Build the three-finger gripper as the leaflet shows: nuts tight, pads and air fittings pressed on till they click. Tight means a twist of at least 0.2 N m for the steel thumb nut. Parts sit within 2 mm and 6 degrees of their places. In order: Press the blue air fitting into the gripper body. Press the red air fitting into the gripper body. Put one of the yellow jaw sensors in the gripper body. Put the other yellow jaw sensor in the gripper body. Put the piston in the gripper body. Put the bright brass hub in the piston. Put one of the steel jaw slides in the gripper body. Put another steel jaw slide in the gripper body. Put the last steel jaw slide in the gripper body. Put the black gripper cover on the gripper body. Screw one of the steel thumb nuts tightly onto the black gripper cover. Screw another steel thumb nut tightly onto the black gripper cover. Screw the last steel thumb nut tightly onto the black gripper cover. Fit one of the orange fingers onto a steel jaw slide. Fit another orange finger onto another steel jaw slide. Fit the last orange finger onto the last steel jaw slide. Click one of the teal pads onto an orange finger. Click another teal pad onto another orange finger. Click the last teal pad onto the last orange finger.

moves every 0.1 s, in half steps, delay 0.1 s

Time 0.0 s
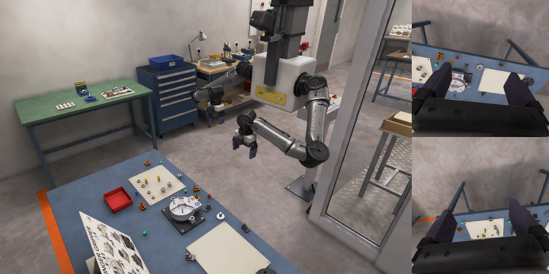C530 R512668594500600500565500424094e483652664 L544666501500600500565500424094e614651475

hold
Le503484490
Le508458473
Le509440467
Le505436469
Le505434471
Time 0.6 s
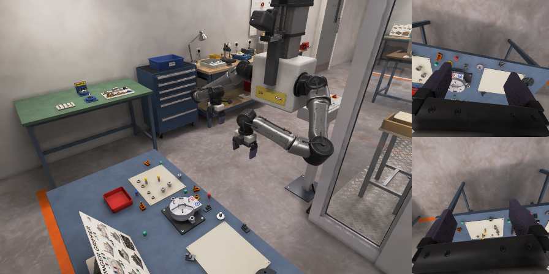C530 R513668593500600500565500424094e483652664 L544666501500600500565500424094e616643470

Le504434474
Le502434478
Le498434482
Le495434486
Le497438488
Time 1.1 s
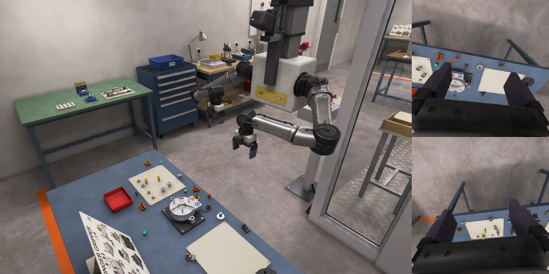C530 R512668594500600500565500424094e483652664 L544666501500600500565500424094e616625464

hold
hold
hold
hold
hold
Re492484503
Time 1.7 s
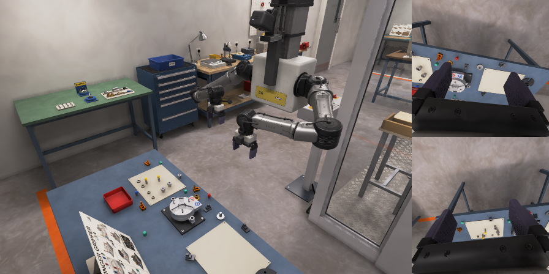C530 R512668594500600500565500424094e483652664 L544666501500600500565500424094e616617462

Re478460506
Re472446507
Re474444506
Re476444504
Re478446502
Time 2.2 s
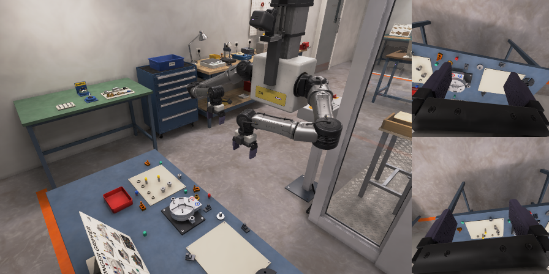C530 R512668594500600500565500424094e478642665 L544666501500600500565500424094e616617462

Re480446502
Re484450499
Re484448499
Re486450495
Re487452495
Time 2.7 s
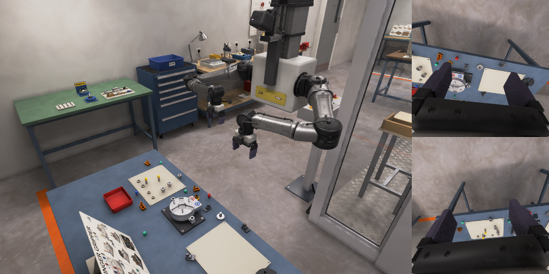C530 R512668594500600500565500424094e473627665 L544666501500600500565500424094e616617462

Re489454495
Re489448493
Re491456493
hold
hold
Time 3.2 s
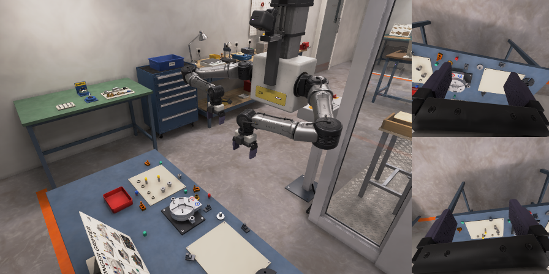C530 R512668594500600500565500424094e470614663 L544666501500600500565500424094e616617462

hold
hold
R480482502 L515486491
R458462502 L534472477
R440444502 L551460465e559470486
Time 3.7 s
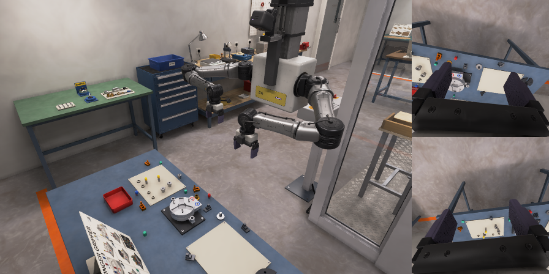C530 R509665594500600500565500424094e470613664 L546663500500600500565500424094e617617462

R428434503 L563452460e577462485
R420428503 L568446457e581470490
R420428503 L568446455e584470494
R426432503 L568446455e586468498
R434438502 L568446455e585476502
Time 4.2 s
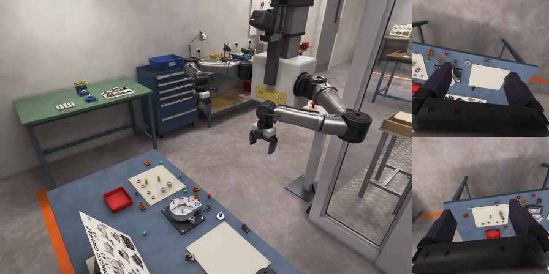C530 R489647595500600500565500424094e473603674 L563650488500600500565500424094e638608459

R446450501 L565448460
R460466502 L557456463
R480482500 L544466472
L530476479
R500500500 L515488489
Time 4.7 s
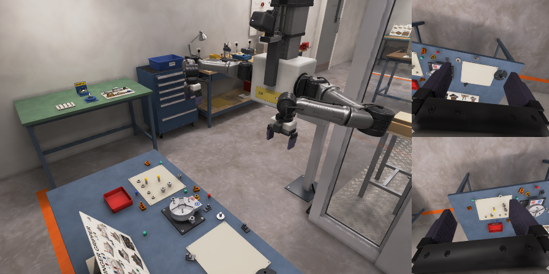C530 R479637595500600500565500424094e474600676 L579638479500600500565500424094e657603461

L506496497
hold
hold
hold
B500499505
B500498515
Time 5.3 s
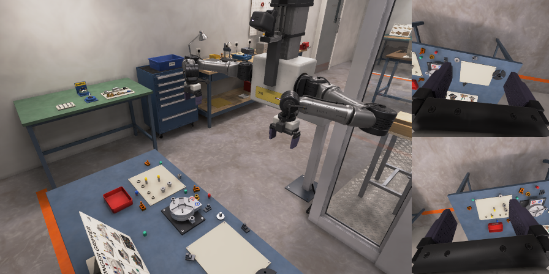C530 R479637595500600500565500424094e474600676 L580637478500600500565500424094e659603461

B500496526
B500495536
B499493546
B499492554
B499490561
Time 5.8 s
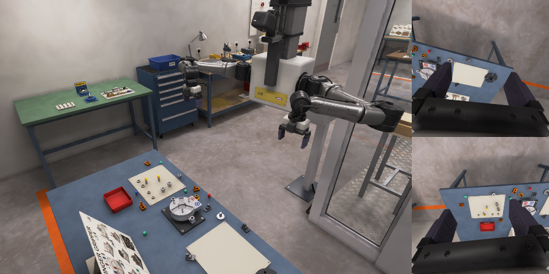C530 R479637583500600500573500432094e465600663 L592637477500600500573500432094e673603470

L498500498 B498489567
B497489573
B497489576
B496488578
B495488578
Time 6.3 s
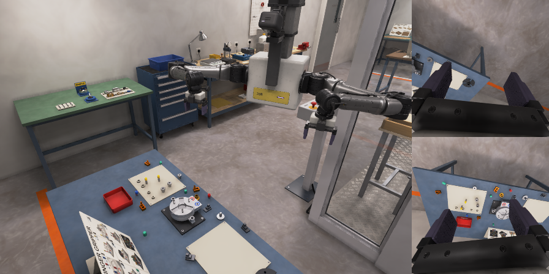C530 R485637555500600500589500453094e451600629 L622637483500600500588500453094e702603496

B495489578
B494490575
B494491571
B494492565
B494493559
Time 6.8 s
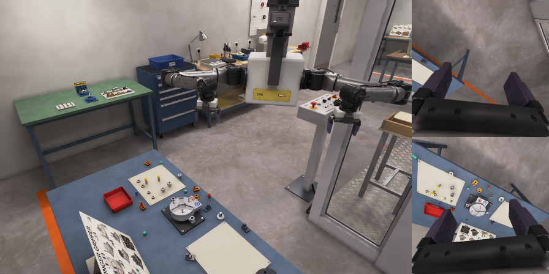C530 R502637529500600500598500481094e448600590 L654637499500600500598500481094e726603535

B495494551
B496496542
B496497532
B497498522
B499499512
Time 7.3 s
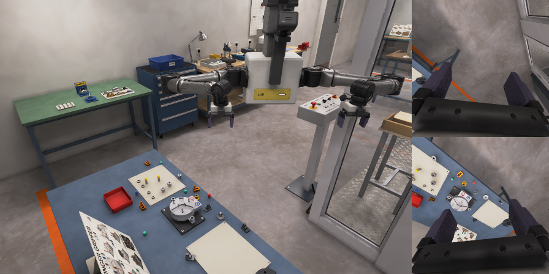C530 R517637516500600500600500499094e452600566 L671637515500600500600500499094e736603563

hold
hold
hold
hold
hold
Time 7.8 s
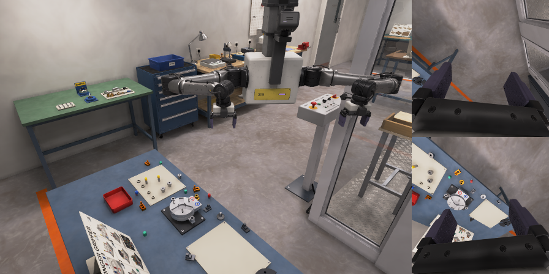C530 R518637515500600500600500501094e453600563 L673637517500600500600500501094e737603566

hold
R500504500 L500504500
R500514500e500514500 L500514500e500514500
R500524500e500524500 L500524500e500524500
R500530500e500532500 L500530502e500532500
R500538500e500538500 L500538500e500538500
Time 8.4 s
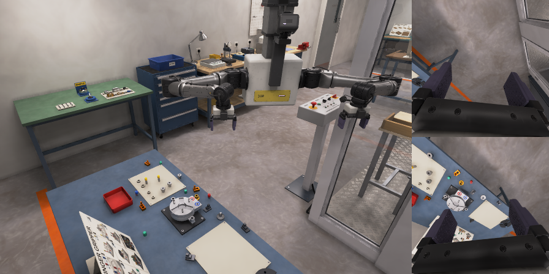C530 R518641515500600500600500501094e453603563 L673641517500600500600500501094e737605566

R500546500e500544500 L500546500e500544500
R500550500e500546500 L500550500e500546500
R500550500e500546500 L500550500e500546500
R500542500e500542500 L500544500e500542500
R500538500e500538500 L500538500e500538500
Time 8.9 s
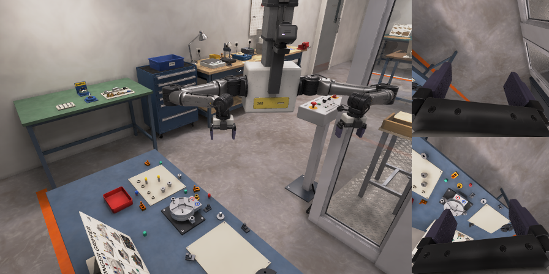C530 R518654515500600500600500501094e453615563 L673654517500600500600500501094e737617567

R500536500e500536500 L500536500e500536500
R500534500e500532500 L500532500e500532500
R500530500e500528500 L500528500e500530502
R500528500e500530500 L500528500e500528500
R500528500e500530500 L500530500e500530500
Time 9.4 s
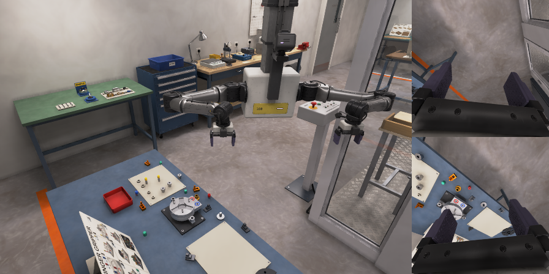C530 R518663515500600500600500501094e453624563 L673663517500600500600500501094e737627567

R500530500e500530500 L500530500e500530500
R500530500e500530500 L500530500e500530500
R500530500e500530500 L500528500e500530500
R500530500e500530500 L500528500e500530500
R500528500e500530500 L500530500e500530500
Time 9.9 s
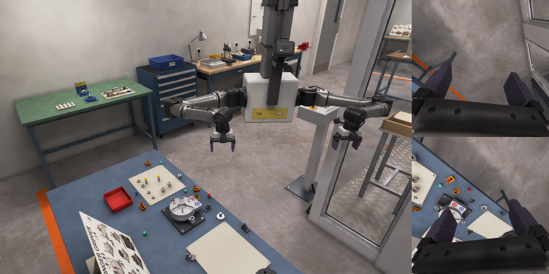C530 R518671515500600500600500501094e453633563 L673671517500600500600500501094e737635567

R500532500e500530500 L500534498e500530500
R500530500e500528500 L500530498e498528500
R500530500e500532500 L500530500e500532500
R500534500e500536500 L500534502e500536500
R500536500e500536500 L500536502e500536500
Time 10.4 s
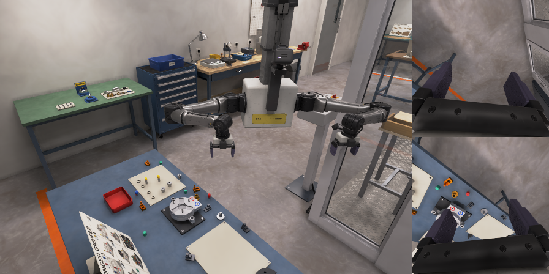C530 R518680515500600500600500501094e453641564 L673680517500600500600500501094e737643567

R500534500e500534500 L500534500e500534500
R500532500e500534500 L500532498e500534500
R500536500e500536500 L500536500e500536500
R500536500e500536500 L500536500e500536500
R500534500e500534500 L500534500e500534500
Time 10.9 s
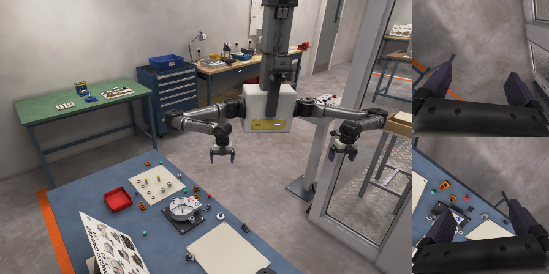C530 R518690515500600500600500501094e453651563 L673690517500600500600500501094e737653567

R500534500e500534500 L500532500e500532500
R500532500e500532500 L500532500e500532500
R500530500e500530500 L500530500e500532500
R500528500e500530500 L500528500e500530500
R500520500e500528500 L500520500e500528500
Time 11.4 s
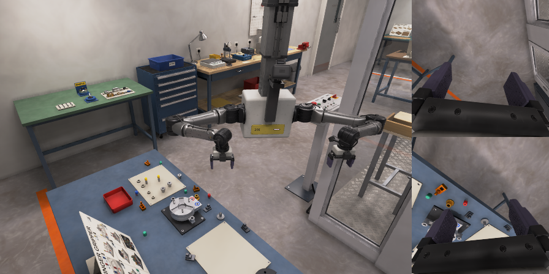C530 R518698515500600500600500501094e453660563 L673698517500600500600500501094e737662567

R500510500e500518500 L500510500
hold
hold
hold
hold
hold
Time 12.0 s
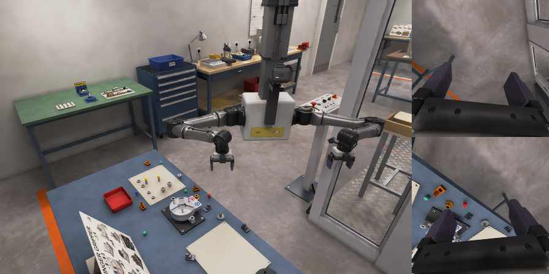C530 R518700515500600500600500501094e453664563 L673700517500600500600500501094e737666566

R474506498500506500460
R443510497500512500460
R415514496500516500460
R399518493500518500460
R393520492500520500460
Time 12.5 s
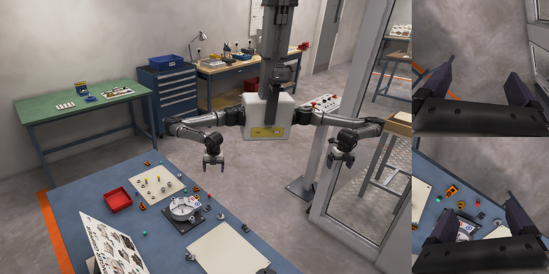C530 R504703514500600500600500492078e449665571 L673700517500600500600500501094e737666566

R391518492500522500460
R391518494500522500466
R391518494500522502500
R391520492500522502500
R391518492498520500500
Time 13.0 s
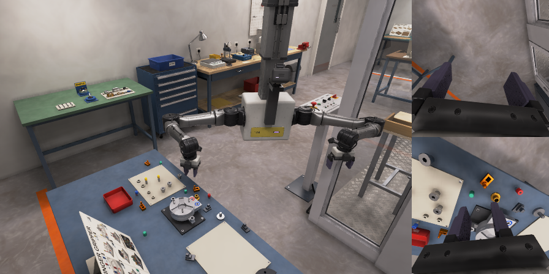C530 R474708512500600501596500471033e444668587 L673700517500600500600500501094e737666566

R391518492498520500500
R393518492500522502500
R393518490500522502500
R393518490498522502500
R391518492500522502500
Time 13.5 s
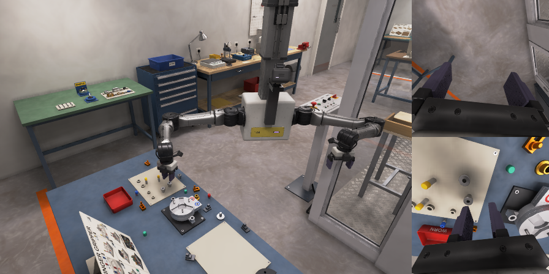C530 R444713510500600500588500453031e443668592 L673700517500600500600500501094e737666566

R391520492500522500500
R393520490498520500500
R395522490498520502500
R403522491500520502500
R417524492500516502500
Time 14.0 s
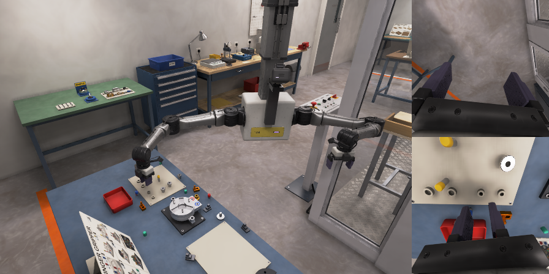C530 R414718508501600500577500436031e445670585 L673700517500600500600500501094e737666566

R441526491500512502500e514496455
R465524493500508502500
R484512496
hold
hold
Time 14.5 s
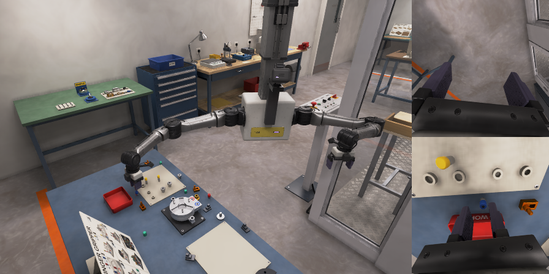C530 R403724507500600500572500430031e448671575 L673700517500600500600500501094e737666566

hold
R502514496
R506530495
R506536497
R504534500
R502528500498500500500
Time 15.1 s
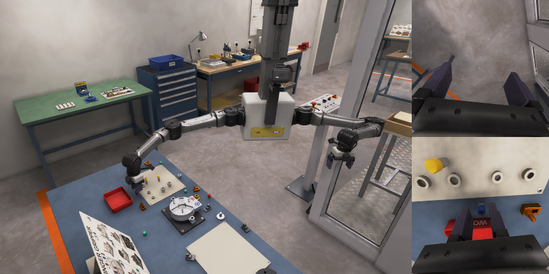C530 R403729507500600500572501430031e448673574 L673700517500600500600500501094e737666566

R500522500
hold
hold
R500500498
R500500500500500500476
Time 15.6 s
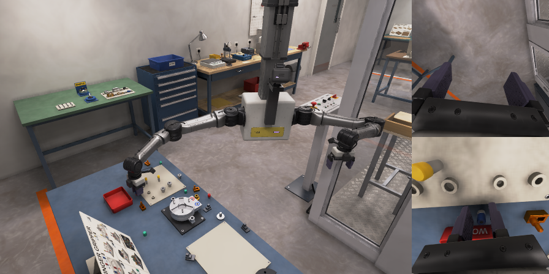C530 R403734507500600500572500430031e449674574 L673700517500600500600500501094e737666566

hold
R500500500
hold
hold
hold
hold
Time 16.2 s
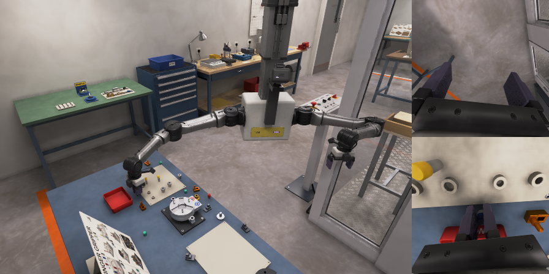C530 R403734507500600500572500430014e449674574 L673700517500600500600500501094e737666566

hold
R500492500
R500474500
R500458500
R498450500
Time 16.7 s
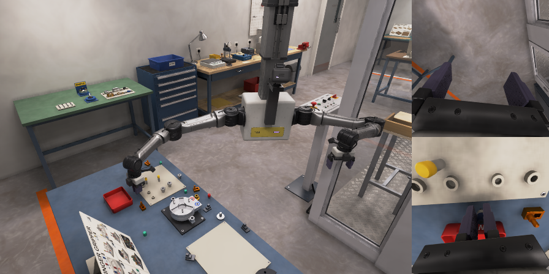C530 R404730507500600500572500430014e448673574 L673700517500600500600500501094e737666566

R500452500
R500460500
R500474500
hold
R500498500
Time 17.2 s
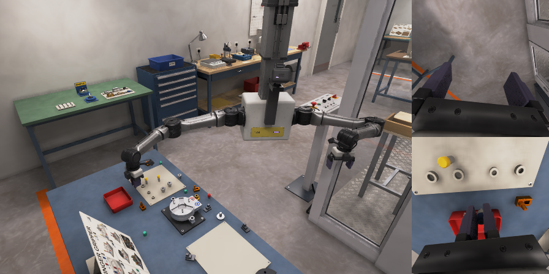C530 R403720507500600500572500430014e448670576 L673700517500600500600500501094e737666566

hold
hold
R521494492
R547486484500502500500
R572484475
R590484470500504498500
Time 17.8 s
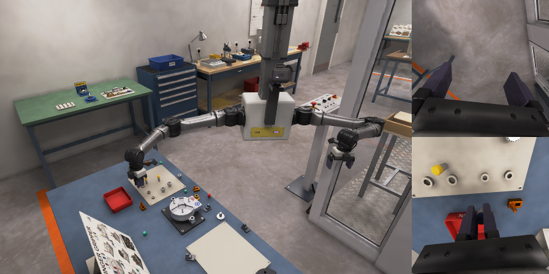C530 R410718504499600500571500430014e447670577 L673700517500600500600500501094e737666566

R599484467500504498500e498492502
R603484466500504500500e499492494
R603486464500504500500e503494486
R601488464500504498500e506498477
R601486464e513496471
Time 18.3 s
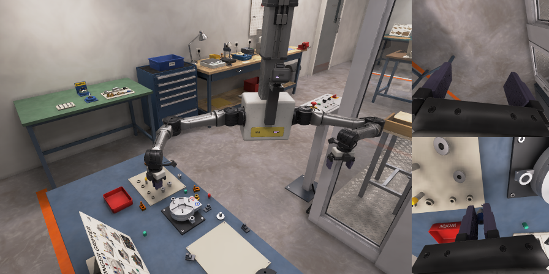C530 R438713495499600499568500427014e447668577 L673700517500600500600500501094e737666566

R601486464500504500500e515494466
R601486464
R601486466502504498500
R601488466500504498500
R597494467500504500500
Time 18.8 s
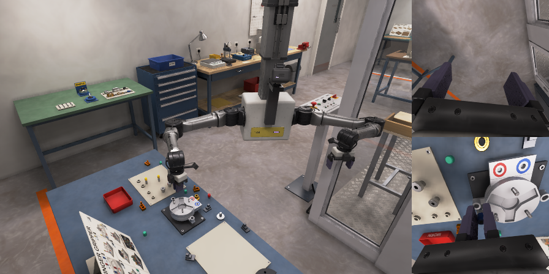C530 R465710486500600500565500424014e451667567 L673700517500600500600500501094e737666566

R586500470
R572508475500502500500
R556520481e515502470
R541532486e514504477
R523538492500502498500e509510487
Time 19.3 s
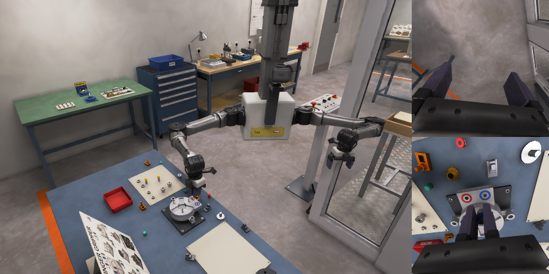C530 R486712479499600500564500423014e457668556 L673700517500600500600500501094e737666566

R508538497e502510498
R500524500e500506500 L500500500
Re500504500
hold
hold
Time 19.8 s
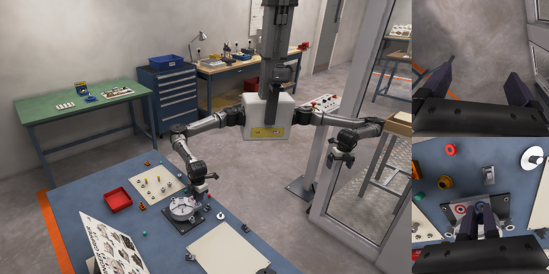C530 R488719478500600500563500422014e459670554 L673700517500600500600500501094e737666566

R500506500
R500514502
R500516502500498500500
R500514500
R500514498
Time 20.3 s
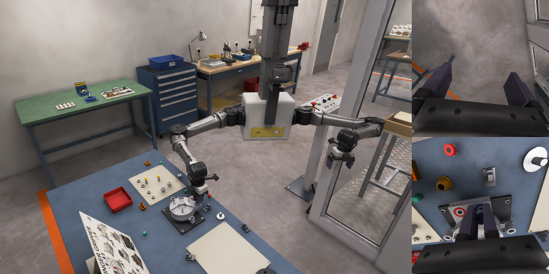C530 R488721478500600500564500423014e459670555 L673700517500600500600500501094e737666566

R500514500
R500514500
R500512500
R500512500
hold
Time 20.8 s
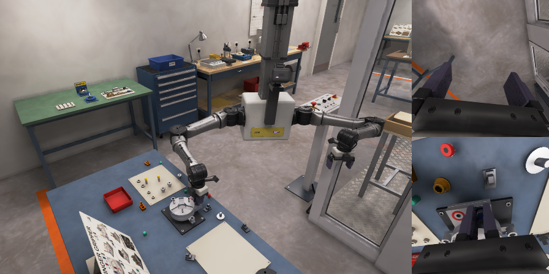C530 R488724478500600500564500423014e459671554 L673700517500600500600500501094e737666566

hold
R500504500
R500500500
R500498500
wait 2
R500500500
R500502500500500500515
R500502500500500500507
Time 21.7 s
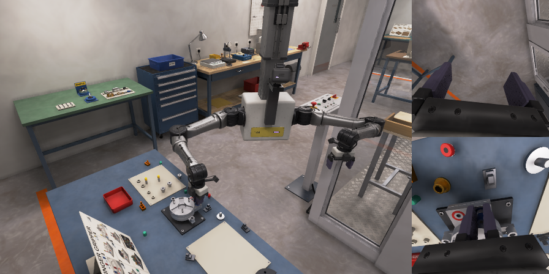C530 R488724478500600500564500423014e459672554 L673700517500600500600500501094e737666566

hold
hold
R500496500
R500478500
R500456500
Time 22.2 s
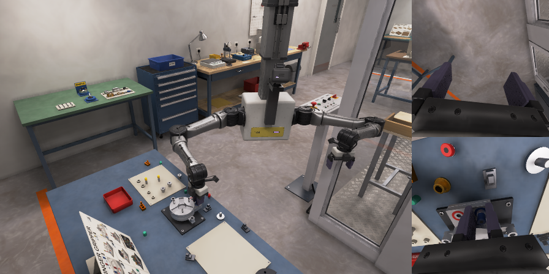C530 R488723478500600500564500423021e459672554 L673700517500600500600500501094e737666566

R500440498
R500436498
R500446500
R500462500
R500480500
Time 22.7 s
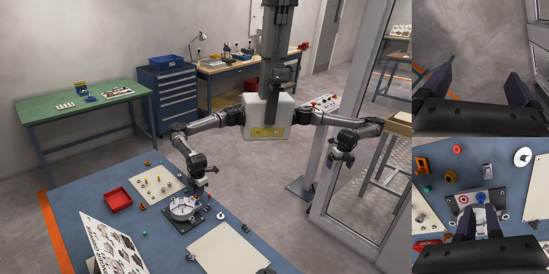C530 R488708478500600499564500423021e459667555 L673700517500600500600500501094e737666566

hold
hold
hold
B502501495
B507505481
B513511464
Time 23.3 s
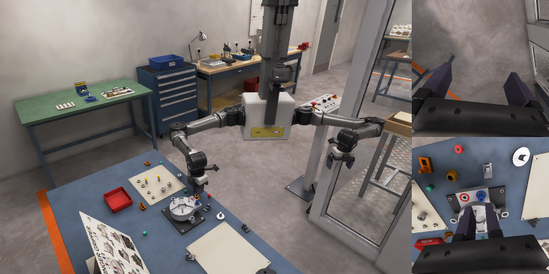C530 R487707478500600500564500423021e458666555 L673700516500600500600500501094e737666565

B518516449
B521519441
B520519442
B516517450
B510512465
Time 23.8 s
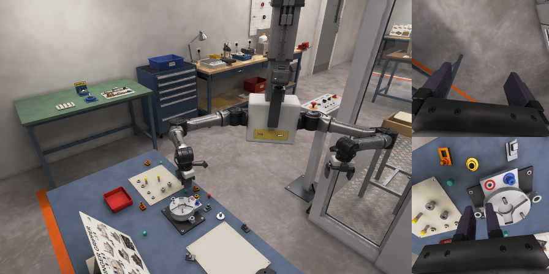C530 R471707491500600499548500412021e457666571 L661700493500600500598500482094e733666530

B505506483
hold
hold
hold
hold
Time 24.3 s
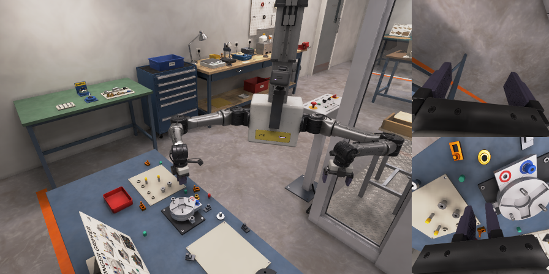C530 R466707496500600500542500409021e458666578 L656700487500600500597500476094e730666518

hold
R516488501500496500500
R537480505500492500510
R565500506500488500500
R587528508500482500500
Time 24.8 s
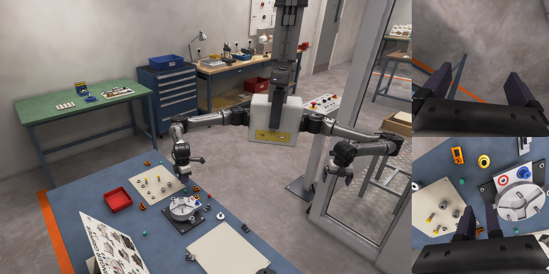C530 R470704497500600500545500411021e458666577 L656700487500600500597500476094e730666519

R597546511500480500500
R595554511502480500500
R587556508502482498500e508516479
R573552505500484498500
R551542505500490500500
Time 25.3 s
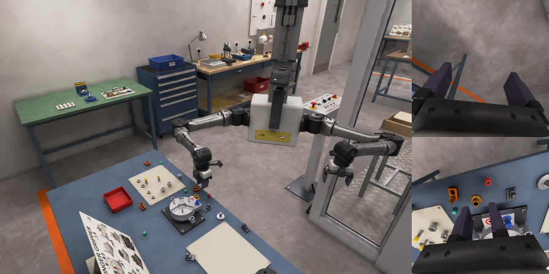C530 R495716499500600500560500420031e460670573 L656700487500600500597500476094e730666519

R531534505500494500500
R512520501
hold
R500500500
hold
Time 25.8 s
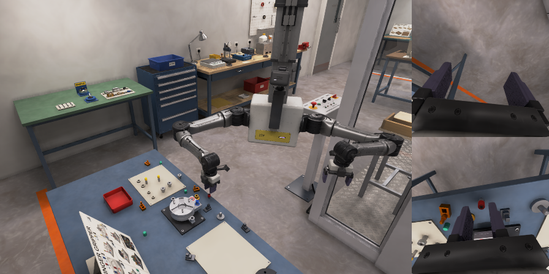C530 R503724500500600500564500423031e461673570 L656700487500600500597500476094e730666519

R500502500
R500514500
R500528500
R502536500
R502536500
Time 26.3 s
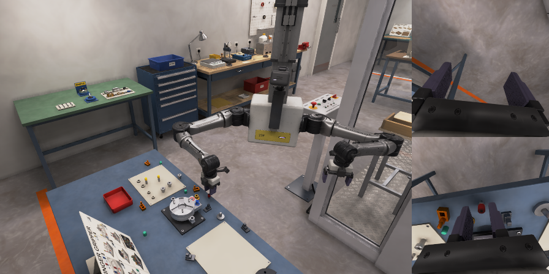C530 R503728500500600500564500423031e461674570 L656700487500600500597500476094e730667519

R500530500
R500520500
R500510500
hold
hold
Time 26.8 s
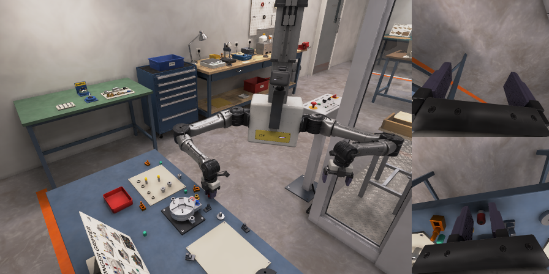C530 R503734500500600500564500423031e461677570 L656700487500600500597500476094e730667519

R500500500500500500476
hold
hold
hold
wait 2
R500496500
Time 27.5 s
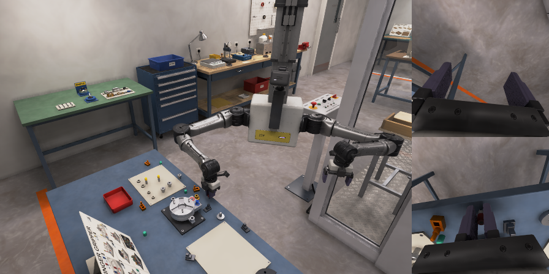C530 R503734500500600500564500423014e461677570 L656700487500600500597500476094e730667519

R500482500
R498466500
R498454500
R500448500e498472500
R502454500
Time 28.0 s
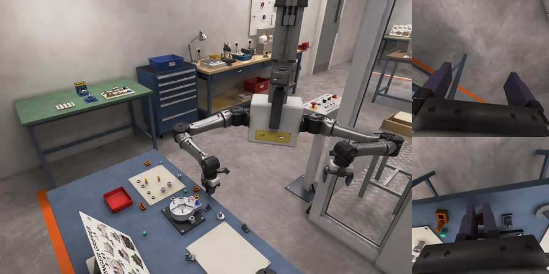C530 R503727500500600500564500423014e461675570 L656700487500600500597500476094e730667519

R500466498
R500484500
R500494500
hold
hold
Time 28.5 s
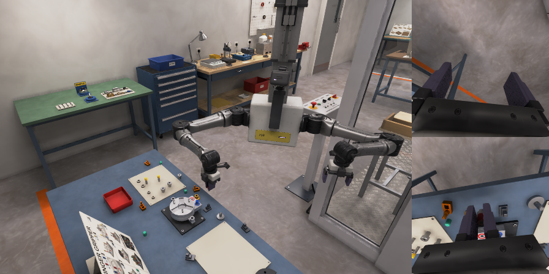C530 R503720500500600500564500423014e461671570 L656700487500600500597500476094e730666519

R479496486
R455490472
R436486462
R428486457
R434492460
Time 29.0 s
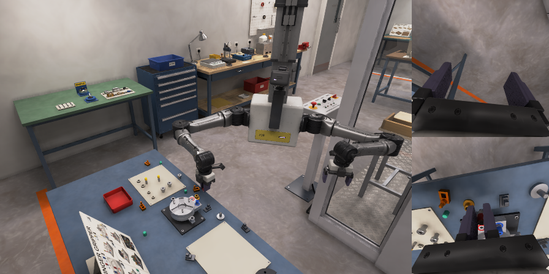C530 R494718495500600500564500423014e461671569 L656700487500600500597500476094e730666519

R445500467
R462510477
R477518486
R489514493500502500500
hold
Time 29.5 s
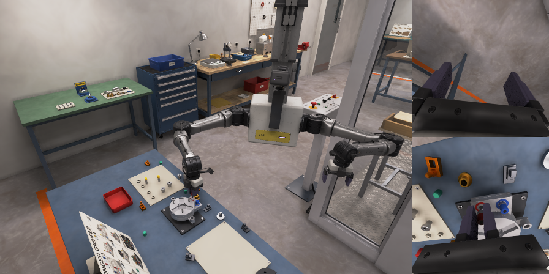C530 R481719487500600500564500423014e463671567 L656700487500600500597500476094e730666519

hold
hold
R500508502
R500516502
R500518500
R500516500
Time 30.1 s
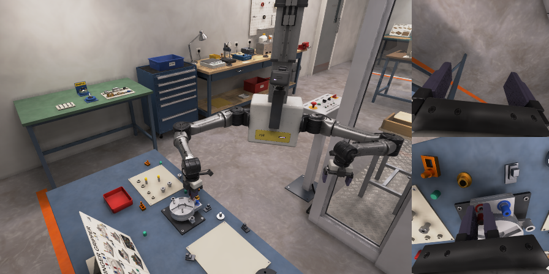C530 R481721487500600500564500423014e463672566 L656700487500600500597500476094e730666519

R500516500
R500516500
hold
hold
R500504500
R500500500
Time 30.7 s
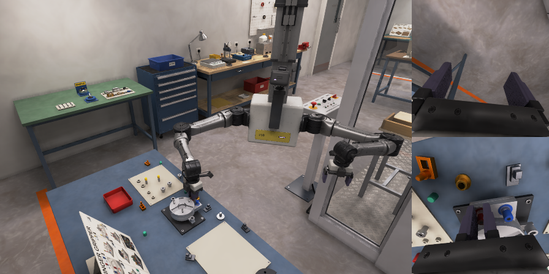C530 R481724487500600500564500423014e463674566 L656700487500600500597500476094e730666519

R500498500
hold
hold
R500500500
R500502500500500500514
R500502500500500500507
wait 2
R500496500
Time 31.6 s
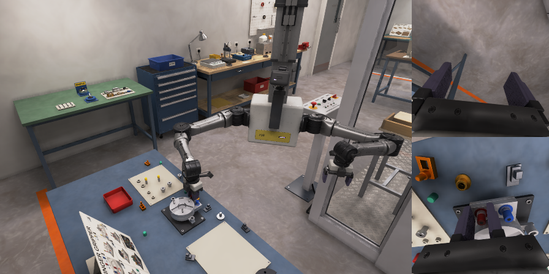C530 R481724487500600500563500423027e463674566 L656700487500600500597500476094e730666519

R498472500e498480502
R492446505500500500510
R470438525
R444450549
R426470565
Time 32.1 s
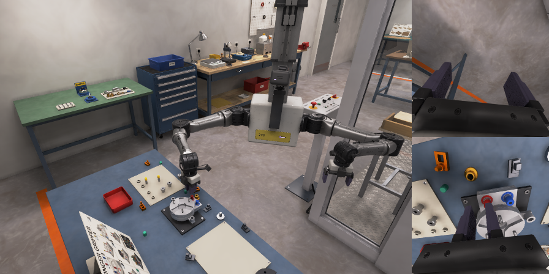C530 R476713490500600500564500423021e461669569 L656700486500600500597500476094e730666519

R420488572
R418500572
R418508570
R418510570
R418510572
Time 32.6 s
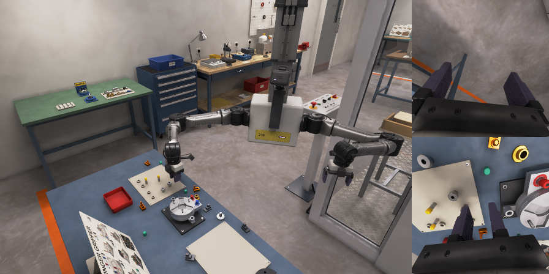C530 R454711510500600500564500423031e454669590 L656700487500600500597500476094e730666519

R418510572
R418514570
R426516563
R437516554
R456520540
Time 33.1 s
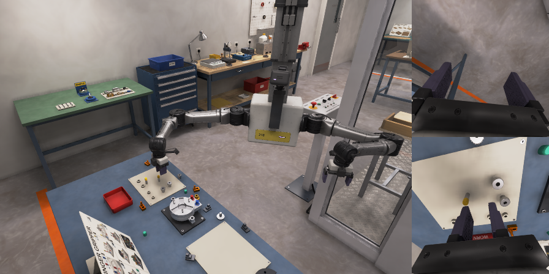C530 R433715529500600500564500423031e452669607 L656700487500600500597500476094e730666519

R472522525
R487514511
hold
hold
hold
R502514500
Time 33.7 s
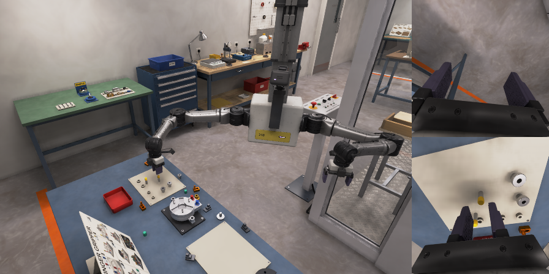C530 R427718533500600500564500423031e452670611 L656700487500600500597500476094e730666519

R502530498
R502536500
R500536500
R500530500
R500520500
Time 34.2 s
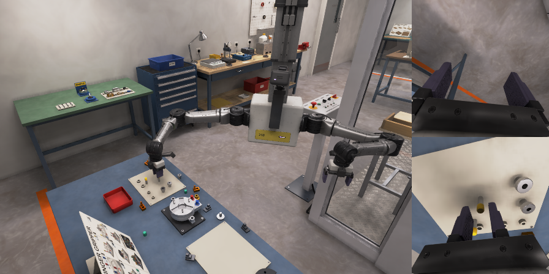C530 R428726533500600500563500423031e452671611 L656700487500600500597500476094e730666519

R500510500
hold
hold
R500500500500500500476
hold
hold
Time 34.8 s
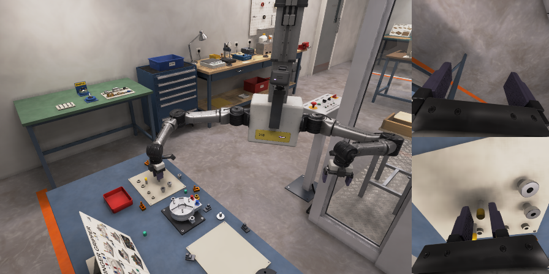C530 R428728533500600500563500423031e452672610 L656700487500600500597500476094e730666519

hold
hold
hold
R500496500
R500482500
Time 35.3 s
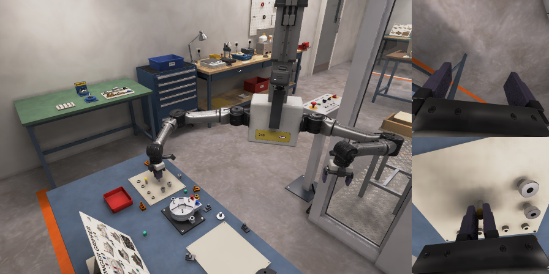C530 R428728533500600500563500423012e452672610 L656700487500600500597500476094e730666519

R500466500
R500454500
R500450500
R500454500e498486502
R500466500e498488500
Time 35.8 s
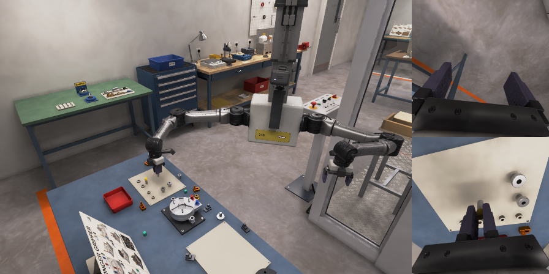C530 R428718533500600500564500423012e452670611 L656700487500600500597500476094e730666519

R500482500e498496498
Re498500498
hold
hold
R510498479
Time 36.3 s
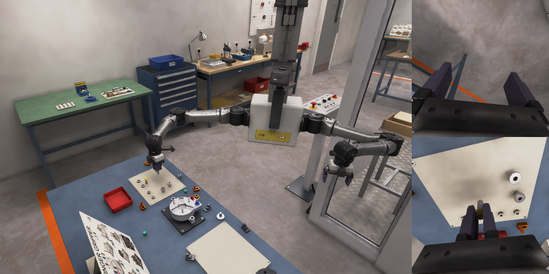C530 R428714533500600500563500423012e452668611 L656700487500600500597500476094e730666519

R522496458
R536494436
R543490424
R546490415
R548490413e511494421
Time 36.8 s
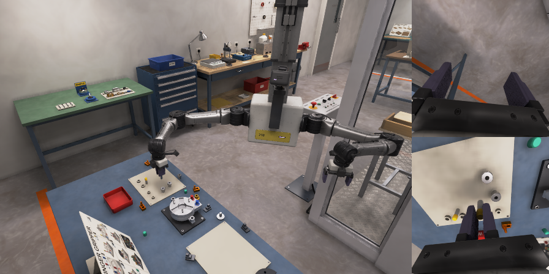C530 R436713518500600500563500423012e453669600 L656700487500600500597500476094e730666519

R548490415e515494422
R548490415e519496422
R545496421e523498424
R541498426e526498429
R534504439e523502442
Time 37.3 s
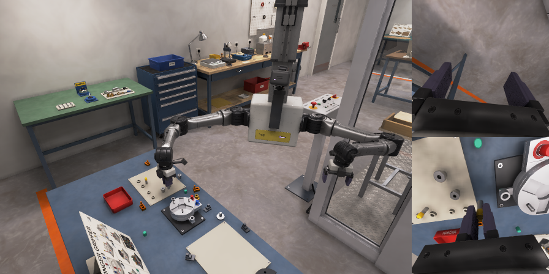C530 R449711495500600500563500423012e458668578 L656700487500600500597500476094e730666519

R530508451e520502454
R519514466
R512518479
R505514491
hold
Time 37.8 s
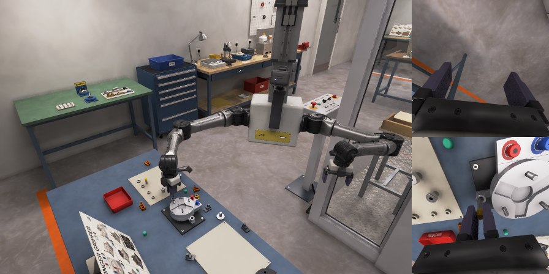C530 R455714485500600500563500423012e463669566 L656700487500600500597500476094e730666519

hold
R500500500
hold
R500506500
R500514500
R500518500
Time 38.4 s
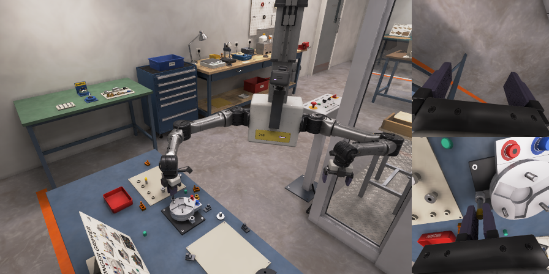C530 R455715485500600500563500423012e463669566 L656700487500600500597500476094e730666519

R500518500
R500520500
R500522500
R500514500
hold
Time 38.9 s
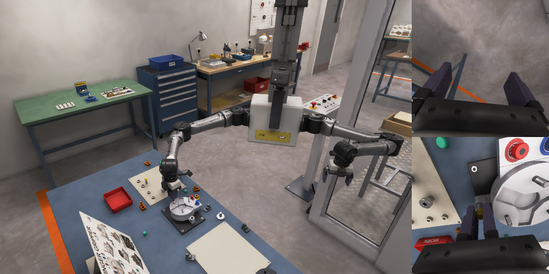C530 R455720485500600500563500423012e463672566 L656700487500600500597500476094e730666519

hold
R500502500500500500514
R500502500500500500507
hold
hold
hold
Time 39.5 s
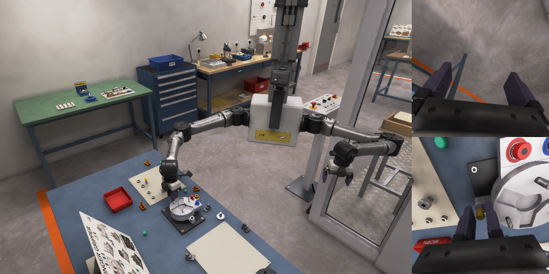C530 R455721485500600500563500423019e463672566 L656700487500600500597500476094e730666519

hold
R498484502
R495460507
R476450522500500500511
R448458549
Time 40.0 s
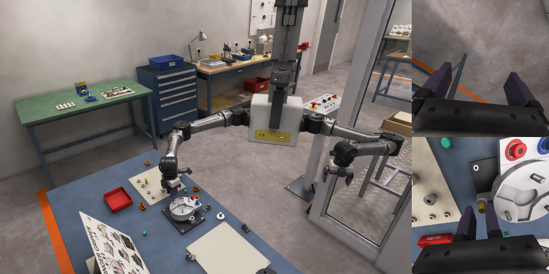C530 R454715486500600500564500423019e462670567 L656700487500600500597500476094e730666519

R428474569
R421490578e472492567
R421502578500500498500e478496566
R421508576e482500562
R421514576498500500500e483502558
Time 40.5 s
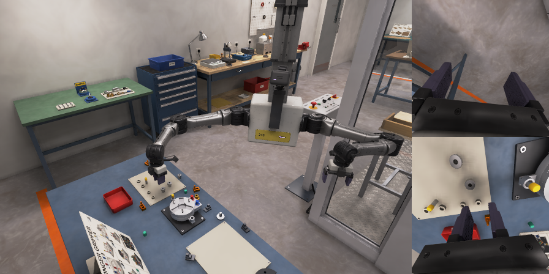C530 R434711505501600500564499423030e456668582 L656700487500600500597500476094e730666519

R421514576
R424516573
R434518564
R449520551
R465522533
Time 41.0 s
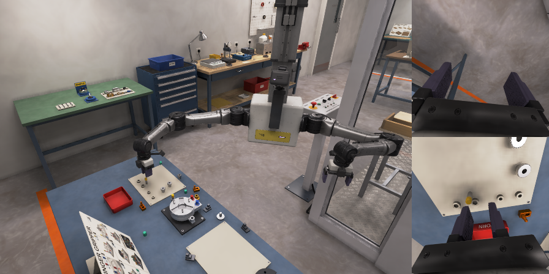C530 R414715524501600499564499423030e453669596 L656700487500600500597500476094e730666519

R480520518
hold
R500502500
hold
hold
R500514500
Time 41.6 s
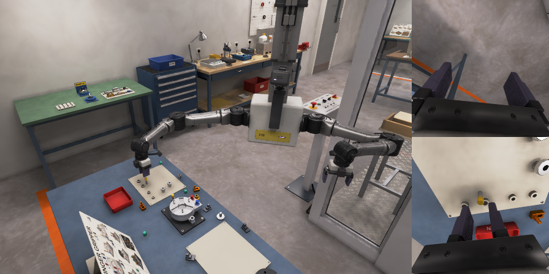C530 R410719528501600499564499423030e453670598 L656700487500600500597500476094e730666519

R502528500502500500500
R502536500
R502536500
R500530500500500502500
R500520500
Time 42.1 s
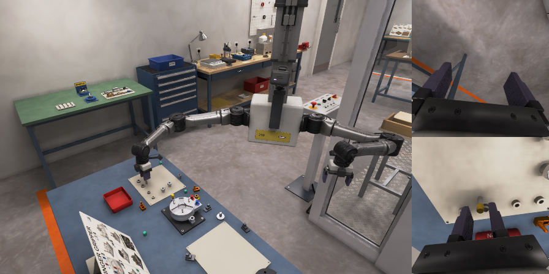C530 R411726528501600500564499423030e453672597 L656700487500600500597500476094e730666519

R500510500
hold
hold
R500500500500500500476
hold
hold
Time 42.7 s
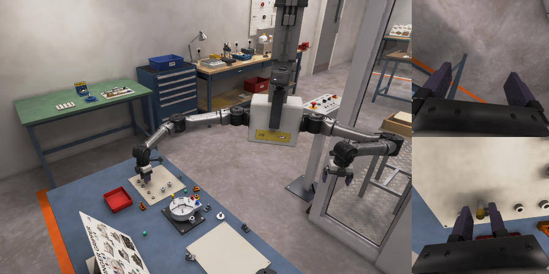C530 R411728528500600500564500423030e453673597 L656700487500600500597500476094e730666519

hold
hold
hold
R500496500
R500482500
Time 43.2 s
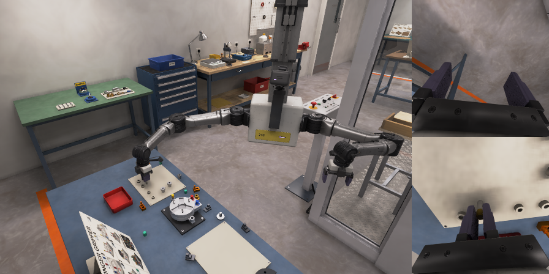C530 R411728528500600500564500423012e453673597 L656700487500600500597500476094e730666519

R500466500
R498454500
R498448500
R500454500
R502466500
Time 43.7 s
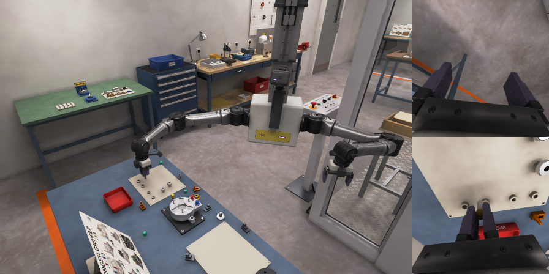C530 R410718528500600500564500423012e453671598 L656700487500600500597500476094e730666519

R500484500
hold
hold
hold
R511486489
R526472474e501486486 Le500500502
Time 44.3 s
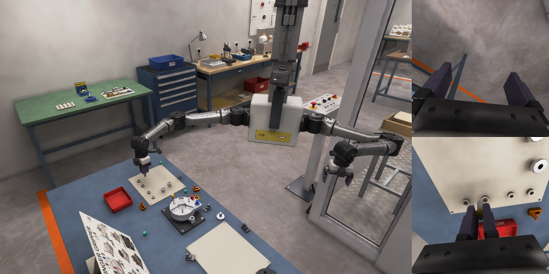C530 R410715528500600500564500423013e453669598 L656700487500600500597500476094e730666519

R544472452e504486474
R558478436e508492461
R570484427e510492455
R572486427
R569488425
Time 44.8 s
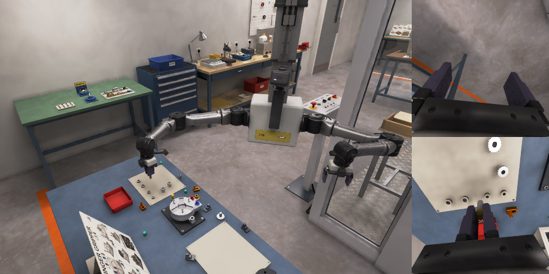C530 R423708514500600500564500423013e454667590 L656700487500600500597500476094e730666519

R569490425
R571492425
R571492425
R571492425
R569490425
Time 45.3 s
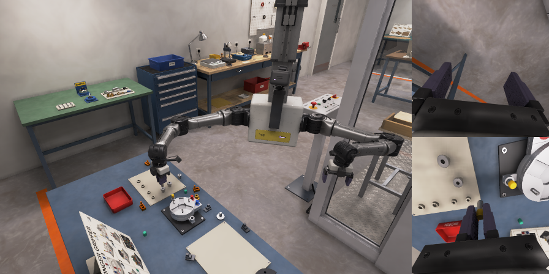C530 R443706494500600500564500423013e459666573 L656700487500600500597500476094e730666519

R569490425e538490430
R571492425e542488432
R570492427e546492431
R570492427e552492431
R568498427
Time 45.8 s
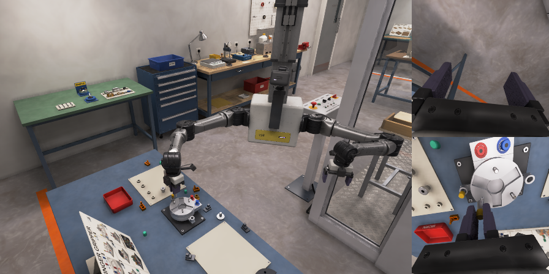C530 R462703473500600500564500423013e470664554 L656700487500600500597500476094e730666519

R564502432
R555508443
R544516456
R531528469
R520540478
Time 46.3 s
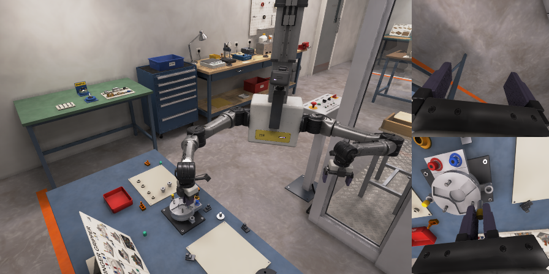C530 R478704456500600500564500423013e486664537 L656700486500600500597500476094e730667519

R509544489
R504538496
R500524500
hold
hold
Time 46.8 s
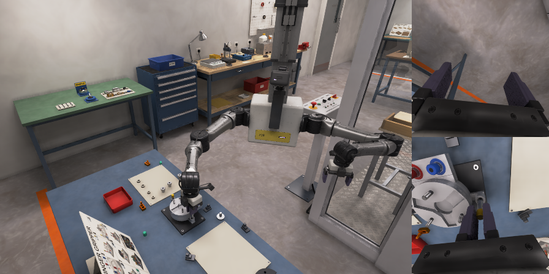C530 R481714453500600500564500423013e489669535 L656700487500600500597500476094e730667519

hold
R498506500
R498514500
R500518500
R500518500
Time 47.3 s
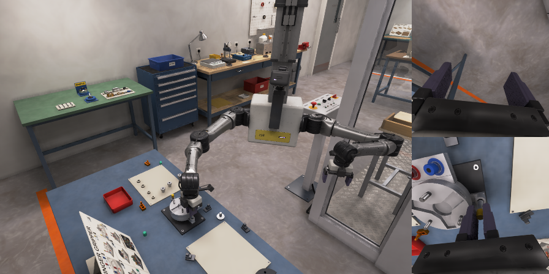C530 R481716453500600500564500423013e489670535 L656700487500600500597500476094e730667519

R500520500
R500520500
R500514500
hold
hold
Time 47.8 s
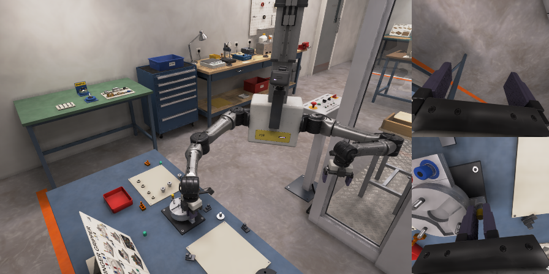C530 R481721453500600500564500423013e490673535 L656700487500600500597500476094e730667519

R500502500500500500514
R500502500500500500507
hold
hold
R504486502
R510464503e492476503
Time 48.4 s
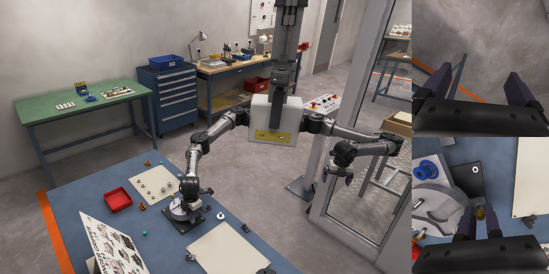C530 R481721453500600500564500423020e490673535 L656700487500600500597500476094e730667519

R531458511500500500508e481472512
R565470524
R590494534
R600512537
R595524533
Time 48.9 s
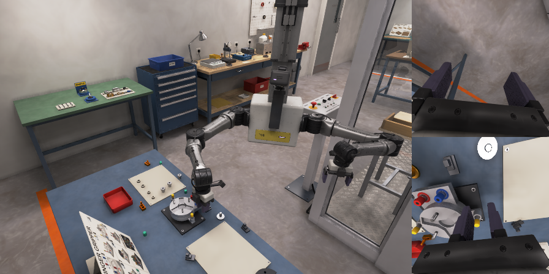C530 R497714459499600500564500423028e484669539 L656700487500600500597500476094e730666519

R585530530
R567532524e500510500
R544532516e500510502
R521522508
hold
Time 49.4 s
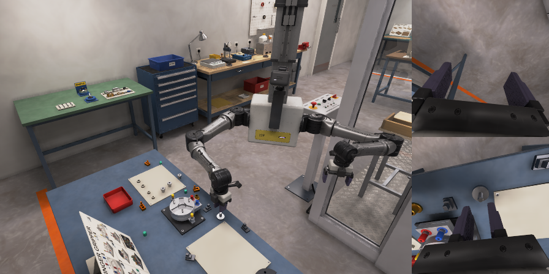C530 R514722466500600500563500423028e482673541 L656700487500600500597500476094e730667519

R502502500
hold
hold
R500516500
R500530500
R500536500
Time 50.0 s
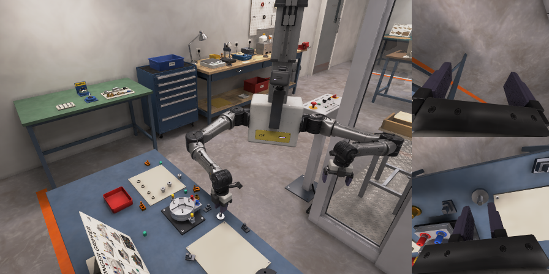C530 R515724466500600500564500423028e483674541 L656700487500600500597500476094e730667519

R500536502
R500530500
R500522500
hold
hold
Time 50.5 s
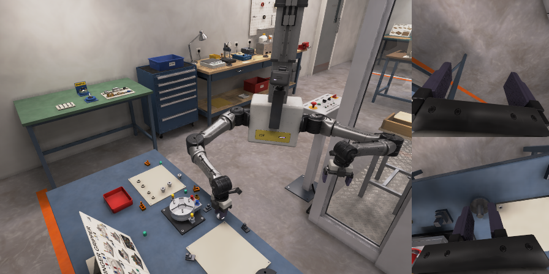C530 R515732466500600500564500423028e483679541 L656700487500600500597500476094e730667519

R500500500500500500472
hold
R500500500
hold
hold
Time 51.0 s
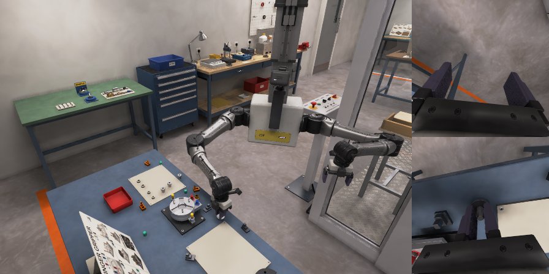C530 R515733466500600500564500423012e483679541 L656700487500600500597500476094e730667519

hold
R500496500
R500482500
R498464498
R498452498
R500448500
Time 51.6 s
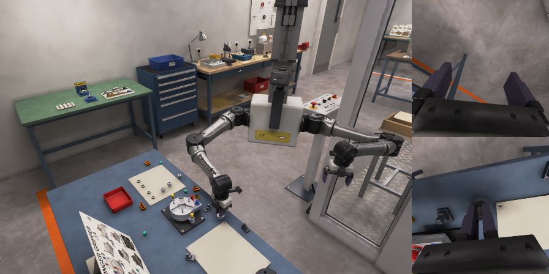C530 R515729466500600500564500423011e483677541 L656700487500600500597500476094e730667519

R500454500
R500466500e500478498
R500482500
hold
R500500500
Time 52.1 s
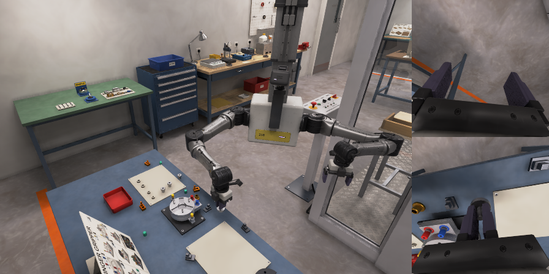C530 R515719466500600500564500423011e482672541 L656700487500600500597500476094e730666519

hold
R498498500
R482490500
R462480502
R438472504
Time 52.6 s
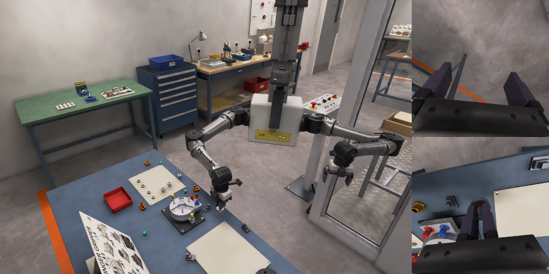C530 R514718466500600500564500423011e482672541 L656700487500600500597500476094e730666519

R420470507
R410468506
R408470507e476482522
R408472507e482478522
R408476507
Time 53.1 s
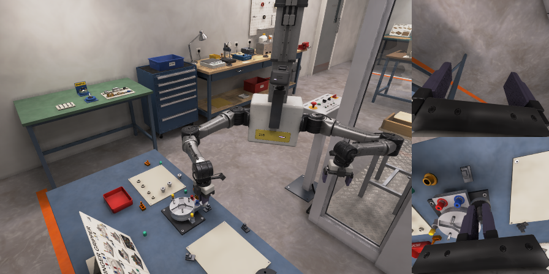C530 R492710467500600500564500423011e476668547 L656700487500600500597500476094e730666519

R418484506
R430494504
R444508503
R456522504
R476530502
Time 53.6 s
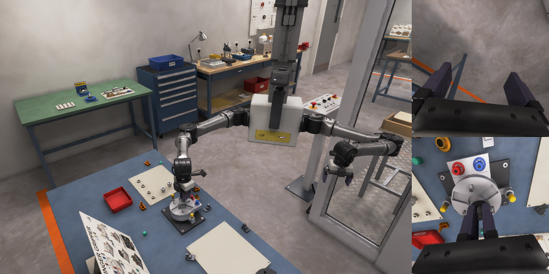C530 R471708469500600500564500423011e473666550 L656700487500600500597500476094e730667519

R492532501
R498522500
hold
hold
hold
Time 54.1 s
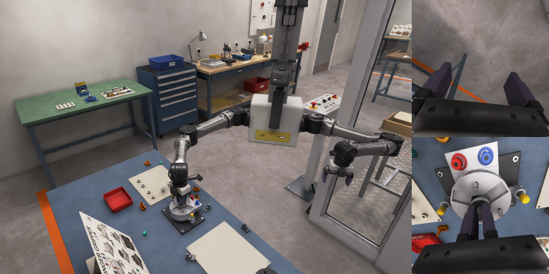C530 R468714469500600500564500423011e473669551 L656700487500600500597500476094e730667519

R502506500
R502512500
R500516500
R500518498
R500520498
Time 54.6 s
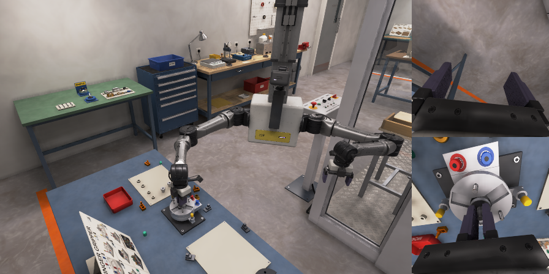C530 R468716469500600500564500423011e473671551 L656700487500600500597500476094e730667519

R500520500
R500514500
hold
hold
R500502500500500500515
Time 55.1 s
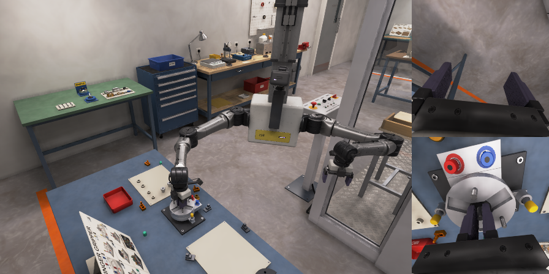C530 R468720469500600500564500423011e473673551 L656700487500600500597500476094e730667519

R500502500500500500506
hold
hold
R500488502
R502468502
R510456517498500500519
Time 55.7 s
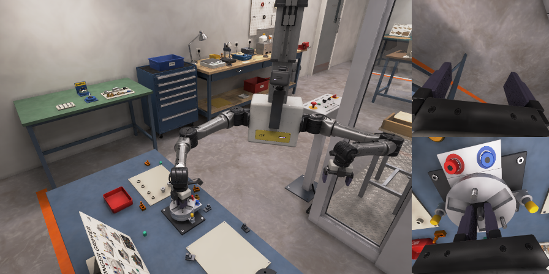C530 R468719469500600500564500423017e473672551 L656700487500600500597500476094e730667519

R522458542e466476543
R532476565e457484560
R541498577e458498566
R544518580e462506568
R543526576502500498500
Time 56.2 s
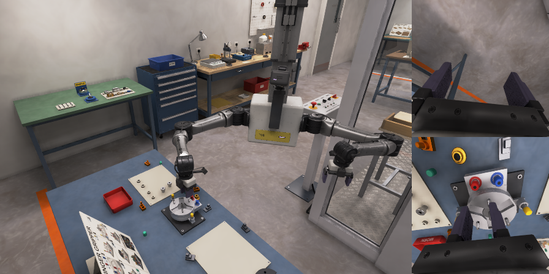C530 R475712482499600499564500423036e464669563 L656701487500600500597500476094e730667519

R536536567
R529542552
R519542534
R510538517
R503526506
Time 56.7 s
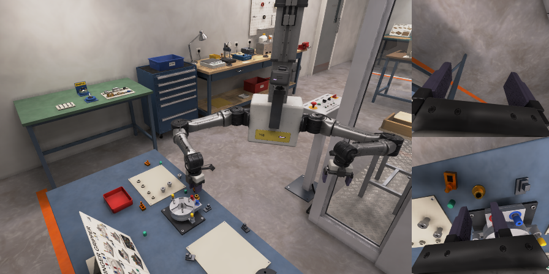C530 R484721498500600500564500423036e459672575 L656700487500600500597500476094e730666519

hold
hold
hold
R502516500
R502532500
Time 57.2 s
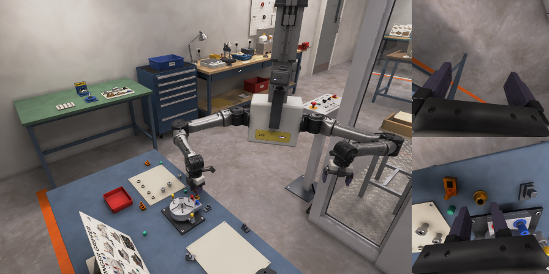C530 R484724498500600500564500423036e459673576 L656700487500600500597500476094e730666519

R502540502
R500540502
R500534500
R500524500
hold
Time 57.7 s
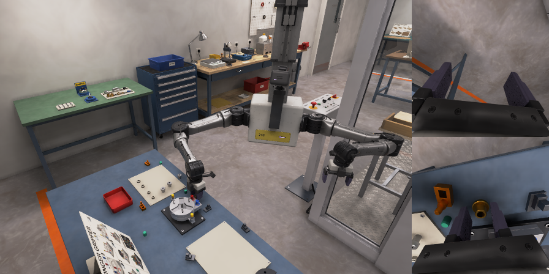C530 R484734499500600500564500423036e459677576 L656700487500600500597500476094e730666519

R500504500
R500500500500500500473
hold
hold
hold
hold
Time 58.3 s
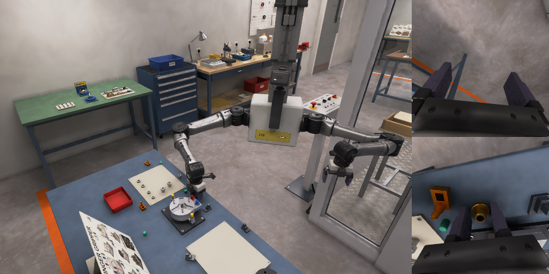C530 R484735498500600500564500423035e459678575 L656700487500600500597500476094e730666519

hold
hold
hold
R500498500
R500484500
R500466500
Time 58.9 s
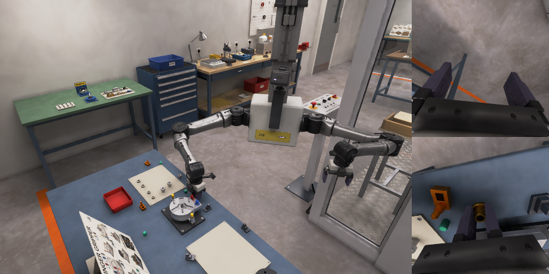C530 R484735499500600500564500423019e459678575 L656700487500600500597500476094e730666519

R498452498
R498446498e498476500
R500454500e498476500
R500466500
R502482500
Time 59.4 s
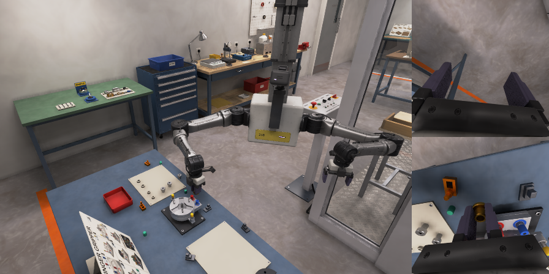C530 R484724498500600500564500423019e458673576 L656700487500600500597500476094e730666519

R500494500
R500500500
hold
R500498498
R495484492
R490466481
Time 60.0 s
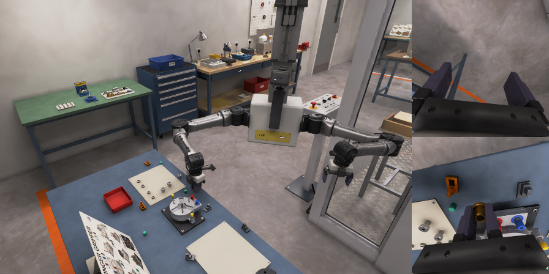C530 R484721498500600500564500423019e458672576 L656700487500600500597500476094e730666519

R478456458
R466452439
R461454427
R459458425
R461470429
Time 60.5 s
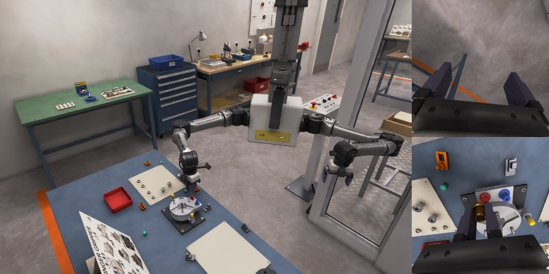C530 R477710486501600500564500423019e463669566 L656700487500600500597500476094e730667519

R464480435e538484438
R471500446e535488448
R478518460
R488532479
R495534492
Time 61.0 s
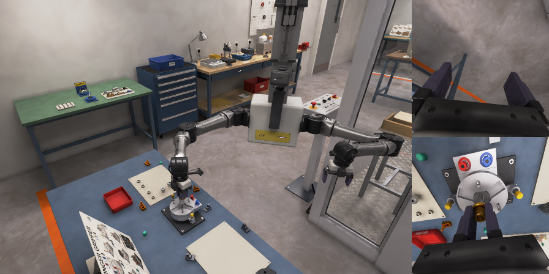C530 R469707470501600500564500423019e472666551 L656700486500600500597500476094e730667519

R498522500
R498508500
hold
hold
R502508500
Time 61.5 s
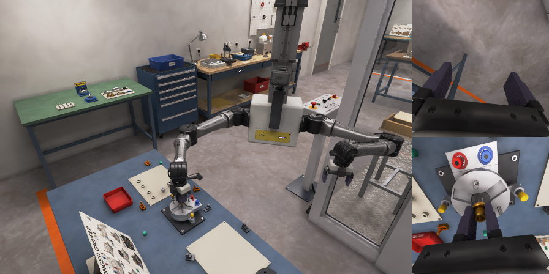C530 R468712469500600500564500423019e473668551 L656700487500600500597500476094e730667519

R502516500
R500520500
R500524500
R500526500
R500526500
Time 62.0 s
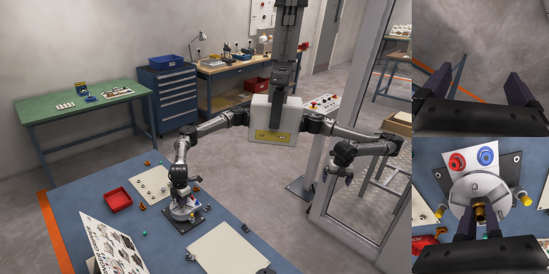C530 R468717469500600500564500423019e473671551 L656700487500600500597500476094e730667519

R500516500
hold
hold
R500502500500500500514
R500502500500500500507
hold
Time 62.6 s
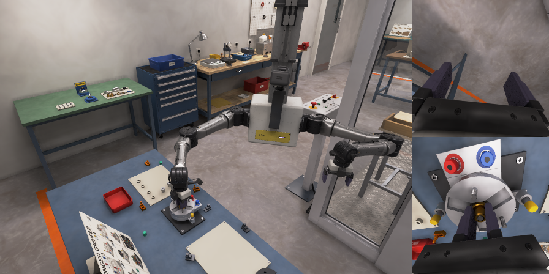C530 R468720469500600500564500423019e473672551 L656700487500600500597500476094e730667519

hold
hold
hold
R500490500
R500474500
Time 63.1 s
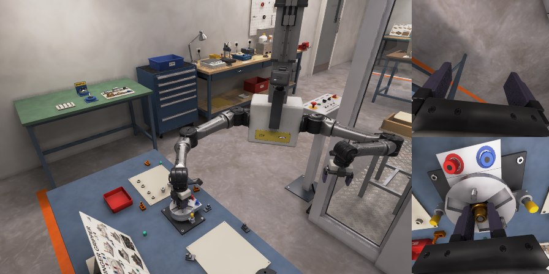C530 R468720469500600500564500423026e473672551 L656700487500600500597500476094e730667519

R500460500
R500450500
R500452500
R500462500
R500474500
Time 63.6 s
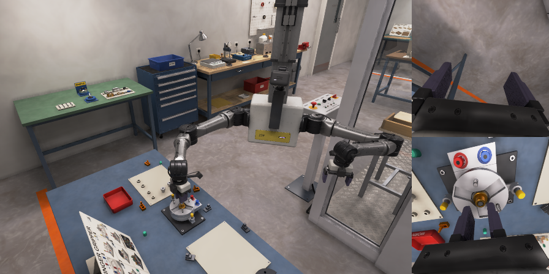C530 R468709469500600500564500423026e473668551 L656700487500600500597500476094e730667519

hold
R500498500
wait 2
B500500499
B500500493
B500500486
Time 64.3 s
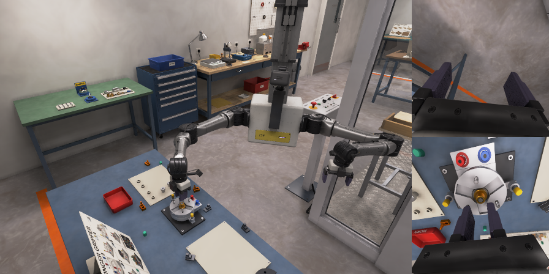C530 R468706469500600500564500423026e473667551 L656700487500600500597500476094e730667518

B500500478
B500500471
B500500463
B500500457
B500500451
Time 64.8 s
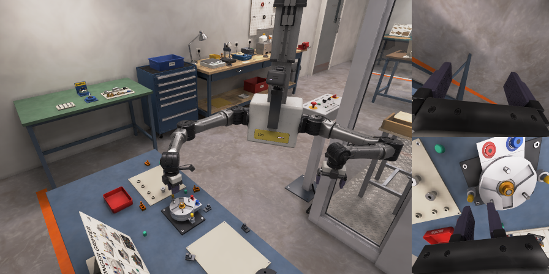C530 R456707482500600500556500417026e469667563 L645700482500600500594500467094e721667507

B500500445
B500500439
B500500434
B500500430
B500500426
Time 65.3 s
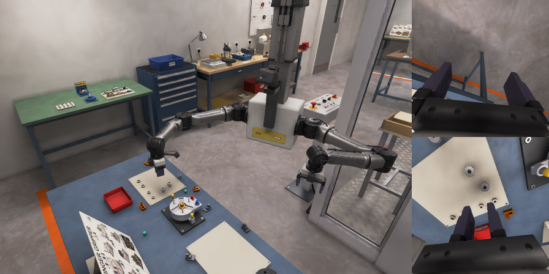C530 R433706518500600500537500407026e463667594 L617700477500600500585500447094e697667484

B500500423
B500500421
B500500419
B500500418
B500500417
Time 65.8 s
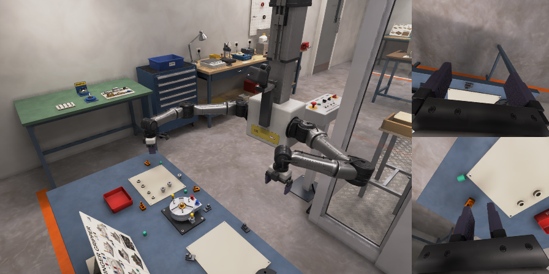C530 R415706572500600500508500400026e466667636 L579700479500600500566500424094e658667463

B500500418
B500500419
B500500421
B500500423
B500500426
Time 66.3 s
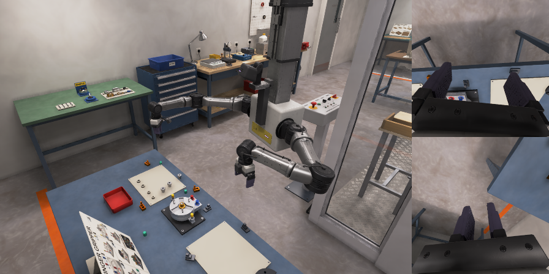C530 R414706633500600500477500403026e482667678 L541700493500600500539500408094e611667453

B500500429
B500500434
B500500439
B500500445
B500500451
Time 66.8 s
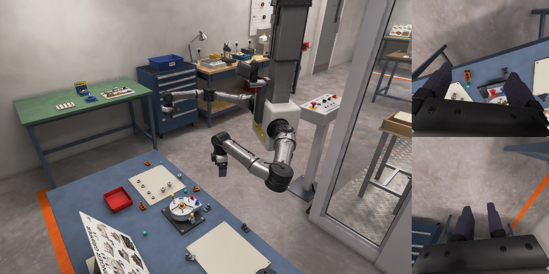C530 R428706682500600500452500412026e506667708 L514700514500600500513500401094e571667457

B499500456
B499500463
B500501470
B501500478
B500500485
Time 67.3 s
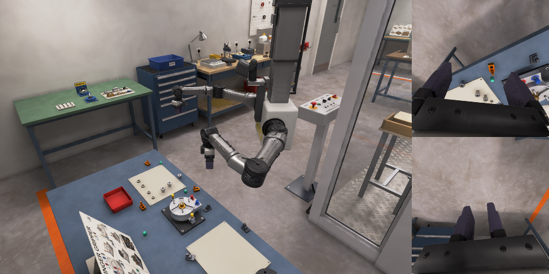C530 R443707709500600500439500421026e523667722 L502701530500600500498500400094e549667464

B500500492
hold
hold
hold
hold
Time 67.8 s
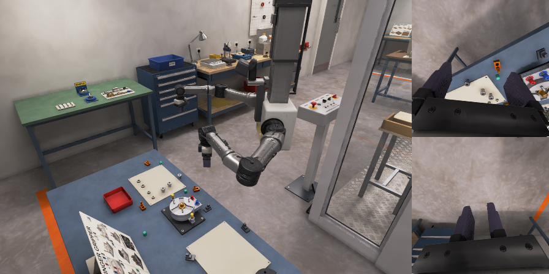C530 R446707713500600500437500423026e527667724 L499700533500600500495500400094e545667466

R502498500 L500500496500502500460
R507482491 L496504476498510500460
R514466477 L491508451496520498460
R530462453 L487512425496532498500
R544468430 L483514407494540499460
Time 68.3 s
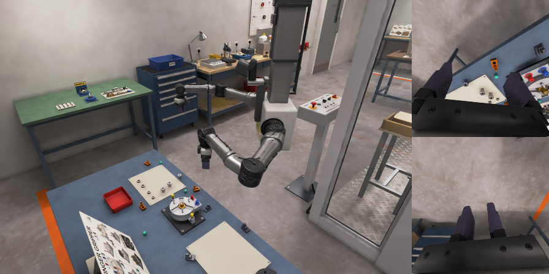C530 R447703711500600500437500423026e527665725 L498701527501600499487499401088e548667464

R553476417 L483516399492544499460
R554482415 L482516397492544497460
R553488421e507492507 L480514397494544497467
R547492427 L480516397493544495500
R537494442 L480516397491544495500
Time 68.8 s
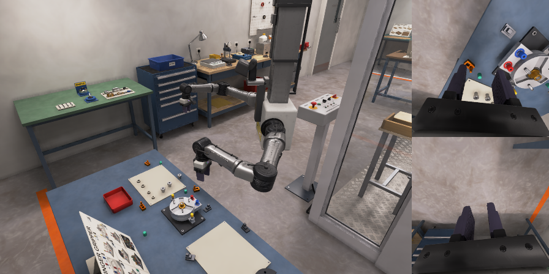C530 R461696690500600500437500423026e531663729 L493705500501600493449495414043e560669459

R524496460 L480516397491544495500
R512498479 L480516397493544495500
L480516397493544495500
L480514397493544495500
R500500500 L481514399493544493500
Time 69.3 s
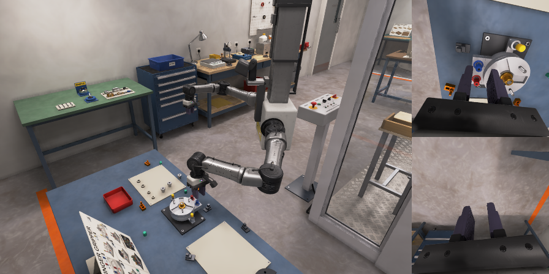C530 R467695681500600500437500423026e531663729 L488710472503599486418494443028e566669457

L481516399493544493500
Re502500500 L480516397493544493500e486496503
L480516397493544491500
L478514398493544491500
L479518400493544491500
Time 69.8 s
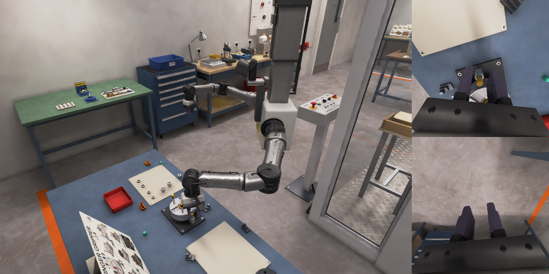C530 R467695681500600500437500423026e531663729 L483714444504598480402500482028e563669458

L481518401493542491500
L484520411493538491500
L485520425493532493500
L489520447495522494500
L493520467496512496500
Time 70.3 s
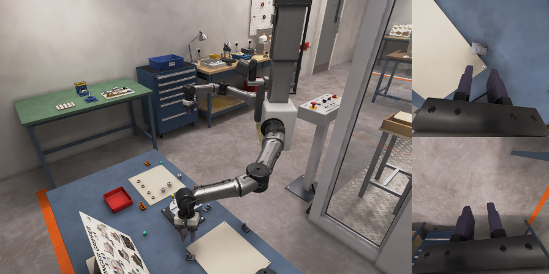C530 R467695681500600500437500423026e531663729 L479719418504596474402509519028e552672462

L495514484498506498500
hold
hold
hold
L500514496496496500500
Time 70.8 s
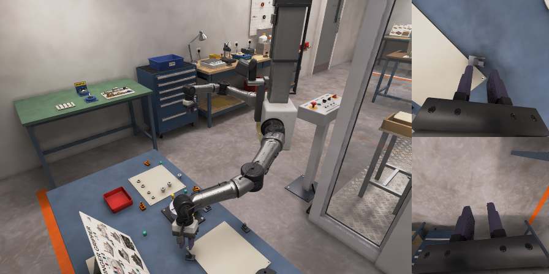C530 R467695681500600500437500423026e531663729 L478722414504596473404511524028e548673464

L501530492494494501500
L501536492496494500500
L501534490498496500500
L499528492
L501520494
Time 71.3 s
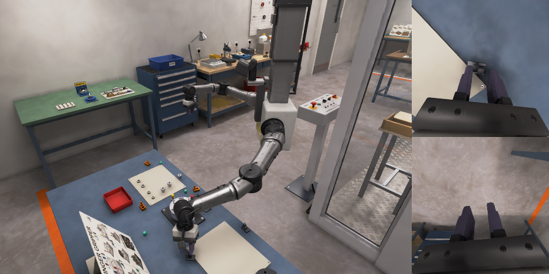C530 R467695681500600500437500423026e531663729 L478729412505595470403512520028e547676465

L502510496
hold
hold
L500500500500500500472
L500500500
hold
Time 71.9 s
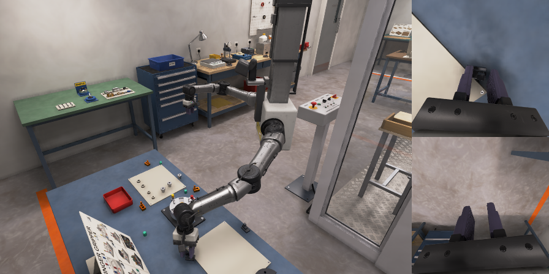C530 R467695681500600500437500423026e531663729 L478732411505595470403512520028e546677466

hold
hold
hold
L500498502
L500482504
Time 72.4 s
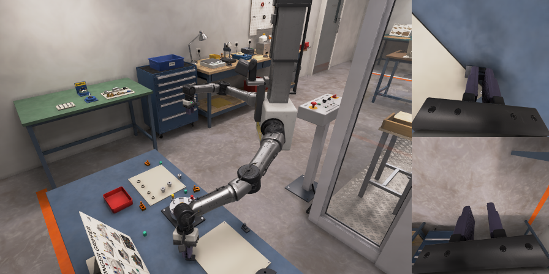C530 R467695681500600500437500423026e531663729 L478732411505595470403512520011e546677466

L498466504
L498454504e512474495
L499448506
L499454506
L499466506
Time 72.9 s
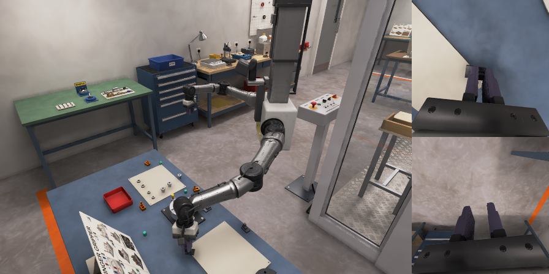C530 R467695681500600500437500423026e531663729 L478723413505595470403512520011e548672464

L500482504
hold
hold
hold
L492490519498490500500
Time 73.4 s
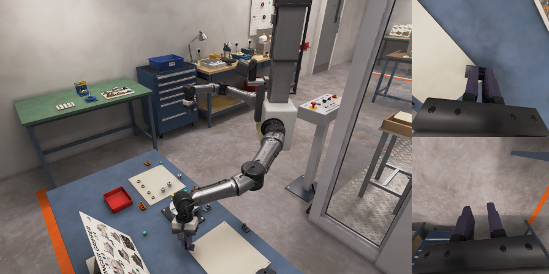C530 R467695681500600500437500423026e531663729 L478718413505595470403512520011e548671464

L484482540496478502500
L474476563496468502500
L469474577494460503500
L466472588494454503500
L466472592492452503500
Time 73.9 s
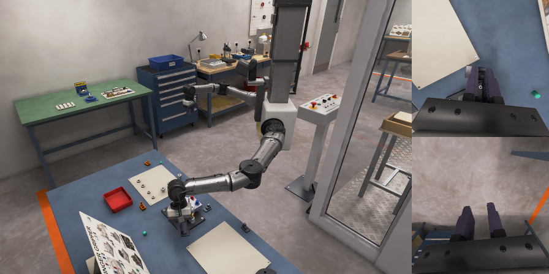C530 R467695681500600500437500423026e531663729 L472713428512594468401510492011e546670465

L465472594490452503500
Re500502500 L464476592490452505500e455488530
L466482586490456505500
L471490577490460503500
L476504565492468503500
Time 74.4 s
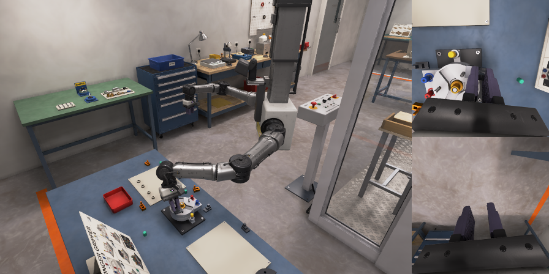C530 R467695681500600500437500423026e531663729 L463706453522592467413503450011e535668472

L482516548494476503500
L490528527496484500500
L495532513
L498522504500498500500
hold
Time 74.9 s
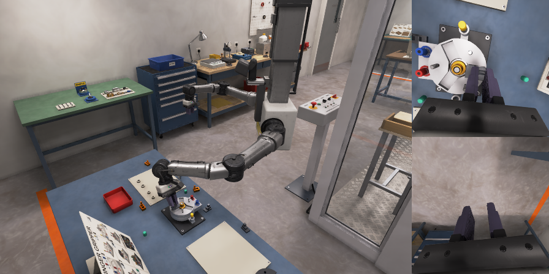C530 R467695681500600500437500423026e531663729 L459712462527590467423500437011e529670478

hold
hold
hold
L500508500
L500516500500502500500
L500520500
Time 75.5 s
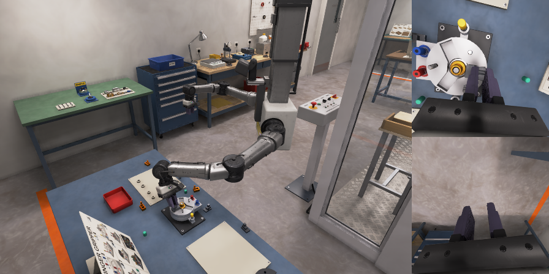C530 R467695681500600500437500423026e531663729 L459714462527591467423500437011e529671478

L500520500
hold
L500504500
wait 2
L500502500500500500514
L500502500500500500506
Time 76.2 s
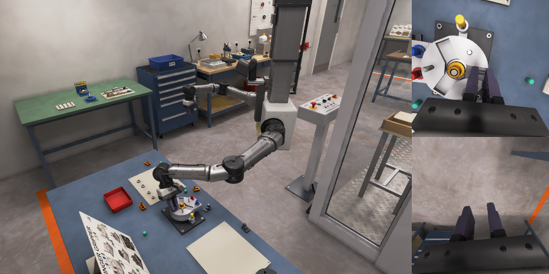C530 R467695681500600500437500423026e531663729 L459717462526591467422500437011e529673478

hold
hold
L498494502
L495480507
L495466507
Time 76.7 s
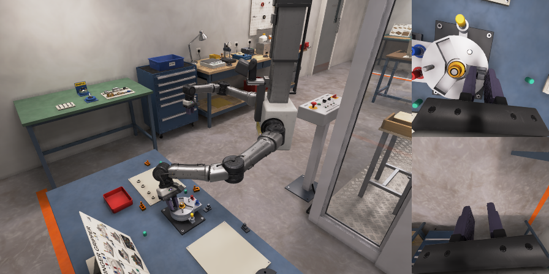C530 R467695681500600500437500423026e531663729 L459716462527591467422500437017e529673478

L498456502
L502458498
L505468493
L505480493
L502492498
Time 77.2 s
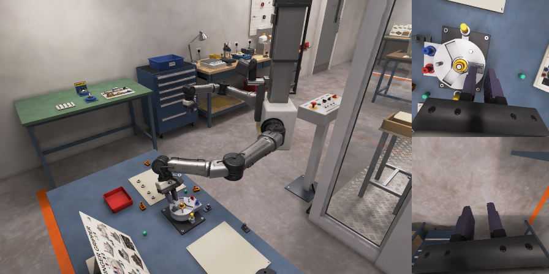C530 R467695681500600500437500423026e531663729 L459706462526591467422500437017e529669478

hold
hold
hold
B500499504
B502498514
B504496528
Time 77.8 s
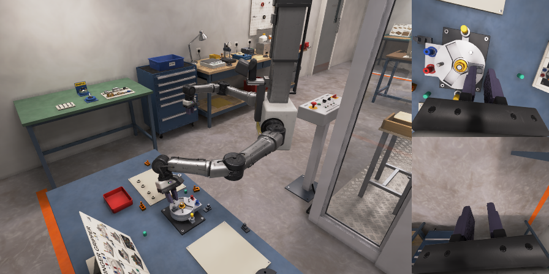C530 R466695680500600500437500422026e531663729 L460706462527591467423500437017e529669478

B506493542
B508490553
B509488562
B509487569
B509486572
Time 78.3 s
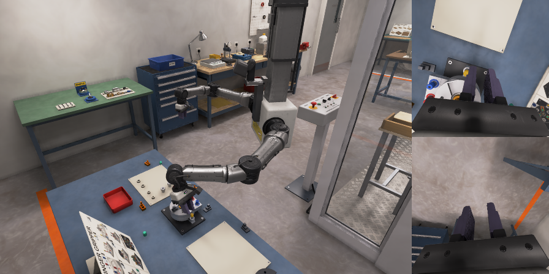C530 R452695660500600500451500413026e507663719 L483706444532591472434500425017e548669471

B508486572
B507486568
B506487561
B504489552
B502492540
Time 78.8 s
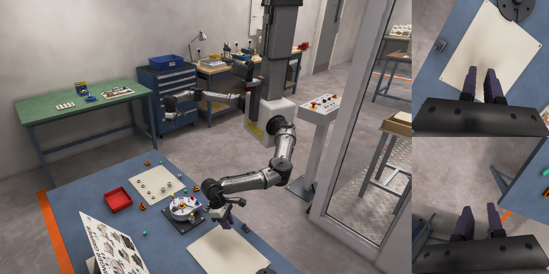C530 R438695626500600500475500403026e476663697 L524706425538591481456500410017e581669468

B501494527
B501497512
hold
hold
hold
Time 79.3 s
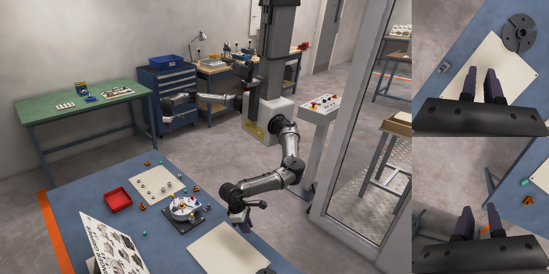C530 R436695614500600500484500401026e468663688 L539706422539591485464500407017e592669470

hold
hold
hold
L493490513502504504500
L490484527507512507513
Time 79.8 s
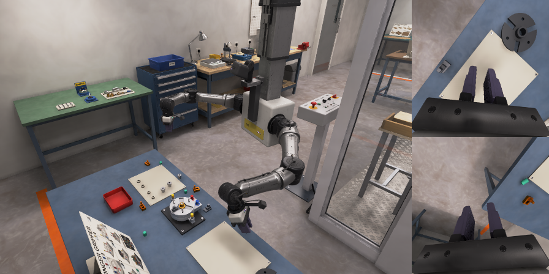C530 R436695614500600500484500401026e468663689 L539706422539591485464500407017e592669470

L496500543513522515500
L504526560520532522500
L513550571523540528500
L517562577523542530500
L517562571521540528500
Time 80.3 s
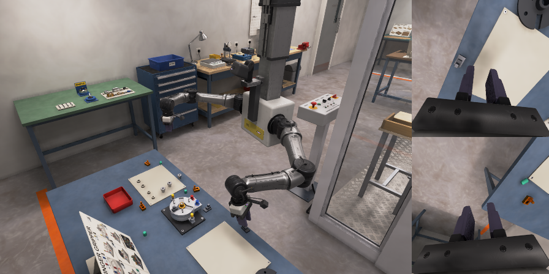C530 R436695614500600500484500401026e468663689 L539710435521597490442504418029e606671468

L514558561516534525500
L510548541512522517500
L506536522507512511500
L501520508
hold
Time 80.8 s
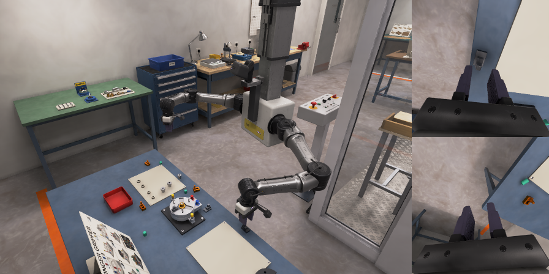C530 R436695615500600500484500401026e468663689 L543724448501600499423500436030e622676468

hold
hold
L500516502500508500500
L500534502500514500500
L500540502500512500500
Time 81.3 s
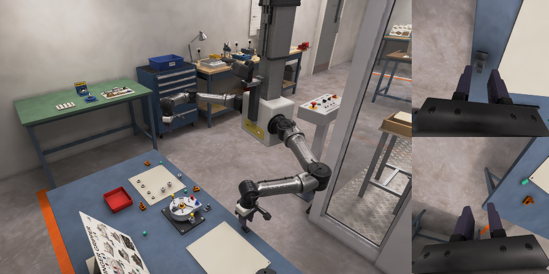C530 R436695614500600500484500401026e468663689 L543727449500600500420500440030e622676468

L500538500
L500532500500502500500
L500524500
L500514500
hold
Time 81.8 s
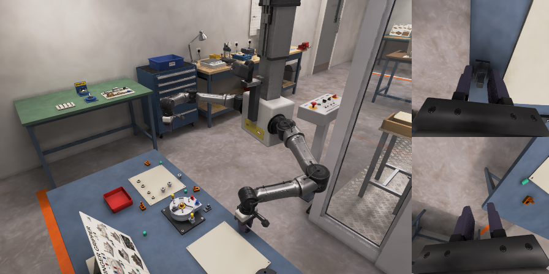C530 R436695614500600500484500401026e468663689 L543736449500600500418500443030e621679468

hold
L500498500500500500476
hold
L500500500
hold
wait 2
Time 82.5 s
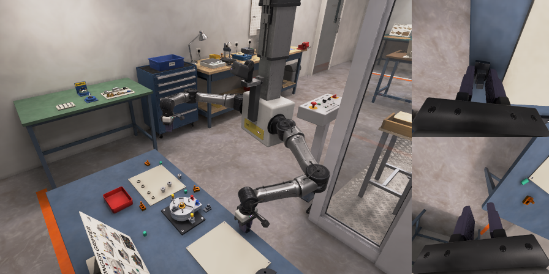C530 R436695614500600500484500401026e468663689 L543736449500600500418500443019e621679468

hold
hold
L500498500
L500482500
L500464500e502480498
L500452498e502478498
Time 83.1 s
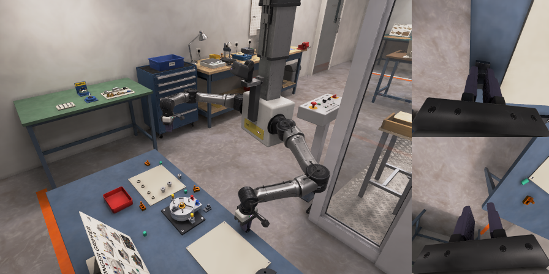C530 R436695615500600500484500401026e468663689 L543734449500600500418500443013e621679468

L500448498
L500454500
L500466500
L500482500
hold
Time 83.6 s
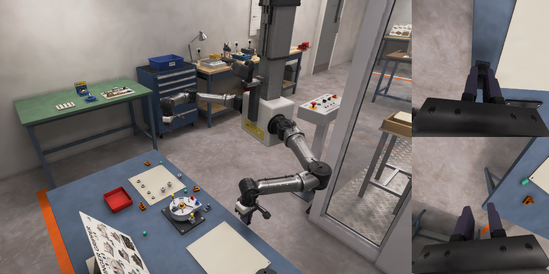C530 R436695615500600500484500401026e468663689 L542722449500600500418500443013e622674468

hold
hold
L477492508500504500500
L452486519500508500500
L424482529500512500500
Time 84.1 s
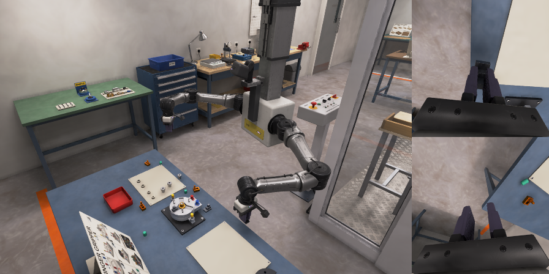C530 R437695614500600500484500401026e468663688 L539720450500600500417500445013e620674468

L409480537500514500500
L399478542500516500500
L399478540500518500500
L399478540500518500500
L399478540500516502500
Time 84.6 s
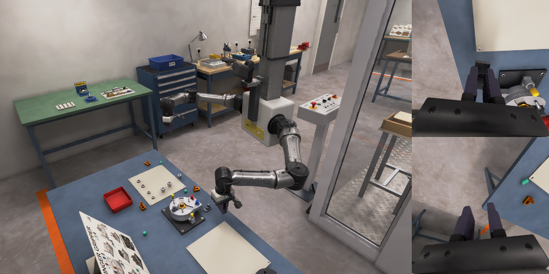C530 R436695615500600500484500401026e468663689 L514715460501600500409501458013e597676469

L399480540498516502500e402484527
L399480540498516500500
L399480542500516500500
L401484541500516500500
L407490537498516500500
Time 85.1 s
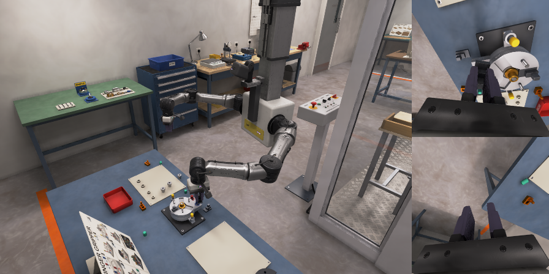C530 R436695614500600500484500401026e468664688 L486710471500600501404501472013e569672478

L417498532498514502500
L432512526500512502500
L450522519500508500500
L471532511498504500500
L488538505
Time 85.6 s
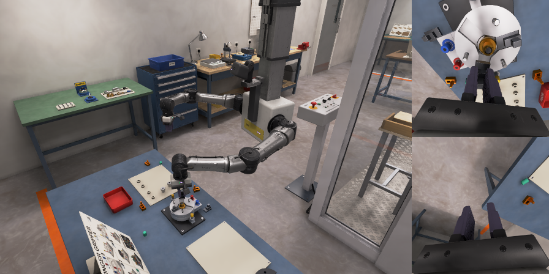C530 R436695615500600500484500401026e468664688 L467712479500600500401500483013e548671493

L498526500500502500500
hold
hold
hold
hold
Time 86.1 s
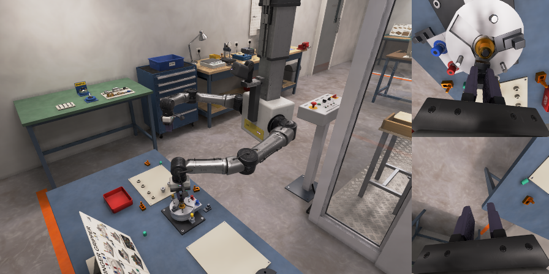C530 R436695614500600500484500401026e468664688 L466716479500600500401500484013e546674495

L500506500
L500514498
L500518500
L500518500
L500512500
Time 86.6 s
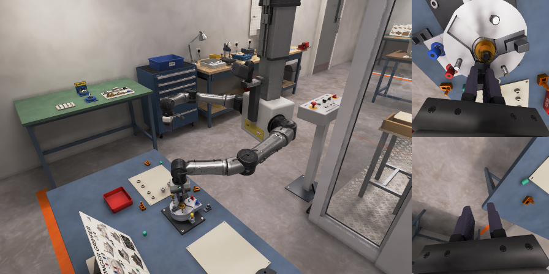C530 R436695614500600500484500401026e468664688 L466719479500600500401500484013e546675495

L500504500
hold
hold
L500502500500498500515
L500502500500498500506
hold
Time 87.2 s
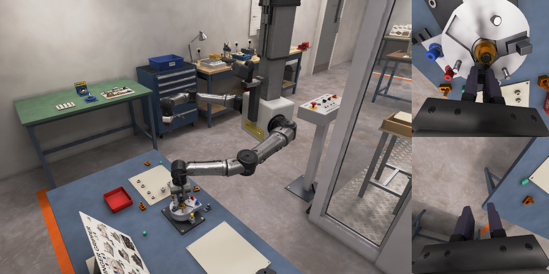C530 R436695614500600500484500401026e468664689 L466720479500600500401500483013e546676495

hold
hold
hold
L500486500
L500462500
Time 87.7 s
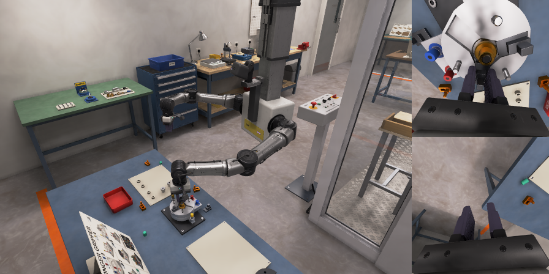C530 R436695615500600500484500401026e468664689 L466720479500600500401500483019e546676495

L504450500500492500500
L512456499500480500500e513472485
L518468500500468500511e518480480
L522482500500462500500
L526492500502452500500
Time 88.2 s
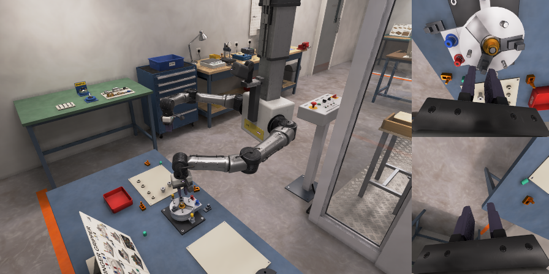C530 R436695614500600500484500401026e468664688 L469710479500600500406500466021e549670492

L534498501502438500500
L540502500500428500500
L542506500500424500500
L542510500500424500500
L542512502500424500500e540512474
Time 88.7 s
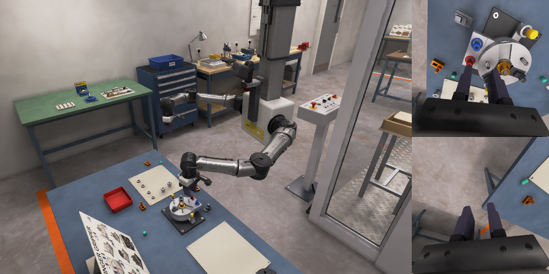C530 R436695614500600500484500401026e468664688 L479710479500600500444500417030e559673484

L542514502502422500500e540510476
L542516500502422500500e540512478
L542522500502424500500e538518480
L542520500500424500500e542512480
L542526500500424500500
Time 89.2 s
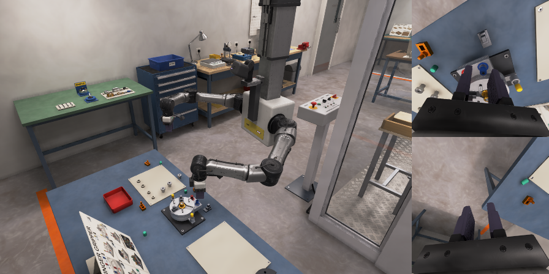C530 R436695615500600500484500401026e468663689 L491714479500600500514500401030e571677478

L542530500502424500500
L534536501502436500500
L522540502500458498500
L510532501500480498500
L502514500500494500500
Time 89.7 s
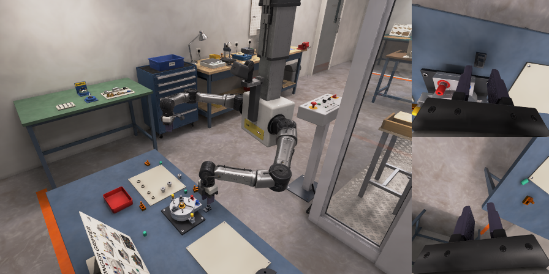C530 R436695614500600500484500401026e468663689 L500724480500600500564500423030e581682474

hold
hold
hold
L500516502500504500500
L500534502500506500500
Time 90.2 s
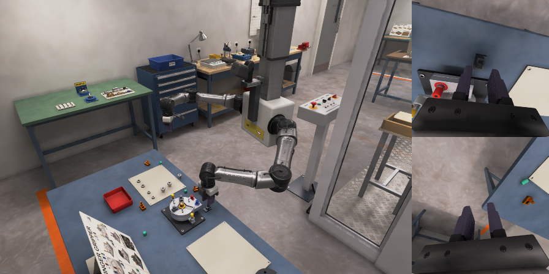C530 R436695614500600500484500401026e468663689 L500725480500600500565500424030e581683474

L500542502500506500500
L500538500
L500532500
L500524500
L500512500
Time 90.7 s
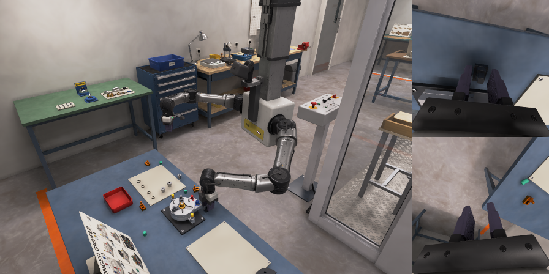C530 R436695614500600500484500401026e468663689 L500735480500600500562500422030e581687475

L500504500
hold
L500500500500500500476
hold
hold
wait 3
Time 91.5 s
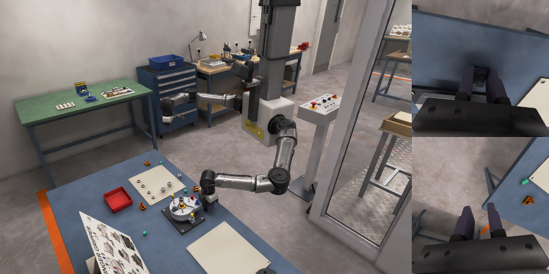C530 R436695614500600500484500401026e468663689 L500736480500600500562500422021e581688475

hold
hold
L500490500
L500474500
L500458498
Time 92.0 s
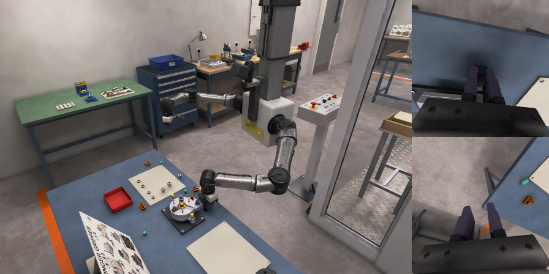C530 R436695615500600500484500401026e468664689 L500734480500600500562500422013e581688475

L500448498e500474496
L498448500e498472496
L498460500
L500474500
hold
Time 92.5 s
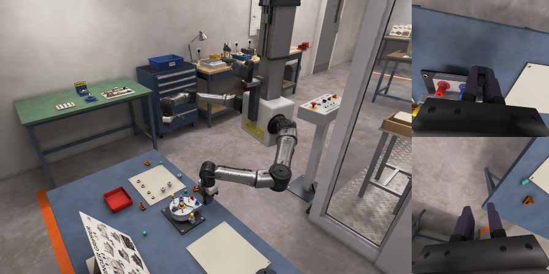C530 R436695614500600500484500401026e468663689 L500722480500600500562500422013e581682474

hold
hold
L496480498500506500500
L489462493500514500500
L479458486500528500500
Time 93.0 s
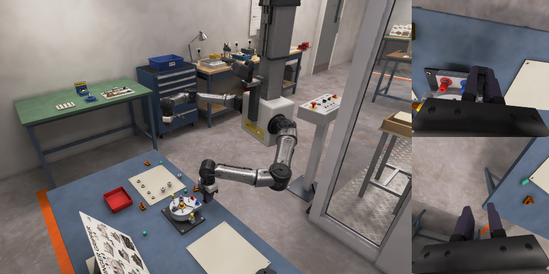C530 R437695615500600500484500401026e468663689 L499719479500600500559500420013e581681474

L468464479500542500500
L457470474500556500500
L449478469500566500500
L447484465500570500500
L447492465500570502500
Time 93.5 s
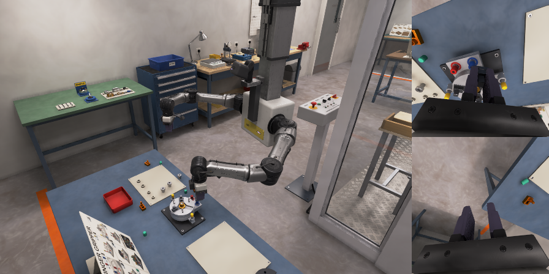C530 R436695615500600500484500401026e468663689 L488711472500600501515501401013e571676478

L451506468498566502500
L459518472498558500500
L474528482498538500500
L487532491498516502500e489508509
L498524496498506500500e500504502
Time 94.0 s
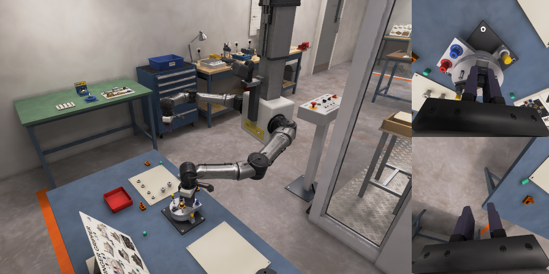C530 R436695615500600500484500401026e468663689 L478714466500600500466500406013e557674486

L500508498500502500500
hold
hold
L500506500
L500514500
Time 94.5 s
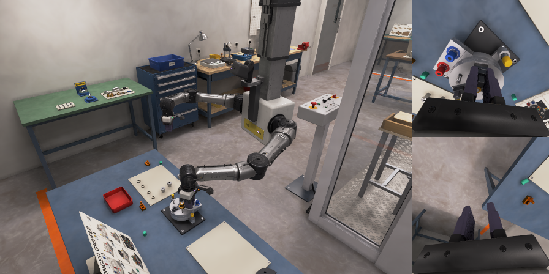C530 R436695614500600500484500401026e468663689 L478716465500600500465500407013e557675486

L500518500
L500518500
hold
hold
hold
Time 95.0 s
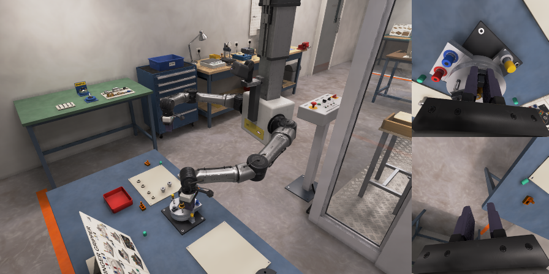C530 R436695614500600500484500401026e468663689 L478720465500600500465500406013e557677486

L500502500500500500514
L500502500500500500506
hold
hold
L500490502
L500474500
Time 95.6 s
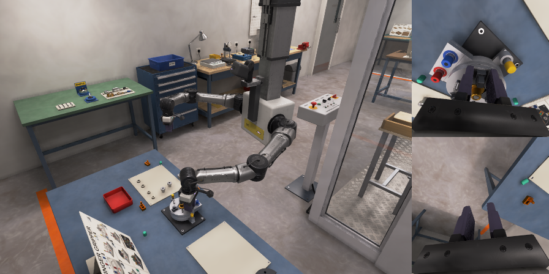C530 R436695615500600500484500401026e468663689 L478720465500600500465500406021e557677486

L500458500
L500450500
L500450500
L500460500
L500474500
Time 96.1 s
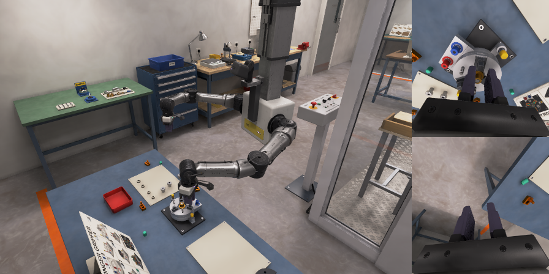C530 R436695614500600500484500401026e468663689 L478709465500600500465500406019e557672486

hold
hold
hold
L500500500 B499502495
B498508482
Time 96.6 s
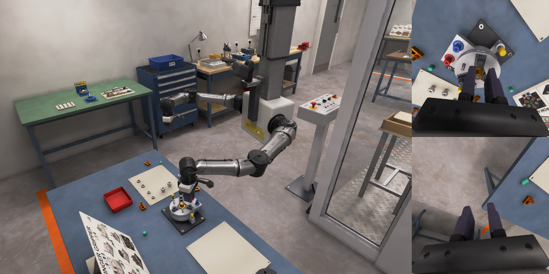C530 R436695615500600500484500401026e468663689 L478706466500600500464500407019e556670486

B497516465
B495523450
B493527440
B491527438
B490524443
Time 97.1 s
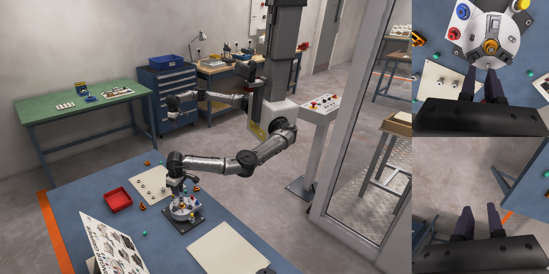C530 R445695632500600500467500406026e486663699 L461706478500600500449500414019e544670485

B492519454
B495512471
L496498498 B497504489
hold
hold
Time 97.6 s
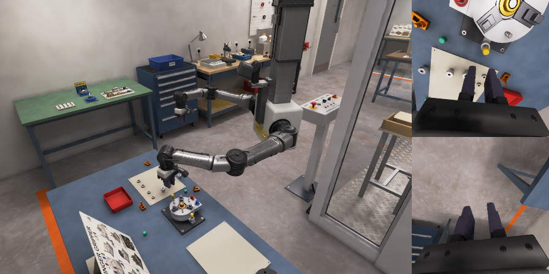C530 R454695645500600500456500410026e506663707 L451706490500600500439500420019e532670488

hold
hold
hold
hold
hold
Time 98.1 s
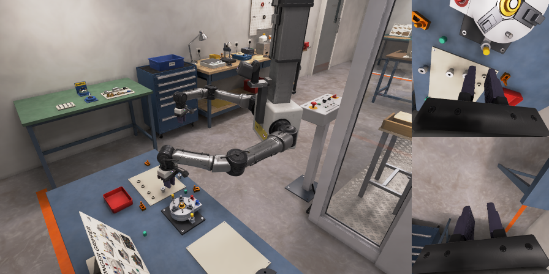C530 R454695645500600500456500410026e505663707 L451706490500600500440500420019e532670488

hold
L509484491
L522470478500500500529
L542474454
L560488436
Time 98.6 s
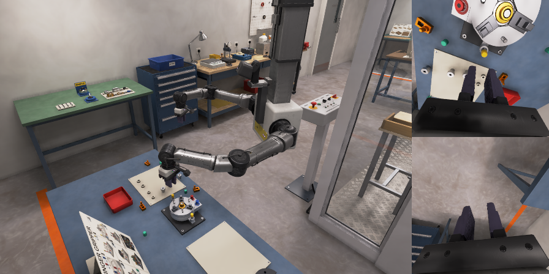C530 R454695645500600500456500410026e505663707 L455702487500600500439500420019e534669485

L574500427502500500500
L576508427
L572514427
L570514429e576504449
L572516427502500502500
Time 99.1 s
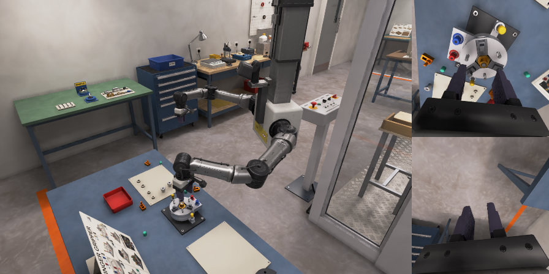C530 R454695645500600500456500410026e505663707 L474704467499600501439500420048e553672468

L573514425
L574514427
L572514429
L572516427
L572516427
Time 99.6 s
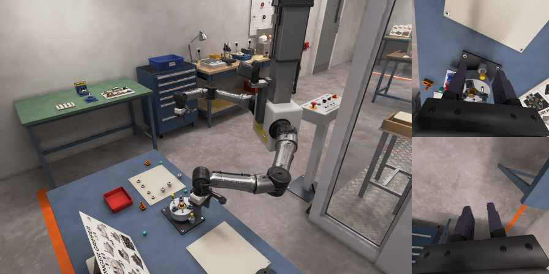C530 R454695645500600500456500410026e505663707 L494708447498600502439500421048e573673457

L572514427
L572514427502500500500
L574514427
L574516427
L572516427500500502500
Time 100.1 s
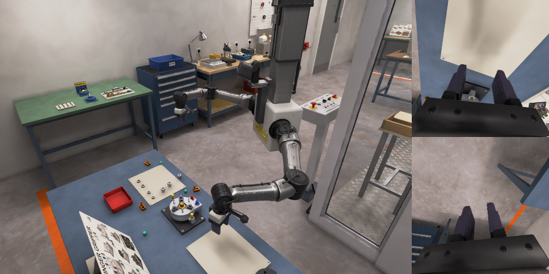C530 R454695645500600500456500410026e505663707 L514712427499600503439501421048e590673452

L572514427
L572514427
L572514427
L572514427
L574516427
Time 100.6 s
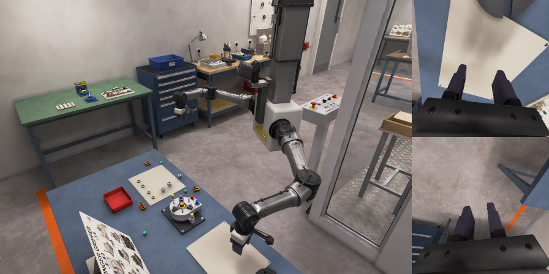C530 R454695645500600500456500410026e505663707 L534716407498600503439501421048e602672450

L572516429502500502500
L570518429
L562520436
L553520447
L539522462
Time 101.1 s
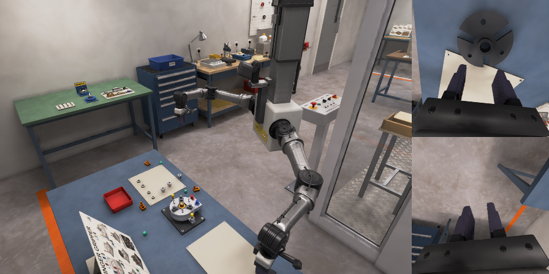C530 R454695645500600500456500410026e505663707 L553721388497600505439502421048e605672450

L522522478
L507514489
hold
hold
hold
L500514502
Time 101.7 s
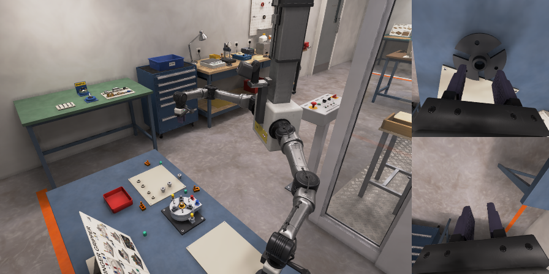C530 R454695645500600500456500410026e505663707 L557724383497600504439501421048e602674451

L500530504
L500536504e502502502
L500534502
L500528500
L500522502
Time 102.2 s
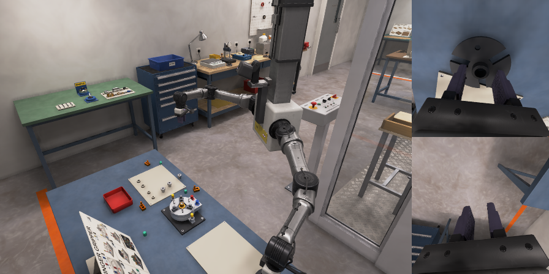C530 R454695645500600500456500410026e505663707 L557731384497600504439501421048e602675451

L498512502
hold
hold
L500498500500500500473
hold
hold
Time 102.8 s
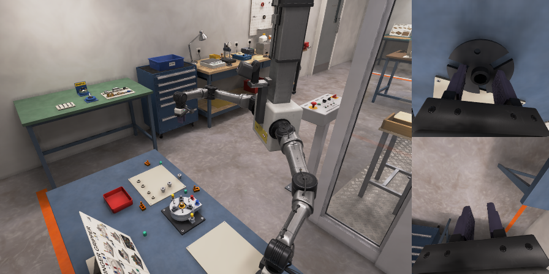C530 R454695645500600500456500410026e505663707 L557734384497600504439501421048e601676451

hold
hold
hold
hold
hold
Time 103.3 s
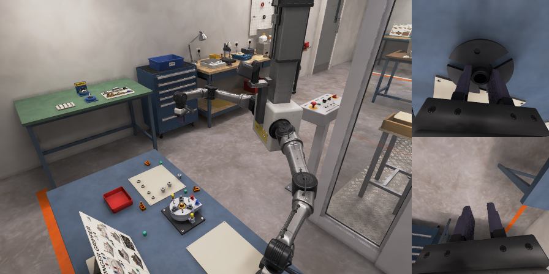C530 R454695645500600500456500410026e505663707 L557734384497600504439501421031e601676451

L500498500
L500484498
L500466498
L502452498
L502446498
L502452498
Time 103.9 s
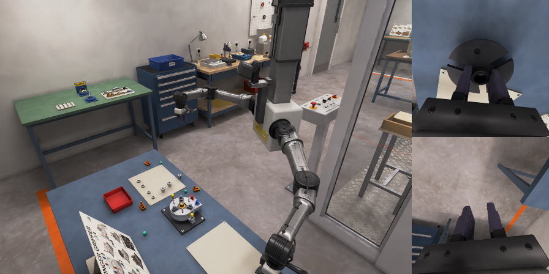C530 R454695645500600500456500410026e505663707 L557727384497600504439501421031e603674451

L500466500
L500482500
hold
hold
hold
L480496518500492500500
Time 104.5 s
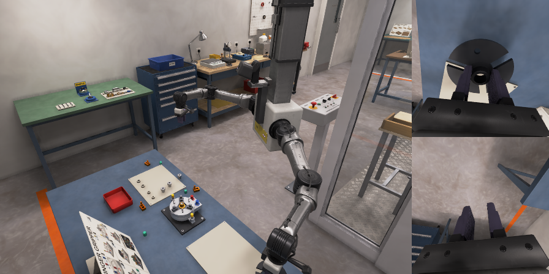C530 R454695645500600500456500410026e505663707 L557720384497600504439501421031e603672450

L457492538500486500500
L441488556500482500500
L430486569500476498500
L422484574500474498500
L418484574502474500500
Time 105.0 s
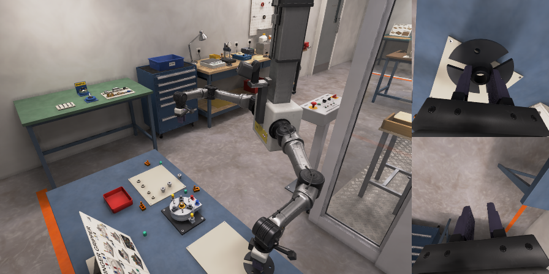C530 R454695645500600500456500410026e505663707 L545718395497600503451501413031e606671450

L418484574502474500500
L421486576500474498500
L423486575500474498500e460498502
L420484574500474500500
L420482572500474500500
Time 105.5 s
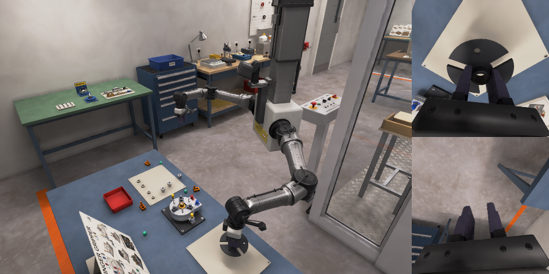C530 R454695645500600500456500410026e505663707 L523715416498600502475502403031e598672451

L420486574500474498500
L421486576500474498500
L423484575500474498500
L422484574500474500500
L422486574500474500500
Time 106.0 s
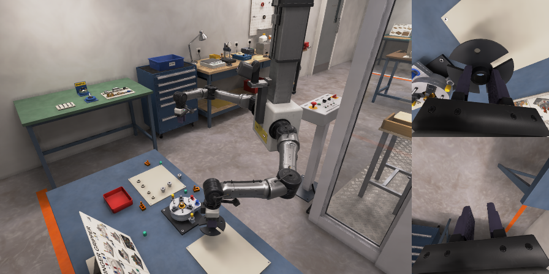C530 R454695645500600500456500410026e505663707 L502710437499600501499501400031e581673454

L420486574500474500500
L421484576500474500500e423492533
L422488574500474500500e425490537
L426492569498476500500
L439498558498480498500
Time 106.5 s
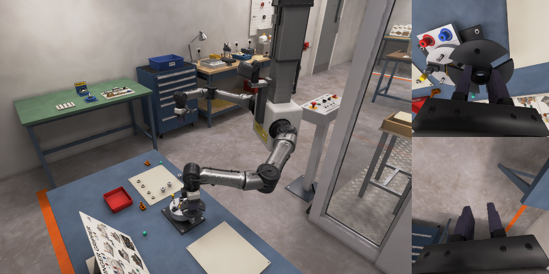C530 R454695645500600500456500410026e505663707 L480707457499600501525501403031e561673463

L452502547500484500500
L467512531500488500500
L478520520500492500500
L489514509
hold
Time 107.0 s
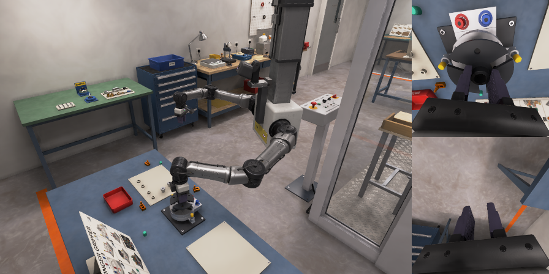C530 R454695645500600500456500410026e505663707 L468709469500600500538500408031e549674471

hold
L502506500
L502514502
L500516500
L500516500
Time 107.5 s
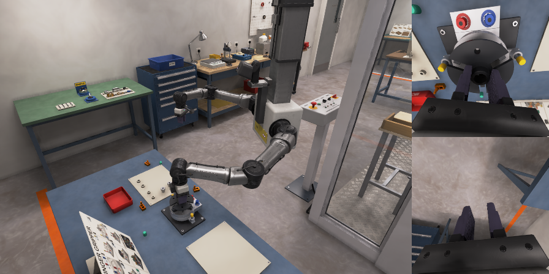C530 R454695645500600500456500410026e505663707 L468711469500600500538500408031e549675471

L498518500
L500518500
L500512500
hold
hold
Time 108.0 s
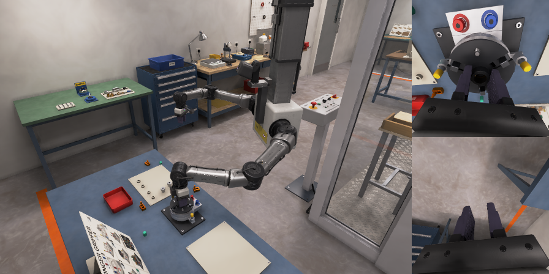C530 R454695645500600500456500410026e505663707 L468716469500600500538500408031e549677471

hold
hold
L500506500
L500512500
hold
hold
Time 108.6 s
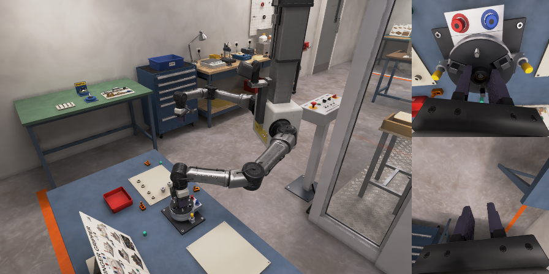C530 R454695645500600500456500410026e505663707 L468717469500600500538500408031e549678471

hold
L500500500500500500514
L500500500500500498506
hold
hold
hold
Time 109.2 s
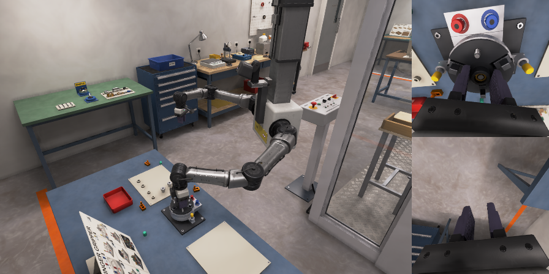C530 R454695645500600500456500410026e505663707 L468718469501600500538500408037e549678471

hold
L498488502
L497464506500498500500
L487454529500492502504
L472464563500482500500e474478523
L462484588500476500500e457490536
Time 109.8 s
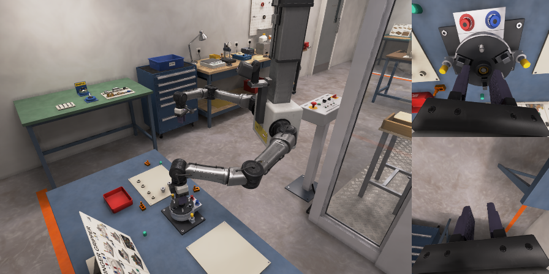C530 R454695645500600500456500410026e505663707 L467711472500600500541500409037e548675472

L459500598500472500500e456502542
L459514598500472500500
L459518596500472500500
L459522594500472500500
L459526594500474500500
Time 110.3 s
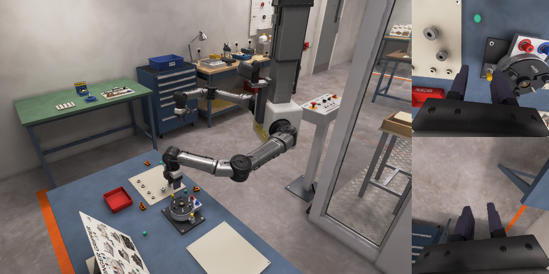C530 R454695645500600500456500410026e505663707 L456711498500600500563500422041e536675484

L462528588500476500500
L467530577500478502500
L475530557500484502500
L485530536500490500500e487510529
L494524517e491504515
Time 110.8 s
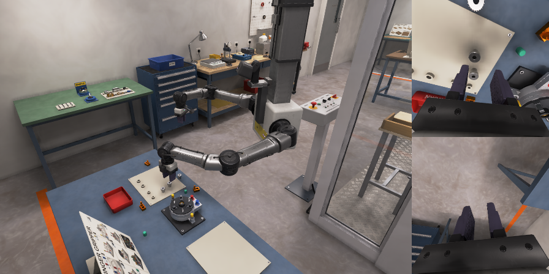C530 R454695645500600500456500410026e505663707 L446719519500600500578500437041e525679500

L499512506
L500502500
hold
hold
L500514500
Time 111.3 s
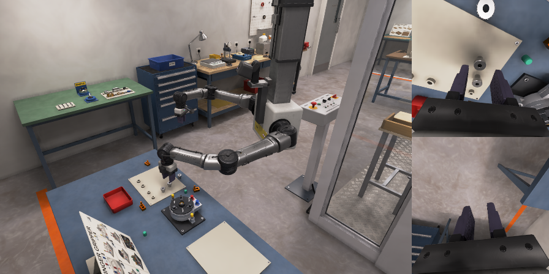C530 R454695645500600500456500410026e505663707 L445723522500600500579500439041e524680502

L498530500
L500536502
L500534502
L500530500
L500520500
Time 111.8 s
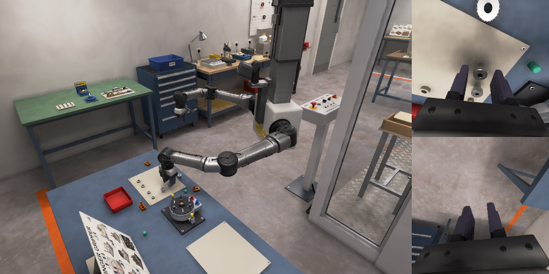C530 R454695645500600500456500410026e505663707 L445730522500600500579500439041e525684503

L500510500
hold
hold
L500500500500498500473
hold
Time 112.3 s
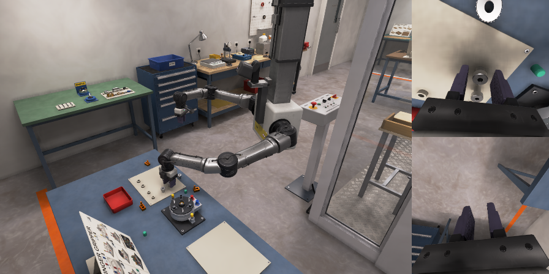C530 R454695645500600500456500410026e505663707 L445732522500600500579500439041e525685503

L500500500500500500500
hold
hold
hold
L500498500
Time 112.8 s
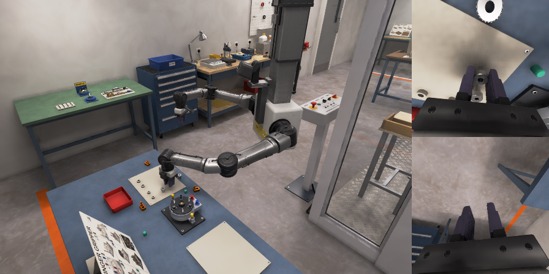C530 R454695645500600500456500410026e505663707 L445732522500600500579500439024e525685503

L500482500
L500464500
L500452500
L498448500
L500454500
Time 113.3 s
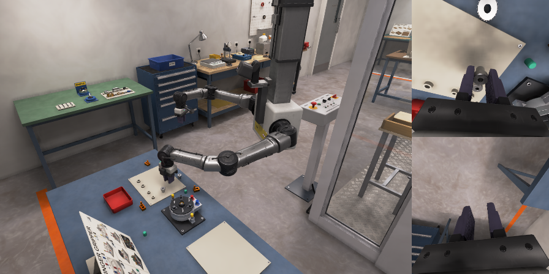C530 R454695645500600500456500410026e505663707 L445724522500600500579500439024e525682503

L500466500
L500482500
hold
hold
L506494479500484500500
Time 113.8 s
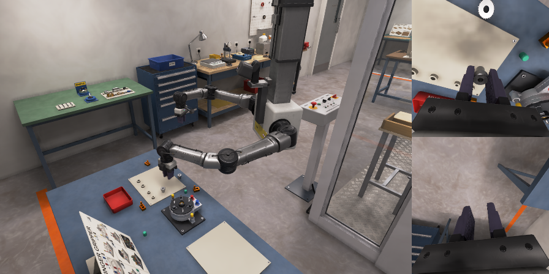C530 R454695645500600500456500410026e505663707 L445718522500600500579500439024e524679502

L512486457500466500500e513490471
L516480434500452500500e522488460
L521476422500442500500e524490456
L522476416500436500500e526490455
L522474416500434500500e524488460
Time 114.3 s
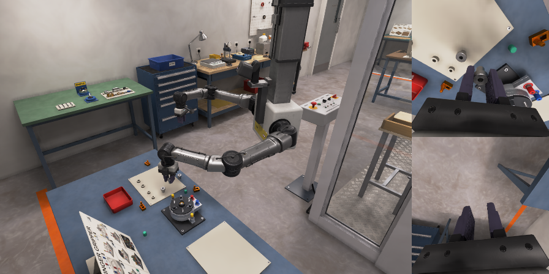C530 R454695645500600500456500410026e505663707 L449714507500600500597500476024e528677494

L522474416500432500500e527486461
L522476416500434500500
L522480418500438500500
L521484424500440500500
L518490434498448500500
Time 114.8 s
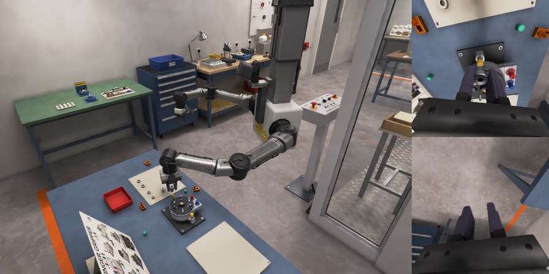C530 R454695645500600500456500410026e505663707 L455708484500600500593500537024e536674484

L513498447498458500500
L509508463500472500500
L506516477500482500500
L503512490
L502504498500498500500
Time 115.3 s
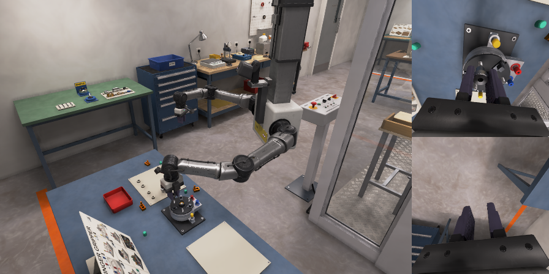C530 R454695645500600500456500410026e505663707 L458709473500600500578500563024e539674481

hold
hold
L500508500
L500516500
L500522500
L500522500
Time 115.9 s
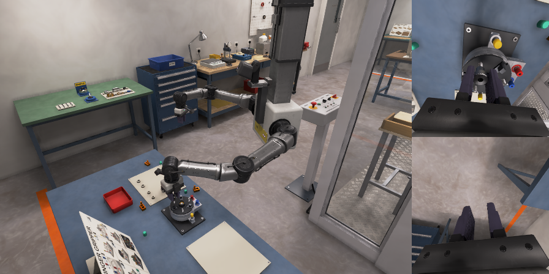C530 R454695645500600500456500410026e505663707 L458711472500600500577500563024e539675480

L500514500
L500504500
hold
hold
L500502500500546500500
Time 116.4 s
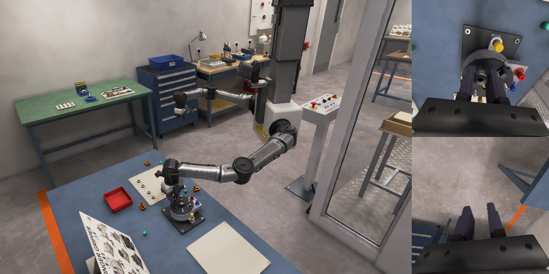C530 R454695645500600500456500410026e505663707 L458714473500600500577500563024e539677480

L500502500500594500500
L500502500500612500500e500492498
L500502500500612500500
L500502500500612500500
L498502500500612500500
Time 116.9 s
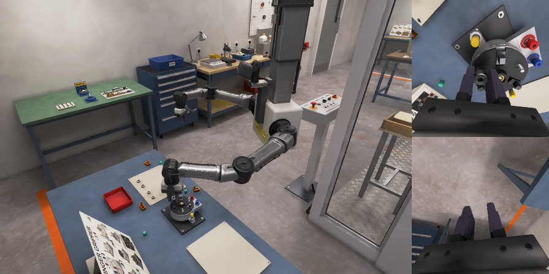C530 R454695645500600500456500410026e505663707 L458714473500600500598500481024e539676480

L498502500500612500500e498490500
L498502500500612500500
L500502500500612500500
L500502500500612500500
L500502500500612500500
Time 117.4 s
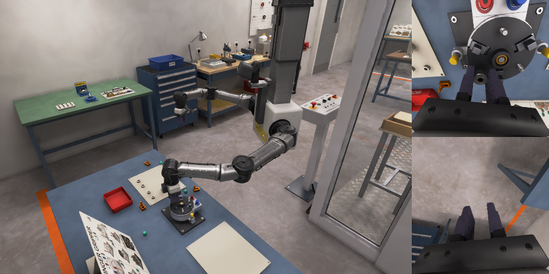C530 R454695645500600500456500410026e505664707 L458714473500600500530500405024e539674480

L500502500500612500500
L500502502498612500500e502494498
L500502500500612500500
L500502500500612500500
L500502500500612500500
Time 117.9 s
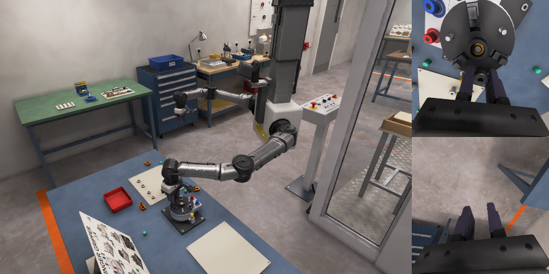C530 R454695645500600500456500410026e505663707 L458714473500600500431500427024e539673480

L500502500500612500500
L500502500500612502500e502496496
L500502500500612502500
L502502500500612500500
L500502500500612500500
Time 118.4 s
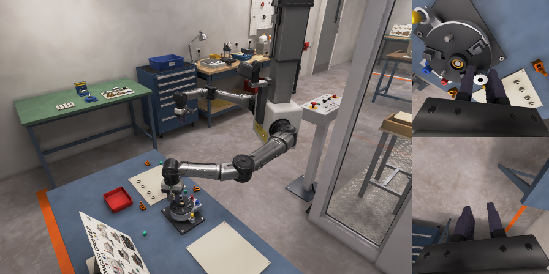C530 R454695645500600500456500410026e505663707 L458714473500600500403500525024e539673480

L500502500500612500500e502496500
L500502500500612500500
L500502500500604500500
L500502500500564502500
L500502500500522500500
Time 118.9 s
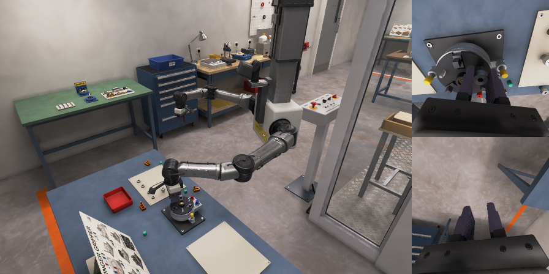C530 R454695645500600500456500410026e505663707 L458714473500600500468500595024e540672480

L500502500500504500500
hold
L500502500500498500515
L500502500500498500507
hold
hold
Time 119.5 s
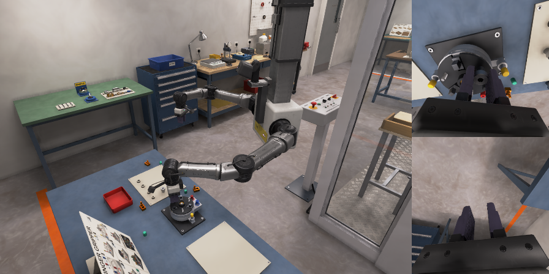C530 R454695645500600500456500410026e505663707 L458714473500600500472500596024e540673479

L500500500500492500500
L500500500500454500500e502494498
L498500500500412500500
L498498500500394500500
L498498502500390500500
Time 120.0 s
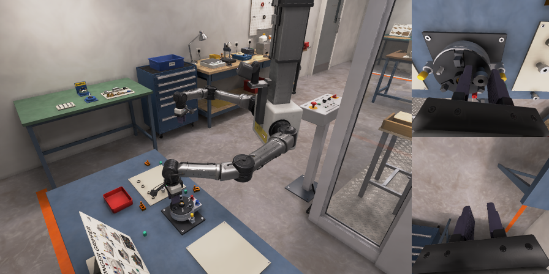C530 R454696645500600500456500410026e505664707 L458715473500600500441500581031e540672479

L500500502500390500500
L500500500500390500500
L500500498500390500500e500496500
L500500500500390500500
L500498500500390500500
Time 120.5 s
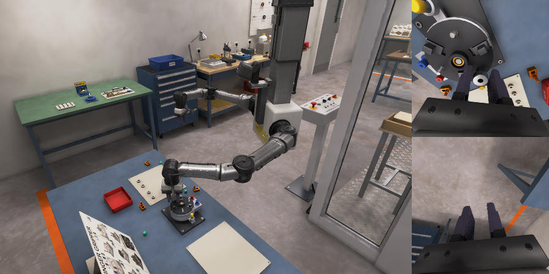C530 R454695645500600500456500410026e505664707 L458714473500600500401500490031e539673480

L500502500500392500500
L500500500500392500500
L500500498500390500500
L500500498500390500500e500498500
L500500500500392500500
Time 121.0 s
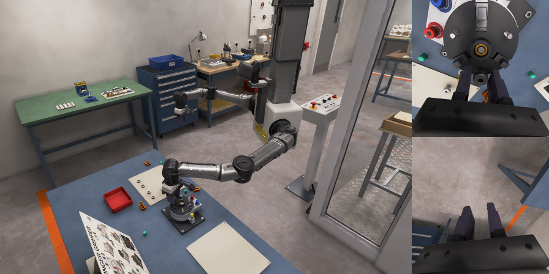C530 R454695645500600500456500410026e505663707 L458714473500600500459500409031e539674480

L500498500500390500500
L500500500500390500500
L500500500500390500500
L500500500500390500500e500496500
L500500500500390500500
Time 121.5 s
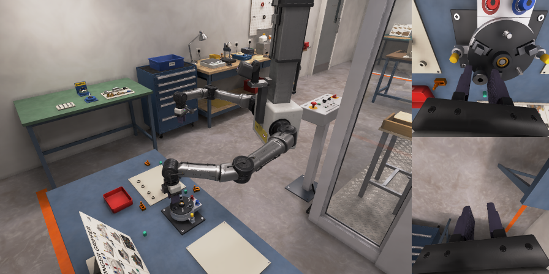C530 R454695645500600500456500410026e505663707 L458714473500600500558500418031e539675480

L500498500500392500500
L500500500500392500500
L500500500500390500500
L500502500500390500500
L500500500500390502500e500504498
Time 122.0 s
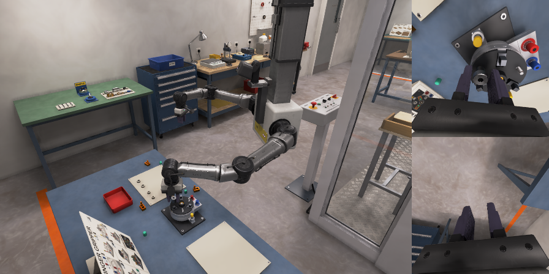C530 R454695645500600500456500410026e505663707 L458714473501600500600499509031e539676481

L500500502500392502500
L502500500500400500481
L500500500500436500500
hold
hold
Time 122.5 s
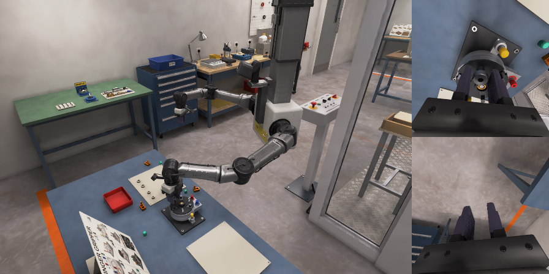C530 R454695645500600500456500410026e505663707 L458714473500600500555500583031e539677481

L500500500500500500500
hold
L500500500500508500500
L500500500500546500500e498492498
L500500500500588500500
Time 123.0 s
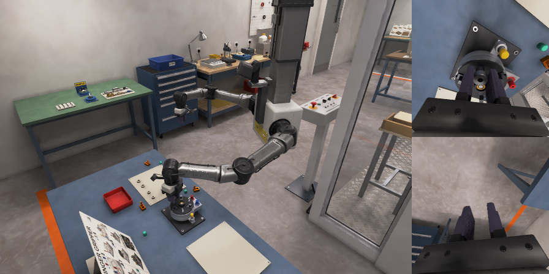C530 R454695645500600500456500410026e505663707 L458714473500600500556500583024e539677481

L500500500500606500500
L500500500500610500500
L500500500500610500500e500490498
L500500500500610500500
L500500500500610500500
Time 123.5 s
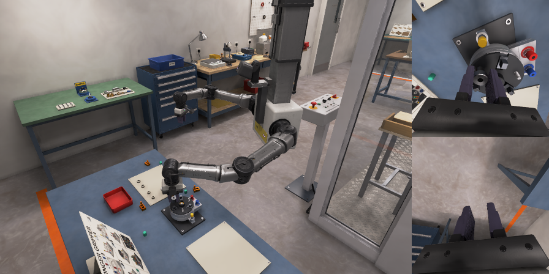C530 R454695645500600500456500410026e505663707 L458714473500600500600500503024e539676480

L500500500500610500500
L500500500500610500500
L500500500500610500500
L500500500500610500500e502490498
L500500500500610500500
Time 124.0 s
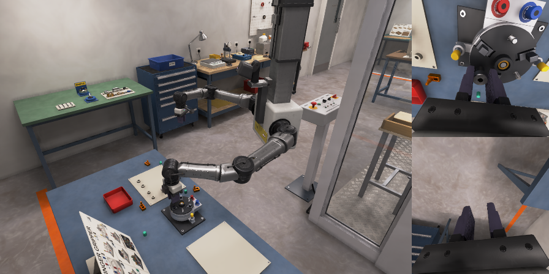C530 R454695645500600500456500410026e505663707 L458714473500600500552500415024e539675480

L500500500500610500500
L500500500500610500500
L500500500500610500500
L500500500500610500500
L500500500500610500500e504490498
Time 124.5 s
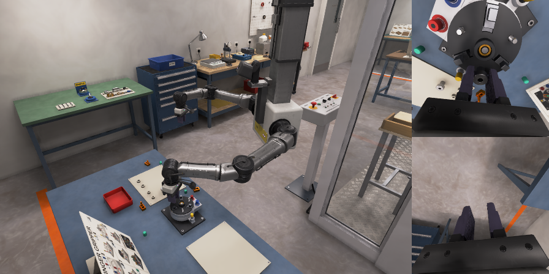C530 R454695645500600500456500410026e505663707 L458714473500600500452500412024e539674480

L500500500500610500500
L500500500500610500500
L500500500500610500500
L500500500500610500500
L500500500500610500500
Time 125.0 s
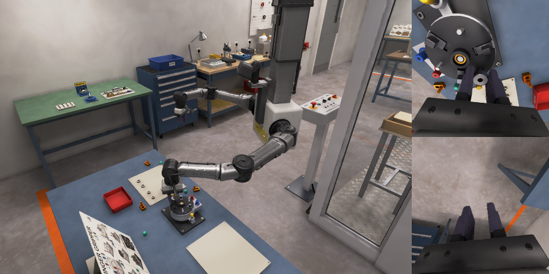C530 R454695645500600500456500410026e505663707 L458714473500600500400500497024e539673480

L500500500500610500500e504492498
L500500500500610500500
L500500500500610500500
L500500500500602500500
L500500500500564500500
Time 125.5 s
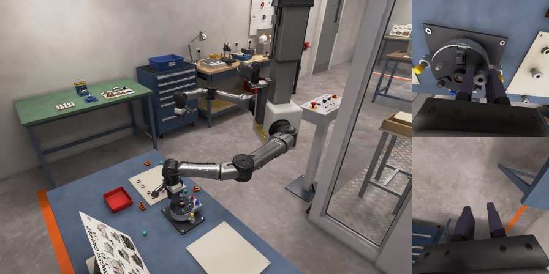C530 R454695645500600500456500410026e505664707 L458714473500600500447500585024e539672480

L500500500500522500500
hold
hold
L500500500500500500514
L500500500500500500506
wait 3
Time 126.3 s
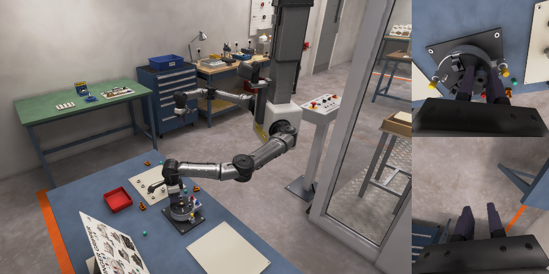C530 R454695645500600500456500410026e505664707 L458714473500600500474500596024e539672480

hold
L500500500500476500500
L500500500500430500500
L500500500500400500500e502496500
L500500500500392500500
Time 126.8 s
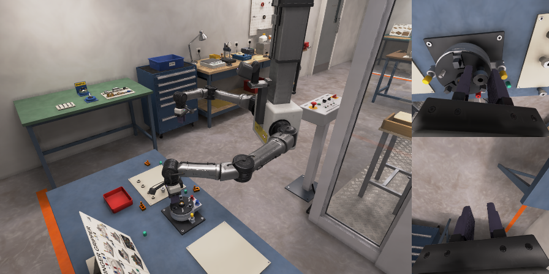C530 R454695645500600500456500410026e505664707 L458714473500600500451500587030e539673480

L500500500500390500500
L500502500500390500500
L500500500500390500500
L500500500500390500500e498498500
L500500500500390500500
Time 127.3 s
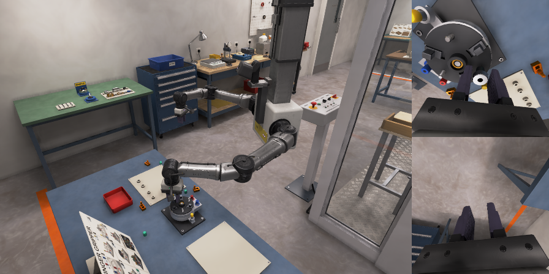C530 R454695645500600500456500410026e505663707 L458714473500600500400500502030e539673480

L500500500500390500500
L502502500500390500500
L500500500500390500500
L500498500500390500500e500496500
L500500500500390500500
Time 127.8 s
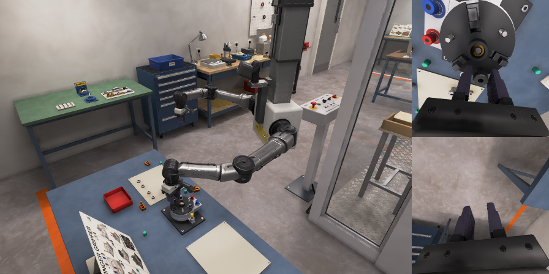C530 R454695645500600500456500410026e505663707 L458714473500600500449500414030e539674480

L500500498500392500500
L500500500500390500500
L500500502500390500500
L500500500500390500500e502498500
L500500500500390500500
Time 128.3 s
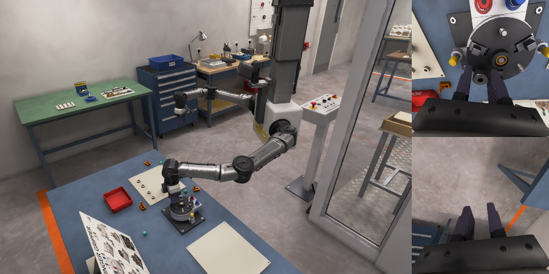C530 R454695645500600500456500410026e505663707 L458714473500600500548500413030e539675480

L500498498500390500500
L500500500500392500500
L500502502500390500500
L500502500500390500500
L500500500500390502500e500502498
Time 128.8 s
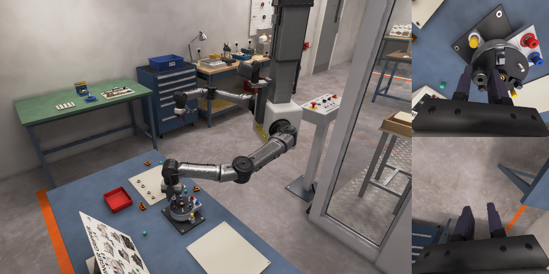C530 R454695645500600500456500410026e505663707 L458714473501600500600499498030e539676481

L500500500500390500500
L500500500500390500500
L500500500500416500482
L500500500500460500500
L500500500
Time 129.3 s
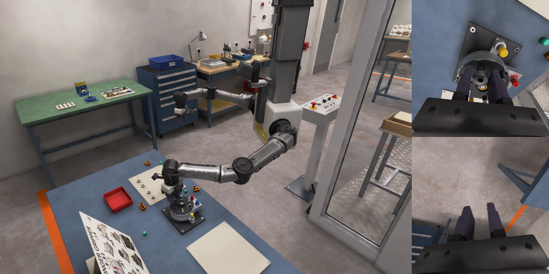C530 R454695645500600500456500410026e505663707 L458714473500600500558500581030e539677481

hold
hold
hold
L500500500500526500500
L500500500500570500500e502492498
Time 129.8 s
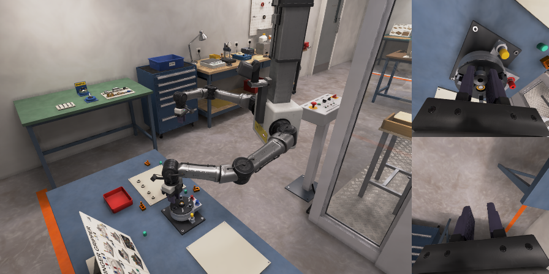C530 R454695645500600500456500410026e505663707 L458714473500600500557500582024e539677481

L500500500500600500500
L500500500500608500500
L500500500500610500500
L500500500500610500500
L500500500500610500500e502492498
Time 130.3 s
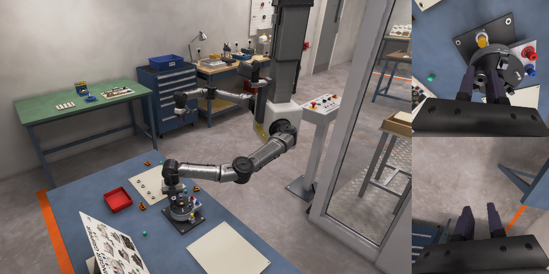C530 R454695645500600500456500410026e505663707 L458714473500600500600500502024e539676481

L500500500500610500500
L500500500500610500500
L500500500500610500500
L500500500500610500500e500494498
L500500500500610500500
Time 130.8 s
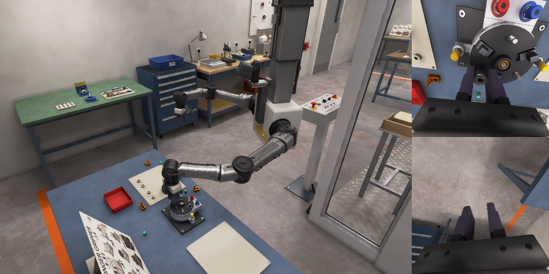C530 R454695645500600500456500410026e505663707 L458714473500600500552500415024e539675480

L500500500500610500500
L500500500500610500500
L500500500500610500500e502494498
L500500500500610500500
L500500500500610500500
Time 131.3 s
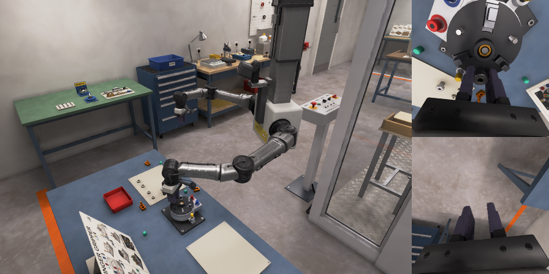C530 R454695645500600500456500410026e505663707 L458714473500600500452500412024e539674480

L500500500500610500500
L500500500500610500500
L500500500500610500500e500490498
L500500500500610500500
L500500500500610500500
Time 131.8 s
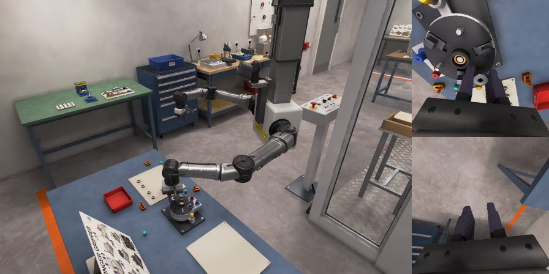C530 R454695645500600500456500410026e505663707 L458714473500600500400500498024e540673479

L500500500500610500500
L500500500500610500500
L500500500500610500500
L500500500500610500500e500492500
L500500500500584500500
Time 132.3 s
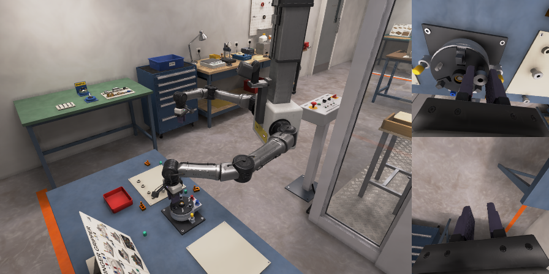C530 R454695645500600500456500410026e505663707 L458715473500600501448500585024e540673480

L500500500500540500500
hold
hold
L500500500500500500514
L500500500500500500507
hold
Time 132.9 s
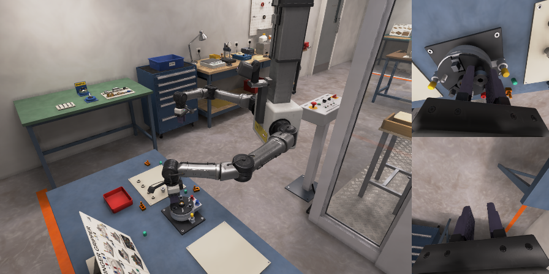C530 R454695645500600500456500410026e505663707 L458715473500600501474500596024e539672480

hold
L500500500500492500500
L500500500500454500500
L500500500500412500500
L500500500498394500500
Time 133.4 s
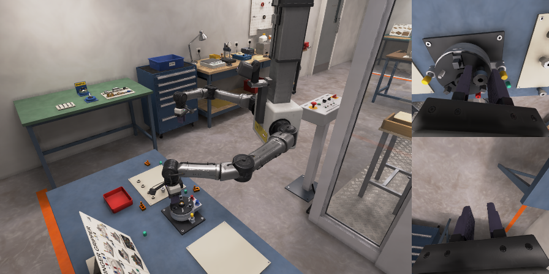C530 R454695645500600500456500410026e505663707 L458714473500600501451499587031e540672480

L500500500498392500500
L500500500500390500500e502500500
L500500500500390500500
L500500498500390500500
L500502500500390500500e500496500
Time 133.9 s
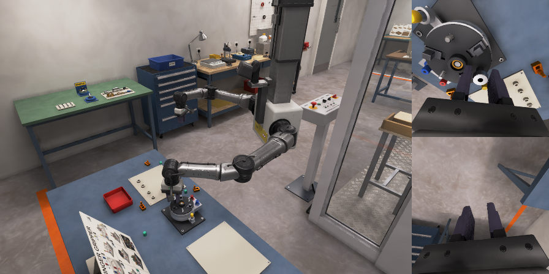C530 R454695645500600500456500410026e505663707 L458714473500600500400500502031e540673480

L500500500500390500500
L500498500500390500500
L500500500500390500500
L500500500500390500500
L500500500500390500500
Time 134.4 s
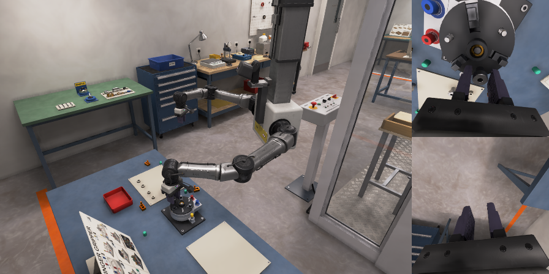C530 R454695645500600500456500410026e505663707 L458714473500600499448500414031e539674480

L500500500500390500500
L500500500500390500500e504498500
L500500500500390500500
L500500500500390500500
L500500500500390502500
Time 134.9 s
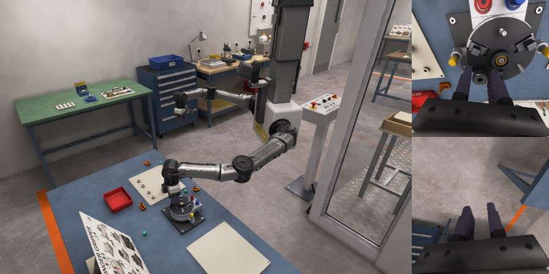C530 R454695645500600500456500410026e505663707 L458714473500600500549500413031e539674480

L500500500500390500500
L502500500500390500500e500498498
L500500500500390500500
L500500500500390500500
L500502502500390500500
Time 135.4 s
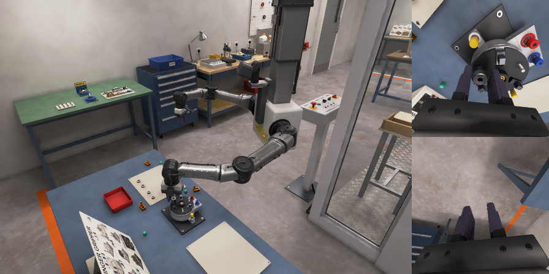C530 R454695645500600500456500410026e505664707 L458714473500600500600500498031e539675480

L500502500500392500500
L500500500500392500500
L500498500500398500481e500500500
L500500500500436500500
L500500500500478500500
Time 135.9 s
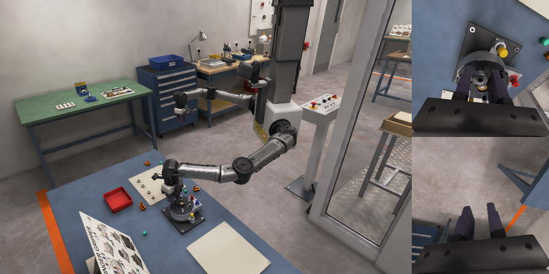C530 R454695645500600500456500410026e505663707 L458714473500600500558500582030e539677481

hold
hold
hold
L500500500500508500500
L500500500500546500500
L500500500500588500500
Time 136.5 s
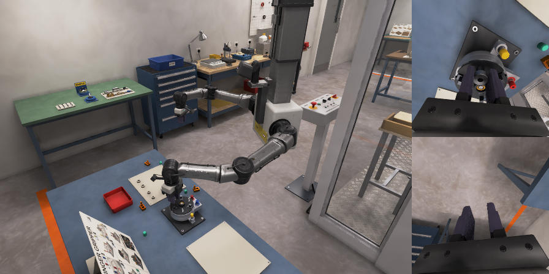C530 R454695645500600500456500410026e505663707 L458714473500600500556499583024e539677481

L500500500500606500500
L500500500500608500500e500490498
L500500500500610500500
L500500500500610500500
L500500500500610500500
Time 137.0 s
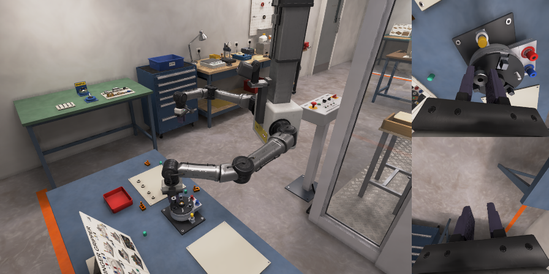C530 R454695645500600500456500410026e505663707 L458714473500600500600500503024e539676480

L500500500500610500500
L500500500500610500500
L500500500500610500500e502494498
L500500500500610500500
L500500500500610500500
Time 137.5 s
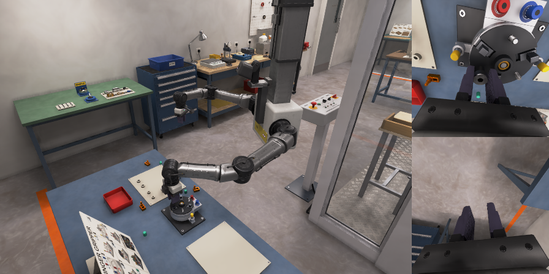C530 R454695645500600500456500410026e505663707 L458715473500600500552500415024e539675480

L500500500500610500500
L500500500500610500500e500494498
L500500500500610500500
L500500500500610500500
L500500500500610500500
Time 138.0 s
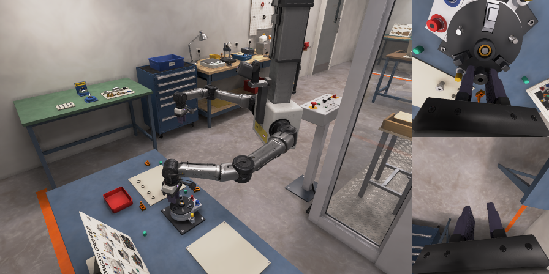C530 R454695645500600500456500410026e505663707 L458715473500600500452500412024e539674480

L500500500500610500500e500490498
L500500500500610500500
L500500500500610500500
L500500500500610500500
L500500500500608500500
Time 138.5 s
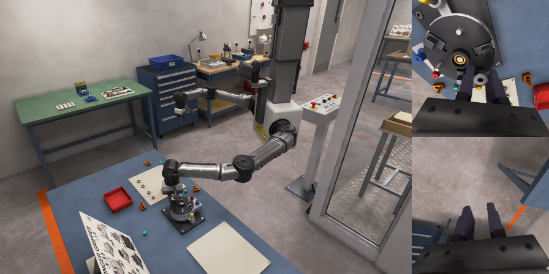C530 R454695645500600500456500410026e505663707 L458715473499600500400499498024e540673479

L500500500500610500500
L500500500500610500500e498494500
L500500500500610500500
L500500500500604500500
L500500500500564500500
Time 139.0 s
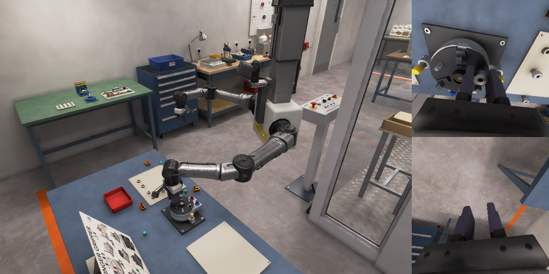C530 R454695645500600500456500410026e505663707 L458715473500600501447499585024e540673480

L500500500500522500500
hold
hold
L500500500500500500515
L500500500500500500507
hold
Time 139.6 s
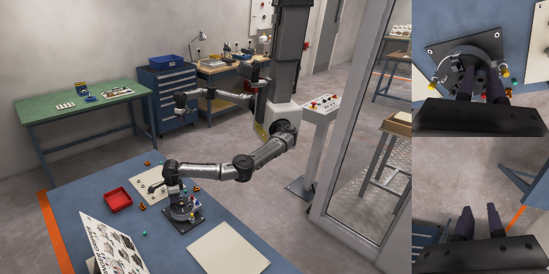C530 R454695645500600500456500410026e505663707 L458715473500600501474499597024e540673480

hold
L500500500500492500500
L500500500500452500500
L500500500500412500500e500494498
L500500500500394500500
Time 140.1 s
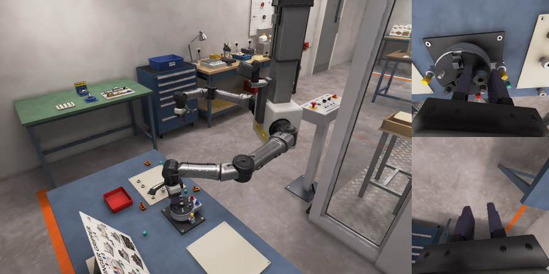C530 R454695645500600500456500410026e505663707 L458715473500600501451499587031e540673480

L500500498500390500500
L500500500500388500500
L500500502500388500500
L500500500500390500500
L500500498500390500500
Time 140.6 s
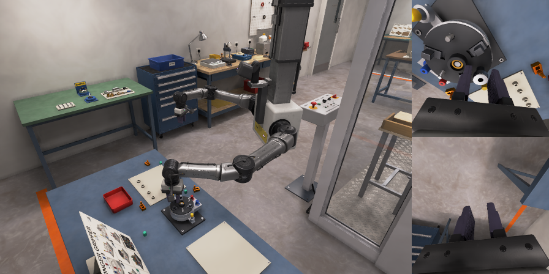C530 R454695645500600500456500410026e505664707 L458715473499600500400499501031e540673479

L500500500500390498500e498498504
L500500500500388498500
L498500500500390500500
L500502500500390500500
L502500500500388500500e502498498
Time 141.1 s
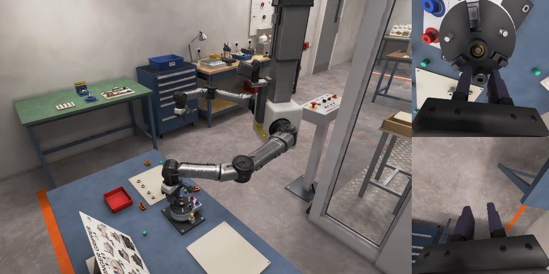C530 R454695645500600500456500410026e505663707 L458715473500600500450500414031e539674480

L500500500500388500500
L500498500500390500500
L500500502500390500500
L500502500500390500500
L500500500500390500500e500498500
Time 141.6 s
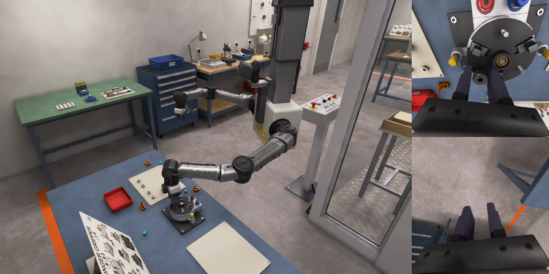C530 R454695645500600500456500410026e505663707 L458715473500600500551500414031e539675480

L500500500500390500500
L500498500500390500500
L500500500500388500500
L500500500500388500500
L500502500500390500500e502502500
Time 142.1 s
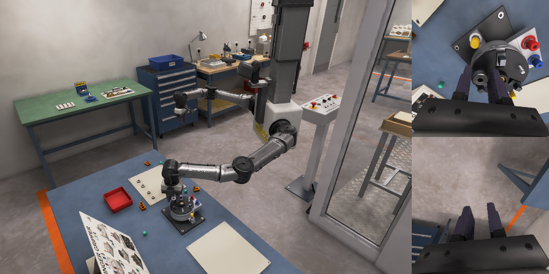C530 R454695645500600500456500410026e505663707 L458715473500600500600500502031e539676480

L500500500500390500500
L500498500500388500500
L500500500500396500481
L500502500500436500500
hold
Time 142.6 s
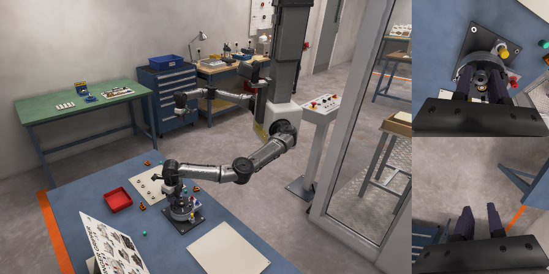C530 R454695645500600500456500410026e505663707 L458715473500600501554499584031e539677481

hold
hold
hold
L500500500498508500500
L500500500498548500500
L500500500500590500500e504492498
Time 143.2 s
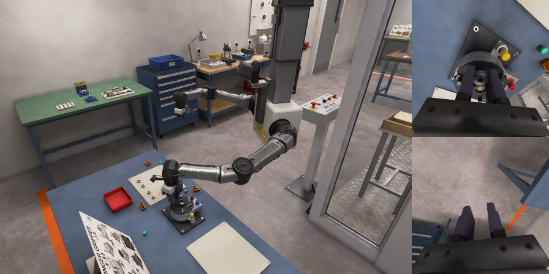C530 R454695645500600500456500410026e505663707 L458715473500600500553500585024e539678481

L500500500500608500500
L500500500500612500500
L500500500500614500500
L500500500500614500500e502492498
L500500500500614500500
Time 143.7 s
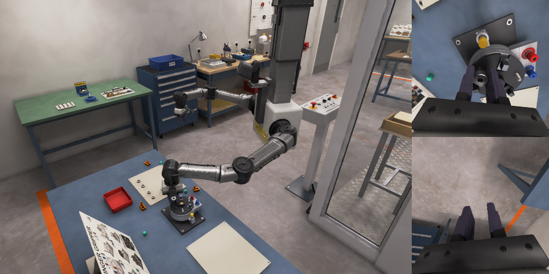C530 R454695645500600500456500410026e505663707 L458715473500600500600500504024e539676481

L500500500500614500500
L500500500500612500500
L500498500500614500500
L500498500500614500500e500492498
L500498500500614500500
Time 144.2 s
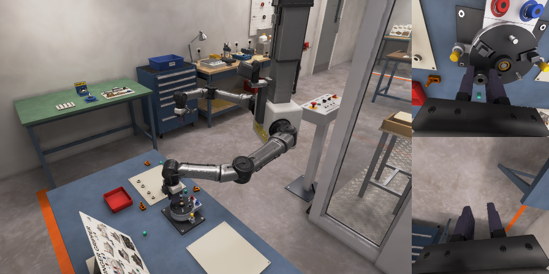C530 R454695645500600500456500410026e505663707 L458715473500600500550500414024e539675480

L500500500500612500500
L500498500500612500500
L500498500500614500500e500490498
L500498500500614500500
L500498500500614500500
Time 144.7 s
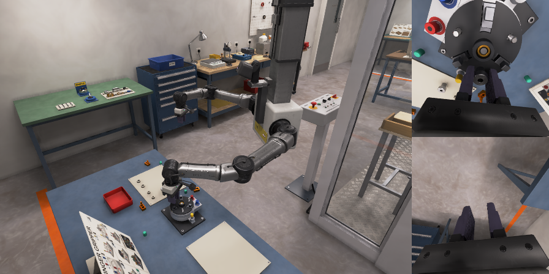C530 R454695645500600500456500410026e505663707 L458715473500600500448500415024e539674480

L500498500500614500500
L500498500500614500500
L500498500500614500500
L500498500500614500500e500494500
L500500500500608500500
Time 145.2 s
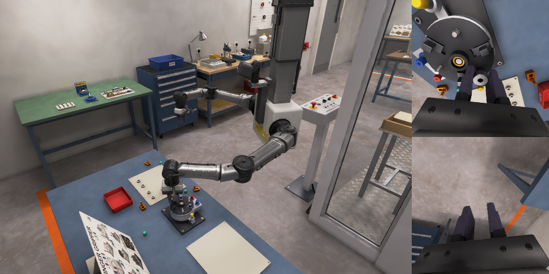C530 R454695645500600500456500410026e505663707 L458715473500600500400500505025e539674480

L500500498500566500500
L500500500500524500500
hold
hold
L500500500500502500515
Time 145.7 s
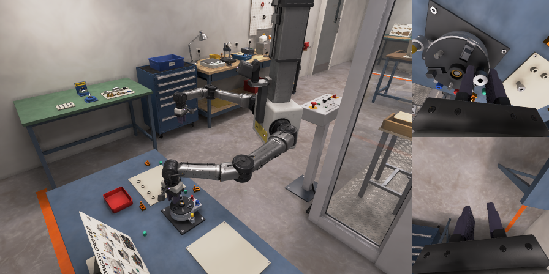C530 R454695645500600500456500410026e505663707 L458715473500600500415500553024e539673480

L500500500500502500506
hold
hold
hold
hold
hold
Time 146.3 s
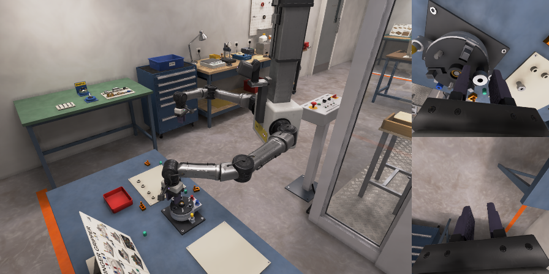C530 R454695645500600500456500410026e505663707 L458715473500600500416500553031e539673480

hold
L500486502
L500462504500498500500
L499452512500488500500
L499460530500476500500
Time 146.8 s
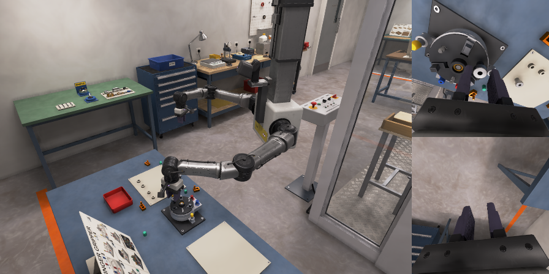C530 R454695645500600500456500410026e505663707 L458710474500600500415500552030e539671480

L501476550500462500511e500488498
L500492566500448500500e500494500
L499504580500438500500
L499512593500430500500
L499522597500426500500
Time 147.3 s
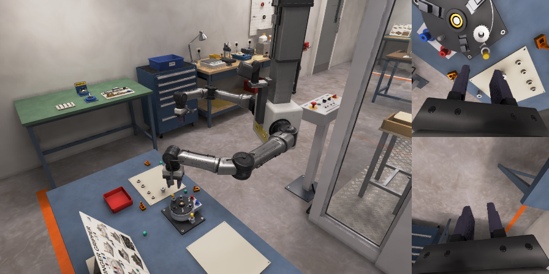C530 R454695645500600500456500410026e505663707 L458706491499600500400500509041e539670480

L499526599502424500500
L499528599502424500500
L499526597500424500500
L499528597500424500500e473516535
L499530597502424500500e475518536
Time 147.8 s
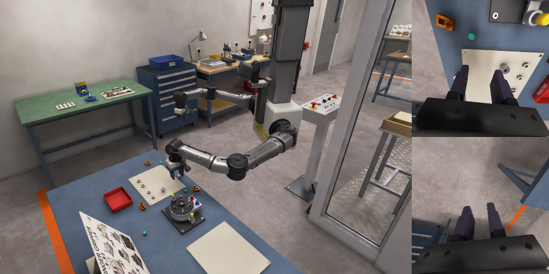C530 R454695645500600500456500410026e505663707 L458713518499600499419499441041e534676486

L501532592502428500500e475520538
L500532582500436500500
L500532564500450500500
L500532542502466500500
L500522520502482500500
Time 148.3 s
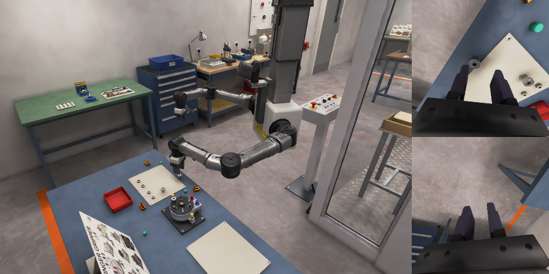C530 R454695645500600500456500410026e505663707 L458722539500600500465500406041e528681496

L501510506
L500502500500498500500
hold
hold
L498514502
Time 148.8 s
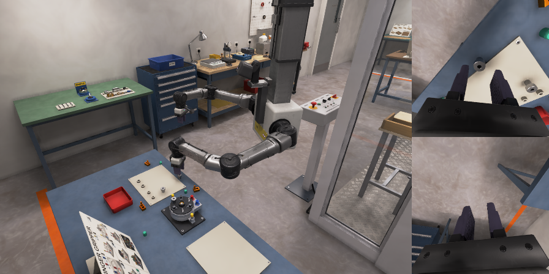C530 R454695645500600500456500410026e505663707 L458724541500600500471500404041e527683498

L498528502
L500536502
L500536502
L500530500
L500520500
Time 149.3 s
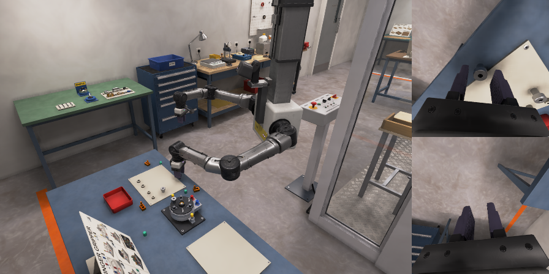C530 R454695645500600500456500410026e505663707 L457732541500600500470500404041e527687499

L500510500
hold
hold
L500500500500500500473
hold
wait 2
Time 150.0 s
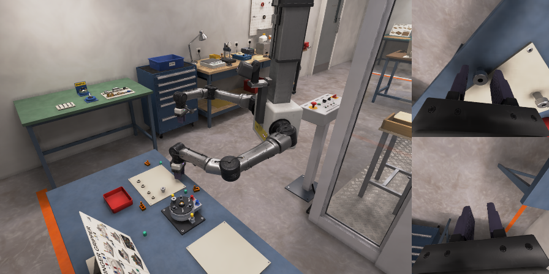C530 R454695645500600500456500410026e505663707 L457734541500600500470500404038e528688499

hold
hold
L500490500
L500474500
L498458498
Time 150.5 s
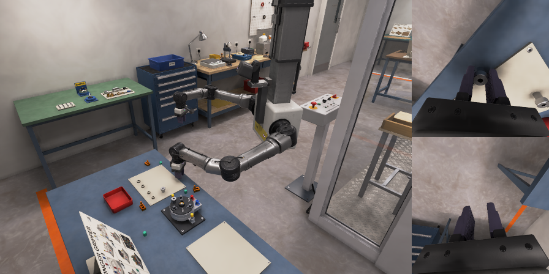C530 R454695645500600500456500410026e505663707 L458733541500600500470500404024e528688499

L498448498
L500450500e496470496
L500460500
L500474500
L500490500
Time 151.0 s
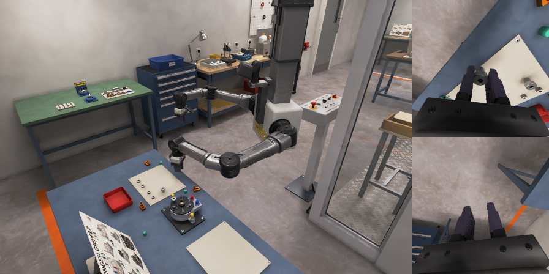C530 R454695645500600500456500410026e505663707 L457721541500600500470500404024e527681498

hold
hold
L506494477500482500500
L514486453500462500500
L521482428500446500500
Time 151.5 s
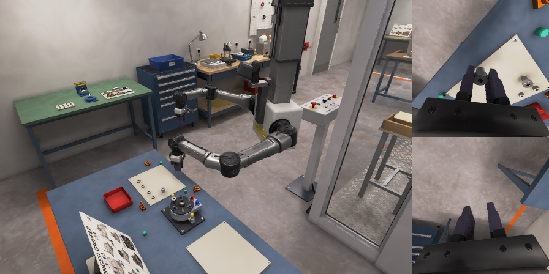C530 R454695645500600500456500410026e505663707 L458720540500600500476500403024e527681497

L526480413500434500500
L526478407500428500500
L526476407500428498500e543484446
L526478407500428498500
L526476407500428500500
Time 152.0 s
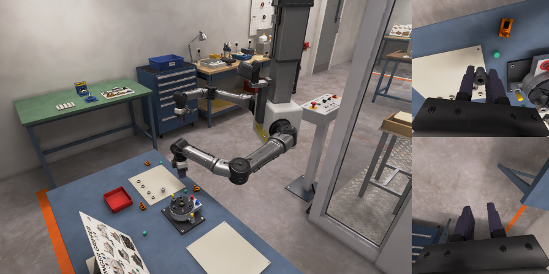C530 R454695645500600500456500410026e505663707 L464714517500600500536500407024e538679482

L528478407500428500500
L528478407500428500500
L526480409500430500500
L524484413500434500500
L521492426498442500500
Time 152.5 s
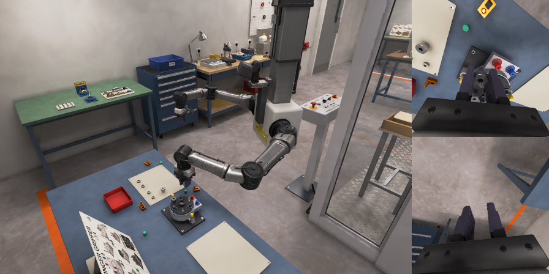C530 R454695645500600500456500410026e505663707 L472708491500600500587500451024e549677471

L517498440498452500500
L512510459500466500500
L508518473500480500500
L503514488500490500500
L502504496e500496498
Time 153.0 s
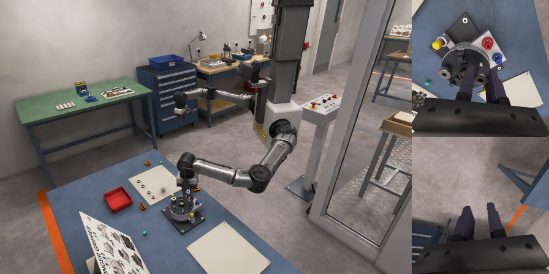C530 R454695645500600500456500410026e505663707 L476709476500600500599500489024e556678466

Le502492498
hold
hold
L500508500
L498516500
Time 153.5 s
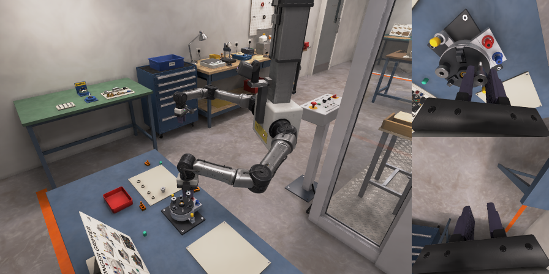C530 R454695645500600500456500410026e505663707 L476709476500600500600500490024e556677466

L500522500
L500522500
L500514500
hold
hold
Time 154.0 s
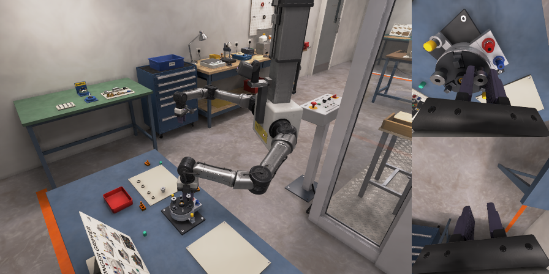C530 R454695645500600500456500410026e505663707 L476714476500600500599500490024e556679466

L500504500500546500500
L500504500500592500500
L500504500500608500500
L498504500500610500500e502490498
L498504500500610500500
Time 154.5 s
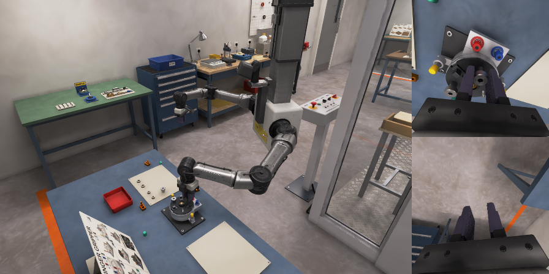C530 R454695645500600500456500410026e505663707 L476714476500600500574500432024e557679466

L500504500500610500500
L498504500500610500500
L498504500500610500500
L498504500500610500500
L498504500500610500500e502494500
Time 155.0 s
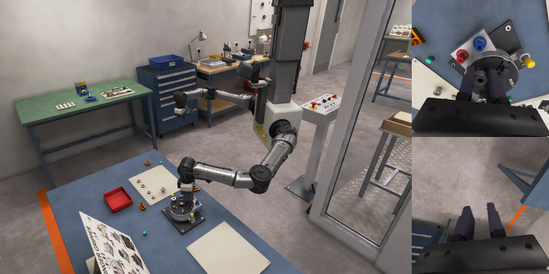C530 R454695645500600500456500410026e505664707 L476714476500600500480500402024e557677466

L498504500500610500500
L498504500500610500500
L500504500500610500500
L500504500500610500500
L500504502500610500500e502490498
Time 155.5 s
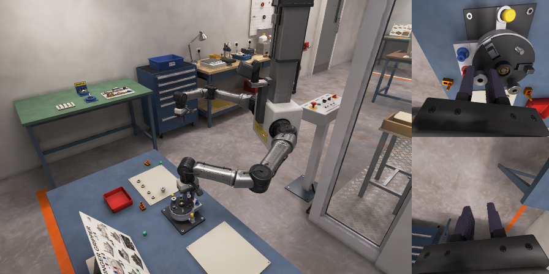C530 R454695645500600500456500410026e505663707 L476714476500600500405500467024e557676466

L500504502500610500500
L500504502500610500500
L500504502500610500500
L500504500500610500500
L500504500500610500500
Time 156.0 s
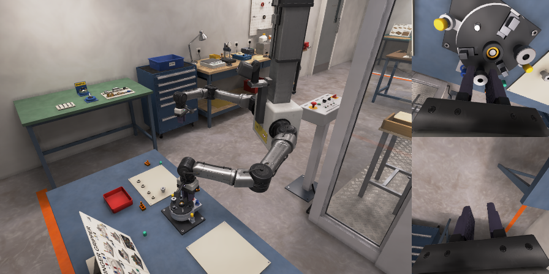C530 R454695645500600500456500410026e505663707 L476714476500600500424500565024e557675465

L500504500500610500500e498496500
L500504500500602500500
L500504500500564500500
hold
L500502500500504500500
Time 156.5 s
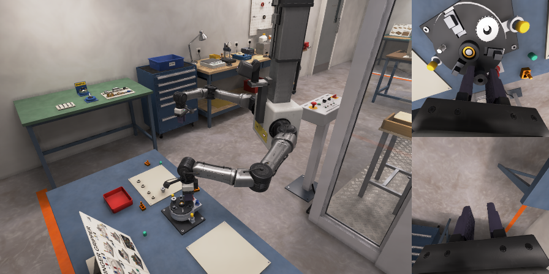C530 R454695645500600500456500410026e505663707 L476714476500600500493500600024e557675465

hold
hold
L500504500500500500515
L500504500500500500507
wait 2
L500500500500492500500
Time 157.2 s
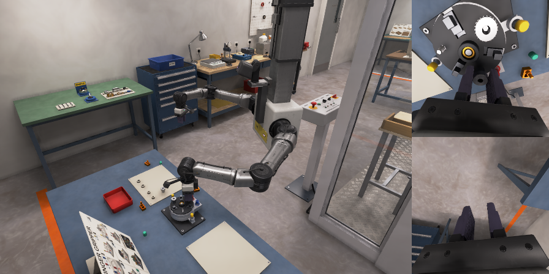C530 R454695645500600500456500410026e505663707 L476714476500600500494500600031e557675465

L500498500500452500500
L500498500500410500500e498500500
L500500500500392500500
L500500500500388500500
L500500500500386500500e500502500
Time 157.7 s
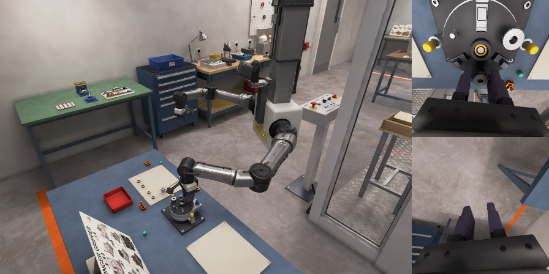C530 R454695645500600500456500410026e505663707 L476714476500600500441500581031e557675465

L500500500500386500500
L500500500500388500500
L500500502500388500500e500500500
L500500500500388500500
L500498498500388500500
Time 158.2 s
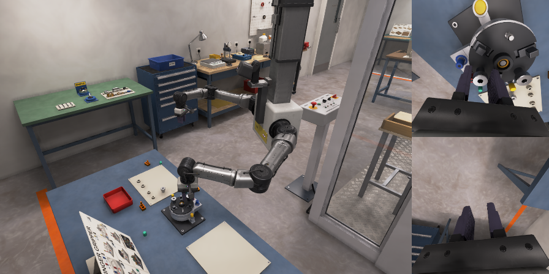C530 R454695645500600500456500410026e505663707 L476714476500600500401500486031e557676466

L500500500500388500500
L500500502500388500500e498498500
L500500502500386500500
L500498498500386500500
L500500500500388500500
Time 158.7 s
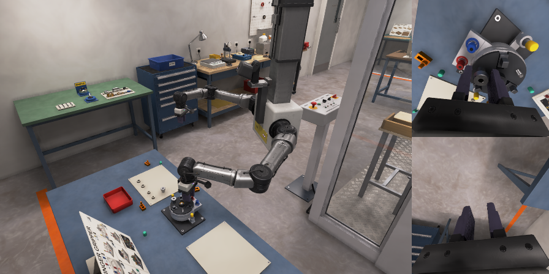C530 R454695645500600500456500410026e505663707 L476714476500600500465500406031e557677466

L500500500500388500500
L500502500500388500500e502500500
L500500500500388500500
L500498500500388500500
L500500500500388500500
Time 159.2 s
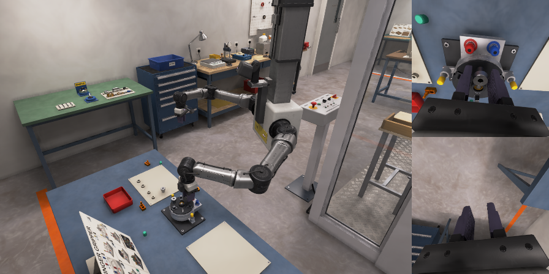C530 R454695645500600500456500410026e505663707 L476714476500600500565500424031e557678466

L500500500500388500500
L500500500500388500500e500500500
L500500500500388500500
L500500498500388502500
L500500500500386500500
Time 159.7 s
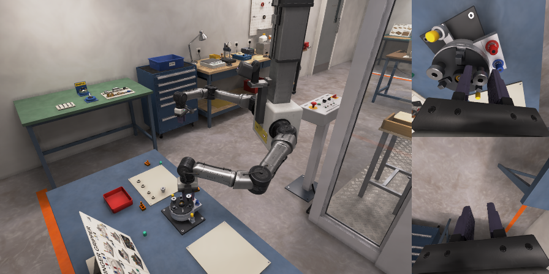C530 R454695645500600500456500410026e505663707 L476714476500600500598500520031e556679466

L500500500500394500482
L500500500500436500500
L500500500500478500500
hold
hold
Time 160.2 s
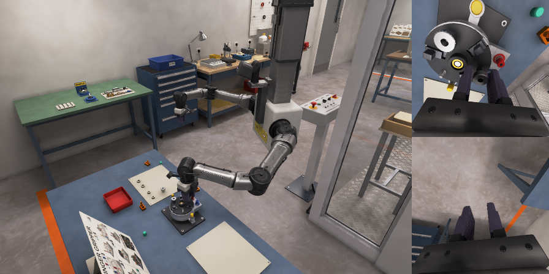C530 R454695645500600500456500410026e505663707 L476714476500600500560500580025e556681467

hold
L500500500500508500500
L500500500500548500500e502492498
L500500500500590500500
L500500500500610500500
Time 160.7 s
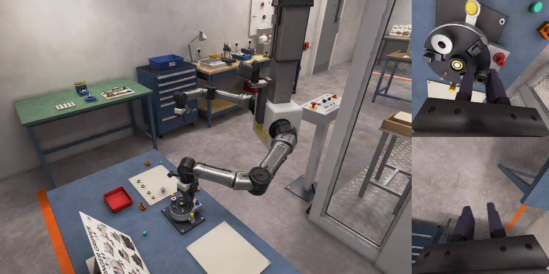C530 R454695645500600500456500410026e505663707 L476714476500600500572500570024e556680467

L500500500500612500500
L500500500500612500500e502492498
L500500500500612500500
L500500500500614500500
L500500500500614500500
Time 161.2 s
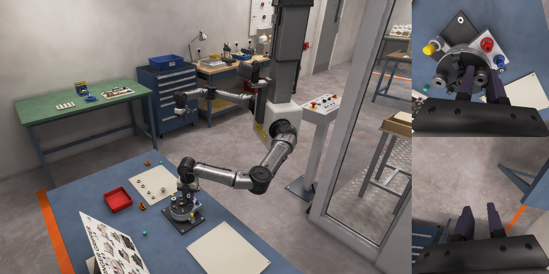C530 R454695645500600500456500410026e505663707 L476714476500600500596500472024e556679466

L500500500500612500500e500490498
L500500500500612500500
L500500500500612500500
L500500500500612500500
L500500500500614500500
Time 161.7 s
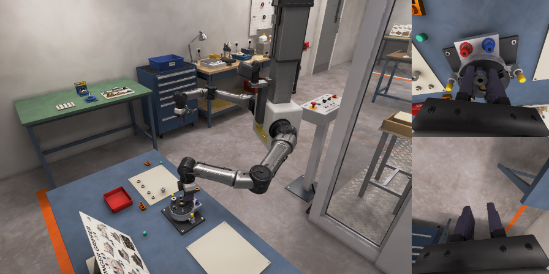C530 R454695645500600500456500410026e505663707 L476714476500600500522500402024e557678466

L500500500500614500500e500488498
L500500500500614500500
L500500500500612500500
L500500500500612500500
L500500500500612500500
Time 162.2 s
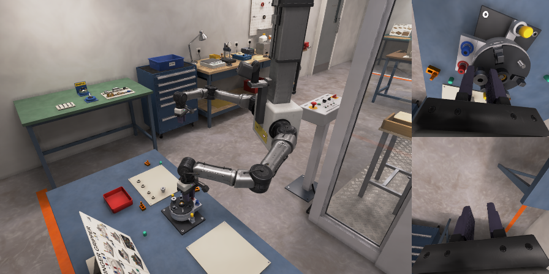C530 R454695645500600500456500410026e505663707 L476714476500600500424500435024e557676465

L500500500500612500500
L500500500500614500500e496494500
L500500500500614500500
L500500500500612500500
L500500500500612500500e498494500
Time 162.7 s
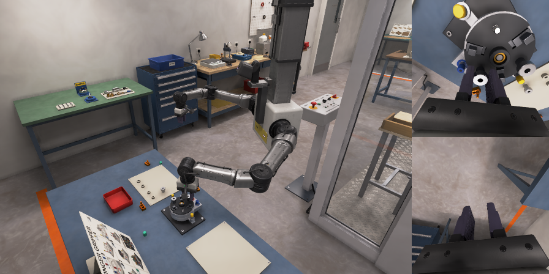C530 R454695645500600500456500410026e505663707 L476714476500600500407500535024e557676465

L500500500500614500500
L500500500500614500500
L500500500500604500500
L500500500500564500500
L500500500500524500500
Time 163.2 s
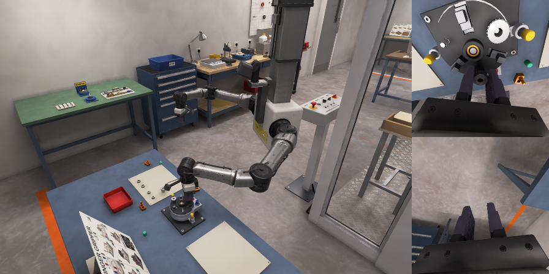C530 R454695645500600500456500410026e505663707 L476714476500600500484500599024e557675465

hold
hold
L500500500500500500515
L500500500500500500506
hold
hold
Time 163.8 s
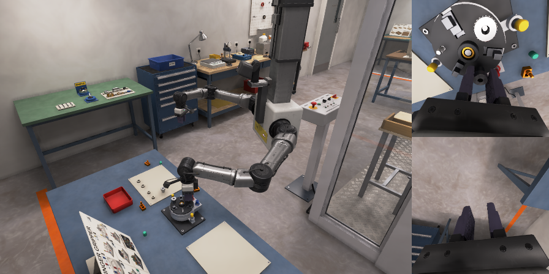C530 R454695645500600500456500410026e505663707 L476714476500600500495500600027e557675466

L500500500500492500500
L500500500500452500500e498496500
L500500500500410500500
L500500500500390500500
L500500500500388500500e498502500
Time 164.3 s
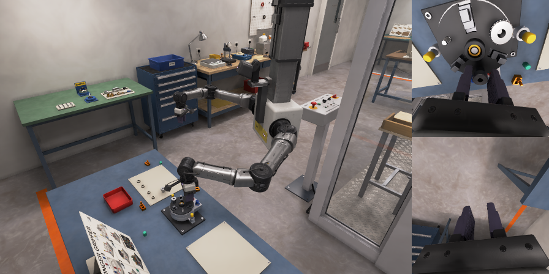C530 R454695645500600500456500410026e505663707 L476714476500600500460500592030e557675466

L500500500500388500500
L500500500500386500500
L500500500500386500500e498502500
L500500500500388500500
L500498500500388500500
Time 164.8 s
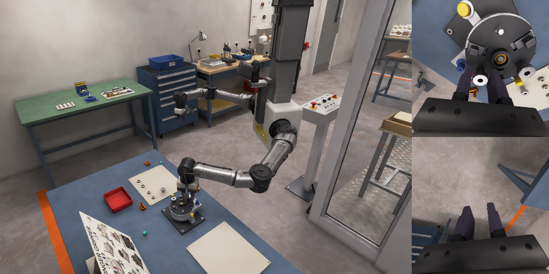C530 R454695645500600500456500410026e505663707 L476714476500600500400500508030e557676465

L500500500500386498500e498502502
L500500500500386500500
L500500500500388500500
L500502500500388500500e500500500
L500500500500388500500
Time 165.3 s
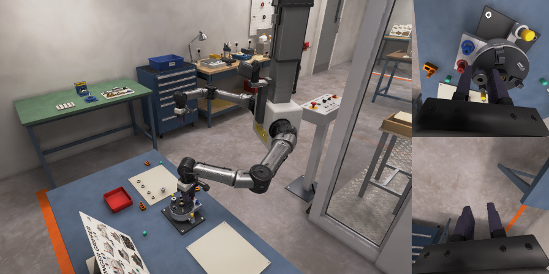C530 R454695645500600500456500410026e505663707 L476714476500600500445500416030e557677466

L500498500500388500500
L500500500500386500500
L500502500500386500500
L500500500500388500500e500500500
L500500500500388500500
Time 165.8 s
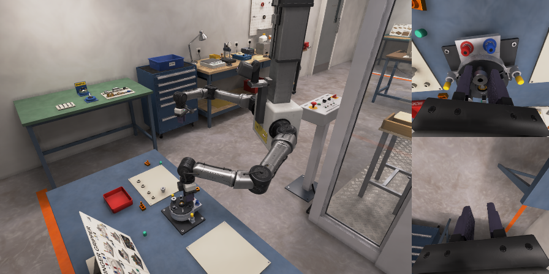C530 R454695645500600500456500410026e505663707 L476714476500600500548500412030e557678466

L500500500500388500500
L500500500500388500500
L500500500500388500500
L500500500500386500500e502500500
L500500500500386500500
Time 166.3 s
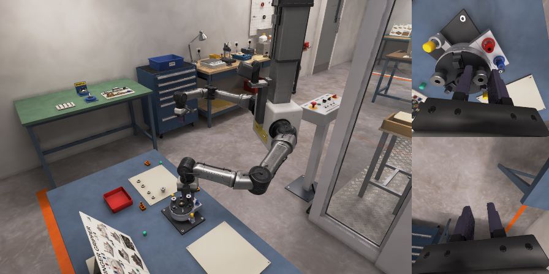C530 R454695645500600500456500410026e505663707 L476714476500600500600500499030e556680466

L500498500500386502500
L500502500500396500482
L500500500500436500500
L500500500500476500500
hold
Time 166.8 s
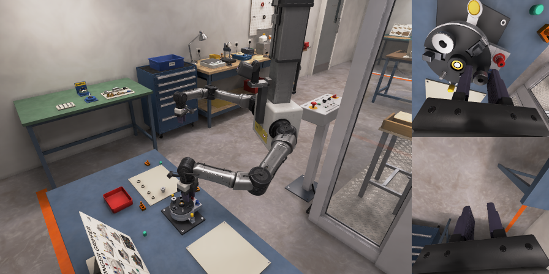C530 R454695645500600500456500410026e505663707 L476714476500600500561500579030e556681467

hold
hold
L500500500500510500500
L500500500500548500500
L500500500500590500500e502490498
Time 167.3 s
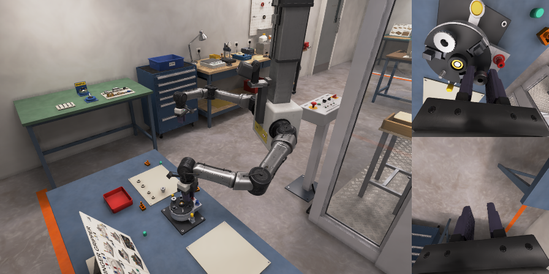C530 R454695645500600500456500410026e505663707 L476714476500600500561500579024e556681467

L500500500500610500500
L500500498500612500500
L500500498500612500500
L500500498500614500500e502492498
L500500498500612500500
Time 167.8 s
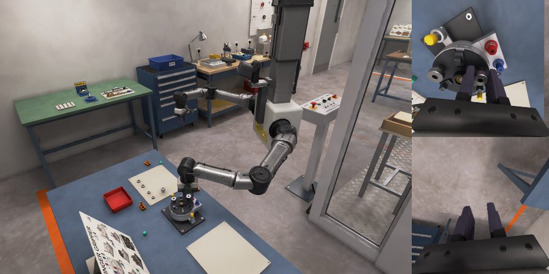C530 R454695645500600500456500410026e505663707 L476714476500600500600500494024e556680466

L498500498500612500500
L498500498500614500500
L498500498500614502500e502492498
L498500500500612502500
L498500500500612500500
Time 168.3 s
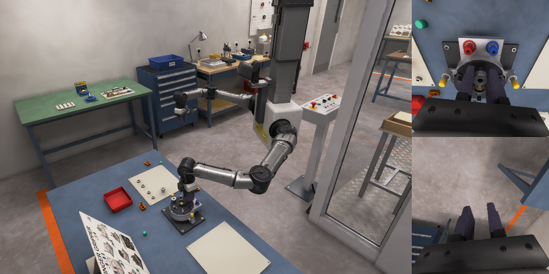C530 R454695645500600500456500410026e505663707 L476714476500600500542500409024e557678466

L498500500500612500500
L498500500500614502500e500492498
L498500500500614502500
L498500500500612500500
L498500500500612500500
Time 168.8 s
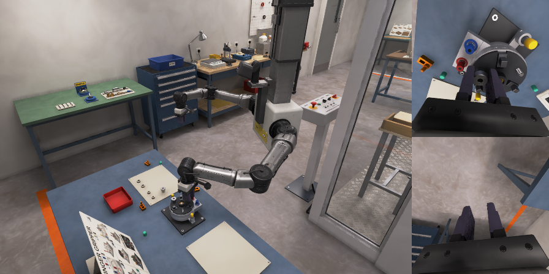C530 R454695645500600500456500410026e505663707 L476714476500600500440500420024e557677466

L498500502500614500500
L498500502500614500500e500494500
L498500502500612500500
L500500502500612500500
L500500502500614500500
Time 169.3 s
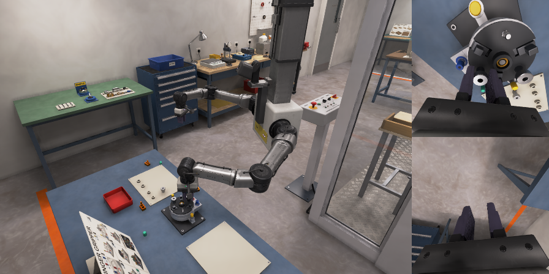C530 R454695645500600500456500410026e505663707 L476714476500600500401500514024e557676466

L500500502502614500500e504490498
L500500502502612500500
L500500502500612500500
L500500502500606500500
L500500500500566500500
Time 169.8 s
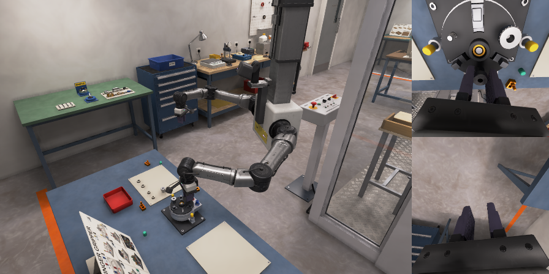C530 R454695645500600500456500410026e505664707 L476714476500600500465500594024e557675465

hold
hold
L500500500500500500500
L500500500500500500515
L500500500500500500507
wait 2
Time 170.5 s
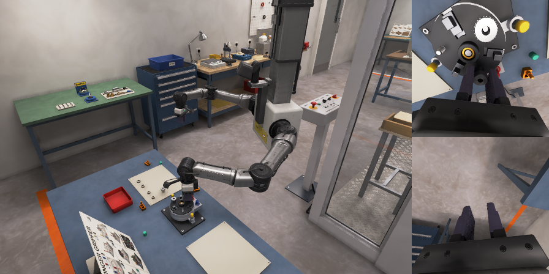C530 R454695645500600500456500410026e505664707 L476714476500600500494500600024e557675465

L500500500500492500500
L500500500500452500500
L500500500500410500500e502498500
L500500500500392500500
L500500500500388500500
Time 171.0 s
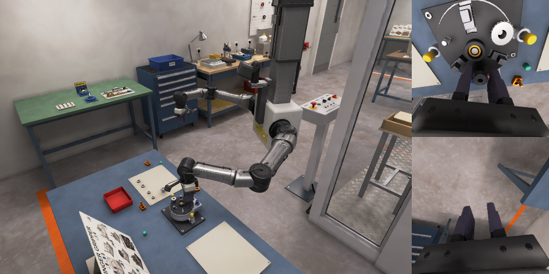C530 R454695645500600500456500410026e505663707 L476714476500600500459500591031e557675466

L500502500500386500500
L500500500500388500500e500502500
L500500500500388500500
L500498500500386500500
L500500502500388500500e498498500
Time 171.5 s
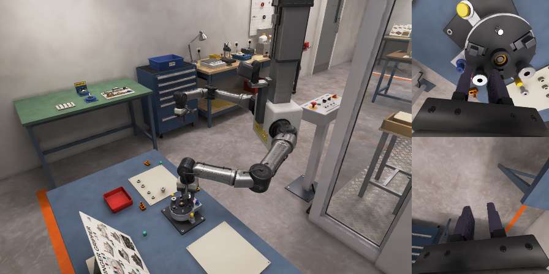C530 R454695645500600500456500410026e505663707 L476714476500600500400500508031e557676466

L500500502500388500500
L500500500500386500500
L502502498500386500500
L500500500500388500500
L500500500500388500500e500500500
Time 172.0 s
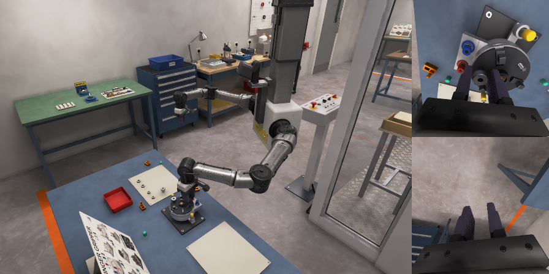C530 R454695645500600500456500410026e505663707 L476715476500600500445500416031e557677466

L500500500500388500500
L500498500500388500500
L500500500500388500500
L500502500500388500500
L500500500500388500500e502500500
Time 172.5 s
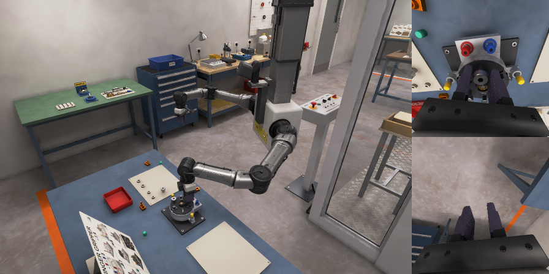C530 R454695645500600500456500410026e505663707 L476714476500600500547500412031e557678466

L500500500500388500500
L500500498500386500500
L500500500500388500500
L500500502500388500500
L500500500500386500500e500500500
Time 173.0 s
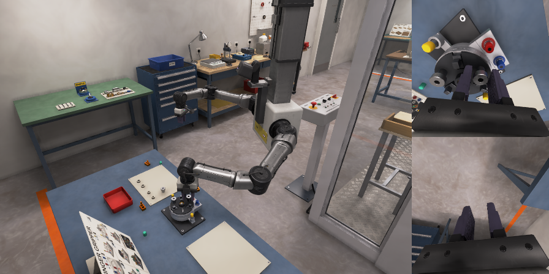C530 R454695645500600500456500410026e505663707 L476714476500600500600500499031e556680466

L500500500500386500500
L500498498500396500481
L500500500500436500500
hold
L500502500498496500500
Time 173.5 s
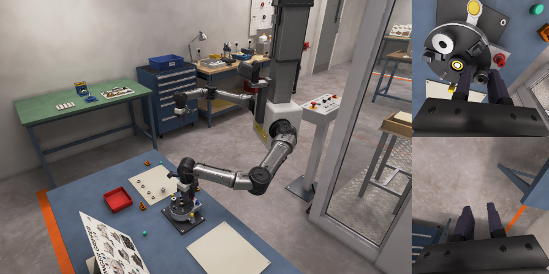C530 R454695645500600500456500410026e505663707 L476714476500600500561500579027e556681467

hold
L500500500
L500500500500510500500
L500500500500548500500
L500500500500590500500
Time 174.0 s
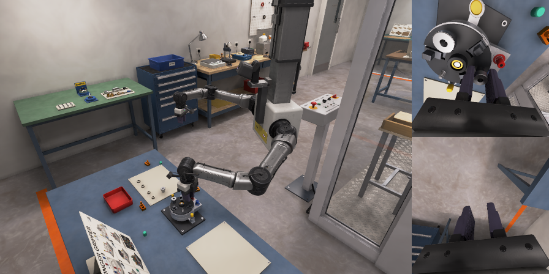C530 R454695645500600500456500410026e505663707 L476714476500600500562500579024e556681467

L500500500500610500500e500492498
L500500500502612500500
L500502500502612500500
L500502500500614500500e500490498
L500500500500612500500
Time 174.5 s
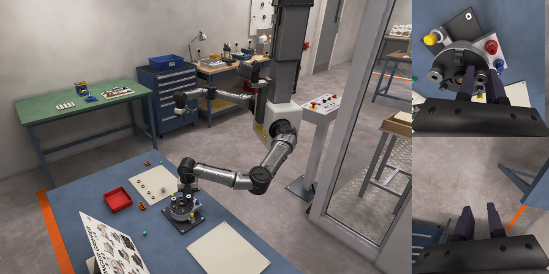C530 R454695645500600500456500410026e505663707 L476714476500600500600500493024e556680466

L500500500500612500500
L498500500500614500500
L498500500500614500500
L498500500500614500500e504490498
L498500500500612500500
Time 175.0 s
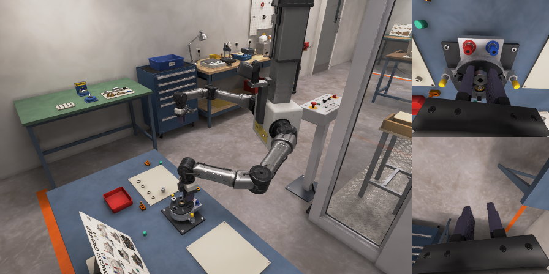C530 R454695645500600500456500410026e505663707 L476714476500600500541500409024e557678466

L498500500500612500500
L498500500500612500500
L498500500500612500500
L498500500500614500500
L498500500500614500500e500494500
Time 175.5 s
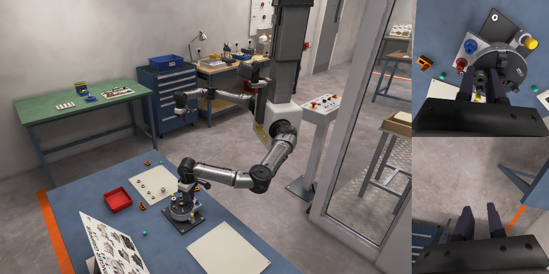C530 R454695645500600500456500410026e505664707 L476715476500600500440500420024e557677466

L498500500500612500500
L498502500500614500500
L500502500500614500500e502494498
L500500500500612500500
L500500502500612500500
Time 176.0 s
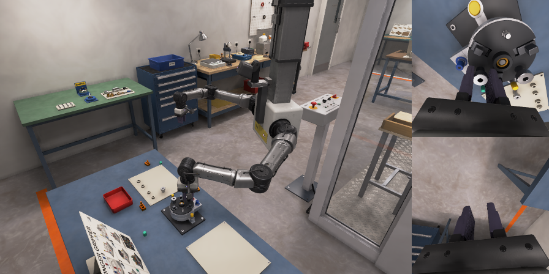C530 R454695645500600500456500410026e505663707 L476715476500600500401500515024e557676465

L500500502500614500500
L500500502500614500500
L500500500500612500500e496494500
L500500500500604500500
L500500500500566500500
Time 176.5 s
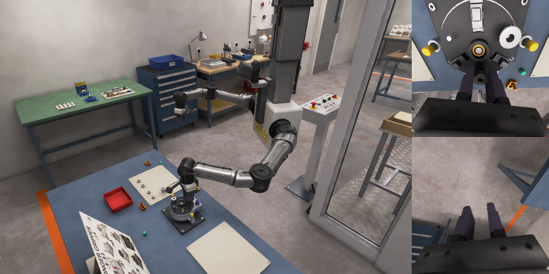C530 R454695645500600500456500410026e505663707 L476715476500600500466500594024e557675465

hold
hold
hold
L500500500500500500514
L500500500500500500507
hold
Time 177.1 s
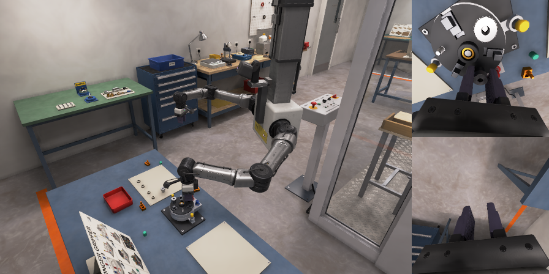C530 R454695645500600500456500410026e505663707 L476715476500600500495500600024e557675465

hold
hold
hold
hold
hold
L500500500500474500500
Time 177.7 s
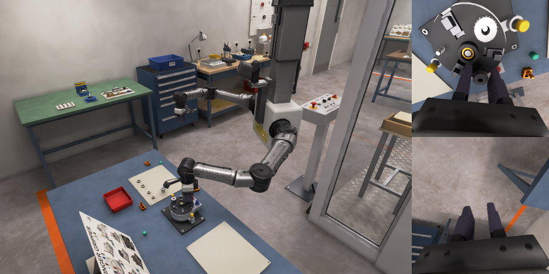C530 R454695645500600500456500410026e505663707 L476715476500600500494500600031e557675465

L500500500500428500500e498498500
L500500500500398500500
L500500500500388500500
L500502500500386500500
L500500500500386500500e498498500
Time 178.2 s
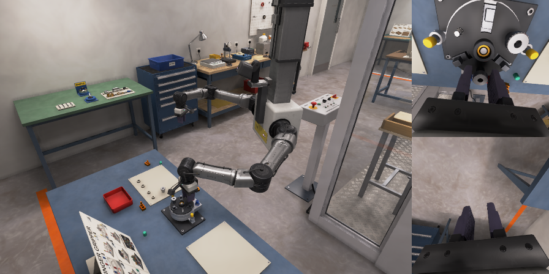C530 R454695645500600500456500410026e505663707 L476715476500600500433500574031e557675465

L500500500500386500500
L500500500500386500500
L500502502500386500500
L500500502500386500500e500500500
L500498500500388500500
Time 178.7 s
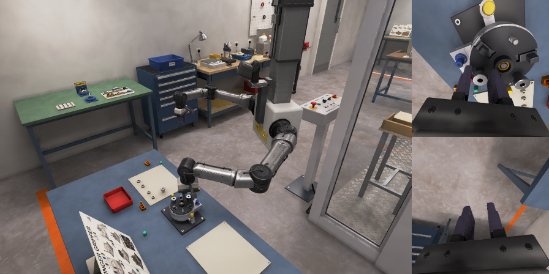C530 R454695645500600500456500410026e505663707 L476715476500600500403500475031e557677466

L500498498500386500500
L500500500502386500500
L500500500500388500500
L500502500500386500500e500500500
L500502500500386500500
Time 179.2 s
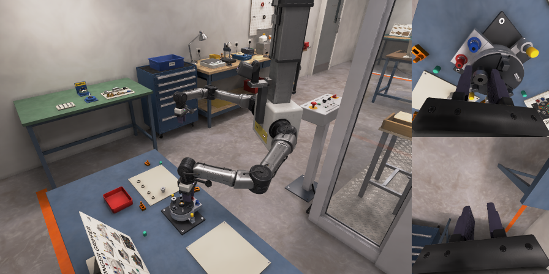C530 R454695645500600500456500410026e505663707 L476715476500600500476500403031e557678466

L500500500500386500500
L500500500500386500500
L500500500500388500500e502500500
L500500500500388500500
L500498500500386500500
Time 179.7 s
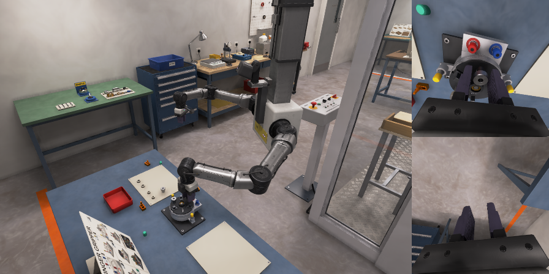C530 R454695645500600500456500410026e505663707 L476715476500600500574500433031e557678466

L500500500500386500500
L500502500500386500500
L500500500500386500500e500500500
L500500500500386500500
L500498498500386502500
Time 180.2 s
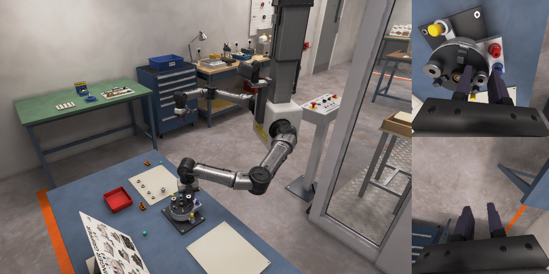C530 R454695645500600500456500410026e505663707 L476715476501600500594499534031e556680466

L500500500500412500481
L500500500500458500500
hold
hold
hold
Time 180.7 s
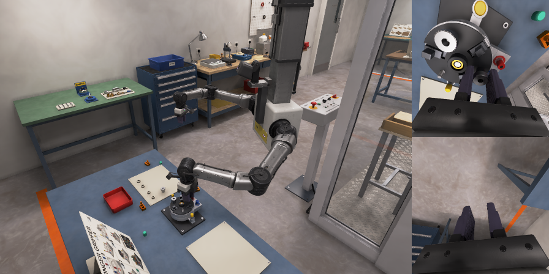C530 R454695645500600500456500410026e505663707 L476715476500600500557500582025e556681467

hold
L500500500500528500500
L500500500500574500500
L500500500500606500500e502490498
L500500498500614500500
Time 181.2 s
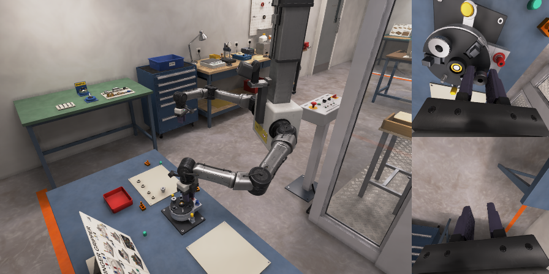C530 R454695645500600500456500410026e505663707 L476715476500600500576500565024e556681467

L500500498500616500500
L500500498500616500500
L500500498500618500500e502492498
L500500498500618500500
L498500498500616500500
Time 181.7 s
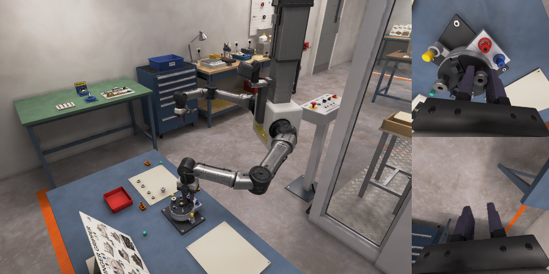C530 R454695645500600500456500410026e505663707 L476715476500600500592500461024e557679466

L498500498500616500500
L498500498500616500500e504490498
L498500500500616500500
L498500500500618500500
L498500500500618500500
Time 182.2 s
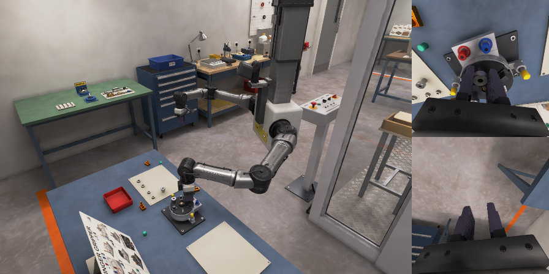C530 R454695645500600500456500410026e505664707 L476715476500600500507500400024e557677466

L498500500500616500500
L498500500500616500500e498494500
L498500500500616500500
L498500502502618500500
L498500502502618500500
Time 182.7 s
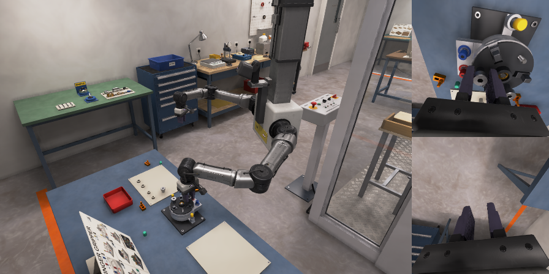C530 R454695645500600500456500410026e505663707 L476715476500600500413500450024e557676466

L498500502500616500500e498494500
L500500502500616500500
L500500500500618500500
L498500498500592500500
L498500500500546500500
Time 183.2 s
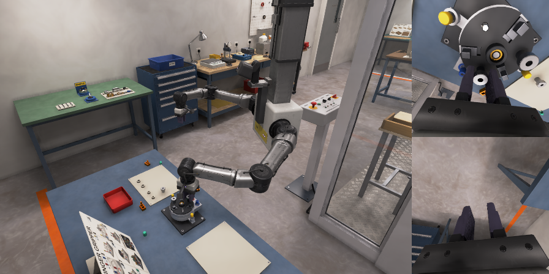C530 R454695645500600500456500410026e505663707 L476715476500600500416500555025e557676466

hold
hold
L500500502500520500500e504490498
L500500502500536500500
L500500500500526500500
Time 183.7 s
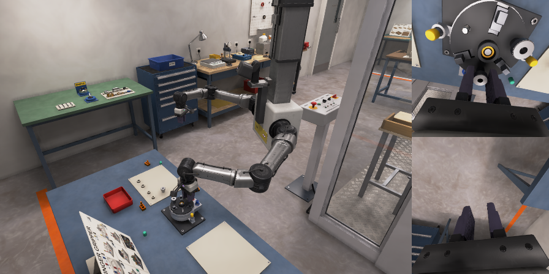C530 R454695645500600500456500410026e505663707 L476715476500600500433500574024e557675465

hold
hold
L500500500500502500515
L500500500500502500507
hold
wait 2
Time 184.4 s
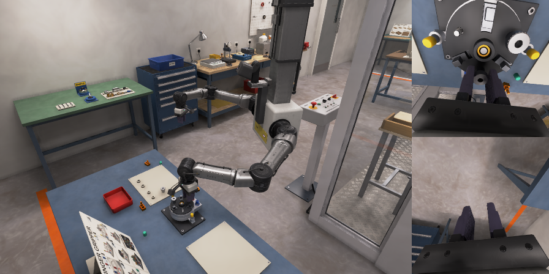C530 R454695645500600500456500410026e505664707 L476715476500600500442500581025e557675465

hold
L500496500
L500478500
L498458500
L498442500
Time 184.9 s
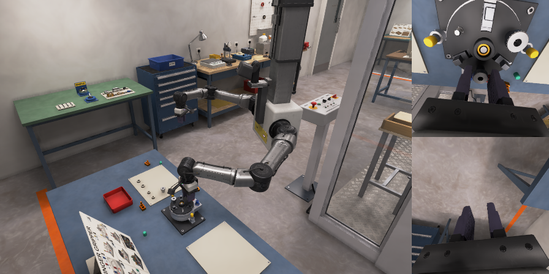C530 R454695645500600500456500410026e505664707 L476713476500600500442500582031e557674465

L500436500
L500446500
L500460500
L500478500
hold
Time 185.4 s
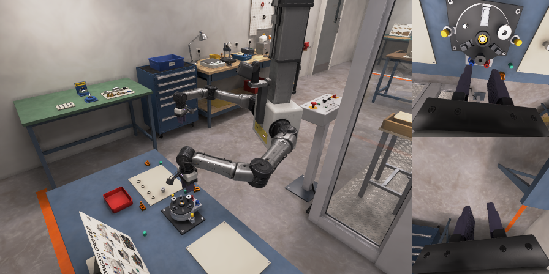C530 R454695645500600500456500410026e505664707 L476699476500600500442500582031e555668466

hold
hold
B503496500
B509485501
B515472502
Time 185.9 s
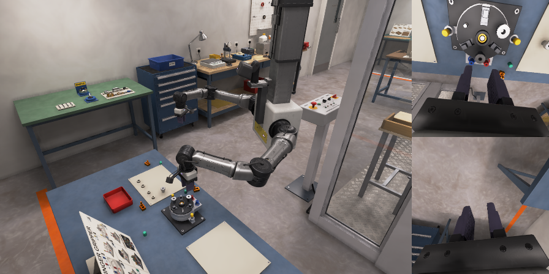C530 R453696645500600500456500410026e505664707 L475698476500600500442501582031e555668467

B520464502
B519465501
B513474501
hold
hold
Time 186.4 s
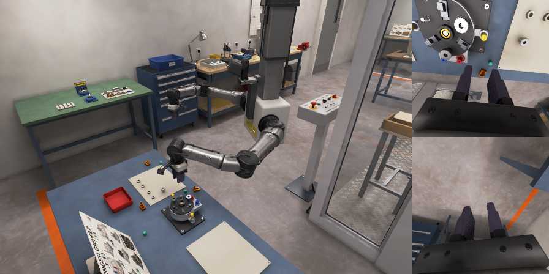C530 R440695661500600500457500410026e493663721 L463698492500600500442500581031e544668481

hold
hold
hold
hold
hold
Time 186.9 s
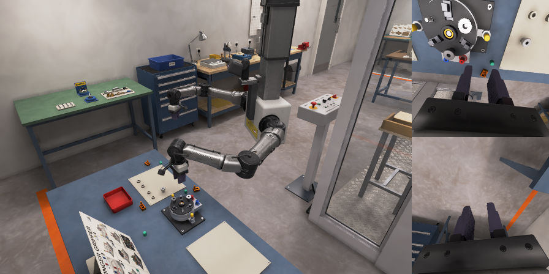C530 R442695659500600500457500410026e493664721 L465698490500600500442500581031e544668480

L498502500500496500510
L485510511500476500500
L472520523500456500500
L464528527500442500500
L461530530500434500500
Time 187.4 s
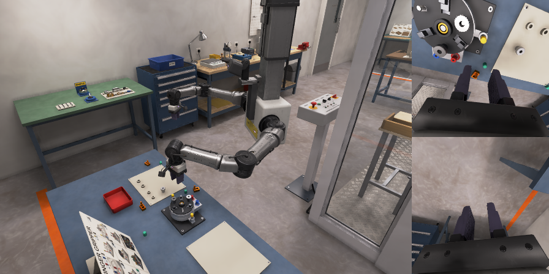C530 R442695659500600500457500410026e493664721 L461701493500600500425500566038e541669483

L461532530500432500500
L461532532500434500500
L461532532500434500500
L461532532500432500500e467506533
L459534532500432500500
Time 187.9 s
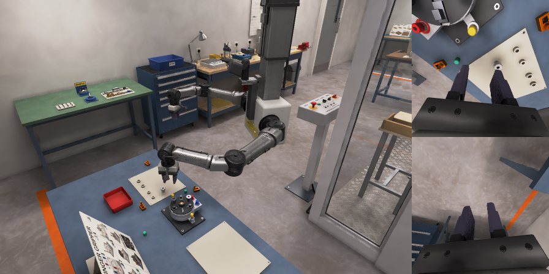C530 R442695659500600500457500410026e493664721 L450710501501600501400501507041e531674491

L459534530498434500500
L461536530498434500500
R500500502 L465538529500438500500
L474534521500454502500
L483528514500472502500
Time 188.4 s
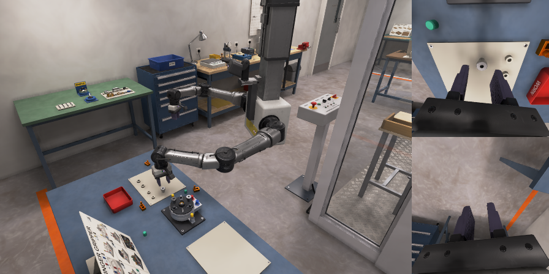C530 R442695659500600500457500410026e493664721 L439720510501600501414501449041e521677503

L492516505500486500500
hold
hold
hold
hold
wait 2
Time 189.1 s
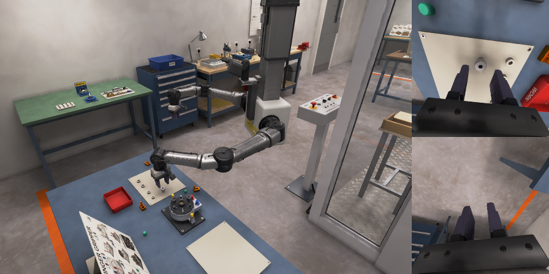C530 R442695659500600500457500410026e493664721 L438722510500600501419501442041e519679506

L500500498
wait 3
L498514502
L498530502
L500538502498500500500
L500536500
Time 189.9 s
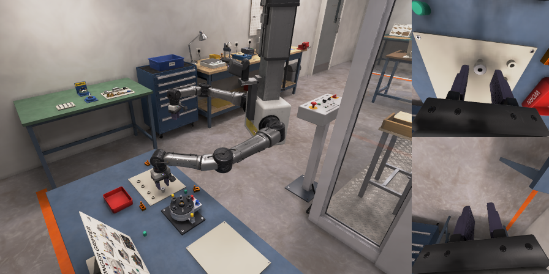C530 R442695659500600500457500410026e493664721 L437727511500600500419501442041e519680506

L500528500
L500520500
L500512500
hold
hold
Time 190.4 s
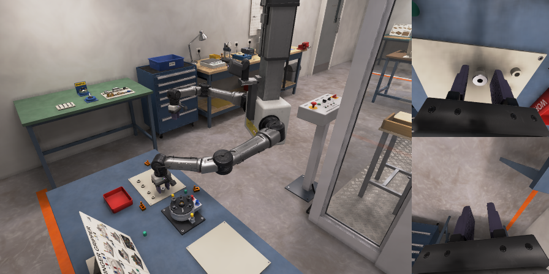C530 R442695659500600500457500410026e493664721 L438733511500600500419500442041e519684507

L500498500500500500474
hold
hold
hold
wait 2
L500498500
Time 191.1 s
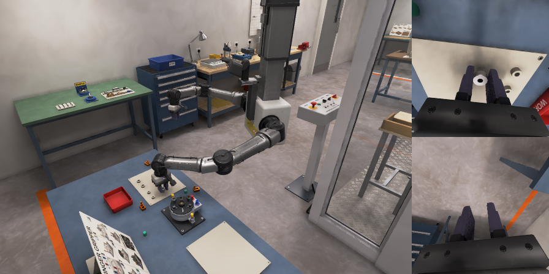C530 R442695659500600500457500410026e493664721 L438732511500600500419500442024e519684507

L500482500
L498464500
L498452500
L500450500
L500456500e502470496
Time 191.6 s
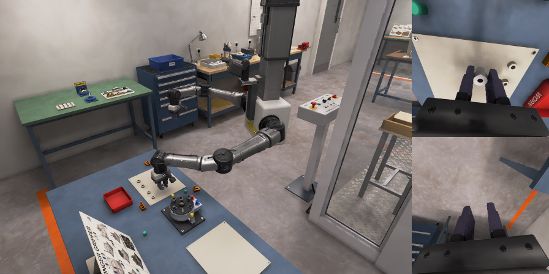C530 R442695659500600500457500410026e493664721 L437726511500600500419500442024e519681506

L502466500e502476496
L500480500
hold
hold
hold
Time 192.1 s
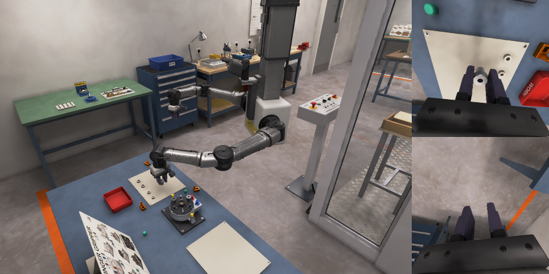C530 R442695659500600500457500410026e493664721 L437718511500600500419500442024e519676506

L505490489500488500500
L512480479500476500500
L517476470500468502500
L521480466500462500500
L528480457500448500500
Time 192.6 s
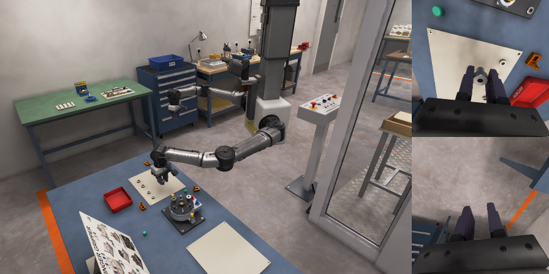C530 R442695659500600500457500410026e493664721 L440715507500600500429500430024e521675502

L533478447500436500500
L536476438502430500500
L538478438502426500500
L538478438500426500500e539488462
L538480438500426500500
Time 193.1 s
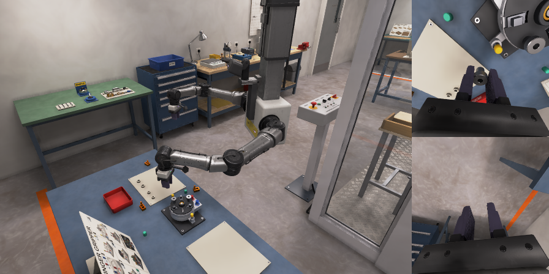C530 R442695659500600500457500410026e493664721 L449709492500600500482500402024e530674492

L538478438500426500500
L538480438500426498500
L538482438500426498500
R500500500 L538486438500426500500
L539490440500426500500
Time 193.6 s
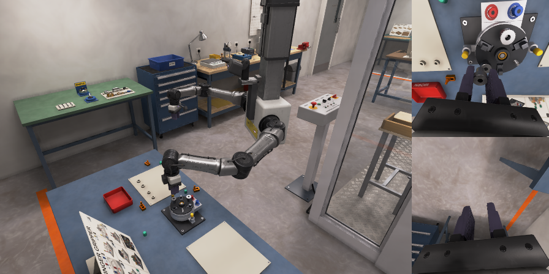C530 R442695659500600500457500410026e493664721 L459703475500600500550500414024e539672484

L537496442500430500500e534494479
L531508447500438500500
L526518455500448500500
L518530474500468500500
L507536489500486500500
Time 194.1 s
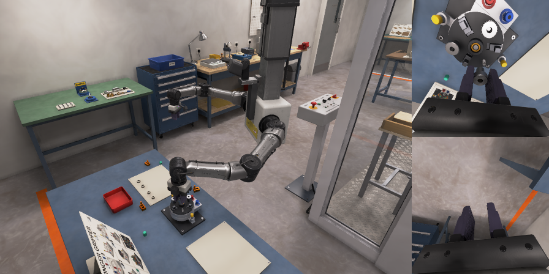C530 R442695659500600500457500410026e493663721 L469704460500600500591500459024e547672479

L500524498
hold
L500500500
hold
hold
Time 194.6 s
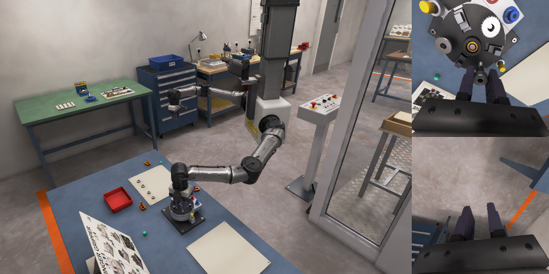C530 R442695659500600500457500410026e493663721 L470709459500600500594500465024e548675478

L500508502
L500516500
L500522500
L500522500
L500514500
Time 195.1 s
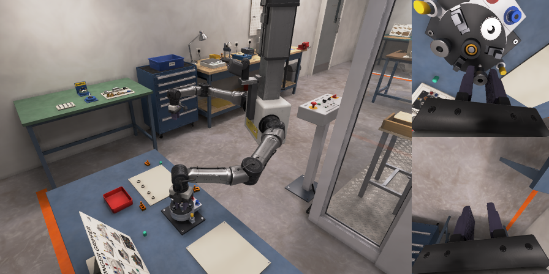C530 R442695659500600500457500410026e493663721 L470712459500600500594500465024e549676478

hold
hold
L500504498500548500500
L500504498500596500500
L500504498500614500500e502496500
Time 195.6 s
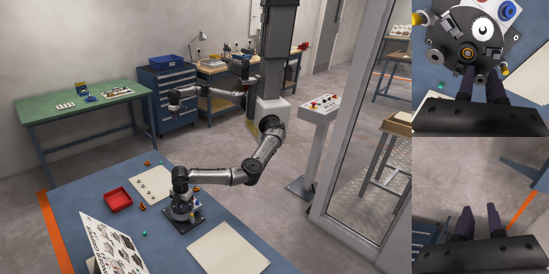C530 R442695659500600500457500410026e493663721 L470714459500600500582500443024e549677478

L500504498500616500500
L500504498500616500500
L500504498500616500500
L500504498500616500500e500490498
L500504500500616500500
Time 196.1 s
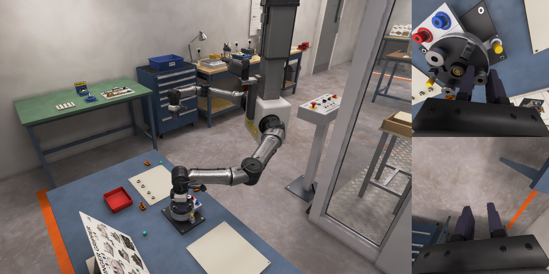C530 R442695659500600500457500410026e493663721 L470714459500600500488500401024e549676478

L500504500500616500500
L500504500500616500500
L500504500500616500500
L500504500500616500500
L500504500500616500500e502496500
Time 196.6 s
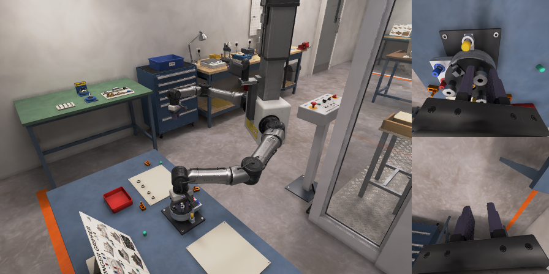C530 R442695659500600500457500410026e493664721 L470714459500600500406500465024e549675478

L500504500500616500500
L500504500500616500500
L500504500500614502500
L500504502500614502500e506496497
L500504500500608500500
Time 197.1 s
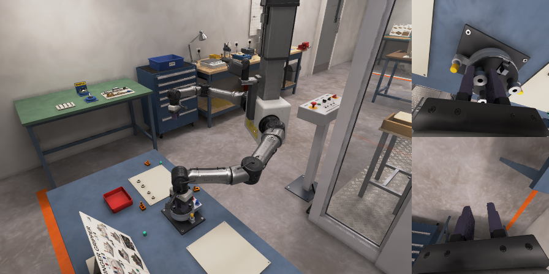C530 R442695659500600500457500410026e493664721 L469714459499600500426500567024e549674478

L500504500500568500500
L502504500
hold
L502504500500500500500
L502504500500500500515
L502504500500500500507
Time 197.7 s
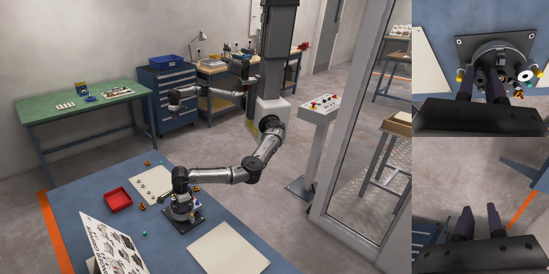C530 R442695659500600500457500410026e493663721 L469714459499600500459500591024e549674478

hold
hold
L500500500500490500500
L500498500500450500500
L500500500500408500500
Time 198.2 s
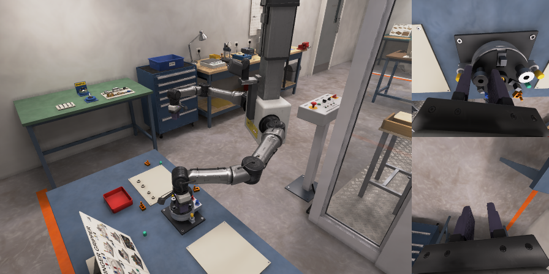C530 R442695659500600500457500410026e493663721 L470714459499600500452500588031e549674478

L500500500500388500500e500500500
L500500500500386500500
L500498500500384500500
L500500500500384500500
L500500500500384500500e496498500
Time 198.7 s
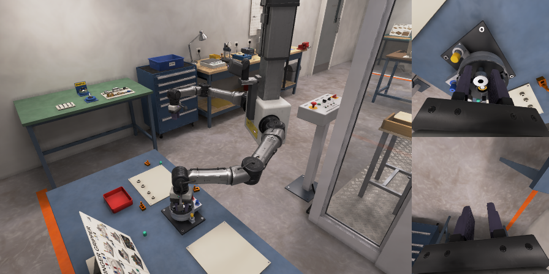C530 R442695659500600500457500410026e493664721 L470714459500600500400500501031e549675478

L500500500500384500500
L500498500500384500500
L500500500500384500500
L500500502502386500500e498498500
L500500502502386500500
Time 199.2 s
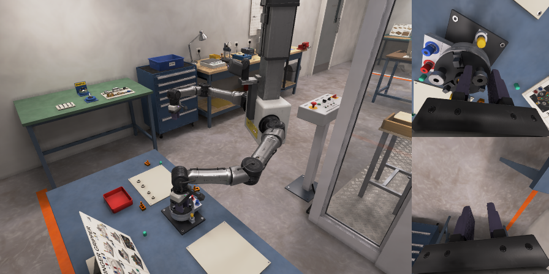C530 R442695659500600500457500410026e493663721 L470714459500600500454500411031e549675478

L502500498500384500500
L500500500500384500500
L500500502500384500500
L500500500500384500500e500502500
L500500498500384500500
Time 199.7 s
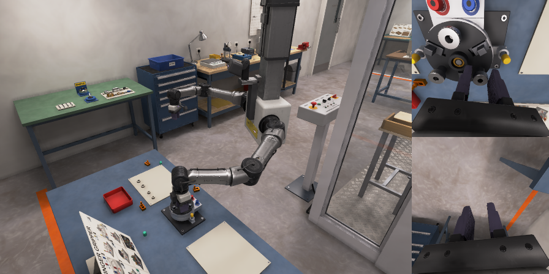C530 R442695659500600500457500410026e493664721 L470714459500600500558500418031e549676478

L500498498500386500500
L500500500500386500500
L500502502500384500500e502502500
L500500502500384500500
L500498500500384500500
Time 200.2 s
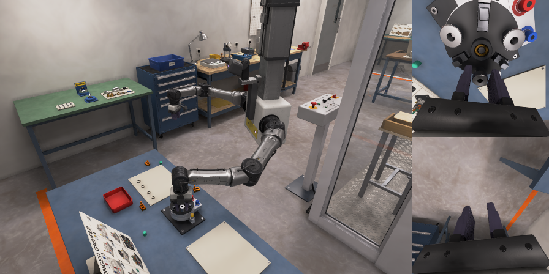C530 R442695659500600500457500410026e493663721 L470714459500600500599500514031e549677478

L500500500500384500500
L500500500500384502500e502502498
L500500500500386500500
L500500500500394500481
L498500500500434500500
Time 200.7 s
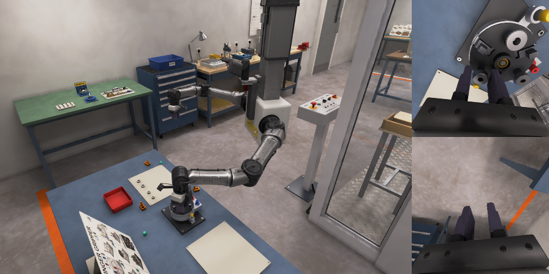C530 R442695659500600500457500410026e493664721 L470714459500600500533500594031e549678478

L500500500500476500500
L500500500
hold
hold
L500500500500508500500
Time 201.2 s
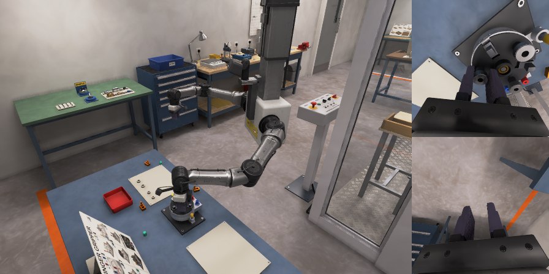C530 R442695659500600500457500410026e493664721 L470714459500600500514500599024e548679479

L500500500500550500500
L500500500500592500500e502490498
L500500500500612500500
L500500500500616500500
L500500500500616500500
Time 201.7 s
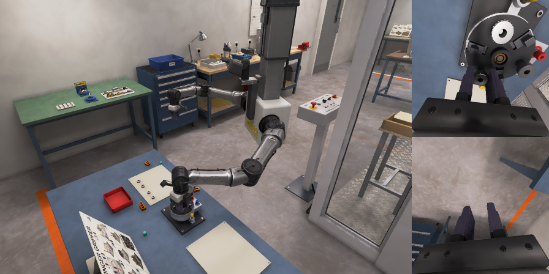C530 R442695659500600500457500410026e493663721 L470714459500600500574500567024e549678478

L500500500500616500500
L500500500500614500500e498490498
L500500500500614500500
L500500500500616500500
L500500500500616500500
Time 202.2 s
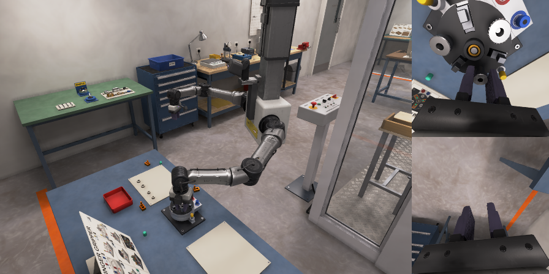C530 R442695659500600500457500410026e493664721 L470714459500600500594500465024e549677478

L500500500500616500500
L502500500500616500500e502494498
L502500500500616500500
L502500500500616500500
L502500500500616500500
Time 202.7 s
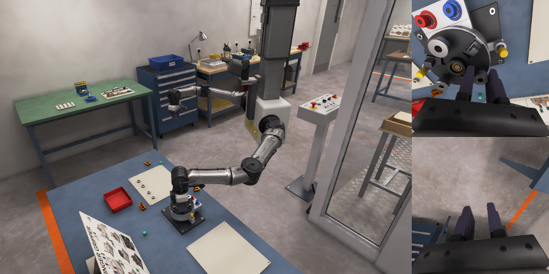C530 R442695659500600500457500410026e493664721 L470714459500600500511500401024e549676478

L502500500500616500500e502492498
L502500500500616500500
L502500500500614500500
L502500500500616500500
L502500498500616500500
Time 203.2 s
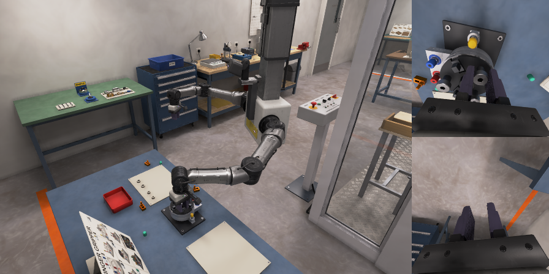C530 R442695659500600500457500410026e493664721 L470714459500600500416500445024e549675478

L502500498500616500500e500490498
L500500498498616500500
L500500498498616500500
L500500498500614500500
L500500498500614500500
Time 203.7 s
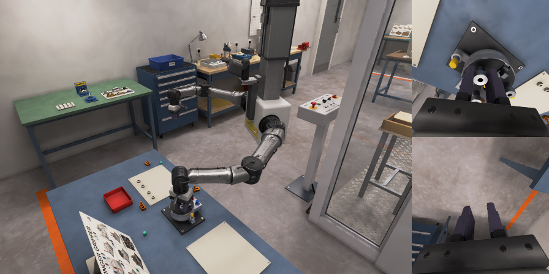C530 R442695659500600500457500410026e493664721 L470714459500600500413500550024e549674478

L500500498500608500500
L500500498500568500500
hold
hold
L500500500500500502500
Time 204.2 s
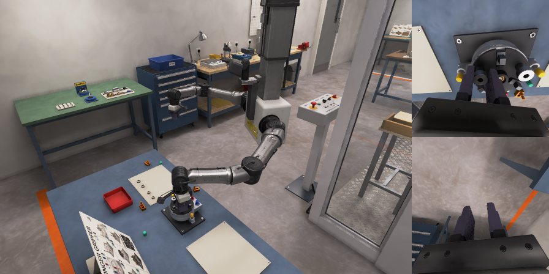C530 R442695659500600500457500410026e493664721 L470714459500600500459500591024e549674478

hold
L500500500500500500500
L500500500500500500515
L500500500500500500507
hold
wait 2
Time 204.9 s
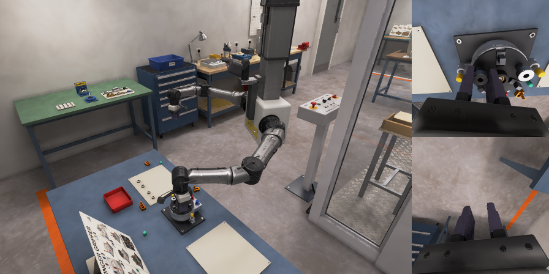C530 R442695659500600500457500410026e493664721 L470714459499600500459500591025e549674478

hold
L500500500500492500500
L500500500500450500500e502496500
L500500500500408500500
L500500500500388500500
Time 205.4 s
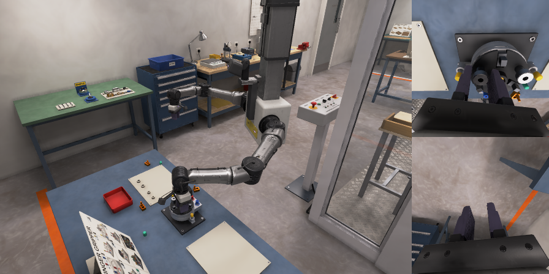C530 R442695659500600500457500410026e493663721 L470714459499600500445500584031e549674477

L500500500500384500500
L500500500500386500500e498498500
L500500500500384500500
L500498500500384500500
L500500500500384500500
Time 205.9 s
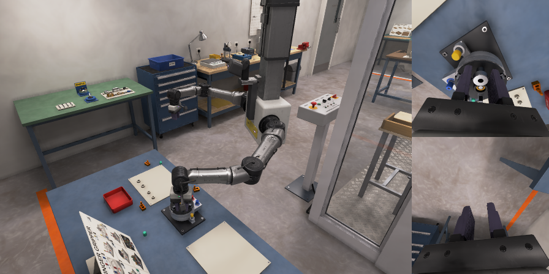C530 R442695659500600500457500410026e493664721 L470714459500600499400500491031e549674478

L500502500500384500500e496498500
L500500500500384500500
L500498500500384500500
L500500500500384500500
L500502500500384500500
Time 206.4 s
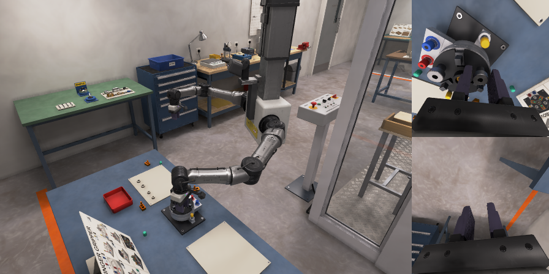C530 R442695659500600500457500410026e493663721 L470714459500600500463500407031e549675478

L500502500500384500500e500498500
L500500500500386500500
L500498498500386502500
L500500500500384500500
L500500500502384500500
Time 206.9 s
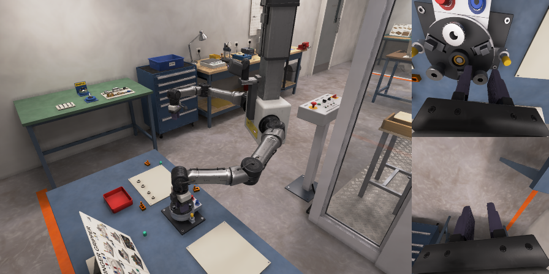C530 R442695659500600500457500410026e493664721 L470714459500600500566500425031e549676478

L500500500500384500500
L500500500500384500500e504502500
L500500502500384500500
L500500500500384500500
L500500500500384500500
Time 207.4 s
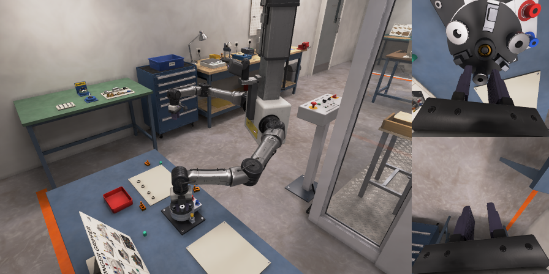C530 R442695659500600500457500410026e493664721 L470714459500600501597500525031e548677478

L500500500500384500500e502502500
L500500500500386500500
L500500500500394500481
L500502502500434500500
L500500500500476500500
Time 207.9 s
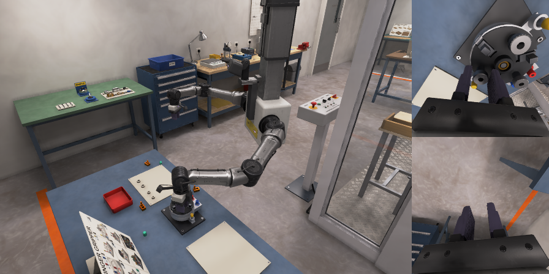C530 R442695659500600500457500410026e493664721 L470714459500600500525500597031e548679479

hold
hold
hold
L500500500500508500500
L500500500500548500500
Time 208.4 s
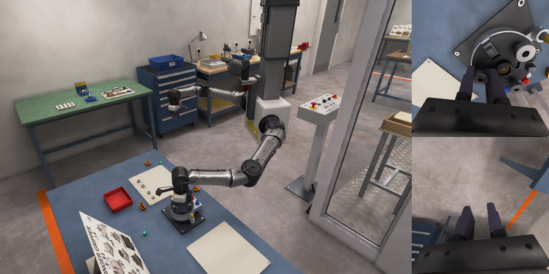C530 R442695659500600500457500410026e493664721 L470714459500600500514500599024e548679479

L500500500500592500500e502490498
L500500500500612500500
L500500500500616500500
L500500500500616500500
L500500502500616500500
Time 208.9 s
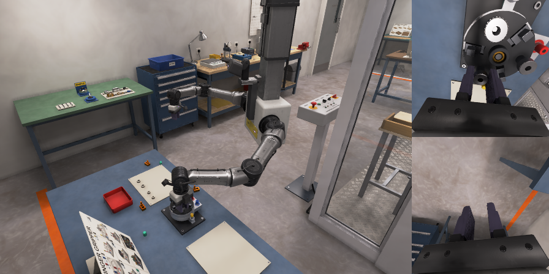C530 R442695659500600500457500410026e493664721 L470714459500600500581500559024e549678478

L500500502500616500500e500490498
L500500502500616500500
L500500502500616500500
L502500502500616500500
L502500502500616500500
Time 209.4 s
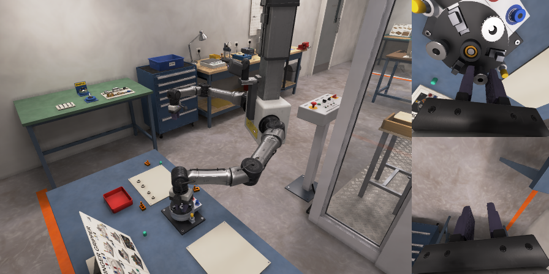C530 R442695659500600500457500410026e493664721 L470714459500600500589500454024e548677478

L502500502500616500500
L502500502500614500500e504492498
L502500500500614500500
L502500500500616498500
L502500500500616498500
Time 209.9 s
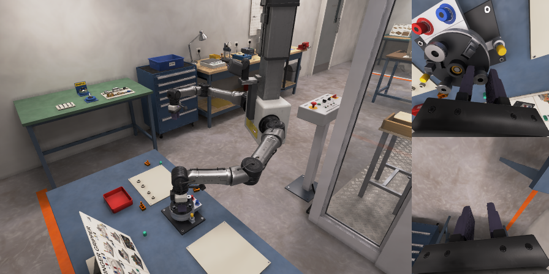C530 R442695659500600500457500410026e493663721 L469714459500600500500500400024e549676478

L502500500500616500500
L502500500500616500500e504494498
L502500500500616500500
L502500498500616500500
L502500498500616500500
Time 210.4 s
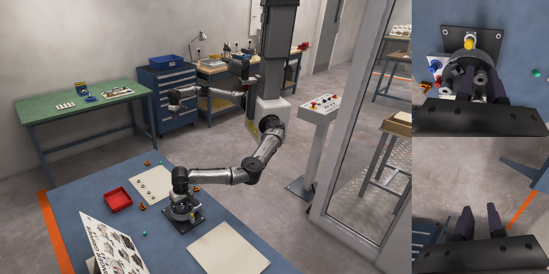C530 R442695659500600500457500410026e493663721 L470714459500600500411500455024e549675478

L502500498500614500500e502490498
L500500498498614500500
L500500498498616500500
L500500498500616500500
L500500498500608500500
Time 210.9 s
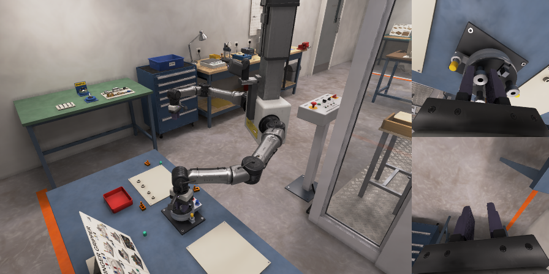C530 R442695659500600500457500410026e493664721 L470714459500600500420500559024e549674478

L500500498500568500500
hold
hold
hold
L500500500500500500514
L500500500500500500507
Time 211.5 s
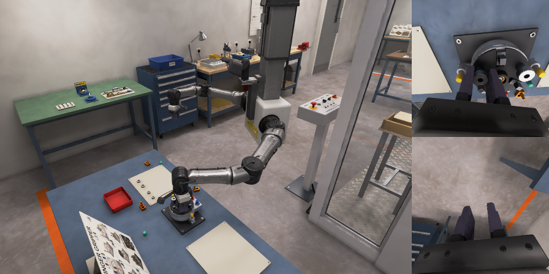C530 R442695659500600500457500410026e493663721 L470715459500600500460500591024e549674478

hold
hold
L500500500500472500500
L500500500500426500500
L498500500500396500500e498494500
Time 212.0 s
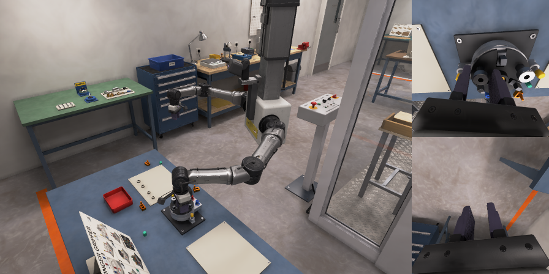C530 R442695659500600500457500410026e493664721 L470715459500600500452500588031e549674478

L498498500500386500500
L500498500500384500500
L502500500500384500500
L502502500500384500500
L500500500500384500500
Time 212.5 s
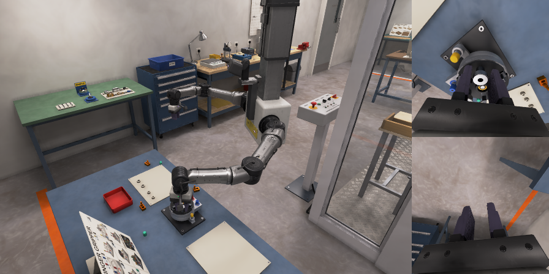C530 R442695659500600500457500410026e493664721 L470714459500600500400500502031e549674478

L498500500500384500500e498500502
L500500500500384500500
L500500500500386500500
L500500500500386500500
L500500500502384500500e498498500
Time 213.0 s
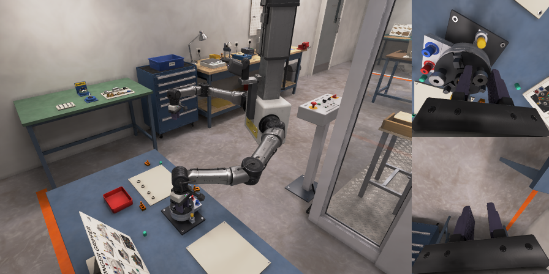C530 R442695659500600500457500410026e493663721 L470714459500600499453500412031e549676478

L500500500502384500500
L500498500500384500500
L500500500500384500500
L500502500500384500500
L500500500500384500500e500500500
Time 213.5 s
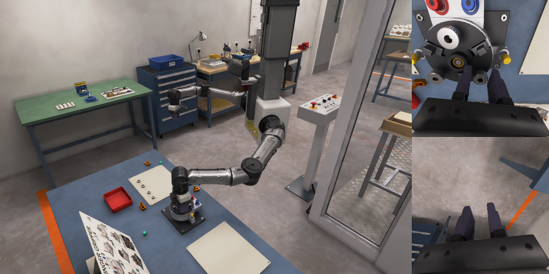C530 R442695659500600500457500410026e493664721 L470714459500600500557500418031e549676478

L500500500500384500500
L500500500500386500500
L500502502500386500500
L500500502500384500500e502502500
L500500500500384500500
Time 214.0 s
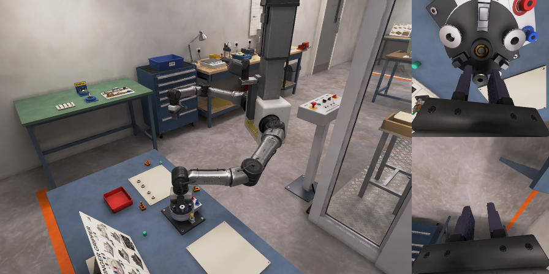C530 R442695659500600500457500410026e493663721 L470714459500600500599500514031e549678478

L500498498500384500500
L500500500500384500500
L500500500500386500500e502500500
L500500500500410500481
L500498500500456502500
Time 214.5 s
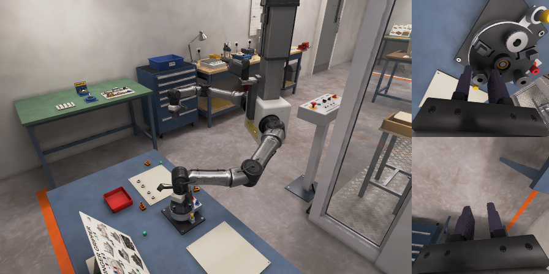C530 R442695659500600500457500410026e493664721 L470715459500600500532500595031e548678478

hold
L500502500
hold
hold
hold
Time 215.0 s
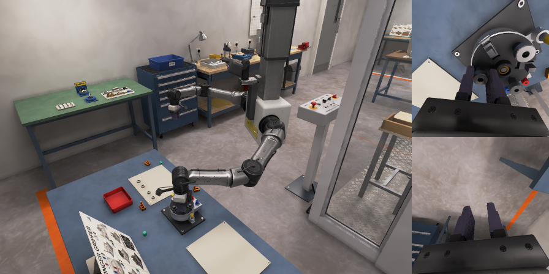C530 R442695659500600500457500410026e493664721 L470714459499600500514500599024e549679478

hold
L500500500500526500500
L500500500500574500500
L500500500500606500500
L500500500500614500500
L500500500500616500500e502492500
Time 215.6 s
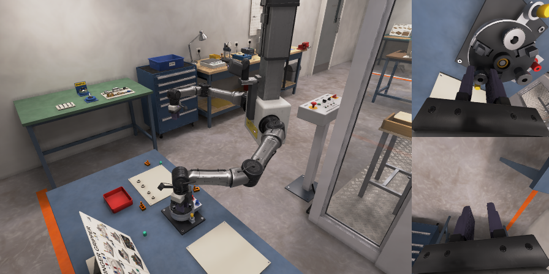C530 R442695659500600500457500410026e493664721 L470714459499600501558500582024e549678478

L500500500498616500500
L500500500498616500500
L500500502500616500500
L500500502500616500500e500490498
L500500502500616500500
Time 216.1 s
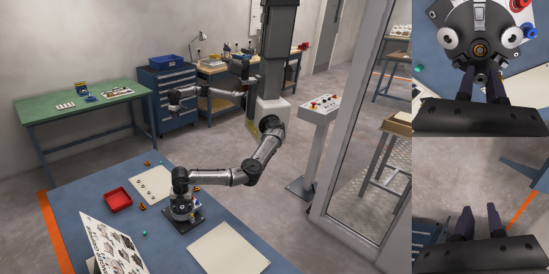C530 R442695659500600500457500410026e493663721 L470714459500600500599500486024e549677478

L502500500500614500500
L502500500500616500500
L502500500500616500500
L502500500500616500500
L502500500500616500500e500490498
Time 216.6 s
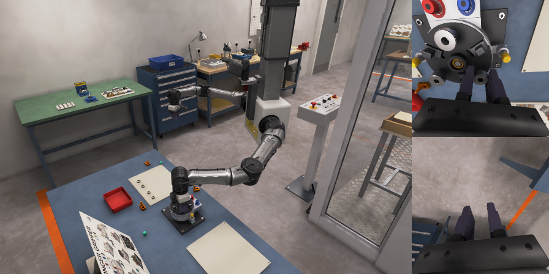C530 R442695659500600500457500410026e493664721 L470714459500600500532500405024e548676478

L502500500500616500500
L502500500500616500500
L502500500500616500500
L502500500500614500500
L502500500500616500500
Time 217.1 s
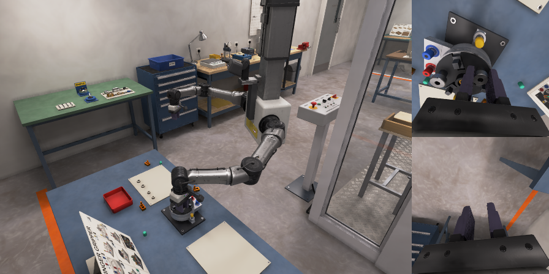C530 R442695659500600500457500410026e493663721 L470715459500600500430500428024e549675478

L502500500500616500500e504494498
L502500500500616500500
L500500500500616500500
L500500500500616500500
L500500500500616500500e506494499
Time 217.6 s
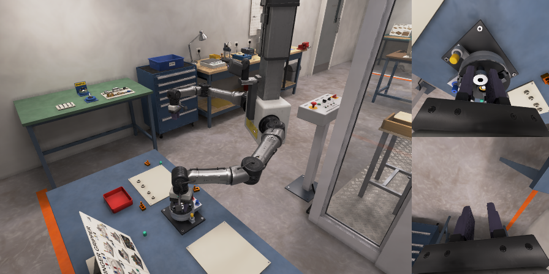C530 R442695659500600500457500410026e493664721 L470715459500600500404500530024e549675478

L500500500500616500500
L500500500500590500500
L500500500500542500500
L500500500500510500500
hold
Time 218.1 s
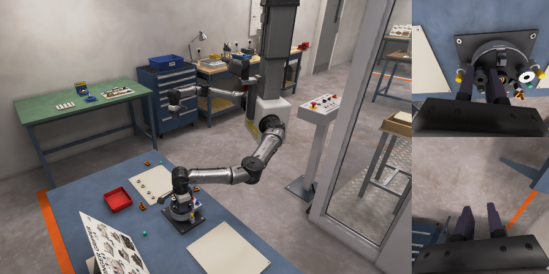C530 R442695659500600500457500410026e493663721 L470715459500600500459500591024e549674478

hold
L500500500500500500515
L500500500500500500506
hold
hold
hold
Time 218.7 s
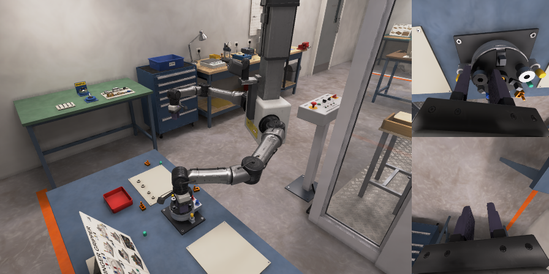C530 R442695659500600500457500410026e493663721 L470715459500600500459500591038e549674478

hold
hold
hold
L500500500500474500500
L500500500500428500500
L500500500500396500500e502496500
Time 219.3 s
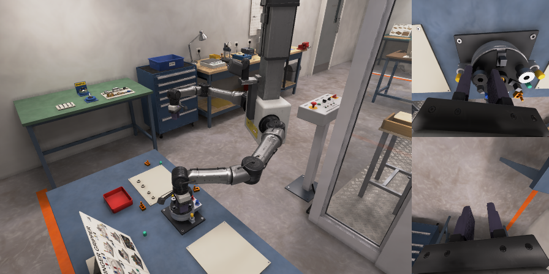C530 R442695659500600500457500410026e493663721 L470715459500600500452500588030e549674478

L500500500500386500500
L500500500500384500500
L500500500500384500500
L500500500500384500500
L500500500500384500500
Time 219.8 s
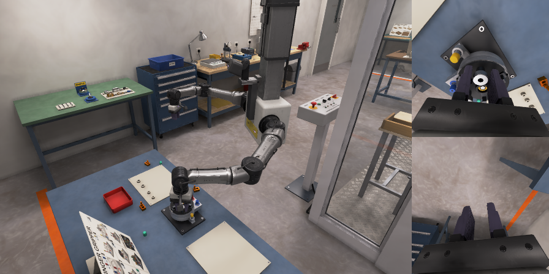C530 R442695659500600500457500410026e493664721 L470715459500600500400500502030e549675478

L500500500500384500500e498500500
L500500500500384500500
L500500500500384500500
L500502500500386500500
L500500500500386500500e498500500
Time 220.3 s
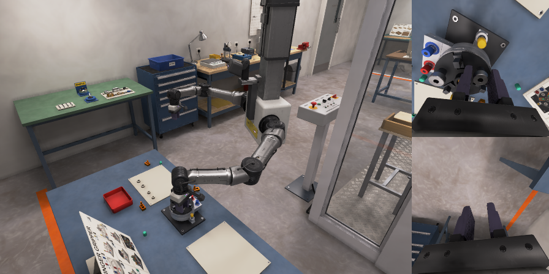C530 R442695659500600500457500410026e493664721 L470715459500600500453500412030e549676478

L500498500500384500500
L500498500500384500500
L500502500500386500500
L500502500500384500500e502498500
L500500500500384500500
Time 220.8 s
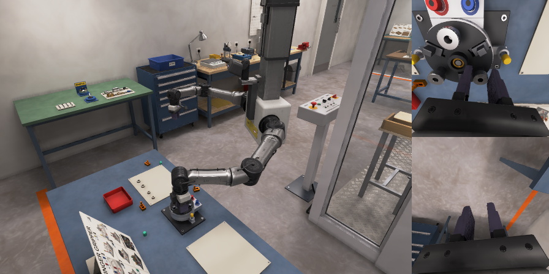C530 R442695659500600500457500410026e493664721 L470715459500600500557500418030e548677478

L500498500500384500500
L500500500500384500500
L500500500500386502500
L500500500500386502500e504502498
L500500500500384500500
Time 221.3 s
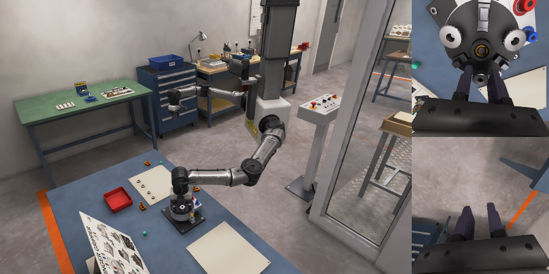C530 R442695659500600500457500410026e493663721 L470715459500600500599500514030e549678478

L500500500500384500500
L500500500500384500500
L500500500502386500500e500498500
L500500500500412500482
L500500500500458500500
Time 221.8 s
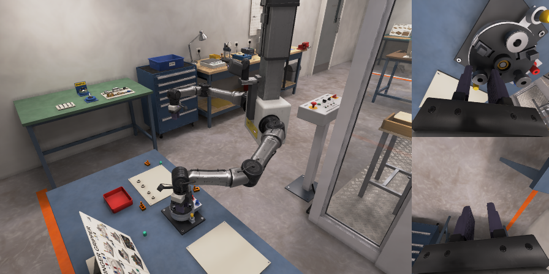C530 R442695659500600500457500410026e493664721 L470715459499600500533500595030e549678478

hold
hold
L500500500500500500500
hold
L500500500500526500500
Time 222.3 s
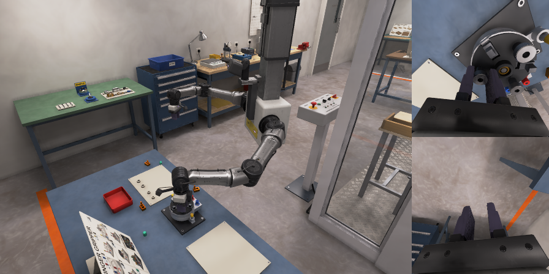C530 R442695659500600500457500410026e493664721 L470715459499600500514500599024e549678478

L500500500500570500500
L500500500500600500500
L500500500500610500500
L500500500500612500500
L500500500500610500500e502494500
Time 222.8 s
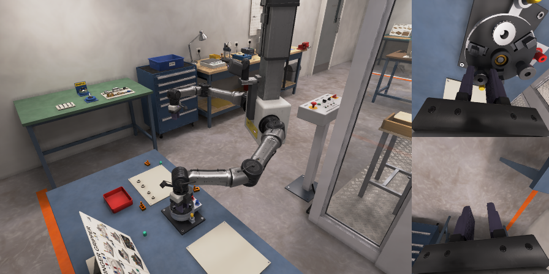C530 R442695659500600500457500410026e493664721 L470715459500600501573500569024e549678478

L500500500500610500500
L500500500500612500500
L500500500500612500500
L500500500500612500500e504494500
L502500500500612500500
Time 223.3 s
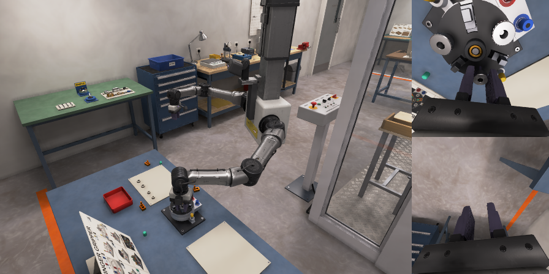C530 R442695659500600500457500410026e493663721 L470715459500600501596500471024e548677478

L502500500500610500500
L502500500500612500500
L502500500500612500500e504492498
L502500500500612500500
L502500500500610500500
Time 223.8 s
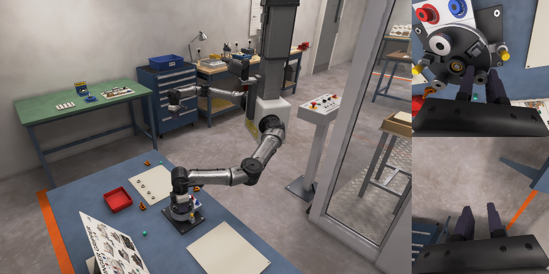C530 R442695659500600500457500410026e493664721 L470715459500600500521500402024e549676478

L502500500500610500500
L502500500500612500500
L502500500500612500500e506492497
L502500500500610500500
L502500500500612500500
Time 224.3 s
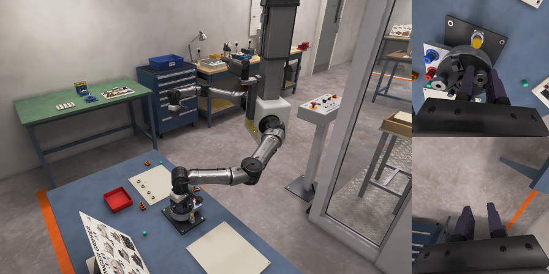C530 R442695659500600500457500410026e493664721 L470715459500600500425500434024e549675478

L502500500500612500500
L500500500500612500500
L500500500500612500500e504494500
L500500502500588500500
L502500500500544500500
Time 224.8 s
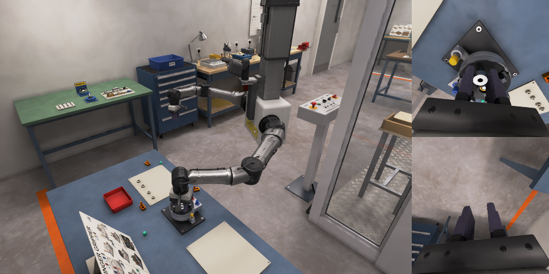C530 R442695659500600500457500410026e493664721 L470715459500600500405500532025e549674478

hold
hold
hold
L500500500500520500500
L500500500500536500500
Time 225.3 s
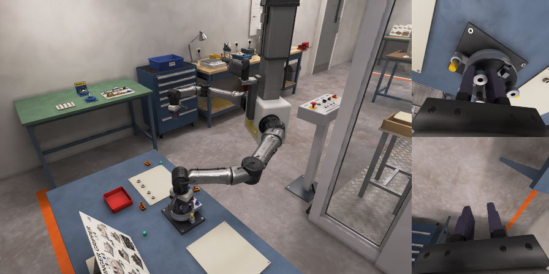C530 R442695659500600500457500410026e493664721 L470715459499600500413500549024e549674478

L500500500500526500500
hold
hold
L502500500500502500515
L502500500500502500507
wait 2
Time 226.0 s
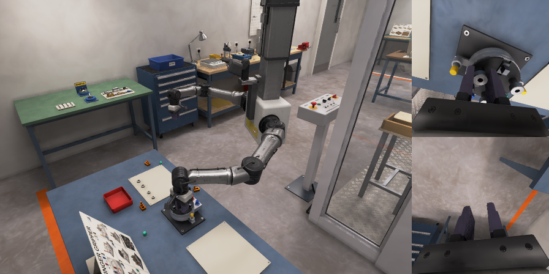C530 R442695659500600500457500410026e493663721 L470715459499600500422500563024e549674478

hold
hold
L500496500
L500476504500502500500
L501458512500504500507
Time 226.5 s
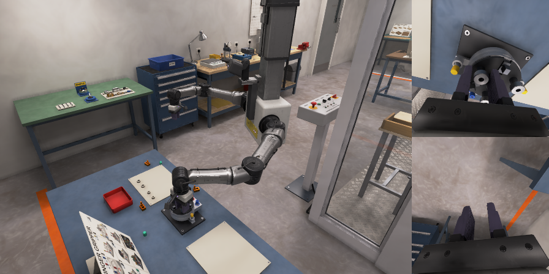C530 R442695659500600500457500410026e493663721 L470714459500600500423500564031e549674477

L510458539500510500500
L521470570500516500500
L526490588500522500500e535500483
L529508594500524498500e529504487
L527516594502522498500e523504490
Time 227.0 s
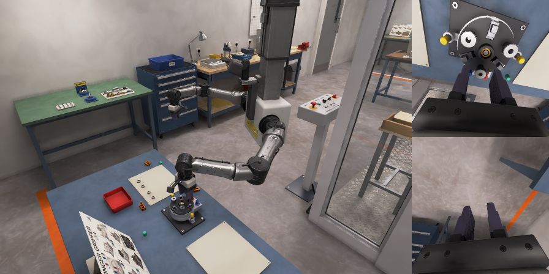C530 R442695659500600500457500410026e493664721 L474707475499600499433500574038e555672474

L527522594502522500500e517506492
L529526594502522500500e508518497
L527526594502524500500e504516500
L524532590502522500500e496512502
L524534584502520500500
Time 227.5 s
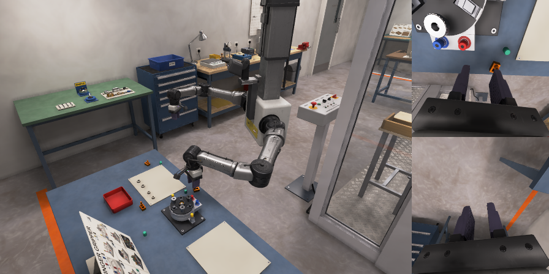C530 R442695659500600500457500410026e493663721 L482713500499600500450500587038e559675473

L521538570500518500500
L515540557500514498500
L509538537502508498500
L504532518502504500500
L502520504
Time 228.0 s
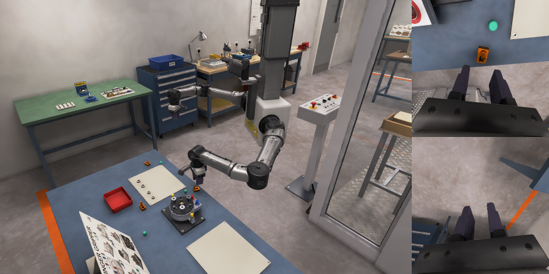C530 R442695659500600500457500410026e493664721 L486723516500600500461500592038e557679474

hold
hold
hold
L500516502
L502532502
L502542502
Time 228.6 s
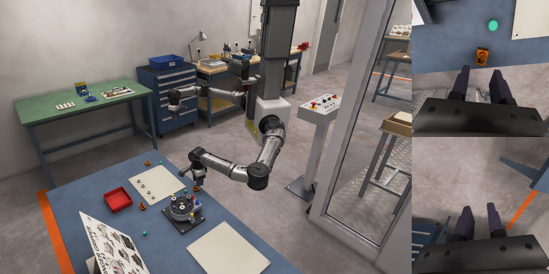C530 R442695659500600500457500410026e493664721 L486726516500600500461500592038e557681474

L500542500
L500538500
L500528500
L500516500
hold
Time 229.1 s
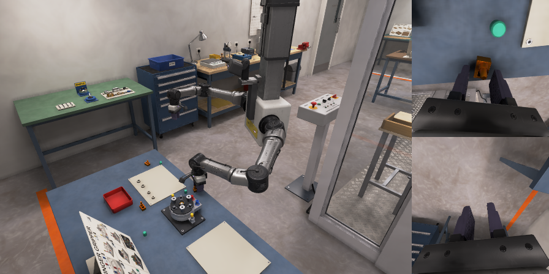C530 R442695659500600500457500410026e493664721 L486736516500600500461500592038e557685475

hold
L500498500500500500473
hold
hold
hold
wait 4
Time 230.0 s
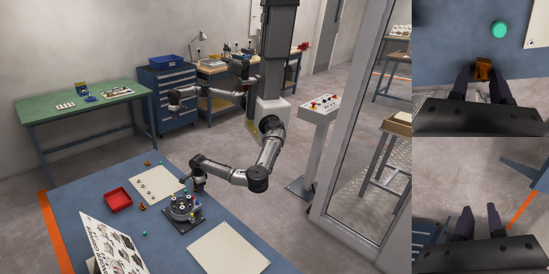C530 R442695659500600500457500410026e493664721 L486737516500600500461500592038e557685475

hold
hold
L500498500
L500482500
L500466500
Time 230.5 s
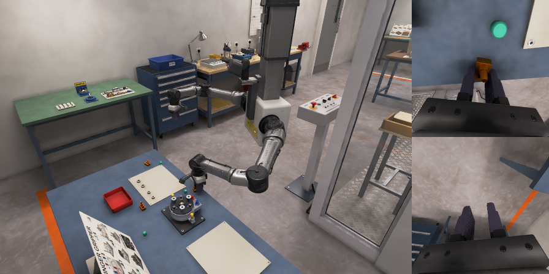C530 R442695659500600500457500410026e493664721 L487736516500600500461500592022e557685475

L500454500
L500450500
L498454500
L500466500
L500482500
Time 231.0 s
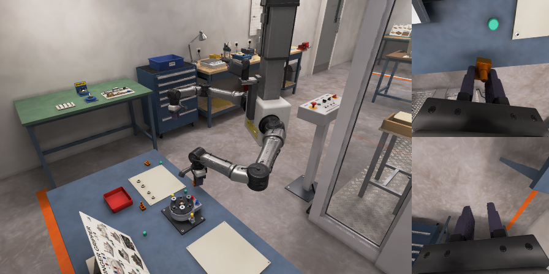C530 R442695659500600500457500410026e493664721 L486725516500600500461500592021e557681474

hold
hold
L500500500
hold
L495496494500492500500
L490488483500482500500
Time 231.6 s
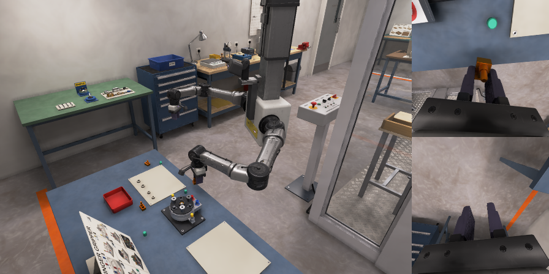C530 R442695659500600500457500410026e493664721 L486723516500600500461500592021e557680474

L483482471500470500500e500484498
L479478464500460500500e494482501
L472474456500450500500
L467470447498440500500
L464468441498434500500
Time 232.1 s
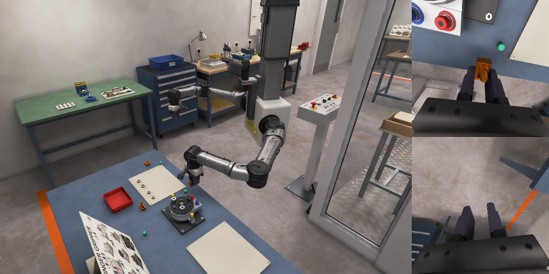C530 R442695659500600500457500410026e493664721 L481717506500600501430500571021e556677474

L462468441500432500500
L464470439500432500500
L464474439498432500500
L465482443498436500500
L467490449498442502500
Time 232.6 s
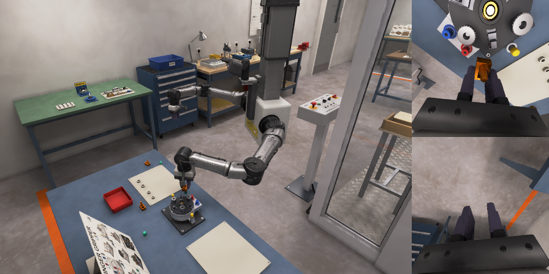C530 R442695659500600500457500410026e493664721 L471709490501600500401500514021e551674477

L476502460498454502500
L486518475500472500500
L493522489500488500500
hold
L500502500
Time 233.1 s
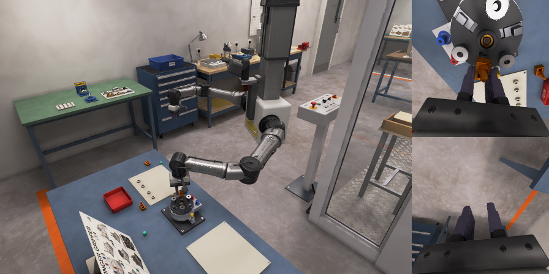C530 R442695659500600500457500410026e493664721 L466711482500600500401500484021e547675479

L500500500500500500500
hold
L500504500
L500508500
L500512500498500500500
L500516500e502496498
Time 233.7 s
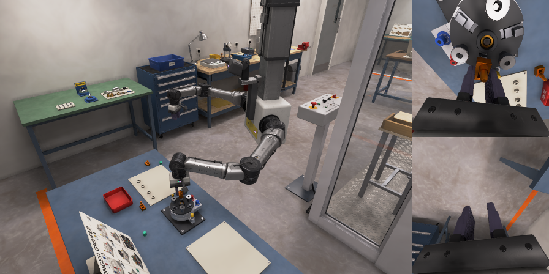C530 R442695659500600500457500410026e493664721 L466712482500600500401500484021e547676479

L500518500e500502500
L500516500e502504500
L500514500e500506500
L500508500e500506500
hold
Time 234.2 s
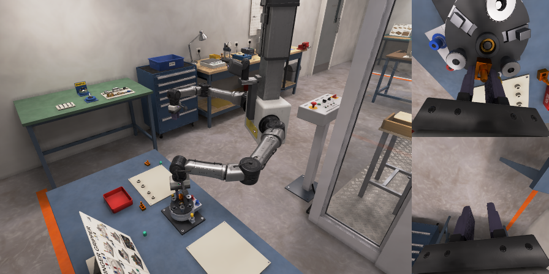C530 R442696659500600500457500410026e493664721 L466717482500600499401500484021e547676479

hold
hold
L500502500500500500515
L500502500500500500506
hold
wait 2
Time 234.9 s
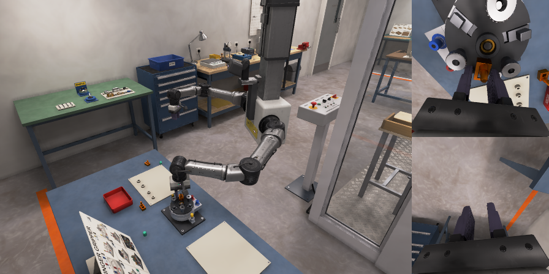C530 R442695659500600500457500410026e493664721 L466717482500600499401500484032e547677479

hold
L500488500
L500466500
L500444500
L500428500
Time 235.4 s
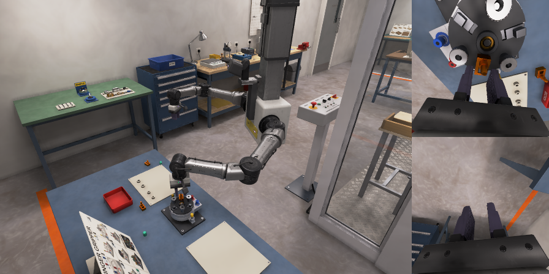C530 R442695659500600500457500410026e493664721 L466712482500600499401500484027e547675479

L500430500
L500446500
L500468500
L500486500
hold
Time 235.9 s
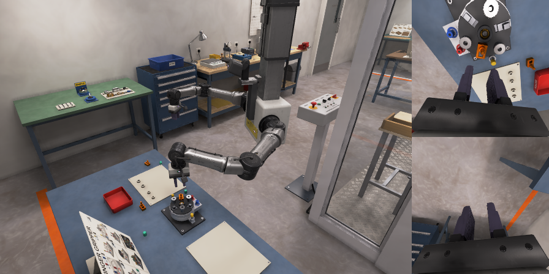C530 R442695659500600500457500410026e493664721 L466698482500600499401500484027e546669479

hold
B501500497
B502498488
B502496474
B503493461
B505491450
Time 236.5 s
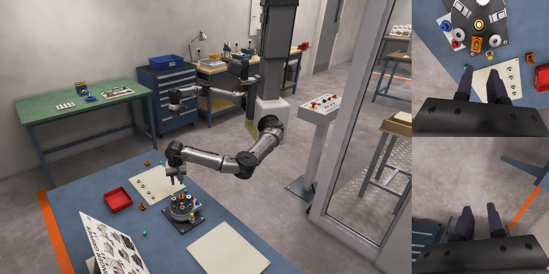C530 R443695665500600500453500411026e496664726 L460698487500600499401500488027e540669482

B507490440
B508489433
B509488428
B510488426
B511489426
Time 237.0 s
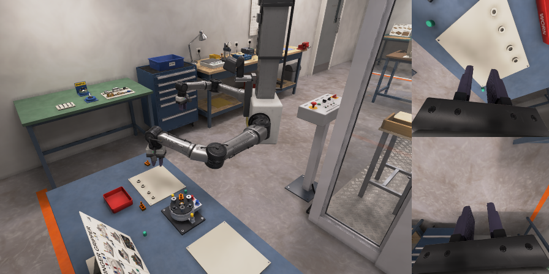C530 R453695704500600500434500425026e519664751 L429698527500600499401500511027e505669504

B511491429
B510492435
B509493443
B508495452
B506496464
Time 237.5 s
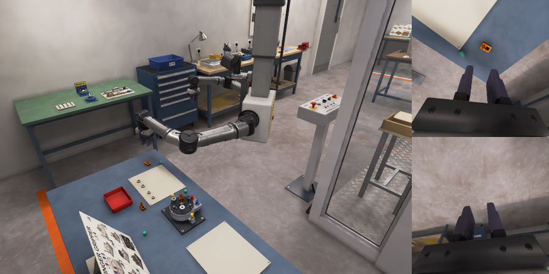C530 R473695743500600500417500444026e549664771 L404698578500600499407500536027e472669535

B504497477
B502499490
hold
hold
hold
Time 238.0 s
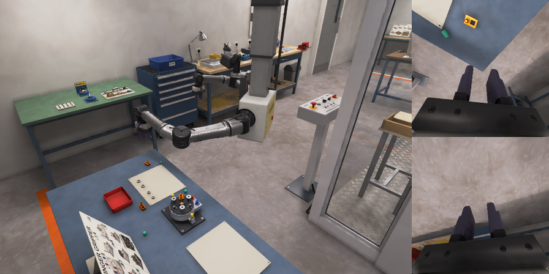C530 R481695753500600500413500451026e559664775 L400698594499600499410500543027e464669546

L500500502
hold
hold
hold
L504504478500494500511
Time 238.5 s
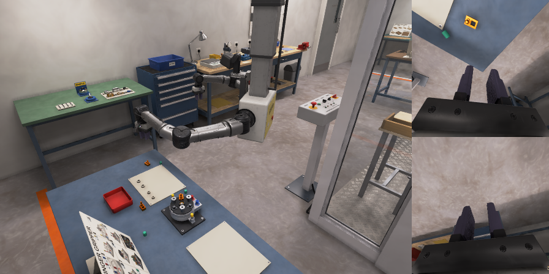C530 R481695753500600500413500451026e559664775 L400698594499600500410500543027e464669546

L507510451500486500500
L511516423500478500500
L514518408500474500500
L515520402500472500500
L515520402500472500500
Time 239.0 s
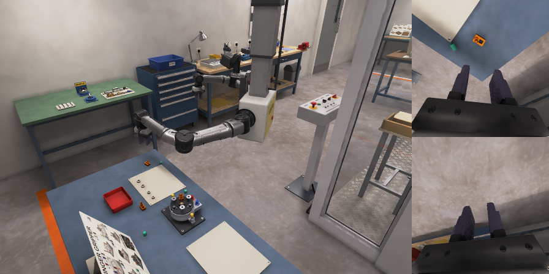C530 R481695753500600500413500451026e559664775 L402701579499600499404499529038e469671535

L515520400500472500500
L515520400500472500500
L515520400500470500500
L515520402500470500500
L515520402500472500500
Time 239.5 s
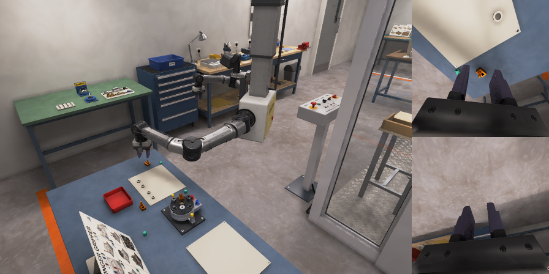C530 R481695753500600500413500451026e559664775 L406706551499600500400499502038e480673520

L515520400500472500500
L515518400500472500500
L515518402500472500500
L515520400500472500500
L515520400500472500500
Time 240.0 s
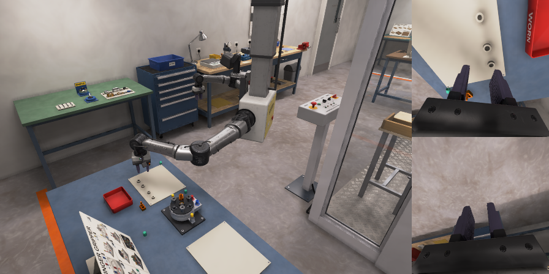C530 R481695753500600500413500451026e559664775 L410712524500600500403500475038e490672510

L517520402500472500500
L515520402500470500500
L515522400500470500500
L515522404500472500500
L514522414498476500500
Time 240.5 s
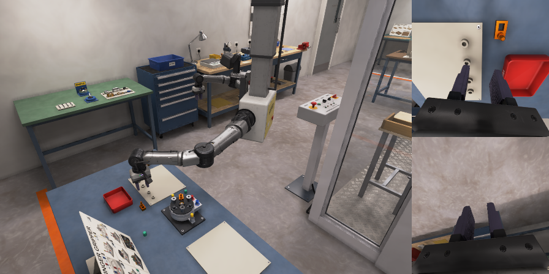C530 R481695753500600500413500451026e559664775 L414718497500600501414500449038e495672506

L509524429498480500500
L505524449500486500500
L503522470500492500500e489500507
L501514488498496500500
L500504498
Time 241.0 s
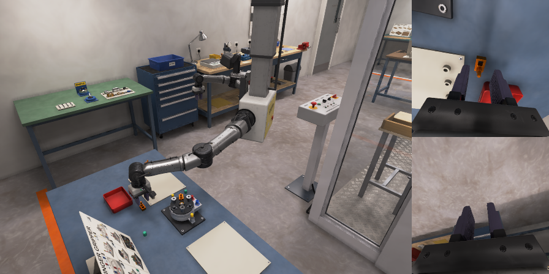C530 R481695753500600500413500451026e559664775 L417724479500600501423500436038e493673508

L500502500
hold
L500502500
L500516500500502500500
L502530502500504500500
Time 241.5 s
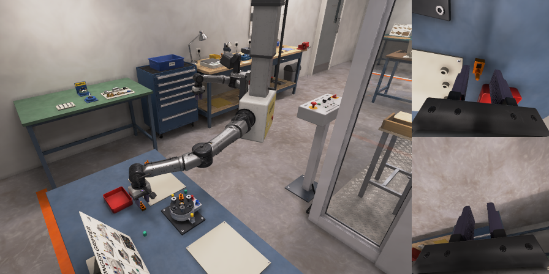C530 R481695753500600500413500451026e559664775 L417725479500600500424500435038e493673508

L502540502
L502544500
L500538500
L500528500
L500514500
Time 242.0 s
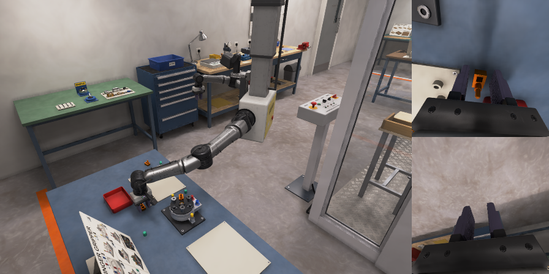C530 R481695753500600500413500451026e559664775 L417736479500600500423500437038e492676509

L500504500
hold
L500500500500500500473
hold
hold
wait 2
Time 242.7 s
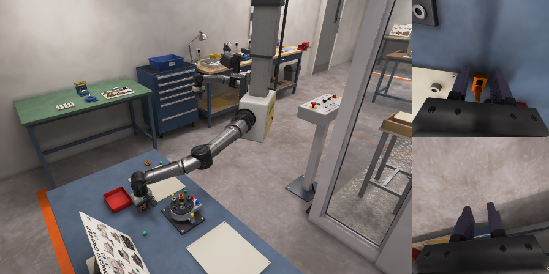C530 R481695753500600500413500451026e559664775 L417737479500600500423500437035e492677509

hold
hold
hold
L500486500
L500460500
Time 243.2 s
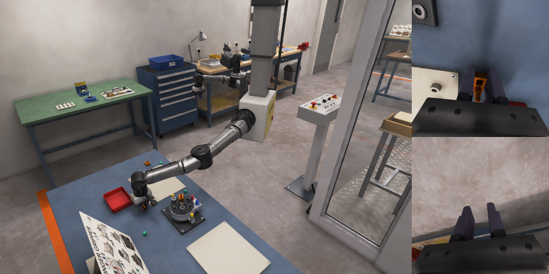C530 R481695753500600500413500451026e559664775 L417736479500600500423500437022e492677509

L498432500
L498408498
L500396500
L500392500
L500396500
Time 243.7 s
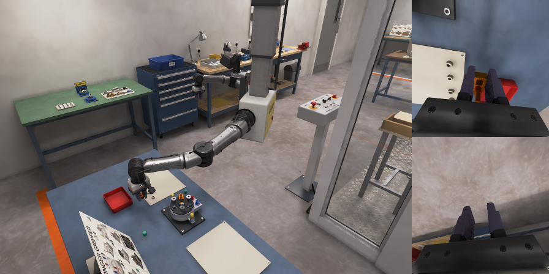C530 R481695753500600500413500451026e559664775 L417714479500600500423499437021e494672507

L498404500
L498418502
L500438502
L500462500
hold
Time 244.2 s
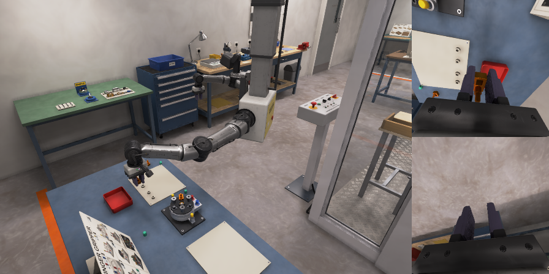C530 R481695753500600500413500451026e559664775 L417692479499600500423500437021e491665510

L500498500
hold
hold
B501500503
B503499513
B505497528
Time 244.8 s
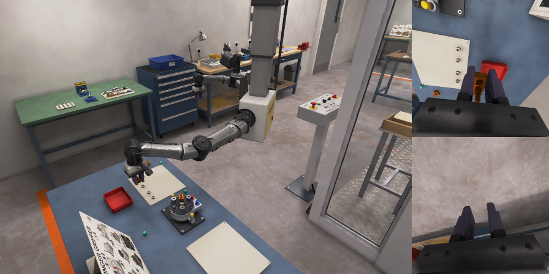C530 R481695753500600500413500450026e558664775 L418691479500600500423500436021e490665510

B508495542
B511494553
B513493562
B513491569
B513490572
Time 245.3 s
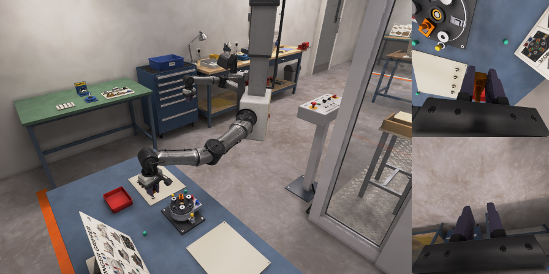C530 R458695738500600500423500437026e531664773 L442691457500600500435500424021e508665501

B513490572
B512489568
B510489562
B508491553
B506493542
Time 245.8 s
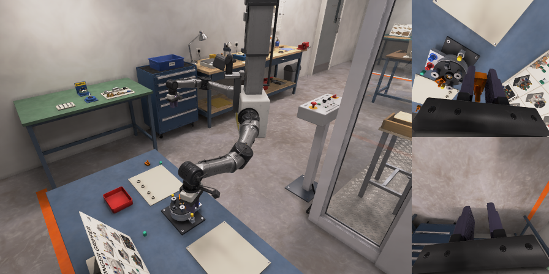C530 R430695709500600500442500419026e491664762 L488691434500600500457500410021e541665494

B503495529
B501497515
hold
hold
hold
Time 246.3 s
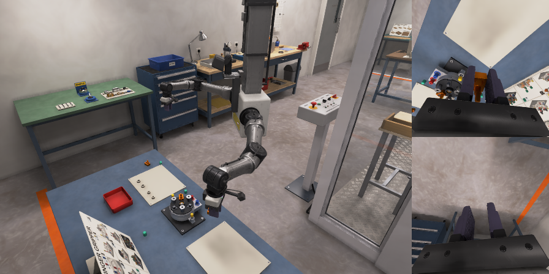C530 R423695698500600500450500413026e479664756 L507691430500600500465500406021e553665494

hold
hold
hold
hold
L486508519
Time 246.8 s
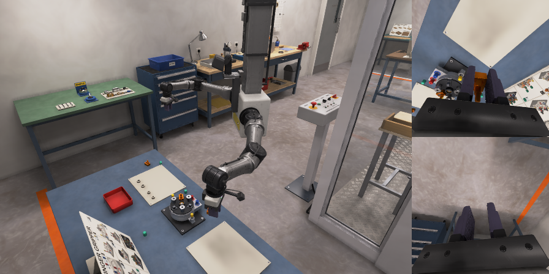C530 R423695698500600500450500413026e479664756 L506691430500600500465500406021e553665494

L469516539
L457526558
L447530573
L443534578
L441536578
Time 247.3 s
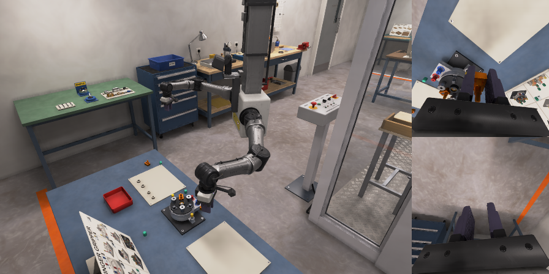C530 R423695698500600500450500413026e479664756 L497696441500600499465499406021e559668493

L445536573
L450536567
L459534556
L468530543502502500500
L479530528
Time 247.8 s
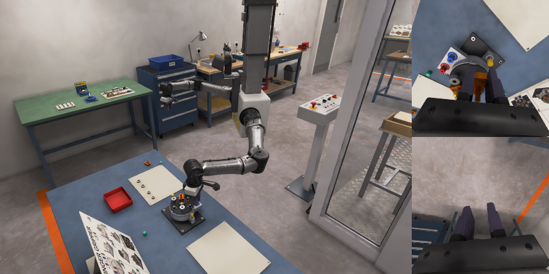C530 R423695698500600500450500413026e479664756 L484706460500600500465500406021e558671493

L488530517
L495518509
hold
hold
R500500500
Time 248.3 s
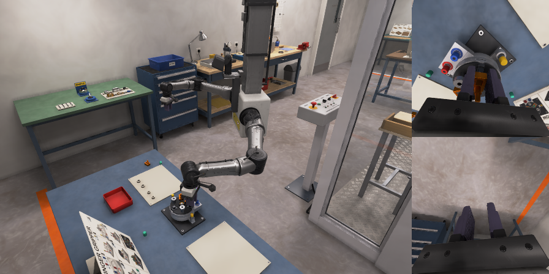C530 R423695698500600500450500413026e479664756 L480711465500600500465500406021e556672493

L500500498
L500506498
L500510498
L500514500
L500516500
L500518500
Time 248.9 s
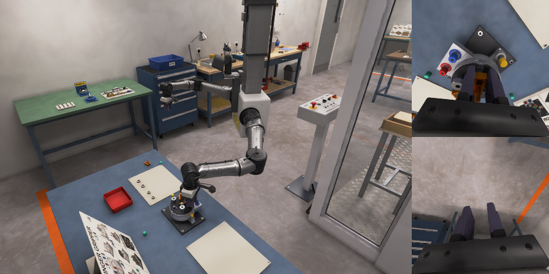C530 R423695698500600500450500413026e479664756 L480713464500600500465500406021e556673493

L500518500
hold
L500502500
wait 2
L500502500500500500514
L500502500500500500506
hold
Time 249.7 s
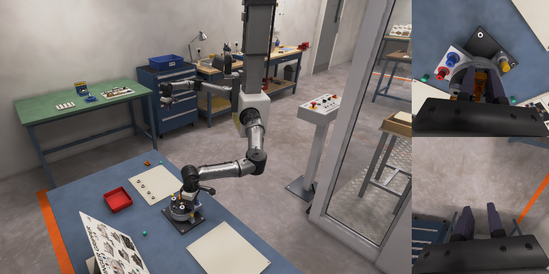C530 R423695698500600500450500413026e479664756 L480717464500600500465500406021e557673493

hold
L500486500
L500458500
L489438513498500500511
L473434537500502500500
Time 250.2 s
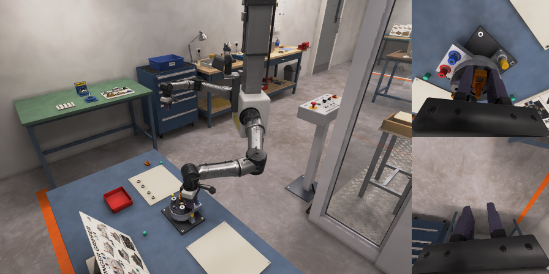C530 R423695698500600500450500413026e479664756 L480713464500600500465500406027e556673493

L456450562500504500500e468488503
L441476580500506500500
L436496588500506500500
L436510590500506500500
L436514590500506500500
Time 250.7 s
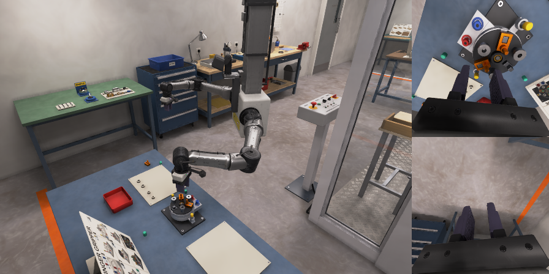C530 R423695698500600500450500413026e479664756 L468702482500600499461499408038e547671495

L436514588502506500500
L434514589502506500500
L434516589500506500500
L436516588500506500500
L436516588500506500500e433508536
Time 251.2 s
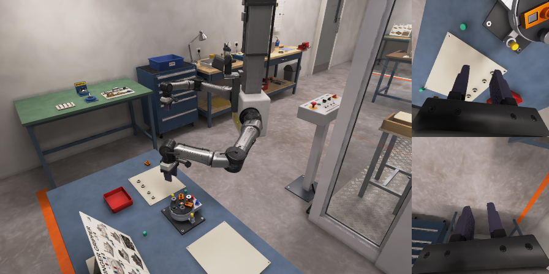C530 R423695698500600500450500413026e479664756 L450706506500600500456500410038e530675501

L436516588500506500500e433506540
L436516588500506502500e430506545
L436516588500506502500e434508548
L436514590500506500500
L436514588500506500500
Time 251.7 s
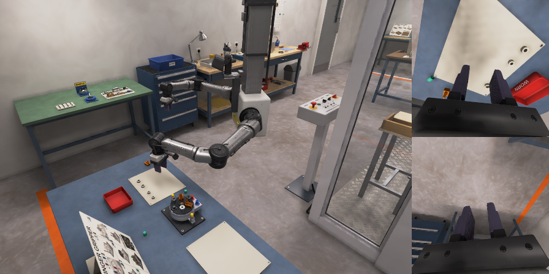C530 R423695698500600500450500413026e479664756 L432711531500600500451500413038e511678513

L436514588500506500500
L436516588500506500500
L436516590500506502500
L436516590500506502500
L436518588500506500500
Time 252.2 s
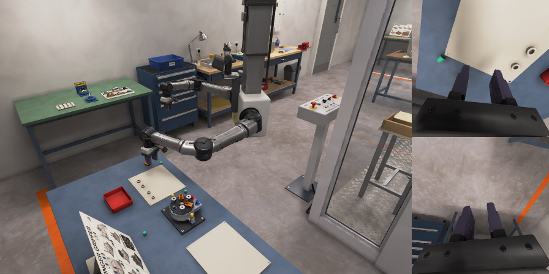C530 R423695698500600500450500413026e479664756 L414715555500600500446500416038e492679533

L441522582500506500500
L449526573
L461528554500502502500
L475530532500502502500
L487526513
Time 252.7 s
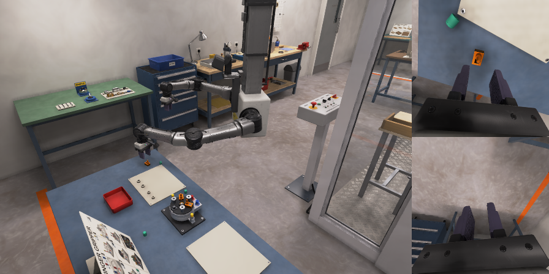C530 R423695698500600500450500413026e479664756 L400721576500600500443500418038e480679559

hold
L500502500
hold
hold
L502516504500508500500
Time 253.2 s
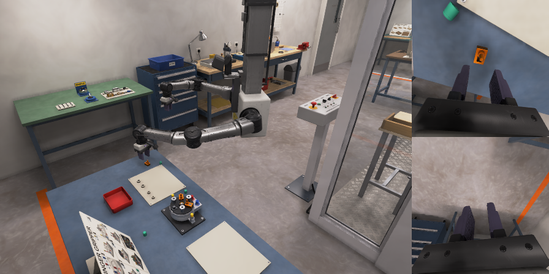C530 R423695698500600500450500413026e479664756 L398724578500600500442500418038e479680563

L504532504500512500500
L504544502
L500544500500502500500e501514508
L500538502
L500526500
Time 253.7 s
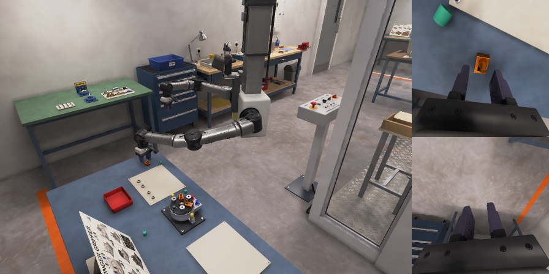C530 R423695698500600500450500413026e479664756 L399733578500600500438500422038e479684564

L500514498
hold
L500500500
L500500500500500500473
hold
hold
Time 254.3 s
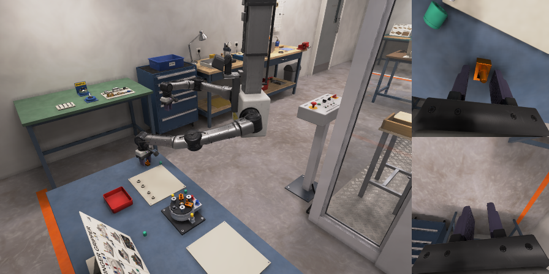C530 R423695698500600500450500413026e479664756 L399737578500600500438500422038e479685564

hold
hold
hold
hold
hold
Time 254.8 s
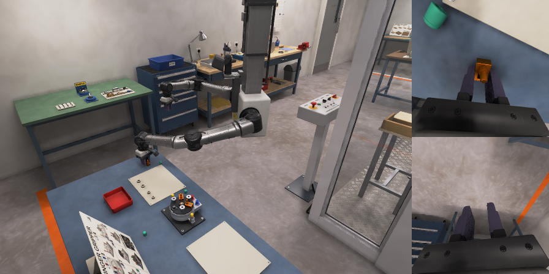C530 R423695698500600500450500413026e479664756 L399737579500600500438500422022e479685564

L500496500
L500482500
L498466500
L498454500
L500448500
L500456500
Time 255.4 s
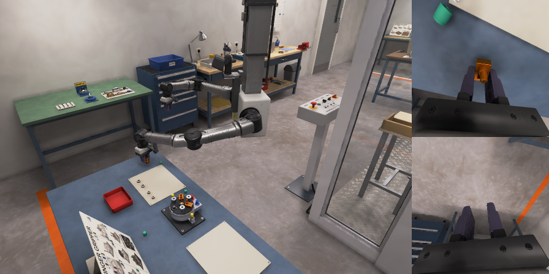C530 R423695698500600500450500413026e479664756 L399730579500600500438500422021e479682563

L500466500
L500482500
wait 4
L500500502
hold
hold
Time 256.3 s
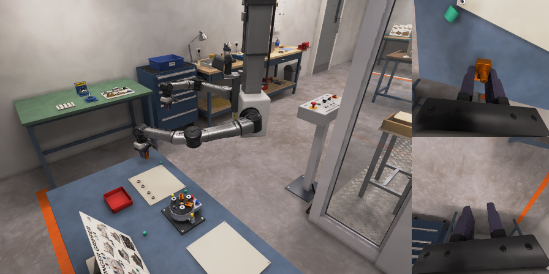C530 R423695698500600500450500413026e479664756 L399723579500600500438500422021e479679562

hold
L510496479500494500500
L522492454500486500500
L535488426500476500500e530500415
L546486411500470500500
L549484403500468500500
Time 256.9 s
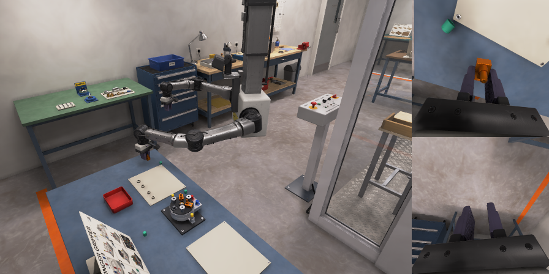C530 R423695698500600500450500413026e479664756 L403721570499600500446499416021e483679551

L549484403500468498500
L547484405502468498500
L547486405502468500500
L549486403500468500500
L549486403500468498500e553492441
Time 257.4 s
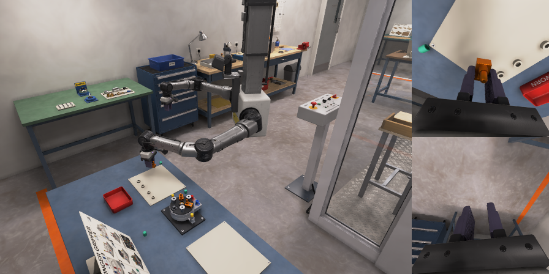C530 R423695698500600500450500413026e479664756 L416717544499600500474500403021e496680528

L549484405500470500500e553486443
L547484403500468500500
L549484403500468500500
L547484405500468500500
L547486405500468500500
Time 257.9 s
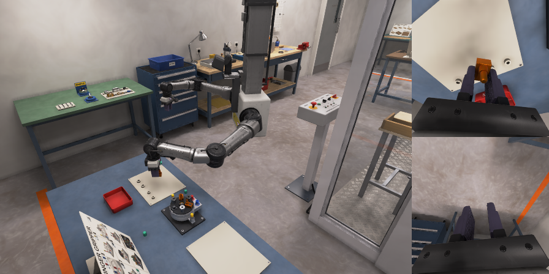C530 R423695698500600500450500413026e479664756 L430712517500600500504500400021e511678513

L547486403500468498500
L549484403500470500500
L549484405498470500500
L547486405498468500500
L546486407500468500500e527480483
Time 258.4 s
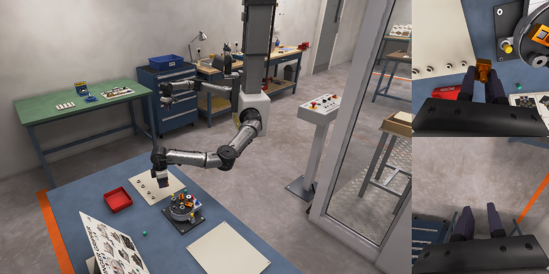C530 R423695698500600500450500413026e479664756 L443708490500600500534500406021e523676505

L546492409500470500500
L544496414500472500500
L538504428500476500500
L527510445498482500500
L517522464498488500500
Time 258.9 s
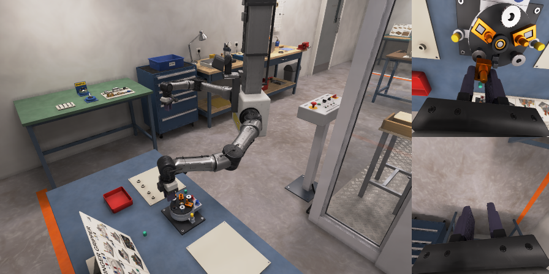C530 R423695698500600500450500413026e479664756 L455707467500600500558501419021e528673502

L510528479500492500500
L505520491
hold
hold
hold
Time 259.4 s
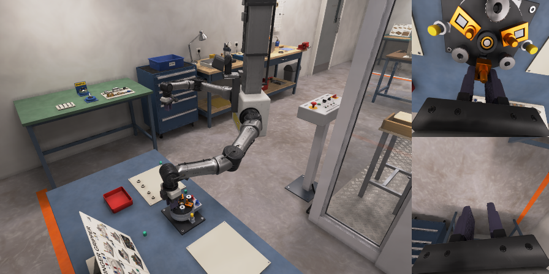C530 R423695698500600500450500413026e479664756 L458712461500600500563500423021e529674501

L500506500
L500512500
L500514500500500498500
L500514500
L500518500
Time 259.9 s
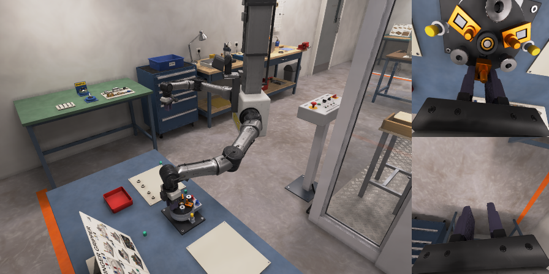C530 R423695698500600500450500413026e479664756 L458714461500600500563500423021e528675502

L500518500
L500510500
hold
hold
L500502500500500500515
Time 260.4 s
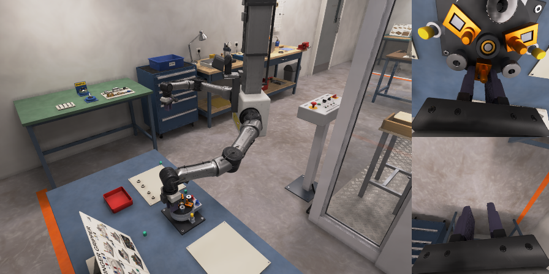C530 R423695698500600500450500413026e479664756 L458717461500600500563500423021e528676502

L500502500500500500506
hold
hold
L500484500
L500458500
L495438513500496500500
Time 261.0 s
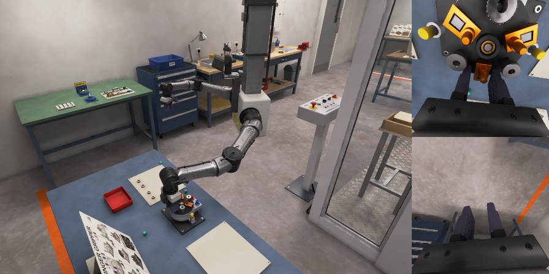C530 R423695698500600500450500413026e479664756 L458716461500600500563500423029e528676502

L489428535500490500500
L482442562500482500504
L474472587500474500500e510496497
L469498603502470500500
L468510607502470500500
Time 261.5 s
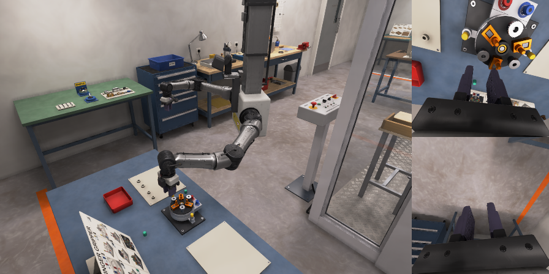C530 R423695698500600500450500413026e479664756 L454701474500600499573500432027e529672501

L468516607502470500500
L468520607502470500500
L468522605502470502500
L468522605502470502500e469514517
L470522605502470500500e468510519
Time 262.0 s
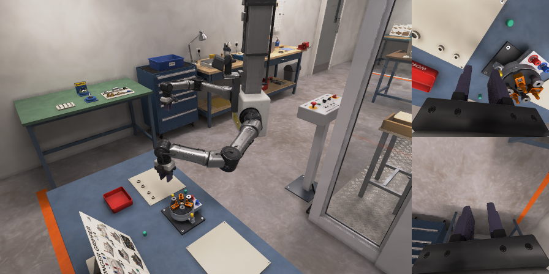C530 R423695698500600500450500413026e479664756 L445705503499600500589501455031e525677503

L468520605502470500500
L468518605502470500500
L470518605502470500500
L470520605502470500500
L470520605502470500500
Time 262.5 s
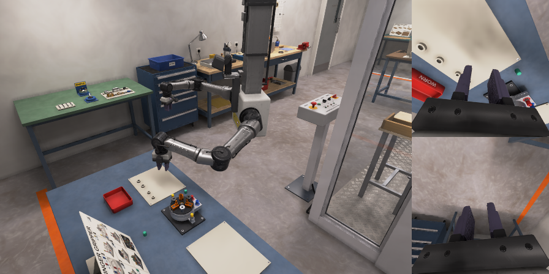C530 R423695698500600500450500413026e479664756 L437710532499600501598501482031e514681511

L467520603502470500500
L467518603502470500500e452512549
L470520605502470500500e451510553
L469522603502470500500e451514559
L471524597502472500500e457516558
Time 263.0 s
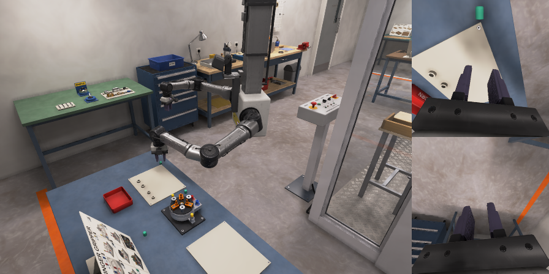C530 R423695698500600500450500413026e479664756 L428716561500600502599500511031e500685524

L474526587500476502500
L480528566500482500500
L488530541500488500500
L494522521500494500500
L499510506
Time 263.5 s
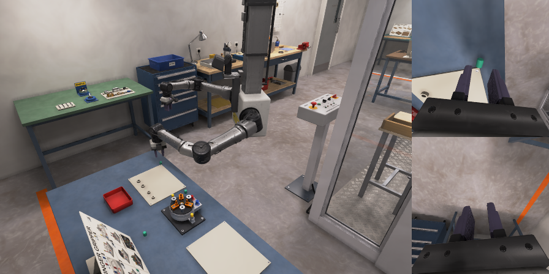C530 R423695698500600500450500413026e479664756 L422723581499600503595500531031e491690538

hold
hold
hold
hold
L498518502500506500500
L498538504500510500500
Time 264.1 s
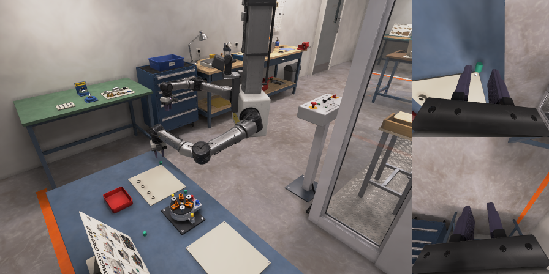C530 R423695698500600500450500413026e479664756 L422725582499600503595500532031e491690538

L500548504500510500500
L502546504500506500500
L500538500
L500528500
L500514500
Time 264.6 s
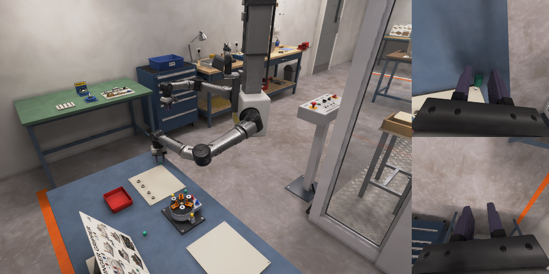C530 R423695698500600500450500413026e479664756 L422736583499600503597500526031e492695540

L500504500500502500500
hold
L500500500500500500476
hold
hold
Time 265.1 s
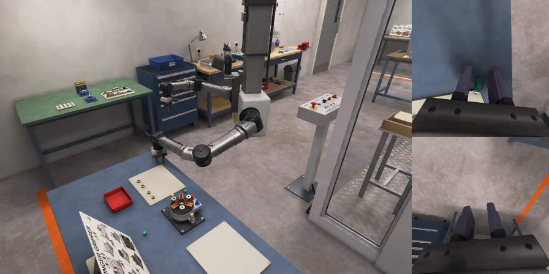C530 R423695698500600500450500413026e479664756 L422738583499600503597500525031e492696540

hold
hold
hold
L500498500
L500482500
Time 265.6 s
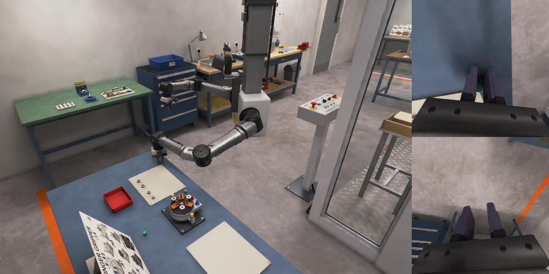C530 R423695698500600500450500413026e479664756 L422738583499600503597500525015e492696540

L500464500
L500452498
L500450498e493470495
L500456500
L500466500
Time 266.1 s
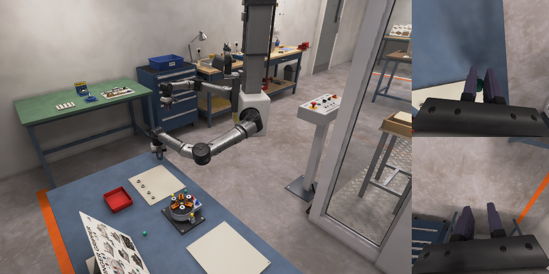C530 R423695698500600500450500413026e479664756 L422728583499600503597500525015e491692539

L500482500
hold
hold
hold
L508496479490520503500
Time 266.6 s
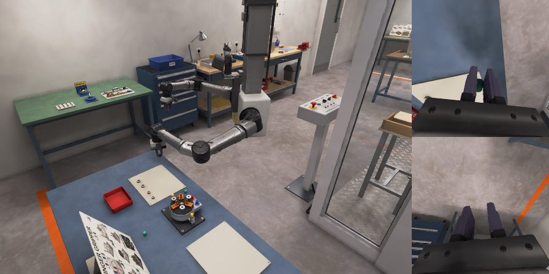C530 R423695698500600500450500413026e479664756 L422724583499600503597500525015e491689539

L518490456480542504500
L523488442476554502500
L524486437474556498500
L524486437472558497500
L524486437471558495500
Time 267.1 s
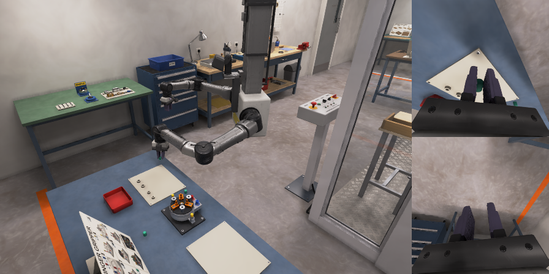C530 R423695698500600500450500413026e479664756 L427721570495599484598502482015e495686531

L526486437471556493500e528470459
L524484437471556489500
L524484437471554487500
L524484439468554485500
L524484439468552481500
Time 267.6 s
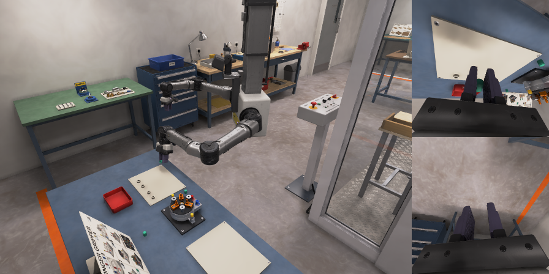C530 R423695698500600500450500413026e479664756 L434717552489592462575482436015e502679521

L524484439468550477500
L524484439468550477500
L524484437466550475500e535472469
L526484437465546471500e530472475
L524482439465544469500e532476475
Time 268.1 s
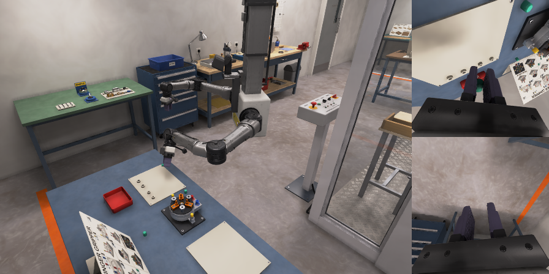C530 R423695698500600500450500413026e479664756 L440712535484579441530447421015e511672512

L525482441465542467500
L524482439465540465500
L524482439464540463500
L524484439464538463500
L526482439462534461500
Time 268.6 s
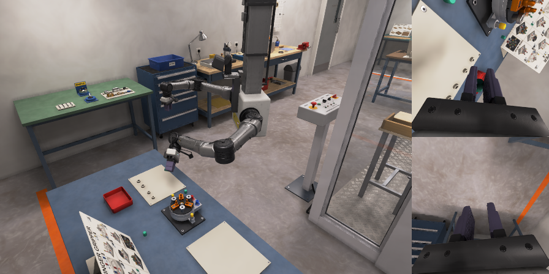C530 R423695698500600500450500413026e479664756 L447707519480562424480421442015e520667506

L527482441462532459500
L525482441462530457500e533482485
L524482439462526455500
L526482439462522453500
L527482441463518451500
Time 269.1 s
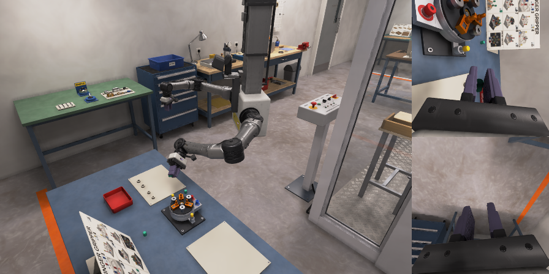C530 R423695698500600500450500413026e479664756 L454702502477540411436425482015e530662501

L527482443463514449500
L527484441461512449500
L525486441461512451500
L525488441461510451500e537512487
L525490445463510451500e541522486
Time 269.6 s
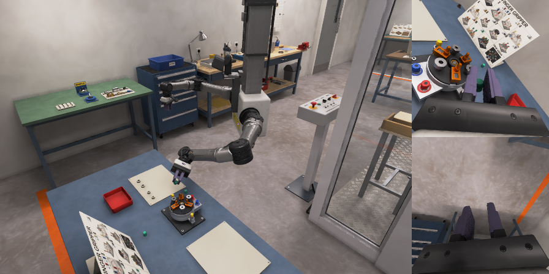C530 R423695698500600500450500413026e479664756 L461698486479517404408463514015e539661497

L523496450465510453500e545524486
L518508460473508464500e533522491
L512516475482506478500e520518494
L505512487491502489500e510510497
Le502500500
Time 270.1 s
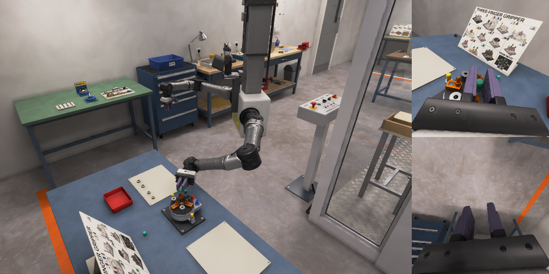C530 R423695698500600500450500413026e479664756 L466699475475500403403500525015e549667494

R500500500
hold
hold
L500506500
L500512500
L500514500
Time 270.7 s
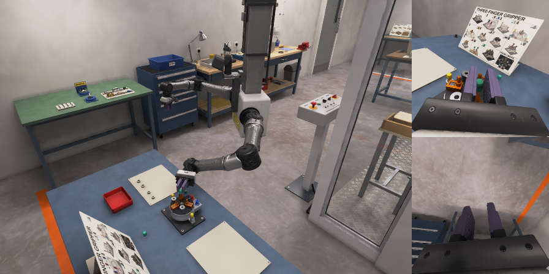C530 R423695698500600500450500413026e479664756 L466700475475500403403500525015e548667494

L500514500500502500500
L500514500
L500514500
L500514500
L500514500
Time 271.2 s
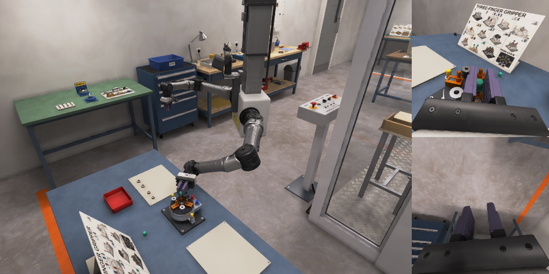C530 R423695698500600500450500413026e479664756 L466704475474500403403500526015e548668495

hold
hold
L500504502
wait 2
L500498502
L500494502
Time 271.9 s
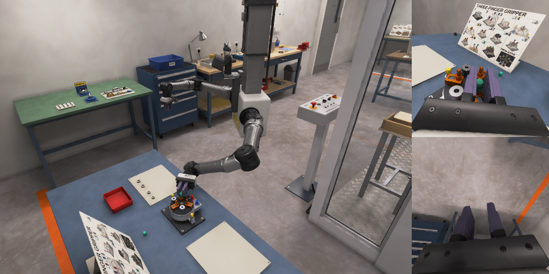C530 R423695698500600500450500413026e479664756 L466705475474500403403500526015e547669495

hold
hold
L500498500
hold
hold
L500504500
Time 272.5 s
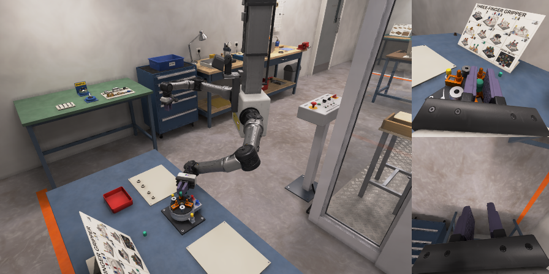C530 R423695698500600500450500413026e479664756 L466704475474500403403500526015e547669495

L500508500
L500508500
L498502500500500500514
L500502500500500500507
hold
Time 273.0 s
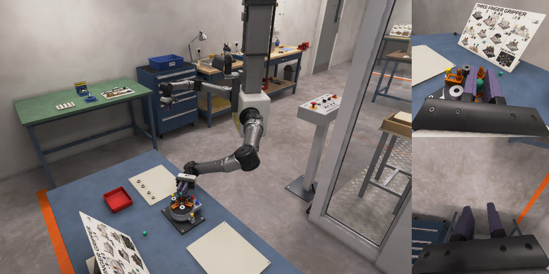C530 R423695698500600500450500413026e479664756 L466705475474500403403500526015e547669495

hold
L500498502
L504490518
L507478529
L503460514
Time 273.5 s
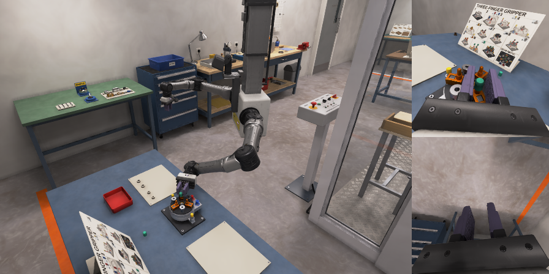C530 R423695698500600500450500413026e479664756 L467704477474500403403500526022e547669495

L497446488
L494448478
L496462482
L499480490
hold
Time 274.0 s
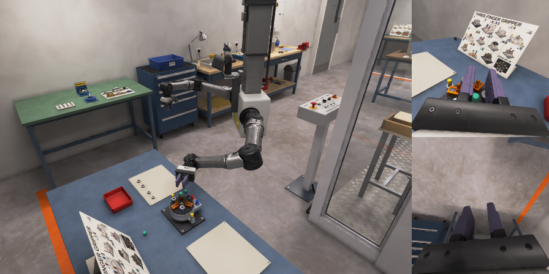C530 R423695698500600500450500413026e479664756 L466693475474500403403500526022e551667494

hold
hold
L498500500 B499503497
B493511487
L500500498 B485522474
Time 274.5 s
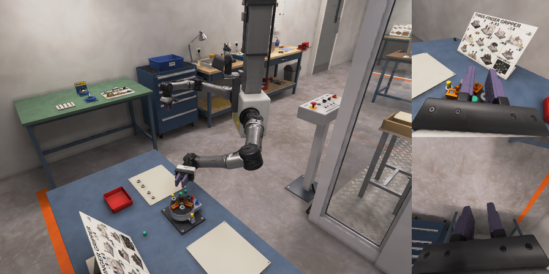C530 R424695699500600500449500414026e479664756 L465692475474500404404500526022e551667493

B478533462
B472541452
B466546445
B461546442
B460544442
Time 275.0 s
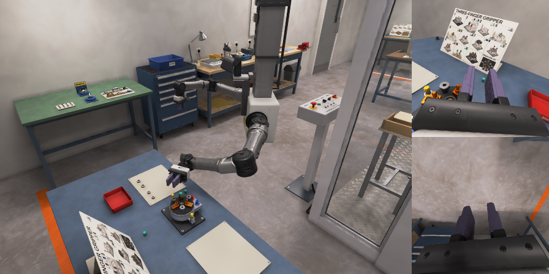C530 R451695703500600500435500424026e511664752 L454692476458500409409500542022e542667481

B462540446
B465533453
B472524463
B481515475
B491506489
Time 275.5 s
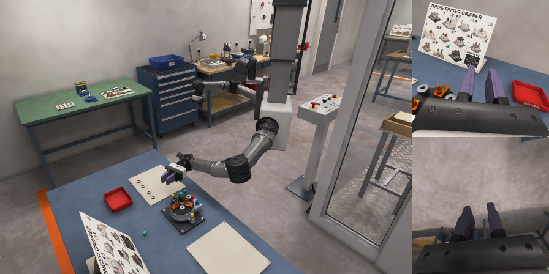C530 R485696706500600500423500436026e554664742 L447692481442500418418500558022e533667470

hold
R494498503
hold
hold
hold
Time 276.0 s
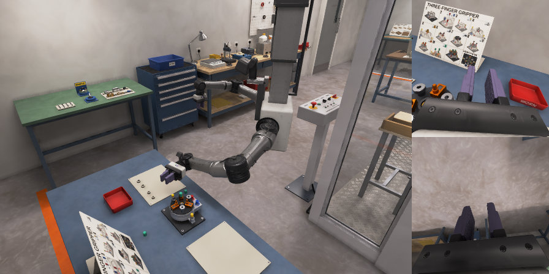C530 R485695707500600500422500437026e558664741 L446692483442500419419500558022e533667470

hold
hold
L505492506506500495500
L509486505513500491510
L498500482523500484500
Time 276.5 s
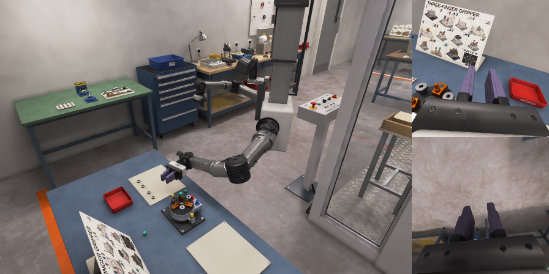C530 R486695706500600500422500437026e559664741 L447691483441504419419500559022e533666470

L484522457532500477500
L472540434541500470500
L463550421547500465500
L460558415549500465500
L460560417549500467500
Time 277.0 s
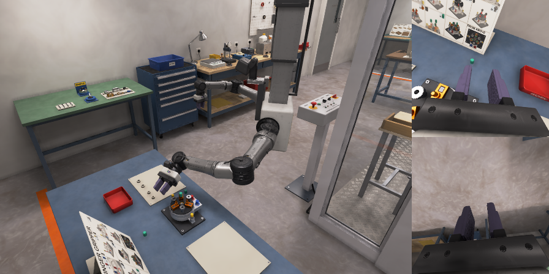C530 R486695706500600500422500437026e559664741 L440700468449546428419501558032e537666467

L463562423545500468500
L465562429541502470500
L470558440534502477500e457498530
L477554452525500484500e453500533
L483548467515500489500
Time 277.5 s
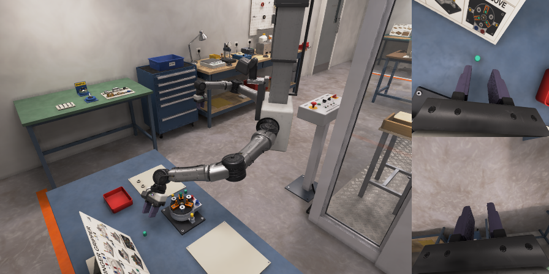C530 R486695706500600500422500437026e559664741 L431716449465581452419500558032e529666472

L490542481507500493500
L495524492
L500508498
hold
hold
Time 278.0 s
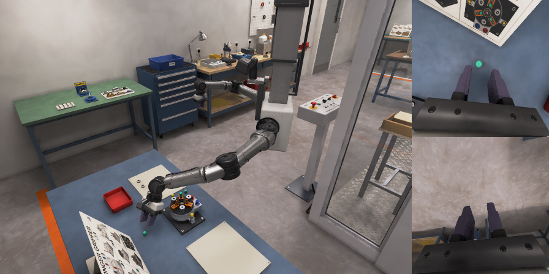C530 R486695706500600500422500437026e559664741 L429723445469585457419500558032e523668477

L495516492
L491534485
L488542483
L486540483
L488532483
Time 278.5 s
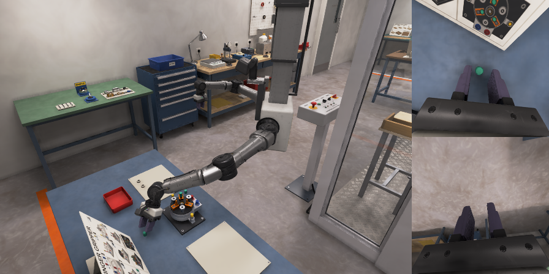C530 R486695706500600500422500437026e559664741 L427731442469585457419500558032e519671480

L491524489
L495512494
hold
hold
L500500500500500500476
hold
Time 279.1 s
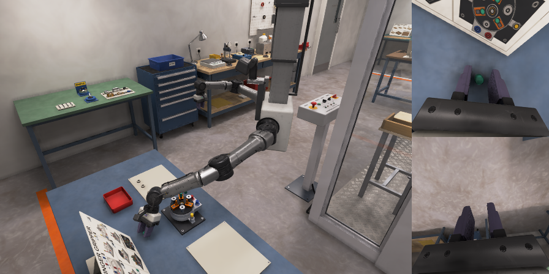C530 R486695706500600500422500437026e559664741 L426735440469585457419500558032e515675484

hold
hold
hold
hold
L500498500
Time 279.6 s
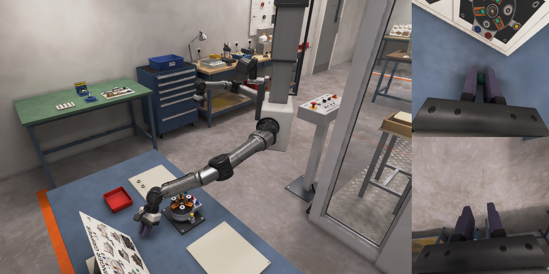C530 R486695706500600500422500437026e559664741 L426735440469585457419500558015e515675484

L502484504
L505466508
L509454507
L509452509
L507458509
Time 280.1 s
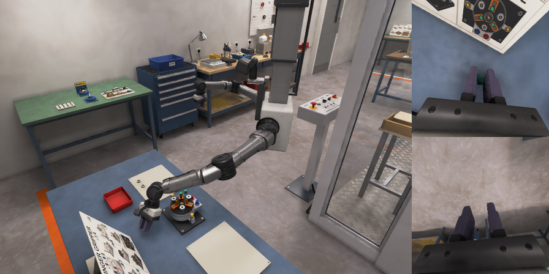C530 R486695706500600500422500437026e559664741 L427727441469585457419500558015e518671481

L505468510
L502484504
hold
L500500500
hold
L502498502
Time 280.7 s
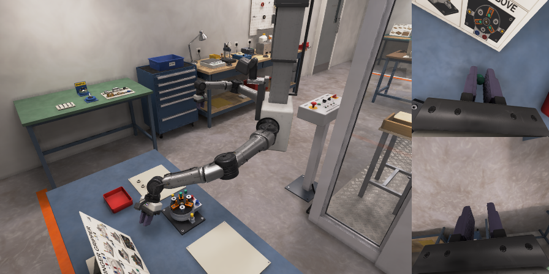C530 R486695706500600500422500437026e559664741 L428721443469585457419500558015e521668478

L515488509502492500500
L532476517502482500500
L551462527502472498500
L564454536504464498500e540476472
L570448542504460498500
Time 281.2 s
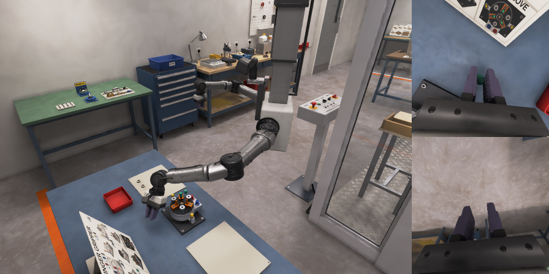C530 R486695706500600500422500437026e559664741 L436715448476585453411500545015e527666474

L572448543502458498500
L572450543500458498500
L572456541498458498500
L564468536498464498500
L551482529498470498500
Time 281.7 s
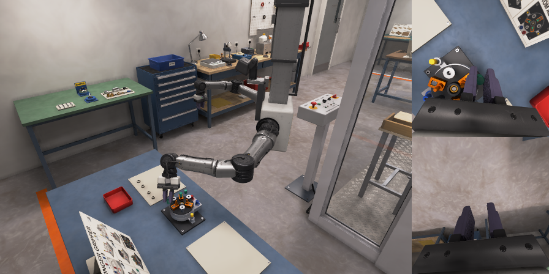C530 R486695706500600500422500437026e559664741 L456702459495585448400499508015e537663467

L534502521498478498500
L519516512498488498500
L511514505500494500500
hold
hold
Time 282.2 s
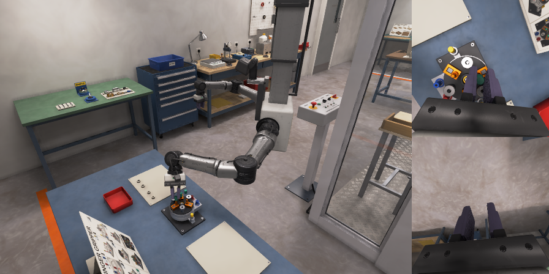C530 R486695706500600500422500437026e559664741 L463703463503585447400500494015e540664466

hold
L498508500
L498514500
L500516500
L500516500
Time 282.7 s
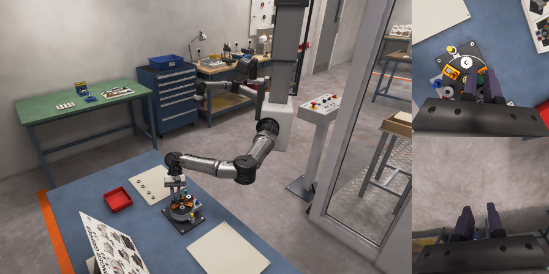C530 R486695706500600500422500437026e559664741 L462705463503585447400500494015e540664466

L500516500
L500514500
L500514500
L500514500
L500512500
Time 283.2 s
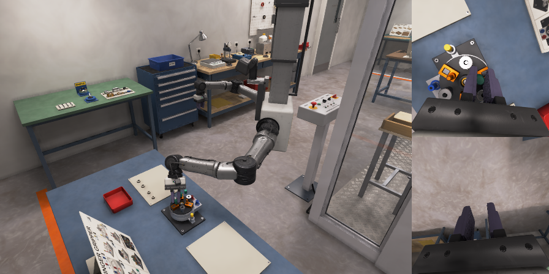C530 R486695706500600500422500437026e559664741 L462708463503585447400500494015e540665466

hold
hold
L502502500
L502494500
hold
hold
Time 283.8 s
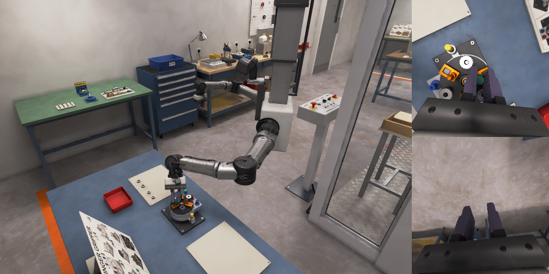C530 R486695707500600500422500437026e559664741 L462708463503585447400500494015e540665466

hold
L500498500
hold
L500498500
hold
hold
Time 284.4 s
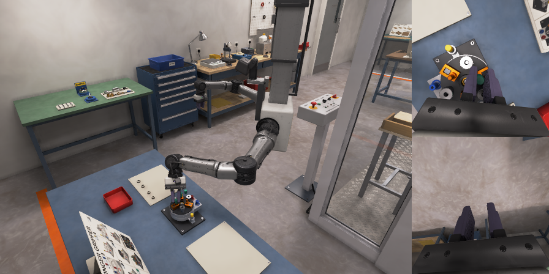C530 R486695706500600500422500437026e559664741 L462707463503585447400500494015e540665466

hold
L500506500
L500510500
hold
L500502500500500500514
L500502500500500500506
hold
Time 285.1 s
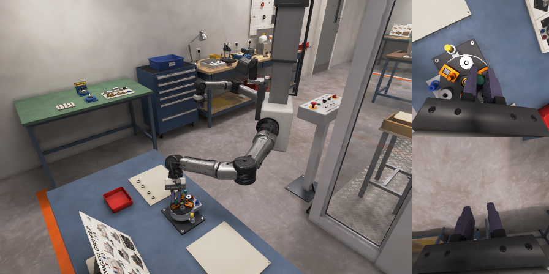C530 R486695706500600500422500437026e559664741 L462708463503585447400500494015e540665466

hold
L500496500
L500472504
L501448512502498500511
L503452534510492503500
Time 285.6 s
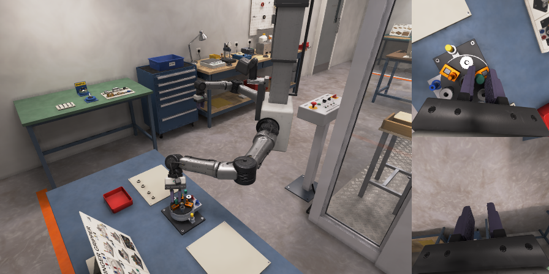C530 R486695706500600500422500437026e559664741 L463706463503585447400500494021e540665466

L506472560519484508500
L510504581525476512500
L511530593531472513500e498496502
L513546595533472513500
L513552593533470511500
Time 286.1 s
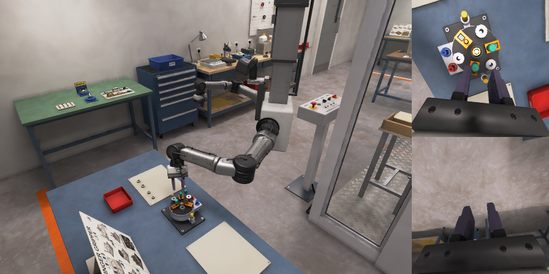C530 R486695706500600500422500437026e559664741 L464702481503593464403494477032e539663466

L513558591533470507500
L510558587531472507500
L509554575527476506500
L508550562522480504500
L504542542516486502500
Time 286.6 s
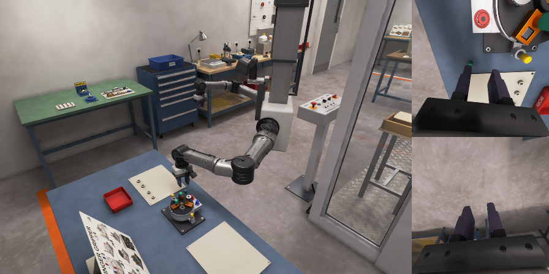C530 R486695706500600500422500437026e559664741 L468717504501600492413497451032e538665467

L502534522510492501500
L501520508
hold
hold
L500500500
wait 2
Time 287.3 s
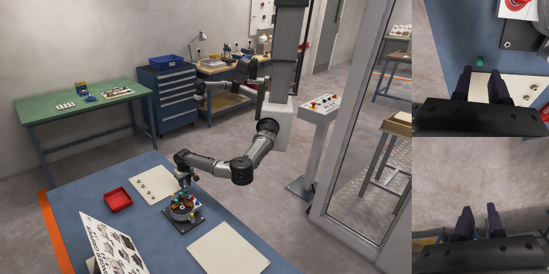C530 R486695706500600500422500437026e559664741 L468724510500600500416500445032e537667467

L500502500
hold
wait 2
L502516500
L502534498
L502542498
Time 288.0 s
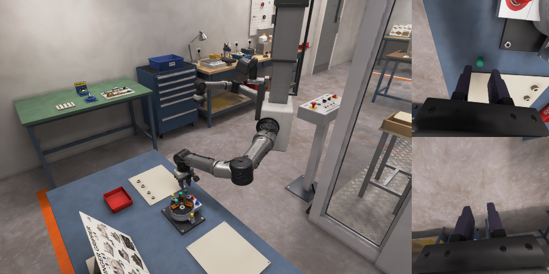C530 R486695706500600500422500437026e559664741 L468726510500600500416500445032e537667467

L502540500
Re502500500 L502534500e496498502
L500524500
L500512500
hold
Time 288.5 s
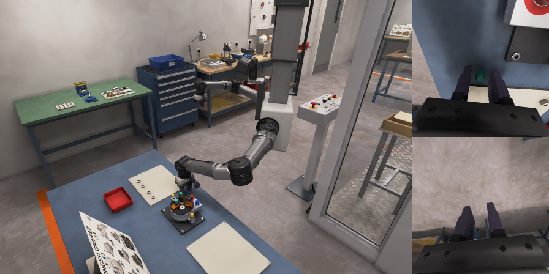C530 R486695706500600500422500437026e559664741 L469735510500600500416500445032e535668468

L500500500
L500498500500500500476
hold
L500500500
hold
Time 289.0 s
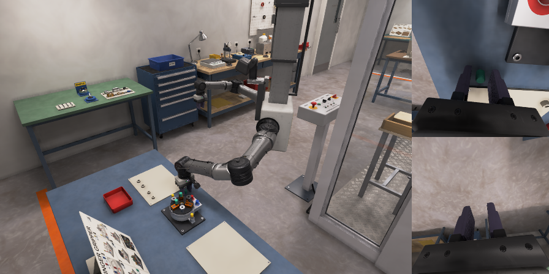C530 R486695706500600500422500437026e559664741 L469736510500600500416500445032e536668468

hold
hold
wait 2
L500498500
L500482500
L500466500
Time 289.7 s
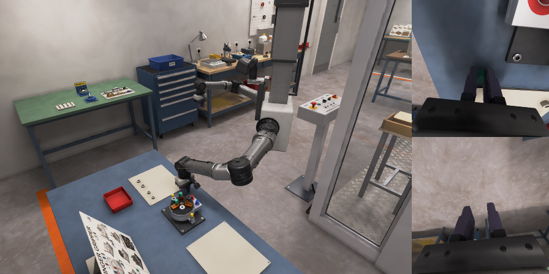C530 R486695706500600500422500437026e559664741 L469736510500600500416500445015e536668468

L500454500
L500448500
L500456500
L500468500
L500482500
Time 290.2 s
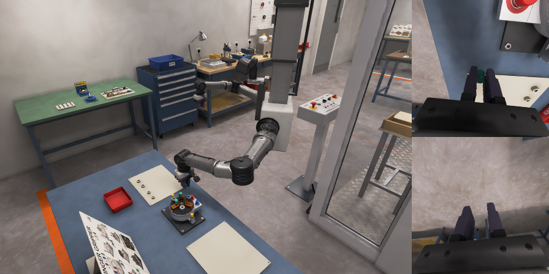C530 R486695706500600500422500437026e559664741 L469724510500600500416500445015e537666467

hold
hold
hold
L502484484500490500500
L505468463500478500500
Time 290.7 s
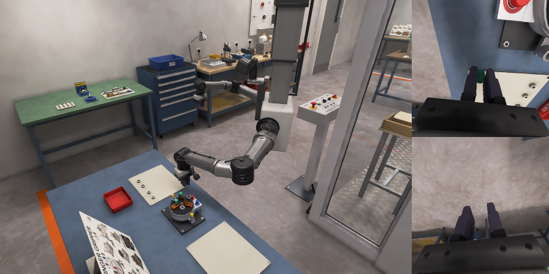C530 R486695706500600500422500437026e559664741 L469722510500600500417500444015e538666467

L508456439500464500500
L511448421500454500500
L514446410500448500500
L513446406500444500500
L513450404498444500500
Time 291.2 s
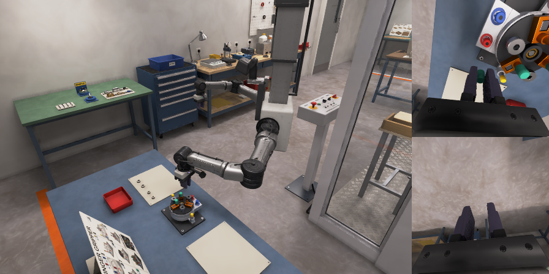C530 R486695706500600500422500437026e559664741 L472708490500600501445500416015e547667462

L514458408498446498500
L511472421500452498500
L508488435500462500500
L506512457498476500500
L504526478498486500500
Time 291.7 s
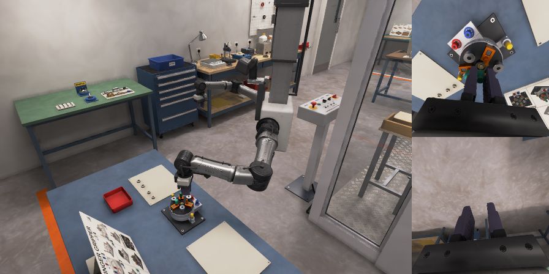C530 R486695706500600500422500437026e559664741 L475700468500600501486501401015e554668460

L501520490
hold
hold
hold
L500508502
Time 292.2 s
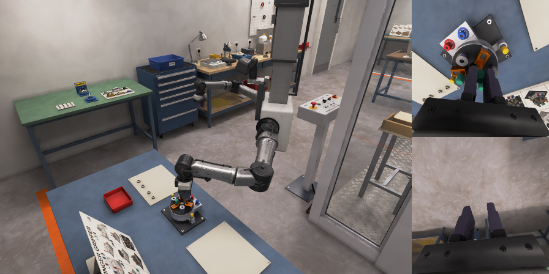C530 R486695706500600500422500437026e559664741 L475704466500600500490500400015e555669460

L500516500
L500516500
L500514500
L500516500
L500516500
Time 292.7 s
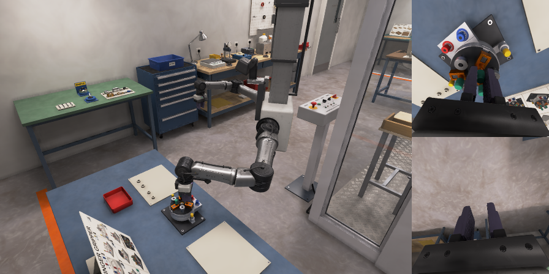C530 R486695706500600500422500437026e559664741 L475707466500600500490500400015e556669459

L500516500
L500514500
hold
hold
hold
L502502500
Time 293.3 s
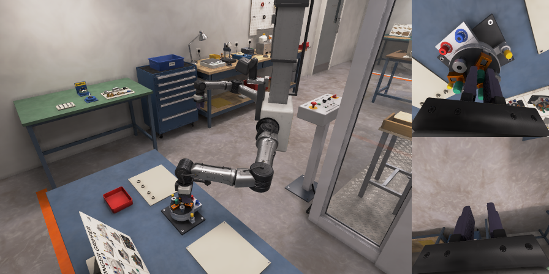C530 R486695706500600500422500437026e559664741 L475709466500600500490500400015e556669459

L502496500
L502494500
hold
hold
hold
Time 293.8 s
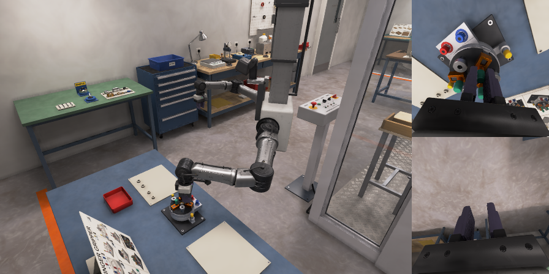C530 R486695706500600500422500437026e559664741 L475709466500600500490500400015e556669459

L500506500
L500510500
L500508500
L500506500500500500514
L500506500500500500507
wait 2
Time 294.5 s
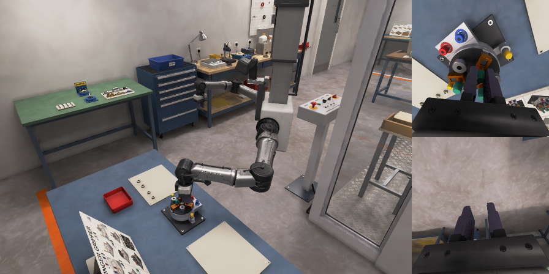C530 R486695706500600500422500437026e559664741 L475709466500600500490500400015e556669459

hold
hold
L500494502
L501472506
L501450516
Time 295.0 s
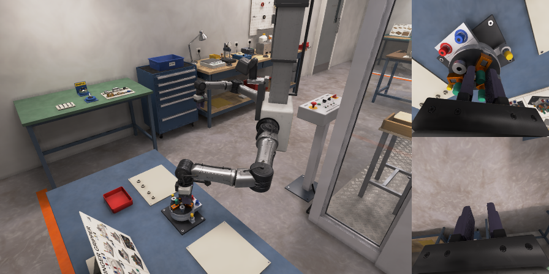C530 R486695706500600500422500437026e559664741 L475710467500600500490500400022e556669459

L500444544
L501452574
L503466592
L503478598
L501488600
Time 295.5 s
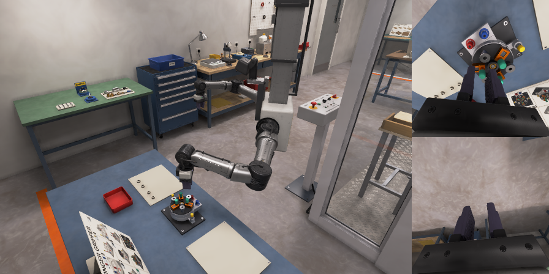C530 R486695706500600500422500437026e559664741 L475697481500600500490500400022e553667460

L501492602
L503494602
L503494602
L501494602e456472524
L501494602e452464527
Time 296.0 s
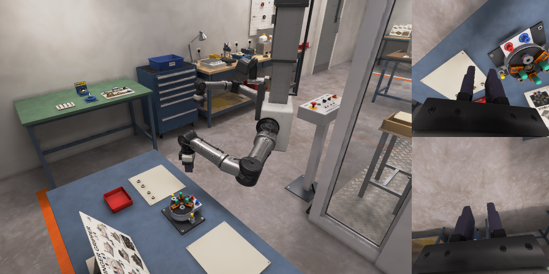C530 R486695706500600500422500437026e559664741 L476695509500600500490500400022e543665465

L501492600
L503494600
L503494594
L502496582
L502496564
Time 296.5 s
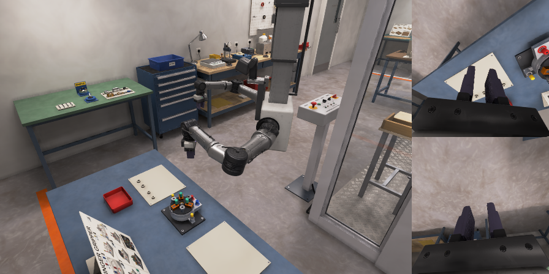C530 R486695706500600500422500437026e559663741 L477693536500600500490500400022e528657474

L502496546
L500498524e487488513
hold
hold
hold
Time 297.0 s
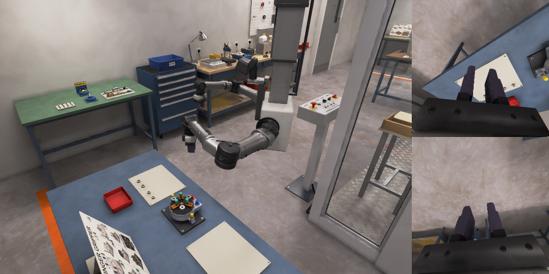C530 R486695706500600500422500437026e559663741 L477692547500600500490500400022e522654479

hold
hold
hold
hold
hold
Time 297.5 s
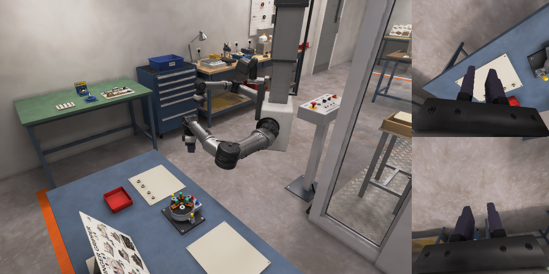C530 R486695706500600500422500437026e559663741 L477692547500600500490500400022e522654479

hold
hold
hold
hold
hold
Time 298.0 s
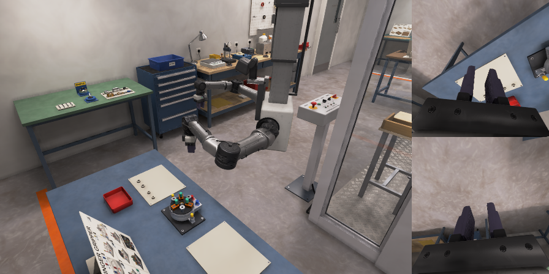C530 R486695706500600500422500437026e559663741 L477692547500600500490500400022e522654479

done
